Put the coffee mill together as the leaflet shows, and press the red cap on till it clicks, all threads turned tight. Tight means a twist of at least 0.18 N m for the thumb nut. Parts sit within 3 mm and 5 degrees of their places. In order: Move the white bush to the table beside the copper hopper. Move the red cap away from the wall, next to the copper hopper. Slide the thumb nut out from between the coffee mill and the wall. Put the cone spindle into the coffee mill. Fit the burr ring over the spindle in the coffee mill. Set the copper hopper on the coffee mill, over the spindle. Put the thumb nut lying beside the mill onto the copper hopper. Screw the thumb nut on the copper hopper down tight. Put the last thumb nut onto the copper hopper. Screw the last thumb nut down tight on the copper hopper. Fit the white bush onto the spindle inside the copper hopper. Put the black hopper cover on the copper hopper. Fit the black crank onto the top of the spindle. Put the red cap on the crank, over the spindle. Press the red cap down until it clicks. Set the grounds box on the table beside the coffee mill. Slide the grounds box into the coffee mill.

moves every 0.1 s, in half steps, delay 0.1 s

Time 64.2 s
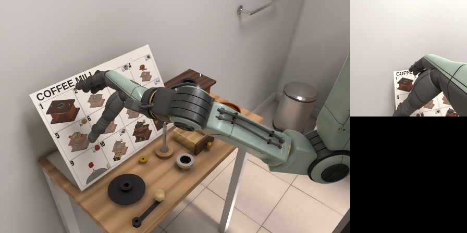C539 R454607385423564501469462587115t519487648i527625649m505626650r484626645e589620364

hold
B495500500
B484500500
B470500500
B461500500
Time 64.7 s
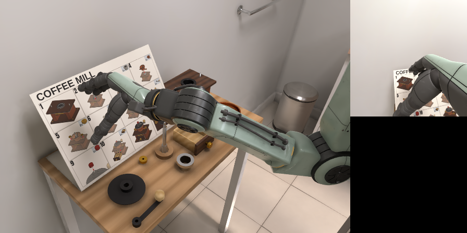C539 R459608383424565501469462587115t519487648i527625649m505626650r484626645e594620361

B461500500
B469500500
B483500500
hold
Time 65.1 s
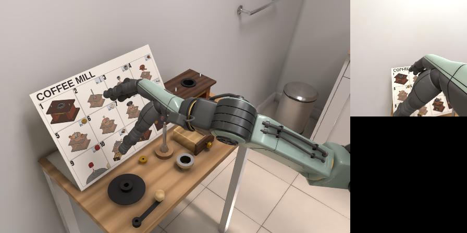C539 R474606376423564501470462587115t519487648i527625649m505626650r484626645e607620355

hold
hold
hold
hold
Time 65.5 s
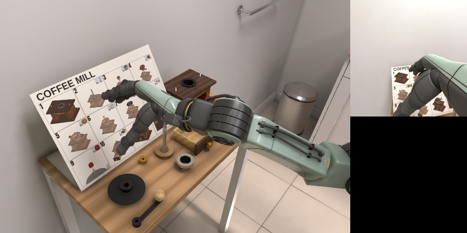C539 R472607377423564501469462587115t519487648i527625649m505626650r484626645e606620355

hold
hold
hold
hold
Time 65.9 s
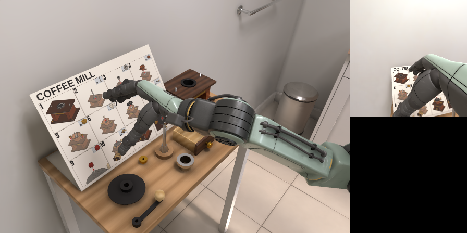C539 R472607377424564501469462587115t519487648i527625649m505626650r484626645e606620355

hold
R502504500
R500516500e500516500
R498532500e498534500
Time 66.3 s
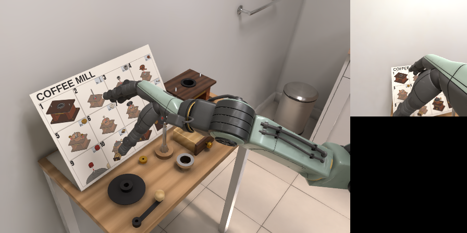C539 R472609376423564501469462587115t519487648i527625649m505626650r484626645e607621355

R498544500e500542500
R500552500e506540501
R502548500e504540500
R502538500e500540500
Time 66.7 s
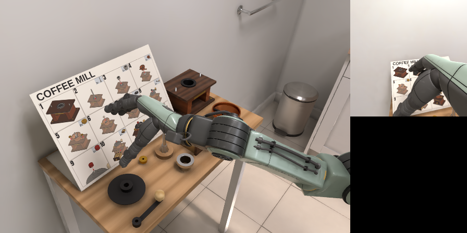C539 R472620376423564501469462587115t519487648i527625649m505626650r484626645e607630355

R500538500e500540500
R498538500e498540500
R500538500e498540500
R500538500e500540500
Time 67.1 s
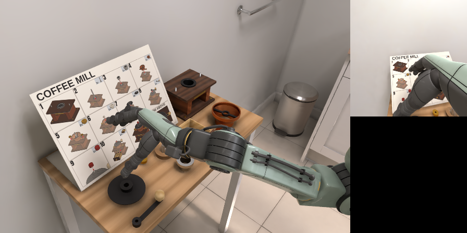C539 R472628376423564501469462587115t519487648i527625649m505626650r484626645e607639355

R500534500e498540500
R500522500e494536499
hold
hold
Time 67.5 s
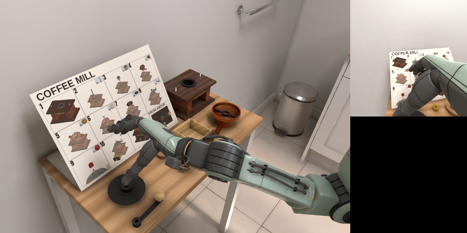C539 R472633376423564501469462587115t519487648i527625649m505626650r484626645e607645355

hold
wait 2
Rt500499500i500501500
Rt500493497i500508496m500504498r500502499
Rt500483492i500517491m500513492r500509495
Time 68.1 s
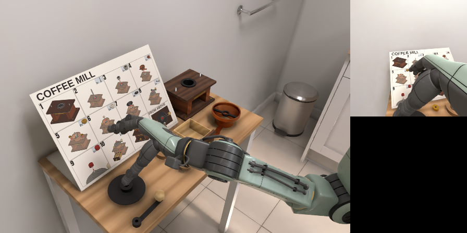C539 R472633376423564501469462587115t519487647i527625649m505626650r484626645e606646355

Rt500476485i500527481m500523485r500514491
Rt503477482i500525479m500523482r500521484
Rt497486487m500513488r500521483
Rt499495494m500508491
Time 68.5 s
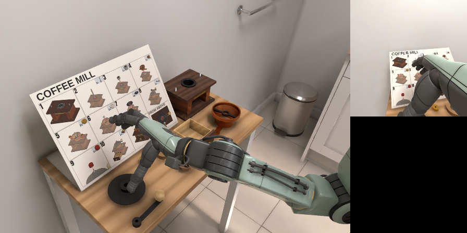C539 R472633376423564501469462587115t521459630i527651631m505650633r484645632e606646355

Rt499498497r500507493
Ri500501499
hold
Ri504496505m501496506r497496506
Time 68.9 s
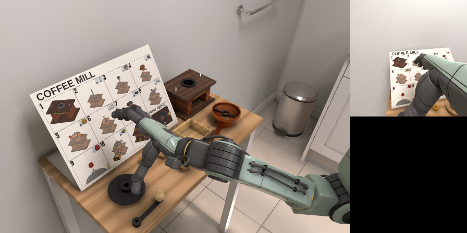C539 R472633376423564501469462587115t520456626i527655626m505655627r484656623e606646355

hold
Ri503496505m500496506r498496506
Ri500495505m500496506r500496505
Ri500495505m500496506r501496505
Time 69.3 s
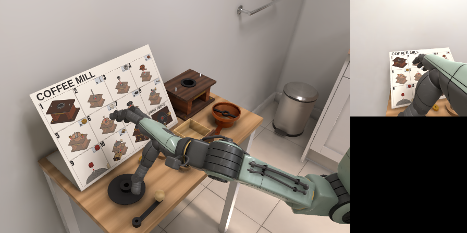C539 R472633376423564501469462587115t519456626i531651632m506651633r481652629e606646355

Ri500495505m500495506r501496505
Ri500496504m500499504r501495505
Ri500499502m500502502r500495505
Ri500502500m500504500r500495505
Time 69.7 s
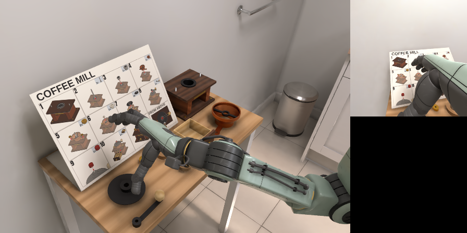C539 R472633376423564501469462587115t520456626i531646637m506647640r482647635e606646355

Ri500504498m500505499r500498503
Ri500505498m500506499r500500501
Ri500505498m500505499
Ri500505497m500505499
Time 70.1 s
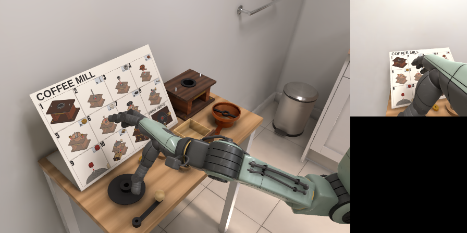C539 R472633376423564501469462587115t520456626i531651636m506655639r482643639e606646355

R503498510501502494500i500504497m500505499
R512490532502504482500i500504497m500505498
R521484555503506472500i501505496m500505498
R531480572508508467500m500505498
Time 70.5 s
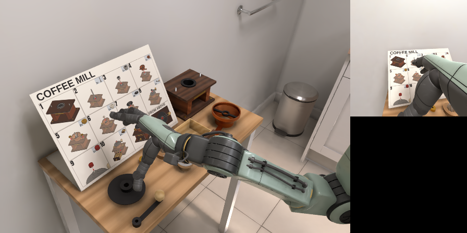C539 R474632381429571503468464588115t520456626i531655633m505661638r482644639e602646355

R540476584510508465500m500504499
R547476589512506467500m500504498
R552480587514504469500m500505498
R554484585514504471500m500505497
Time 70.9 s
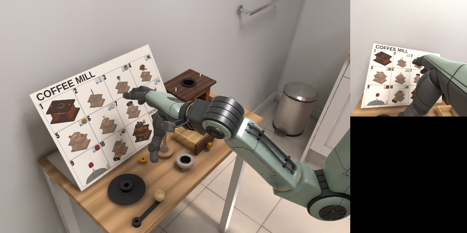C539 R484628400449585512463466586115t520456626i532655633m505667635r482644639e594645358

R554488587513504473500m500504498
R551492589509504475500m500504498
R549498591505502476500
R545502594503502478500m500501499
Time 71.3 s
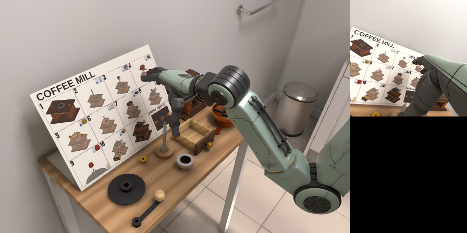C539 R497626420467592520458467584115t520456626i532655633m505674632r482644639e589644364

R543506596500500480500
R540508598497500479500
R538510599495500479500
R536510599493498477500
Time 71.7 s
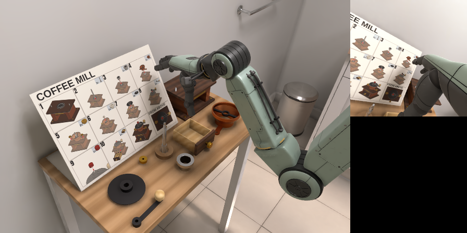C539 R507628442482597517453476585115t520456626i532655633m505674631r482644639e583641374

R534510599491498477500
R532512601489498476500
R530514602487496474500
R527514604487496474500
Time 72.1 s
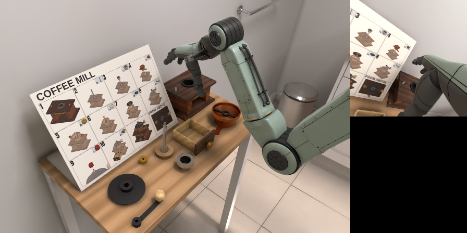C539 R515631464500600508447493585115t520456626i532655633m505674631r482644639e576634392

R524512600487496472500
R523512593485494472500
R519512587485494472500
R516514579487494472500
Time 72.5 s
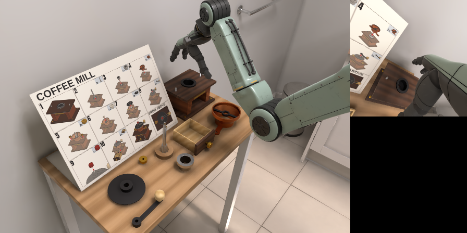C539 R521634485521598496444515582115t520456626i532655633m505674631r482644639e569621410

R511512570487492474500
R507510557487492476500
R506510547487492476500
R504510537487490476500
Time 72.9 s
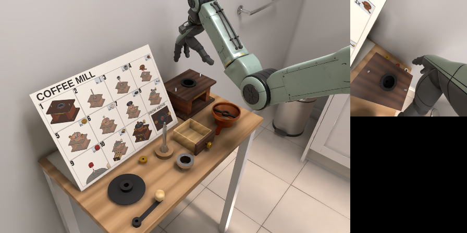C539 R525636499541590487445536575115t520456626i532655633m505674631r482644639e564607423

R501508528487490474500
R498506518489490476500
R497502508496494487500
hold
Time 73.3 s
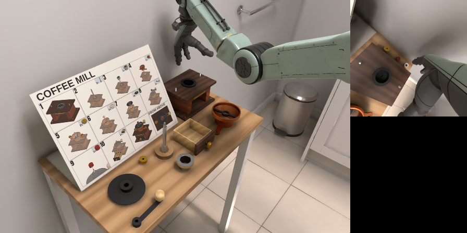C539 R526637504557580481448553567115t520456626i532655633m505674631r482644639e559596429

hold
R502518498501502506500
R502536500502504512500
R502546500501504512500
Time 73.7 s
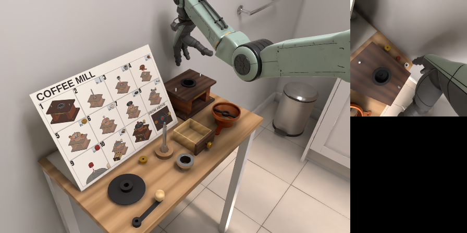C539 R526639504556581481448552567115t520456626i532655633m505674631r482644639e559596429

R500544500501504510500
R500546498
R500544498
R500542500
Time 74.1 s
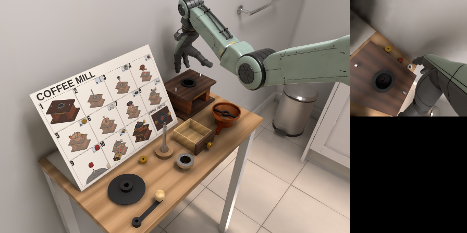C539 R526650504550584480446548569115t520456626i532655633m505674631r482644639e562602426

R500538500
R500530500
R500524500
R498520500
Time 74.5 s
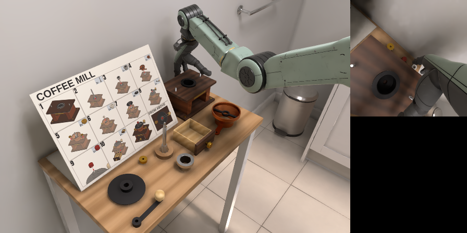C539 R526658504550584480446548569115t520456626i532655633m505674631r482644639e563603426

R500516500
R500512500
R500510500
R500508498
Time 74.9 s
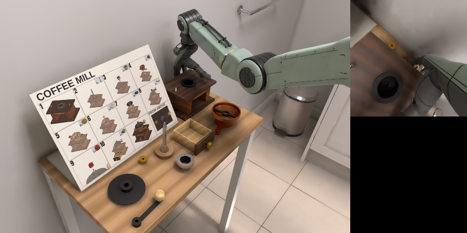C539 R526661505550584481446548569115t520456626i532655633m505674631r482644639e563603426

R500508498
R500508500
R502506502
R503502504
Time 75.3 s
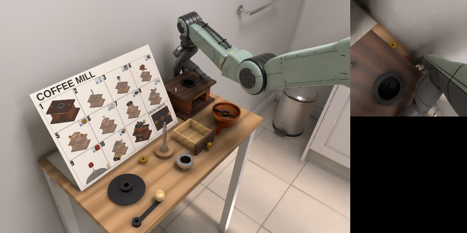C539 R526663504550584481446548569115t520456626i532655633m505674631r482644639e563604426

R505500505
R505500505
R507500505
R512498503
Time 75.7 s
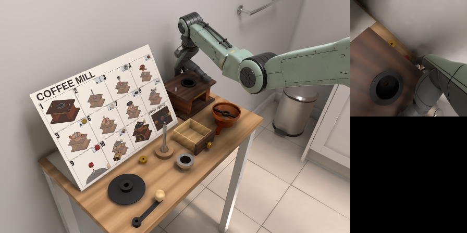C539 R527664505550584481446548569115t520456626i532655633m505674631r482644639e564603426

R514496504498500498500
R518494504495500495500
R522492505493500495500
R521490507491500493500
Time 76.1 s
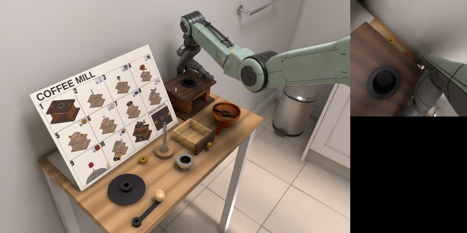C539 R531663506552583478447551568115t520456626i532655633m505674631r482644639e565601428

R517490508491500493500
R509492505495500495500
hold
hold
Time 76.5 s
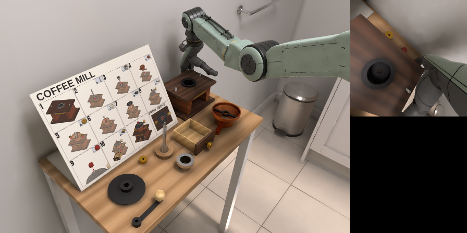C539 R534661507555579474449557565115t520456626i532655633m505674631r482644639e564596431

hold
R496486500
R490470499
R492452499
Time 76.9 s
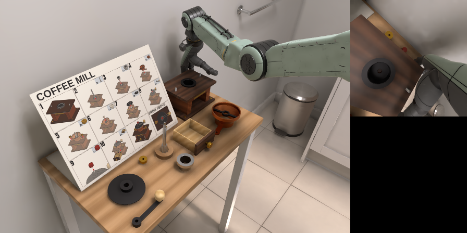C539 R534659507555579474449556565115t520456626i532655633m505674631r482644639e563596431

R498440500
R500434500
R500438500
R500446500
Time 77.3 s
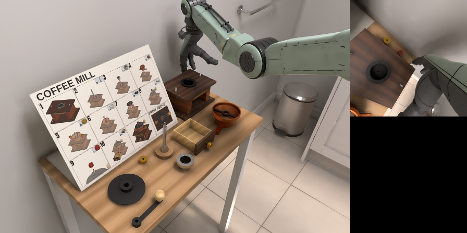C539 R533646507555580475449556565115t520456626i532655633m505674631r482644639e563594432

R500456500
R500476500
R500492498
hold
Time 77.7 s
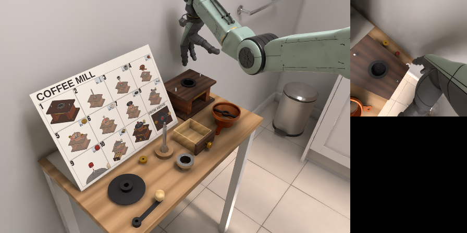C539 R533638507555579474449556565115t520456626i532655633m505674631r482644639e562593433

hold
hold
R500500500t500503503i498498501m500491507r500498501
Rt503510511i494488508m499450519r500472507
Rt500521517i490478512m500397498r502425491
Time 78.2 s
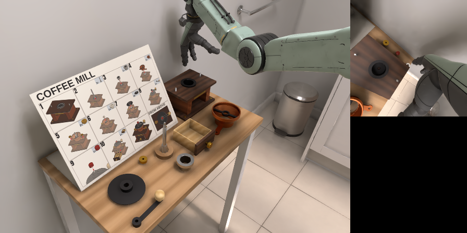C539 R533638507555579474449557565115t520458628i530651636m505667636r482642640e562592433

Rt499525517i491477511m502398459r504412454
Rt502519511m504437444r504441439
Rt501511505i498492503m502481464
Rt499505502r501498484
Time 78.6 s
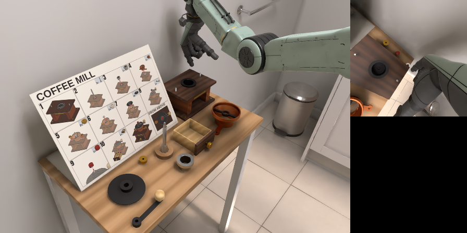C539 R533638507555579474449556565087t521484646i520627648m507554600r486548592e562592433

Rm500500493r501500493
Rt499503501i500498501m500500495r500501495
R500500500509496509500t500505501i500495501
R502500502518492518500t500509501i500492501
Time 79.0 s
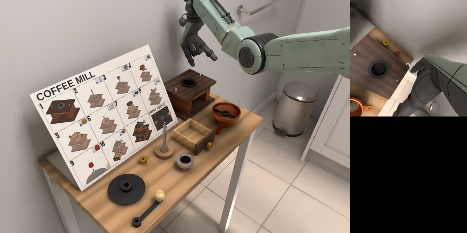C539 R533638507555580475448555565080t520488648i520624649m508553590r487548581e563595432

R504504502519490523500t500510501i500491501
R503506506519490525500t500510500i500491500
R502510512519490527500t500510500i500490500
R502512516519492527500t500510500i500490500
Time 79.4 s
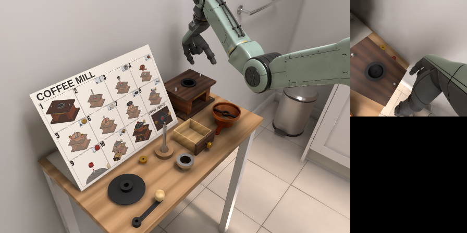C539 R533639509543590490437537568064t520500649i520613650m508552590r486548580e569606427

R502516520517492526500t500510500i500490500
R501518524515490528500t500510500i500490500
R502520531514490530500t500509500i500489500
R502524534512492532500t500509500i500489500
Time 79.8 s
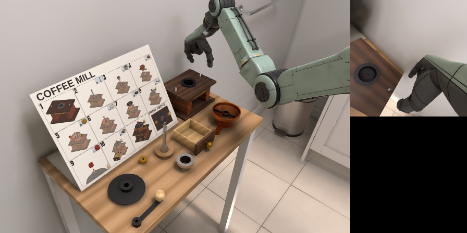C539 R532643515520598506425511565042t520514649i520598650m508552590r486548580e579616422

R499530540506494533500t500509500i500489500
R495538542500494532500t500509500i500495500
R482544534493494525500t500508500i500495500
R471548521484494518500t500503500i500496500
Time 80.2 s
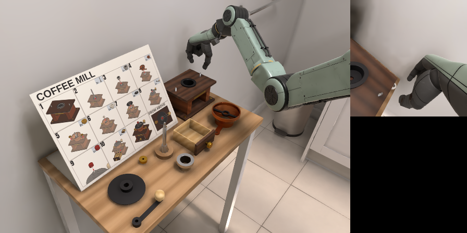C539 R530650523497600509422492562026t520525649i520587650m508552590r486548580e585615425

R469542508480494512500t500501499i500498499
R475532503483494506500t501512498i501488498m500500498r500500498
R486516498490496503500t500503500i500498500m500501500r501500500
Rt501510498i501491498m500500498r500500498
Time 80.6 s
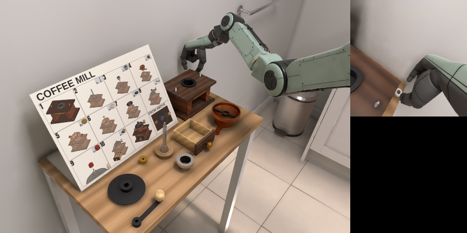C539 R524659525489599496420494559014t520533648i521579649m508552588r486548579e583607432

Rt499495501i499505501m500500501r500500501
hold
R500502502
R498520504500498500500
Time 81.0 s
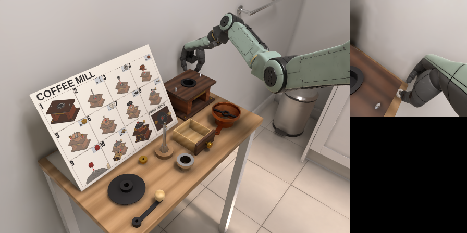C539 R523659525489599495420494559018t520530649i520583650m508552589r486548580e583607432

R497540506
R500550504
R500548502
R500540500
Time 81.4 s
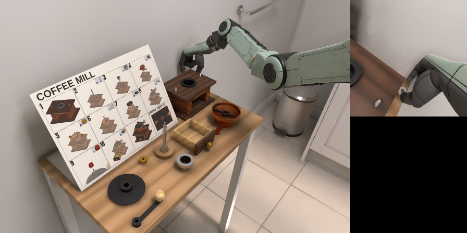C539 R523668526489599494419494558019t519529649i520583650m508552589r486548580e583605434

R500530500
R500516500
hold
hold
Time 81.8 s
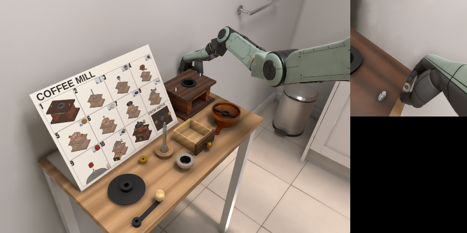C539 R523672526489599495419494558020t520529649i520583650m508552589r486548580e582604434

R500506496
R501506494
hold
hold
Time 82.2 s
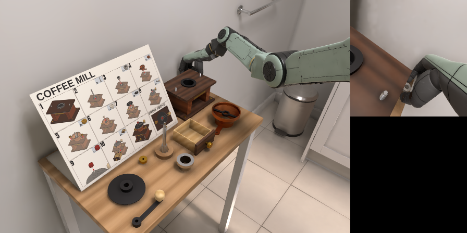C539 R523672525489599495419494558018t519530649i520583650m508552589r486548580e582605434

Rt501498500
hold
Rt501502500i500499500
Rt501504500i500495500
hold
Rt501504500i500495500
Rt500504500i500495500
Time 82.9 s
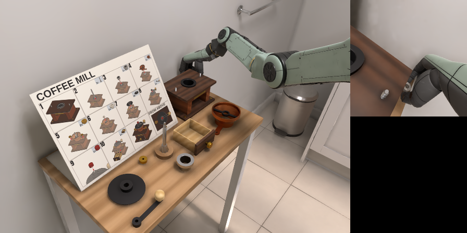C539 R523672525489599495419494558015t519532649i520579650m508552589r486548580e582605434

Rt500504500i500495500
Rt501505500i501495500
R498506500500500500500t500501500i500499500
Rt501509498i501492498m500500499r500500498
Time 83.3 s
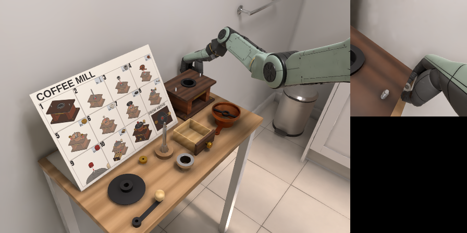C539 R523672525489599495419494558011t519533649i521575651m508552589r486548580e582605434

Rt501516495i502485495m500500496r500500496
Rt502522493i503481493
Rm500500496r500500496
Ri503481493m500500496r500500497
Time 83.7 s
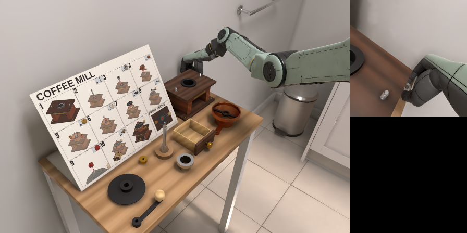C539 R523673525490599495419495558009t519535648i521573650m508552586r486549576e582604434

Rm500500496r500500497
Ri503481494m500500496r500501497
R500502498
R511496495500502500500m500500496r500501497
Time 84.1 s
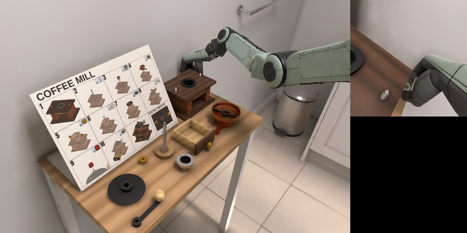C539 R523673525490599495419495558008t519535648i521573650m508553581r486549572e582605433

R523490493500504500500
R536486488500506500500t502514497i502486496m500500497r500501497
R549486482498508500500t502509498i501491497m500501498
R558488471498510500500t502510498i502490497r500501498
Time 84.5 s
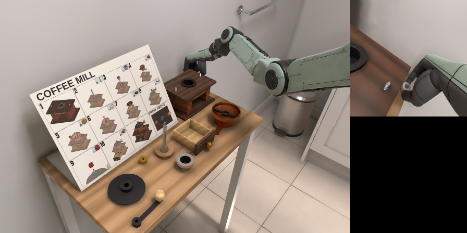C539 R529670523490599495421495561009t519535648i521574650m508553577r486550569e587613428

R563486463498510502500t502513497i502487496m500501499r500501499
R568486454498512502500t502516496i503485495
R569486446498514500500t502518495i503483494
R568490436498514500500t502520494i503481493
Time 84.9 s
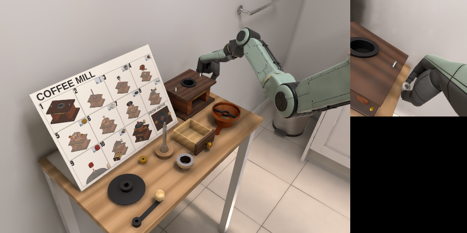C539 R544667515488599496427494568009t519535648i522574650m508554576r486551567e595626415

R569490428498516502500t502521494
R568492424498516502500
R566494420498516500500
R563498417498516500500
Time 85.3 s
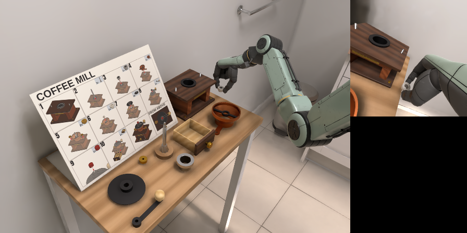C539 R557665501486599497435493576009t519535648i521573650m508554576r486551567e600635401

R563502415498516500500
R562504419498514498500
R560506425498512498500
R554508434498508498500
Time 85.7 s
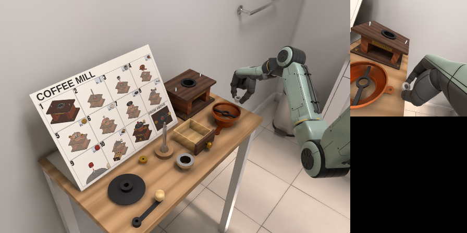C539 R573665481486599499446493584009t519535648i521573650m508554576r486551567e606644377

R547510447498506498500
R535512464500504498500
R525514477500502498500
R514516488t503517495i503484495
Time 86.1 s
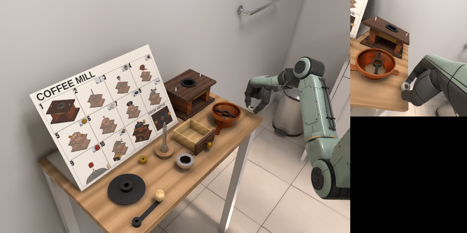C539 R581667471487599500449493586009t519535648i521573650m508554576r486551567e607645368

R506518497498500498500t502511497i501490497
R500522500t502509498i501492498
R498522500
R500516500
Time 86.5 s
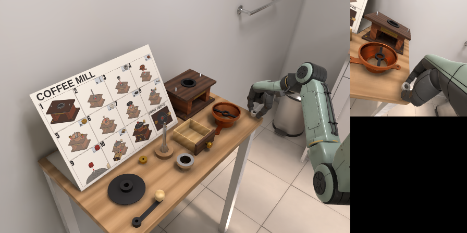C539 R583671469488599500450494586010t520535649i521574650m508554576r486551567e607645365

hold
Rt501511498i502490497
R500502500t500509498i501491497
Rt500511498i501489497
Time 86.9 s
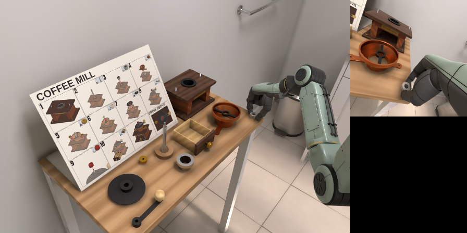C539 R583672469488599500450494586010t520535649i521574650m508554576r486551567e607645365

Rt500505499i500495499
Rt500500499i501500500
Rt500499500i501500500
Rt500499500i500501500
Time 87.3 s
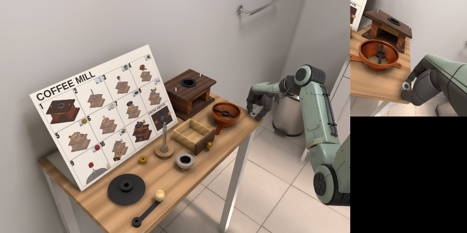C539 R583673469488599500450494586011t520534648i521576650m508554576r486551567e607645365

Rt500499500
Rt500497500i499501499
Rt500494500i499505499m500500501r500499501
Rt499493500i499506499m500499506r500498506
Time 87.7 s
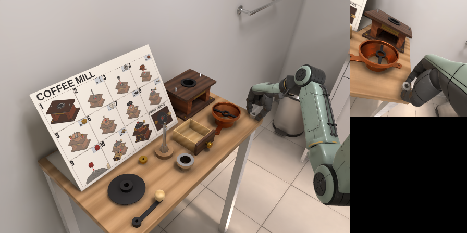C539 R583673469488599500450494586012t520534648i521577650m508554576r486551567e607645365

Rt499493501m500499505
Rt499494501i500501501m500499508r500499507
R500496500t499495501m500501505r500499506
R500484498t499495501i500499500m500501505r500499505
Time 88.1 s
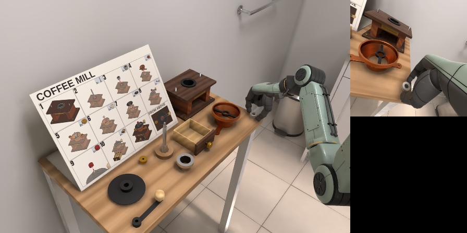C539 R583672469488599500450494586020t520529648i520583650m508552583r487549575e607645365

R500474500t500499500m500500503r500500503
R500472500t500504500m500500503r500500502
R500480500t500505500
Rm500500502
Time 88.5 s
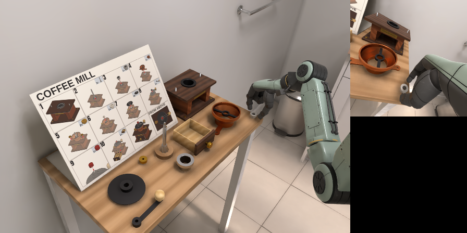C539 R583667469488599500450494586020t519528649i520582650m508553588r487549579e607645366

hold
hold
Ri500501500
Rt500490501i499514500m499501505r500500502
Rt499467500i499538495m498518530r499502518
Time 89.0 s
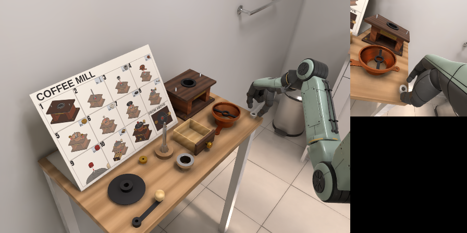C539 R583667469488599500450494586022t519528649i520586650m508553590r487548580e607645366

Rt500443490i500558484m496560546r497533549
Rt500442479i503553478m498590531r496578550
Rt499461479i506529485m499577507r498594523
Rt499481485i504514491r501569496
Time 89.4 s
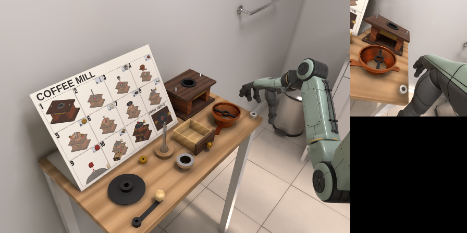C539 R583667469488599500450494586115t518465635i523649631m505638634r483620637e607645366

Rt501492491i504507495m501518492r501535487
Rt502497496r500515492
hold
Ri505497504m500498504r497498504
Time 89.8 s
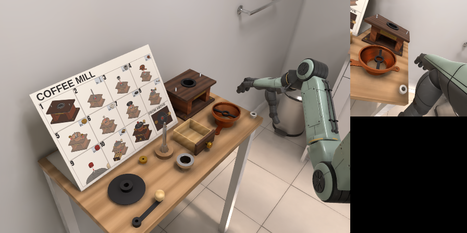C539 R583667469488599500450494586115t519456626i527655626m505655627r483656623e607645366

Ri505497504m500498504r497498504
Rm500498504r498498504
Ri501497503m500498504r500498503
Ri500497503m500498504r500498503
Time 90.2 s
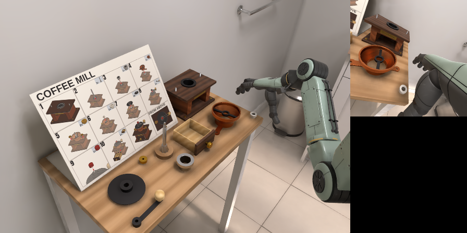C539 R583667469488599500450494586115t520456626i531652630m505653632r481653628e607645366

Ri500497503m500497504r500497503
Ri500497503m500497504r500497503
Ri499497503r501497503
Ri499497503m500497504r501497503
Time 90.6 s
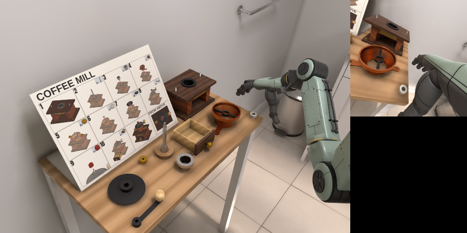C539 R583667469488599500450494586115t520456626i531648634m505649637r481649632e607645366

Ri499497503r500497503
Ri500497503m500499502r500497503
Rm500501501r500497503
Ri500500501m500502500r500497503
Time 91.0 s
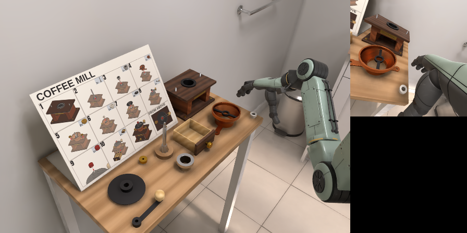C539 R583667469488599500450494586115t520456626i530645638m505648640r482646635e607645366

R498496500502500498500i500502499m500503500r500497503
R492486499513498496500i500503499m500503500r500497503
R484474498521496495500i500503499m500503500r500499502
R480466498523494495500i500502499m500503500r500501500
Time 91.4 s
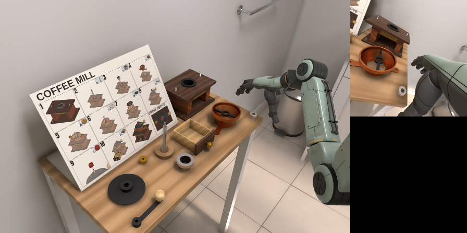C539 R582664470491599508448489585115t520456626i531648637m505652640r482643639e607645363

R476462497525492495500i500503498m500503499r500501500
R474462499523488497500i500503498m500503499
R469460502520486498500m500503499
R463458506520484498500
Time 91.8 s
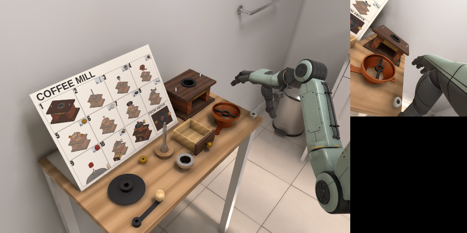C539 R576655470492597524441476577115t520456626i531651635m505656639r482644639e607646359

R457456509516480498500i500501500m500503500
R448458516511480495500m500503500
R440462525507482493500i500502499m500503499
R436470528501484490500i501503498m500504499
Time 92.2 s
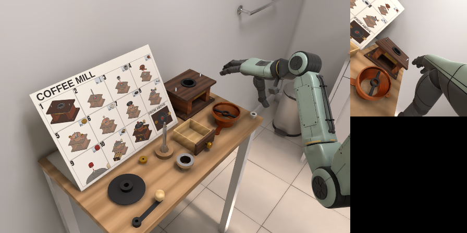C539 R566647473492594532431472566115t520456626i531652635m505659639r482644639e606645364

R436474530498486488500m500504498
R433476534496488483500m500503499
R433478536495490479500m500504498
R435482534493492477500
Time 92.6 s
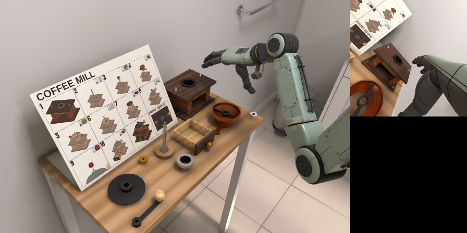C539 R552641480500596530422482559115t520456626i532655633m505664637r482644639e600643380

R439486535493494477500m500503499
R442488531493496477500m500503499
R446490530493498477500m500503498
R450492528493498477500m500504498
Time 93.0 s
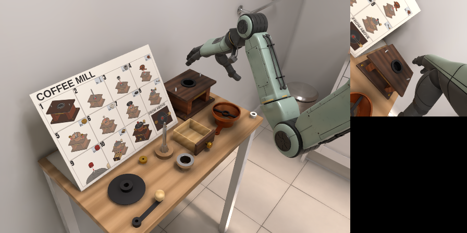C539 R538638488519595523418503557115t520456626i532655633m505669634r482644639e585633400

R454494527495498477500m500503498
R459494525495498477500m500503498
R461496521493498477500
R463496520493498475500
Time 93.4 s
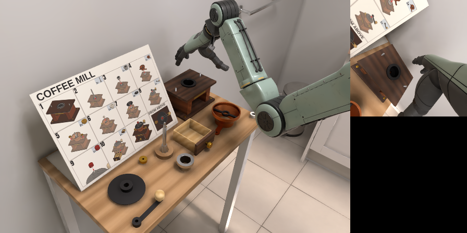C539 R529637493537591518419522555115t520456626i532655633m505673632r482644639e573623410

R467498520493498475500
R470498516493498477500
R472498515493500477500
R476500513493500477500
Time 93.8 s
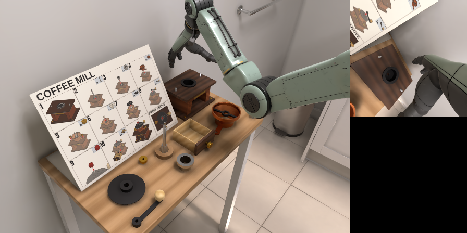C539 R524637497552585513424538553115t520456626i532655633m505673632r482644639e565616415

R481500510493498477500
R487502506493498477500
R491502505492498481500
R496500501495498489500
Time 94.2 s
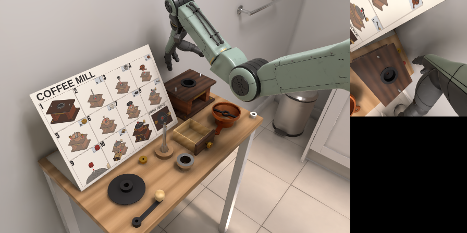C539 R521637499568573508433556549115t520456626i532655633m505673632r482644639e555603420

hold
hold
hold
R500520504498494498500
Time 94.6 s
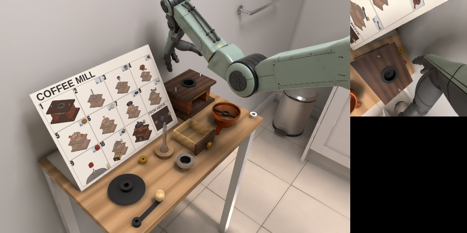C539 R521636499568572508434557548115t520456626i532655633m505673632r482644639e555602420

R501540506497488494500
R501548506497490494500
R501548504499494496500
R502546502
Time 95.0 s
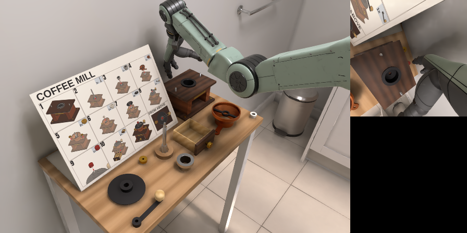C539 R521646500571569511433561542115t520456626i532655633m505673632r482644639e555603420

R500544500
R500538498
R500530498
R500524500
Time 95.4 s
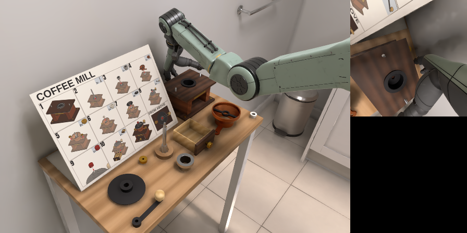C539 R521654500571569511434562542115t520456626i532655633m505673632r482644639e555604419

R500518500
R500514500
R500510500
R500508500
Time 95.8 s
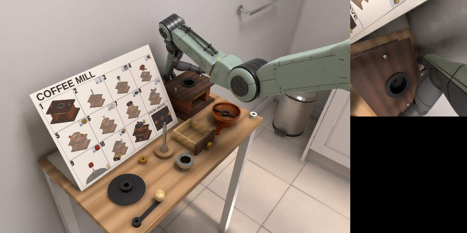C539 R521658500571569511433561542115t520456626i532655633m505673632r482644639e556605419

R500508500
R500508500
R500508502
R503504504
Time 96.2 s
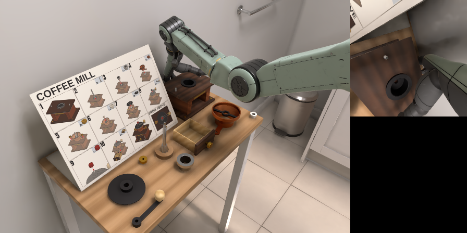C539 R521660500571569511433561542115t520456626i532655633m505673632r482644639e556605419

R505500505
R505500507
R507498507498498498500m501501500
R509496507497498494500m501501499
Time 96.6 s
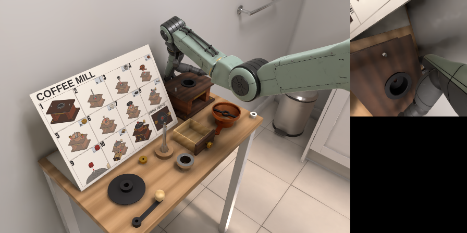C539 R523660502571569511433562542115t520456626i532655633m505674631r482644639e556605420

R511494509497498492500
R512494514499498490500
R516494518499496488500m500498501
R518496520499498492500m500497503
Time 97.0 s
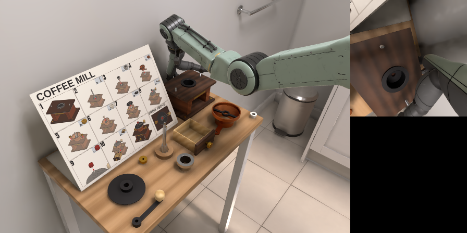C539 R525658505576564512437567540115t520456626i532655633m506674630r482644639e555600423

R518498518499504496500m499497503
R518502514500514504500m499497503
R517506510501522510500m499499502
R515508506503526510500m500502499
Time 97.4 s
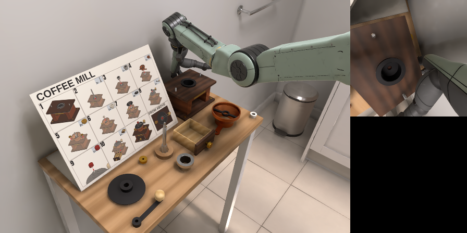C539 R529659508575566505439565545115t520456626i532655633m505672634r482644639e556597426

R512508499503526510500m501504497
R510506497501526510500m502503497
R510506497501528510500m502503497
R510504497499528510500m501502497
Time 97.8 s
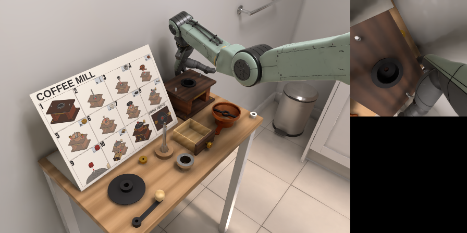C539 R531660507570571493444561557115t520456626i532655633m506675631r482644639e558598427

R512504498499526510500m499500500
R516502500497526510500m499498501
R514502500495526509500m499497502
R508500501497516506500m500498502
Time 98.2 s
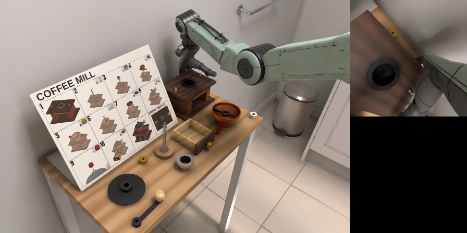C539 R534661506560577476453557567115t520456626i532655633m506675630r482644639e562597430

hold
Rm500499501
Rm500499501
R500498498m500499501
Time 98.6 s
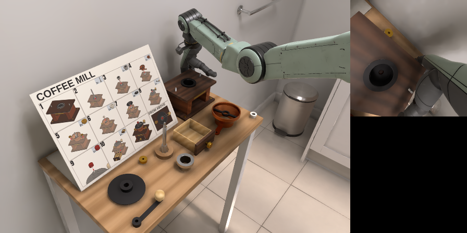C539 R534661506559577475454557568115t520456626i532655633m505674631r482644639e562598430

R496488500
R490478499
R492464499m500500499
R498452500m500501499
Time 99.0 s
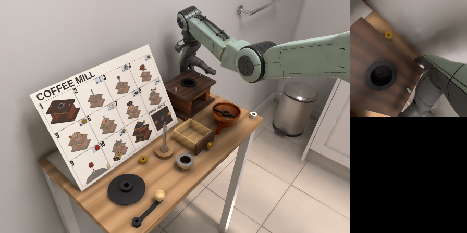C539 R533657506559577475454557568115t520456626i532655633m505673632r482644639e562597430

R500446500
R500446500
R500446500
R500448500
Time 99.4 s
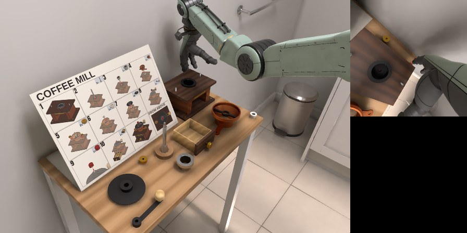C539 R533644506558577475454557568115t520456626i532655633m505674631r482644639e561595431

R500456500
R500466500
R500482500
hold
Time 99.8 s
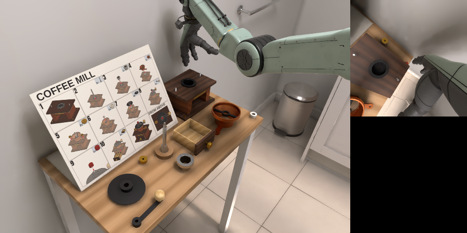C539 R533637506558577475454557568115t520456626i532655633m505674631r482644639e560593432

R500500498
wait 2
Rt500503503i497496503m500491507r500498501
Rt503510511i493487509m499450519r501471506
Rt500521518i490477513m500397498r502425491
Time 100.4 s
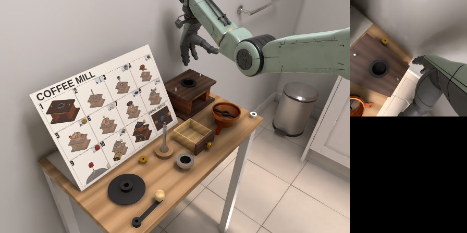C539 R533637506559577475454557568115t520458627i530653635m505667636r482641640e560593432

Rt499525517i491476512m502398459r504415459
Rt502520510i495483507m504437444r504443438
Rt499511504m502481464r503479455
hold
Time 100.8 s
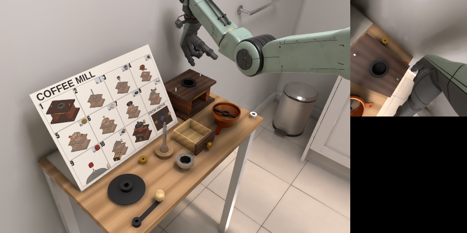C539 R533637506559577475454557568086t521484647i520626648m507554599r486549592e560593432

Rt498501500m500499493r500500493
Rm500500495
hold
Rr500500499
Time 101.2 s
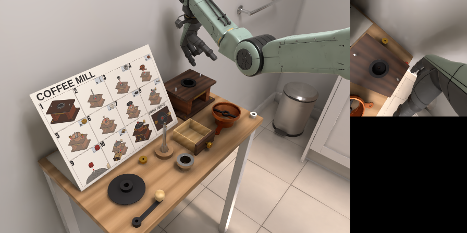C539 R533637506559577475454557568083t519487647i520625648m508552590r486549580e560593432

hold
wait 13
R502500500509496511500t500509502i500491502
R502500500517492522500t500513502i500487502
R504502500519492525500t500515501i500486501
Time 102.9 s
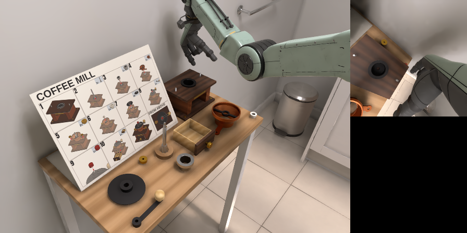C539 R533637506555581480450551570075t519491648i520620650m508552590r486548580e562596430

R501502504519492527500t500512500i500489500
R501506508517490526500t500510500i500490500
R501510512517490526500t500510500i500490500
R500512516515490528500t500510500i500489500
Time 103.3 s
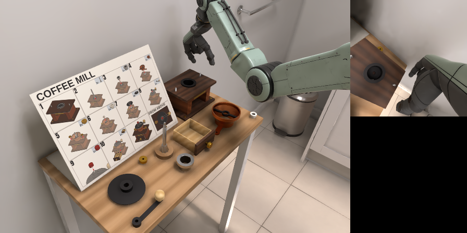C539 R532639509535593497435527571049t519509649i520602650m508552590r486548580e572612423

R500514520514490530500t500511500i500489500
R499516524514490530500t500510500i500489500
R498520530512490530500t500509500i500489500
R493526539506492531500t500509500i500493500
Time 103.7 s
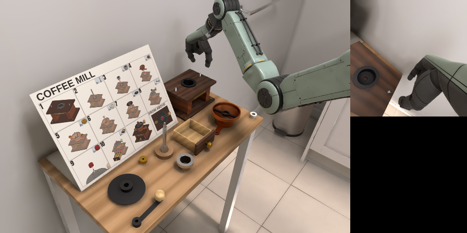C539 R531642514516598508427507568032t519520649i520590650m508552590r486548580e578617420

R488532549502492532500t500509500i500495500
R482540544493492525500t500500499
R478546534486492518500t500499500
R475542521482490514500t500501500i500497500
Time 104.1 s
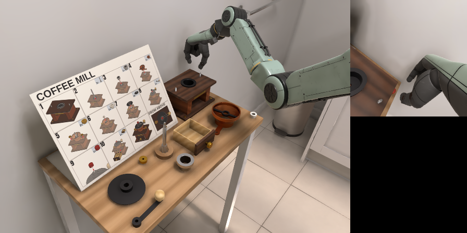C539 R526651524494600504422493563023t519526648i520584650m508552589r486548580e583613426

R480534512483488510500t500504500i500495499r500500499
R489520505489492507500t501512498i501487497m500500497r500500497
Rt500501500i499500500m501500500r501500500
R500500498500500500500t500499501i499504501m500500501r500500501
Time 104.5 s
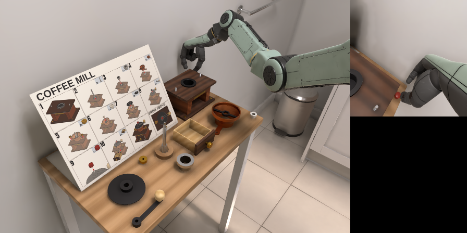C539 R523656525489599495419494559011t520534648i521576649m508552588r487548578e583607432

hold
Rt500499500i500502500
hold
R500510502
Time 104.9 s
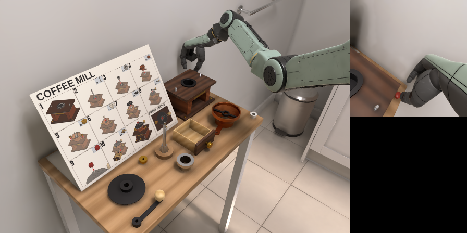C539 R523656525489599495419494559017t519530649i520581650m508552590r486548580e583607432

R500534502
R500552500
R500560500
R500554500
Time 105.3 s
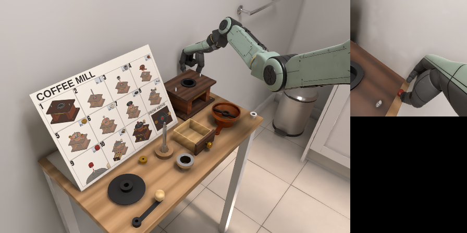C539 R523664525489599495419495559017t519530648i520581650m508552590r486548580e583606432

R500542500
R500528500
hold
hold
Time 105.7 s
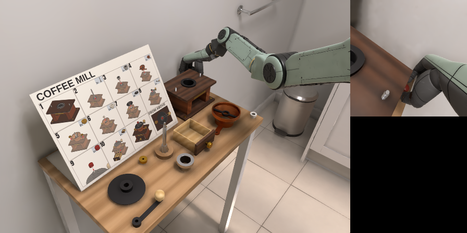C539 R523672525489599495419494559017t520530648i520581650m508552590r486548580e583605433

hold
R500504498
R500506496
hold
Rt500500501
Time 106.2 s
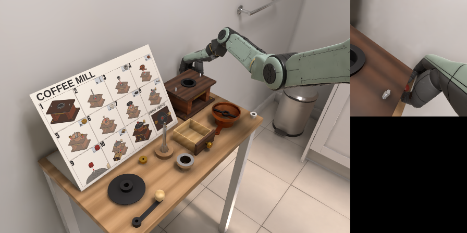C539 R523672525490599495419494559016t519531648i520581650m508552590r486548580e583606433

Rt500499501
hold
R500508498t500501500i500499500
Rt500505500i500496500
hold
Rt500505500i500496500
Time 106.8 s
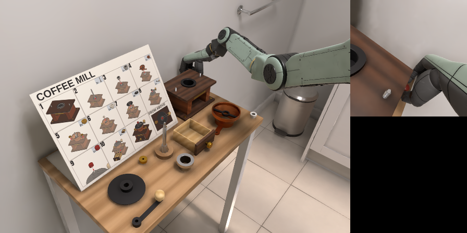C539 R524672525490599495419495559013t519533649i521579650m508552590r486548580e583606433

Rt500506499i500496500
Rt500506499i500496500
Ri500496500
Rt500505500i501496500
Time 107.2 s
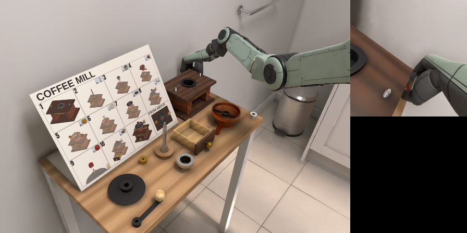C539 R524672525490599495419495559007t519537649i521575650m508552590r486548580e583606433

Rt500501500i500499500
Rt501507498i501494498m500500499r500500499
Rt501514495i502487495m500500496r500500496
Rt502519494i503483494
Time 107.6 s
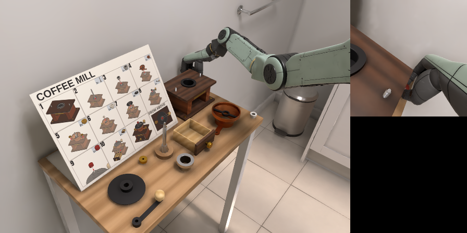C539 R524673525490599495419495559005t520538648i521572649m508552588r486549578e583606433

Rm500500496r500500496
Rm500500496r500500497
Rm500500496r500500497
Rm500500496r500501497
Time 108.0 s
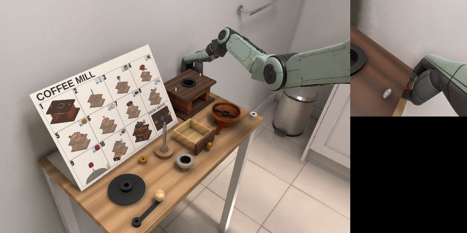C539 R523673525490599495419494559004t520538648i522572649m508553583r486549574e583606433

hold
Rm500500496r500501497
R506500497498502500500
R515492494498504500500m500500497r500501497
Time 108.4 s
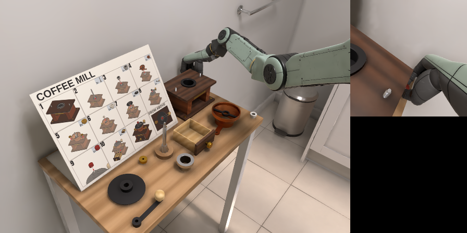C539 R524673524490599495420495559004t520539648i522572649m508553578r486550570e583606432

R527488491500506500500m500501498
R540488489500508500500
R550490484498510500500m500501499r500501499
R555488479498512498500
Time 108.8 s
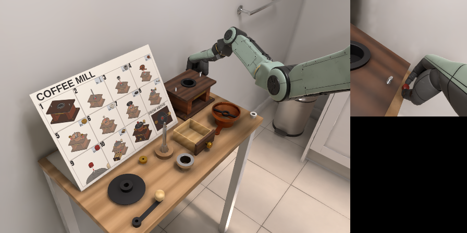C539 R532670522489599495423495564005t520539648i522572649m508554576r486551568e588615426

R560486469498516498500
R563486459498518498500
R565488448498518498500
R562488437498518498500
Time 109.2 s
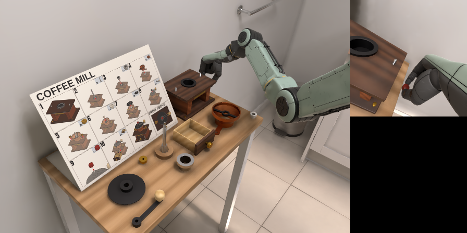C539 R544667515490599496431496572005t520539648i522572649m508554576r486551568e593623418

R555492430498518500500
R547498427498514500500
R535502432498510500500
R523504440500504500500
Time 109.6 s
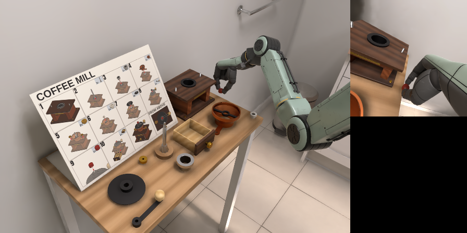C539 R557666498489599497441496581005t520539648i522572649m508554576r486551568e600637397

R516510456502500500500
R510514471502500500500
R506516485
R503518494
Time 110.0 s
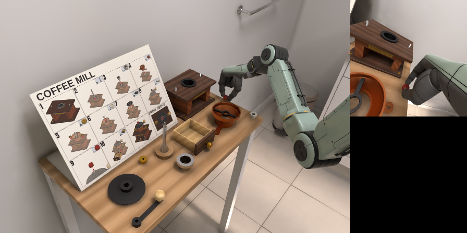C539 R559668491489599499442494581005t520539648i522572649m508554576r486551568e601640389

R500522500t503518495
R498522500
R498514500
hold
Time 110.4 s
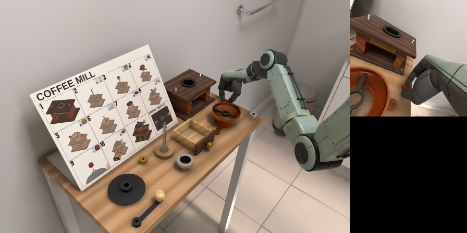C539 R559673491489599499442495581005t520539648i522572650m508554576r486551568e602640388

hold
Rt501512496i501488496
Rt500503499i500497499
Rt500499500i500501500
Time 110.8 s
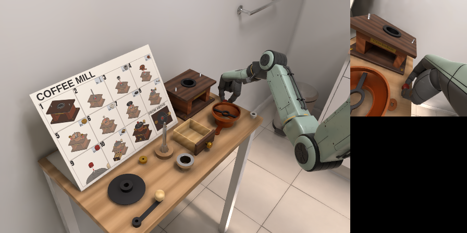C539 R559673491489599499442495581005t520538648i521573650m508554576r486551568e602640388

hold
hold
Rt500499500i500501500
Rt500497500i500503500
Rt500496500i500504500
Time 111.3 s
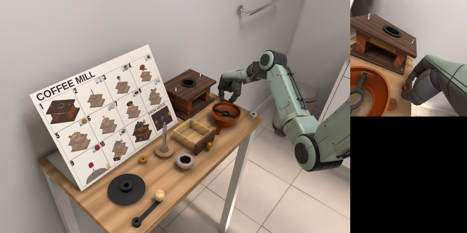C539 R559673491489599499442495581009t520536648i521576650m508554576r486551568e602640388

Rt501496500
Rt501496500i500501500
Ri500499500
R500492500t500498500
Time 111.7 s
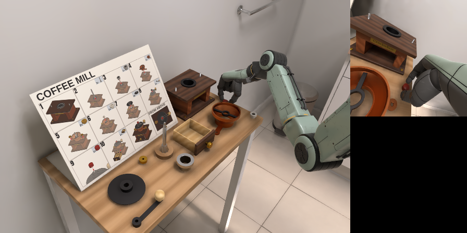C539 R559673491489599499442495581014t521533648i521578650m508554576r486551568e601640388

R500482500
R500476500t499500500i499501500m500499505r500498504
R500480500t499501500m500500507r500497507
R500488500i499502500m500499505r500497508
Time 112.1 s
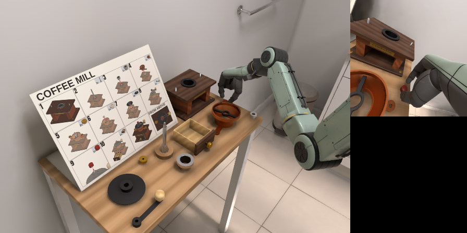C539 R559669491489599499442495581014t520532648i521578650m508553579r486550570e601640389

Rm500497506r500499507
Rm500498505r500500505
Rm500499504
Ri500501500
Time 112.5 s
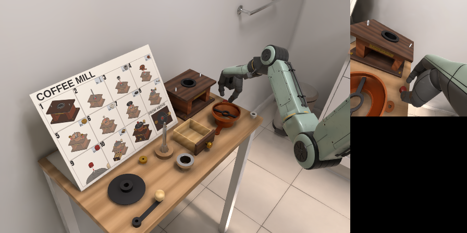C539 R559668491489599499442495581013t520533648i520580650m508551586r486548579e601640389

Rt499489502i499515500m499502507r500500503
Rt499467501i499541495m498518531r499504521
Rt499442490i503560484m497559547r497536550
Rt500440479i505552480m498591532r496578549
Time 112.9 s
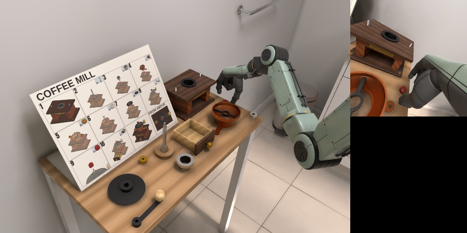C539 R559668491489599499442495581077t519499649i520621645m506571621r485554606e601640389

Rt499459479i504533481m499577509r498592521
Rt500480484i505516489m500542494r501570493
Rm500519492r501534488
Rr501514493
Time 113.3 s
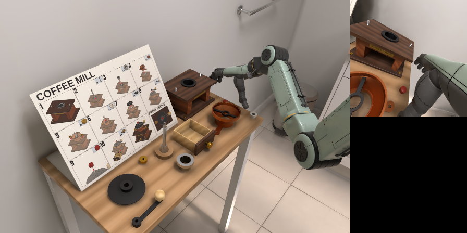C539 R559668491489599499442495581115t519457627i527654626m505650630r484651626e601640389

Ri504498503m501498503r497498503
Rt500500499m501498503r497498503
Rm501498503r498498503
Ri501497503m500498503r500498503
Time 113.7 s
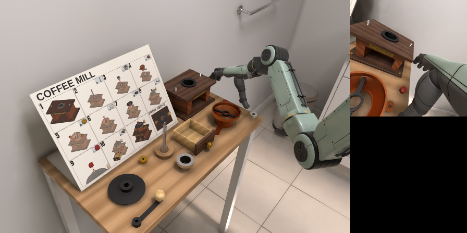C539 R559668491489599499442495581115t519456626i531653629m506651631r481652627e601640389

hold
Ri500497503m500498504r500498503
Ri500497503m500497504r500498503
Rr500498503
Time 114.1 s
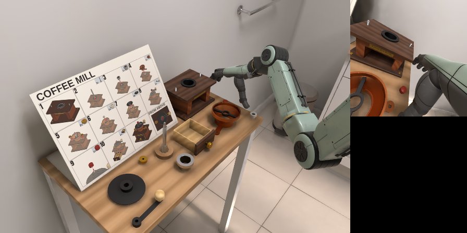C539 R559668491489599499442495581115t519457626i531649633m506648635r481649631e601640389

Ri500497503m500497503r500497503
Ri500497503m500497503r500497503
Rm500498503r500497503
Ri500497503m500500502r500497503
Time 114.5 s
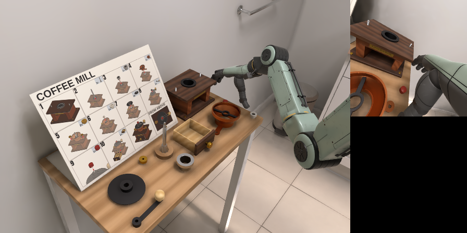C539 R559668491489599499442495581115t519457626i531646636m506645639r481646634e601640389

Rm500502501r501497503
R502496500502500500500m500503500r501497503
R505484505508504499500i500501500m500503500r500497503
R507470511516506498500m500503500r500498502
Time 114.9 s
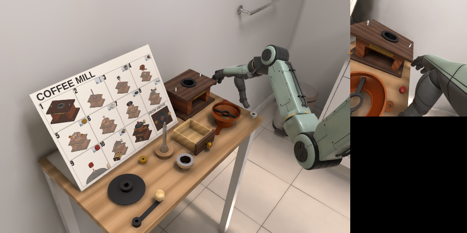C539 R560666491489599501443493582115t519457626i531644638m506648640r482642639e601640388

R504456513520506498500i500502499m500503499r500500501
R502448514520502498500i500502499m500503499r500501500
R497444512521496497500i500502499m500503499r500502500
R487442508521492497500
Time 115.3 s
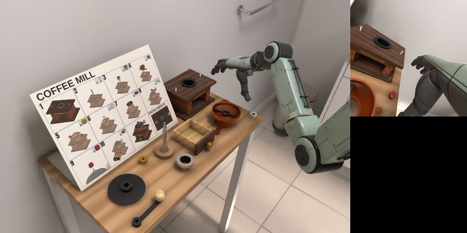C539 R560655495491598517443481580115t519457626i531647637m506652639r482643639e601641387

R475444503517488496500i500502500m500502500r500501500
R468448498513484496500m500502500
R461456493509480493500i500502499m500502500
R453466490505478493500i500505497m500502500
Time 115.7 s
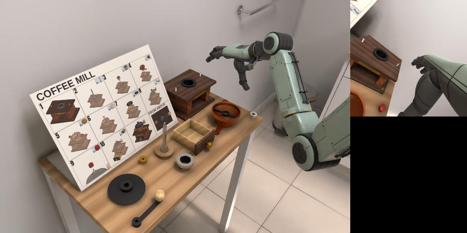C539 R554644495492596527433475570115t519457626i531649637m506655639r482644639e599640390

R449474490501480490500m500502500
R449478490498480488500i500504498m500503500
R449482488496482487500i500502498m500503499
R449484490496484485500m500503499
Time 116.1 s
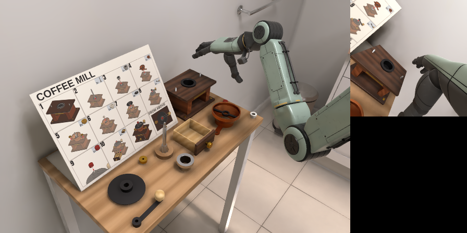C539 R543639492497597525422482559115t519457626i531654634m506658639r482644639e594636396

R451488490494484483500i500503498m500503499
R451490490494486483500i500503498m500503499
R453492492494488483500m500503499
R455494492494488481500i500503498m500503499
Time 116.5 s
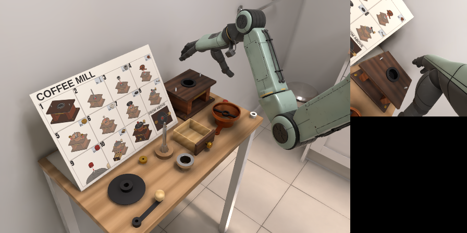C539 R532637490508597521414496551115t519457626i531655633m506662637r482644639e585631403

R458496495494490481500i501503498m500503499
R458496495494492481500m500503499
R460496495495492479500m500503499
R462498495495492479500i500499501m500503499
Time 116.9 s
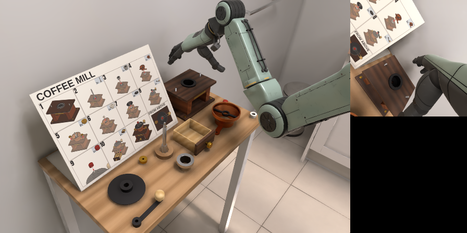C539 R524636489522596518411512545115t519457626i532658631m506666636r482644639e576625409

R464500498495494479500m500503498
R466500498495494479500m500504498
R468498498495494479500i500501500m500503498
R470500498495496477500m500503498
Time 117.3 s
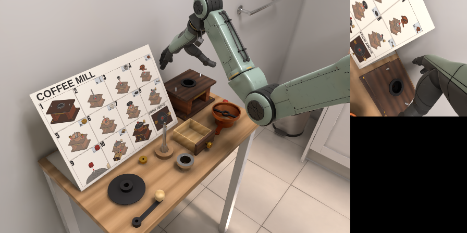C539 R517636488535593515412526540115t519457626i532656632m506671634r482644639e569620412

R472500499495498477500i500502499m500503498
R474500499495498479500
R478500501495496479500
R482502502495496479500i500498501
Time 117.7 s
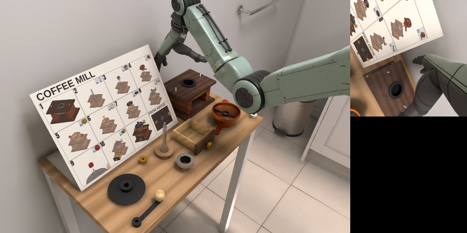C539 R512636488552585511418545536115t519457626i532658631m506674631r482644639e557609416

R486502500495498479500
R490502499496498481500
R494500499499498490500i500499501
R498500500500500496500
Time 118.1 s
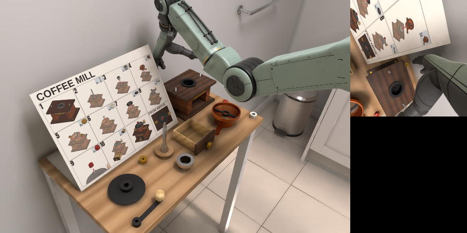C539 R510636488563577509425557533115t519457626i532655632m506674631r482644639e552604417

R502500500500500500500
Ri500501500
R500504502
R500520502
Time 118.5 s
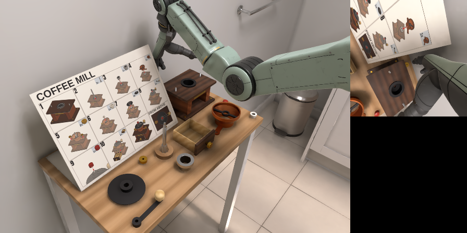C539 R510636488563577510425557533115t519457626i532656632m506674631r482644639e551603417

R500538502
R500546500
R500548500i500501499
R500548500
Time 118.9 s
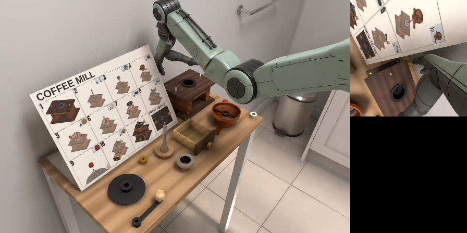C539 R510644488563577509425557533115t519457626i532656632m506674631r482644639e552605416

R500544500i499500500
R500538498
R500534500i500499501
R500528500
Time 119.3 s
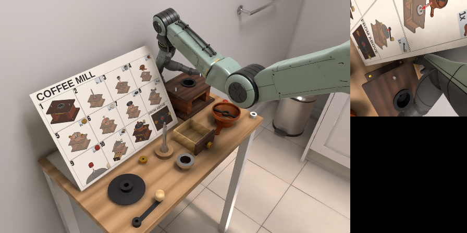C539 R510654488563577509425557533115t519457626i531656632m506674631r482644639e554607415

R500520500i500501500
R500514500i500502499
R498512500i500502498
R500510500i500501499
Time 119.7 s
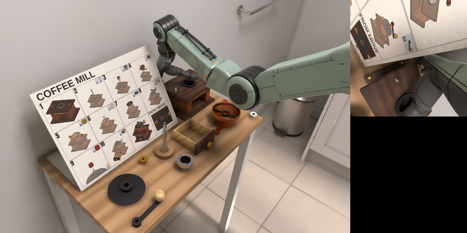C539 R510658488563577509425557533115t519457626i531657631m506674631r482644639e554608414

R500510498i500499501
R500510498
R500508500
R502504502i500500499
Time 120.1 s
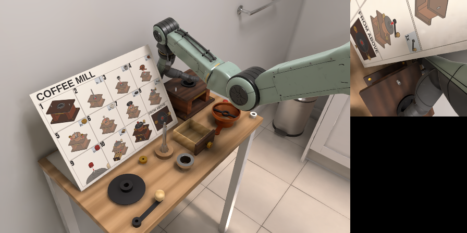C539 R510660488563577510425557533115t519457626i531656632m506674631r482644639e554609414

R503502504i500501499
R505502505i501500500
R505500507i500499501
R505498507498500498500i500499501
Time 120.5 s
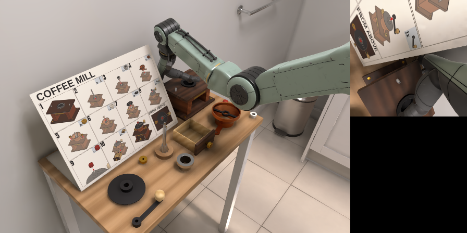C539 R511661489563577510425557533115t519457626i532656632m506674631r482644639e555608415

R507496507499498496500
R509494509499498496500
R513494512497498494500
R514492516497494492500
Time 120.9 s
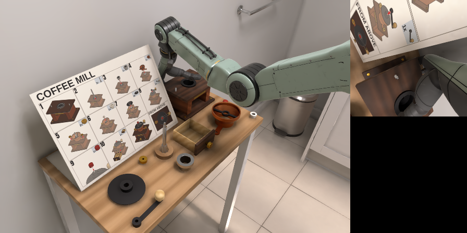C539 R513660491566575509427561531115t519457626i532656632m506674631r482644639e554606417

R514494518497494492500
R509496511
hold
hold
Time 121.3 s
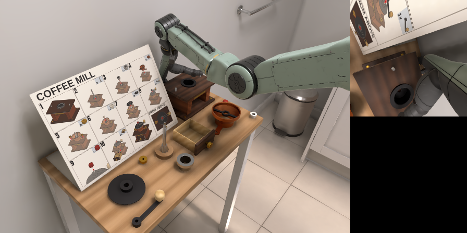C539 R515659494568573510428564528115t519457626i532656632m506674631r482644639e554603419

R507498509500496496500
R514496518501492494500
R515494522501494492500m500499501
R515494522501494492500m500499500
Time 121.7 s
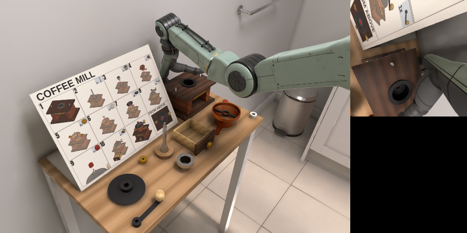C539 R517658497570570513430566526115t519457626i532656632m506674631r482644639e553601421

R516496520503494492500m500499500
R516498520503496494500
R517498522502498496500
R519500523m500500501
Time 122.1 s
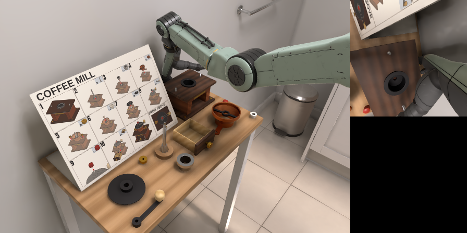C539 R521657502573567516432569525115t519457626i532656632m506673631r482644639e554599423

R520502521
R518500520
R518500518502500498500i500501499
R520502519502502498500m500499500
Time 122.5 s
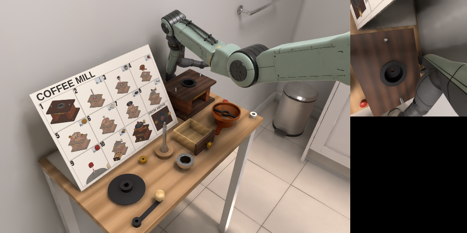C539 R525657507573566517432569525115t519457626i532656632m506674632r482644639e555597425

R520504517504510500500i499500500m500500499
R522504515504516502500
R519506510503522506500i500499501
R517506508503526508500m500500501
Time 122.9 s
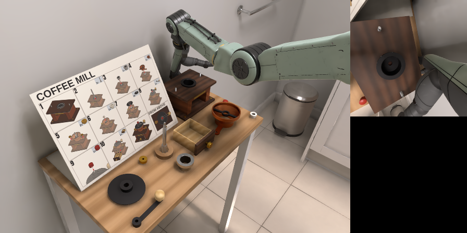C539 R529658509573568510433566534115t519457626i531656632m506674630r482644639e558597427

R514506502503526508500i500500499
R512506498501526506500i500502499m500499502
R510504497501528506500i500503498m500499501
R510504497501528506500
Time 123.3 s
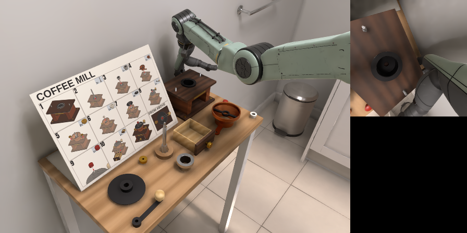C539 R532660509569572496438562549115t519457626i532657631m505674631r482644639e560597428

R510504497501528506500m500501498
R511504495499528506500i499503497m500501498
R511504495499526508500i499503497m500500499
R510504497501524508500i500503497m500499501
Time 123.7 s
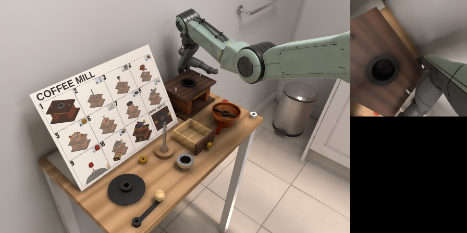C539 R534661507563576483446558561115t519457626i531657631m505675630r482644639e562598429

R506502497500514504500
Ri501503497
R500500500500500500500
Ri500503498
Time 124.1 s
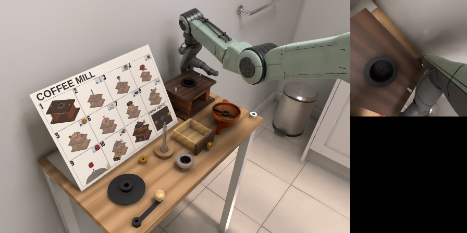C539 R535661507560577479449557564115t519457626i531656632m505674631r482644639e563598430

R498498500
R494490499
R490478499i500499501
R492464499i500497502
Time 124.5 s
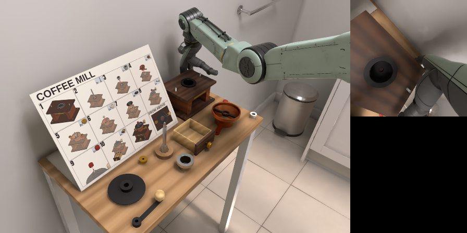C539 R534659507560577479449557564115t519457626i531659630m505674631r482644639e562598430

R498452500i500498502
R502444500i500499501
R502444500
R500446500
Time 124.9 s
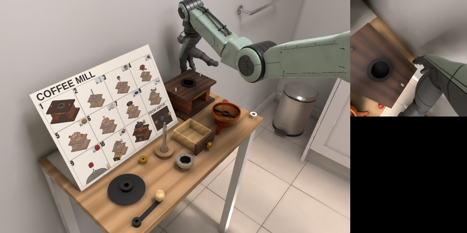C539 R533647507560578479449557564115t519457626i531656632m505674631r482644639e562596430

R500450500i500501499
R500456500
R500466500i500502498
R500480500
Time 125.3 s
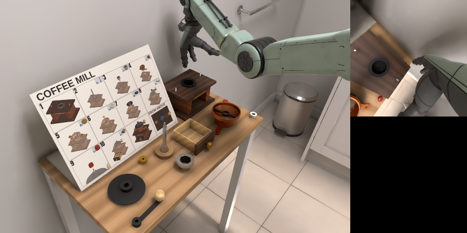C539 R533638507560577479449557564115t519457626i531655633m505674631r482644639e561594432

R500494500
hold
hold
Ri500503498
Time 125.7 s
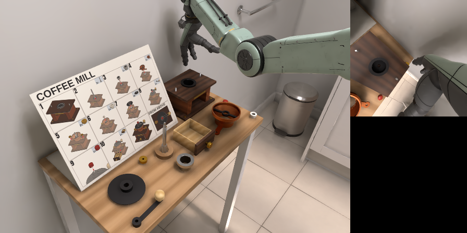C539 R533637507560577479449557564115t519457626i531654633m505674631r482644639e561594432

Rt501502503i499499501m500490507r500498501
Rt504510510i494488507m499446520r500471506
Rt501520517i491476514m501396496r502431495
Rt499525517i491474513m502398457r504415459
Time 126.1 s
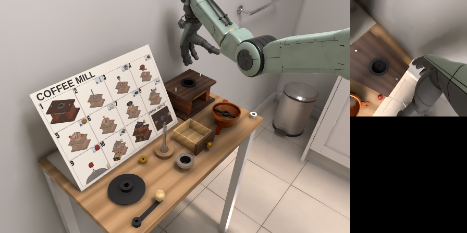C539 R533637507560577479449557564115t521466636i525643640m505612649r482608645e561594432

Rt501519511m503440441r504441438
Rt500512505m501483462r503476453
Rt499505502m501498487
Rm500500497r500499493
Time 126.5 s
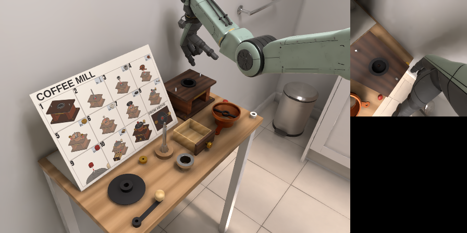C539 R533637507560577479449557564083t521486647i520626648m508553591r487548585e561594432

R500500500502502502500t499502501i500498501r500501495
R500498496509504511500t500505501i500495501m500500499
R501496492516506518500t500508501i500492501
R500496486519506523500t500510501i500491501
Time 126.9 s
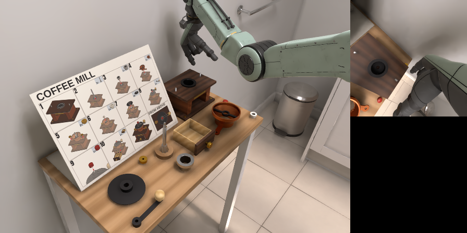C539 R533637507553583483447549569075t520492649i520620650m508553590r487549580e564600429

R497496479521506527500t499510500i499490500
R493498473523506529500t499510500i499490500
R492498465523508529500t500510500i500490500
R489496456521508529500t500511500i500490500
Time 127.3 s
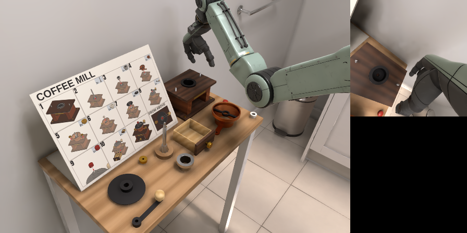C539 R531637501533594496442524578055t519505649i519607650m508553590r487549580e571616418

R484496448521506529500t500511500i500489500
R479496441521506529500t500510500i500489500
R474496430520508531500t500509500i500489500
R472494420520508531500t500509500i500489500
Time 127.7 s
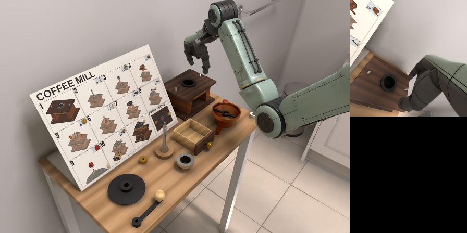C539 R527636491514599509443501583037t519517649i519594650m508553590r487549580e576626407

R469494409518508530500t500509500i500489500
R466492401514510530500t500510500i500495500
R464492397511510528500t500504500i500495500
R464494397507510525500t500504500i500497500
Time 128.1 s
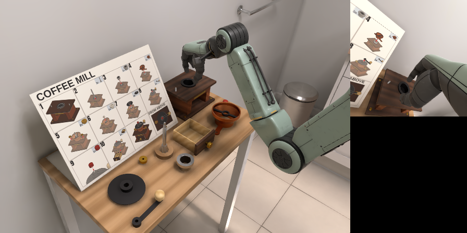C539 R518633469490597523454475585020t519528649i520584650m508553589r487549580e585640381

R462494397501512522500t500501500i500498500
R464494397494514519500t501508498i501492498m500500498r500500498
R464494399488516517500t500501500i500499500m500500501r500499500
R464500401482518516500t501506499i501494499m500500499r500500499
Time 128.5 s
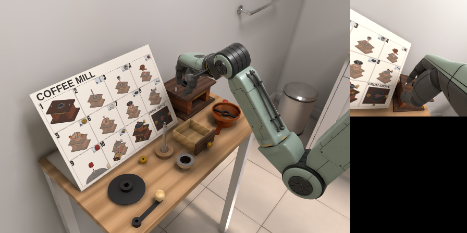C539 R510632446478595523468471590013t520533648i521578649m508552588r487549579e589643369

R466508403474520515500t500498501i500503501m500500501r500500501
R466516413472518513500
R469522428473516509500i499503501
R473528442477514507500
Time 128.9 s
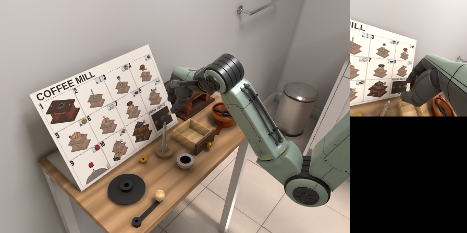C539 R503634428471595511482483597015t520532649i521580650m508552589r487549580e587643365

R477528457483512506500
R485520474490506503500
R493508489496502500500
hold
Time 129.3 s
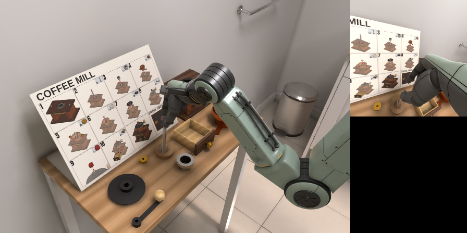C539 R499639419468595504490493599016t520531649i520581650m508552589r487549580e586643364

hold
hold
R502522502
R501544504
R502552502
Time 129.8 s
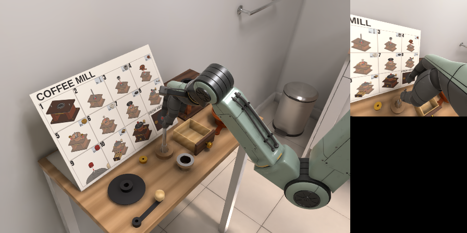C539 R499641419468595503490493599016t520531649i520581650m508552589r487549580e587643363

R500548500
R500546500
R500542500
R502534500
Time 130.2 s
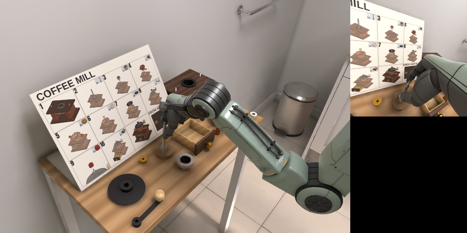C539 R499653420469595503490493599016t520531649i520581650m508552589r487549580e594645361

R500524500
R500512500
hold
hold
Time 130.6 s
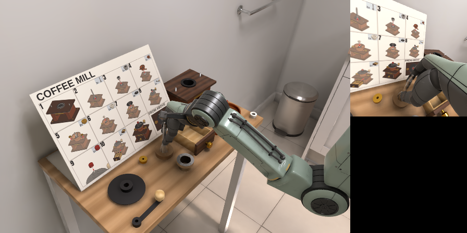C539 R499657420468595503490493599016t520531649i520581650m508552589r487549580e596645360

hold
Rt500505500i501495500
R500500498t500507500i501494500
Ri501494500
Rt500505500i501494500
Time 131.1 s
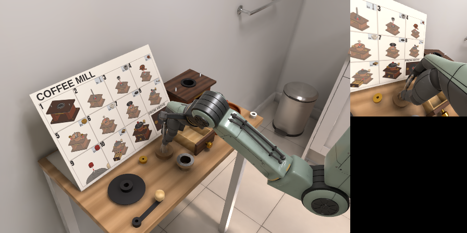C539 R499657419468595503490493599007t520537649i521575650m508552589r487549580e596645360

Rt499505500i500494500
Rt499505500i500494500
Rt500503500i501494500
Rt500502499i500496499
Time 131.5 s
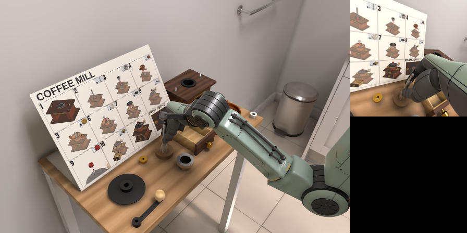C539 R499657419468595503490493599001t519541649i522569651m508552589r487549580e596645360

Rt501507498i501494498m500500499r500500499
Rt501512496i501490496m500500496r500500496
Rt501515495i502487495
Rm500500496r500500496
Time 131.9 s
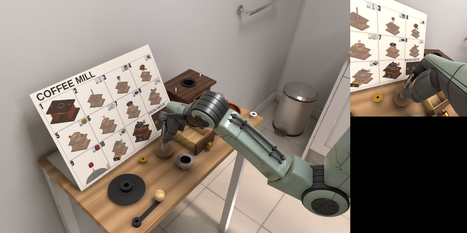C539 R499657419468595503490493599000t519542649i522568650m508553586r487549576e596645360

Rt502514496m500500496r500500497
Rm500500496r500500497
Rm500500496r500500497
Rm500500496r500501497
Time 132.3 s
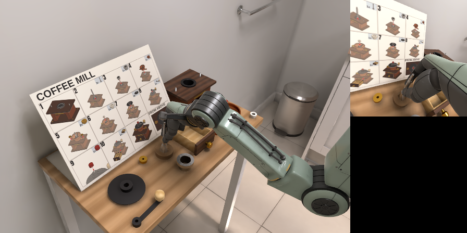C539 R499657419468595503490493599000t519543649i522568650m508553581r487549573e596645360

hold
R500492500m500500497r500501497
R500480502
R502470512498500500500m500501497r500501498
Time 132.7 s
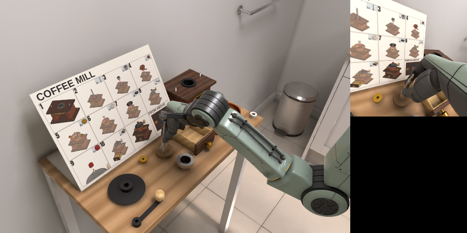C539 R499656420468595503490493599000t519543649i522568650m508553578r487550569e596645360

R508466531
R512462552r500502499
R516454568500504498500
R521448577500506498500
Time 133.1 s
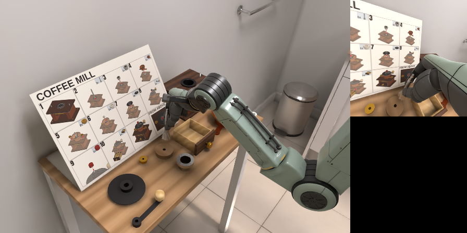C539 R501647430469595503491494599000t519543649i522568650m508554576r487552568e589644365

R522446581500508500500
R524448582502510500500
R526450584502512500500
R526452584502512500500
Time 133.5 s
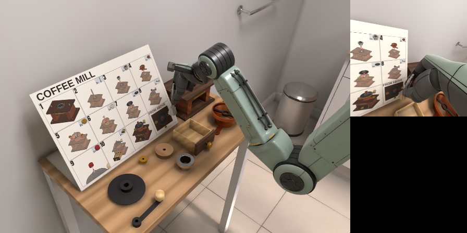C539 R506637446469595505496494600000t519543649i522568650m508554576r487552568e583641373

R528456586504514500500
R529464588504514500500
R531472589504514500500
R531482589504514500500
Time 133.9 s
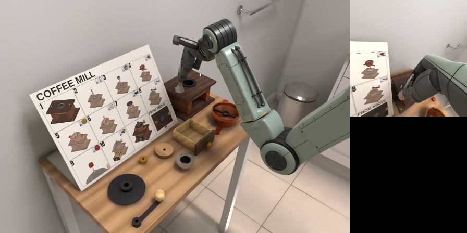C539 R513628469469595510508492599000t519543649i522568650m508554576r487552568e576636387

R533496589502512500500
R530510580502508500500t504514496
R526522568
R516532546500500500500
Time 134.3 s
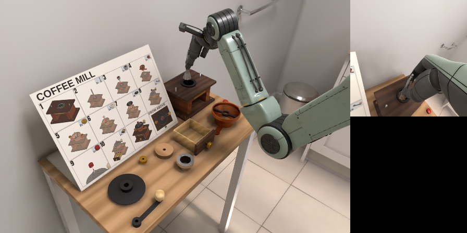C539 R519629487470595512513492599000t520543649i522568650m508554576r487552568e577633395

R507536521
R501528504
hold
hold
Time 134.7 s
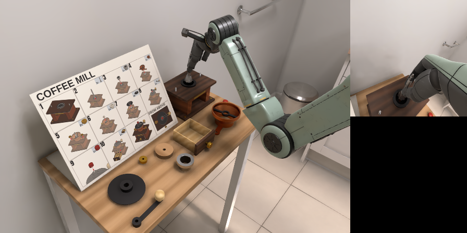C539 R520635490470595511513492599000t520542649i522568650m508554576r487552568e579633395

hold
R500508500500500498500
R500516498
R500518498
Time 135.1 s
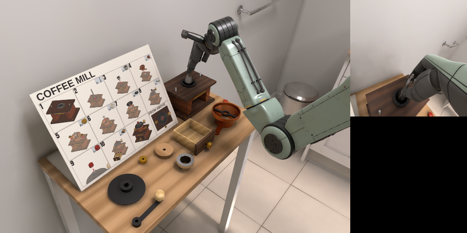C539 R521637490471595512513492599000t520542649i522568650m508554576r487552568e579634394

R500518500
R500516500
R500512500
R500506500
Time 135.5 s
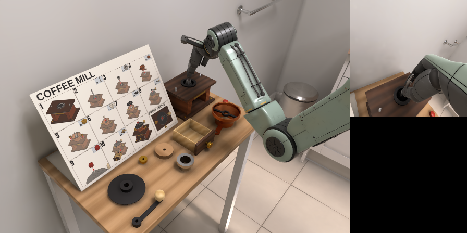C539 R521641490471595512513492599000t520542649i522568650m508554576r487552568e580635393

R502504500
hold
R500500498
R498502498
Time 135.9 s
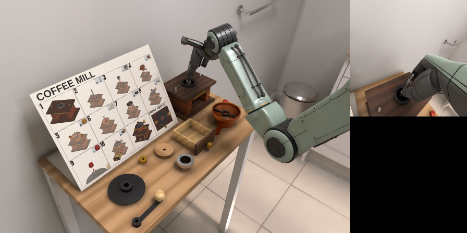C539 R521641490471595512513492599000t520542649i522568650m508554576r487552568e581635393

R498502498
hold
R502502500
hold
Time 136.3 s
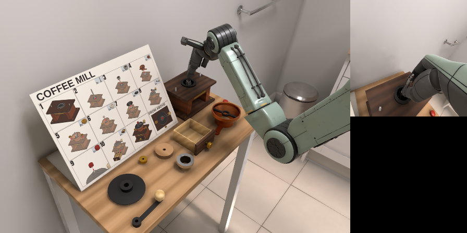C539 R521641489471595512513492599000t520542649i522568650m508554576r487552568e581635392

R500502502
R500506502
R498510500
R500514500
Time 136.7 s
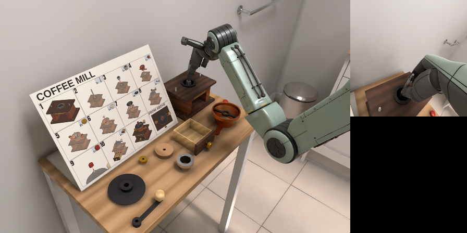C539 R521641490471595512513492599000t520542649i522568650m508554576r487552568e581635392

R500516500t501514496
R500516500498500498500
hold
hold
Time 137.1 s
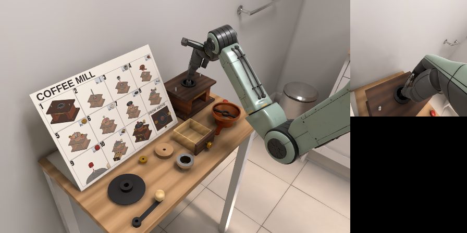C539 R521642489471595512513491599000t520542649i522568650m508554576r487552568e581635392

R498506502
R500498502
R500494502
R500488500
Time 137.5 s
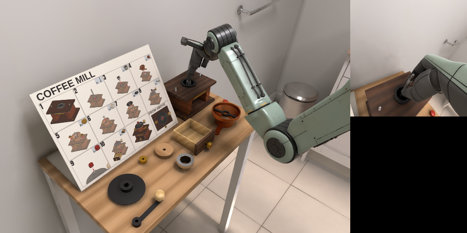C539 R521641490471595511513492599000t520542649i522568650m508554576r487552568e580635393

hold
hold
hold
hold
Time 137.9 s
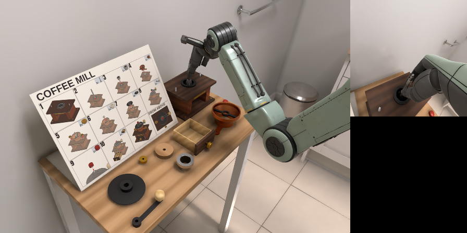C539 R521640489471595511513492599000t520542649i522568650m508554576r487552568e580635393

R498502502
R498504504498500498500
R500504502
R502504502
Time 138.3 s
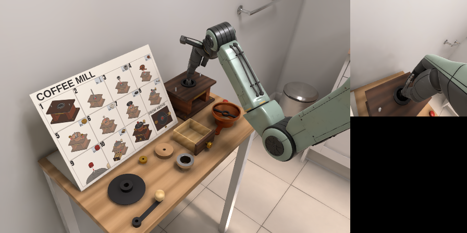C539 R520641490472595511513493599000t520542649i522568650m508554576r487552568e580634393

R500502500
hold
R498500498
hold
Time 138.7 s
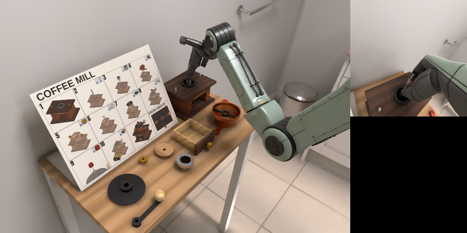C539 R520641490472595511513493599000t520542649i522568650m508554576r487552568e580634393

R502500498
hold
R502500500
R500502502
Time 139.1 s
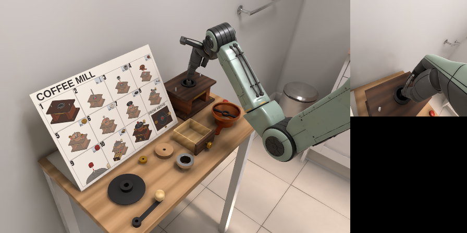C539 R521641490472595511513493599000t520542649i522568650m508554576r487552568e580635393

R500506502
R500510500
R500512498
R498514498
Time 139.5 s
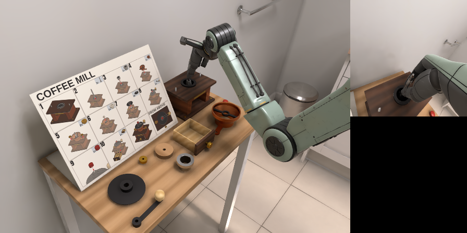C539 R521641490472595511513492599000t520542649i522568650m508554576r487552568e580635393

R498514500
hold
R500514500
hold
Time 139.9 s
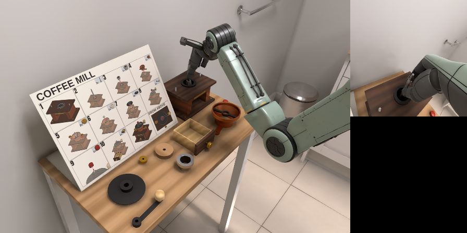C539 R521642490472595511513492599000t520542649i522568650m508554576r487552568e580635393

hold
R500508500
R500500500
R498494500
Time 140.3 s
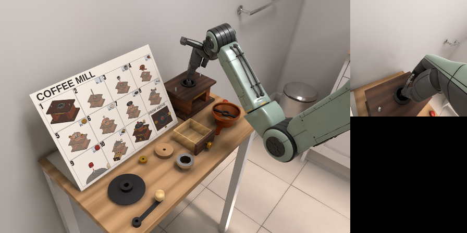C539 R521641490472595511513492599000t520542649i522568650m508554576r487552568e580635393

R498490500
R500490500
hold
hold
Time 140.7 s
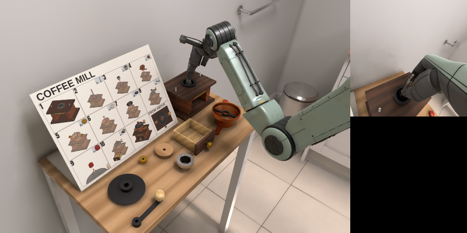C539 R521640490472596511513493599000t520542649i522568650m508554576r487552568e580634394

hold
R500498500498498502500
R502500502
R502504502498500502500
R502506500
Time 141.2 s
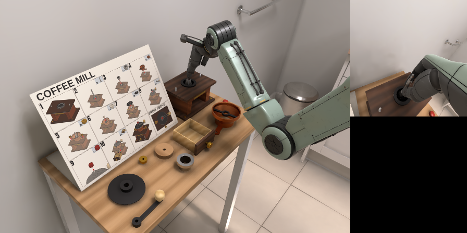C539 R521640490471595509512494599000t520542649i522568650m508554576r487552568e580634394

R502506500
R500506500
hold
hold
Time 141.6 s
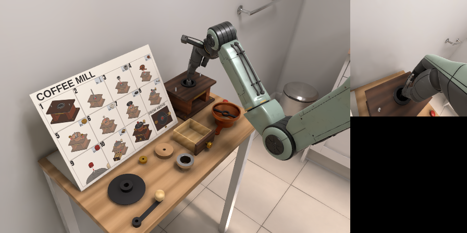C539 R521641490471595509512494599000t520542649i522568650m508554576r487552568e580634394

R498504500
R498504498
R500504498
hold
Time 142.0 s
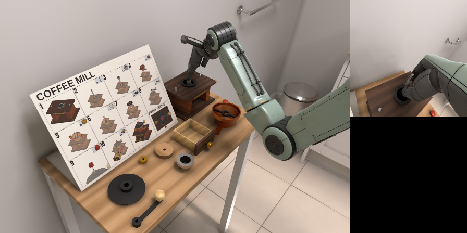C539 R520641490471595509512494599000t520542649i522568650m508554576r487552568e580634394

R502504502
hold
R500508500
R498512500
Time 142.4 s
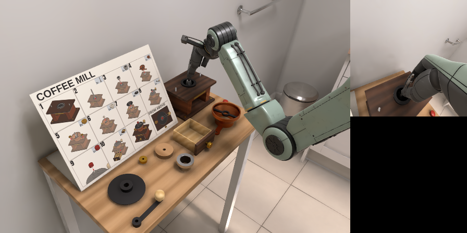C539 R521641490471595509512494599000t520542649i522568650m508554576r487552568e580634394

R498516498
R500518498
R500518500
hold
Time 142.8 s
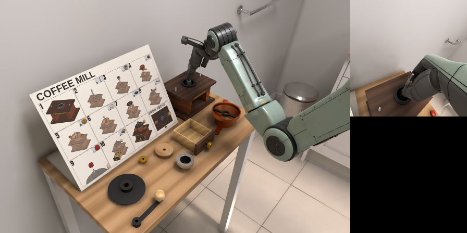C539 R521642490470595510512494599000t520542649i522567650m508554576r487552568e580635394

hold
hold
R500508500
R500500500
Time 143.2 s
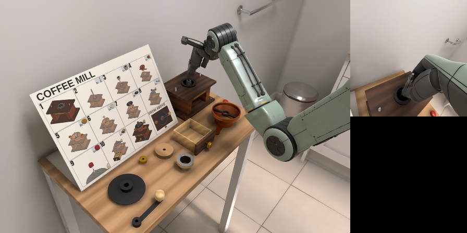C539 R521642490470595510512494599000t520542649i522567650m508554576r487552568e580635394

R500498500498500500500
R500494498498500502500
R500492498498500502500
R500492498498498502500
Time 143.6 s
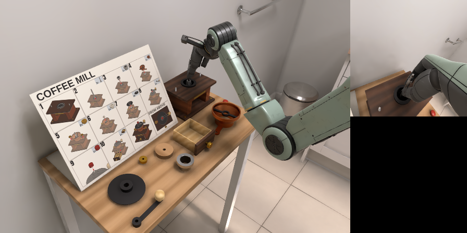C539 R521641490470595508512496599000t520542649i522568650m508554576r487552568e580634394

R500494500t501515495i502489496
hold
hold
hold
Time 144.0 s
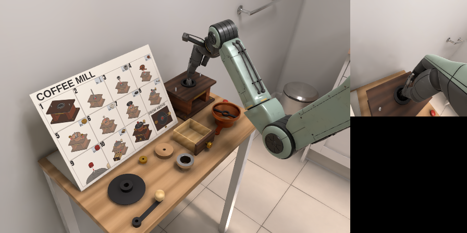C539 R521640490470595507512497599000t519543649i522568650m508554576r487552568e580634395

R500502498
R498506498
R500506498
R502504500
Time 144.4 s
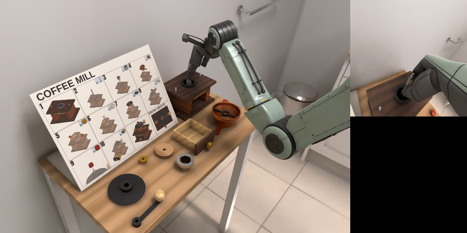C539 R520641490470595507512497599000t519543649i522568650m508554576r487552568e580634394

R500502500
R498502500
R498500498
hold
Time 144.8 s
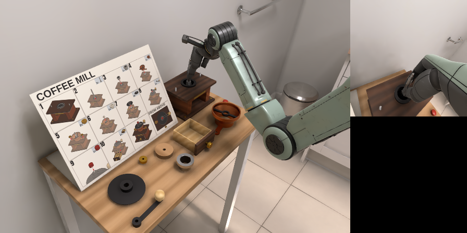C539 R520642490470595507512497599000t519543649i522569650m508554576r487552568e580634394

R502500498t503513496i502487496
hold
hold
R502500502
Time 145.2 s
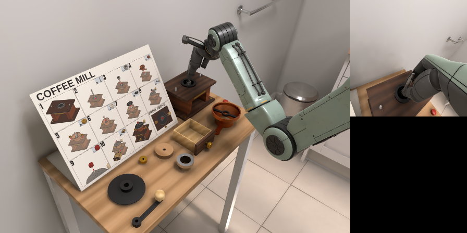C539 R521642489470595507512497599000t519543649i522568650m508554575r487552568e581634394

R500504500
R498506500
R498508498
R500506498
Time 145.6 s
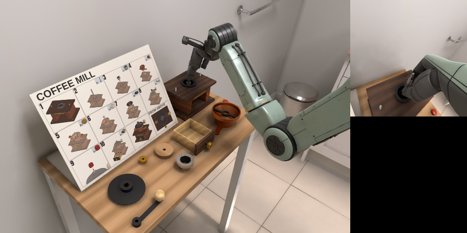C539 R520643490470595507512497599000t519543649i522568650m508554575r487552568e581635394

R502504500
hold
R500504500
hold
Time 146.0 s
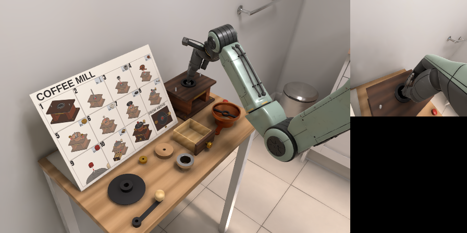C539 R521644489470595507512496599000t520543649i522568650m508554575r487552568e581635393

Rt502510497i501491497
Rt500504499i500497499
Rt500499500i500501500
hold
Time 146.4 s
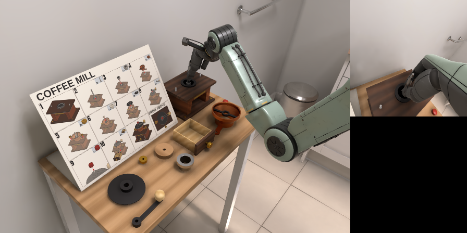C539 R521644489469595507512496599000t519542649i522569650m508554575r487552568e581635393

Ri500501500
Rt500499500i500501500
Rt500497500i499503500
Rt500493500i499507500m500499503r500498503
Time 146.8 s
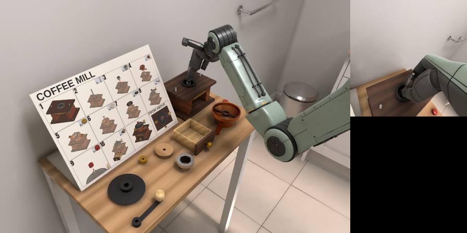C539 R521644489470595507512497599003t519540649i522571651m508554575r487552568e581635393

Rt500495500m500499505r500497507
Rm500497507r500497508
Rm500499508r500499507
Rm500501505r500500505
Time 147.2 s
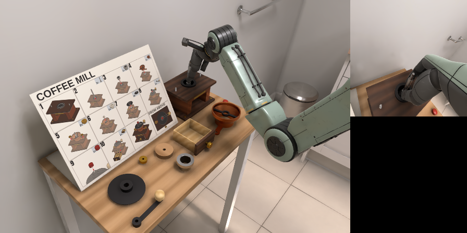C539 R521644489470595507512497599010t519535649i521577651m508551583r487549576e581635393

R500498500m500502504r500500503
R500486500t500501500m500500503
R500476500m500500503r500500501
R500482500m500500502
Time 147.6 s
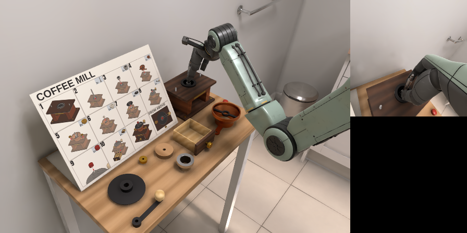C539 R521641489470595507512496599010t519536649i521577651m508552588r487549579e580634394

Rm500500502
hold
hold
R500470498504500500500t500497500i499502500
R501440492508504501500t500494500i499505500
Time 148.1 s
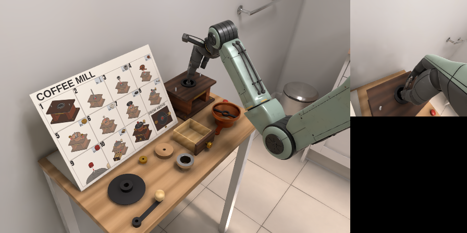C539 R521640489470595507512496599009t519536649i521577651m508552590r487549580e580634395

R501420476516508500500t500491500i499508500
R502420454522508501500t500490500i499510500
R499446425522506499500t500489500i499511500
R498478405520506498500t500489500i500511500
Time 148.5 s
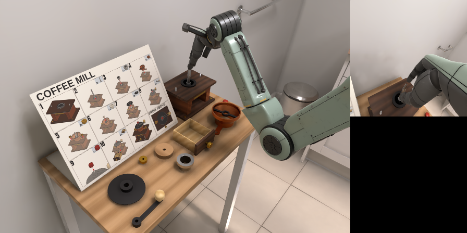C539 R521623483469593522517483597025t519526649i520587651m508552590r487549580e578636389

R496508399514502498500t500489500i500511499
R496528401508498499500i500507499
R494542405502498498500
R493548406498498498500
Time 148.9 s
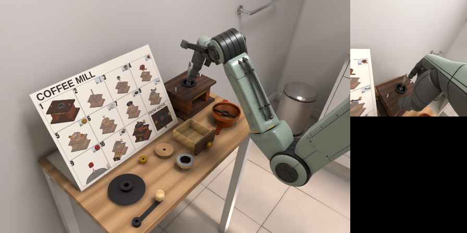C539 R520626461471590531518473595042t519514649i519599650m508552590r487549580e586642372

R491552408494496497500
R491556410492494497500
R491558412490496497500
R490558414489496495500
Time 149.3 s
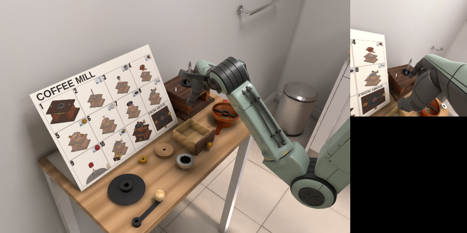C539 R519637441472592528515476596043t519513649i519600650m508552590r487549580e596645362

R490560414487496494500
R490562416485496494500
R490562420483496494500
R491560424482496496500
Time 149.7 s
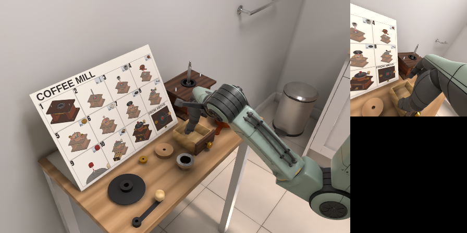C539 R517650422475595519512484598043t519513649i519600650m508552590r487549580e602646357

R492556433484498496500
R493548443487498494500
R495540457487498494500
R498530469489498495500
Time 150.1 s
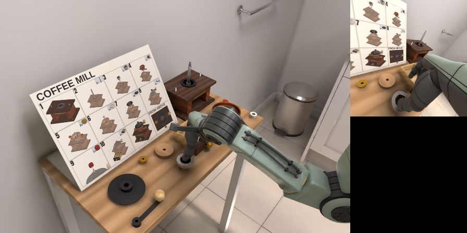C539 R515660409477597510511493599043t519513649i519600650m508552590r487549580e605646356

R498516484492500497500
hold
hold
hold
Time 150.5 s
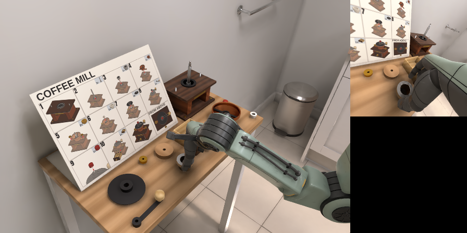C539 R515664405479598504511498599043t519513649i519600650m508552590r487549580e604646356

R500510500
R502520502498500500500
R502520502
R500514502
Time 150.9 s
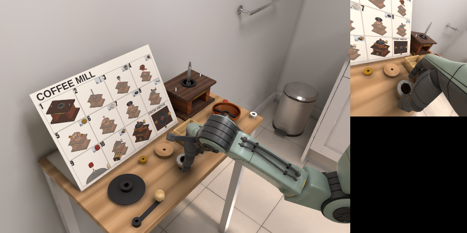C539 R515667405480598503510499599043t519513649i519600650m508552590r487549580e605646356

R500508500
hold
hold
Rt500504500i500498500
Rt500507500i500495500
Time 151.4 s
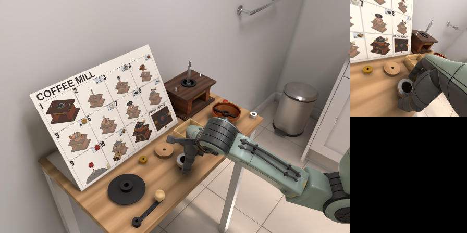C539 R515668405480598503510499599043t519513649i519600650m508552590r487549580e606646356

R498500500i500495500
Rt500505500i500495500
Rt500504500i500495500
R500498500t500498500i500495500
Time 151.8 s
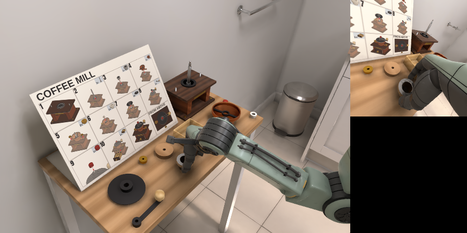C539 R515668405480598503510499599034t519520649i519594650m508552590r487549580e606646356

Rt501497500i500495500
Rt501504499
Rt501515498i501489499m500500497r500500497
Rt502523496i503482496m500499496
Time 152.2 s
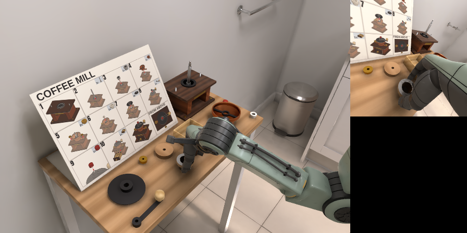C539 R515668405480598503510499599033t519519649i519589650m508552590r487549580e606646356

Rt501523495i503479495m500500496r500500496
Rt501524495i503476494m500500496r500500497
Ri503477495m500500496r500500497
Rm500500496r500500497
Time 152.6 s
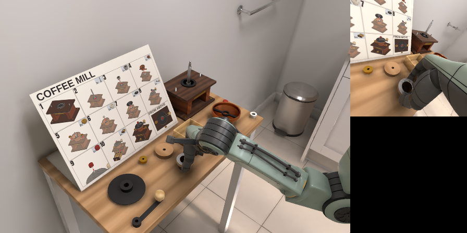C539 R515668405480598503510499599029t520522648i519589650m508552584r487549575e606646356

Rm500500496r500501497
R500498500m500500496r500501497
R497484506502498500500
R492468515502496500500m500501497r500501497
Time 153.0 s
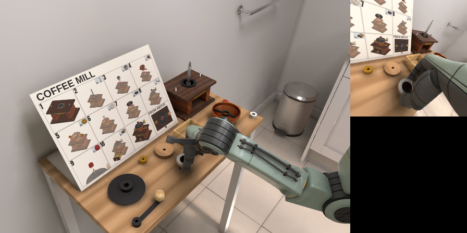C539 R515668405480598504510499599029t520522649i519589650m508552579r487550571e605646356

R488452531502494500500
R486440547504494500500
R484430561504494500500m500501499r500501498
R486426567504492500500
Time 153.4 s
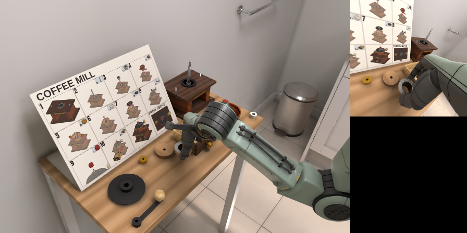C539 R513659412479598505506497600029t519522649i519589650m508553577r487551568e600645358

R491428571504494502500
R495430576504494502500
R498432578
R502434581504496500500
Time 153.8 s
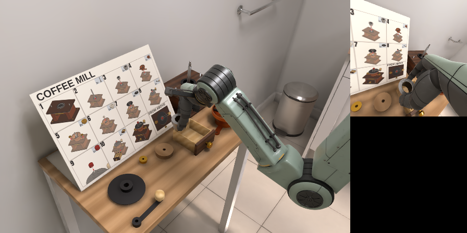C539 R510643428478597505501495600029t519522649i519589650m508554576r487552567e587643365

R506438583504496500500
R508442586502496502500
R510446586
R513452588500498500500
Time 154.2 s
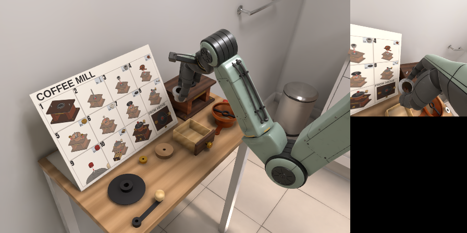C539 R511628449477597506497494600029t519522649i520589650m508554576r487552567e575637381

R517456593
R518462595500500500500
R520470595498500500500
R524480596498502500500
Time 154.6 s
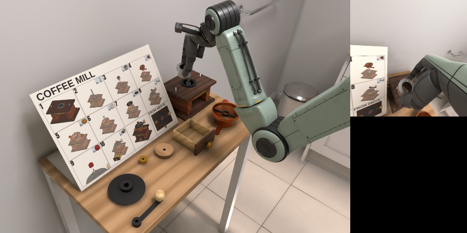C539 R515619469477597504496495600029t519522649i519589650m508554576r487552567e571630397

R523492592496504500500
R520506579494504497500
R514526550496504498500
R505546521498504498500
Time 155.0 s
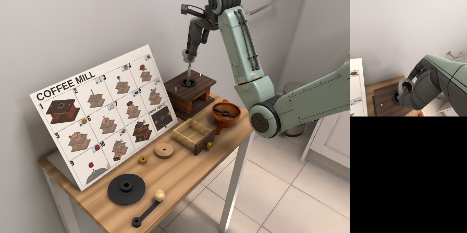C539 R520619488479598500498500600029t519522649i519589650m508554576r487552567e572624407

R502560502
R499562496
R498562498
R500560500
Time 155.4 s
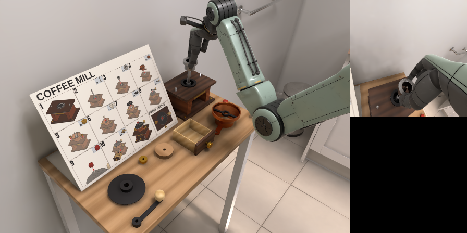C539 R520632489480598500500500600029t519522649i520589650m508554576r487552567e575629402

R502552498
R500540498
R500522498
hold
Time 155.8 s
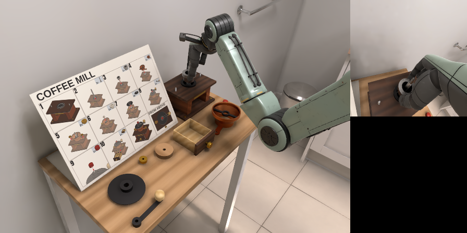C539 R520642489480598500500500600029t519522649i519589650m508554576r487552567e578631399

hold
hold
R500498500500500502500
hold
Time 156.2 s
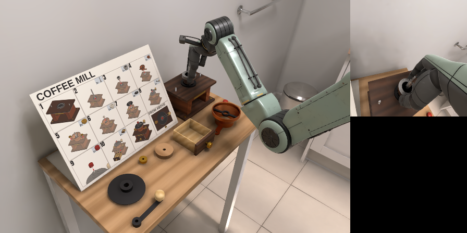C539 R520643489479598500500500600029t519522649i520589650m508554576r487552567e578632398

R500502500
R500506500
R500508498
R500510498
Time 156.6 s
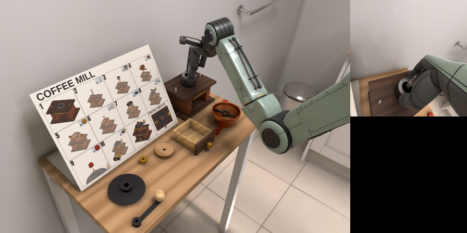C539 R520644489479598500500500600029t519522649i519589650m508554576r487552567e578632398

R500514500
R500514500
R500512500
R500510500
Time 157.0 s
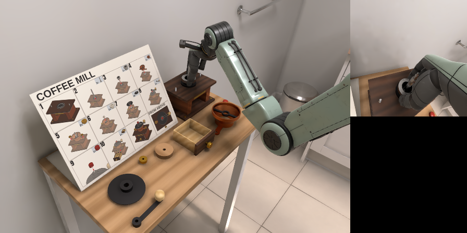C539 R520647489479598500500500600029t519522649i519589650m508554576r487552567e579633397

R500510498
R500508498
hold
hold
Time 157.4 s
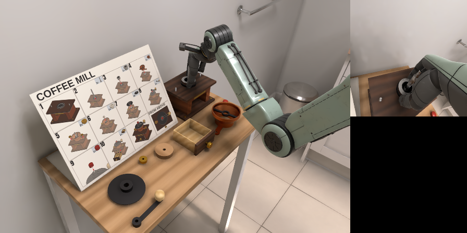C539 R520649489479598500500500600029t519522649i520589650m508554576r487552567e580633396

R500502500t501518497i502482497
Rt501506499i501494499
Rt500499500i500501500
hold
Ri500501500
Rt500499500
Rt500497500i500503500
Rt500494500i500506500m500499504r500499504
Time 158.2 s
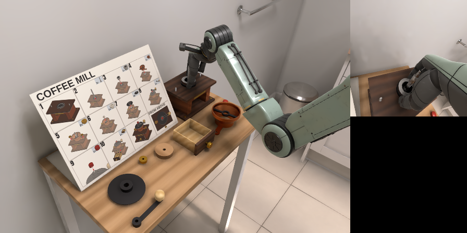C539 R520649489479598500500500600034t519519649i519592650m508554576r487552567e580633396

Rt500494500i500507500m500499508r500498506
Rt500495500i500503500m500498509r500499506
R500498500m500500507r500499507
R500486500m500500505r500499506
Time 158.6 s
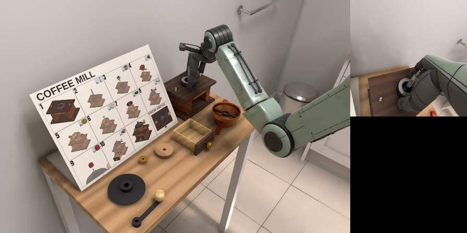C539 R520649489479598500500500600041t520514649i519597650m508552585r487550573e580633396

R500476500t500501500m500501504r500499505
R500482500t500502500
hold
R500498500
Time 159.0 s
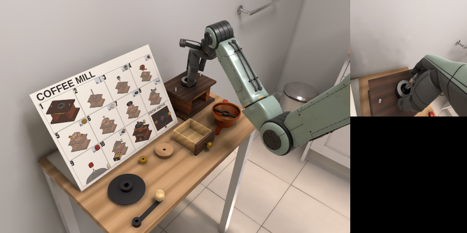C539 R520646489479598500500500600041t520515649i519597650m508553589r487549579e579633397

hold
R502498498502500500500t500498500i500502500
R518492488506502501500t500495500i500505500
R535486476512504501500t500491500i500509500
R551482464518504502500t500490500i500510500
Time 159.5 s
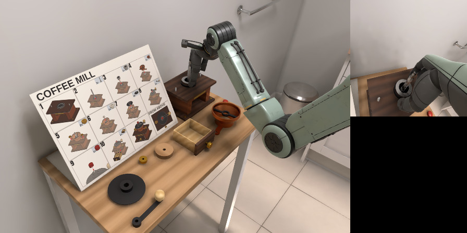C539 R524644487478597505501495600048t520510649i519602650m508553589r487549579e582635393

R560484453520504504500t500489500i500511500
R563494443517504506500t500489500i500511500
R562506439513502506500t500489500i500510500
R560520439505500509500t500489499i500509499
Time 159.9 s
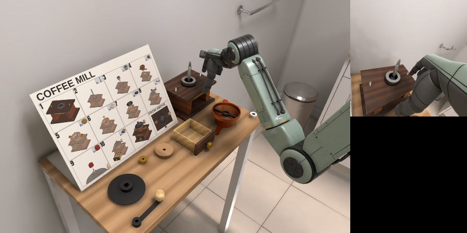C539 R537642476475595519504482598070t519496649i519617650m508553589r487549579e594643376

R557532443497498512500t500491499i500508499
R553540450490494513500
R547544460484494512500
R542544471482496512500
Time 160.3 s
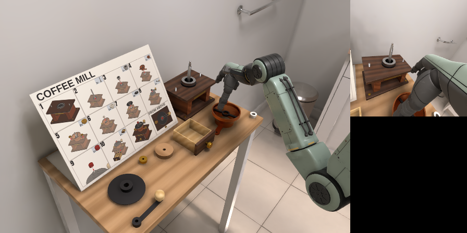C539 R549650464465593512503488599082t519487647i519624649m508553589r487549579e604646361

R534542482483496510500
R523536491485496506500
R515530494489498505500
R508516497
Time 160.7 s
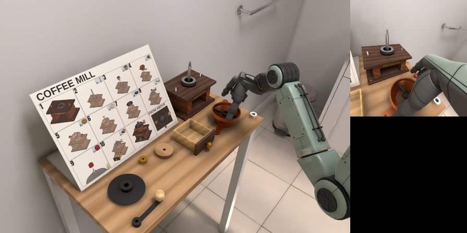C539 R554658461459591501500499600082t519487647i519624649m508553589r487549579e607646357

R502504500498500500500
hold
hold
R500500500
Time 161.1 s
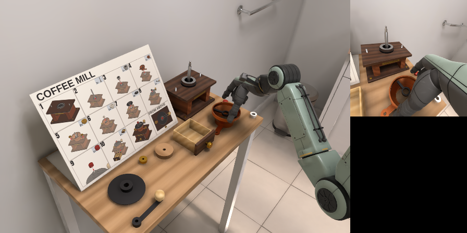C539 R554659461459591500500500600082t519487647i519624649m508553589r487549579e607646357

hold
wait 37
R500512502500498500500
R500524504
R500526504
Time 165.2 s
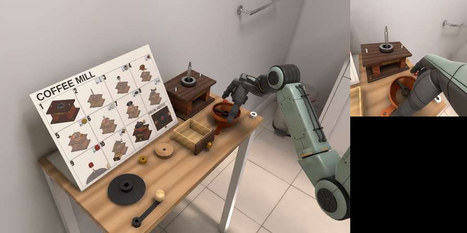C539 R554660461459591500500500600082t519487647i519624649m508553589r487549579e607646357

R500520500
R500510498
hold
hold
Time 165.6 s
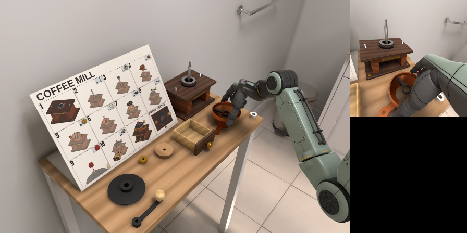C539 R554664462459591500500500600082t519487647i519624649m508553589r487549579e607646356

hold
hold
R500500500
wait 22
Rt500507502i500498501
Rt500510501i500495501
hold
Rt499500500i500495500
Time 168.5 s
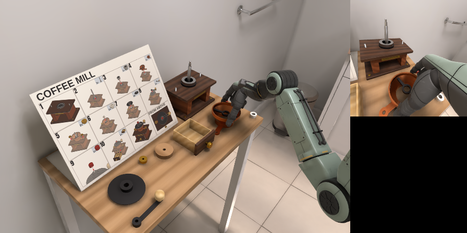C539 R554664462459591500500500600073t519494649i519619650m508553589r487549579e607646356

Rt500501500i500498500
Rt500513502i500489502m500500498r500500499
Rt501525502i501478503m500499496r500500496
Rt501531502i502470503
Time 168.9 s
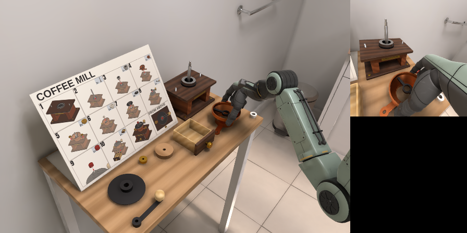C539 R554664462459591500500500600069t519496649i519616650m508553588r487549579e607646356

Rm500500496r500500496
Rt501531501i501470501m500500496r500500497
Ri501470501m500500496r500500497
Rm500500496r500501497
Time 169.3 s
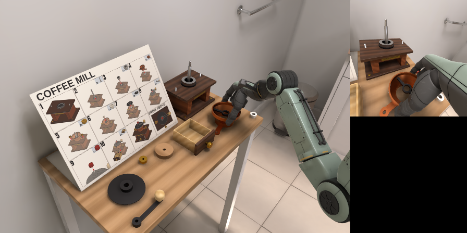C539 R554664462459591500500500600068t519496649i519615651m508552583r487549573e607646356

hold
R498498500m500500496r500501497
R496482503
R491464509m500501497r500501497
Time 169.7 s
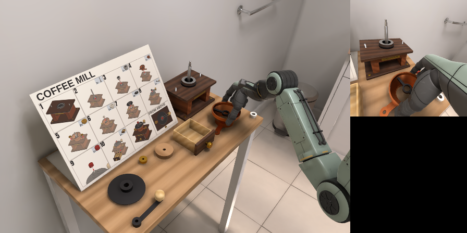C539 R554664461459591500500500600068t519496649i519615650m508552578r487550570e607646356

R484442518498502500500
R477424525498504500500
R472412531500504500500
R468408532502506500500
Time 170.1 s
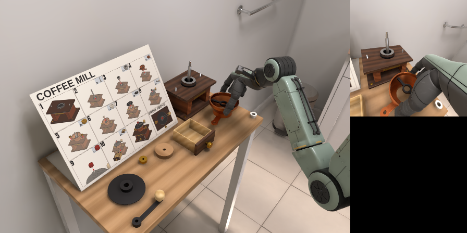C539 R551653465459591500501501600068t518496649i519615650m508553576r487551568e604645365

R466406534502508500500
R464406534502508502500
R461408536502508502500
R459410535502510500500
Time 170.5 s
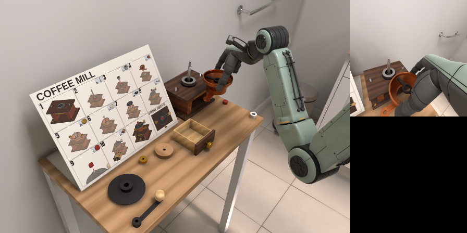C539 R542630474459591504508499600068t518496649i519615650m508553576r487551568e592639388

R453414539502512500500
R446424542502514500500
R438450543500514498500
R437478541498512498500
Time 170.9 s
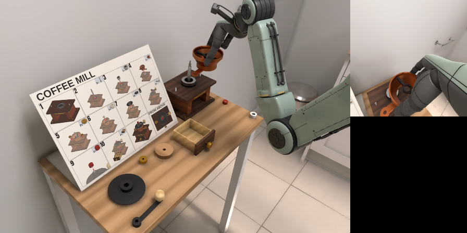C539 R531613483459591509517498598068t518496649i519615650m508553576r487551568e578630403

R447506534496508498500
R463526524496504498500
R483540510
R498544502
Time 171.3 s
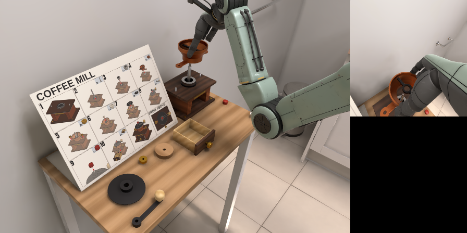C539 R520616490462592508522501597068t518496649i519615650m508553576r487551568e573627405

R504546499
R502546498
R500546498
R500544498
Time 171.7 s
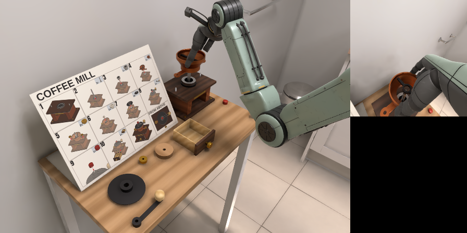C539 R520626490462592508522501597068t518496649i519615650m508553576r487551568e577631399

R502542498
R502536498
R500520498
hold
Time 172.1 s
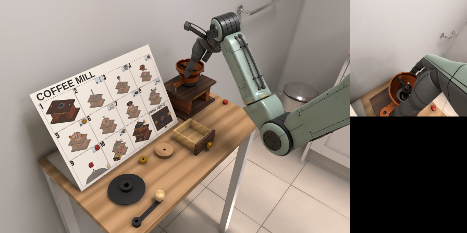C539 R520635489462592508522501597068t518496649i519615650m508553576r487551568e579633396

hold
R502496500
hold
hold
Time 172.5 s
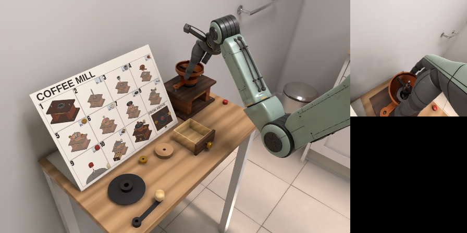C539 R520636489462592508522501597068t518496649i519615650m508553576r487551568e580633396

hold
R500496498
hold
hold
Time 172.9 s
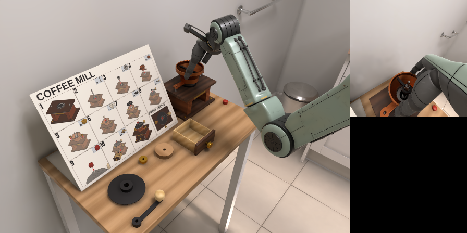C539 R520635489462592508522501597068t518496649i519615650m508553576r487551568e579633396

R502496500
hold
R502498500500500502500
R502500498501500506500
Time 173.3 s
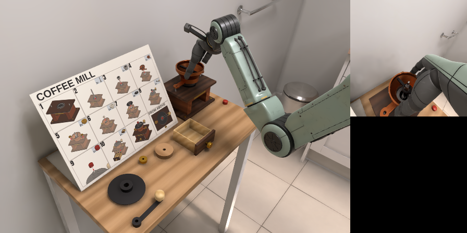C539 R520635490461592508522501597068t518496649i519615650m508553576r487551568e580633396

R502502498503502506500
R502504498
R500506498
R500508498
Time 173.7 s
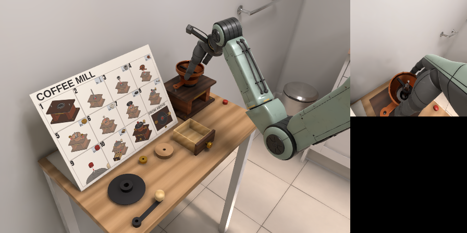C539 R521636489459590510523500597068t518496649i519615650m508553576r487551568e581635394

R500510500
R502512500
R502508500
R500506498
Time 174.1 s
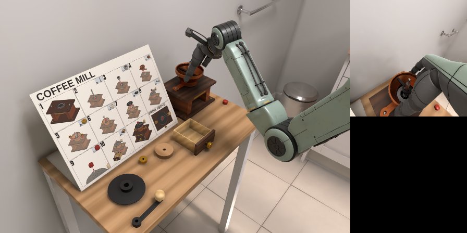C539 R520639489459591510523500597068t518496649i519615650m508553576r487551568e582635393

R500504498
R500502500
R502502500
hold
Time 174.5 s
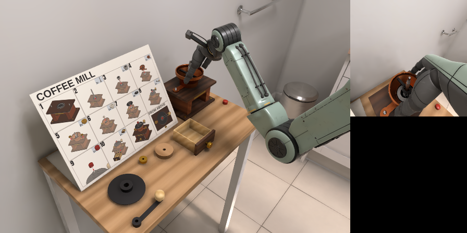C539 R520640489459590510523500597068t518496649i519615650m508553576r487551568e582635393

R500502500
hold
Rt503531501i502471501m500501499r500501500
R500504500t501516502i500486502
Rt499500500i500499500m500499500r500499500
Rt499500500i499500500m500499501r500499500
Rt500499500i500500501
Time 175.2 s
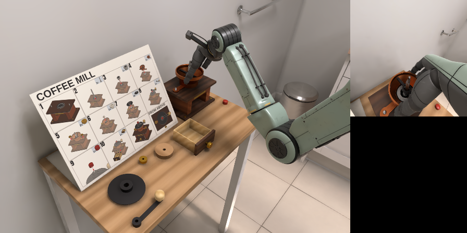C539 R521640489459590510523500597071t519495649i519617650m508553576r487551568e582636392

hold
Rt500500501i500499500
Rt500496500i500502500r500500501
Rt500495499i500505499m500499506r500499506
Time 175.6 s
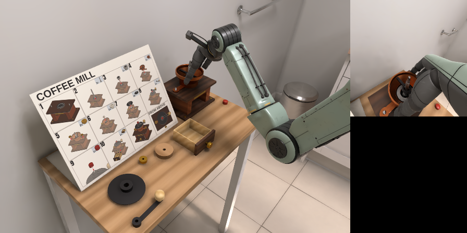C539 R521640489459590510523500597074t519492649i519618650m508553576r487551568e582636392

Rt501496499i501507498m500500507r500497507
Rm500500507r500498508
Rt501500500i500502500m500500507r500499506
Rm500500506
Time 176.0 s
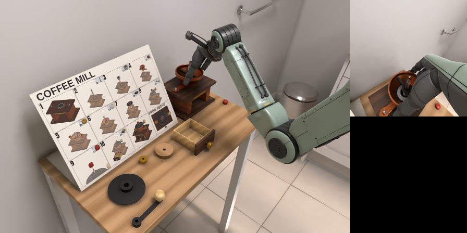C539 R520641489459591510523500597082t519487648i520625649m508553584r487548576e582636392

R500492500r500500502
R500478500
R500476500
hold
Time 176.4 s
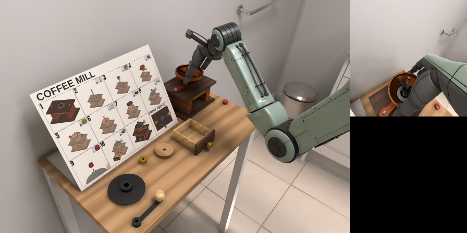C539 R520638489459590510523500597081t520488648i520624648m508553589r487548579e581635394

hold
hold
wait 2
R498502500
hold
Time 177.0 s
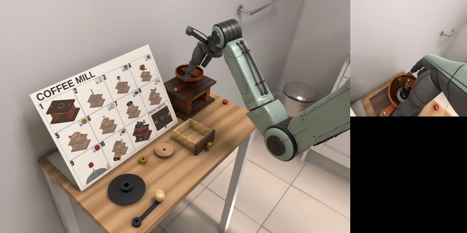C539 R520637489459591510523500597081t520488648i520624648m508553589r487548579e581635394

R500500500
hold
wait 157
R506476497507494491500t500507501i500491502
R517454494512490481500t500510501i500487502
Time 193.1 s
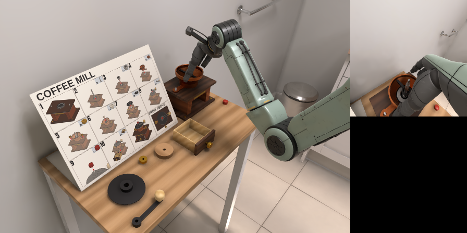C539 R521635489461591511521497598078t520490648i520622649m508553589r487548579e581635394

R529452495515488480500t500512500i500486501
R538464501517484480500t500511500i500489500
R543478513517480480500t500511500i500490500
R541490523514476482500t500511500i500490500
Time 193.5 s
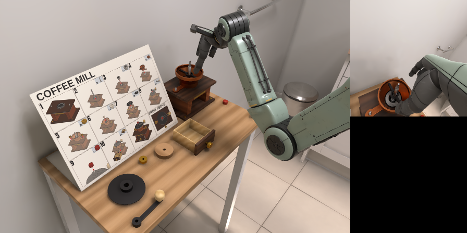C539 R529627490474595519508483598054t520505649i520605650m508553589r487548579e582635394

R538502533512474485500t500511500i500489500
R531510540512474487500t500511500i500489500
R523516545511472489500t500510500i500489500
R516522548509470491500t499510500i500489500
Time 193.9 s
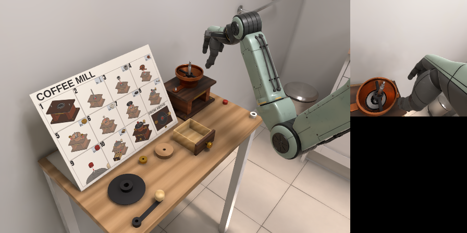C539 R536629497479595522488475596036t520517649i520593650m508553589r487548579e586635396

R510528552507470493500t500509500i500495500
R504532553505470495500t500499500
R498536552503468494500t501506499i501491498m500500499r500501499
R492538549503468494500t500501500i500498500m499500501r500500501
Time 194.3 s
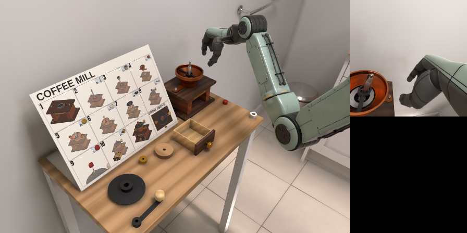C539 R538636510480596520461473588024t520524649i520584650m508553589r487548579e590632403

R486540547501470494500t500504500r500500501
R482544544499470494500t500506499i501495499m499500500r499500500
R477544539497468492500t501516497i502484496m500500496r500500497
R474546535497468492500t500499500i500501500m501500500r500500501
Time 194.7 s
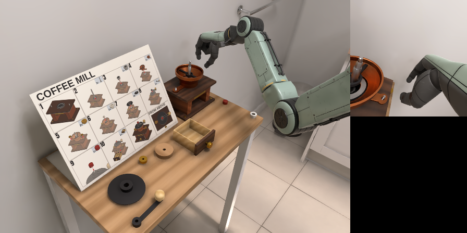C539 R534646520482597515440477576011t520534647i521575648m507553588r486548578e590626414

R470546529495470489500t499495501m500500502r500500501
R469546522494472487500i498510502
R464546516494472487500
R465544508494474487500
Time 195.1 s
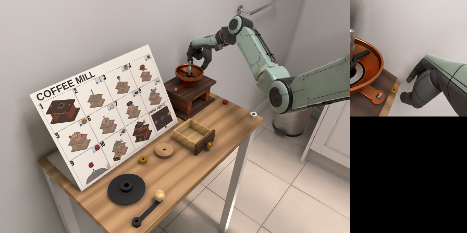C539 R528656525488599507422487561019t519529648i520582650m508553590r486548579e586615425

R469538502494476487500i500501500
R474528497494480487500
R486514496497490492500
hold
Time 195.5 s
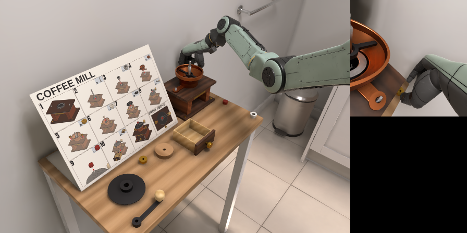C539 R523663525497600501413496550020t519529648i520583650m508553590r486548579e581606432

R500500498500500500500
hold
hold
R500516502
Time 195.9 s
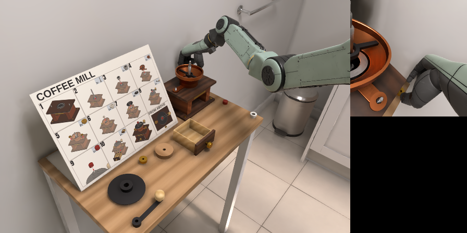C539 R523663525497600501413496550020t519529648i520583650m508553590r486548579e581607432

R500532502
R500536500
R500534500
R500528500
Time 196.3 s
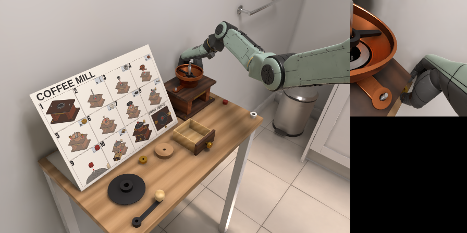C539 R523670525497600501413497550020t519529648i520583650m508553590r486548579e581606432

R500520500
R500510500
hold
hold
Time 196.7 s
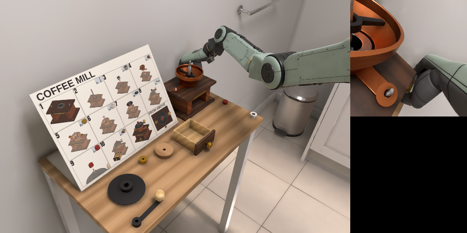C539 R523672525497600501413497550020t520529648i520583650m508553590r486548579e581605433

R500504500t500503500i500497500
Rt500505500i500496500
R500506498i500496500
Rt500505500i500496500
Rt500505500i500496500
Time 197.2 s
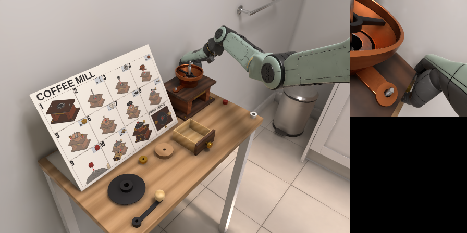C539 R523672525497600501413497550016t520530649i520580650m508552590r486548579e581605433

R498506500t500505500i500496500
Rt500506500i501495500
Rt500506499i501495500
Rt500504499i500498499
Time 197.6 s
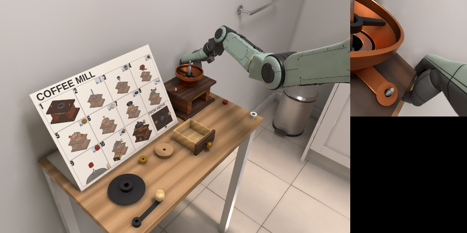C539 R523672525497600501413497550012t520533649i521575650m508553590r486548579e581605433

Rt501510497i501493497m500500497r500500498
Rt501515496i501488496m500499496r500500496
Rt501518495i502486496m500500496
Rt501517496i502487496m500500496r500500496
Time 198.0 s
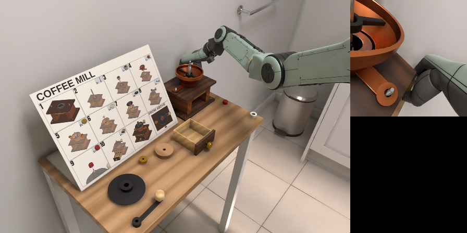C539 R523672525497600501413497550010t520534649i521574649m508552588r486548577e581605433

Rm500500496r500500497
Rm500500496r500501497
Rm500500496r500501497
hold
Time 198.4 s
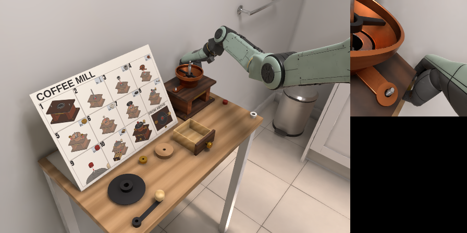C539 R523672525497600501413497550009t520535649i521574650m508553582r486549573e581605433

R502498500m500500496r500501497
R510484501502498502500
R522464501t502513497i502488497m500500497r500501497
R536446498502498502500t501507498i501493498m500501498r500501498
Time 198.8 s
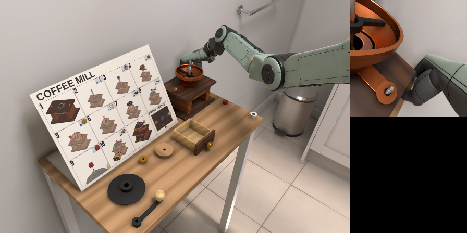C539 R524671525497600502413496549009t520535649i521574650m508553578r486550570e582606432

R541432491r500502499
R538420483t500508498i501491498
R528418469496504500500t500510497i501490497
R516424456494508497500t501512497i502488497
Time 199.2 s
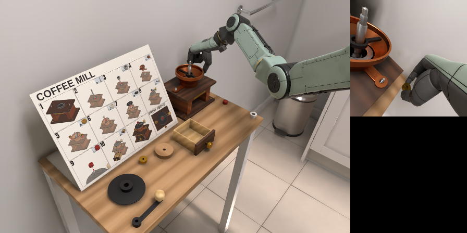C539 R533654522495600503413494549010t520535649i521575650m508554576r486552568e587613428

R505438446494508497500t501514496i502486495
R493456439496506498500t501515496i502485495
R489474440
R486488448i502486496
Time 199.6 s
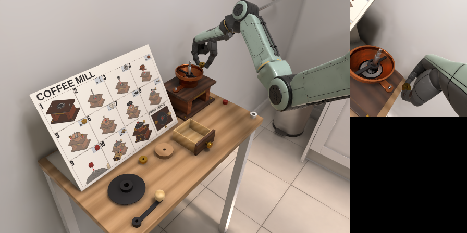C539 R534643512496600501416496554009t520535648i521574650m508554576r486552568e587618422

R491502463500498500500
R494512481
R497514494
hold
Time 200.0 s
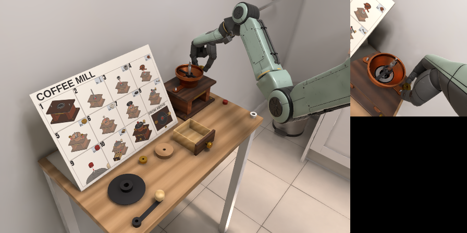C539 R532643504497600502415496553009t520535648i521574650m508554576r486552568e587623417

hold
hold
hold
R500500496502500498500
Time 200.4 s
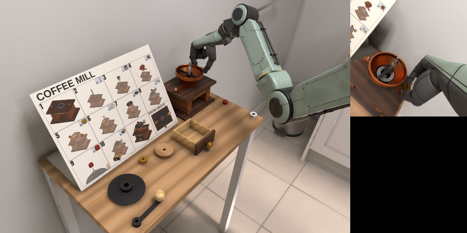C539 R532644503497600501415496553009t520535648i521574650m508554576r486552568e587623417

R502502496
R500504496
R500506498
R500508500
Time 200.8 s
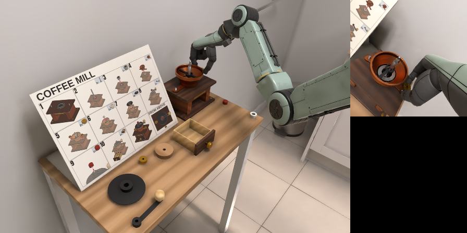C539 R532645503497600502415497553009t520535648i521574650m508554576r486552568e587624415

R500508500
R500506500
R500506500
hold
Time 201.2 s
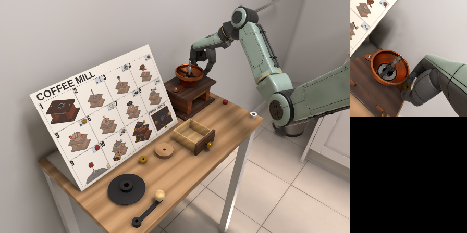C539 R532646503497600502415497553009t520535648i521574650m508554576r486552568e587624415

R500502498500502500500
R500500498500514500500t500512497i502488496r500500499
R500500498500526500500t500507499i501492498
R500500500500532500500t500505499i501494498
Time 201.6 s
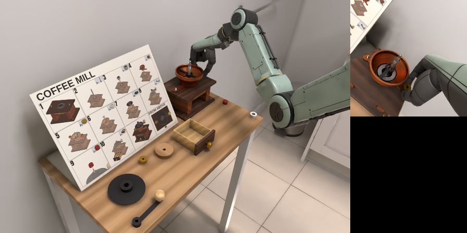C539 R532647503497600503421496561010t519535648i521575650m508554576r486552567e587626413

R500500500500536498500t501507499i501492498
R500502498500534498500t501506498i501493498
R500502500502530500500t501507498i501492498r500500501
R500500500502518500500t501508498i501490497
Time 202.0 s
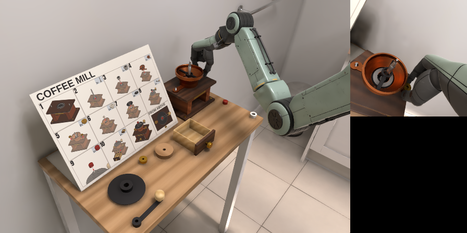C539 R532647503498600503439496579010t519535648i521575650m508554576r486552567e585628409

Rt502510498i502489497
Rt502509498i501491497
Rt502506499i501494498
Rt501505499i500495499
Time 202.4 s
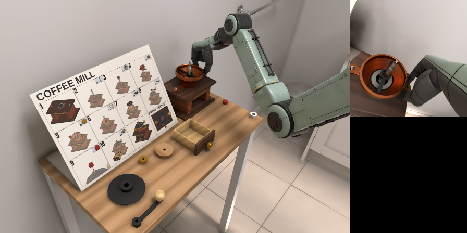C539 R532647503498600504441496581010t519535648i521575650m508554576r486552568e585628408

Rt500502500i500498500
Rt499500500i501500500
Rt500499500i501500500
Ri500500499
Rt500499500i499501500
Rt500497500i499503500
Rt500496500i499503500
Rt500498500i500503500m500500501r500499501
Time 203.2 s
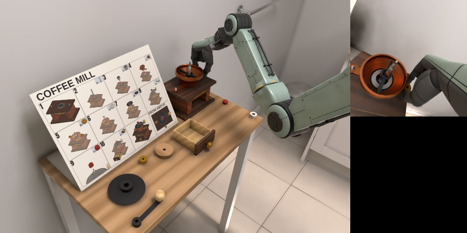C539 R532647503499600504441496581014t519532649i521578650m508554576r486552568e585628408

Ri500502500m500497504r500498505
R500500500498500500500i500502500m500499509r500497508
R502502500491492505500m500500510r500497508
R504502502486484512500m500501508r500499506
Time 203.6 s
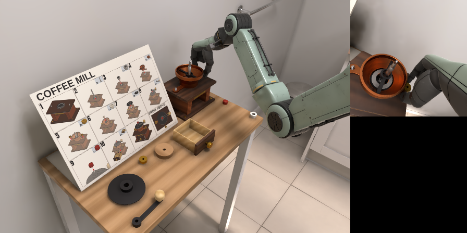C539 R532647503498600502440497580017t519530649i520581650m508552583r486549574e585628409

R505500505484482514500m500500504r500500504
R505500505482482514500m500500502
R503502504482482516500
R503500504484484514500m500500501
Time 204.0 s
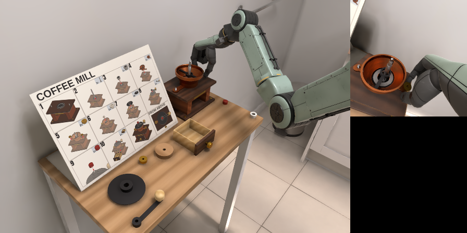C539 R532647503488599489430500571017t519530649i520582650m508552588r486549579e588623417

R507498507496490503500
R509498509509498493500
R507500509514500488500
R503500508514500488500
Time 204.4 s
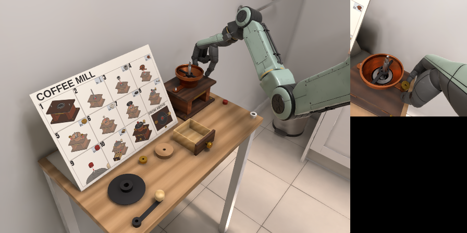C539 R534647505489599487426500567017t519530649i520582650m508552589r486549579e589622418

R490498517
R479500524
R485500510496500503500
R493500491491500509500t501501500
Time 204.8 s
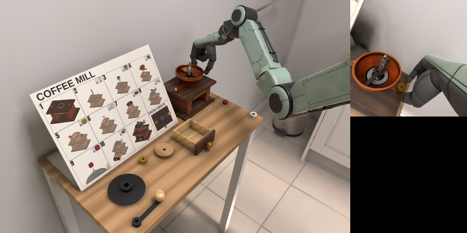C539 R532647509493599491426500567019t518529649i520582650m508552589r486549579e587620420

R496500483486500514500
R492500481484500516500t504502500
R486502484482500516500t505503500
R484502486484500514500t506504500
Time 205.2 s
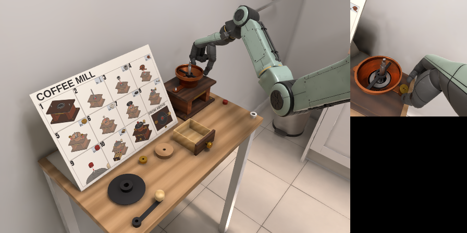C539 R531647505483597481426500567020t516527649i520582650m508552589r486549579e589619421

R507500475491502509500t506506499
R530500465t505507499
R530500482505500495500t501502499
R518498504514500488500t498499500
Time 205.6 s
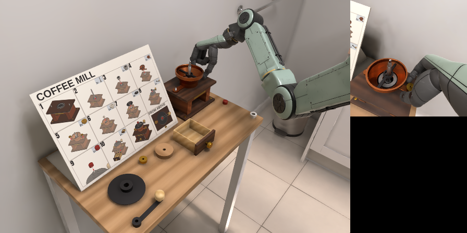C539 R533647500478595476426500567016t522532648i520584650m508552589r486549579e591623418

R512498514516500484500
R516498514516500484500i499494499
R523498509516500486500i499493499
R519498506514500488500i499492499
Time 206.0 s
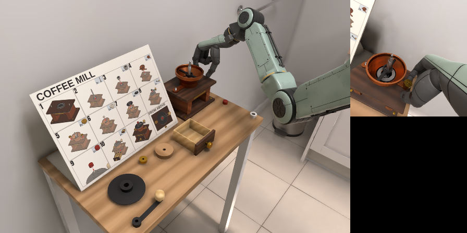C539 R535647502488598486426500567019t520531648i520587651m508552589r486549579e590624417

R485500522i500491499
R453502540i500491499
R460500527496500503500i500498499
R486500500491500509500i499502500
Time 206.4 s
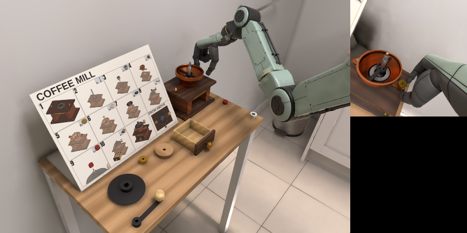C539 R533647507493599492426500567015t520531648i520579650m508552589r486549579e587621419

R496500483486500514500t501503500i500504501
R492502481484502516500t503504500
R484502486484502516500i500502500
R484502486484500514500t505505500
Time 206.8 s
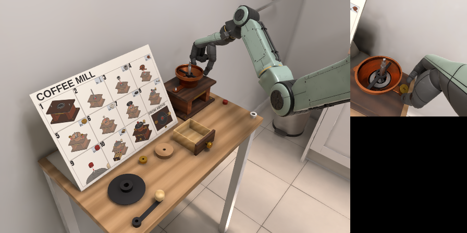C539 R531647505483597481426500567020t516527649i521581650m508552589r486549579e589620421

R507502475489500509500
R532500466498500504500t504507499
R530498482507500495500t501502499
R516498504514500488500t499499500
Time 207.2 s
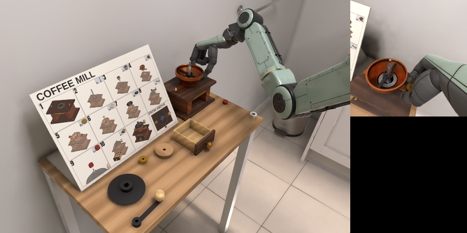C539 R533647500478595476426500567016t521533649i520584650m508552589r486549579e591623417

R512498514516500484500t498498500i499496499
R516498514516500484500i499494499
R523498509516500486500t499499500i500492499
R524498503512502487500i500491499
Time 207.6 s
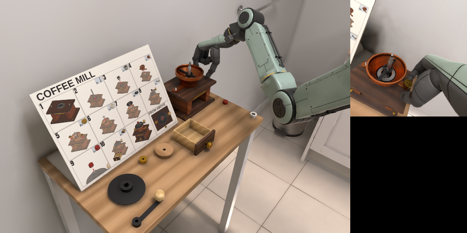C539 R535647502488598486426500567019t520531648i520587651m508552589r486549579e590624416

R512498498507500493500i501490499
R502500496
Ri501491498
hold
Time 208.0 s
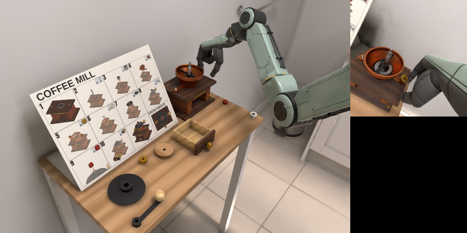C539 R539647503493599493426500567017t520531648i520583651m508552589r486549579e590625415

hold
hold
hold
hold
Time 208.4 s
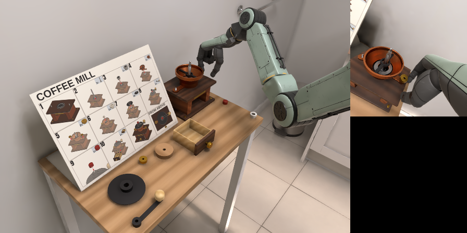C539 R539647503493599493426500567016t520531649i520581650m508552589r486549579e590625415

R469500522
R444502543
R456502527496500503500i500498500
R484500500491500509500i499504501
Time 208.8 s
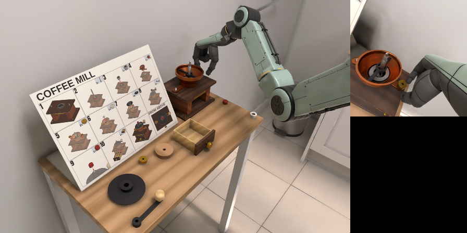C539 R532647508493599491426501567015t518529649i521576649m508552589r486549579e587620420

R494500485486500514500i499505501
R490502483484500516500t504504500i499505501
R484502486482500516500t505504500
R484502486484500516500t506505500
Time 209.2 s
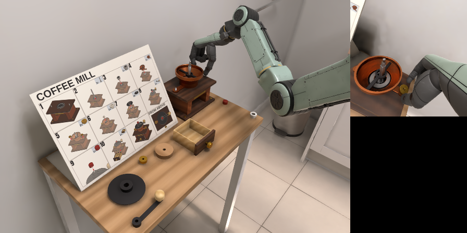C539 R531647505483597481426500567020t516527649i520581650m508552589r486549579e588619422

R505500474491502511500t507508499
R530500465t505509499
R530498482507500495500t501503500
R516498504514498488500t498498500
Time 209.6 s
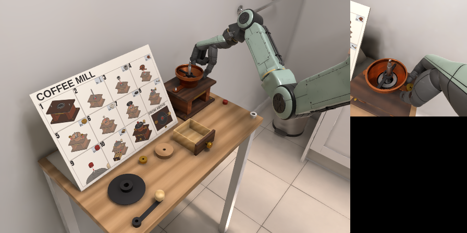C539 R532647500477594476426500567014t522533648i520581650m508552589r486549579e591623418

R512500516516500484500t497497500i500496499
R516500514516500484500i500494499
R521498509514500484500
R517498506512502487500i500493498
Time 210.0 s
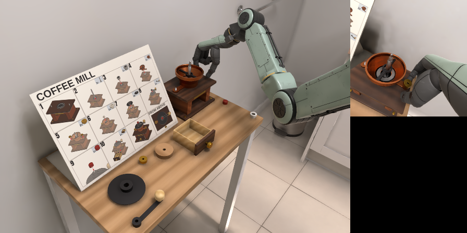C539 R536647503489599488425500567019t520531648i520586651m508552589r486549579e590624416

R483500524507500493500i501492498
R453500540i501492498
R463500526496500503500i500498500
R488502499491500509500i500502501
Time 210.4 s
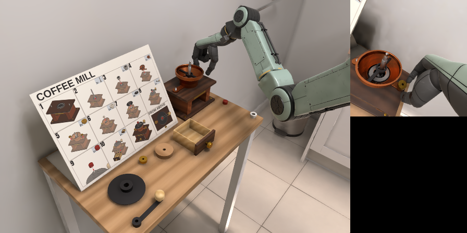C539 R532647508493599491426501567017t519529649i521578649m508552589r486549579e587620420

R494500485486500514500i500503501
R490500483484500516500t503503500
R484502486484500516500t505503500i499501500
R484502486484502516500t506505500
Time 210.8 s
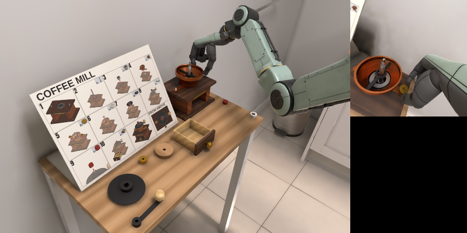C539 R531647506483597481426500567020t515527649i521581650m508552589r486549579e588619421

R505500474489502511500t507507500
R530500465498500502500t505509499
R530500482507500495500t501503499
R518498504514500488500t498499500
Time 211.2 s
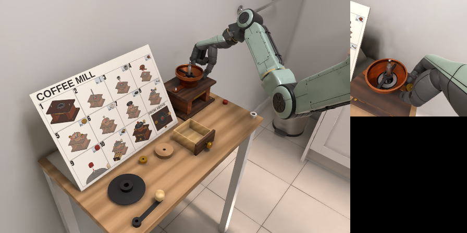C539 R533647500478595476426500567015t522533649i520583650m508552589r486549579e591623418

R512498514516500484500i500497500
R516500514516500484500t498498500i500495499
R521500509514500486500t499499500i500494499
R517498506512500487500i500493499
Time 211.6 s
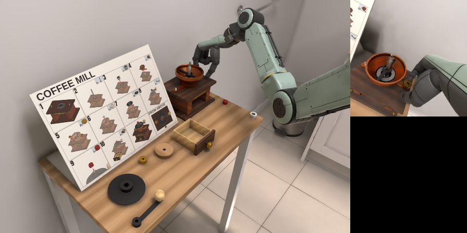C539 R536647503489599488426500567018t520531649i520586650m508552589r486549579e590624416

R485498524507500493500i501492499
R455500541i501492499
R461500525496500503500i500499500
R486502498491500509500i500502500
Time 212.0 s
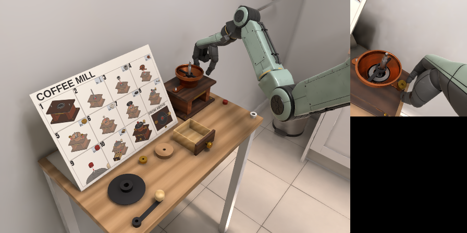C539 R533647508493599492426500567015t520531649i520579650m508552589r486549579e587621419

R496500485488500515500
R490500483484500516500i500502500
R484502486482502516500t505504500
R484504486484502514500t506505500
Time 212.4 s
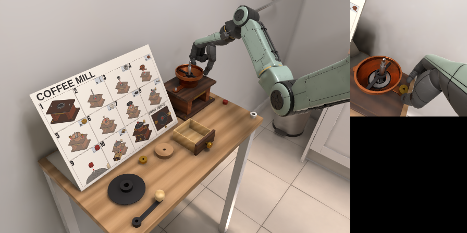C539 R531647506484597482426500567019t515527649i521581650m508552589r486549579e588620421

R505502474491500511500t507508499
R530500465498500504500t505509499
R530498482507500495500t501503499
R516498504512500487500t498499500
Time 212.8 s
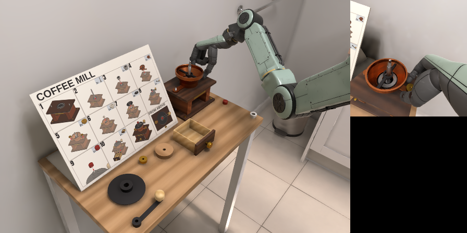C539 R533647500478595476426500567015t522533648i520583650m508552589r486549579e591623417

R512500514516500484500t497497501i499497500
R516498514516500484500i499495500
R523498509514500486500t499499500i499494499
R522498503514500488500i500493499
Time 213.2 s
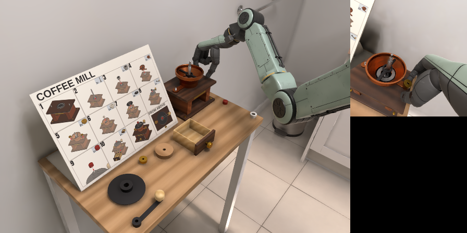C539 R536647503489599488426500567019t519531649i519586651m508552589r486549579e590624416

Ri501492499
R502500496502500496500i501492499
R500500498i501492498
hold
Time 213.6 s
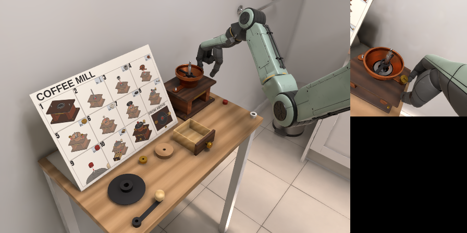C539 R538647503493600493426500567017t520531649i520584651m508552589r486549579e590625415

Ri501493498
hold
Ri500494499
hold
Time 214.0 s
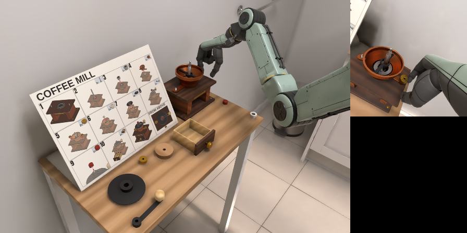C539 R539647503493600493426500567016t520531649i520582650m508552589r486549579e590625415

R494500501
R471500523
R449502538
R461502525495500505500i499501500
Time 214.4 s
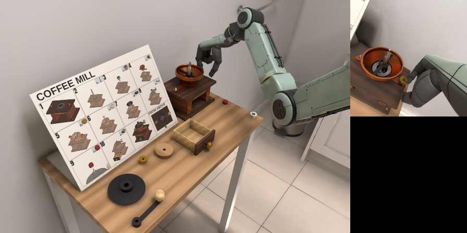C539 R536647505493599492426500567014t519531649i521577649m508552589r486549579e589623417

R486500500489500511500i499504501
R494500485486500514500i499505501
R490502483484500516500t504505500
R484502486482500516500
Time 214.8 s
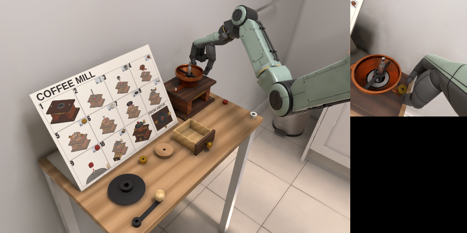C539 R531647506486598484426500567020t516527649i520580650m508552589r486549579e588620421

R483502488484500514500t505506500
R505502476491500509500t506508499
R530500465t504509499
R531498480507502495500t501503499
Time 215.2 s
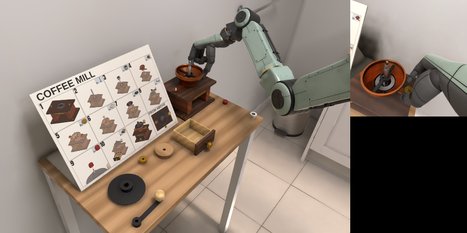C539 R531648501478594475425500567015t521532649i520581650m508552589r486549579e591622419

R516498504514500488500t498499500
R512500514516500484500t498497500
R516498514516500484500i500495499
R523498509514500486500i500493499
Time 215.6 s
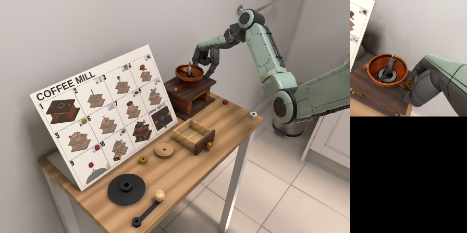C539 R534648502486598485426500567018t520532648i520586651m508552589r486549579e590624416

R517498508512500487500
R483500524507500493500i501491498
R453500540
R463500526496500503500i500499500
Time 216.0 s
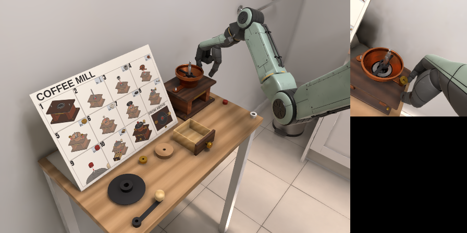C539 R534647506493599492426500567015t520531648i520579649m508552589r486549579e587621419

R488502501491500509500i500503501
R496500485488500515500
R490500481484502516500t503504500
R484502484482502516500i499501500
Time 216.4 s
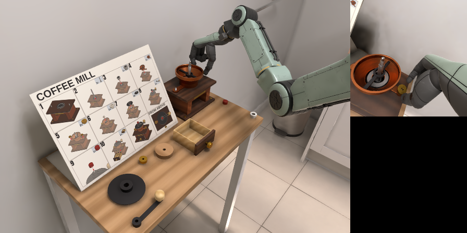C539 R531647507486598484426500567019t516528648i521581650m508552589r486549579e588620421

R483504488484500514500t505505500
R505502476491500509500t506507500
R530500465t505508499
R531498480507500495500t501503499
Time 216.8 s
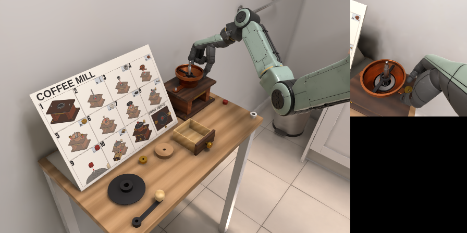C539 R530648502478594475426500567018t520530649i520582650m508552589r486549579e590620420

R516498504514500488500t499499500
R512500514516500484500t498498500
R516498514516500484500t498498500i500495499
R523498509514500486500i500494499
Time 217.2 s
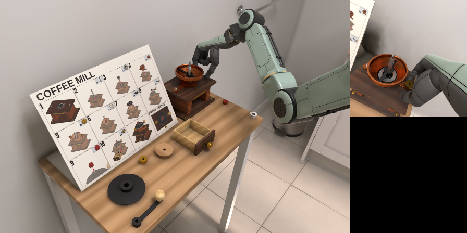C539 R534648502486598485426500567018t520532649i520586651m508552589r486549579e590624416

R517498508512500487500i500492499
R483500524507500493500i501492499
R453500540i501492499
R463500526496500503500i500499500
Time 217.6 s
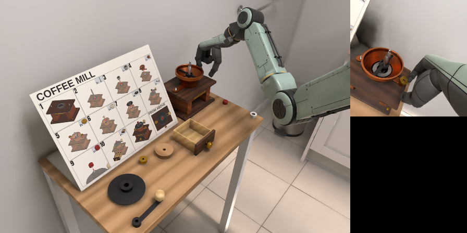C539 R534647506493599492426500567015t520531648i520579650m508552589r486549579e587621419

R488500499491500509500i500502500
R496500485486500514500i500503500
R490502483484500516500t504503500
R484502486484502516500t505503500
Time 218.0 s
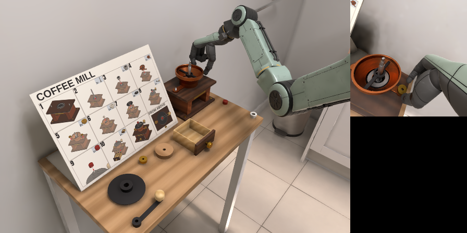C539 R531647507486598484426501567018t516528648i521580650m508552589r486549579e588620421

R484502486484502516500t506505500
R505502474489500511500t506507500
R530500465498500502500t505509499
R530498482507500495500t501503500
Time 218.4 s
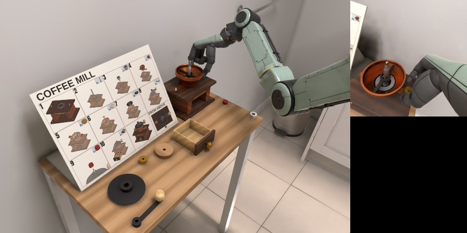C539 R530648502478594475426500567017t520530649i521581650m508552589r486549579e590620421

R516498504514500488500t498499500
R512500514516500484500i499497500
R516498514516500484500t498498500
R523498509516500486500i499494499
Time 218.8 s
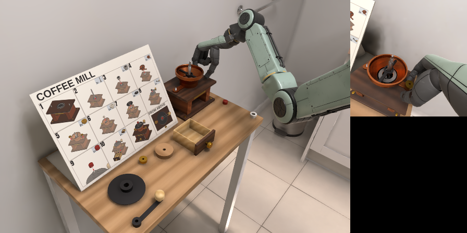C539 R534648502486598485426500567018t520532649i520586651m508552589r486549579e590624417

R522498503514500488500i500493499
Ri501492499
R502500498i501492499
R500500498i501492499
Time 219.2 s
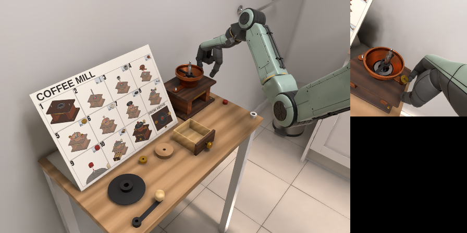C539 R538647503493599492426500567018t520531649i520585651m508552589r486549579e590625415

hold
Ri501493498
hold
hold
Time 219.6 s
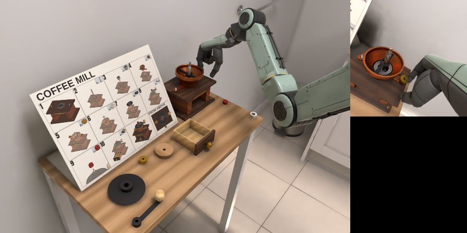C539 R539647503493599493426500567017t520531649i520582650m508552589r486549579e590625415

Ri500494499
R494500501
R471500521
R449502538
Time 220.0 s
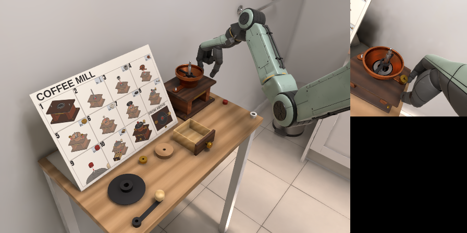C539 R538648504493599492426500567015t520531649i520579649m508552589r486549579e589623417

R461502525496500503500i499500500
R486500500491500509500i499504501
R494500485486500514500i499505501
R490502483484500516500t503505499
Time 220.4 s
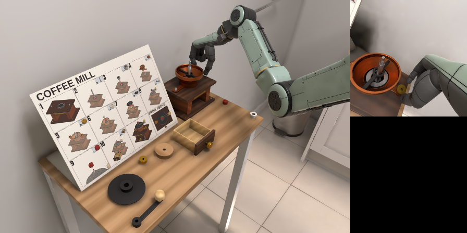C539 R531648507489599487426500567019t517527649i520579650m508552589r486549579e588620420

R483502488484500516500t504505499
R483502488484500516500t505506500
R507500477489500511500t506508500
R530500467498502502500t504509499
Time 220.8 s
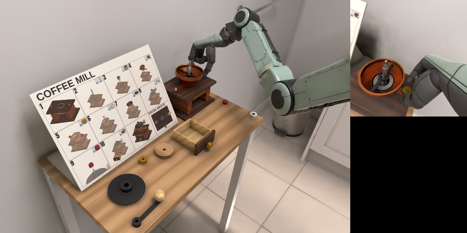C539 R529648503478594476425500567020t519528649i520581650m508552589r486549579e590620420

R529500481507502495500t501503499
R516498502512500487500t498499500
R512498514516498484500t498497500
R516498514516500484500i500495499
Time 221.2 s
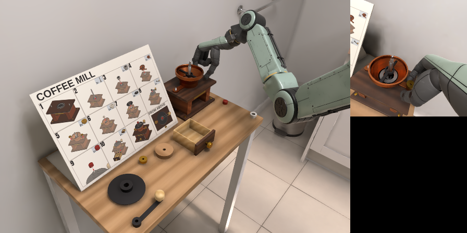C539 R534648501483597482426500567017t521533648i520586651m508552589r486549579e590624417

R521500509514500486500t499498500i500494499
R515498506514500488500i500493498
R485500524i501492498
R455500541i501492498
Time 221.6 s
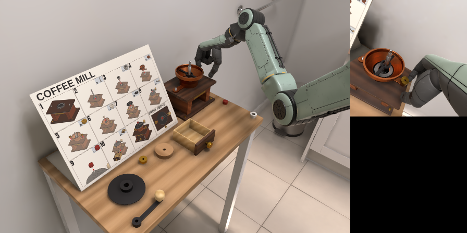C539 R537648504492599492426500567018t519531648i520583650m508552589r486549579e589623417

R463500526496500503500i500498500
R486502500491500509500i500502501
R496500485486500512500t502503500
R492500483484500516500t504504500i500502501
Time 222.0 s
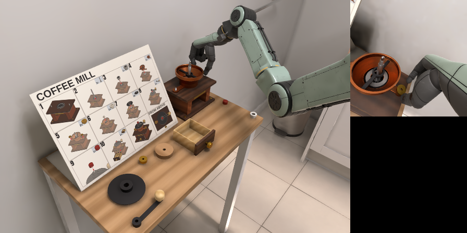C539 R531648508489599487426500567018t516528648i521580650m508552589r486549579e588620421

R484502486482502516500
R484502486484500514500t506505500
R505502474491500511500t506507500
R530500465498500504500t505509499
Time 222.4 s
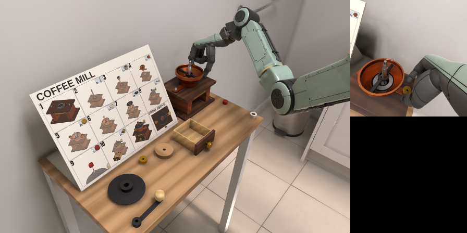C539 R529648503479595476425500567020t519527649i521582650m508552589r486549579e590621420

R530498482507500495500t501503500
R516496504514500488500t498499500
R512500514516500484500i499497499
R516500514516500484500t498498500i499495499
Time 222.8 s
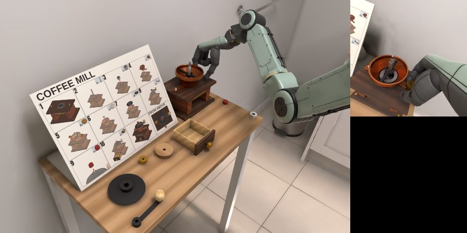C539 R534648500482596480425500567017t521533649i521586651m508552589r486549579e591623417

R523498509514502486500i499494499
R517498506512502487500i500493499
R483500524507500493500i501492498
R453500540i501493498
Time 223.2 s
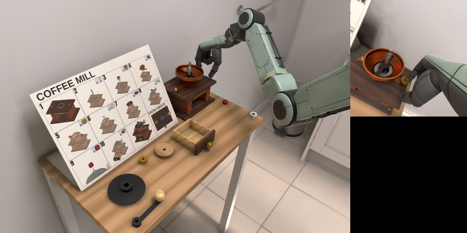C539 R538648503492599491426500567018t520531649i519585651m508552589r486549579e590624415

R463500526496500503500i500499500
R488502501491500509500i500502501
R496500485488500513500i500503501
R490500481484500516500t503504499
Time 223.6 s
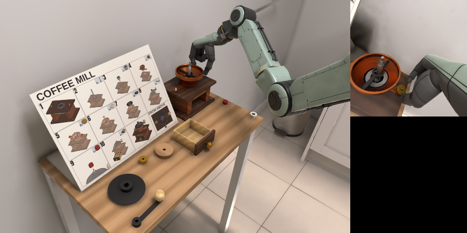C539 R531648508490599488426501567019t517528649i520580650m508552589r486549579e587620420

R484502484482500518500t505504499
R484502486484500516500t506505499
R505502474491500509500t507507500
R528500465t507509499
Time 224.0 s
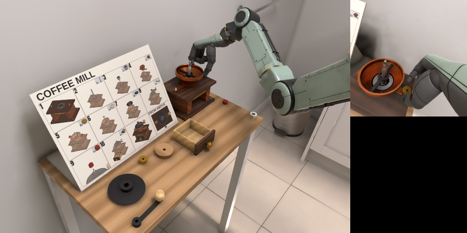C539 R529648503478594476426500567021t518527649i521582650m508552589r486549579e590621420

R530498482507502495500t502504500
R518498504514500488500t498499500
R512500514516500484500i499497499
R516498514516500484500t498498500i499495499
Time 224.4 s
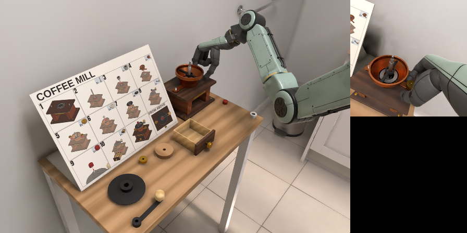C539 R534648501483597482425500567017t521532648i521586651m508552589r486549579e590624417

R523498511514500486500i499494499
R526498505512502487500i499492499
R514500498507502493500i500492498
R502500496502500496500i501492498
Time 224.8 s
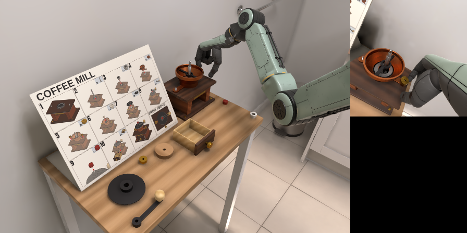C539 R539648503492599492426500567017t520531648i520584650m508552589r486549579e590625415

Ri500494499
hold
R494500501
R471500523
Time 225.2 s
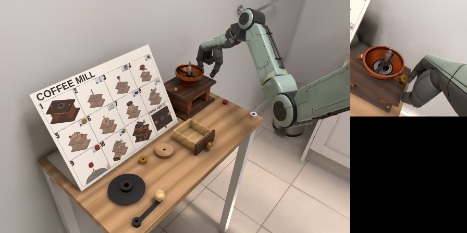C539 R539648504493599492426500568016t520531648i520581650m508552589r486549579e590625415

R449500540
R461500525495498505500i499500500
R486500498491500511500i500503500
R494500485486500514500i500504501
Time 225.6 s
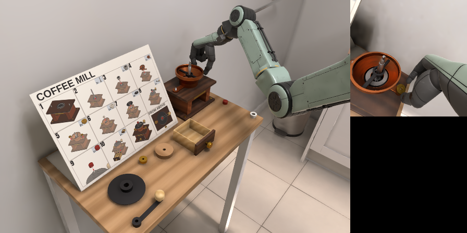C539 R531648508491599489426501567018t517528649i520578649m508552589r486549579e587620420

R490502483484500516500
R484502486482500516500t506503500i499502500
R482502484484500514500t508504501
R503502472491502509500t510506500
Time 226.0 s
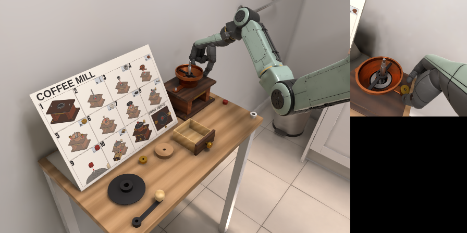C539 R530648505481596478426500567021t513526649i520581650m508552589r486549579e589619422

R527502463t510509499
R529498479507500495500t502503499
R516496504514498488500t497499500
R512500516516500484500i500496500
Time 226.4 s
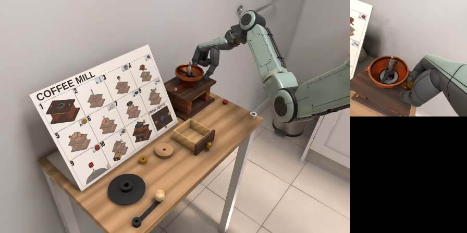C539 R533648500481596479426500567016t523533648i520586650m508552589r486549579e591623417

R518498516516502484500
R523498509514502486500t499499500i500493499
R517498506511500489500
R483500524507498493500i501491498
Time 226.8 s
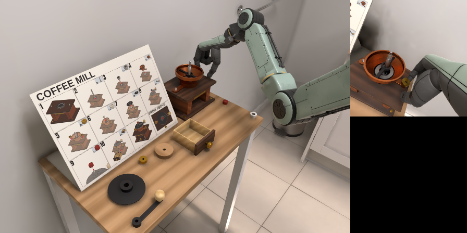C539 R537648503491599490426500567018t520531649i519586651m508552589r486549579e590625415

R453500540i501493499
R461500525496500503500i500499500
R486502500491502509500i500503501
R496500485486502514500
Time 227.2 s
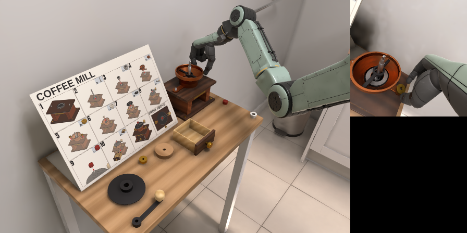C539 R531648508491599489426501567020t518526649i520579650m508552589r486549579e587620420

R492502483484500516500t503505500
R484502486484500516500t504505500
R484504486484500516500t505506500
R505502472489500511500t508508500
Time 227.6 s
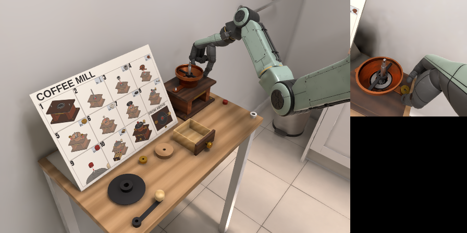C539 R530648505481596478426500567022t514525649i521581650m508552589r486549579e589619421

R528500465t506510499
R529500481507500495500t501503499
R516498504514500488500t499498500
R512498514516500484500t498497500i499498499
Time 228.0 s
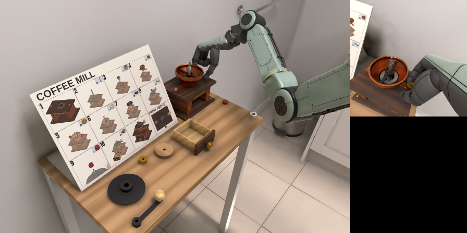C539 R533648500479595477426499567014t522534648i521584651m508552589r486549579e591623418

R516498514516500482500i499496499
R525500511516502484500i499494499
R519498508513502490500i500493499
R485500522507500493500i500492499
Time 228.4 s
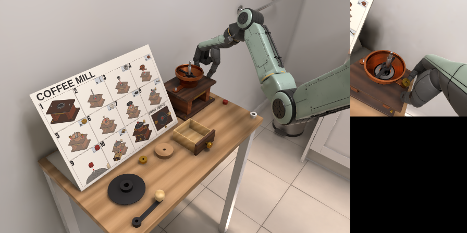C539 R537648503491599491426500567018t520531648i519585651m508552589r486549579e590625415

R453500539i500494499
R461500525496500503500t500499500i499500500
R486502500491500509500i500502500
R496500485486500514500t501504499
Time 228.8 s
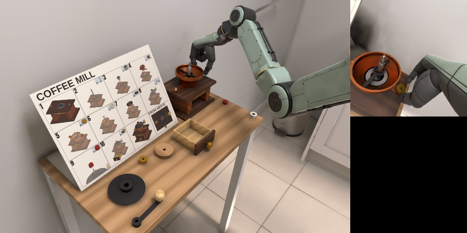C539 R531648508491599490426501567020t518526649i520580650m508552589r486549579e587620420

R492502483484500516500t503505500i500502500
R486502486482500516500t504506500
R484502486482500516500
R505502474t507509499
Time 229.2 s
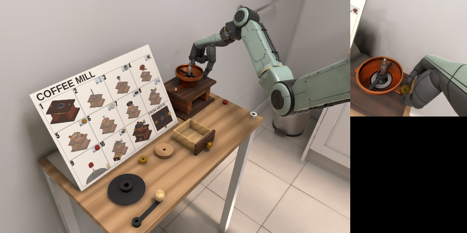C539 R530648505481595477425501567022t516525649i520582650m508552589r486549579e589619422

R530500465t505510499
R530498482507502495500t501503499
R518498504514500488500t499498500
R512500514516500484500t498496501
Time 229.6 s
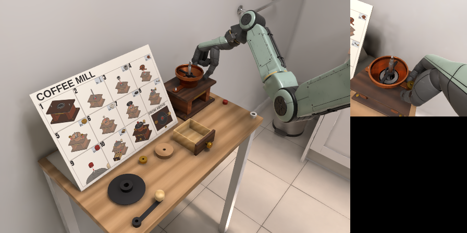C539 R533648500480596479426500567015t522534648i521585650m508552589r486549579e591623417

R516498514516500484500i499495499
R525498511516500486500t499499500i499494499
R524498503512502487500i500493499
R512500498507500493500i500492499
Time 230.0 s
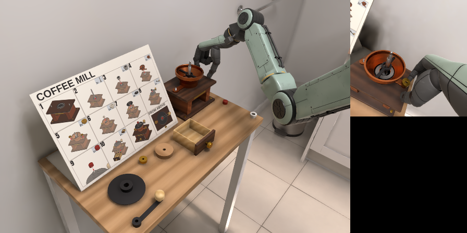C539 R537648503491599490426500567018t520531649i519585650m508552589r486549579e590625415

Ri500493499
hold
Ri500493499
R496500501
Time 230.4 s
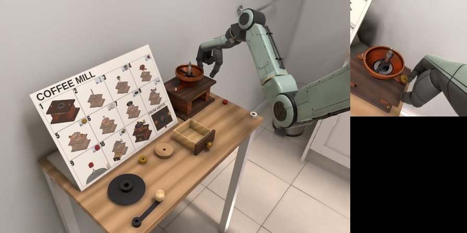C539 R538648503493599493426500567017t520531649i520583650m508552589r486549579e590625415

R471500521
R451500540498500500500
R461500525496500503500i500499500
R486500500491500509500i499503500
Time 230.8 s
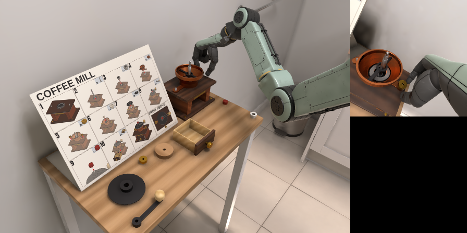C539 R533648508493599492426500567014t520531649i521577649m508552589r486549579e587621419

R494500485486500514500i499504501
R490502483484500516500t503505500
R483502488484502516500t504505500i500502500
R483502488484502516500t505506500
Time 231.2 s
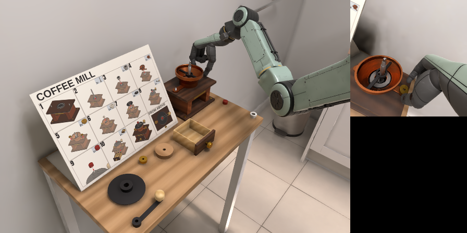C539 R531648505483597481426500567020t515527649i520581650m508552589r486549579e588620421

R505502472489500511500t508508500
R527502463t509510499
R529500481507500495500t502503499
R516498504514500488500t499498500
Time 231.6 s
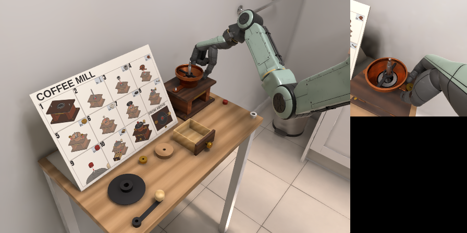C539 R533648500478595476426500567014t522534649i520583650m508552589r486549579e591623417

R512498514516500484500t498497500
R516498514516500484500i499496499
R525498511516502486500t499499500i499494499
R519498508512502487500i500493499
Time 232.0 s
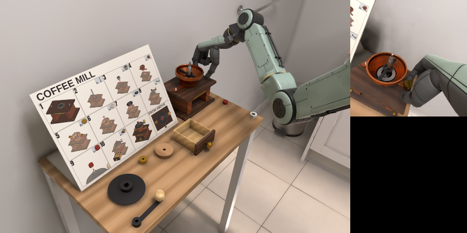C539 R535648502488598486425500567019t520531648i520586650m508552589r486549579e590624416

R487500525507500493500i500492499
R453500540i500493499
R461502525496500503500i500499500
R486502500491500509500i500502500
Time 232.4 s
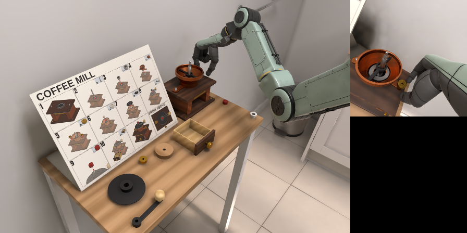C539 R532648508493599491426500567018t519528649i520579650m508552589r486549579e587620420

R494500485486500512500
R490500483484500516500t503505500
R484502486482500518500t504505500
R484502486484500516500t506506499
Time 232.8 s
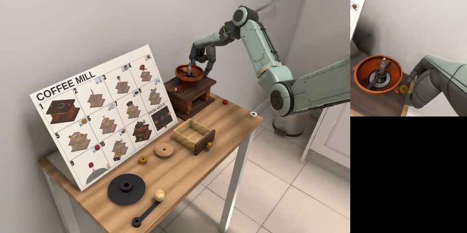C539 R531648506483597481426500567021t515526649i520581650m508552589r486549579e589619422

R505502472491502509500t508508499
R529500463t507510499
R529500479505500495500t502504500
R518498504512498487500t499499500
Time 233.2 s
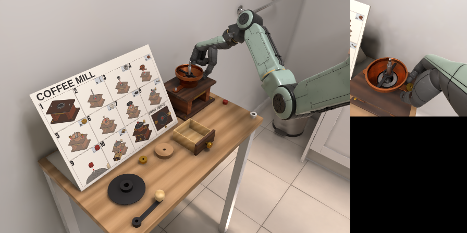C539 R533648500478595476426500567014t522534648i520583650m508552589r486549579e591623417

R512500516516500484500t497497500
R516498516518502484500
R525498509516502486500i499494499
R519498506512500487500
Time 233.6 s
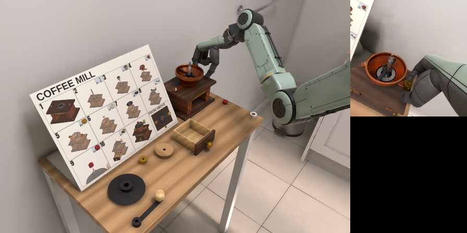C539 R536648503489599488426500567018t520531648i520586650m508552589r486549579e590624416

R487500525507500493500i500492499
R453500540i500494499
R461500525496500503500i500499500
R486500498489500509500i500502500
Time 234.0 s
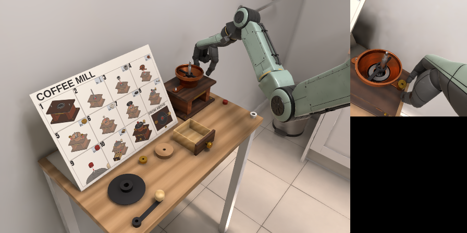C539 R532648508493599492426500567018t518529649i520579649m508552589r486549579e587620420

R496500485486500514500t502504500
R490502483484500516500t504504500
R484502486484500516500t504505500
R484502486484500516500t506506500
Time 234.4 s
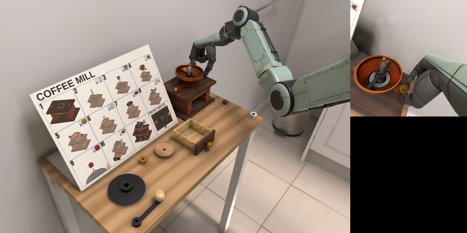C539 R531648506483597481426500567021t515527649i520581650m508552589r486549579e589619421

R505502472t509508500
R525502463t510510499
R529500479507502495500t502503499
R518498504512500487500t498498500
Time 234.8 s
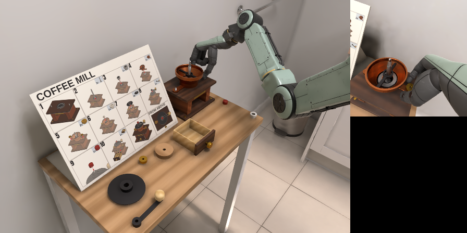C539 R533648500478595476426500567014t523534648i520582650m508552589r486549579e591623417

R514498514514500484500
R518498516516500484500i499496500
R525498511516500486500t499499500i499494500
R524498503514500488500t499499500i499493499
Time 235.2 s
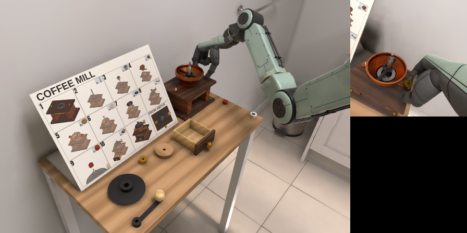C539 R536648503489599487426500567018t520531649i520586651m508552589r486549579e590624416

Ri500492499
R500500496i500493499
hold
Ri500493499
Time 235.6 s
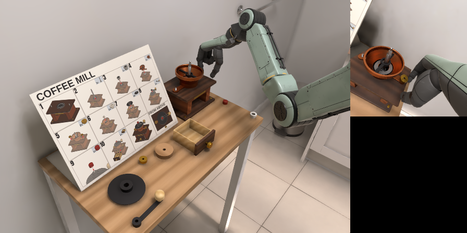C539 R539648503493599492426500567018t520531649i520584651m508552589r486549579e590625415

R494500501
R471500523
R451500540i500495498
R461500525496500503500i500500499
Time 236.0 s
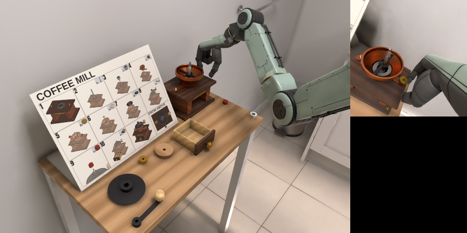C539 R535648506493599492426500567015t520531649i521578650m508552589r486549579e587621419

R486500498491500509500i499504500
R494500485486500514500i499505501
R490502483484500516500t503505500
R485502488484502516500t504505500
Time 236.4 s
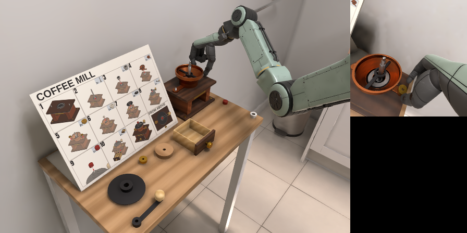C539 R531648506486598484426501567020t516527649i520581650m508552589r486549579e588620421

R483502488484502516500t506506499
R505502474489500511500t508508499
R528500465498500504500t506510499
R530498482507500495500t501504500
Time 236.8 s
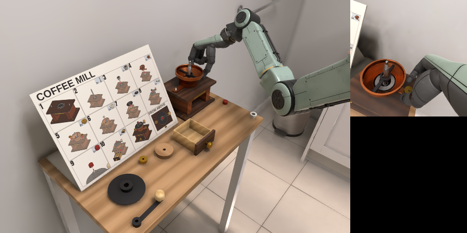C539 R531648501478594475426500567015t521532648i520581650m508552589r486549579e591622418

R518496502514500488500t498499500
R512498514516500484500t497497500
R516500516516500484500t498497500i500495499
R525500511516502486500i499494499
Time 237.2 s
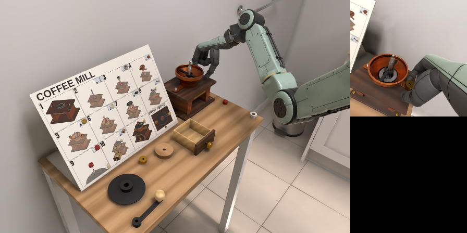C539 R534648502486598485425500567018t520532648i520587651m508552589r486549579e590624416

R519498508512502487500i500493499
R485498524507500493500i501491499
R451498540
R461502525496500503500i500499500
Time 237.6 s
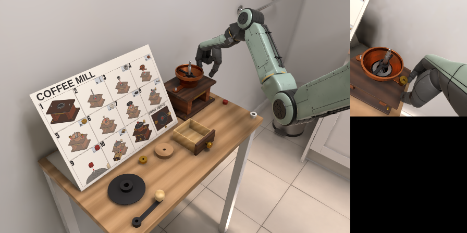C539 R535648506492599492426500567015t520531648i520579650m508552589r486549579e587621419

R488502501489500509500i500503500
R496500485486500512500
R490502483484500516500t503505500
R484502486484500518500t504505500i499501500
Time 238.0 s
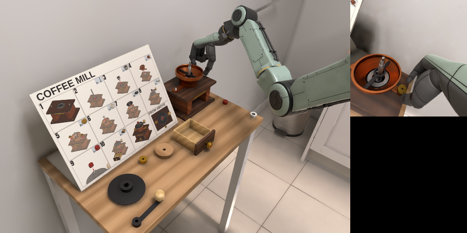C539 R531648506486598484426501567020t516527649i521581650m508552589r486549579e588620421

R484502486484500516500t506506500
R505502472t509508499
R527502461t511510499
R529500479505502495500t503504499
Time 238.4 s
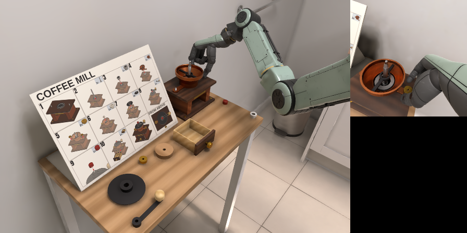C539 R530648503478594475425500566017t519530649i520581650m508552589r486549579e590620420

R516498504512500487500t498498500
R512498516516500484500
R518498516518502484500i500495500
R525498511516502486500
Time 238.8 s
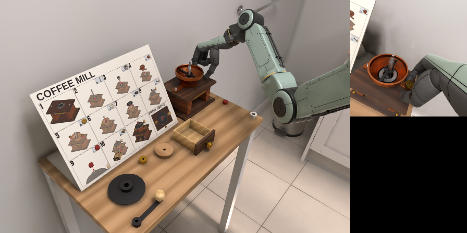C539 R534648502486598485426500567018t520532648i520586650m508552589r486549579e590624416

R517498506512500487500i500493499
R485500522507500493500
R453500540i500494499
R461500525496500503500i500499500
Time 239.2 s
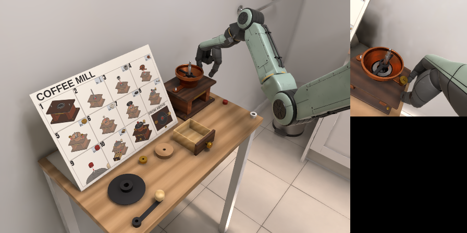C539 R536648505493599492426500567016t520531648i520580650m508552589r486549579e589623417

R486500498489500509500i500502500
R494500485486500514500t501504500
R490502483484500516500t503505500
R484502486484500516500
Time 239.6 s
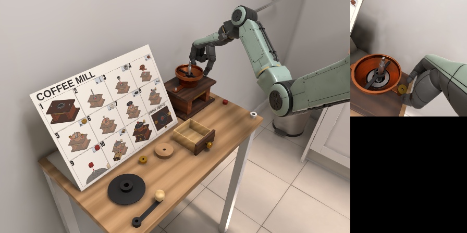C539 R531648506486598484426500567020t516527649i520581650m508552589r486549579e588620421

R484502486484500516500t505506500
R505502472489500511500t509508500
R527502463t510510499
R529500481507502495500t503503499
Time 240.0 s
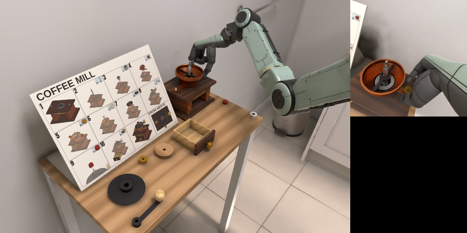C539 R530648502478594475425500567017t519530649i520581650m508552589r486549579e590620421

R518498504514500488500t498498500
R514498514516500484500
R518498516516500484500
R525498511516502486500i499494499
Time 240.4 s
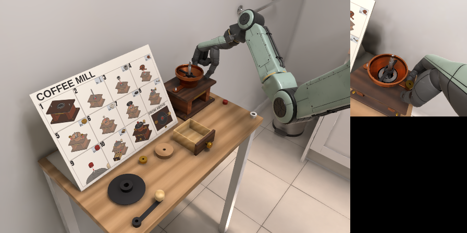C539 R534648502486598485426500567018t520532649i521586651m508552589r486549579e590624417

R522498503514502488500i499493499
R512500498i500492499
R500500496i500494499
R498500498500498498500i500493499
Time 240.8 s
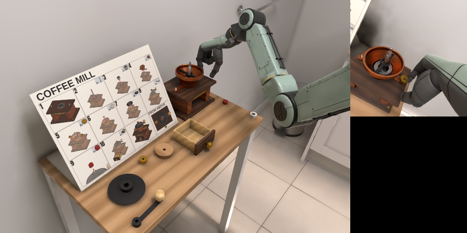C539 R539648503493599492426500568017t520531649i520584650m508552589r486549579e590625415

hold
hold
R471500523
R448502542498500502500i500493499
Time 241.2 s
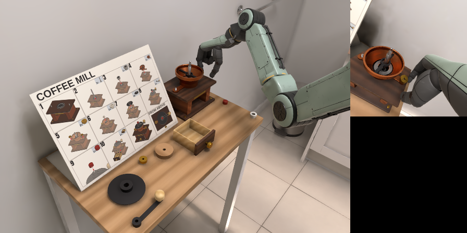C539 R538648503493600493426500567017t520531649i520583650m508552589r486549579e590625415

R460500527495500505500i500499500
R486500500491500509500i500503500
R494500485486500514500i499504500
R490502483484500516500t503505499
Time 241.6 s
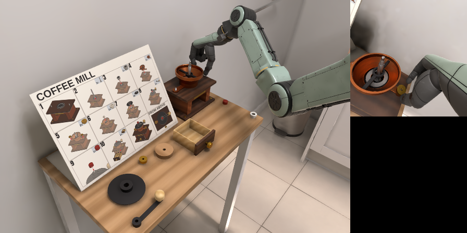C539 R531648507489599487426501567019t517527649i521579650m508552589r486549579e588620420

R484502486482500516500t504506499
R483502488484500516500t506506499
R505502474491502511500t508508500
R528500465498502502500t507510499
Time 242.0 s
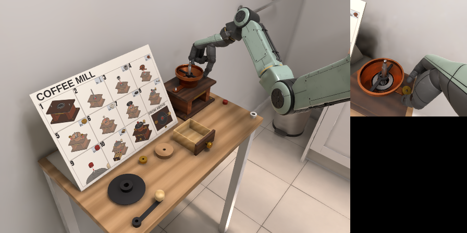C539 R529648504478594476426500567020t519527649i520581650m508552589r486549579e590621420

R529498479505500495500t502504500
R516496504511500489500t499498500
R514500514516500484500t497497501i500497500
R518498516518500482500
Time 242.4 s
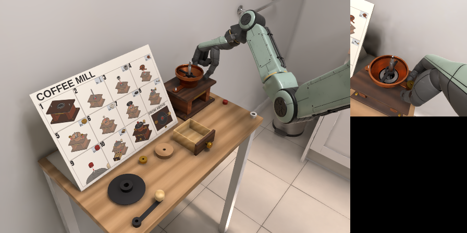C539 R533648501483597481426500567017t522533648i520585650m508552589r486549579e590624417

R525498511516500486500i500494499
R517498506511500489500i500493499
R485500524507500493500i501492499
R453500540i501493499
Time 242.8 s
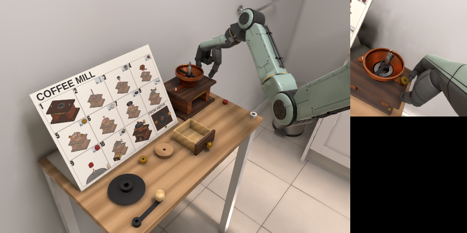C539 R538648503492599491426500567018t520531649i520584650m508552589r486549579e590625415

R461500525496500503500i500499500
R486502500491500509500i500502500
R496500485486500514500t502504499
R492502483484502516500t503505499
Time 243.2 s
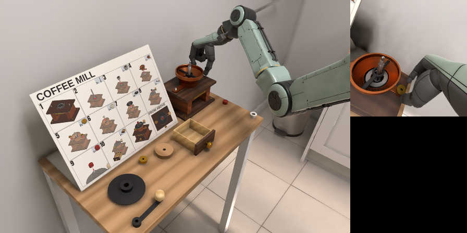C539 R531648508490599488426500567020t517527650i520580650m508552589r486549579e587620420

R484502486482502516500t504505499
R484502486484500514500t505506499
R505502472491500511500t509508499
R527502461498500504500t510510499
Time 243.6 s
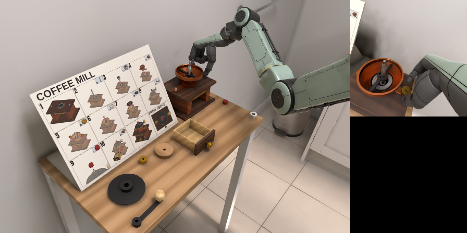C539 R530648504479595476426500567020t516527649i521581650m508552589r486549579e590621420

R529500479507500495500t503504499
R516496504512500487500t499498500
R512498516514500484500t497497501i499497500
R518498516516500484500
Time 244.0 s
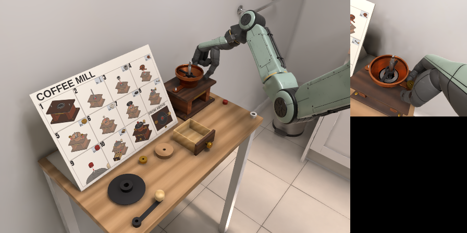C539 R533648501483597481425500567016t521533648i521585651m508552589r486549579e590623417

R525498511516502486500i499495499
R517498506514502488500i500493499
R485500522
R453500540i500494499
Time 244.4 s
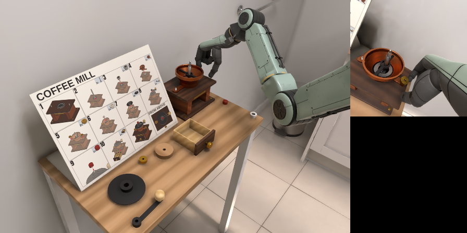C539 R537648504493599492426500567017t519531649i520582650m508552589r486549579e589623417

R460500527496500503500i500499500
R486502498491500509500i500502500
R496500483486500514500
R492502483484500516500t504505499
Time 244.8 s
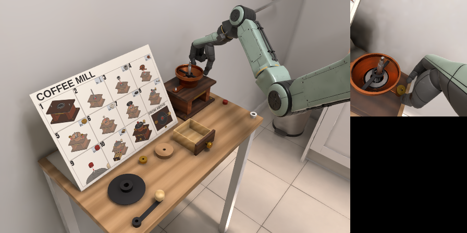C539 R531648508490599488426501567020t517527649i520580650m508552589r486549579e587620420

R485502488484500516500t505505499
R484502486484500516500t506506499
R505502472489500511500t509508499
R527500461498502504500t510510499
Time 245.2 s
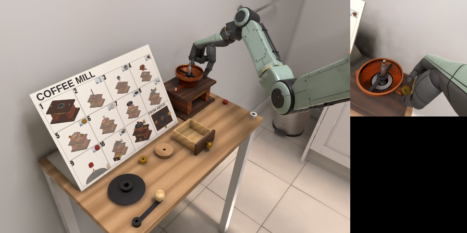C539 R530648504478594475425500567020t517527649i520581650m508552589r486549579e590620421

R529498479507502495500t502504500
R516498504514500488500t498498501
R512500514516498484500t497497501
R518500514516500484500i499496499
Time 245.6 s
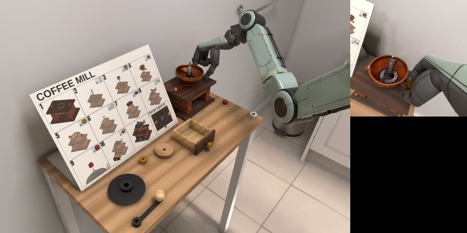C539 R533648501483597482426500567017t521532649i521585651m508552589r486549579e590624417

R525498511514502486500i499494499
R524498503512502487500i500493499
R514500498507500493500i500492499
R500500496i500493499
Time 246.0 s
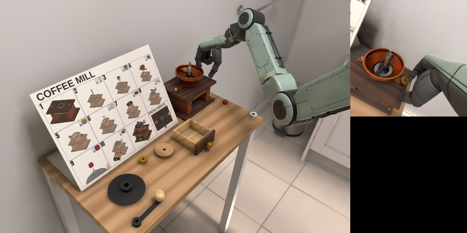C539 R539648503493599492426500568017t520531649i520584650m508552589r486549579e590625415

hold
hold
R473500523i500494499
R448500542
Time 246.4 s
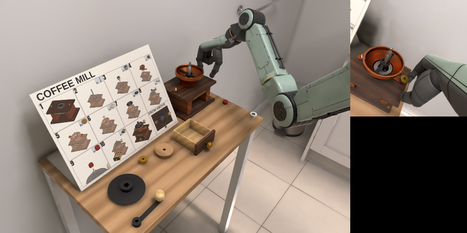C539 R538648504493599492426500567016t520531649i520581650m508552589r486549579e589623417

R460500527496500503500i500499500
R486500500491500509500i499503500
R494500485486500514500
R490502483484500516500t503505499i500503500
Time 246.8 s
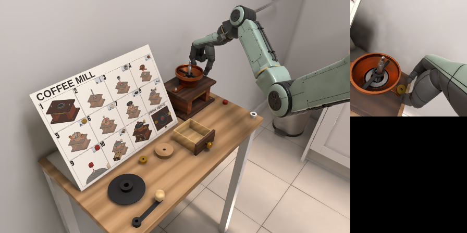C539 R531648508490599488426501567019t517527649i520579650m508552589r486549579e587620420

R484502486484500516500t504505499
R484502486484500516500t505506499
R505502474489500511500t508508499
R528500465t506509499
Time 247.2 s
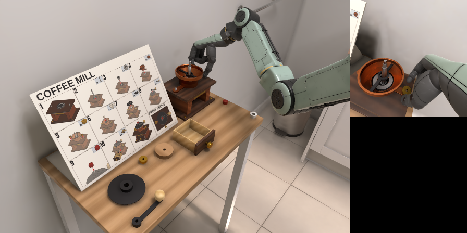C539 R529648503478594475426500567020t518528649i521581650m508552589r486549579e590620420

R529498481507500495500t502503500
R518496504514500488500t499498500
R512498514516500484500
R516500514516502484500t498498501i499495500
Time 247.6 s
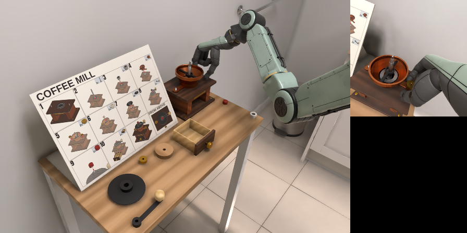C539 R534648501483597481425500567017t521532648i521586650m508552589r486549579e590624417

R525500511516502484500i499494499
R519498508514500488500i499492499
R485500524507500493500
R453500540i500494499
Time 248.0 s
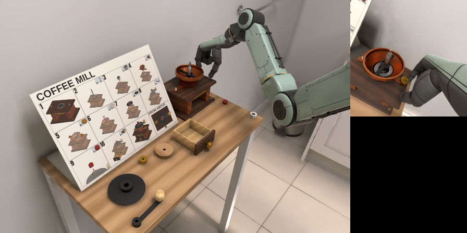C539 R538648504493599492426500567017t520531649i520582650m508552589r486549579e589623417

R461500525496500503500i500499500
R486500500491500509500i500502500
R496500485486500514500
R490502483484500516500t503505499
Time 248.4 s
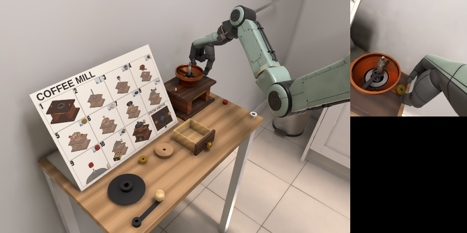C539 R531648508490599488426501567020t517527649i520580650m508552589r486549579e587620420

R484502486482500516500t504505499
R484502486484500516500
R505502472491500511500t509508499
R527500461t511510499
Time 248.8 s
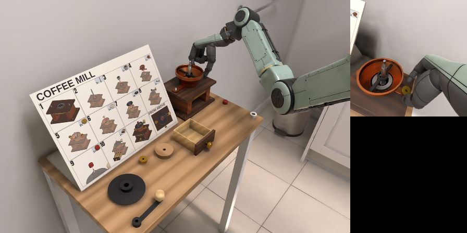C539 R530648504478595476425500567020t516527649i520581650m508552589r486549579e590621420

R529498479505502495500t503503499
R516498504512500487500t498498500
R512500516516500484500t497497501
R518500516518502484500
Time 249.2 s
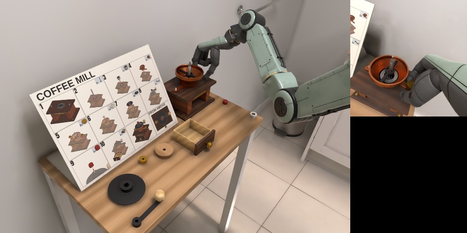C539 R533648501483597481425500567017t521532648i521585651m508552589r486549579e590623417

R525498511516502486500i499495499
R519498506512500487500i499493499
R485500524507500493500i500492499
R453500540i500494499
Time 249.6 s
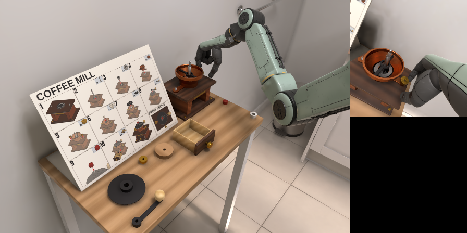C539 R538648504493599492426500567017t520530649i520582650m508552589r486549579e589623417

R461500525496500503500i500499500
R486500498491500509500i500502500
R496500483486500512500
R492502483484500516500t503506499
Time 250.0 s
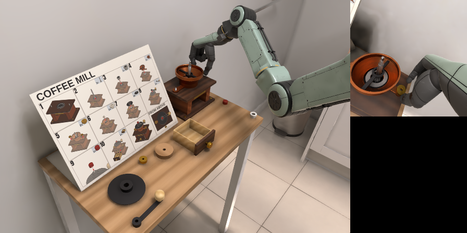C539 R531648507489599487426500567020t517527649i520580650m508552589r486549579e588620420

R483502488484500518500
R484502486484500516500t505506499
R505502472489500509500t509508499
R525502461t511510499
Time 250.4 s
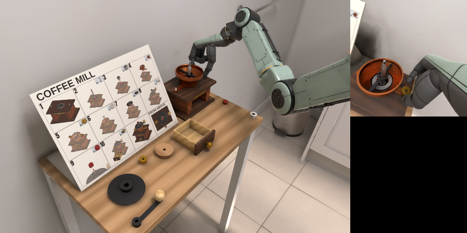C539 R530648504478595476426500567020t516527649i520581650m508552589r486549579e590620421

R527500479507502495500t504504500
R518498504514500488500t499498501
R514498514516500484500t497497501
R518498516516500484500t497497500
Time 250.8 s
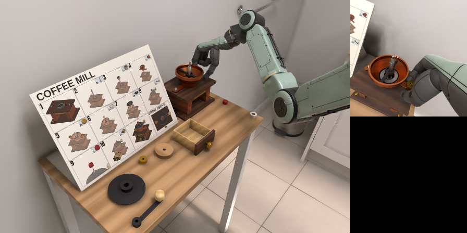C539 R533648501483597482425500567016t521533649i521585650m508552589r486549579e590624417

R525498511516502486500i499494499
R524498503512502487500
R514500498507500493500i500492499
R500500496i500493499
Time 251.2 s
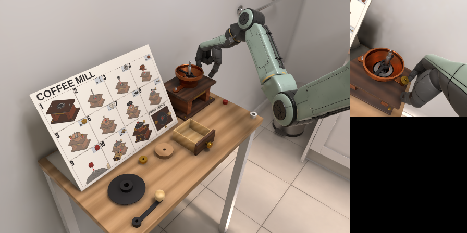C539 R539648503493599492426500568018t519530648i520584650m508552589r486549579e590625415

hold
Ri500493499
R498500500
R485500510
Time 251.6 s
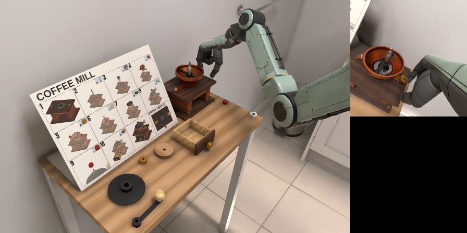C539 R538648503493599493426500568017t519530648i520582650m508552589r486549579e590625415

R473500519498498502500
R471500506489498511500
R479500491480498518500i499501500
R491500491484488516500i499504500
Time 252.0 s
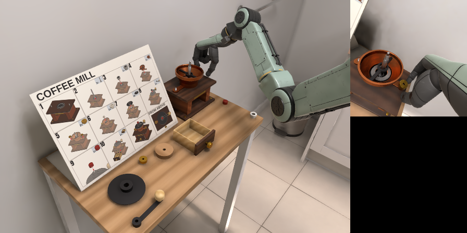C539 R533648505488598486425500567015t519530648i521577649m508552589r486549579e589622419

R498498498495474509500
R500500500501468506500
R500502500501468506500
R500500502499470506500
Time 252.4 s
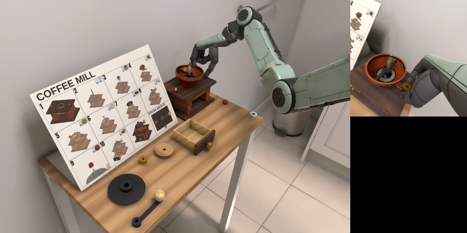C539 R532648503485597480416498554016t519531648i520581650m508552589r486549579e590618423

R500498502499468506500
R500500500501468506500
R500500500501472506500
R500500500500484504500
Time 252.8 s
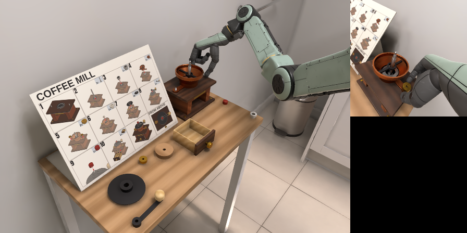C539 R532648504486596476405494532017t519531648i520581650m508552589r486549579e590612430

hold
hold
R500498500500500500500
hold
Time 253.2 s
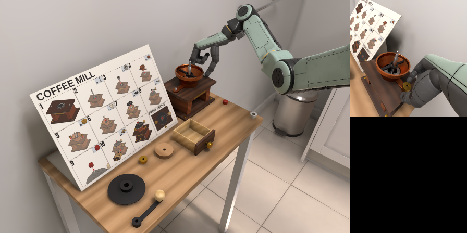C539 R532648504486596475403492525017t519531648i520581650m508552589r486549579e590609432

Rt500501500
R498502500t500505500i500497500
hold
hold
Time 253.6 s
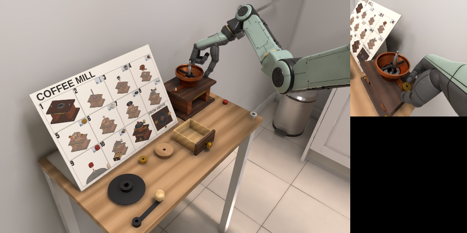C539 R532648504486596475403492525012t519534648i520579650m508552589r486549579e590609432

Rt500503500i500497500
Rt500498500i500497500
Rt500498500i500497500
Ri500497500
Ri500496500
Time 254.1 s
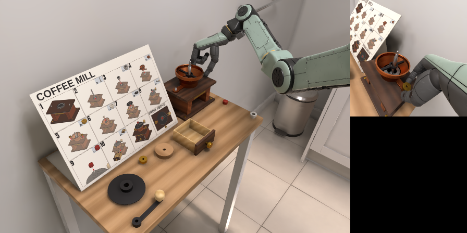C539 R532648504486596475403492525011t519533649i521575650m508552589r486549579e590609432

Ri500499500
Rt501513497i502489497m500500499r500500499
Rt503525492i504477491m500500496r500500496
Rt504534487i506468485
Ri506469486m500500496r500500496
Ri506469486m500500496r500500497
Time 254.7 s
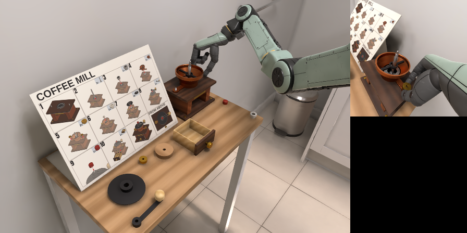C539 R532648504486596475403492525006t520537648i521573649m508552586r486549576e590609432

Rm500500496r500500497
Rm500500496r500501497
hold
Rm500500496r500501497
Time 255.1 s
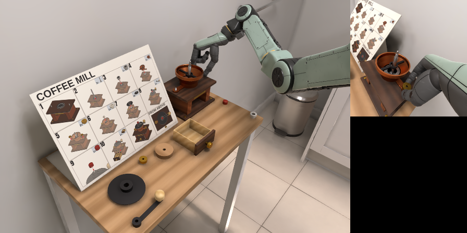C539 R532648504486596475403492525006t520537648i521573649m508552581r486549572e590609432

hold
Rm500501497r500501497
hold
R500498500
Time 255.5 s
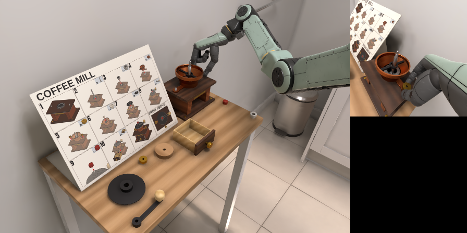C539 R532648504486596475403492525007t520537648i521573649m508553577r486551569e590609432

hold
hold
R500496498500514498500
R502496498500530498500
R502496498500536500500
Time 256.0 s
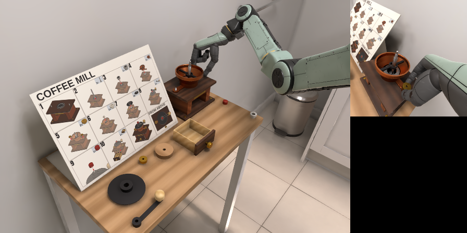C539 R532648504485596476405493532007t518537648i521573649m508553576r486551568e590613429

R502496498500536502500
R502498500502536502500
R504498500502536500500t510532488m500501499r500501499
R504498500500538500500
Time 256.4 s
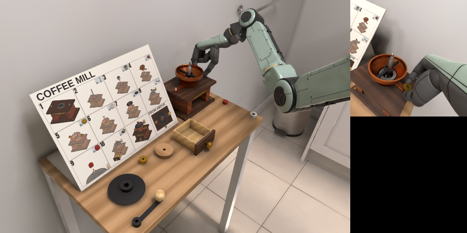C539 R532648503479596481417493556006t513538647i521573649m508553576r486551568e591621420

R504498500500538500500t514531488
R504498500502538500500
R504498500502538500500t517531489
R506498501500538500500
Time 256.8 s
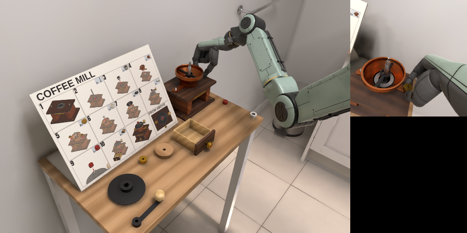C539 R532648503475596488436493576006t510538647i521573649m508554575r486552567e591628411

R504498500500538500500t518531489i505470487
R504498500502538500500t519532488
R504498500502536500500
R504498500502524500500t521531488i502469485
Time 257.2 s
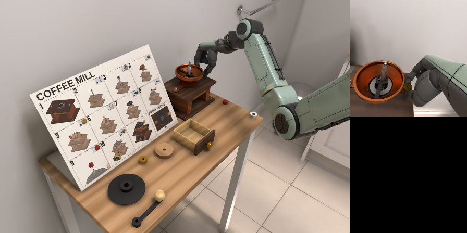C539 R532648503473596494456493589005t510539646i525573650m508554575r486552567e590630407

hold
Rt524530488
hold
Rt518523493i500474489
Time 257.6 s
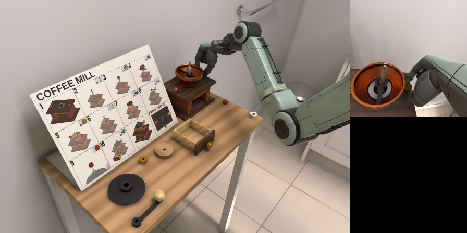C539 R532648503472596497464493593004t509540646i526573650m508554575r486552567e590632404

Rt506508498i499491497
Rt499500500i501500500
Rt499500500i502500500
Ri501500500
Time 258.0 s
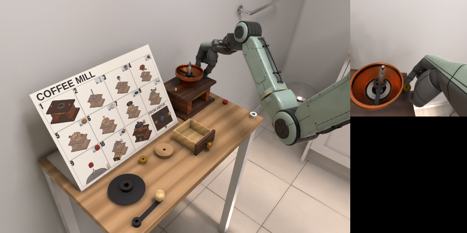C539 R533648504472596497465492593008t509537647i525575650m508554575r486552567e590632404

R498500498t500500499i500500499
Rt501497499i501502499
Rt504493501i499506500m500499504r500499504
Rt509492502i497507500m500498508r500497507
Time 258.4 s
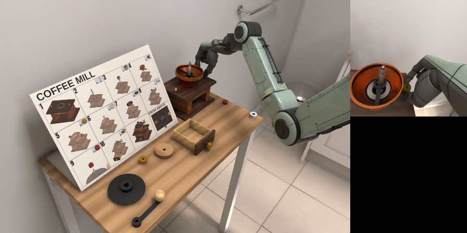C539 R532648503472596498465492593010t509536646i526576650m508554576r486552567e590632404

Rt508496502i496504500m500498509r500497508
R500500500500498500500i496501500m500499508r500498507
R500496500498486498500t503501501m500500506r500500505
R500492502497474496500r500500504
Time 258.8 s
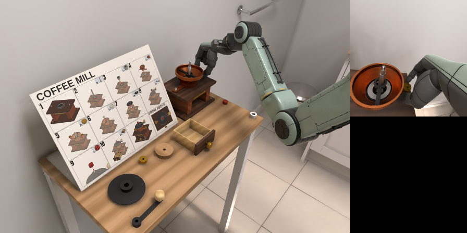C539 R532648503472596497463492593017t517530648i521582650m508552586r486548577e590631405

R500492504497468496500
R498492504497466496500t501500500
R498492502497466496500
R498490502497468496500m499500501
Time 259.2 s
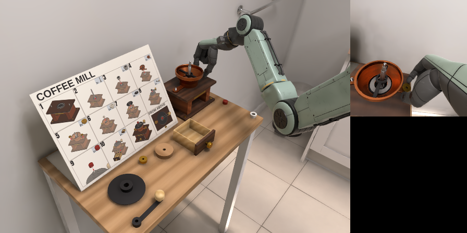C539 R532646503477597489444496583017t519531649i520582650m508552589r486548580e590627412

R498490502497470496500
R496488500497474496500
R494482497498486498500
R495476493500496500500
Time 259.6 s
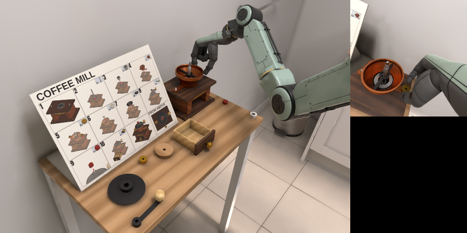C539 R532644503484597482426501567017t519531649i520582650m508552589r486548580e589621420

R491478489
R488484486
R487492488
R491496491
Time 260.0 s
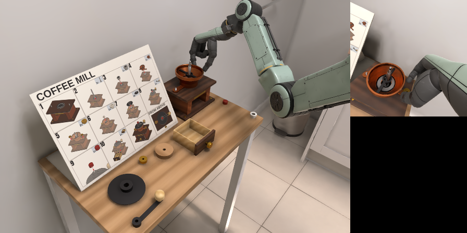C539 R530639501484597482426500567017t519531649i520582650m508552589r486548580e587621420

R495500493
R497500496
hold
hold
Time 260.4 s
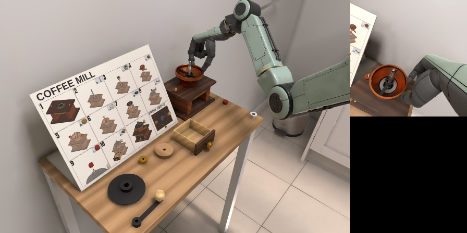C539 R529639500484597482426500567017t518531648i520582650m508552589r486548580e587621419

R502498502
R507496507i499500500
Rt502500501
R504500502t501500500
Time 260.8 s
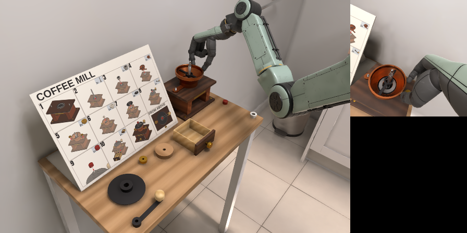C539 R530639501484597482426500567017t520531649i520582650m508552589r486548580e587620420

hold
Rt499500500i500499500
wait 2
R500496500
R500486500
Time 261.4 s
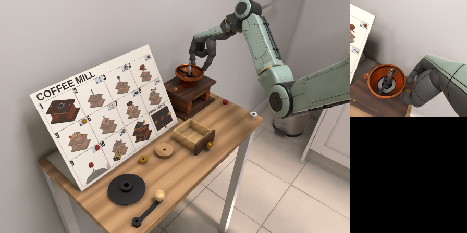C539 R530639501484597482426500567017t519530649i520582650m508552589r486548580e587620420

R500476500
R500482500
hold
hold
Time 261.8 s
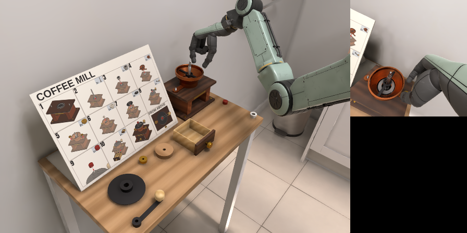C539 R530636501484597482426500567017t519530649i520582650m508552589r486548580e587619421

hold
R492472485514498502500t500499500i500501500
R482448468528496505500
R470444446533494506500
R460448431533492506500
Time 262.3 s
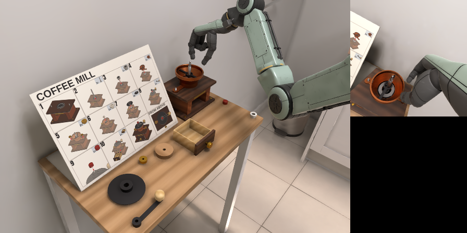C539 R527628497482598495425489565018t519530649i520583650m508552590r486548580e586625414

R452460417533488506500
R447476411530484506500
R445492407526482505500
R447506407522480503500
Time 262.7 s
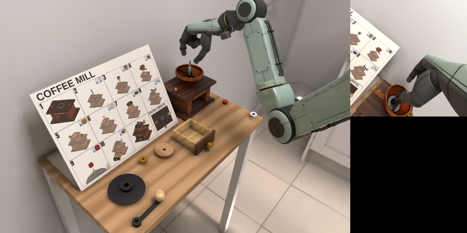C539 R516620480477596517420471552018t519530649i520583650m508552590r486548580e585633399

R449522407516478502500
R451534409512478501500
R454544414508476499500
R458552418506476497500
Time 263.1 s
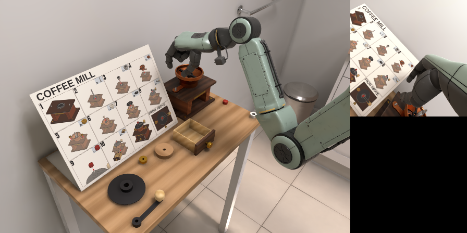C539 R506624462473593525414465537018t519530649i520583650m508552590r486548580e586638387

R459558420505476495500
R461560423503476492500
R463564425501478490500
R465566425501478490500
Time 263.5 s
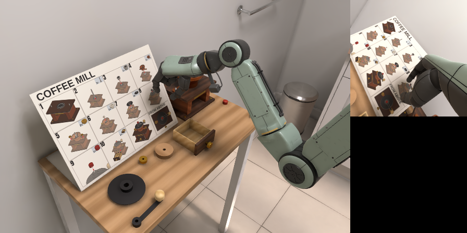C539 R496638442473593524407469517018t519530649i520583650m508552590r486548580e589642374

R467566425499478488500
R467568427500480486500
R467566427500482486500
R468564430500484484500
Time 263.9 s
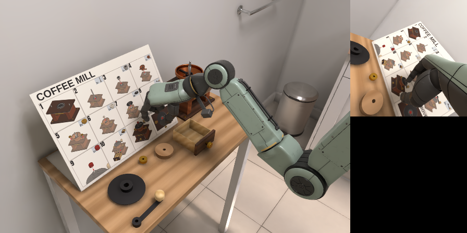C539 R489654425479596521402479502018t519530649i520583650m508552590r486548580e590643369

R472556436500486484500
R475548444500488484500
R479536457500490484500
R486526468500492486500
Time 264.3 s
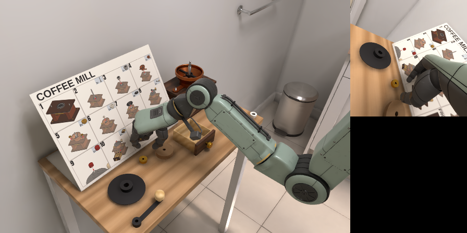C539 R484665413489597520401490493018t519530649i520583650m508552590r486548580e588643367

R492512483501496492500
hold
R500500500
hold
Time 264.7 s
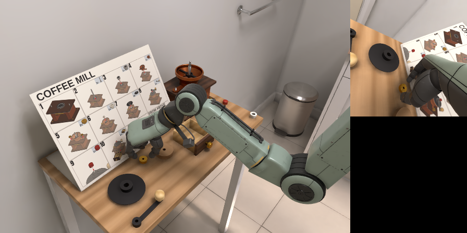C539 R482668409495598521401497489018t519530649i520583650m508552590r486548580e585643367

hold
hold
R500510500
R498520500498500500500
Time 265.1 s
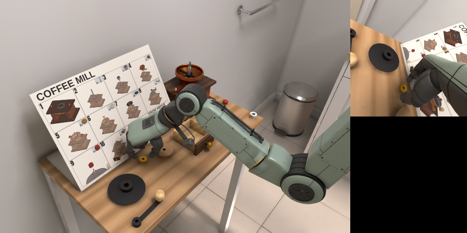C539 R482669409495598520401497489018t519530649i520583650m508552590r486548580e586643367

R498520500
R498514500
R500508500
hold
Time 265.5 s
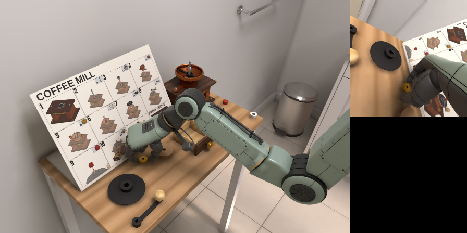C539 R482672409495598520401497489018t519530649i520583650m508552590r486548580e586643367

hold
R500504500t501504500i500496500
Rt500506500i500494500
Ri500494500
Rt501506500i501494500
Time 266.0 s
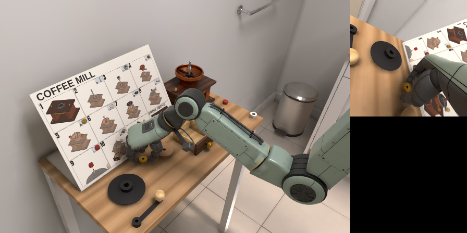C539 R482672409495598520401497489014t518532649i520579650m507552590r486548580e586643367

Rt501506500i501494500
Rt501507500i501494500
Rt501504499i500498499
Rt502509497i501493497m500500499r500500499
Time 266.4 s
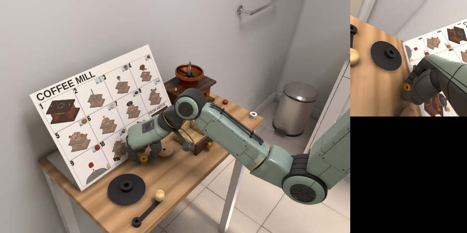C539 R482672408495598520401497489009t518534650i521574651m507552590r486548580e586643367

Rt502515496i501487496m501500496r500500496
Rt503518495i502485495
Rm500500496r500500496
Rt503518495m500500496r500500497
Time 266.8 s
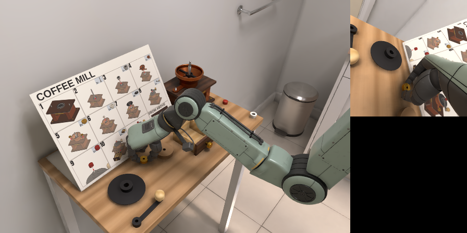C539 R482672409495598520401497489008t518535649i521573650m508552586r486548576e586643367

Rm500500496r500500497
Rm500500496r500501497
Rm500500496r500501497
R501496504500502500500
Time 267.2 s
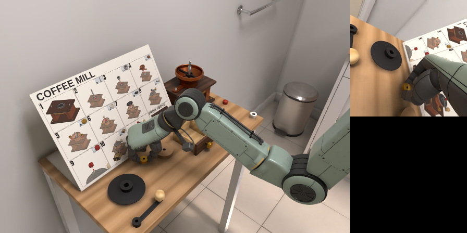C539 R482672409495598520401497489008t518535649i521573650m508552582r486549573e586643367

R504484513m500500497r500501497
R511466528502504500500t502515496i502487496m500501497r500501497
R521452543502508500500t502510498i501492498
R530444554500512500500t502508498i501493498m500501498r500502499
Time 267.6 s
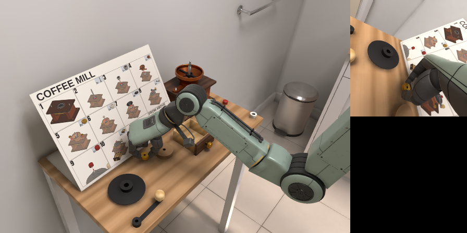C539 R484667413496598521400497492008t518536649i521573650m508553577r486550568e585642369

R537440563498514500500t502509498i501492498
R544440572498514500500t501511497i501490497
R547442574500516500500t501513497i502488497
R547446574500518500500t501514496i502487496
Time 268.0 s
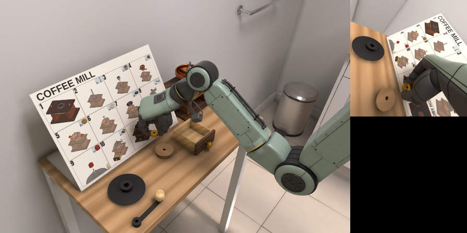C539 R492655428497598520400496503009t519536649i521574650m508554576r486552568e583641375

R547452576500518500500t502515496i503485495
R546458580500520502500t502517496i503484495
R544462584500520502500
R540470588500520500500t502514496i501487496r500500499
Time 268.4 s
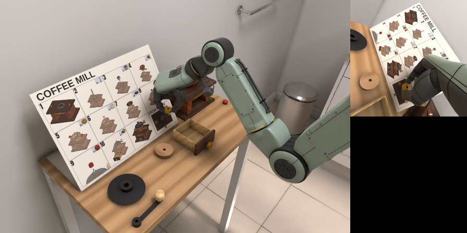C539 R503644445498598519402495517008t518536649i522573650m508554576r486552568e582639384

R533478593500520500500t502516495i501485495
R523488590502518500500t502514496i501486496
R510496582502514498500t502516496i502485495
R496504568502510496500i503484495
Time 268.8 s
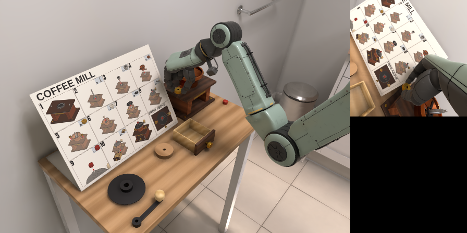C539 R509640465501598519405495531008t518536649i521574650m508554576r486552567e580634394

R487510553505506495500
R486514534
R490516515
R496514503502500498500
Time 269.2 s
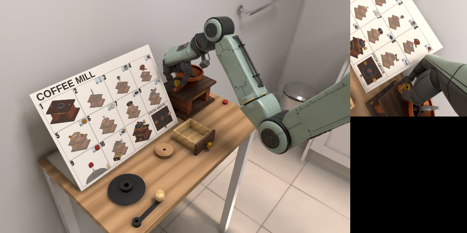C539 R507642475504598520406497534008t518536649i522574650m508554576r486552567e577632398

Rt502514496i501486495
Rt502509498i501491497
Rt502508498i501492498r500500501
Rm500500501
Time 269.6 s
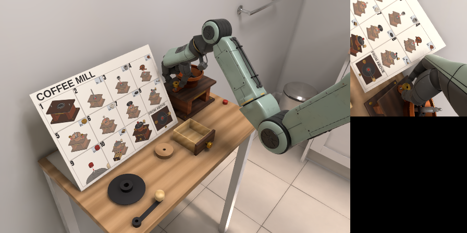C539 R507644475505598521406497534008t518536649i521574650m508554576r486552567e577632397

R500502498502500500500r500499501
R500502498504500502500t501508498
R498502498504500502500
R500504498
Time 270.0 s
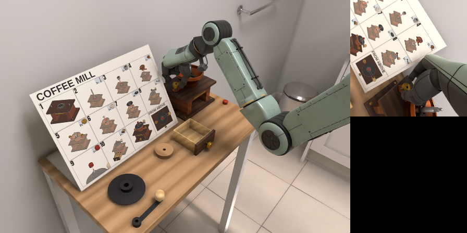C539 R507644475504597523406496534009t519536649i521574651m508554576r486551568e578633396

R500508498
R500508500
R500508500
R500506500
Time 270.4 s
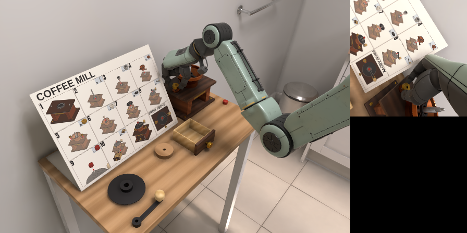C539 R507646475504597523406496534009t519536649i521574650m508554576r486551568e579633395

R500504500
R500504498
R498504500500508500500
R498504500500520500500t501510498i501490497
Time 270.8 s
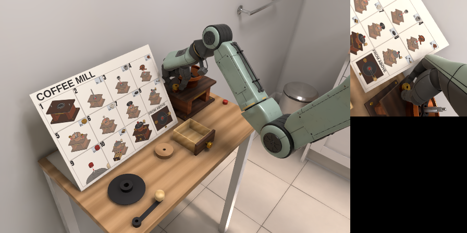C539 R507647475504597523406495534009t519536649i521574650m508554576r486551568e579633395

R498504500500530500500t502512497i502489496
R498502500500534500500t503513497i502488496
R498502502500534498500t503515496i502486496m500500499r500501499
R498502502500534498500t504516496i502485496
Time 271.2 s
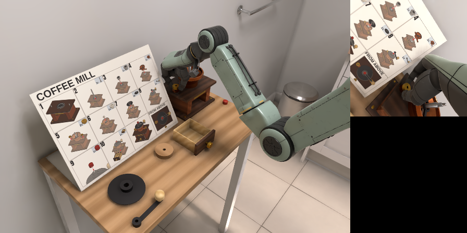C539 R507647475509597522416495555008t517536649i522573650m508554576r486551568e577634392

R498502500500526500500t504517495i502484495
R500502500500512500500
hold
hold
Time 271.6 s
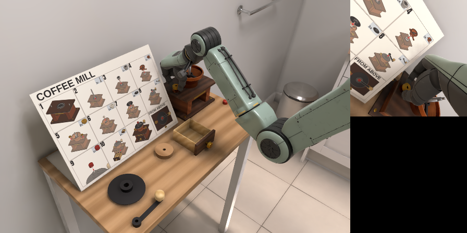C539 R507647475512597520425496566008t518536649i521573650m508554575r486552567e575634391

Rt502508498i501492498
Rt499500500i501500500
Rt500499500i500501500
R500502500
Rt500499500i499500500
Ri500501500
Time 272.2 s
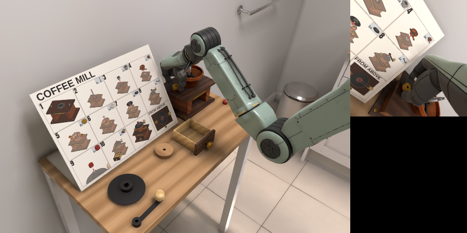C539 R507647475512597520425496566011t517534649i521575651m508554575r486552567e575634391

Rt500495500i499505500m500500501r500500501
Rt502494500i499508499m500500502r500498505
Rt502496500i499506500m500499509r500499506
Rt502500500i500502500m500499506r500499506
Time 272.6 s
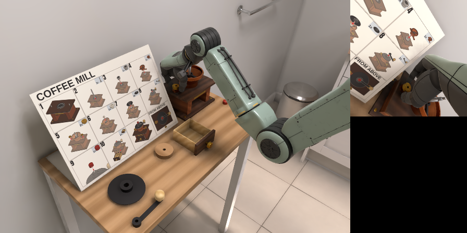C539 R507647475512597520425496566019t518529649i520582650m508553579r486551572e575634391

R500500500504506500500m500501506r500499506
R500502498508512499500m499501504r500498505
R500502496512518498500m499501504r500498504
R500502496512520498500
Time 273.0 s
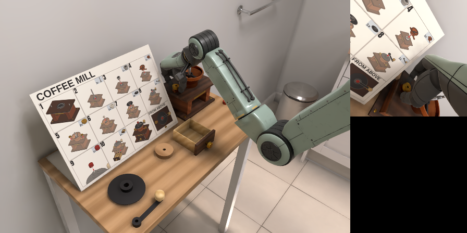C539 R507647475515596524431492572018t519530649i520582650m508553586r486549578e575635388

R504502499513514496500m500500502r500500502
R509502507516508488500m500500502
R504500515514504486500
R491498521m500499502
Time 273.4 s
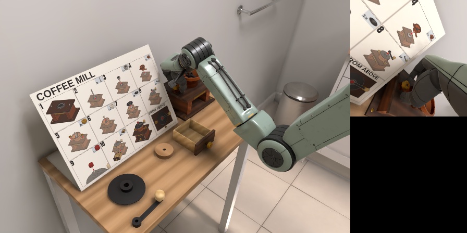C539 R509647477524592533436489576018t519530649i520582650m508553588r486549580e574635386

R484496516498498502500
R488498501491498511500t500501500
R487498490488498517500
R483496488486498518500t503506499
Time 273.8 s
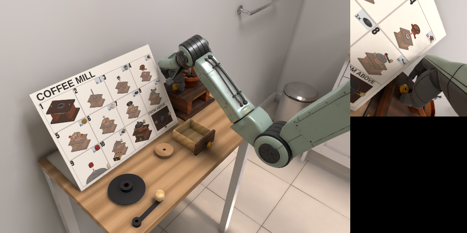C539 R506647478518594528436489576022t517526649i520582650m508552589r486549580e573634388

R481498492486498518500t504507499
R478498497488498517500t505509499
R494500485491498511500
R527504459t503511499
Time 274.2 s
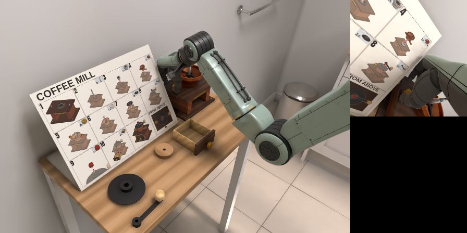C539 R502647475507598520436489576018t521530649i520582650m508552589r486549580e574634389

R539506459500500500500t501505499
R522504485507500493500t499498500
R509502509510502487500t498496500
R510502517512504483500i499496499
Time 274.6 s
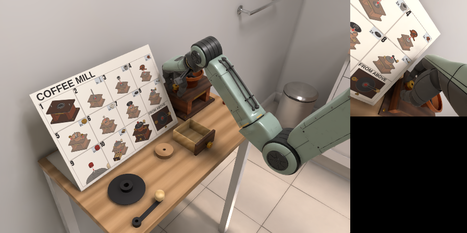C539 R507648470511597523436489576017t521532648i521585651m508552589r486549580e577637385

R516502516514504482500i499495499
R521502511514504482500i499494499
R508498517512502485500i500493498
R482496532i500492498
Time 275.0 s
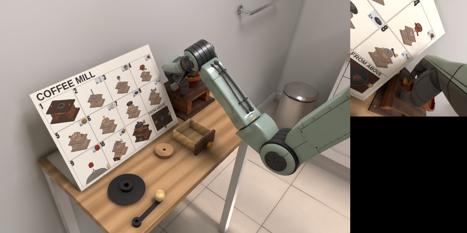C539 R510648475523592532436489576017t520531648i520583650m508552589r486549580e576637384

R470494533498500502500i500494499
R476496511491500511500i500500501
R485498492488498517500t500502500i499502501
R485496488488496519500t503505500
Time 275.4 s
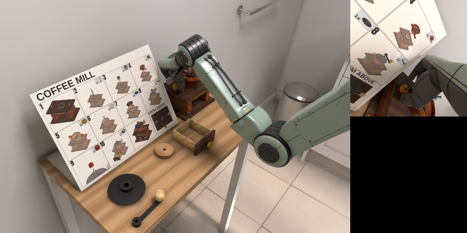C539 R506647478520594529436490577020t516526649i520580650m508552589r486549580e573634388

R481498492486498518500t505506500i500501500
R478498497488498517500t505508500i500501500
R494502485491498511500t505510499
R527506459495500505500t503511499
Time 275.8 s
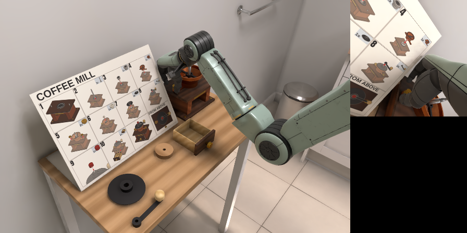C539 R502647476508598520436489576021t520526650i520581650m508552589r486549580e574634390

R539506459502500500500t501505499
R522502485507500493500t499498500
R507500509510502485500t498496500
R508502517512504481500i499495499
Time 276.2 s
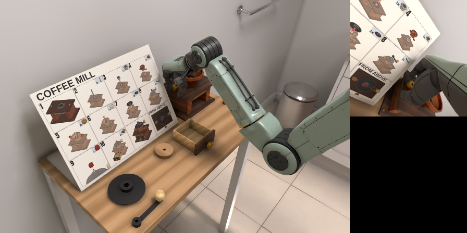C539 R507648471511597524436489576017t521532649i521585651m508552590r486549580e577637385

R516502516514504482500i499495499
R523500511516504482500i499494499
R520500504512504485500
Ri501492499
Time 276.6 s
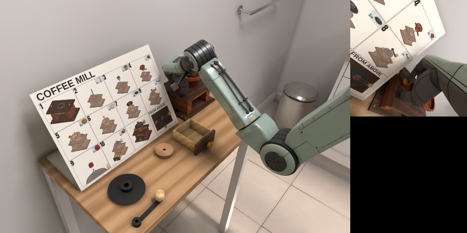C539 R511648474524591533436489576019t520531649i519586651m508552590r486549580e576637383

Ri501492498
Ri501491498
Ri501491498
R491498509i501491499
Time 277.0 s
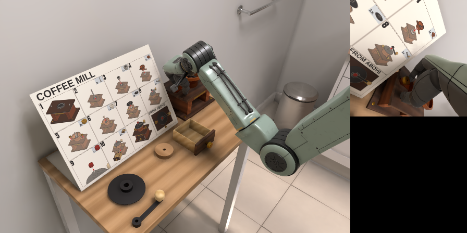C539 R511648474525591533437489577018t520531649i520584650m508552589r486549580e576637383

R472496531
R466494532498498504500i500493499
R476496511493498511500i500501500
R485496494488498517500i499505501
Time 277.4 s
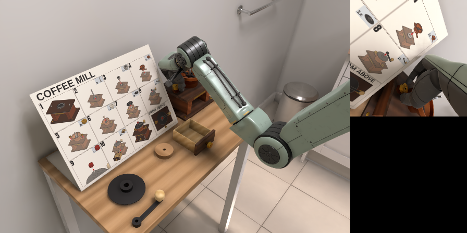C539 R506647478522593530436490577020t517525649i521576649m508552589r486549580e573634388

R485496490485496520500t503507500i499506501
R481498494486496518500t504508499
R478500499488498517500t505510499
R492502485490500513500t505512498
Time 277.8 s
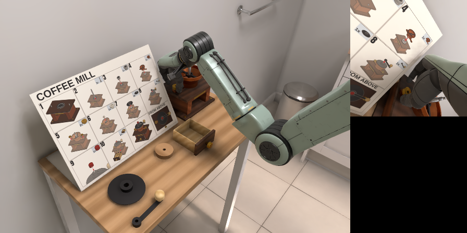C539 R503647476509597521436490576024t518523650i520581650m508552590r486549580e573634390

R525504461t504513498
R537506458502500498500t502508499
R522502485507500493500t499498500
R509500509510502487500t498495501
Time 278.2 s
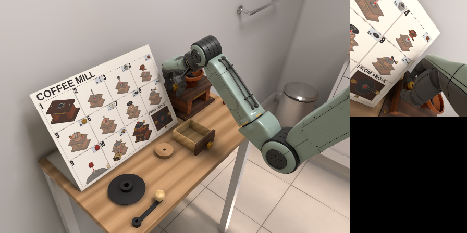C539 R507648470508597522436489576013t522536648i520585651m508552590r486549580e578637385

R510502517512502481500
R514502516514504482500i500496499
R521500511514504482500t499499500i499495499
R508500517512502485500
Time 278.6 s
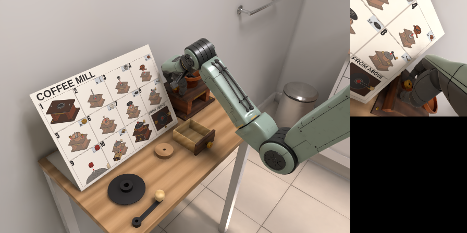C539 R510648474521593531436489576018t520531649i520585651m508552590r486549580e576637384

R482496534i500493499
R470494533500500502500i500496499
R477496509491500511500i500501500
R485498492486498516500
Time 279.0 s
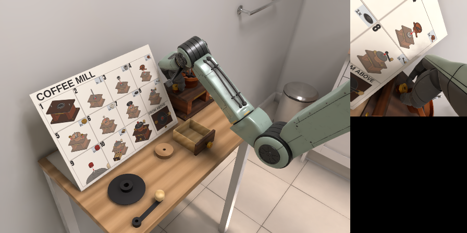C539 R506647479523592531436490576020t517526649i520579649m508552589r486549580e573634388

R483496488486496518500t504505500
R479496491488498519500t506507499
R476498497488498517500t507509499
R494502485490498513500t506511499
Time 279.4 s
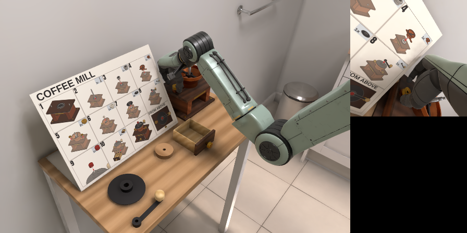C539 R502647476509597521436490576023t519524649i520581650m508552590r486549580e573634390

R527506461t504512498
R539506459502500498500t501507499
R522502485507502493500t498499500
R507500509510502487500t497496501
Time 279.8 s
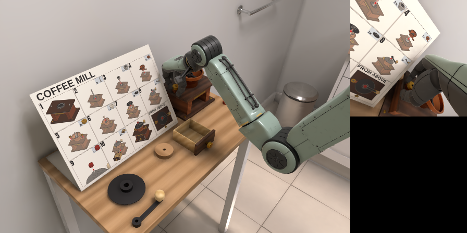C539 R507648470508597521436489576014t522535648i521585650m508552590r486549580e578637385

R508502517512502481500
R516502516514504482500t499497500i499496499
R521500511516504482500
R508500517512502485500i499494499
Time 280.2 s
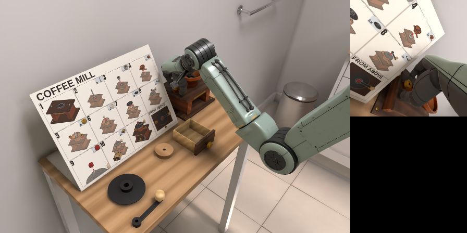C539 R509648474520593530436489576018t520531648i520585650m508552590r486549580e576637384

R480496534505502493500
R470494535498500502500i500495500
R478496511491498511500i500500501
R485496492488498517500i500502500
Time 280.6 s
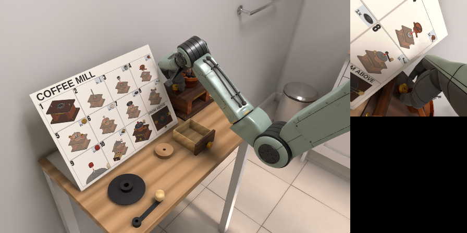C539 R506647479521593530436490576021t517526649i520580650m508552589r486549580e573634388

R483496488488498519500t503506500
R479498491488498519500t505508500
R476498497488498517500
R494500485490498513500t506512499
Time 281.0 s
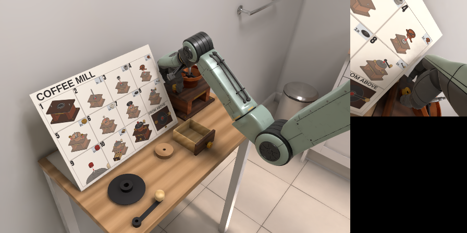C539 R502647476509597521436490576024t518523650i520581650m508552590r486549580e573634390

R527504461t504513498
R539508459500500498500t502509498
R522504483507500493500t499499500
R507500509510502487500t498495501
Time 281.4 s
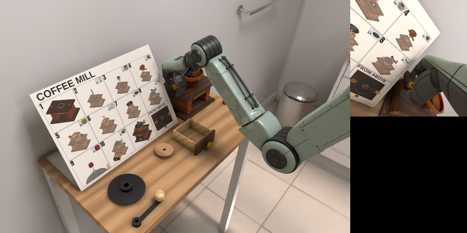C539 R507648470508598520436489576013t522536648i520585650m508552590r486549580e578637385

R508502517512504483500i499496500
R514502516514504482500i499496500
R521502511514504482500t499499500i499495500
R518502504512502485500t499499500i500494499
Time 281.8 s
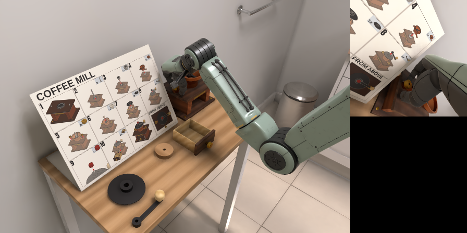C539 R510648474521593531436489576018t520531649i520586651m508552589r486549580e576637384

R508500501i500493499
R502500500i501492498
hold
Ri501493498
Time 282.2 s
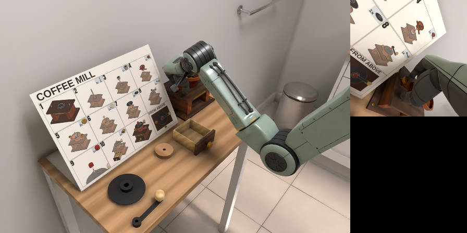C539 R511648474524591533436489576018t520531649i520583650m508552589r486549580e576637384

Ri501493499
hold
Ri501492499
R491498509
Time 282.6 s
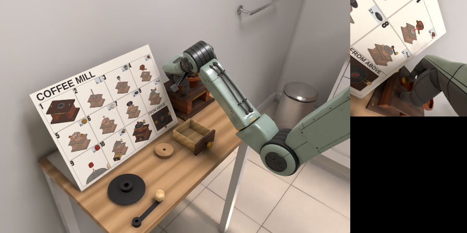C539 R511648474524591533436489576017t520531649i520583650m508552589r486549580e576637384

R474496531
R468494530498500504500
R477496509493498511500i499502500
R485498492488498517500i499505501
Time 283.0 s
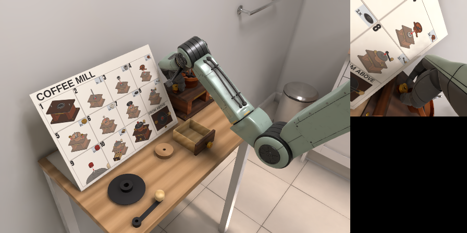C539 R506647479521593530436490576020t516525649i521576649m508552589r486549580e573634388

R483498488486498518500t503506499i499505501
R479498491486498518500t506508499
R476498499488498517500t506509499
R494500487491498511500t506511499i500501500
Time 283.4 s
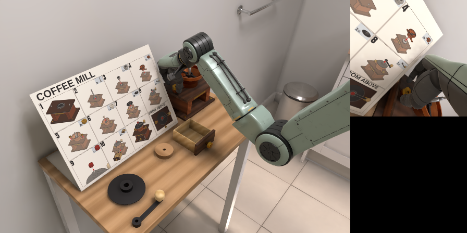C539 R502647476509597521436490576023t519524649i520581650m508552590r486549580e573634390

R527504461t503512498
R537506458502500500500t501507499
R522502485507502493500t498498500
R509502509510502487500t498496501
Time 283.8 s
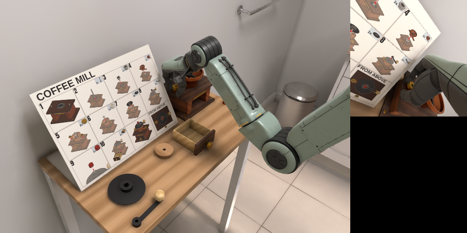C539 R507648470509597522436489576014t522535648i521585651m508552590r486549580e578637385

R508504517512502483500t498496501
R516502516514504482500i499496499
R522504515517504480500t496499500
R510502519512502485500t498498500i499494499
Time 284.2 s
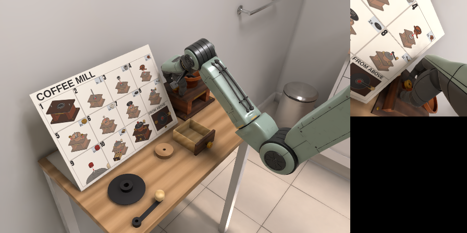C539 R510648474522593531436489576018t520531649i520585651m508552590r486549580e576637384

R482498534i500493499
R470494533498500502500
R477496509493500511500i500501500
R485498492488498517500t501502500
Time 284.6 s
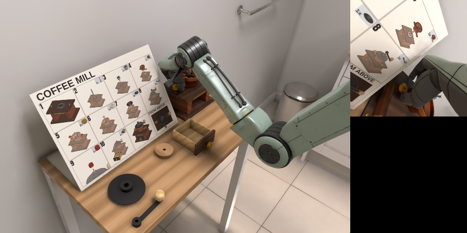C539 R506648479521593530437490577021t516526649i520580650m508552589r486549580e573634388

R485496488486496518500t504506499
R479496491486498518500t506507499
R476498497488498517500t507509499
R494500485493498511500t507511499
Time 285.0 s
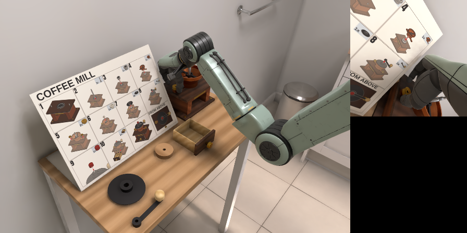C539 R502647476509597520436490576024t519523649i520581650m508552590r486549580e573634390

R525504461497500506500t505513499
R537506458500500500500t501507499
R524504485505500493500t498499500
R509500509510502487500t497496500
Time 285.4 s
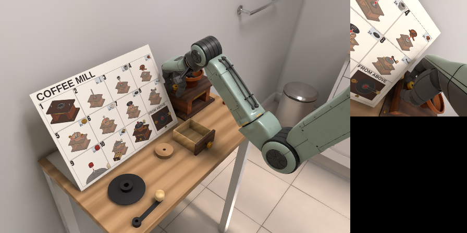C539 R507648470507598520436489576013t523535648i520584650m508552590r486549580e578637385

R508502517514504484500
R514502516514504482500t499497500i499496499
R521502511515504480500t499498501
R510500519512502485500t499498501i499494499
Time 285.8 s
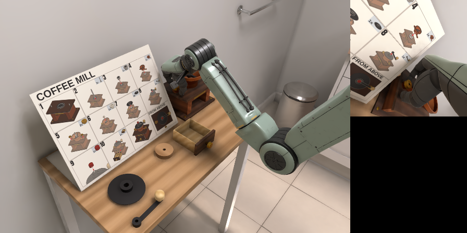C539 R510648474522593531436489576019t520531648i520586650m508552590r486549580e576637384

R482498534i500493499
R470494533500500502500
R477496509493500509500i500501500
R485498492488498517500t501503499
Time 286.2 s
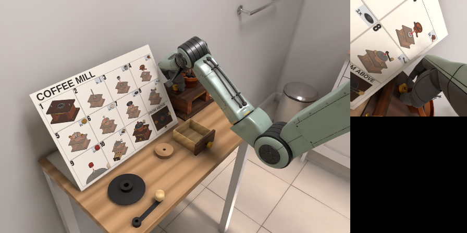C539 R506648479522593530436490576021t517526649i520580650m508552589r486549580e573634388

R485496488485496520500t503506499
R481496492486498518500t505508499
R476498497488498517500t506509499
R492500485490498513500t506511498
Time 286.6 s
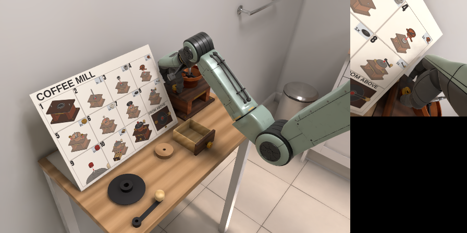C539 R502647476509597521436489576024t518524649i520581650m508552590r486549580e574634390

R525504461t504513498
R537506458502500498500t501507499
R524502485507502491500t499498500
R509500509510502487500t498495501
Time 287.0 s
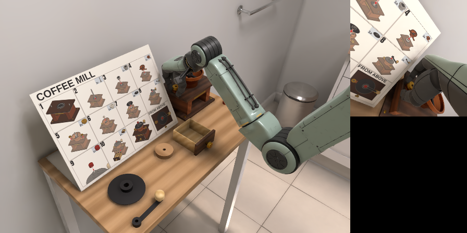C539 R507648470509597522436489576014t522535648i521585650m508552590r486549580e578637385

R508502519512502483500
R516502518514504482500i499496500
R523504513516504482500t498499501
R518504504512502485500t498499500i499495499
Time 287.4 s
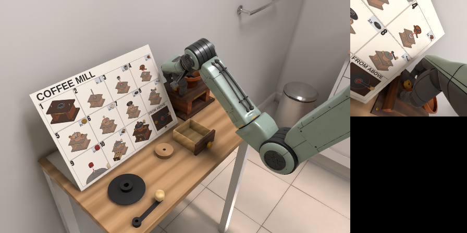C539 R510648474521593531436489576018t520531649i520585651m508552589r486549580e576637384

R508502499i500494499
Ri500493499
Ri500493499
Rt501500500i500492498
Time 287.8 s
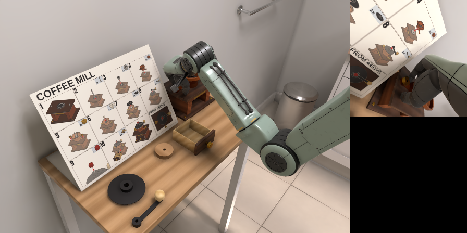C539 R511648474524591533436489576019t519530648i520584651m508552589r486549580e577637383

hold
hold
Ri500492499
R491500509
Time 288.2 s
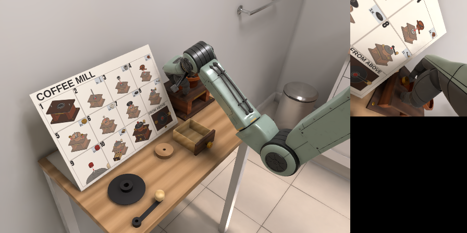C539 R511648474524591533436489576018t519530648i520584650m508552589r486549580e577637383

R472498531
R466496532498500504500t501501500
R477496509491500511500t500501500i499502500
R485496492488498517500i499505501
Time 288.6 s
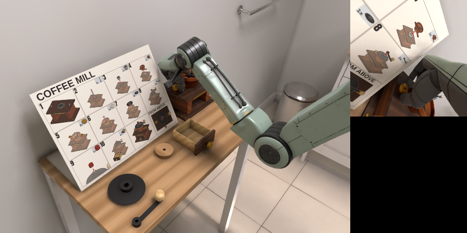C539 R506648478522593530436490577020t516525649i521577649m508552589r486549580e573634388

R483496490487496521500t503507500
R481498494486496518500t505508499
R478500499488498517500t506510499
R494502487491500511500t506512499
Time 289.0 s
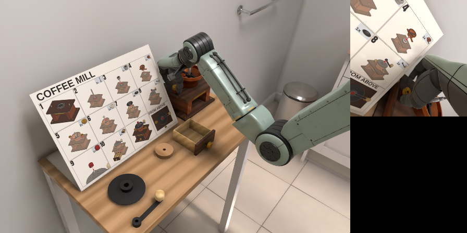C539 R502648476509597521436490576023t519524650i520581650m508552590r486549580e574634390

R525504461495500505500t503513498
R537504458502500500500t501508499
R524502483507500493500t498498500
R509500509510502487500t497495500
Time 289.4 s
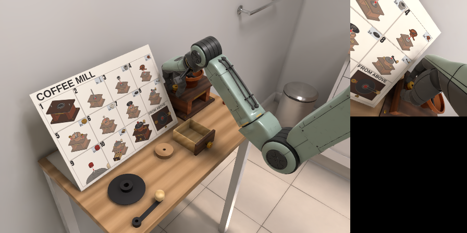C539 R507648470507598521436489576013t522536648i520584651m508552590r486549580e578637385

R508502519512504481500t498495501i500496499
R516504518515504480500
R523506513516504482500t496498500i499496498
R512504520512502485500
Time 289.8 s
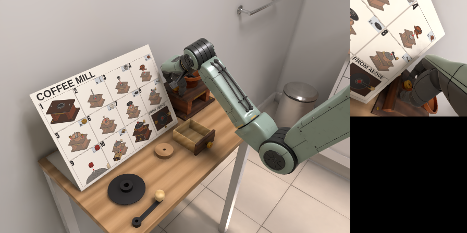C539 R509648473520593530436490576017t520532649i520585651m508552590r486549580e576636385

R484500534t498497500i500493498
R470496533500500502500
R476496511493498511500t501500501i500500501
R485496492488498517500t502502500i500502501
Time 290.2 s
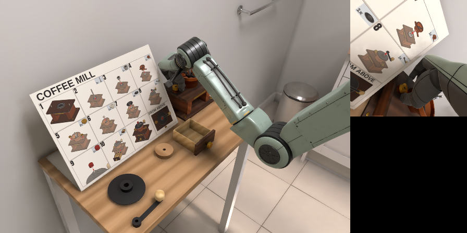C539 R506648479522593530436490576021t516525649i520580649m508552589r486549580e573634388

R485496488485498520500t504506500
R481496492486498518500t505507499
R476498497488498517500t506509499
R492500485492498513500t506511498
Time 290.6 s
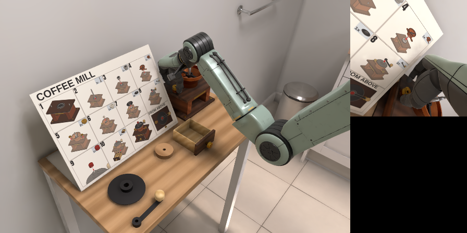C539 R503648476510597521436490576024t517523650i521582650m508552589r486549580e574634389

R525504461t504513498
R539506459500500498500t501507499
R524502485505502493500t498498500
R507500509510502487500t497496501
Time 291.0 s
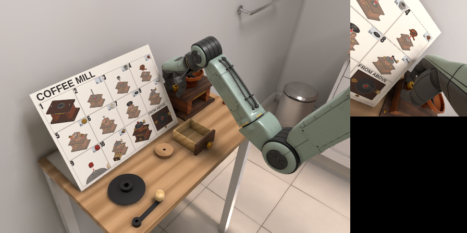C539 R507648470508597521436489576014t522535648i521585650m508552589r486549580e578637385

R508502519514502482500t498496501
R516502518514504482500i499496500
R523506513514504482500t496498500
R512504520512502485500i499494499
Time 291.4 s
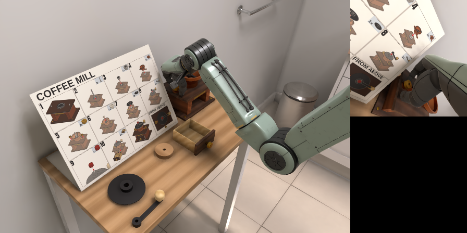C539 R509648473519594529436489576018t520532649i520586651m508552589r486549580e576637385

R482500534
R468496532500500502500i500495499
R476496511493500509500i500501500
R487496492488498517500t502502500
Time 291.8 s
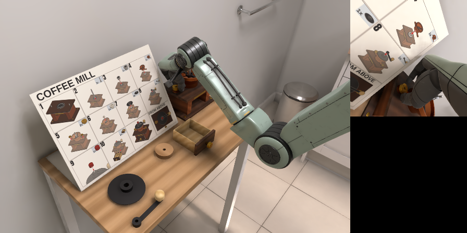C539 R506648479522593530436490577021t516526649i520580650m508552589r486549580e573634388

R485496488485496520500t504506500
R479498491486496518500t506507500
R476498497488498517500t506509499
R494500485491500511500t506511499
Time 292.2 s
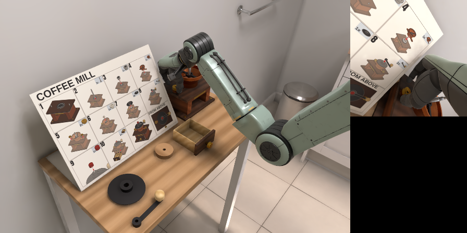C539 R502648476509597521436490576024t519524650i520581650m508552590r486549580e574634390

R525504461495500505500t504512498
R537506458502500500500t502508499
R522502485507500493500t499499500
R509500509510502487500t498496501
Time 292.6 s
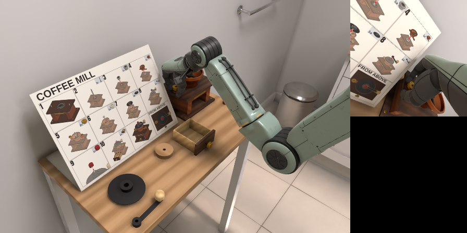C539 R507648470508597521436489576014t522535648i521585651m508552590r486549580e578637385

R508502519512504483500
R516502518515504480500t497497500i499497499
R526506517517504480500t495498500i498497499
R525506513514504486500t495498500i498495499
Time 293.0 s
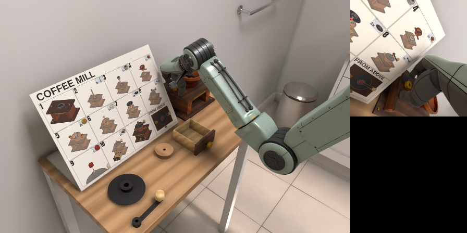C539 R509648473522593531436490576018t520531648i520586650m508552590r486549580e576637384

R514504504i500493499
R502502498502500498500t499498500i500493499
Ri500493499
Ri500492499
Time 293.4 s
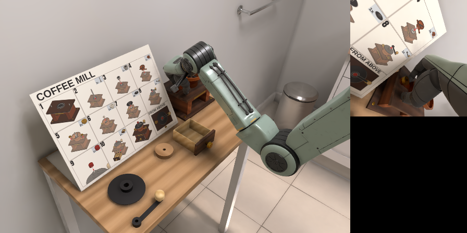C539 R511648474524591533436489576019t517530648i520584650m508552589r486549580e577637383

R491500509t501499501
R472498531i500492499
R466496530498498504500t502501500
R477496509491498511500i500501500
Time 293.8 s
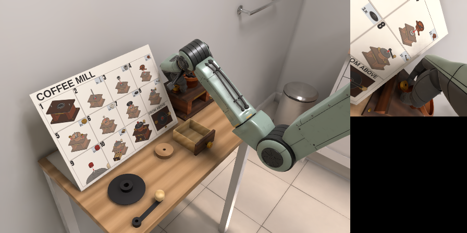C539 R507648479524592532436490576017t518528649i521577650m508552589r486549580e573634387

R487496492486498516500t502503499i499504500
R485496488485498520500t504506499i499504500
R479496491488498519500t505507499
R476498497488498517500t507509499i500502500
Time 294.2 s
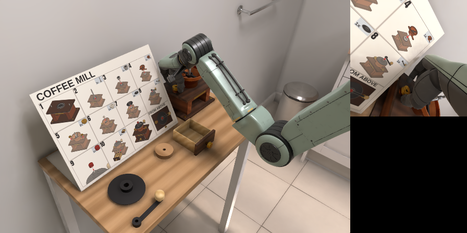C539 R504648477512597523436490576023t516524649i520580650m508552590r486549580e574634389

R492500487491498511500t507511499
R525504461t505512499
R537506458502500500500t501508499
R522502485507502493500t498499500
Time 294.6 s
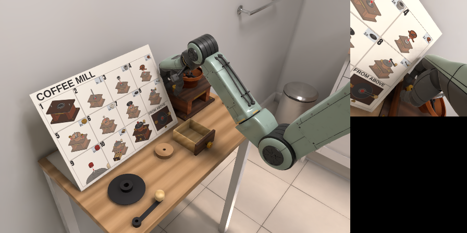C539 R506649470507598520436489576013t523535648i520583650m508552590r486549580e578637385

R509500509510502487500t497496500
R510502519512502483500t497495501i499496500
R516504518514504482500i499496500
R521506513515504480500i499495500
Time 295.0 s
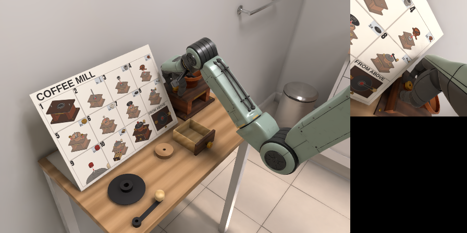C539 R508648473518594528436489576018t520532648i520586651m508552589r486549580e576637384

R515504512512502485500t498498500
R496502518507502493500t499498500i500493499
R484500516498500502500i500494498
R481498504490498513500i500498499
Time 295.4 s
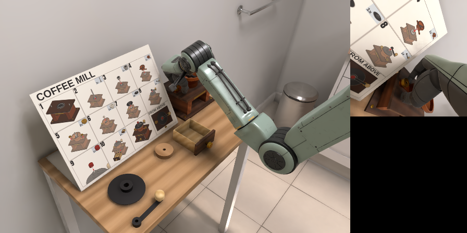C539 R509648476524591533436489576017t518530649i520580650m508552589r486549580e575636385

R489498495488490513500t501500500i500502500
R497498494495476505500
R500500496500466500500
R502500498500464500500t501501500
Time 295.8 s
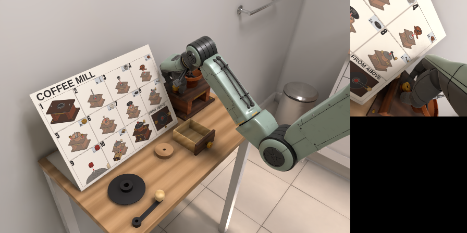C539 R507648475514594530425490566017t519530649i520581650m508552590r486549580e577636387

R502500500500464500500
R502500500500464498500
R502500500500464498500
R502500500500464498500
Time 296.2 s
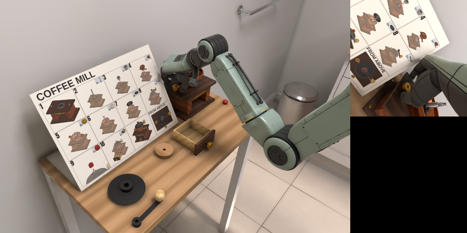C539 R507648475506594534410491542016t520531649i520581650m508552590r486549580e580636389

R502500498502464498500
R504500500500464498500
R504502500500474500500
R500500500500488500500
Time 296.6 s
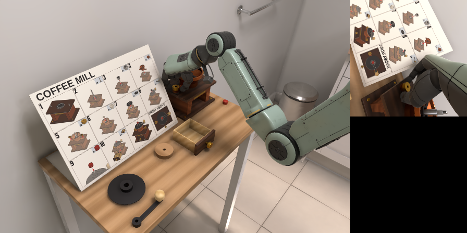C539 R507648475499594535402491518016t520531649i520581650m508552590r486549580e582636392

hold
hold
hold
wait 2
R500502500
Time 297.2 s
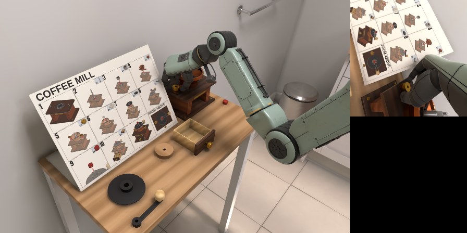C539 R507648475498594535402492517016t520531649i520581650m508552590r486549580e582636392

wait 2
Rt500501500i500499500
Rt500505500i500496500
hold
Rt500504500i500496500
R498500500t500499500i500496500
Ri500496500
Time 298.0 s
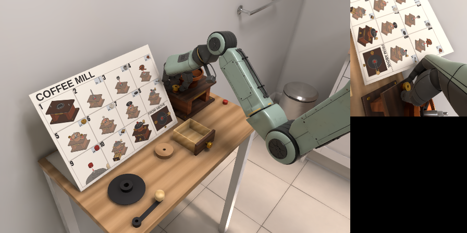C539 R507648475499594535402492517011t519534649i521577650m508552589r486549580e582636392

Rt501507499i501495499r500500499
Rt502521494i503484494m500500497r500500497
Rt504533488i505473488m500500496r500500496
Rt504535486i505470487
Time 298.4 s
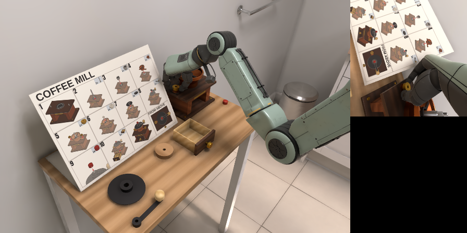C539 R507648475499594535402492517008t520536648i521574649m508553587r486549577e582636392

R498500498i506470487m500500496r500500497
R498500498m500500496r500500497
Ri504470487m500500496r500500497
Rt506531488i505473489m500500496r500501497
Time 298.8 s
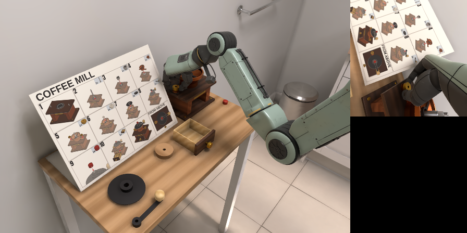C539 R507649475499594535402492517007t517537648i521573649m508553582r486549574e582636392

Rt506526491i504478492m500500496r500501497
R500498500500502500500t506524492i504480493m500500496r500501497
R498498500500516500500t505516495i502487496m500500497r500501497
R498498500498530500500t504515496i501488496m500501497r500501497
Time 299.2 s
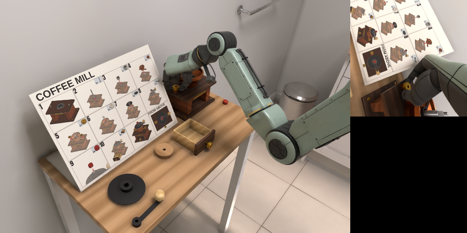C539 R507648475500594535403492522007t518536648i522574649m508553577r486550570e582636391

R498496498500536500500t505517495i501486495
R498498500500536500500t505521494i502483494m500501499r500501498
R498498500500536500500t506525492i503480493r500501499
R498496500500536498500t507528490i504477491
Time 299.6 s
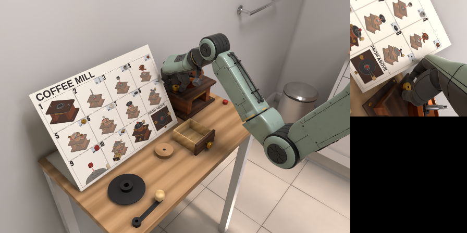C539 R507648475509594533413492548008t517537648i521573649m508554575r486552567e579636388

R498498500502536498500t508531488i505474489
R498498500502536500500t509534486i505471487
R498498500500536500500
R496498500500538498500t511534487
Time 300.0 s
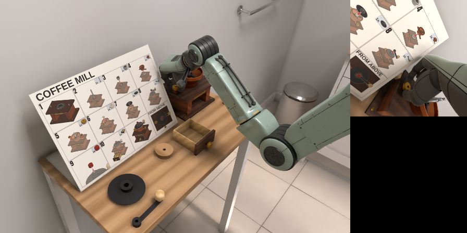C539 R507649475518594529429492570007t516537648i522573649m508554575r486552567e575636387

R498496502500538498500
R500496502500534500500
R500496500500520500500t512535486i505473489
hold
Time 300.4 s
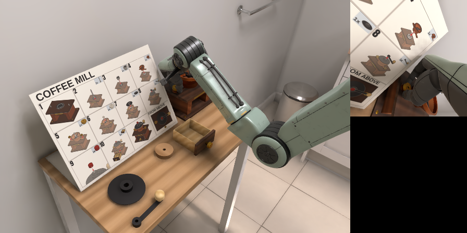C539 R507648475524594524446493584007t515537648i521572649m508554575r486552567e571634387

R500496498502502500500
hold
Rt513535486i504472488
R500496500500504500500
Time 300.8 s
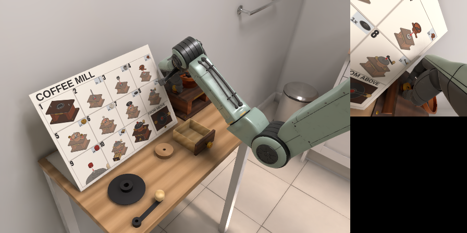C539 R507648475525594525447492584007t516537648i524573649m508554575r486552567e571634387

R500498500498516500500
R496498500498526500500t513535485i501471487
R496498500500520498500
hold
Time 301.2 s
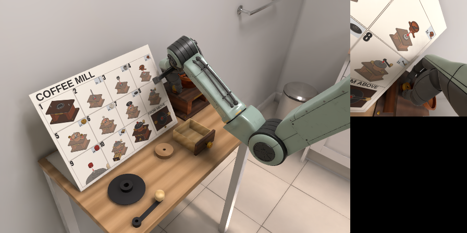C539 R507648475528594521458492590007t516537648i521573649m508554575r486552567e568632388

R500496498500504500500t515535486i505473489
hold
hold
Rt511527491i503479492
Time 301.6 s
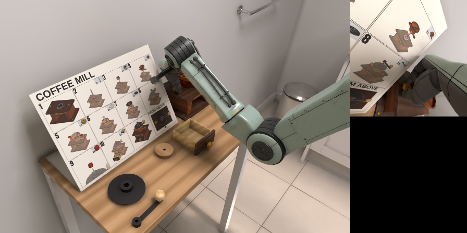C539 R507648475528594521459492591007t518537648i522573649m508554575r486552567e567632388

Rt503509498i500493498
Rt499500500i499500500
Rt500499500
Ri500501500
Rt501500500
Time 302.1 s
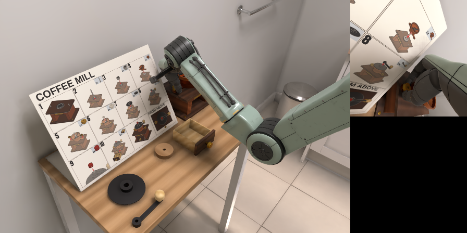C539 R506648475528594521459492591011t516535649i521575650m508554575r486552567e567632388

Rt501498499i500502499
Rt502493500i499507500m500499504r500499504
Rt502494500i498509500m500499507r500497507
Rt502497500i499506500m500500507r500497508
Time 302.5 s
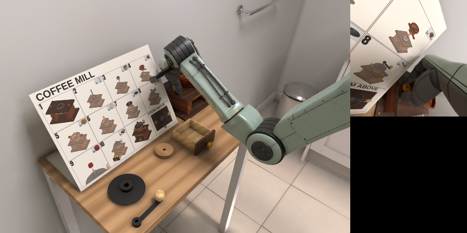C539 R507648475528594520460492591019t518529648i521582650m508553579r486550571e567632388

Rt501500500i499501500m500500507r500498507
Rt501501500i500498500m500500506r500500505
Rm500499505r500500504
Rm500500503
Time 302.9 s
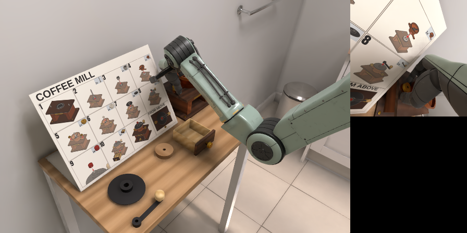C539 R507648475528594520460492591019t519530648i520583650m508552587r486548578e567632388

R500500500500496500500m500500502
R500500500500484500500
R502500498500472500500
R504500499500466500500
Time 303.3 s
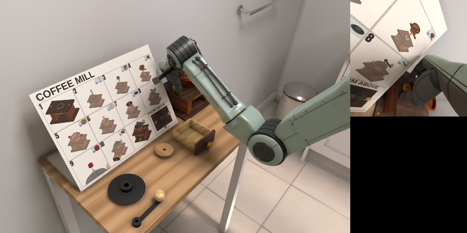C539 R507648475526594524449492586018t519530648i520582649m508552589r486548580e570633388

R504500499500464500500
R502500498500462500500
R502500498500464500500
R502500498500464502500
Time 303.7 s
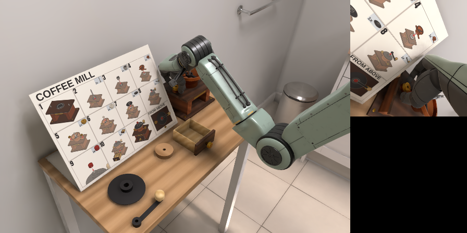C539 R507648475519594530427492568018t519530648i520582649m508552589r486548580e575635387

R502500500500464502500
R504500500500464502500
R504500499498464500500
R504500499498466500500
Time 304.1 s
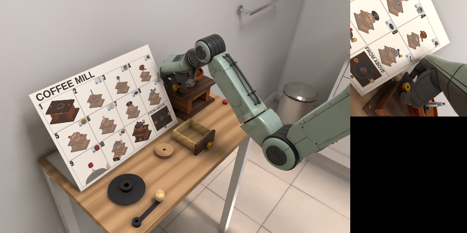C539 R507648475509594534411492545018t519530648i520582649m508552589r486548580e580636388

R502500500500466500500
R502502500500464500500
R504502500498466502500
R504502500498480502500
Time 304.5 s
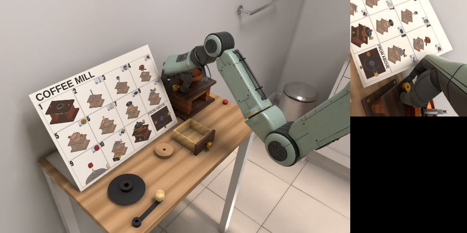C539 R507648475500594535402492520018t519530648i520582649m508552589r486548580e582636392

R500500500500494500500
hold
hold
Rt500501500i500501500
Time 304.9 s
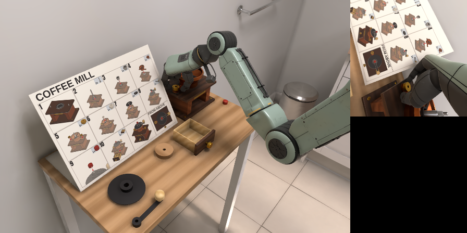C539 R507648475499594535402492517018t519530648i520582649m508552589r486548580e582636392

Rt500504500i500497500
hold
R498500500t500504500
Rt500503500i500497500
Rt500503500
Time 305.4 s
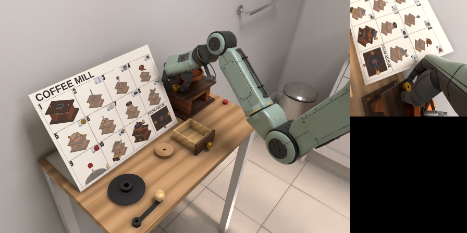C539 R507648475499594535402492518013t519534648i520580650m508552589r486548580e582636392

Rt500499500i500497500
Ri500497500
Ri500497501
Ri500497500
Ri500495500
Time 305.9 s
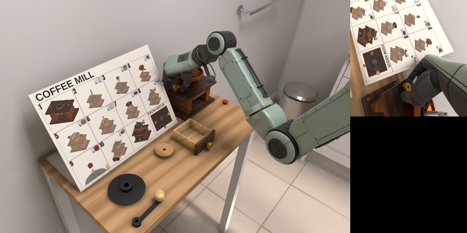C539 R507648475499594535402492518011t519533649i521575650m508552589r486548580e582636392

Ri500499500
Rt501513497i502487496m500500499r500500499
Rt503526492i505475490m500500496r500500496
Rt504534487i507467484
Ri506468485m500500496r500500496
Ri505467485m500500496r500500497
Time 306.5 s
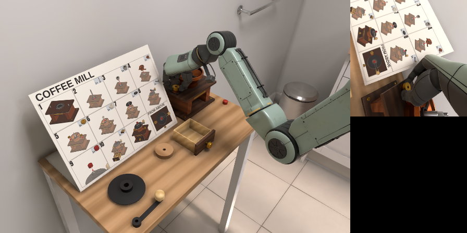C539 R507648475499594535402492518007t519536648i521572650m508552586r486548576e582636392

Rm500500496r500500497
Rm500500496r500501497
R500500500500502500500i505467485m500500496r500501497
R498500498500514500500
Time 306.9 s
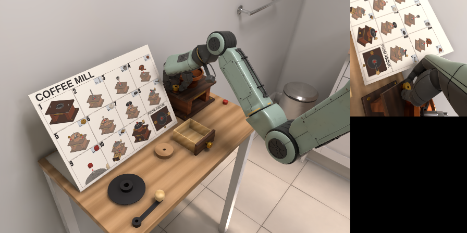C539 R507648475499594535402492518007t520537648i523573650m508553580r486549572e582636392

R498498498500528500500m500500497r500501497
R498498500500536500500
R498498502500536500500t506532488m500501498r500501498
R498498502500536498500
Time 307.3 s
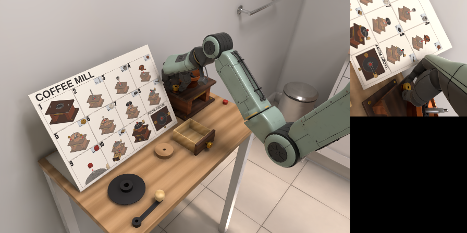C539 R507648475506594534408492538007t516536648i522572650m508553577r486550569e580636389

R498498502500538498500t510533487m500501499r500502499
R500498502502538498500
R500496502502536498500t513534487i505470486
R500496500500536500500
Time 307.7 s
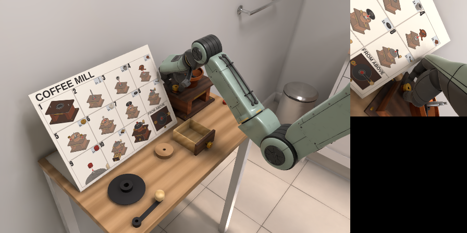C539 R506649475515594531422492562007t513535648i523570649m508554576r486552567e576636387

R502496500500536500500t515535487
R502496500500524498500
Rt517535486i505471487
hold
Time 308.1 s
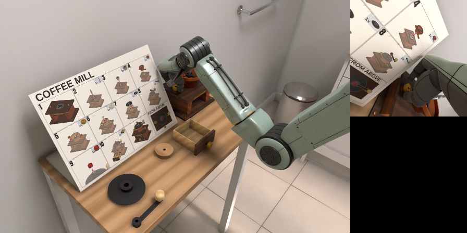C539 R506649475521594528435492576008t512535648i522570649m508554576r486552567e573635387

hold
Rt513527491i502478491
Rt504509498i500492497
Rt499500500i501500500
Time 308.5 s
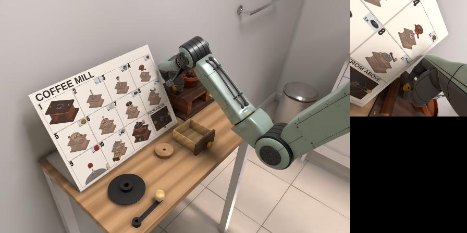C539 R506649475521594528435492576008t512535648i522571649m508554576r486552567e573635387

Rt500499500i501501500
hold
Rt501499500i499500500
Rt500497500i499501500
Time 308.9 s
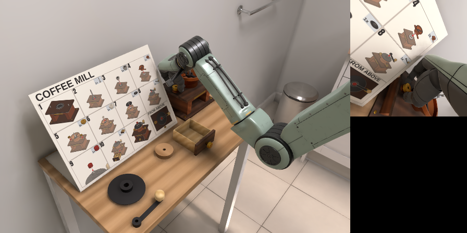C539 R506648475521594528436492576011t512533648i523574650m508554576r486552567e573635387

Rt502495500i498506500m500499504r500498503
Rt505497501i498508500m500499507r500497507
Rt506499501i498508500m500500507r500497508
R500498500t505501500i499503500m500501505r500499507
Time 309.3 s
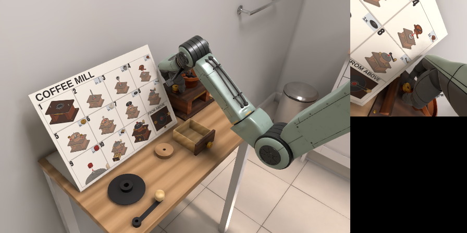C539 R507648475521594527436492577018t515529649i521580650m508553581r486549572e573635387

R500488500t503501500m499501504r500499505
R500478500
R500482500m500500503r500500502
hold
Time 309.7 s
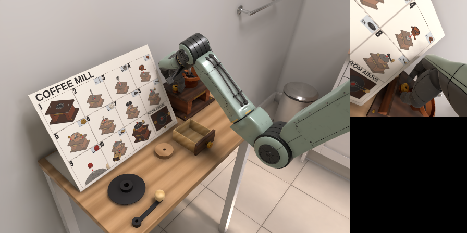C539 R507645475521594527436492576019t519530649i520583650m508554586r486548579e572634388

Rm500500502
Rm500500502
R500494498500500502500t500499500i499501500m500499502
R505472495502504512500
R511450489505508525500
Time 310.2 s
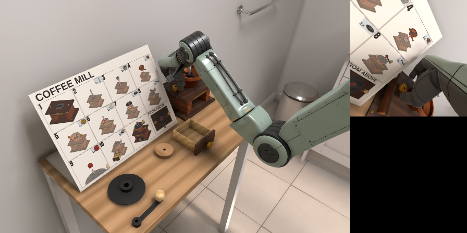C539 R507644475520594527436491577019t519530649i520583650m508553589r486549579e573634388

R519446480504510531500
R528454473504514533500
R536464472502518531500
R543474475503520529500
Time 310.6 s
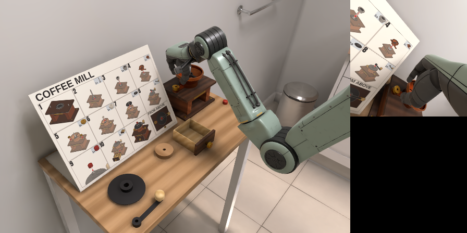C539 R510634471502595530446476581019t519529649i520583650m508553589r486549579e578637384

R549484480501524526500
R553492482499528524500
R556500487498530520500
R558508489498530518500
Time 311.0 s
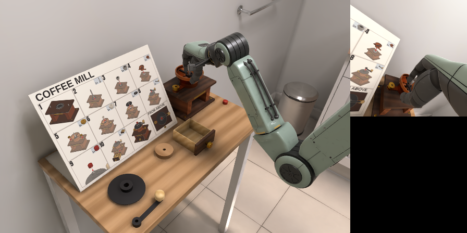C539 R521629466487594532471466589019t519529649i520583650m508553589r486549579e589642375

R559514493498532516500
R561518497496534514500
R563522500494534513500
R562526502495534511500
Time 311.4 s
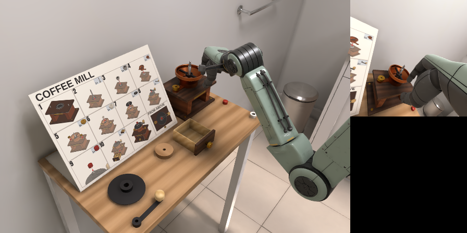C539 R534632465483593533498466594019t519529649i520583650m508553589r486549579e596644368

R562530504495534509500
R562534506495534509500
R562538506495534509500
R562540506495534509500
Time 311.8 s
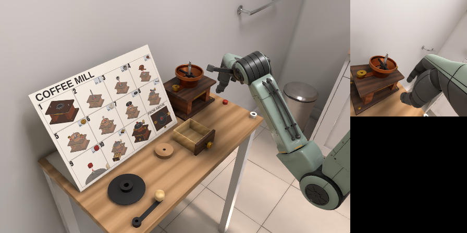C539 R548639466483593534525471592019t519529649i520583650m508553589r486549579e601645363

R562542508495534509500
R562542508495534509500
R562546506493534509500
R560550505493536507500
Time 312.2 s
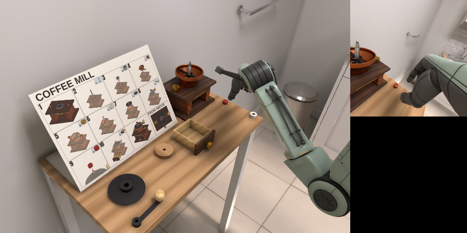C539 R562649467484593534550478584019t519529649i520583650m508553589r486549579e604646359

R560550505493536507500
R558552505493534507500
R554552503491534507500
R546548502491532507500
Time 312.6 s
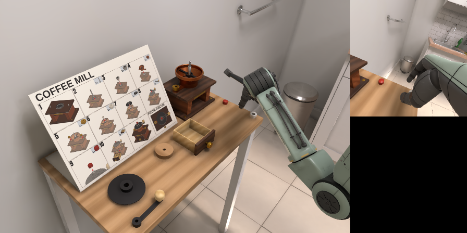C539 R575660468487594533572487568019t519529649i520583650m508553589r486549579e605646358

R534538502491532507500
R524526501491530507500
R512514499494518503500
hold
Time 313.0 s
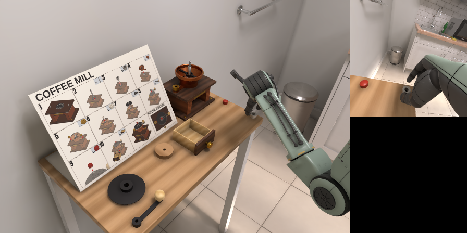C539 R583668469488595529586495550019t519529649i520583650m508553589r486549579e604646362

hold
hold
R500510500
R500520502
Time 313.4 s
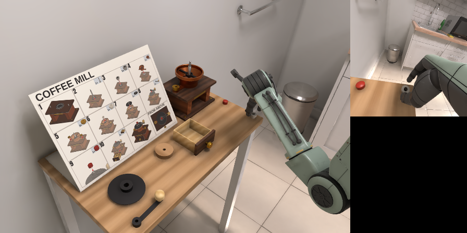C539 R583668468489595529587495550019t519529649i520583650m508553589r486549579e604646362

R502520500
R500514500
R500508500
hold
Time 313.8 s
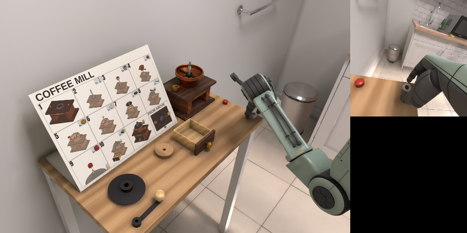C539 R583672469489595529586495550019t519529649i520583650m508553589r486549579e604646361

Rt501499500
hold
Rt500502500i500499500
Rt500505500i500495500
hold
R500504500t500505500i500495500
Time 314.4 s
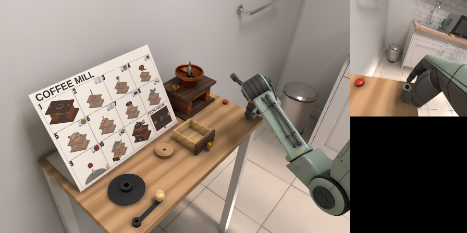C539 R583672469488595529586495550014t519532649i520580650m508552589r486549579e604646361

Rt500504500i501495500
Rt500504500i501495500
Rt500505500i501495500
Rt500505499i500496499
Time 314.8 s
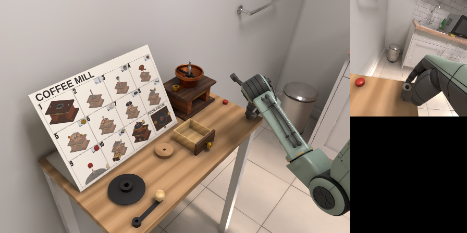C539 R583672468488595529586495550011t520534649i521576651m508552589r486549579e604646361

Rt501513496i501489496m500500497r500500497
R500504500t502520494i503482494m500500496
Rt502521494i503482494r500500496
Ri503481494m500500496r500500497
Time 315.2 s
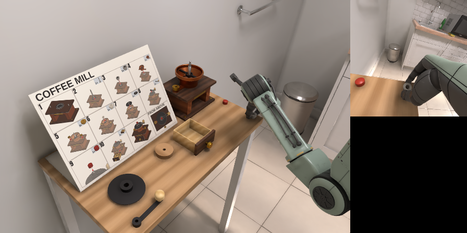C539 R583672468488595529586495550008t520536648i521574650m508553586r486549576e604646361

Rm500500496r500500497
Rm500500496r500501497
Rm500500496r500501497
R500500500
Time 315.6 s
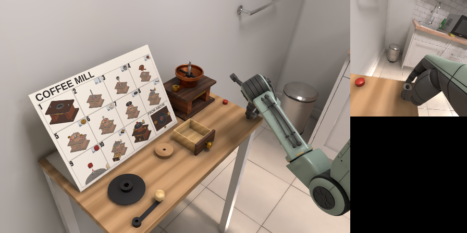C539 R583672468488595529587495550008t520536649i521574650m508553581r486550572e604646361

R494488503500498498500m500500496r500501497
R481472508500494498500
R464454514500488500500t502520494m500501497r500501497
R449442518500484502500
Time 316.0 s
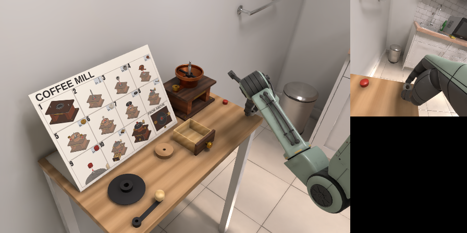C539 R578667470488595528584495554008t520536649i521574650m508553577r486551569e602645364

R441434521500482502500
R437426524500480500500
R435424524498478500500
R433424524500478500500
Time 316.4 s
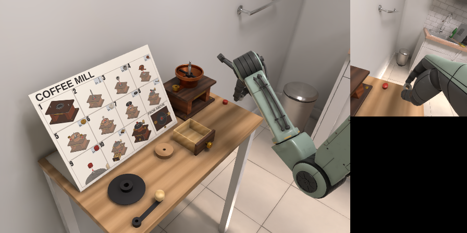C539 R564651475483595526575495566009t520536649i521574650m508554576r486551568e594643375

R433424524500478500500
R431426524500476500500
R431430524502476502500
R428432525502478502500
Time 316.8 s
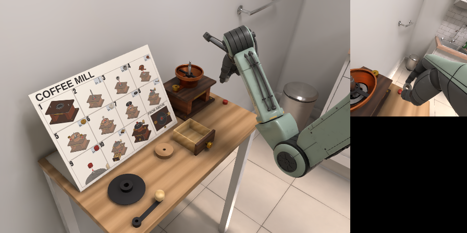C539 R549635480479595523562495578009t520536649i521574650m508554576r486551568e584638387

R422436527500478500500
R420444526500478500500
R422458525500480502500
R429470523500482502500
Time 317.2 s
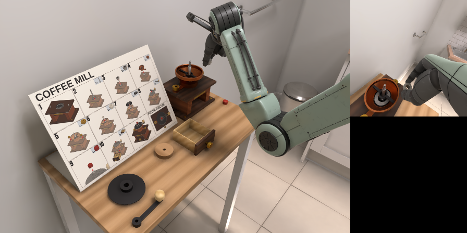C539 R531622485476595519549495587009t520536649i521574650m508554576r486551568e573630398

R439484521500486502500
R452496516500490502500
R470506510502494500500
R487514504502496500500
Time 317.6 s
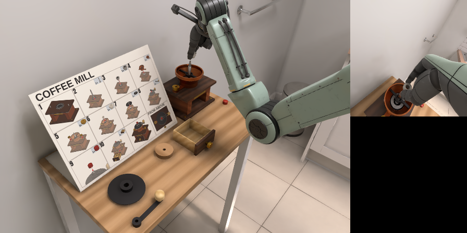C539 R521620489474595516542496591009t520536649i521574650m508554576r486551568e568626401

R496512501500498502500
hold
hold
R500506500
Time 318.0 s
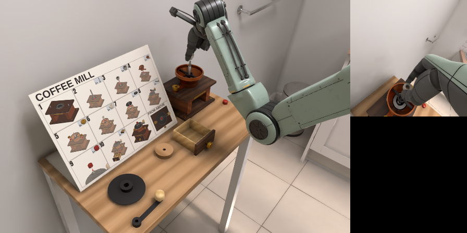C539 R520622489474595516541496591009t520536649i521574650m508554576r486551568e568627401

R500512500
R500516500502500500500
R500518500
R500520498
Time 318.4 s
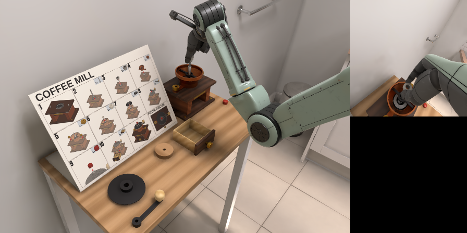C539 R520625489474595517541495591009t520536649i521574650m508554576r486551568e569628400

R500520498
R500518500
R500518500
R502524500
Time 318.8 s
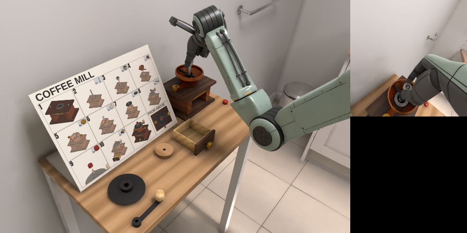C539 R520630489474595517541495591009t520536649i521574650m508554576r486551568e571630397

R502530500
R500532500
R500528500
R500518500
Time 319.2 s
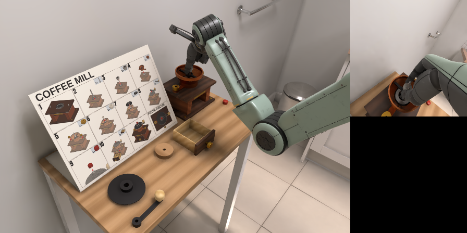C539 R520637489474595517541495591009t520536649i521574650m508554576r486551568e573631395

R502510500
R500504500
hold
R498500500
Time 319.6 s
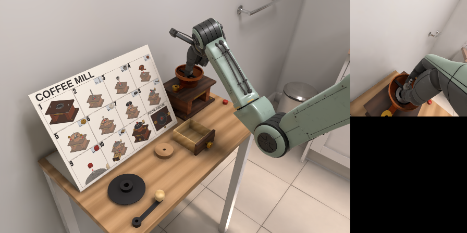C539 R520638489474595517541495591009t520536649i521574650m508554576r486551568e574632395

R498500498
hold
R502502498t503520494r500501499
hold
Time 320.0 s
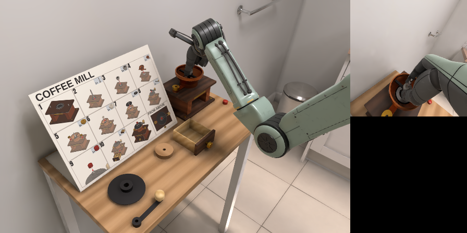C539 R520638489474595517541495591009t520536649i521574650m508554576r486551568e574632394

R502500500
R502500502
hold
R500504500
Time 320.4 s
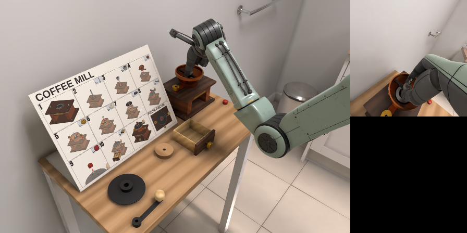C539 R520638489474595517541495591009t520536649i521574650m508554576r486552567e574632394

R498506500
R498508500
R500506500
hold
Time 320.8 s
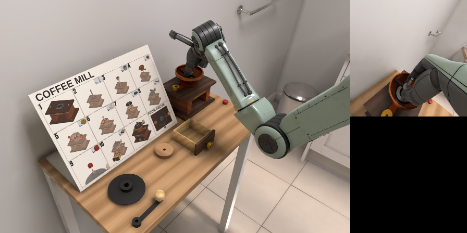C539 R520640489474595517541495591008t520536649i521574650m508554576r486552567e574632394

hold
Rt501510497i501491497
Rt499500500i500499500
Rt500499500i500501500
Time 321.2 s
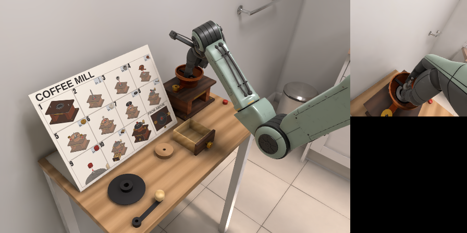C539 R520640489474595517541495591009t520535649i521574650m508554576r486552567e574632394

hold
Rt500500499i500501500
Rt500499500
Rt500496500i499505500m500500501r500500501
Rt500495500i499506499m500501504r500498505
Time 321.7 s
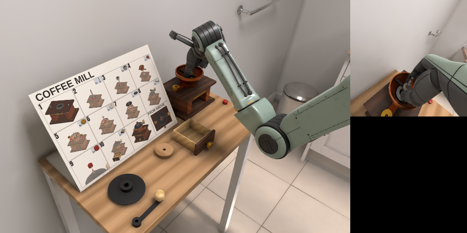C539 R520640489474595517541495591014t520532649i521577650m508554576r486552567e574632394

Rt499497500i499504500m500500506r500499506
Rt499500500m500499509r500499506
R500492500r500499506
R500480500t500501500m499501504r500499505
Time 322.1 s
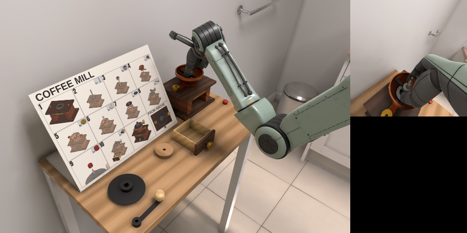C539 R520639489474595517541495591018t519530649i520582650m508553585r486550575e574632394

R500478500m499500503r500499505
R500488500r500499503
hold
Rm500500502
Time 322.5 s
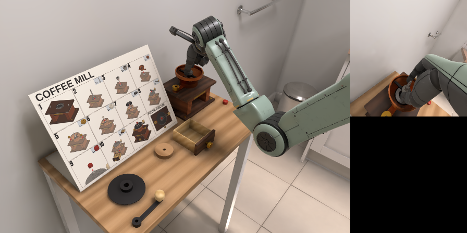C539 R520636489474595517541495591018t519530649i520582650m508553588r486548580e573632395

hold
R498484498t500497500i500503500
R496456498504500499500t500494500i499506500
R489436489510498497500t500493500i499507500
R475428473516496498500
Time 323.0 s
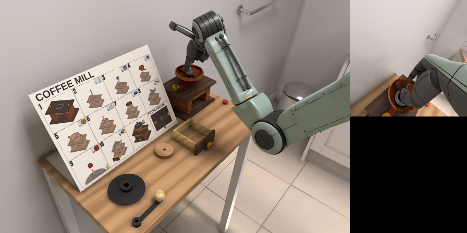C539 R519628488474594521540491591026t519525649i519587650m508553590r486548580e571630396

R462446449518494498500
R453480424518490500500
R451510409514486502500
R453526406508486503500
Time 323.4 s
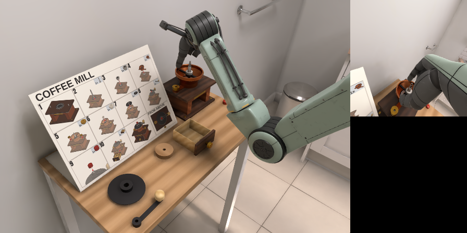C539 R509622474472591531534479592029t519523649i519589650m508553590r486548580e570634386

R457534406502486502500
R461536407500486502500
R463538405498484504500
R463540405498484504500
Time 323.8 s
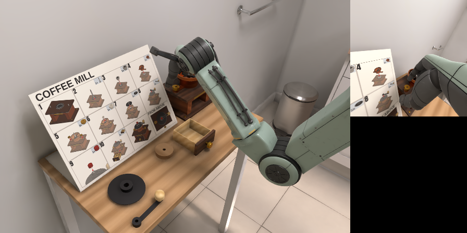C539 R500629452467590529524478595029t519523649i519589650m508553590r486548580e575639373

R465540407496484503500
R465542407494484503500
R465542409494484503500
R465544411494484501500
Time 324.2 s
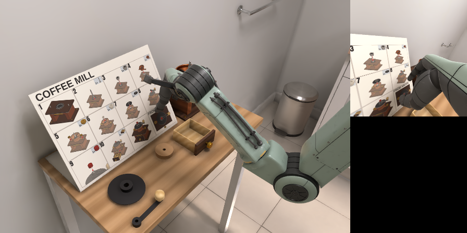C539 R492638431462590522513481597029t519523649i519589650m508553590r486548580e581642365

R465544411494484501500
R465544411492484503500
R467546411490484501500
R467548411490482501500
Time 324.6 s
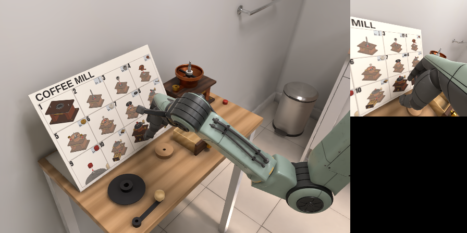C539 R485647414460590514503486599029t519523649i519590650m508553590r486548580e585643360

R464550413492482501500
R464550417490482501500
R467548423490484499500
R470544434492484499500
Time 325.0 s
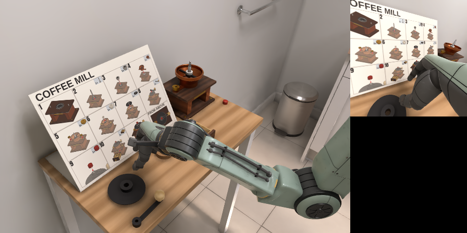C539 R477659392459591502489493599029t519523649i519590650m508553590r486548580e587644357

R474536448492486499500
R481530461492486499500
R489520476494490499500
R495508491
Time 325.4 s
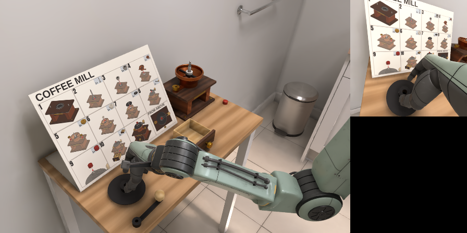C539 R472666383460591494480497598029t519523649i519590650m508553590r486548580e587644356

hold
hold
R502500500
R502506500
R502516500498500500500
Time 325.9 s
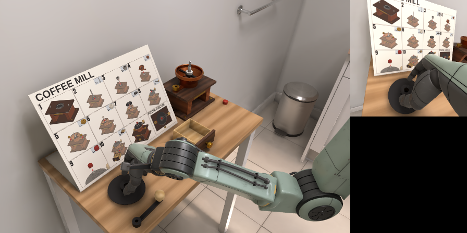C539 R472667382460591494479498598029t519523649i519590650m508553590r486548580e587644356

R502522500
R500520500
R500514500
hold
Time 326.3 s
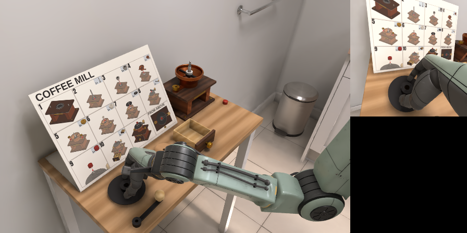C539 R473670382460591493479499598029t520523648i519590650m508553590r486548580e589644356

hold
hold
R500510500
R500512500
R500514500t499499501
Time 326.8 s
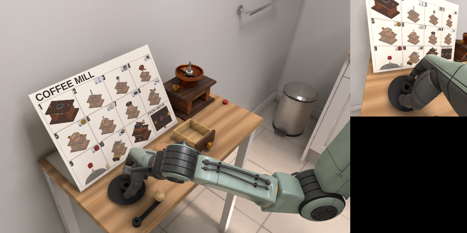C539 R473670382460591492479499598029t520523648i519590650m508553590r486548580e589644356

hold
Rt498499500i500500499
Rt497498500
Rt498502500i500497500
Rt498504500i500496500
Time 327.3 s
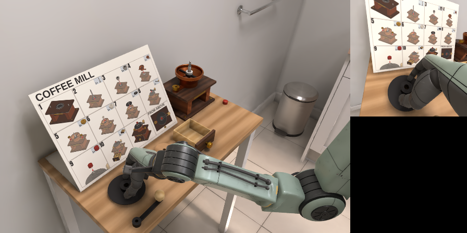C539 R473670382459591492479500598028t521523649i519589650m508553590r486548580e589644356

Ri500496500
Rt498505500i500495500
Ri500496500
Rt499505500i501495500
Rt499506500i501495500
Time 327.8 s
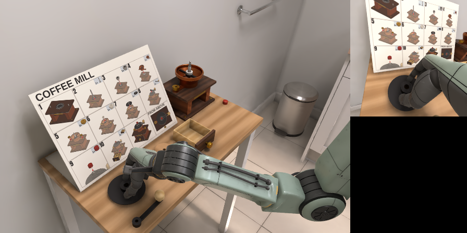C539 R473670382459591492479500598025t521524649i520584650m508553589r486548580e589644356

Ri500495500
Rt499507499i500495500
Rt499508499i500500499
hold
hold
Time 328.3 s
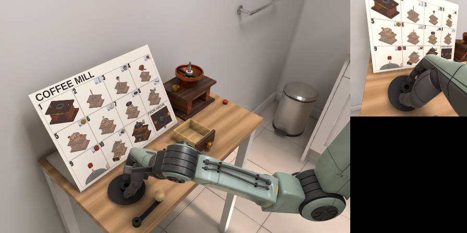C539 R473670382459591492479500598021t521527649i521583650m508553590r486548580e589644356

Ri499501500
Ri499502501
Rt498506500
hold
Rt498507500
Rt498508499
Rt498509499
hold
Rt498509499
Rt498509499
hold
Rt498509499
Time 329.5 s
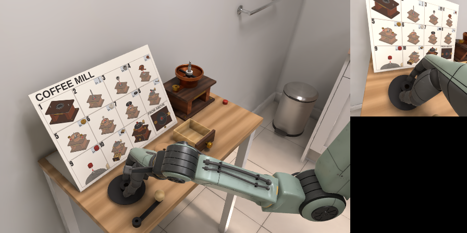C539 R473670382459591491479500598019t522531650i520585651m508553590r486548580e589644356

Rt498509499
Rt498510498
Ri501493499
Rt498517495i502484496m500500497r500500497
Rt499525492i503477494m500500496r500500496
Rt499526491i503476493m500500496
R500514502m500500496r500500497
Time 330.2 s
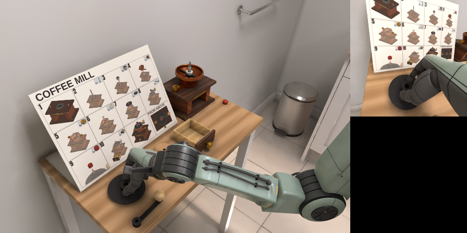C539 R473670382459591492479500598014t522534649i520582650m508553586r486549577e589644356

R500514502502500498500m500500496r500500497
Rm500500496r500500497
Rm500500496r500501497
Rm500500496r500501497
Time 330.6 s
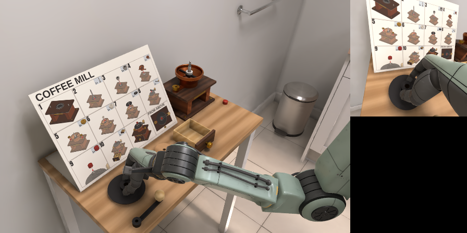C539 R473670382459591492479499598014t522534649i520582650m508553581r486549573e589644356

hold
R503506508m500500497r500501497
R506496515502504498500
R513486528502506500500
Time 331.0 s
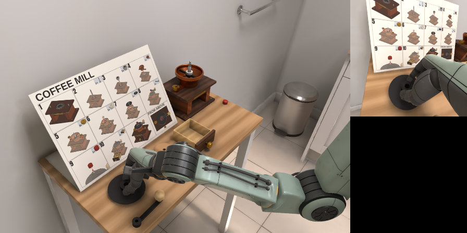C539 R473670383460591492479499598014t522535649i520582650m508553577r486550569e589644356

R517476540500508500500t501525492m500501499r500502498
R527464556500510500500t502518495i503483496
R532454570502512500500t501516496i502486497
R537452579502516500500t501518495i502484496
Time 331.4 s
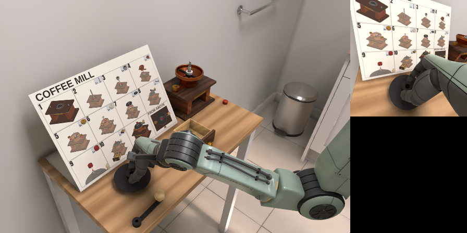C539 R478664393459591495486499599014t521535649i520583650m508554576r486552567e590644358

R538448583500518500500t502521494i503481495
R538446583502518500500t502523493i503479494
R538444581502518500500t503525492i504477493
R540444582502518500500
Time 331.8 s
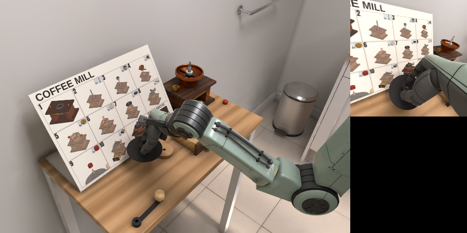C539 R486653412459591501499498600014t521535649i520583650m508554576r486552567e587644361

R540444582502518500500
R538446581502520498500t502525492
R538444583502520498500
R538444583502520500500
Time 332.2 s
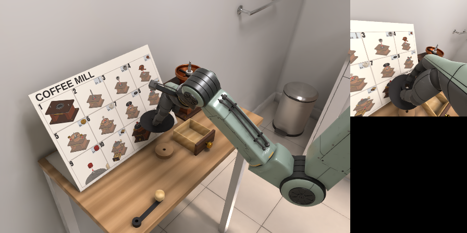C539 R495640430459591507513498599014t521535649i520582650m508554576r486552567e581642368

R538446581504520500500
R540446582504520499500
R540448584502520498500
R538452585502520500500
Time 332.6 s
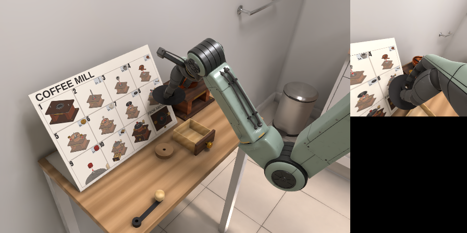C539 R504628449461591515527496596014t521535649i520582650m508554576r486552567e574638378

R540454588502520500500
R539460590500518500500
R539466591500518500500
R538478587500516500500
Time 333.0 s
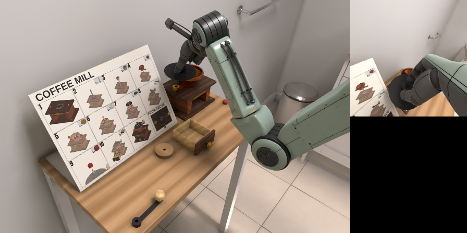C539 R513619469463591520541497591014t521535649i520582650m508554576r486552567e569632391

R533488579498514500500
R524500565498510500500
R518508551498506502500
R510516530498504502500t503525492
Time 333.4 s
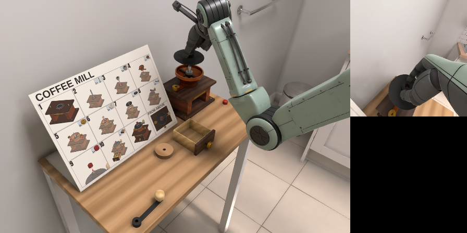C539 R519618486465591521549499587014t521535649i520582650m508554576r486552567e569627400

R504516513
R502510502500500500500
hold
hold
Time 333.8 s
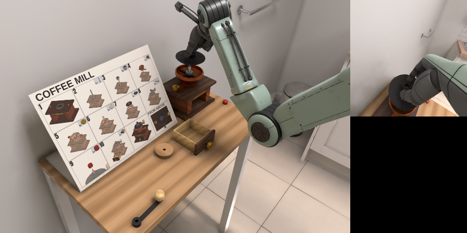C539 R520621489464591520550501587014t522535649i520582650m508554576r486552567e570628400

hold
R498504498498500498500
R498510498497500494500
R498516498
R498520498
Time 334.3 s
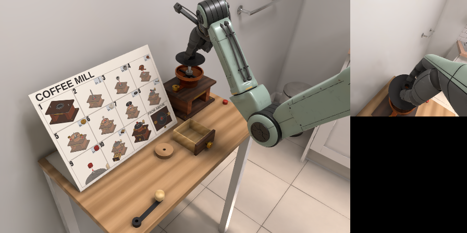C539 R520622488467592519550500587014t522535649i520582650m508554576r486552567e570628399

R500524500
R502526500
R502524500
R500522500
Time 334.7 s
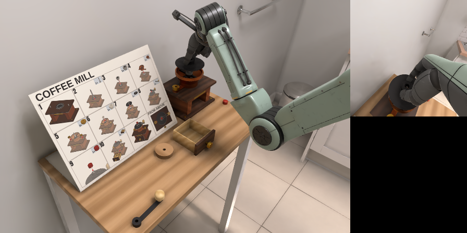C539 R520628488467592519550500587014t522535649i520582650m508554576r486552567e571630397

R500522498
R500518498
R500514500
R500510500
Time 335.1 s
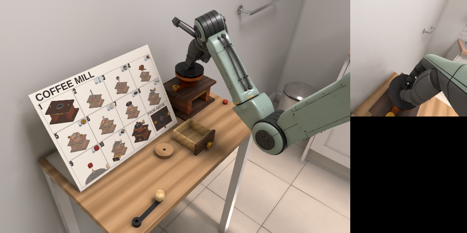C539 R520632488467592519550500587014t522535649i520582650m508554576r486552567e573631396

R500508500
R500506500
R500506500
hold
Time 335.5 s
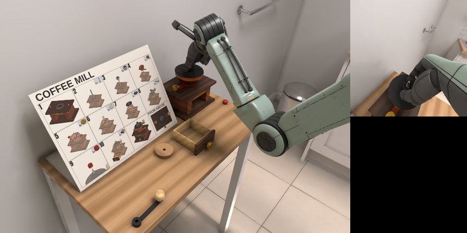C539 R520634488467592519550500587014t522534649i520582650m508554576r486552567e573632395

hold
R500504500498500500500t502513497i501489498
Rt499500500i500499500
Rt500499500i500501500
Ri500501500
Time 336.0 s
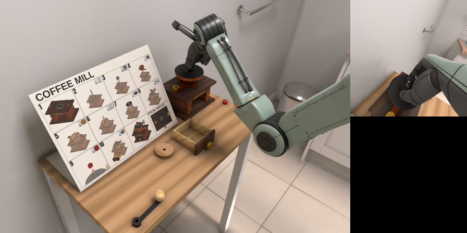C539 R520634488467592519550500587017t523532649i520583650m508554576r486552567e573631395

Rt500500499i500501500
Ri500501500
Rt500495500i500505500m500500501r500500501
Rt498492500i499507500m500499506r500498505
Ri499508500m500498509r500496508
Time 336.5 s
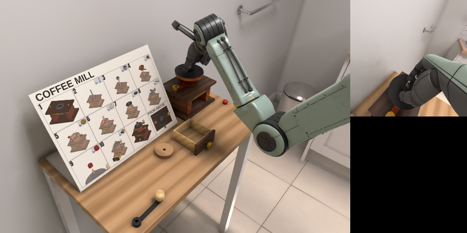C539 R520634488467593519550500587023t522528649i520587650m508554578r486552569e573631395

Rt498497500m500498509r500497508
R500496500i499504500m500500507r500499506
R502484500t499501500r500500504
R500474500i500498500m500501503r500500503
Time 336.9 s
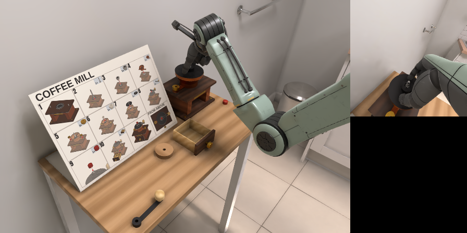C539 R520633488467593518550501587028t520525649i519593650m508552588r486549578e573631396

R500470500i500496500
R500476500i500495500m500500501
R500488500t499503500i500498500
Rt500512498i501490499m500500498r500500498
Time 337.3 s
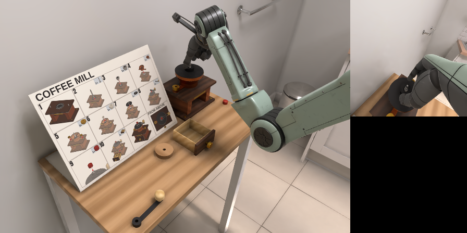C539 R520628488467593518550501587025t520526649i520589650m508553589r486548579e571630397

Rt500499500i500499500m500500501r500500501
Rt500496500i499500500m500500501r500500501
Rt500492501i500505501m500500502
Rt500489502i501508502m499501514
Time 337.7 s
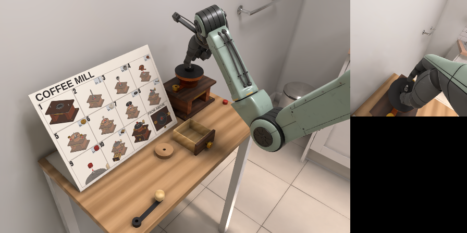C539 R520628488467593518550501587024t519526649i520587650m508552590r486548580e571630397

Rt500477502i505525502m498511537
Rt500472500i505531499m497543553
Rt500473497i507526497m500566543
Rt500482497i507514498m502553520
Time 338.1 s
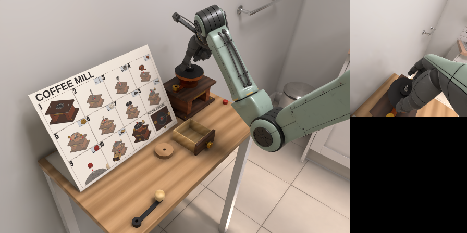C539 R520628488467593518550501587089t519497650i525619650m505592647r486548580e571630397

Rm503529503
Ri503502499m502513499
Ri501501500
hold
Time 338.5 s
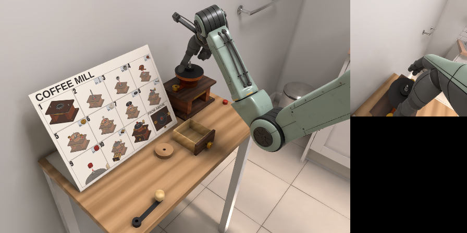C539 R520628488467593518550501587115t519487648i531625649m508624650r486548580e571630397

hold
hold
hold
R498476484506498497500t500507501i500497501m500496500
R496456463513494492500t500511501i500493501m500492500
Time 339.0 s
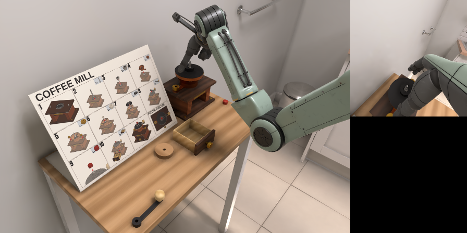C539 R520628488467593518550501587115t519487648i531626649m509625649r486548580e571630397

R494458435515488490500t500513501i500490501m500489501
R493470410515484492500t500511500i500490500m500489501
R490484400513480492500t500510500i500491499m500489500
R488498398511478493500t500510500i500490500m500489500
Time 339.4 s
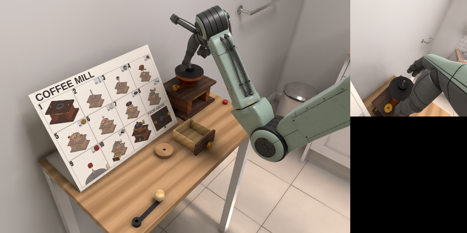C539 R519619472471592527541486590089t520503649i531613650m508612650r486549580e572635386

R486510398509478495500t500511500i500490500m500490500
R484516399507476495500t500511500i500490500m500490500
R482522401505476495500t500510500i500489500m500489500
R480526401503476494500t500509500i500489500m500489500
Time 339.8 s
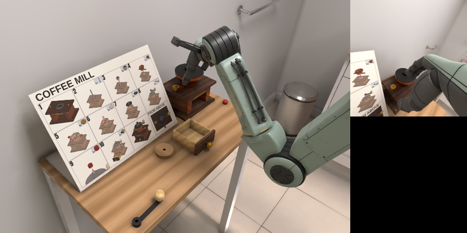C539 R516621450470591528524478595063t520516649i531600650m508599650r486549580e580641371

R480530403501474494500t500508500i500489500m500489500
R480534405501474494500t500502500i500495500m500495500
R479538407501476494500t500502500i500495500m500496500
R477540407501476494500i500498500
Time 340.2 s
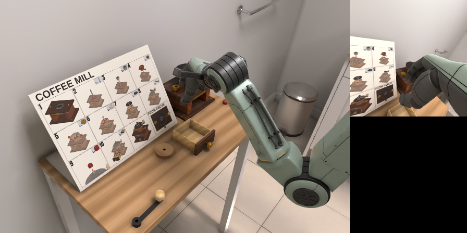C539 R512628429470592525505475597045t520524649i531589650m508587650r486549580e591644361

R475542408501476494500t500509498i500494499m500494498r500500498
R475546410501476492500t500502500i500499500m500500499r501500500
R475550410501476490500m500501500
R475550412501478490500r500500501
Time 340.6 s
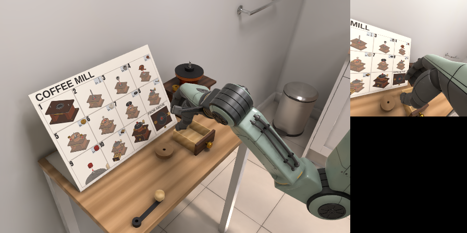C539 R507638409471593522487473595037t520528648i531585650m508584649r487548579e600646356

R472552414503480490500
R472554414503482490500
R472556416505482489500
R473556422508484487500
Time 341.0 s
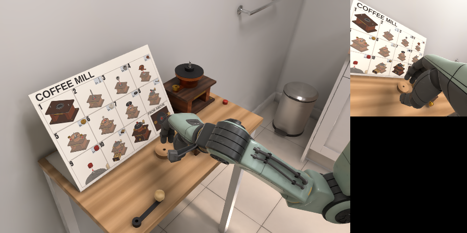C539 R502647392475594522473472592039t519526649i531585650m508585650r487548580e603646355

R476550433507486489500
R479544443507490489500
R483536456509494489500
R488528468509494491500
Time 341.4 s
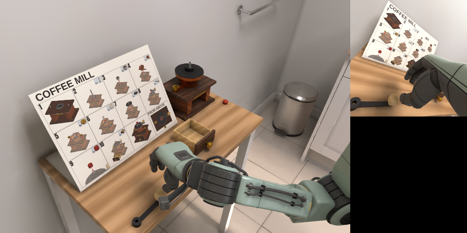C539 R497659376482594528461468586040t519526649i531585650m508585650r487548580e601646354

R494516483505496495500
hold
R502500500
hold
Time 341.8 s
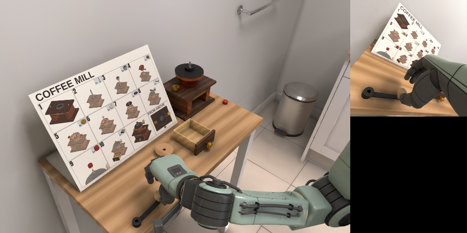C539 R496662373485594531458466584040t519526649i531586650m508585650r487548580e600646353

R500502500
R500516500
R502532500
R502534500
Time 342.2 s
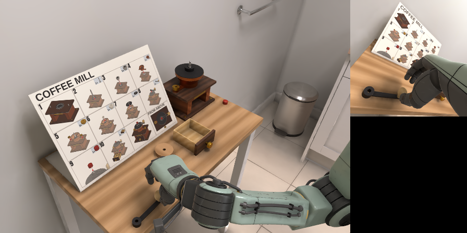C539 R496665373485594530458466584040t519526649i531586650m508585650r487548580e601646354

R502526500
R502514500
R500504500
hold
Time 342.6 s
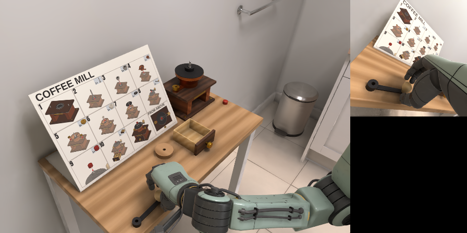C539 R496670373485594530458466584040t519526649i531586650m508585650r487548580e602646354

hold
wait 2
Rt500505500i500496500m500497500
Rt500506500i500494500m500495500
Rt500506500i500494500
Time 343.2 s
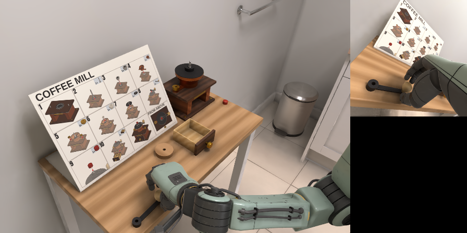C539 R496669373485594530458466584033t520530649i531582650m508583650r487548580e602646354

Rt500505500i500494500m500495500
Rt500505500i500494500m500495500
Rt500505500i500494500m500495500
Rt500500499i500498499m500495500
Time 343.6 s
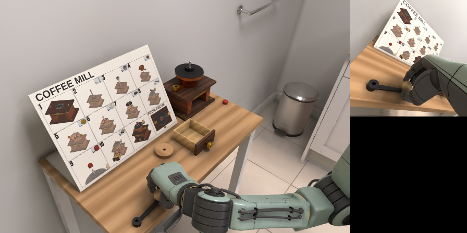C539 R496669373485594530458466584022t520535649i531576651m508577650r487548580e602646354

Ri500499499m500495500
R498500500t500508498i499495499m500499499
Rt501518496i499491498m499496498r500500497
Rt502522495i499490498m499494497r500500496
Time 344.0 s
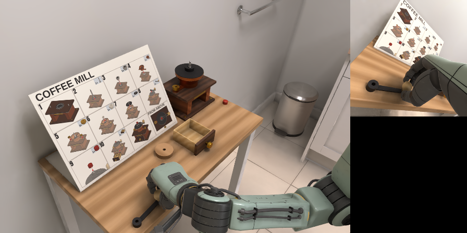C539 R496670373485594530458466584019t519536648i531575650m508575650r487549579e602646354

Rt502519495i498490497
Rt502517495i498489496r500500497
Rm500492496r500500497
Rr500500497
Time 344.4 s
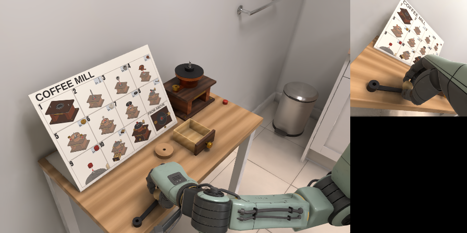C539 R496669373485594530458466584018t519538648i531575650m508575650r487549575e602646354

Ri498489497r500501497
Rm500493497r500501497
R503494504
R506486515t503517495r500501497
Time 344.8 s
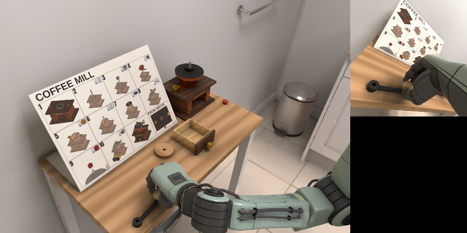C539 R496669373485594530458466584018t519538648i531575650m508575649r487550571e602646354

R508480533
R514474552500502500500
R520470569t503518494i498488496m500492497r500502498
R524466582500502500500t503521494i497487496m500491497
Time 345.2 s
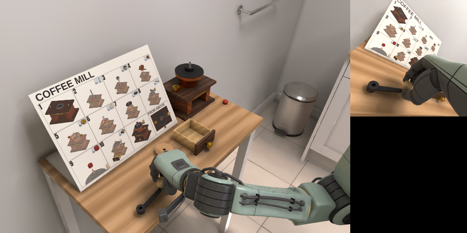C539 R499664384485594530459467585018t519538648i532575650m508575649r487551568e605646355

R527462590502504500500t503523492i497486495m499490496
R527460592502506500500t503524492i497485495m499489496
R527460590
R527460590502504500500t504524492
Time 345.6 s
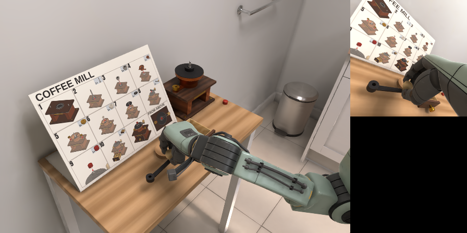C539 R505655404486594530461467586017t519538648i531574650m508574649r486552567e607646355

R529460590502504500500
R527458590500504500500
R527458592500506500500
R527460592502506500500
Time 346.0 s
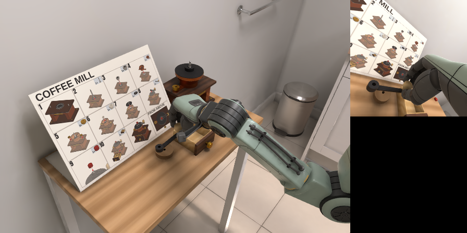C539 R511646424487595530463467587017t519538648i531574650m508574649r486552567e603646357

R527460590502504500500
R527458590502504500500
R529458590502506500500
R529460590
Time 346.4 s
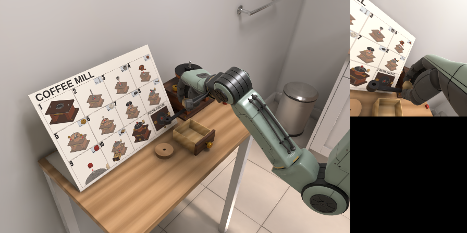C539 R517637444488594531466467588017t519538648i531574650m508574649r486552567e596645363

R527460590502504500500
R529460590502506500500
R529460590
R529460590502504500500
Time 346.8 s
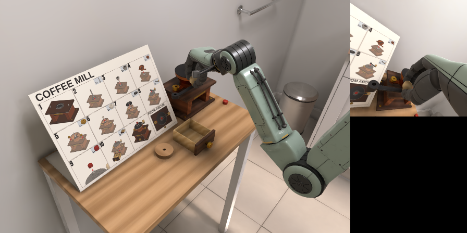C539 R523630462489594531469467589017t519538648i531574650m508574649r486552567e590643372

R531460591
R531462589
R529464588502502502500
R529466588502504502500
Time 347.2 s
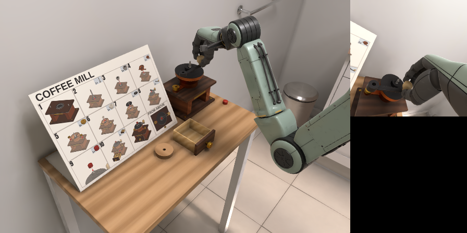C539 R529621482489594532470467589017t519538648i531574650m508574649r486552567e585638386

R528468582
R523472571
R519482555502500502500
R513492538
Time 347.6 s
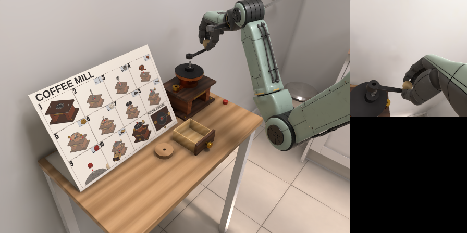C539 R535615501488594532471466590017t519538648i531574650m508574649r486552567e583631402

R507498523
hold
hold
R500498498502500500500
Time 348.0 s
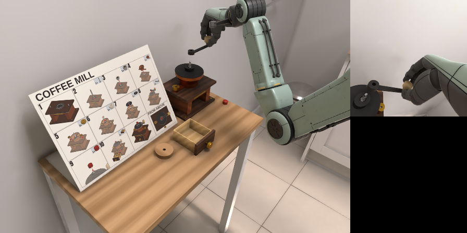C539 R536615504488594532472466589017t519538648i531574650m508574649r486552567e584630404

hold
R500506500502500502500
R498518500501498504500
R498526500500496504500
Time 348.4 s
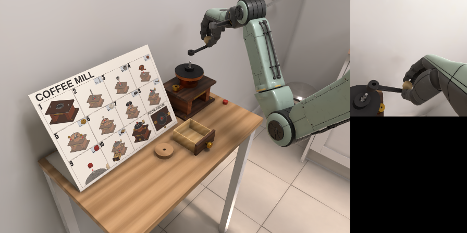C539 R536616504486593533472464589017t519538648i531574650m508574649r486552567e585632402

R498524500
R500520500500500502500
R500514500
R500512500
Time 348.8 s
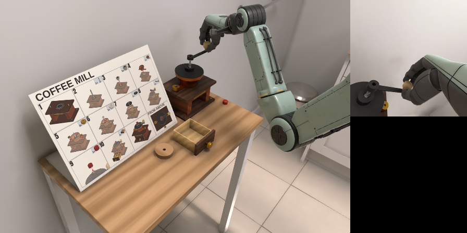C539 R536621504484593533471464589017t519538648i531574650m508574649r486552567e586633400

R500512500
R500510500
R500508498
R500508498
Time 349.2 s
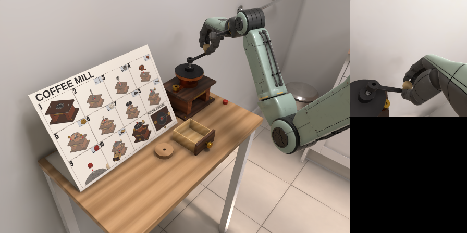C539 R536623504484593533471464589017t519538648i531574650m508574649r486552567e587634399

R500506500
R498504504500498500500
R495502505500492500500
R496500503500492500500
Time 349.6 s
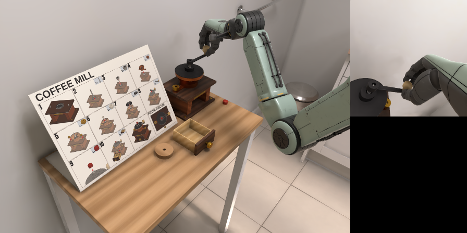C539 R536624505484593532470464588017t519538648i531574650m508574649r486552567e587634398

R498500500500496500500
R503500494500504500500
R509500491500514500500
R509500491500516500500
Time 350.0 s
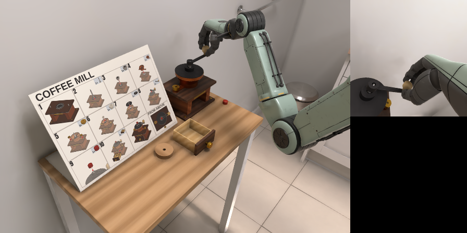C539 R536625504485593533472464589017t519538648i531574650m508574649r486552567e587634398

hold
R500504502500500500500
R495508505500494500500
R496508503500492500500t503523492i497484494m500490495
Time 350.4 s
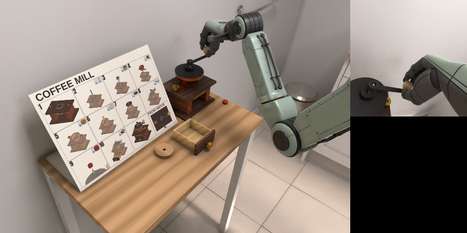C539 R536626504485593533473464589017t519538648i531574650m508574649r486552567e587635397

R498508502
R500508500
R500506498
hold
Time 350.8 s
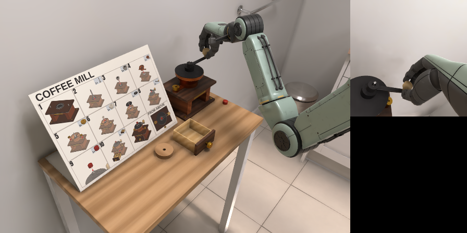C539 R536627504485593533471464589017t519537648i531574650m508574649r486552567e588635397

R500500500
hold
hold
R496498503500492500500
R493498507500488500500
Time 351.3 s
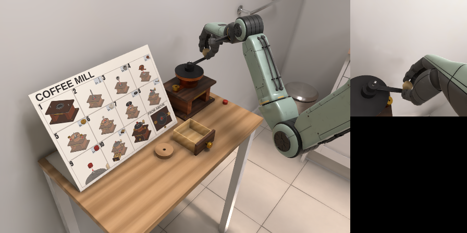C539 R535627504484593532469464588017t519537648i531574650m508574649r486552567e588635397

R497498506500492500500
hold
hold
hold
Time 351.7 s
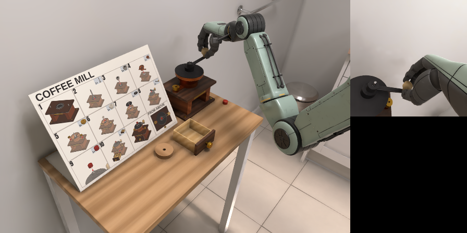C539 R535627505483593532466464587017t519537648i531574650m508574649r486552567e588634398

hold
R500500500
Rt503518494i498488496m500493497
Rt501506499i499496499m500497499
Rt500499500i500501500m500501500
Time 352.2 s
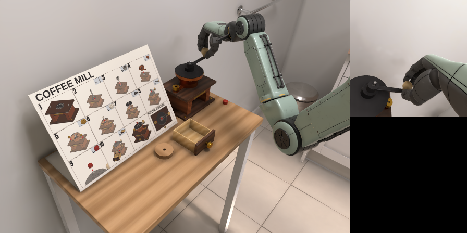C539 R535627505483593532466464587018t519537648i531574650m508574649r486552567e588634398

hold
R500500500i500501500m500501500
Rt500500499i500501500m500501500
Rt500498500i500503500m500503500
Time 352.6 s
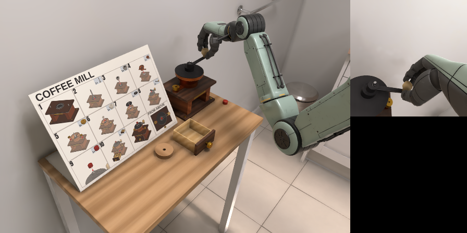C539 R535627505483593532466464587022t519535648i531576650m508576649r486552567e588634398

Rt500493500i499508500m500508500r500498504
Rt501493500m500508500r500498506
Rt501496500m500505500r500499506
Rm500501500r500499507
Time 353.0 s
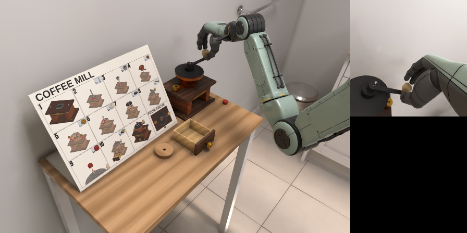C539 R535627505483593532466464587036t519528648i530584650m508584649r487550572e588634398

Rm500499501r500499506
R500498500r500498505
R500486500
R500474500
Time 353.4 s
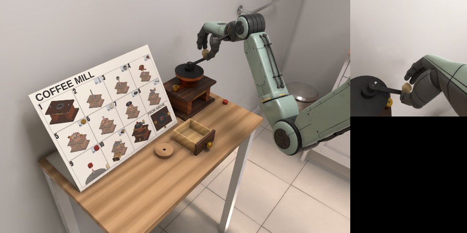C539 R535626505483593532466464587036t520528648i530584650m508583650r487548579e588634399

R500470500
R500472500
R500482500
hold
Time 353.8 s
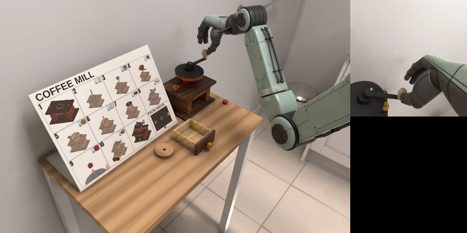C539 R535620505483593532466464587036t520528648i530584650m508583650r487548579e587633401

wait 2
Rt500499500i500502500m500500499
Rt500490502i499512502m499490493
Rt500476502i496524502m499474473
Rt500468500i493530500m500473456
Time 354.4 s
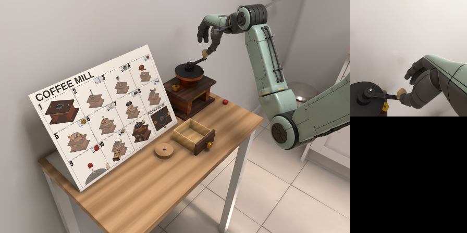C539 R535620505483593532466464587046t519518650i529597652m509570639r487548579e587632402

Rt500470497i492524497m498484456
Rt500481497i494517496m501495469
Ri496508497m501499487
Rm501499494
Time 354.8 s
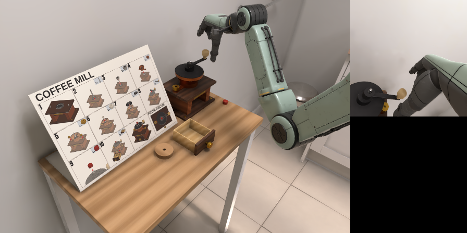C539 R535620505483593532466464587081t519487648i521623649m507553592r487548579e587632402

hold
hold
R526496487501512506500t500503501i499496501
R551494476503526510500t500507501i499493501
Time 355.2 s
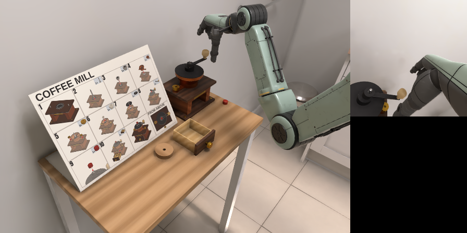C539 R537620504482593533470463588080t519488648i520622650m508553590r487548579e588633400

R558506469502532512500t500509501i500491500
R552524468500534514500t500510500i500493499
R544546471498534516500t500510500
R537560474494534515500t500510500i500495499
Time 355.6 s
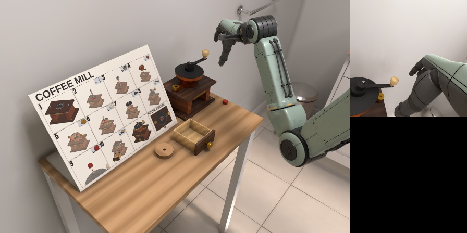C539 R549625498480590538497461592061t520500649i520610650m508553590r487548579e593639388

R531570478492534515500t500511500i500492500
R527574479490534515500t500511500i500490500
R520578482488532515500t500511500i500489500
R518580486488530515500t500510500i500490500
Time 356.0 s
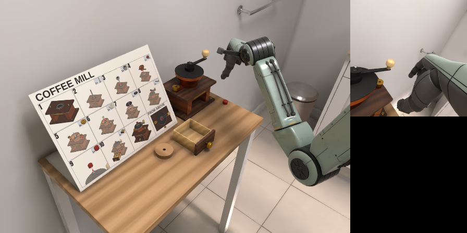C539 R555641493479591536525469592042t520514649i520599650m508553590r487548579e596643377

R518582488486530516500t500510500i500490500
R515580490484528518500t500509500i500489500
R513576492484526518500t500509500i500489500
R513570494486526516500t500508500i500495500
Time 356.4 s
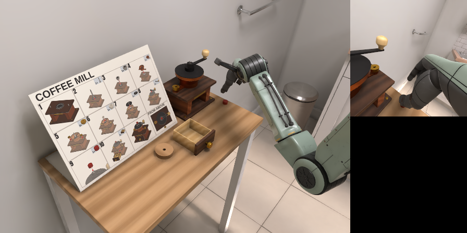C539 R558659491473591531548485586024t519525649i520585650m508552590r487548579e598644373

R509558495488520513500t500503500i500496500
R504544499491514511500t500499500i500499500
R502524500495508505500t501505499i501492499m500500498r500500499
R502508500t500501500i500499500m500500499r500500501
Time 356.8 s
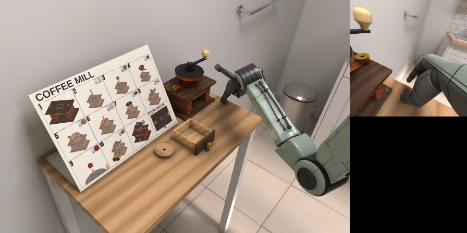C539 R559668490470591528559495581018t519529649i520581650m508552589r487548579e598644373

Rt500505499i500496499r500501500
Rt500499500i500503500m500500501r500500501
R500500500
R502510498
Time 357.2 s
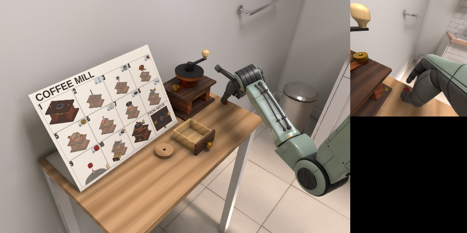C539 R559669490470591528559494581016t520531648i521581650m508552589r487548580e599644373

R504520497498500500500
R502520498
R500516500
R500510500
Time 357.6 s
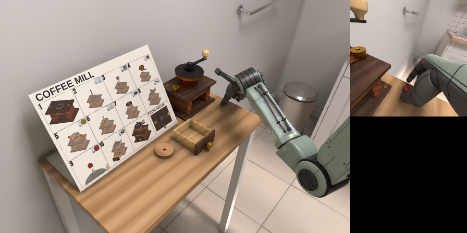C539 R560672490470591528559495581017t520531648i521582650m508552589r487548580e599644372

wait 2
R498508500t498500501
R498510502
R498512502t498499501
hold
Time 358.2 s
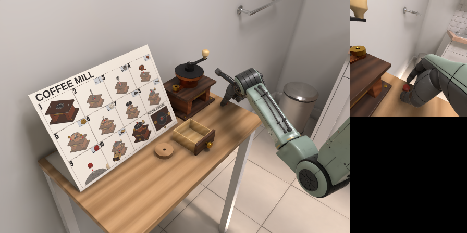C539 R560672490469591528559495581016t520531649i521582650m508552589r487548580e599644372

hold
Rt499504500i499498501
Rt500506500i500497501
Ri500496500
Rt500506500i501493500
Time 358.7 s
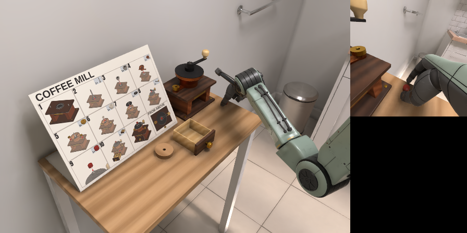C539 R560672490469591527559496581013t520533649i520580651m508552589r487548580e599644372

Rt499506500i501493500
Rt499506500i501494500
Rt499507499i501493500
Ri500495499
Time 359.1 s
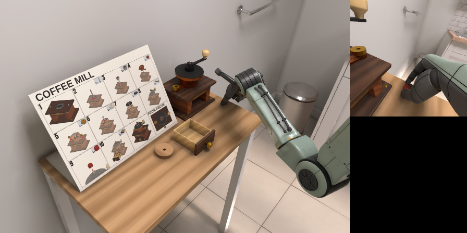C539 R559672490469591527559496581006t521537650i521573651m508552589r487548580e599644372

Rt499512496i501488496m500500497r500501497
Rt500519494i503482493m500500496r500500496
R500512500t500521493i503481493
Rm500500496r500500497
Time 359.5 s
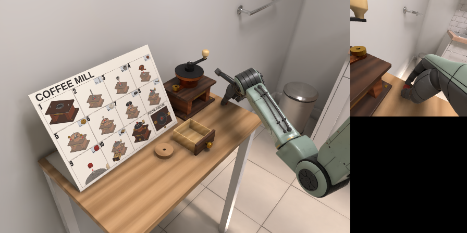C539 R559672490469591528559495581004t521538649i521571650m508553586r487548577e599644372

Rm500500496r500500497
Rm500500496r500500497
Rm500500496r500501497
R500504500m500500496r500501497
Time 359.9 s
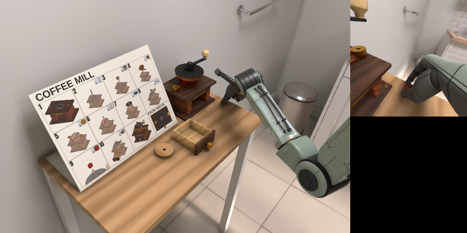C539 R559672490469591528559495581004t521539649i521571650m508553582r487548573e599644372

R500492500
R496472500m500500497r500501497
R493450495502498500500t502517494i503484494m500501497r500501497
R485434492502496500500t502511497i502490497
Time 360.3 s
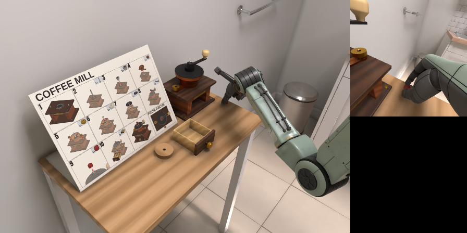C539 R559670490470591527559495581003t519539649i521571650m508553578r487550570e599644373

R475420493500496498500t502509497i501492497r500501498
R466410496500496498500t502511497i501490497
R462408497500496500500t503513497i502487496
R456408499500496500500t502515496i502485495r500501500
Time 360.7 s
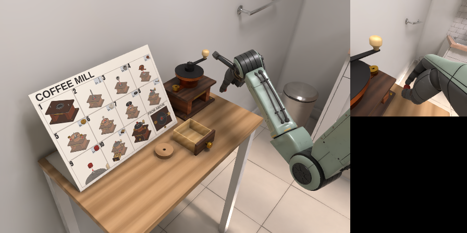C539 R553650488469591528556494582005t519539649i521572650m508554576r487551567e593642380

R452410500500496500500t503517495i503484494
R445414501500496500500t503519494i503482493
R439420503500496500500t503517495i503484495
R433430504500496500500t502511497i501490497
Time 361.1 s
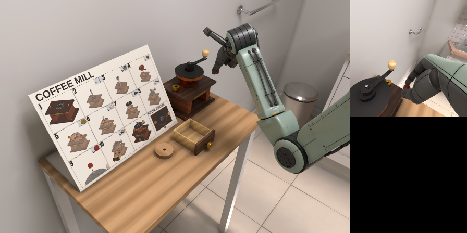C539 R542631488469591527554493584004t520539649i522571650m508554576r487552567e583636391

R429442505t502513496i501488496
R433458504498496502500t502511497i501490497
R439472503498494502500t502513496i502488496
R451488502t502515495i502486495
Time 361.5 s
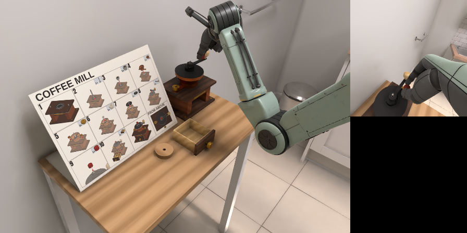C539 R527619489468591526552494585004t520539649i521572650m508554576r487552567e572629398

R468502500498498500500t502513496i502488496
R482506500t502511497i502490497
R494504499500498502500t502509498i501492498
hold
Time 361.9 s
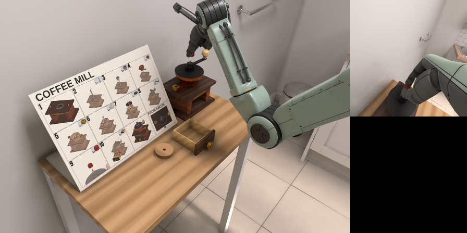C539 R520619489468591524550495586004t520539649i522572650m508554576r487552567e569628399

hold
hold
R498512500
R498522500500500498500
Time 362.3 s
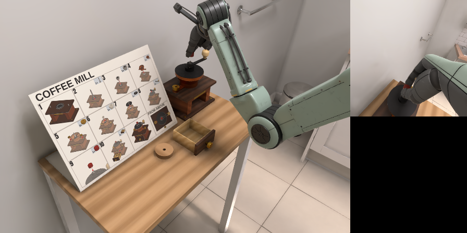C539 R521620489467591524550495587005t521539649i521572650m508554576r487552567e570629398

R500522500
R500516500
R500512500
R500508500
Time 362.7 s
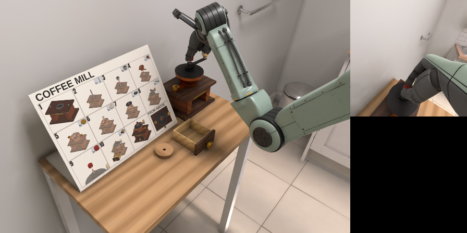C539 R520624489468591524550495587005t521539649i521572650m508554576r487552567e571630397

R500504500
R500502500
hold
R500502498
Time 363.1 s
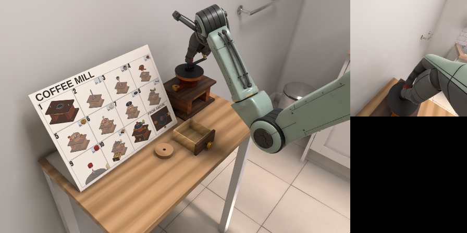C539 R520625489468591524550495587005t521539649i521572650m508554576r487552567e571630397

hold
hold
R502500500
hold
R500504502
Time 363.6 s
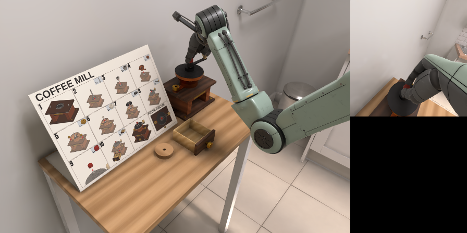C539 R521625489468591524550495587005t521539649i521572650m508554576r487552567e572630396

R498506500
R498506500
R500504500
hold
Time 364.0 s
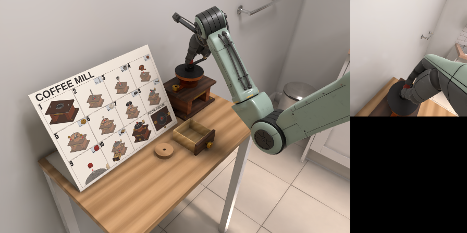C539 R520626489468591524550495587005t521539649i521572650m508554576r487552567e572630396

hold
Ri501490497
Rt500509498
Rt500506499i501493498
Rt500502499i500498499
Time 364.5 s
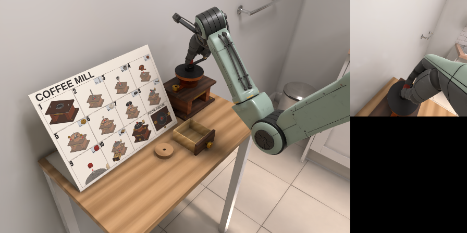C539 R520626489468591524550495587005t521539649i521572650m508554576r487552567e572631396

Rt500500499i500501500
hold
Rt500499500i500501500
Ri500501500
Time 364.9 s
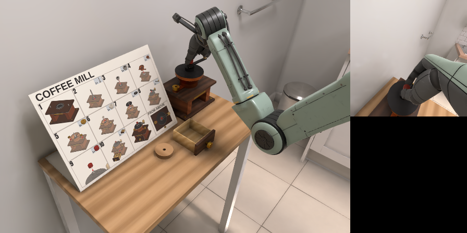C539 R520626489468591524550495587007t521537648i521574651m508554576r487552567e572631396

Rt500497500i499503500
Rt500494500i499507500m500499503r500498503
Rt499495500i499505500m500500505r500497507
Rt499498500m500497507r500497508
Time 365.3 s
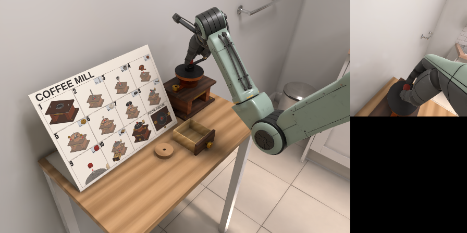C539 R520627489468591524550495587015t521532649i520580650m508553579r487550570e572631396

R500498500m500499508r500499507
R500486500t499501500m500501505r500500505
R500476500498498500500m500502504r500500504
R498480500497490494500m500500503
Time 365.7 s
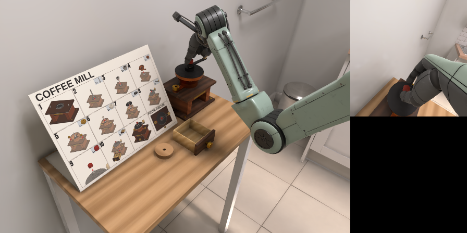C539 R520624489467591524549495587015t520532649i520580651m508553586r487549578e571630397

R498490502494480485500m499500503
R498496504492474481500
R498498504493472479500m500500502
R498498504493470479500m500500501
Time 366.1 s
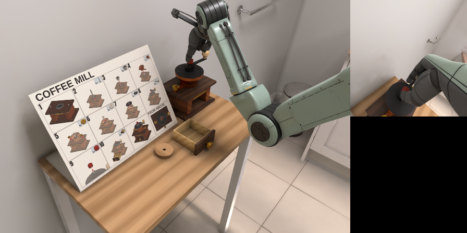C539 R520623489477596514532494595014t520533649i520580651m508552589r487549580e569627401

R496498503493470479500
R496498501493470479500
R496498501493470479500
R496500503493470479500
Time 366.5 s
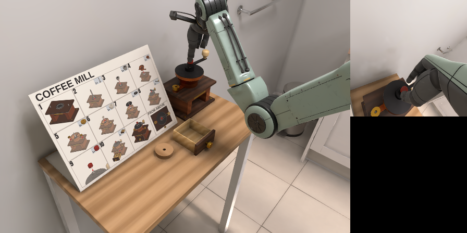C539 R520622489489599505511496599014t520533649i520580651m508552589r487549580e568624404

R496498503492472481500
R498498502495484489500
hold
R500500498500500500500
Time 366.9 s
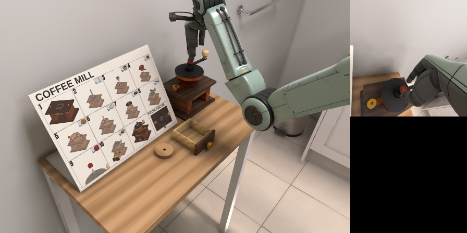C539 R520622490500600500495500600014t520533649i520580651m508552589r487549580e566621408

hold
R500500500t500502500i501496500
Rt500505500i501493500
Rt500505500i501493500
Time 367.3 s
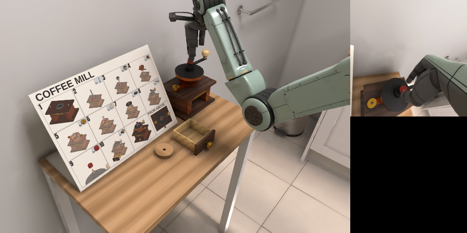C539 R520622490500600500495500600010t520535649i521577651m508552589r487549580e566621408

Rt500505500i501493500
Rt500504500i501493500
Rt500504500i501493500
Rt500504500i501493500
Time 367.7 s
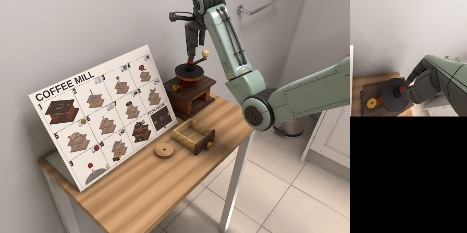C539 R520622490500600500495500600001t520540649i522568651m508552589r487549580e566621408

Rt499505500i500494499
Rt499505500
Rt500505500
Rt500505500
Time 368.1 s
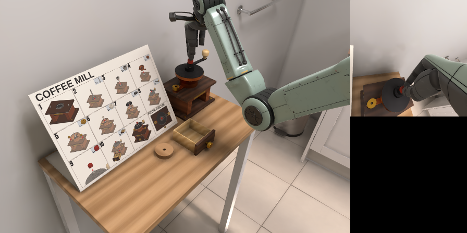C539 R520622490500600500495500600000t519546649i522563650m508552589r487549580e566621408

R500506498t500503499i500498499
R500512498t501514495i502486495m500500498r500500498
R500514498500498500500t501507497i501491497m500500496r500500496
R500516498t501509497i501491497
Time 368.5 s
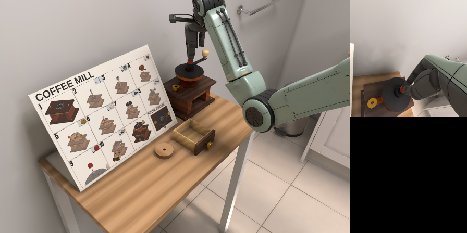C539 R520624489500600501495499600000t519548648i522562650m508552587r487549578e567622407

R502522500t503521491i504479491m500500496r500500496
R500528500t504527489i505474488m500500496r500500497
R500530498t503521492i504479491m500500496r500500497
R500532498t502516495i503484494m500500497r500501497
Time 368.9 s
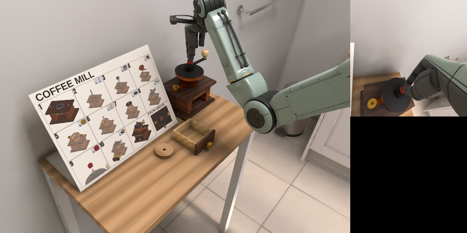C539 R520624490499600502494498600000t519548648i523561650m508553582r487549573e567622407

R500532498t502511496i502489496r500501498
R500530498t502506498i501495498m500500501r500501501
R500522498t501506498m500500502r500500503
R500512498m500500503
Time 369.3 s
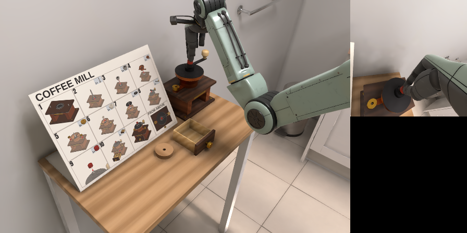C539 R520624490499600501494498600000t519548648i523561650m508552582r487550573e567622407

R500504498r500499502
R500498498m500500502
R500494498r500500501
R500490500i501493498
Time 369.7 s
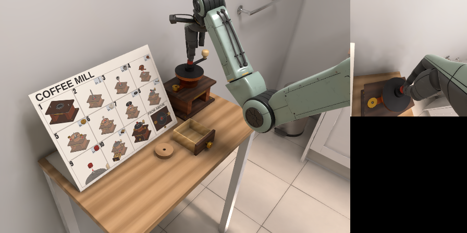C539 R520623489500600500494500600000t519547648i523561650m508552585r487549575e567622407

Rt502508498i501492498
Rt502509497i501491497m500500499
Rt502511497i502490497r500500499
Rt501508498i500496499
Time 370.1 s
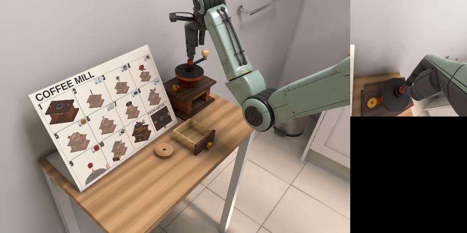C539 R520623489500600500494500600000t518547649i523561650m508552584r487549575e566621408

Rt501509498i500496499m500500501r500500501
Rt502512497i501491497r500500501
Rt502510497i501493497m500500497r500501497
Rt501503499i500498500r500500497
Rt501502499i500501500m500500498r500500498
Rt501499499i500505501m500500501r500500501
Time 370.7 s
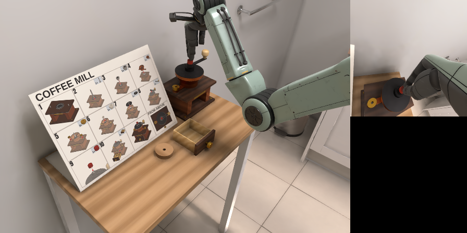C539 R520623489500600500494500600000t518546649i523561650m508552581r487549573e566621408

Rt501492500i499514502m500500505r500499504
Rt501486500i498520501m500500507r500499506
Rt500487500i497520501m500500506r500499506
Ri498515499r500500503
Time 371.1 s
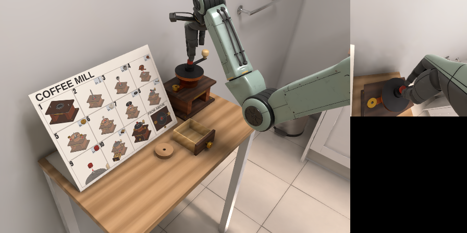C539 R520623489500600500494500600011t519534649i521577652m508552588r487548579e566621408

Rt500497500i499505499
hold
hold
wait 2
R500506498503500494500
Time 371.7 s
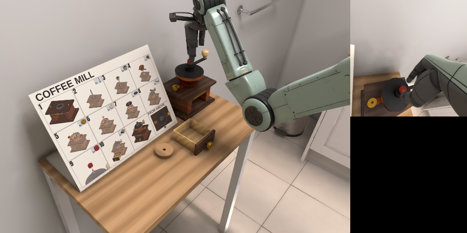C539 R520623489500600500494500600017t519531649i520582651m508552589r487548580e566621408

R498512498505500489500
R496516498508500487500
R496516498508502487500
R498516498
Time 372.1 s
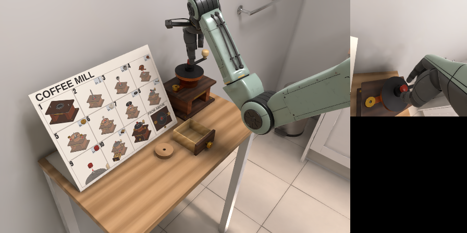C539 R520626489509599505495496600017t519531649i520582651m508552589r487548580e565622405

R500514500
R502510500
hold
hold
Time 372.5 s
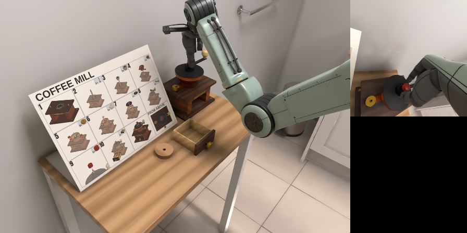C539 R520628489510599505495495600017t519531649i520582651m508552589r487548580e565623404

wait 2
Rt500505500i500496500
R498500500t500507500i500494500
Ri500494500
Rt501505500i501493500
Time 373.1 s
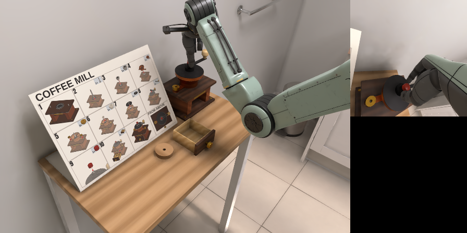C539 R520628489510599505495495600010t519536649i520578651m508552589r487548580e565623404

Rt501505500i501493500
Rt500500499i500497499
Rt501506498i501493498m500500499r500500499
Rt501514496i502486495m500500496r500500497
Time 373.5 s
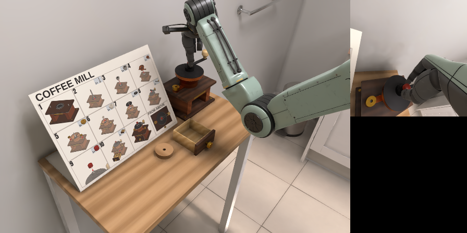C539 R519628489510599505495495600006t519537649i521573651m508552589r487548579e565623404

Rt502519494i503482493r500500496
Rm500500496
Rt502519494i503483494m500500496r500500497
R500494500m500500496r500500497
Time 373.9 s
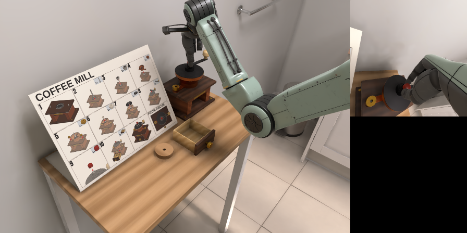C539 R519628489510599505495495600004t520539648i521572650m508553584r487549575e565623404

R500492500i503482494m500500496r500500497
R500492500m500500496r500501497
R500494500m500500496r500501497
hold
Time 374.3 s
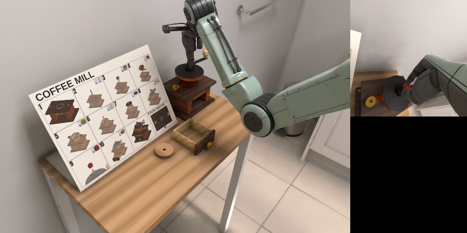C539 R519627489510599505495495600004t520539648i521572650m508553580r487549571e565623404

Rm500501497r500501497
R500498498
hold
Rr500502499
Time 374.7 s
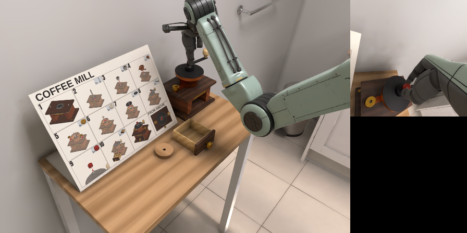C539 R519627489510599505495495600004t520539648i521572650m508554576r487551568e565623404

hold
R498498498
R497498496
R499502496
R500508498
R500506500
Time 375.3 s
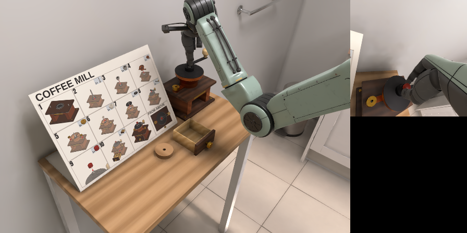C539 R519627489510599505495495600004t520539648i521572650m508554576r487552567e565623404

R500500502
hold
hold
hold
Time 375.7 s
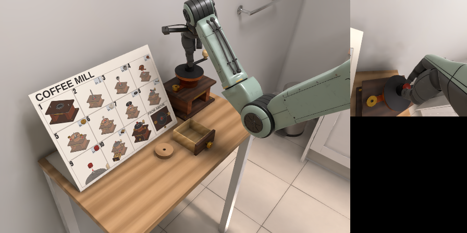C539 R519628489510599505495495600004t520539648i521572650m508554576r487552567e565623404

hold
hold
R502496498
hold
R500498500
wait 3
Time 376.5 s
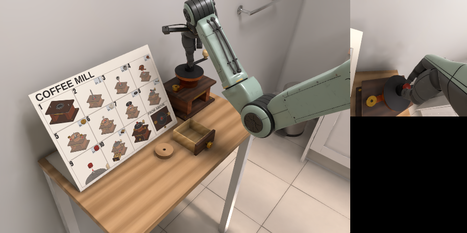C539 R519628489510599505495495600004t520539648i521572650m508554576r487552567e565623404

R500498498500496500500
R500498498500492500500
hold
R500498500500498500500
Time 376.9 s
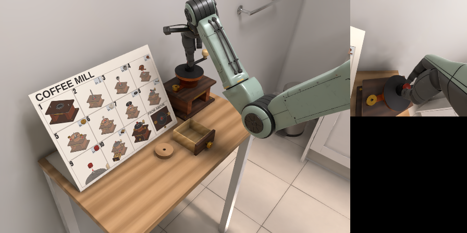C539 R519628489510599506491495600004t520539648i521572650m508554576r487552567e566623404

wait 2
Rt501509498i501491498
Rt500499500i500499500
Ri500500499
R500500500i500500499
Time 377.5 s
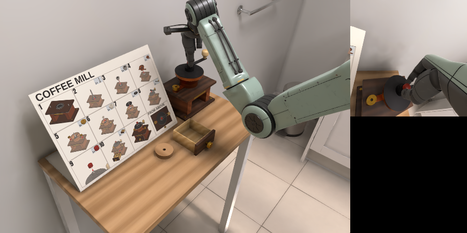C539 R519628489510599506491495599007t519537649i521574650m508554576r487552567e566623404

Rt500500499i500501500
Ri500501500
Rt500495500i499505500m500500501r500500501
Ri499506499m500501504r500498505
Ri499504500m500500506r500499506
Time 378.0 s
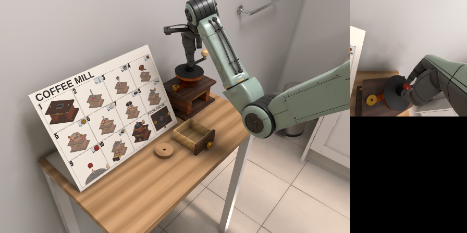C539 R519628489510599506491495599012t519535648i521577650m508554577r487552568e566623404

Rt500499500i500501500m500499509r500499506
R500494500r500499506
R500486500m500501504r500498505
R500480500m500500503r500498504
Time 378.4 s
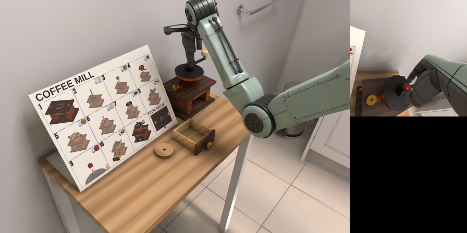C539 R519627489510599506491495599015t519533648i520580650m508553586r487550576e565623404

R502478498
R502484498
R500492500m500500502
hold
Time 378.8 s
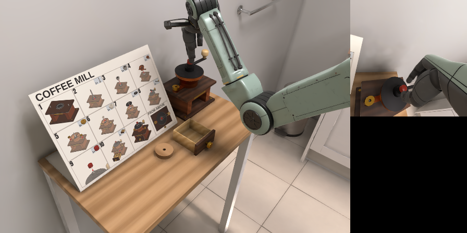C539 R519623489510599506491495599014t519533648i520580650m508553588r487548579e564622405

hold
hold
Rt500499501i500502501m500500501
Rt500489502i500512502m499500512
Rt500474503i502528502m498516540
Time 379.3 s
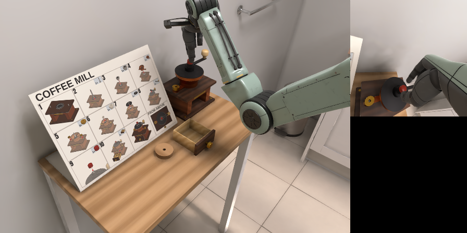C539 R519623489510599506491495599019t519530649i520584651m508552593r487548579e564622406

Rt501466501i506534500m496550555
Rt501467497i506530497m499566543
Rt500479496i508517497m502554518
Ri505508498m503528502
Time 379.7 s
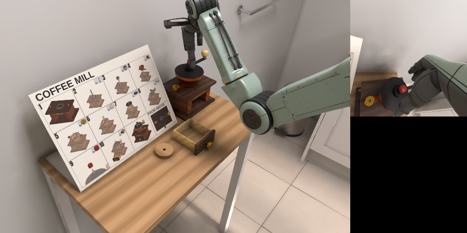C539 R519623489510599506491495599102t520493649i526621650m505608650r487548579e564622406

hold
hold
R504498486509506511500t500503501i501496501m500496500
R506494470515512522500t500504501m500495500
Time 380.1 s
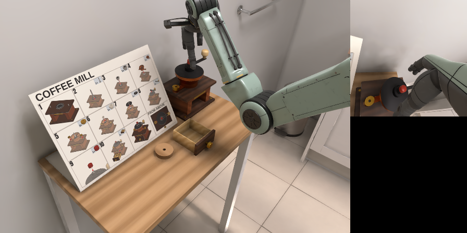C539 R519623488507599508493492599115t520488648i531624650m508624650r487548579e565623404

R510492451517516526500t500504501i500495500m500495500
R512490435517516524500t500505500i500496500m500496500
R514496421515518524500t500505501i500499500m500498500
R515506413513520526500t500501500i500499500
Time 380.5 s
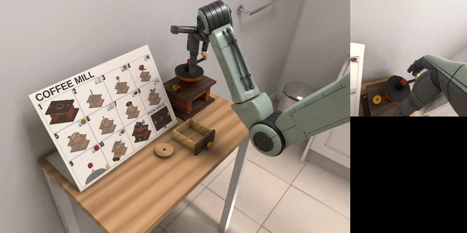C539 R521621475489597521508480598104t520495649i531618650m508618650r487548579e572633390

R517520407509524523500t499500500
R520534406503526523500
R517548411500526520500
R516560417496526518500
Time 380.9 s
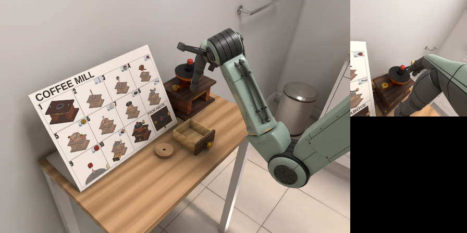C539 R525627455476593529530478593104t519495649i531617650m508618650r487548579e583641373

R513572425492526515500t501500500
R512578433490528515500
R510580439490526513500
R505578444489524511500
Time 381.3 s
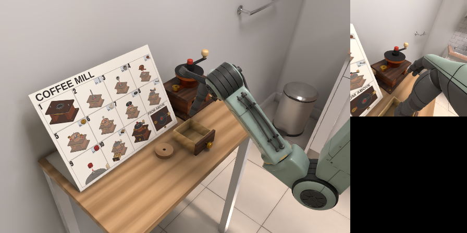C539 R527643440471591530551488585104t520495649i531617650m508618650r487548579e595645362

R504572452489522509500
R503562462489520509500
R501550472491518507500
R500538482491514505500
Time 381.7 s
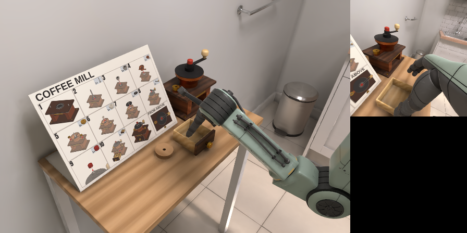C539 R528657431470591529564497576104t520495649i531617650m508618650r487548579e600645359

R499520492
R498504498498502500500
hold
R500500500
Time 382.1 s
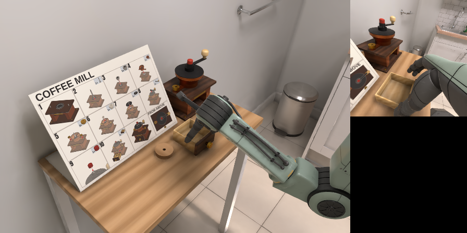C539 R528660430470591528567499574104t520495649i531617650m508618650r487548579e599645359

hold
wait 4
R502520502
R502540502500498502500
R502542500
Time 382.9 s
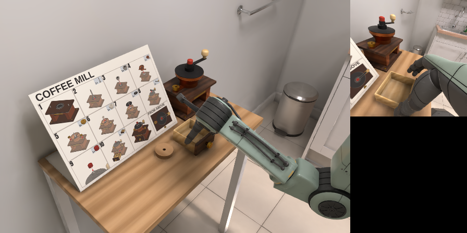C539 R528664430470591527567500575104t520495649i531617650m508618650r487548579e601646358

R502530500500500500500
R500516500
hold
hold
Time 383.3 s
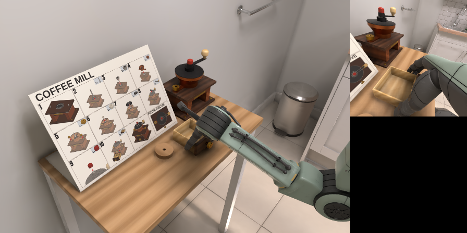C539 R528669430470591527567500575104t520495649i531617650m508618650r487548579e603646357

hold
Rt500502500i500497500m500496500
R500500498t500504500i500496500m500495500
R498500498i500496500m500495500
Rt500503500i500496500m500495500
Rt500503500i500496500m500495500
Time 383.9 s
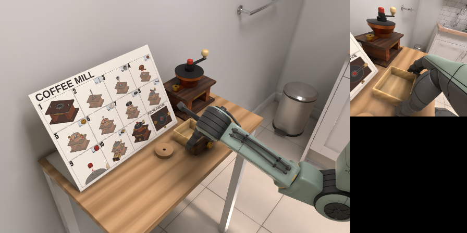C539 R528669430469591527567500575095t520498649i531613650m508613650r487548579e603646357

Rt500503500i500496500m500495500
Rt500503500i500496500m500495500
Rt500503500i500496500m501495500
Rt499499500i500496500m501500500
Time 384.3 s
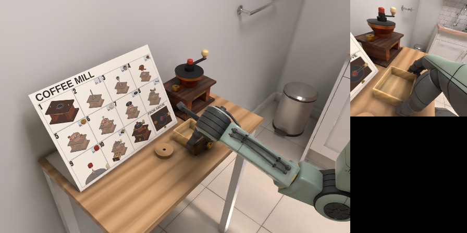C539 R528669430470591527567500575087t520501649i531608650m508607650r487548579e603646357

Rt500506501i500498500m500497500
Rt500516501i500495501m500494500r500500497
Rt501523500i499492500m500490499r500500496
Ri499491500
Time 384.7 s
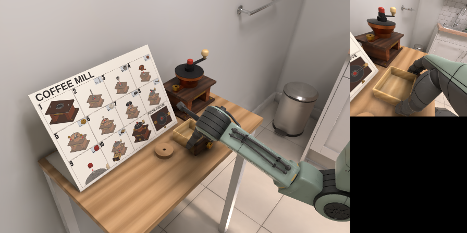C539 R528669430469591527567500575085t520503649i531607650m508607650r487548578e603646357

Ri499490500m500489499r500500497
Rr500500497
Rr500500497
Rr500501497
R503494504r500501497
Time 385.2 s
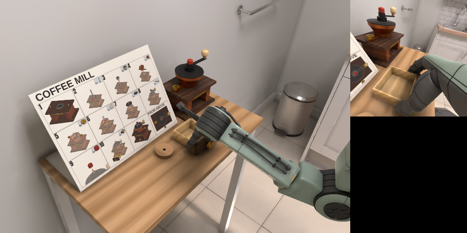C539 R528669430470591527567500575084t520503649i531607650m508607650r487548572e603646357

R509484511
R517478522498500502500r500501497
R531478540
R547476556498502500500
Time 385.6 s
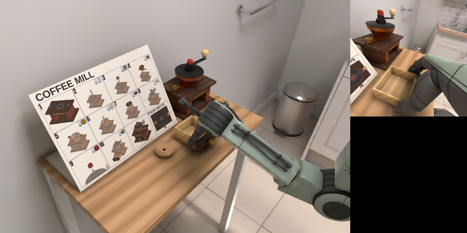C539 R531665434469591526566501575084t520503649i531607650m508607650r487550569e603646358

R560474566500504500500r500502499
R563480574
R557494576500500502500
R546504570
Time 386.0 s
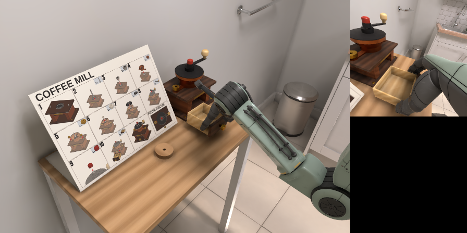C539 R543661449469592525567503574084t520503649i531607650m508607650r487552567e603646359

R533510560500498502500
R520510547500496504500
R508508531502496502500
R497506522502498500500
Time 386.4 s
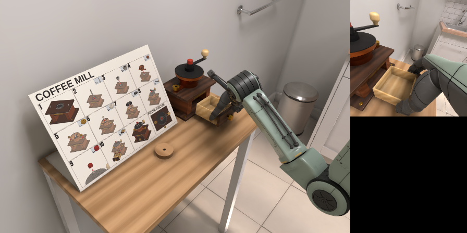C539 R550663461466591523565505576084t520503649i531607650m508607650r487552567e602645361

R490504515
R489504511
hold
hold
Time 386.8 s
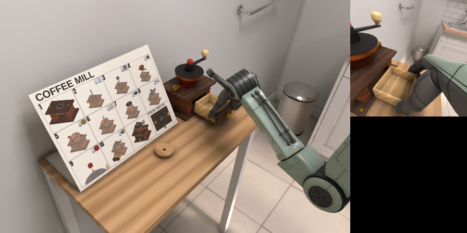C539 R548664465466591523565505576084t520503649i531607650m508607650r487552567e601645363

hold
hold
R496500501
R494502503500498500500
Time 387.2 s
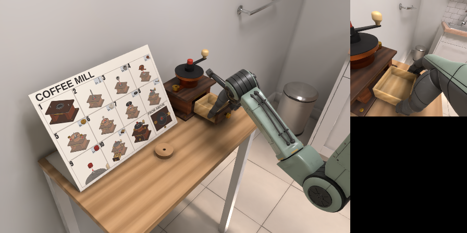C539 R548664464466591524565505576084t520503649i531607650m508607650r487552567e601645363

R493502505
R493500507
R491498509
R489498509
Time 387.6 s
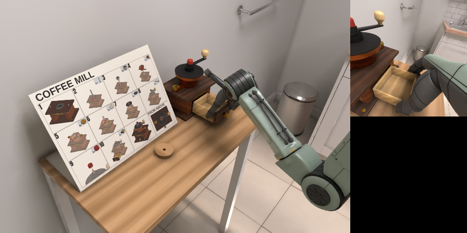C539 R546665466466591523564505576084t520503649i531607650m508607650r487552567e599645365

R489500511
R484498514
R480498518
R477498519t508520501m500490499
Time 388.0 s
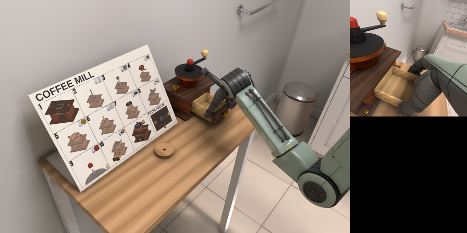C539 R544665468466591523565505576084t515503649i530607650m508607650r487552567e597645367

R475502521502500502500
R475506521503500504500
R482506514503500504500
Rt509521500i500492500m500488499
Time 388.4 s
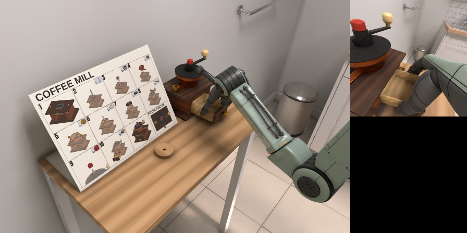C539 R541665471465590524564505576085t516503649i530605650m508608650r487552567e595644370

R492502503
hold
Rt508516501i500495500m500491499
Rt503505501i500498500m500497500
Rt500499500i500501500m500501500
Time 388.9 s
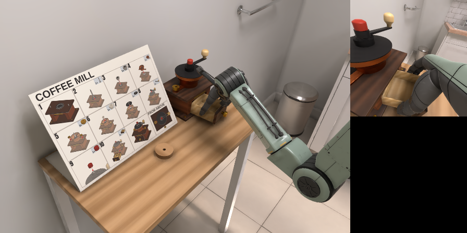C539 R540665471465590524564504577086t515502649i530606650m508609650r487552568e596644369

hold
Ri500501500
Rt501500500i500501500m500501500
Rt501497500i500503500m500502500
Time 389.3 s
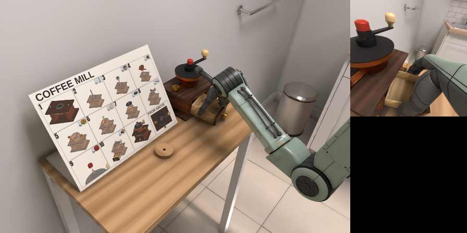C539 R539666472464590525564505576089t515500648i530607650m508611650r487552567e595644370

Rt501496500i500504500m500503500
hold
Rt501500500i500504500m500503500r500498504
R500496500t502501500r500499506
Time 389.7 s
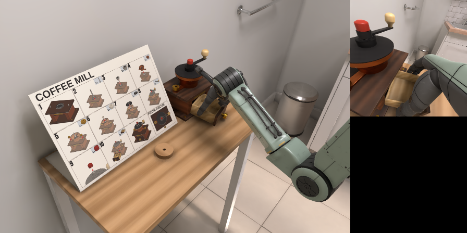C539 R539666472464590525565505576096t516497648i530611650m508613650r487552568e595644370

R500480500t503501500i500503500m500501500r500499506
R500462500r500499506
R500456500r500498505
R500460500r500498505
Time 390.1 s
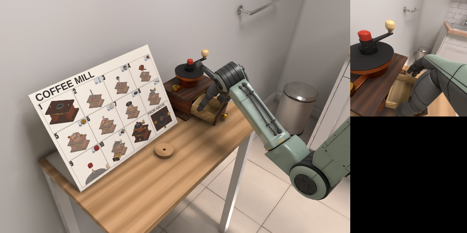C539 R539659472464590525565505576097t519498648i530614650m508615650r487549577e594644372

R500474500r500499503
Rt501500500
hold
hold
R505492493500500498500t500505500i500498500m500496500
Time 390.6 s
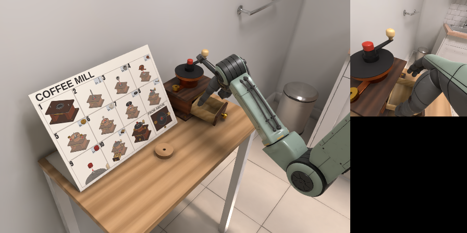C539 R539656472464590525565505576097t519498648i530615650m508615650r487548580e593643373

R508486485500502496500t500508500i500494500m500493500
R510484481t500511500i500491500m500490500
R511486479502502498500t500511500i500490500m500490500
R513490479500504496500t500511500i500490500m500489500
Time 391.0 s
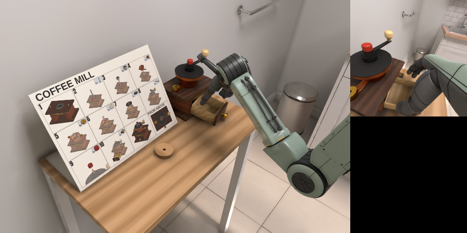C539 R541653469466590526566503575080t520507648i530607650m508606650r487548580e594644371

R513494479500504496500t500511500i500489500m500489500
R515498478500502496500t500510500i500489500m500489500
R515500478500502496500t500509500i500489500m500489500
R515504480500504496500t500509500i500489500m500489500
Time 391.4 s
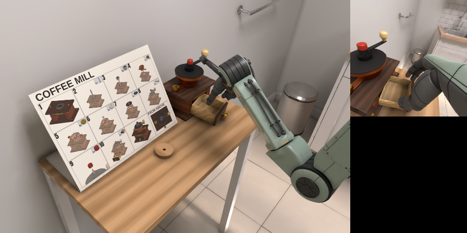C539 R545652464469591527567501574053t520521648i530593650m508592650r487548580e596644368

R515508480500504496500t500509500i500489500m500490500
R512512481499504496500t500509500i500489500m500490500
R512514483t500509500i500494500m500495500
R512518483498502498500t500503500i500495500m500495500
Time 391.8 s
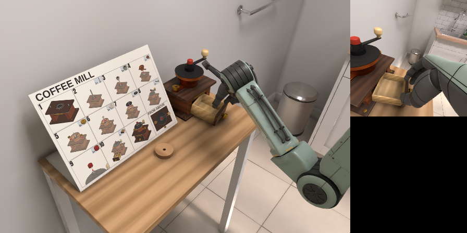C539 R548654459472592528570499572028t520531649i530579650m508579650r487548580e598645364

R512520485499502496500t500503500
R510520487i500497499m500498499
R507522489498500498500t500509498i500495498m500496498r500500498
R505524491t500502500i501500500m501500500r500500501
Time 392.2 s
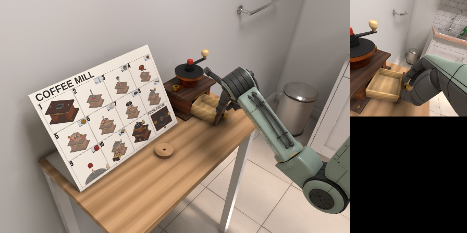C539 R550658456475593528570498571020t520535649i530575650m508575649r487548580e601645361

R503526494498498498500t500503499i500499500m500499500r500500499
R502526496496496500500t500497501i500502501m500502501r500500501
R502530498496496500500
R500538502496496500500t497496501i500502500
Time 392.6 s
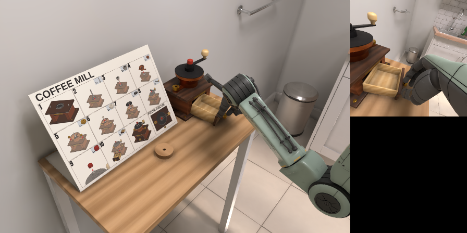C539 R551661455474593526569499572015t522540647i531574650m508575649r487548579e603646360

R495546507494494497500t495495502i500501500
R484546516t493493502
R472546527t492492503
R466548534t492491503
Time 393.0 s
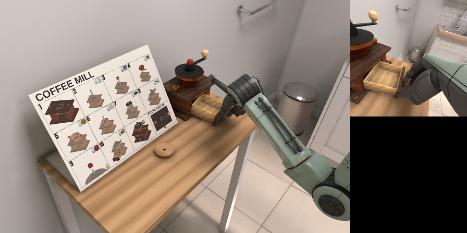C539 R551662455471593524566501575015t523542647i531576650m508576650r487548580e603645359

R463552536t497489504
R493508511498500500500t504494503i500498500m500498500
R493508511498500500500t507499502i499495499m500496499r500500497
Rt505508498i499494498m500494498r500500496
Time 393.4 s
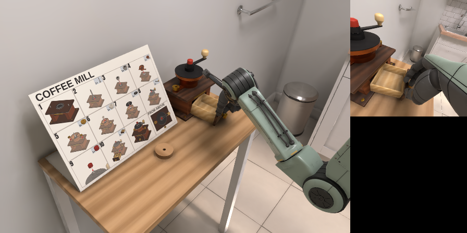C539 R548660458470593522566504575015t515540648i531575650m508575650r487548580e600645364

R489512505t507511497m500495498
R489510505504500499500r500500496
R491508505t502503499
R494504503r500500497
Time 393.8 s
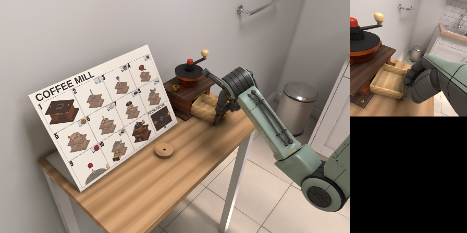C539 R547661459472593522566502575001t520550644i530569648m507572648r487548574e599645364

R496502501r500501497
R496502501r500501497
R498500502r500501497
R498494502t500494503i501505502m500503501r500500499
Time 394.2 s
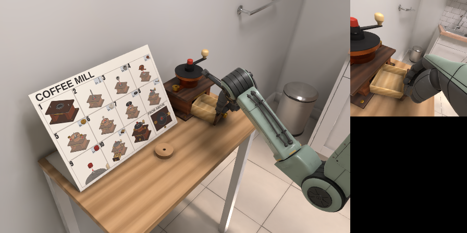C539 R547661459472593522566502575001t520550644i530569648m508572648r487549571e600645363

R498484502t499473506i502524504m501522503r500499504
R498482502t499456505i501536504m501540503r500498508
R500488502502498500500t499454501i500538500r500499507
R500494502504496500500t500469498i499525497m500525498r500500506
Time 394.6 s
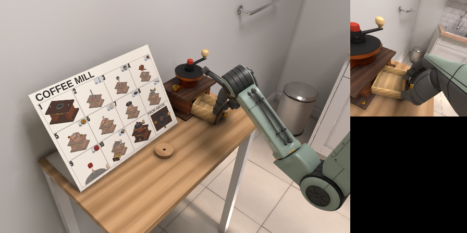C539 R547658459471593523566502575064t520517651i531599653m509601652r487548576e599645364

R500496504504496502500
R499496506
R499496506504498500500
R499496506504498500500
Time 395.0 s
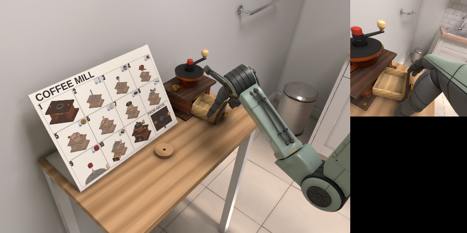C539 R547657460470592524564501577103t520495649i530617650m508618650r487548580e600645364

R501496506502496500500
R501496506502496500500
R499498506504498502500
R497498506504498502500
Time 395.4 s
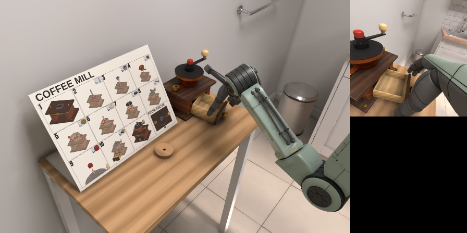C539 R547656462469592525562499579104t520494648i530617649m508618650r487548580e600645363

R499498506
R499498506502496500500
R499500506502496500500
R499500506502496500500
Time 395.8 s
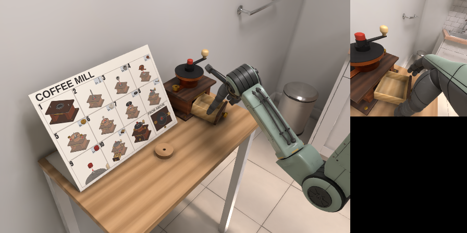C539 R547656463467591526560498580104t520494648i530617649m508618650r487548580e600645363

R499500506502496502500
R499500508502496502500
R499502508
R497502506502498502500
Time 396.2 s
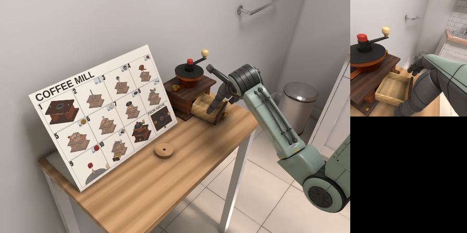C539 R546656464466590526558498581104t520494648i530617649m508618650r487548580e601645363

R497502506504496502500
R499504506504496500500
R499504506502496500500
R500504504502496502500
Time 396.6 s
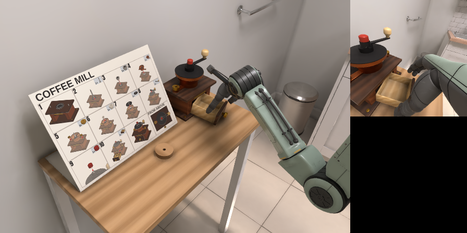C539 R546657466464589527556497583104t520494648i530617649m508618650r487548580e601645363

R500506504
R500506504502498502500
R499504506502496502500
R499504506500496502500
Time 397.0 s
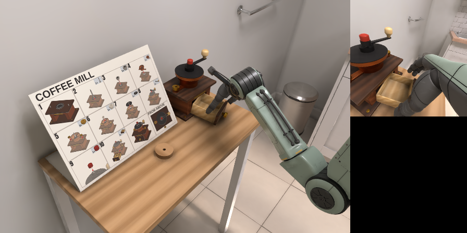C539 R545658467462588527554497584104t520494648i530617649m508618650r487548580e602645362

R498506504500496502500
R498506504
R500506502502498502500
R502506502501496504500
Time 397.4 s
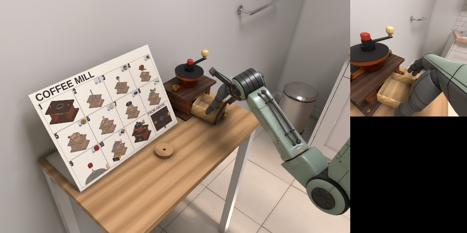C539 R545659468460588526551498586104t520494648i530617649m508618650r487548580e603646361

R502508502501494504500
hold
R500502500
hold
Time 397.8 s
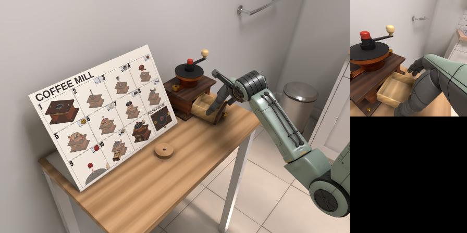C539 R545660468458587526549498587104t520494648i530617649m508618650r487548580e604646360

hold
R500502502
R501516504500496500500
R501530506500494498500
R501534504
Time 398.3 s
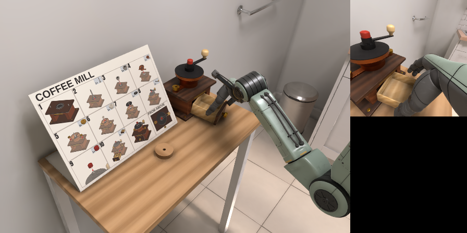C539 R545663469457587525547498588104t520494648i530617649m508618650r487548580e604646359

R500528502
R500516500
hold
hold
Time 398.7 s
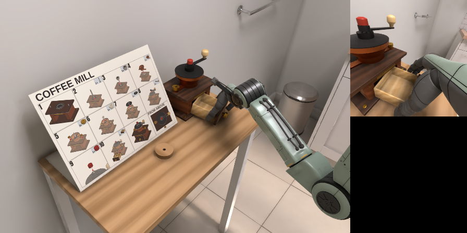C539 R545667469458587525547498588104t520494648i530617649m508618650r487548580e605646358

Rt500504500i500495500m500496500
Rt500506500i500493500m500494500
Rt500506500i500493500
Rt500505500i500493500m500494500
Rt500506500i500493500m500495500
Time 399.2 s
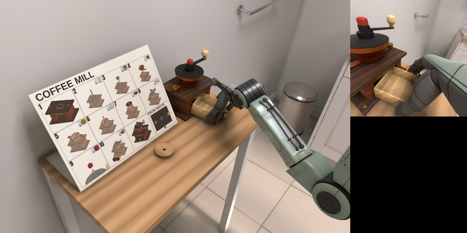C539 R545667469458587525547497588091t520501649i530610649m508612650r487548580e605646358

Rt500502500i500498500m500495500
Rt500501500m500495500
Rt500505501i500496501m500498501
Rt500515501i500491501m500495500r500501497
Rt501524500i500488500m500491499r500500496
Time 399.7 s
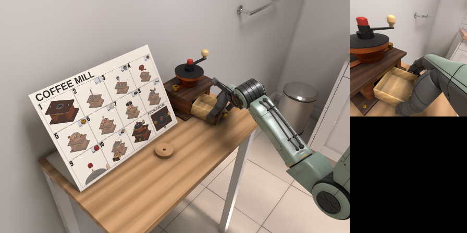C539 R545667469458587525547497588086t520501649i531607650m508608650r487548580e605646358

Rt501527499i499486500m500489499
Rr500500497
Rr500500497
Rm499489499r500500497
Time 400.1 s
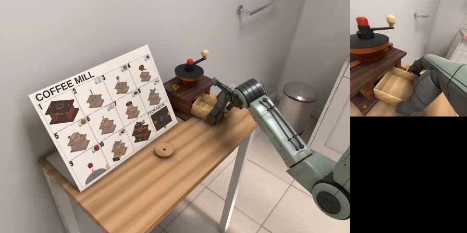C539 R545667469458587525547497588084t519504649i531607650m509607650r487548574e605646358

Rr500500497
R500498496498504498500r500501497
R503494492493514493500
R503490490491520491500r500501497
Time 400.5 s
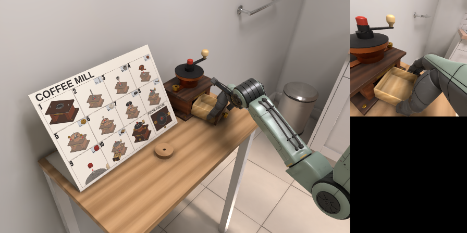C539 R546667468461589525551498586084t519504649i531607650m508607650r487549571e604646360

R501488488491522489500
R499490488491522489500
R497488490491522489500t502525499r500502499
R499492492491518491500
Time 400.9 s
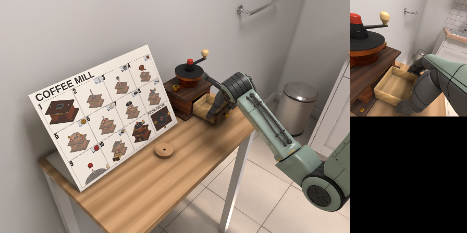C539 R546665466472593525565499576084t519504649i530607650m508607650r487550568e598645365

hold
R500498500498502500500
hold
hold
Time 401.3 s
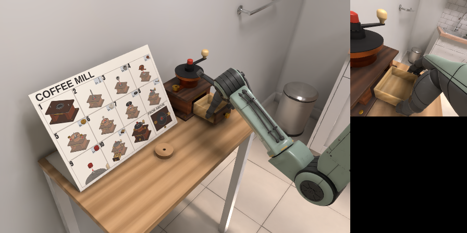C539 R546664465475594524568499574084t519504649i530607650m508607650r487552568e597645367

R498500502504500500500
R498500504506500503500
R496502503504498502500
R495500505
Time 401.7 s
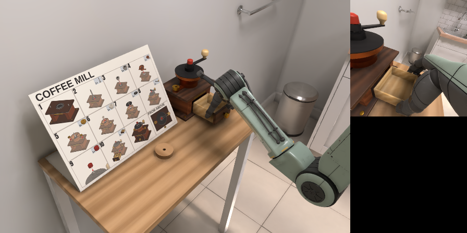C539 R546665466474593526567498574084t519504649i530607650m508607650r487552568e597645366

R498498504502500500500
hold
hold
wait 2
R498502502
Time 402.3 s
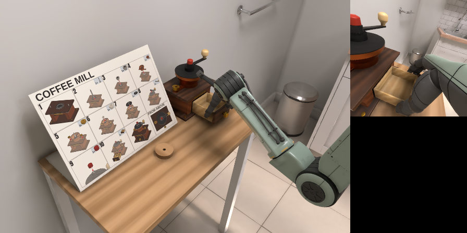C539 R545664467474593527567498574084t519504649i530607650m508607650r487552568e597645366

R494502503
R493500505
R493500505
R491500507
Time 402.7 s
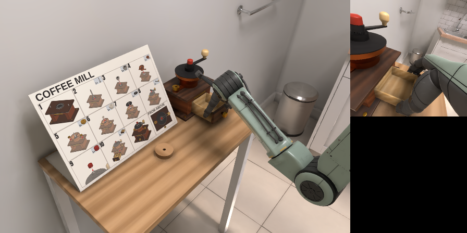C539 R544665468474593527567498574084t519504649i530607650m508607650r487552568e596644367

R489498509
R486498512
R484500514
R482504516502500502500
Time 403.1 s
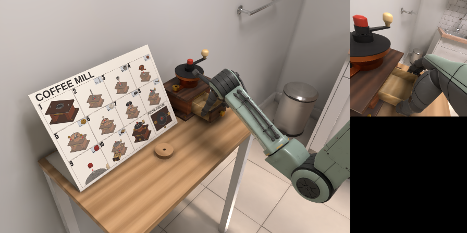C539 R542665470474593527567498574084t519504649i530607650m508607650r487552568e593644370

R482506516
R489504509502500502500
hold
hold
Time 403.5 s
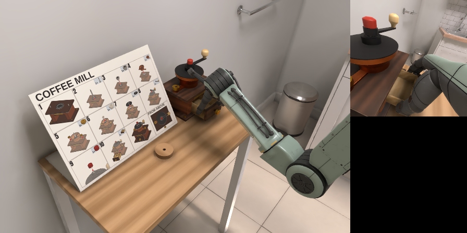C539 R539666472473592528567498574084t519504649i530607650m508607650r487552568e592643371

R500500500
Rt501519500i499489500m500492499r500500499
Rt500506500i500496500m500497500r500500499
Rt500499500i500501500m500501500r500500501
Rr500500501
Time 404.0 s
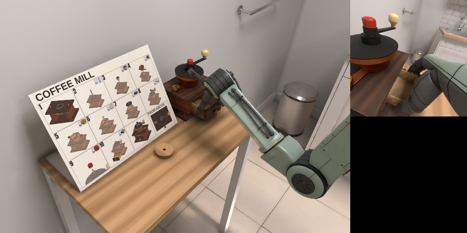C539 R539666472472592528567498574085t519502648i530607650m508607650r487552567e592643371

R500500500i500501500m500501500
Rt501500500i500501500m500501500
Rt500498500i500503500m500503500
Rt500495500i500507500m500506500r500499503
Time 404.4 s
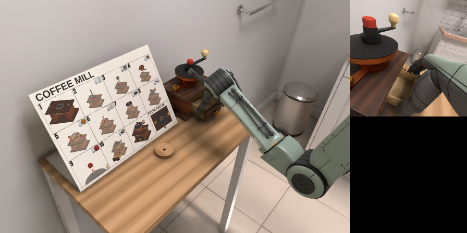C539 R539666472472592528567498574088t519501648i530609650m508609650r487552568e592643371

Ri500505500r500498506
Rt500499500r500499506
R500496500r500499506
R500480500r500499505
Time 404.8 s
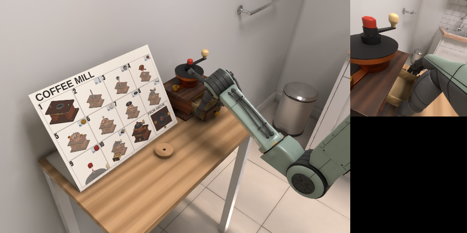C539 R539666472472592528567498574098t519497648i531615650m508615650r487550574e592643372

R500462500r500499504
R500456500
R500458500
R500476500
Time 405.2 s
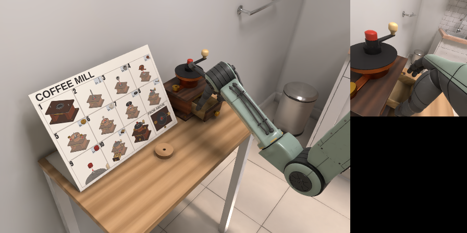C539 R539659472472592528567498574097t519498648i531615650m508615650r487549579e591643373

R500492500
hold
hold
R505494493t500503500i500498500m500499500
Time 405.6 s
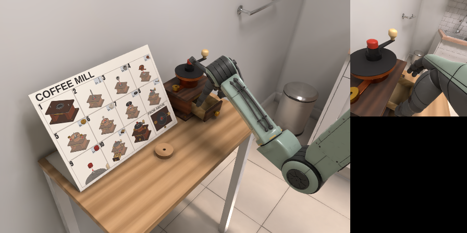C539 R539656472472592528567498574098t519498648i531615650m508615650r487549579e590643374

R512488483500500498500t500506500i500494500m500495500
R515488480t500509500i500491500m500492500
R515492480502502498500t500510500i500490500m500490500
R515494480t500511500i500490500m500489500
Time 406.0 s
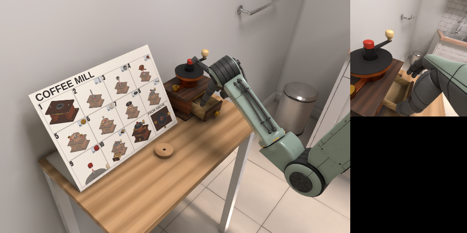C539 R542654469474592529568496573080t519507649i530605650m508607650r487549579e592643372

R517498478500502498500t500511500i500490500m500489500
R517500478500504498500t500511500i500489500m500489500
R517502478t500510500i500489500m500489500
R515506480500502498500t500509500i500489500m500489500
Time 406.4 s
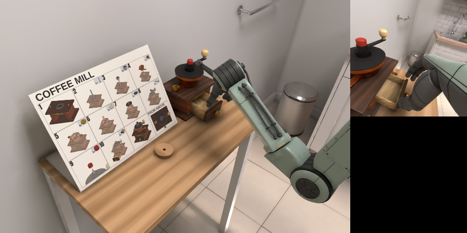C539 R545653464475592530569495572052t520520649i530592650m508593650r487549579e595644368

R515510480t500509500i500489500m500489500
R513512479500502500500t500509500i500489500m500489500
R512514481500502500500t500509500i500495500m500494500
R512518483498502498500t500508500i500495500m500494500
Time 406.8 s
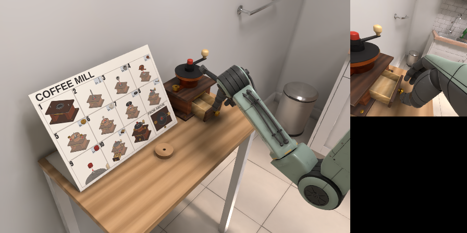C539 R548656459476592530570495571028t520531649i530579650m508579650r487549579e599645364

R512520485t500503500
R508522487498500500500t500499500i500499500m500499500
R507524489t500505498i500497499m500496498
R505524491498500502500t500501500i500499500m500499500
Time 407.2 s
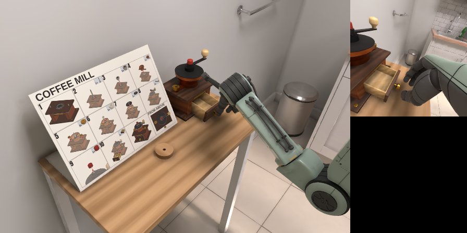C539 R550661456477593529570495571022t520535648i531576650m508576650r487549579e602646360

R503524492496498501500t500502500i500499500m500498500
R500526496t501508498i499496499m500496499r500500498
R498528500496496500500t500500501i500501500m500501500r500500501
R498526502494496501500t500498501i500501501
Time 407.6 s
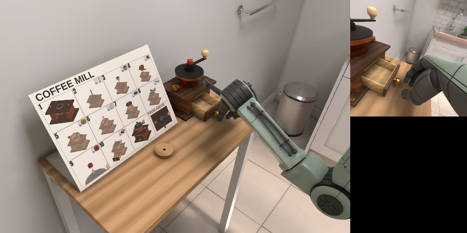C539 R551666455476593527569497572013t520540647i530573649m508573649r487549578e604646359

R496524503494496501500t499496501i501502501
R487514510
R480502518498498500500
R475498521
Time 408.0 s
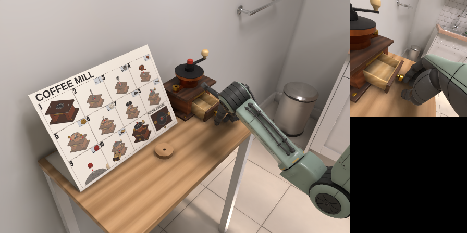C539 R548670457475594523567500574019t519537648i531575650m508576650r487549580e602646361

R475496521
R475496523i500501500
R475496523
R475496523
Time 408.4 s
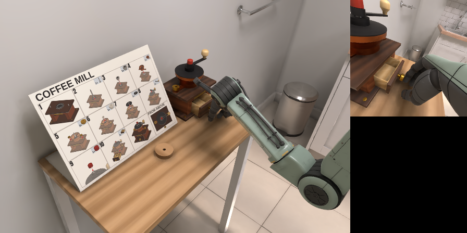C539 R542669462475594523567500574019t519537648i531576650m508576650r487549580e597645366

R475494523
R475494521
R477496519
R486498512
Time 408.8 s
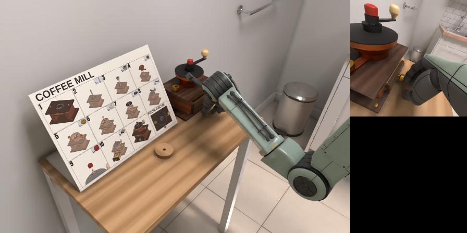C539 R537668467475594523567500574020t519537648i531576650m508576650r487549580e592643371

hold
hold
hold
R507496493502498502500
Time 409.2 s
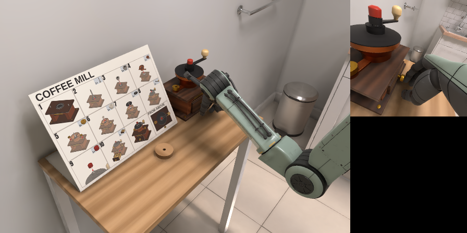C539 R537668467475594522568500574019t519537648i530575650m508576650r487549580e591643372

R516492486
R523484481
R523474479
R520476482
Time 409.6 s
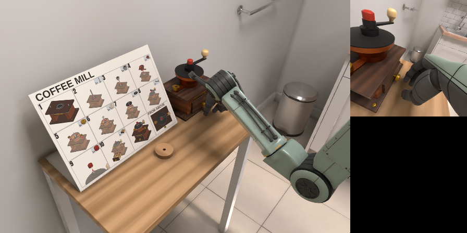C539 R541665464474594523567500574020t519537648i531576650m508576650r487549580e595644368

R516480486
hold
R502496498
hold
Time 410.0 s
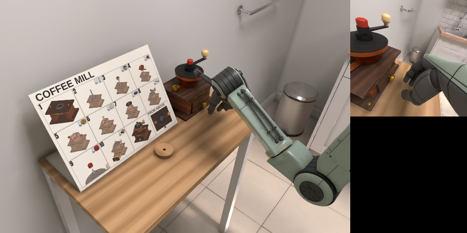C539 R543662462474594523567500574020t519537648i531576650m508576650r487549580e596644367

hold
R503476492505490495500t500498500i500502500m500502500
R506448485511478489500t500494500i500505500m500506500
R510436481514472486500t500491500i500508500m500509500
R510436481514472484500t500489500i500510500m500510500
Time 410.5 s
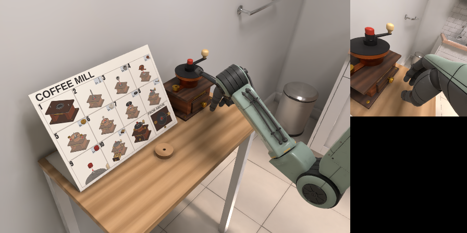C539 R544655460476594525558493581027t519533648i531579650m508580650r487549580e597645365

R510436481512472483500t500489500i500511500m500510500
R510436483510472483500t500489500i500511500m500511500
R510434483508474483500t500489500i500511500m500511500
R508438483504476484500t500489500i500511500m500511500
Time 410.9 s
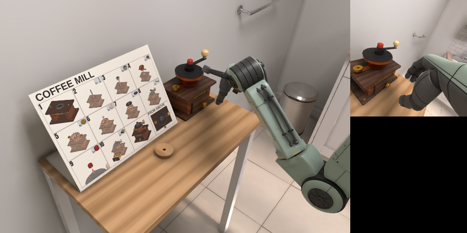C539 R547638455484594530535478591058t519518649i531595650m508595650r487549580e599645363

R506448487502478486500t500489500i500511500m500511500
R503462490501482488500t500489500i500511500m500511500
R502480496501488492500t500491500i500508500m500509500
R500494500500496498500i500505500m500505500
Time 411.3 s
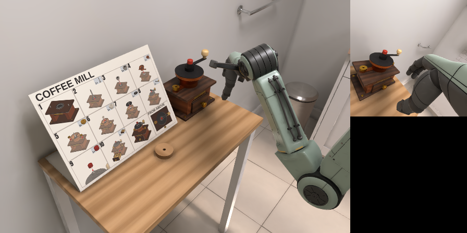C539 R548630453488595529521474594082t519506649i531607650m508608650r487549580e597645365

R500498500
hold
hold
hold
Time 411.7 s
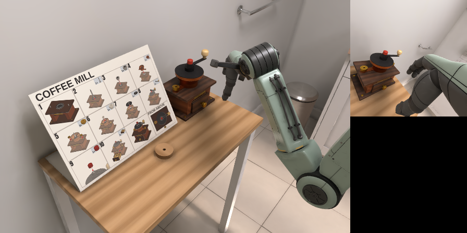C539 R548629453488595529520474594089t519502649i531611650m508611650r487549580e597645365

hold
hold
hold
hold
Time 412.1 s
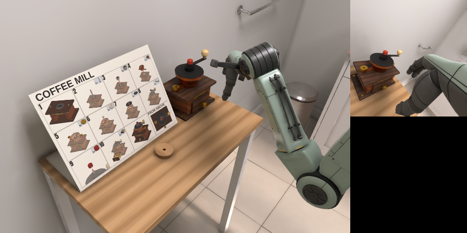C539 R548629453488595529520474594089t519502649i531611650m508611650r487549580e597645365

done
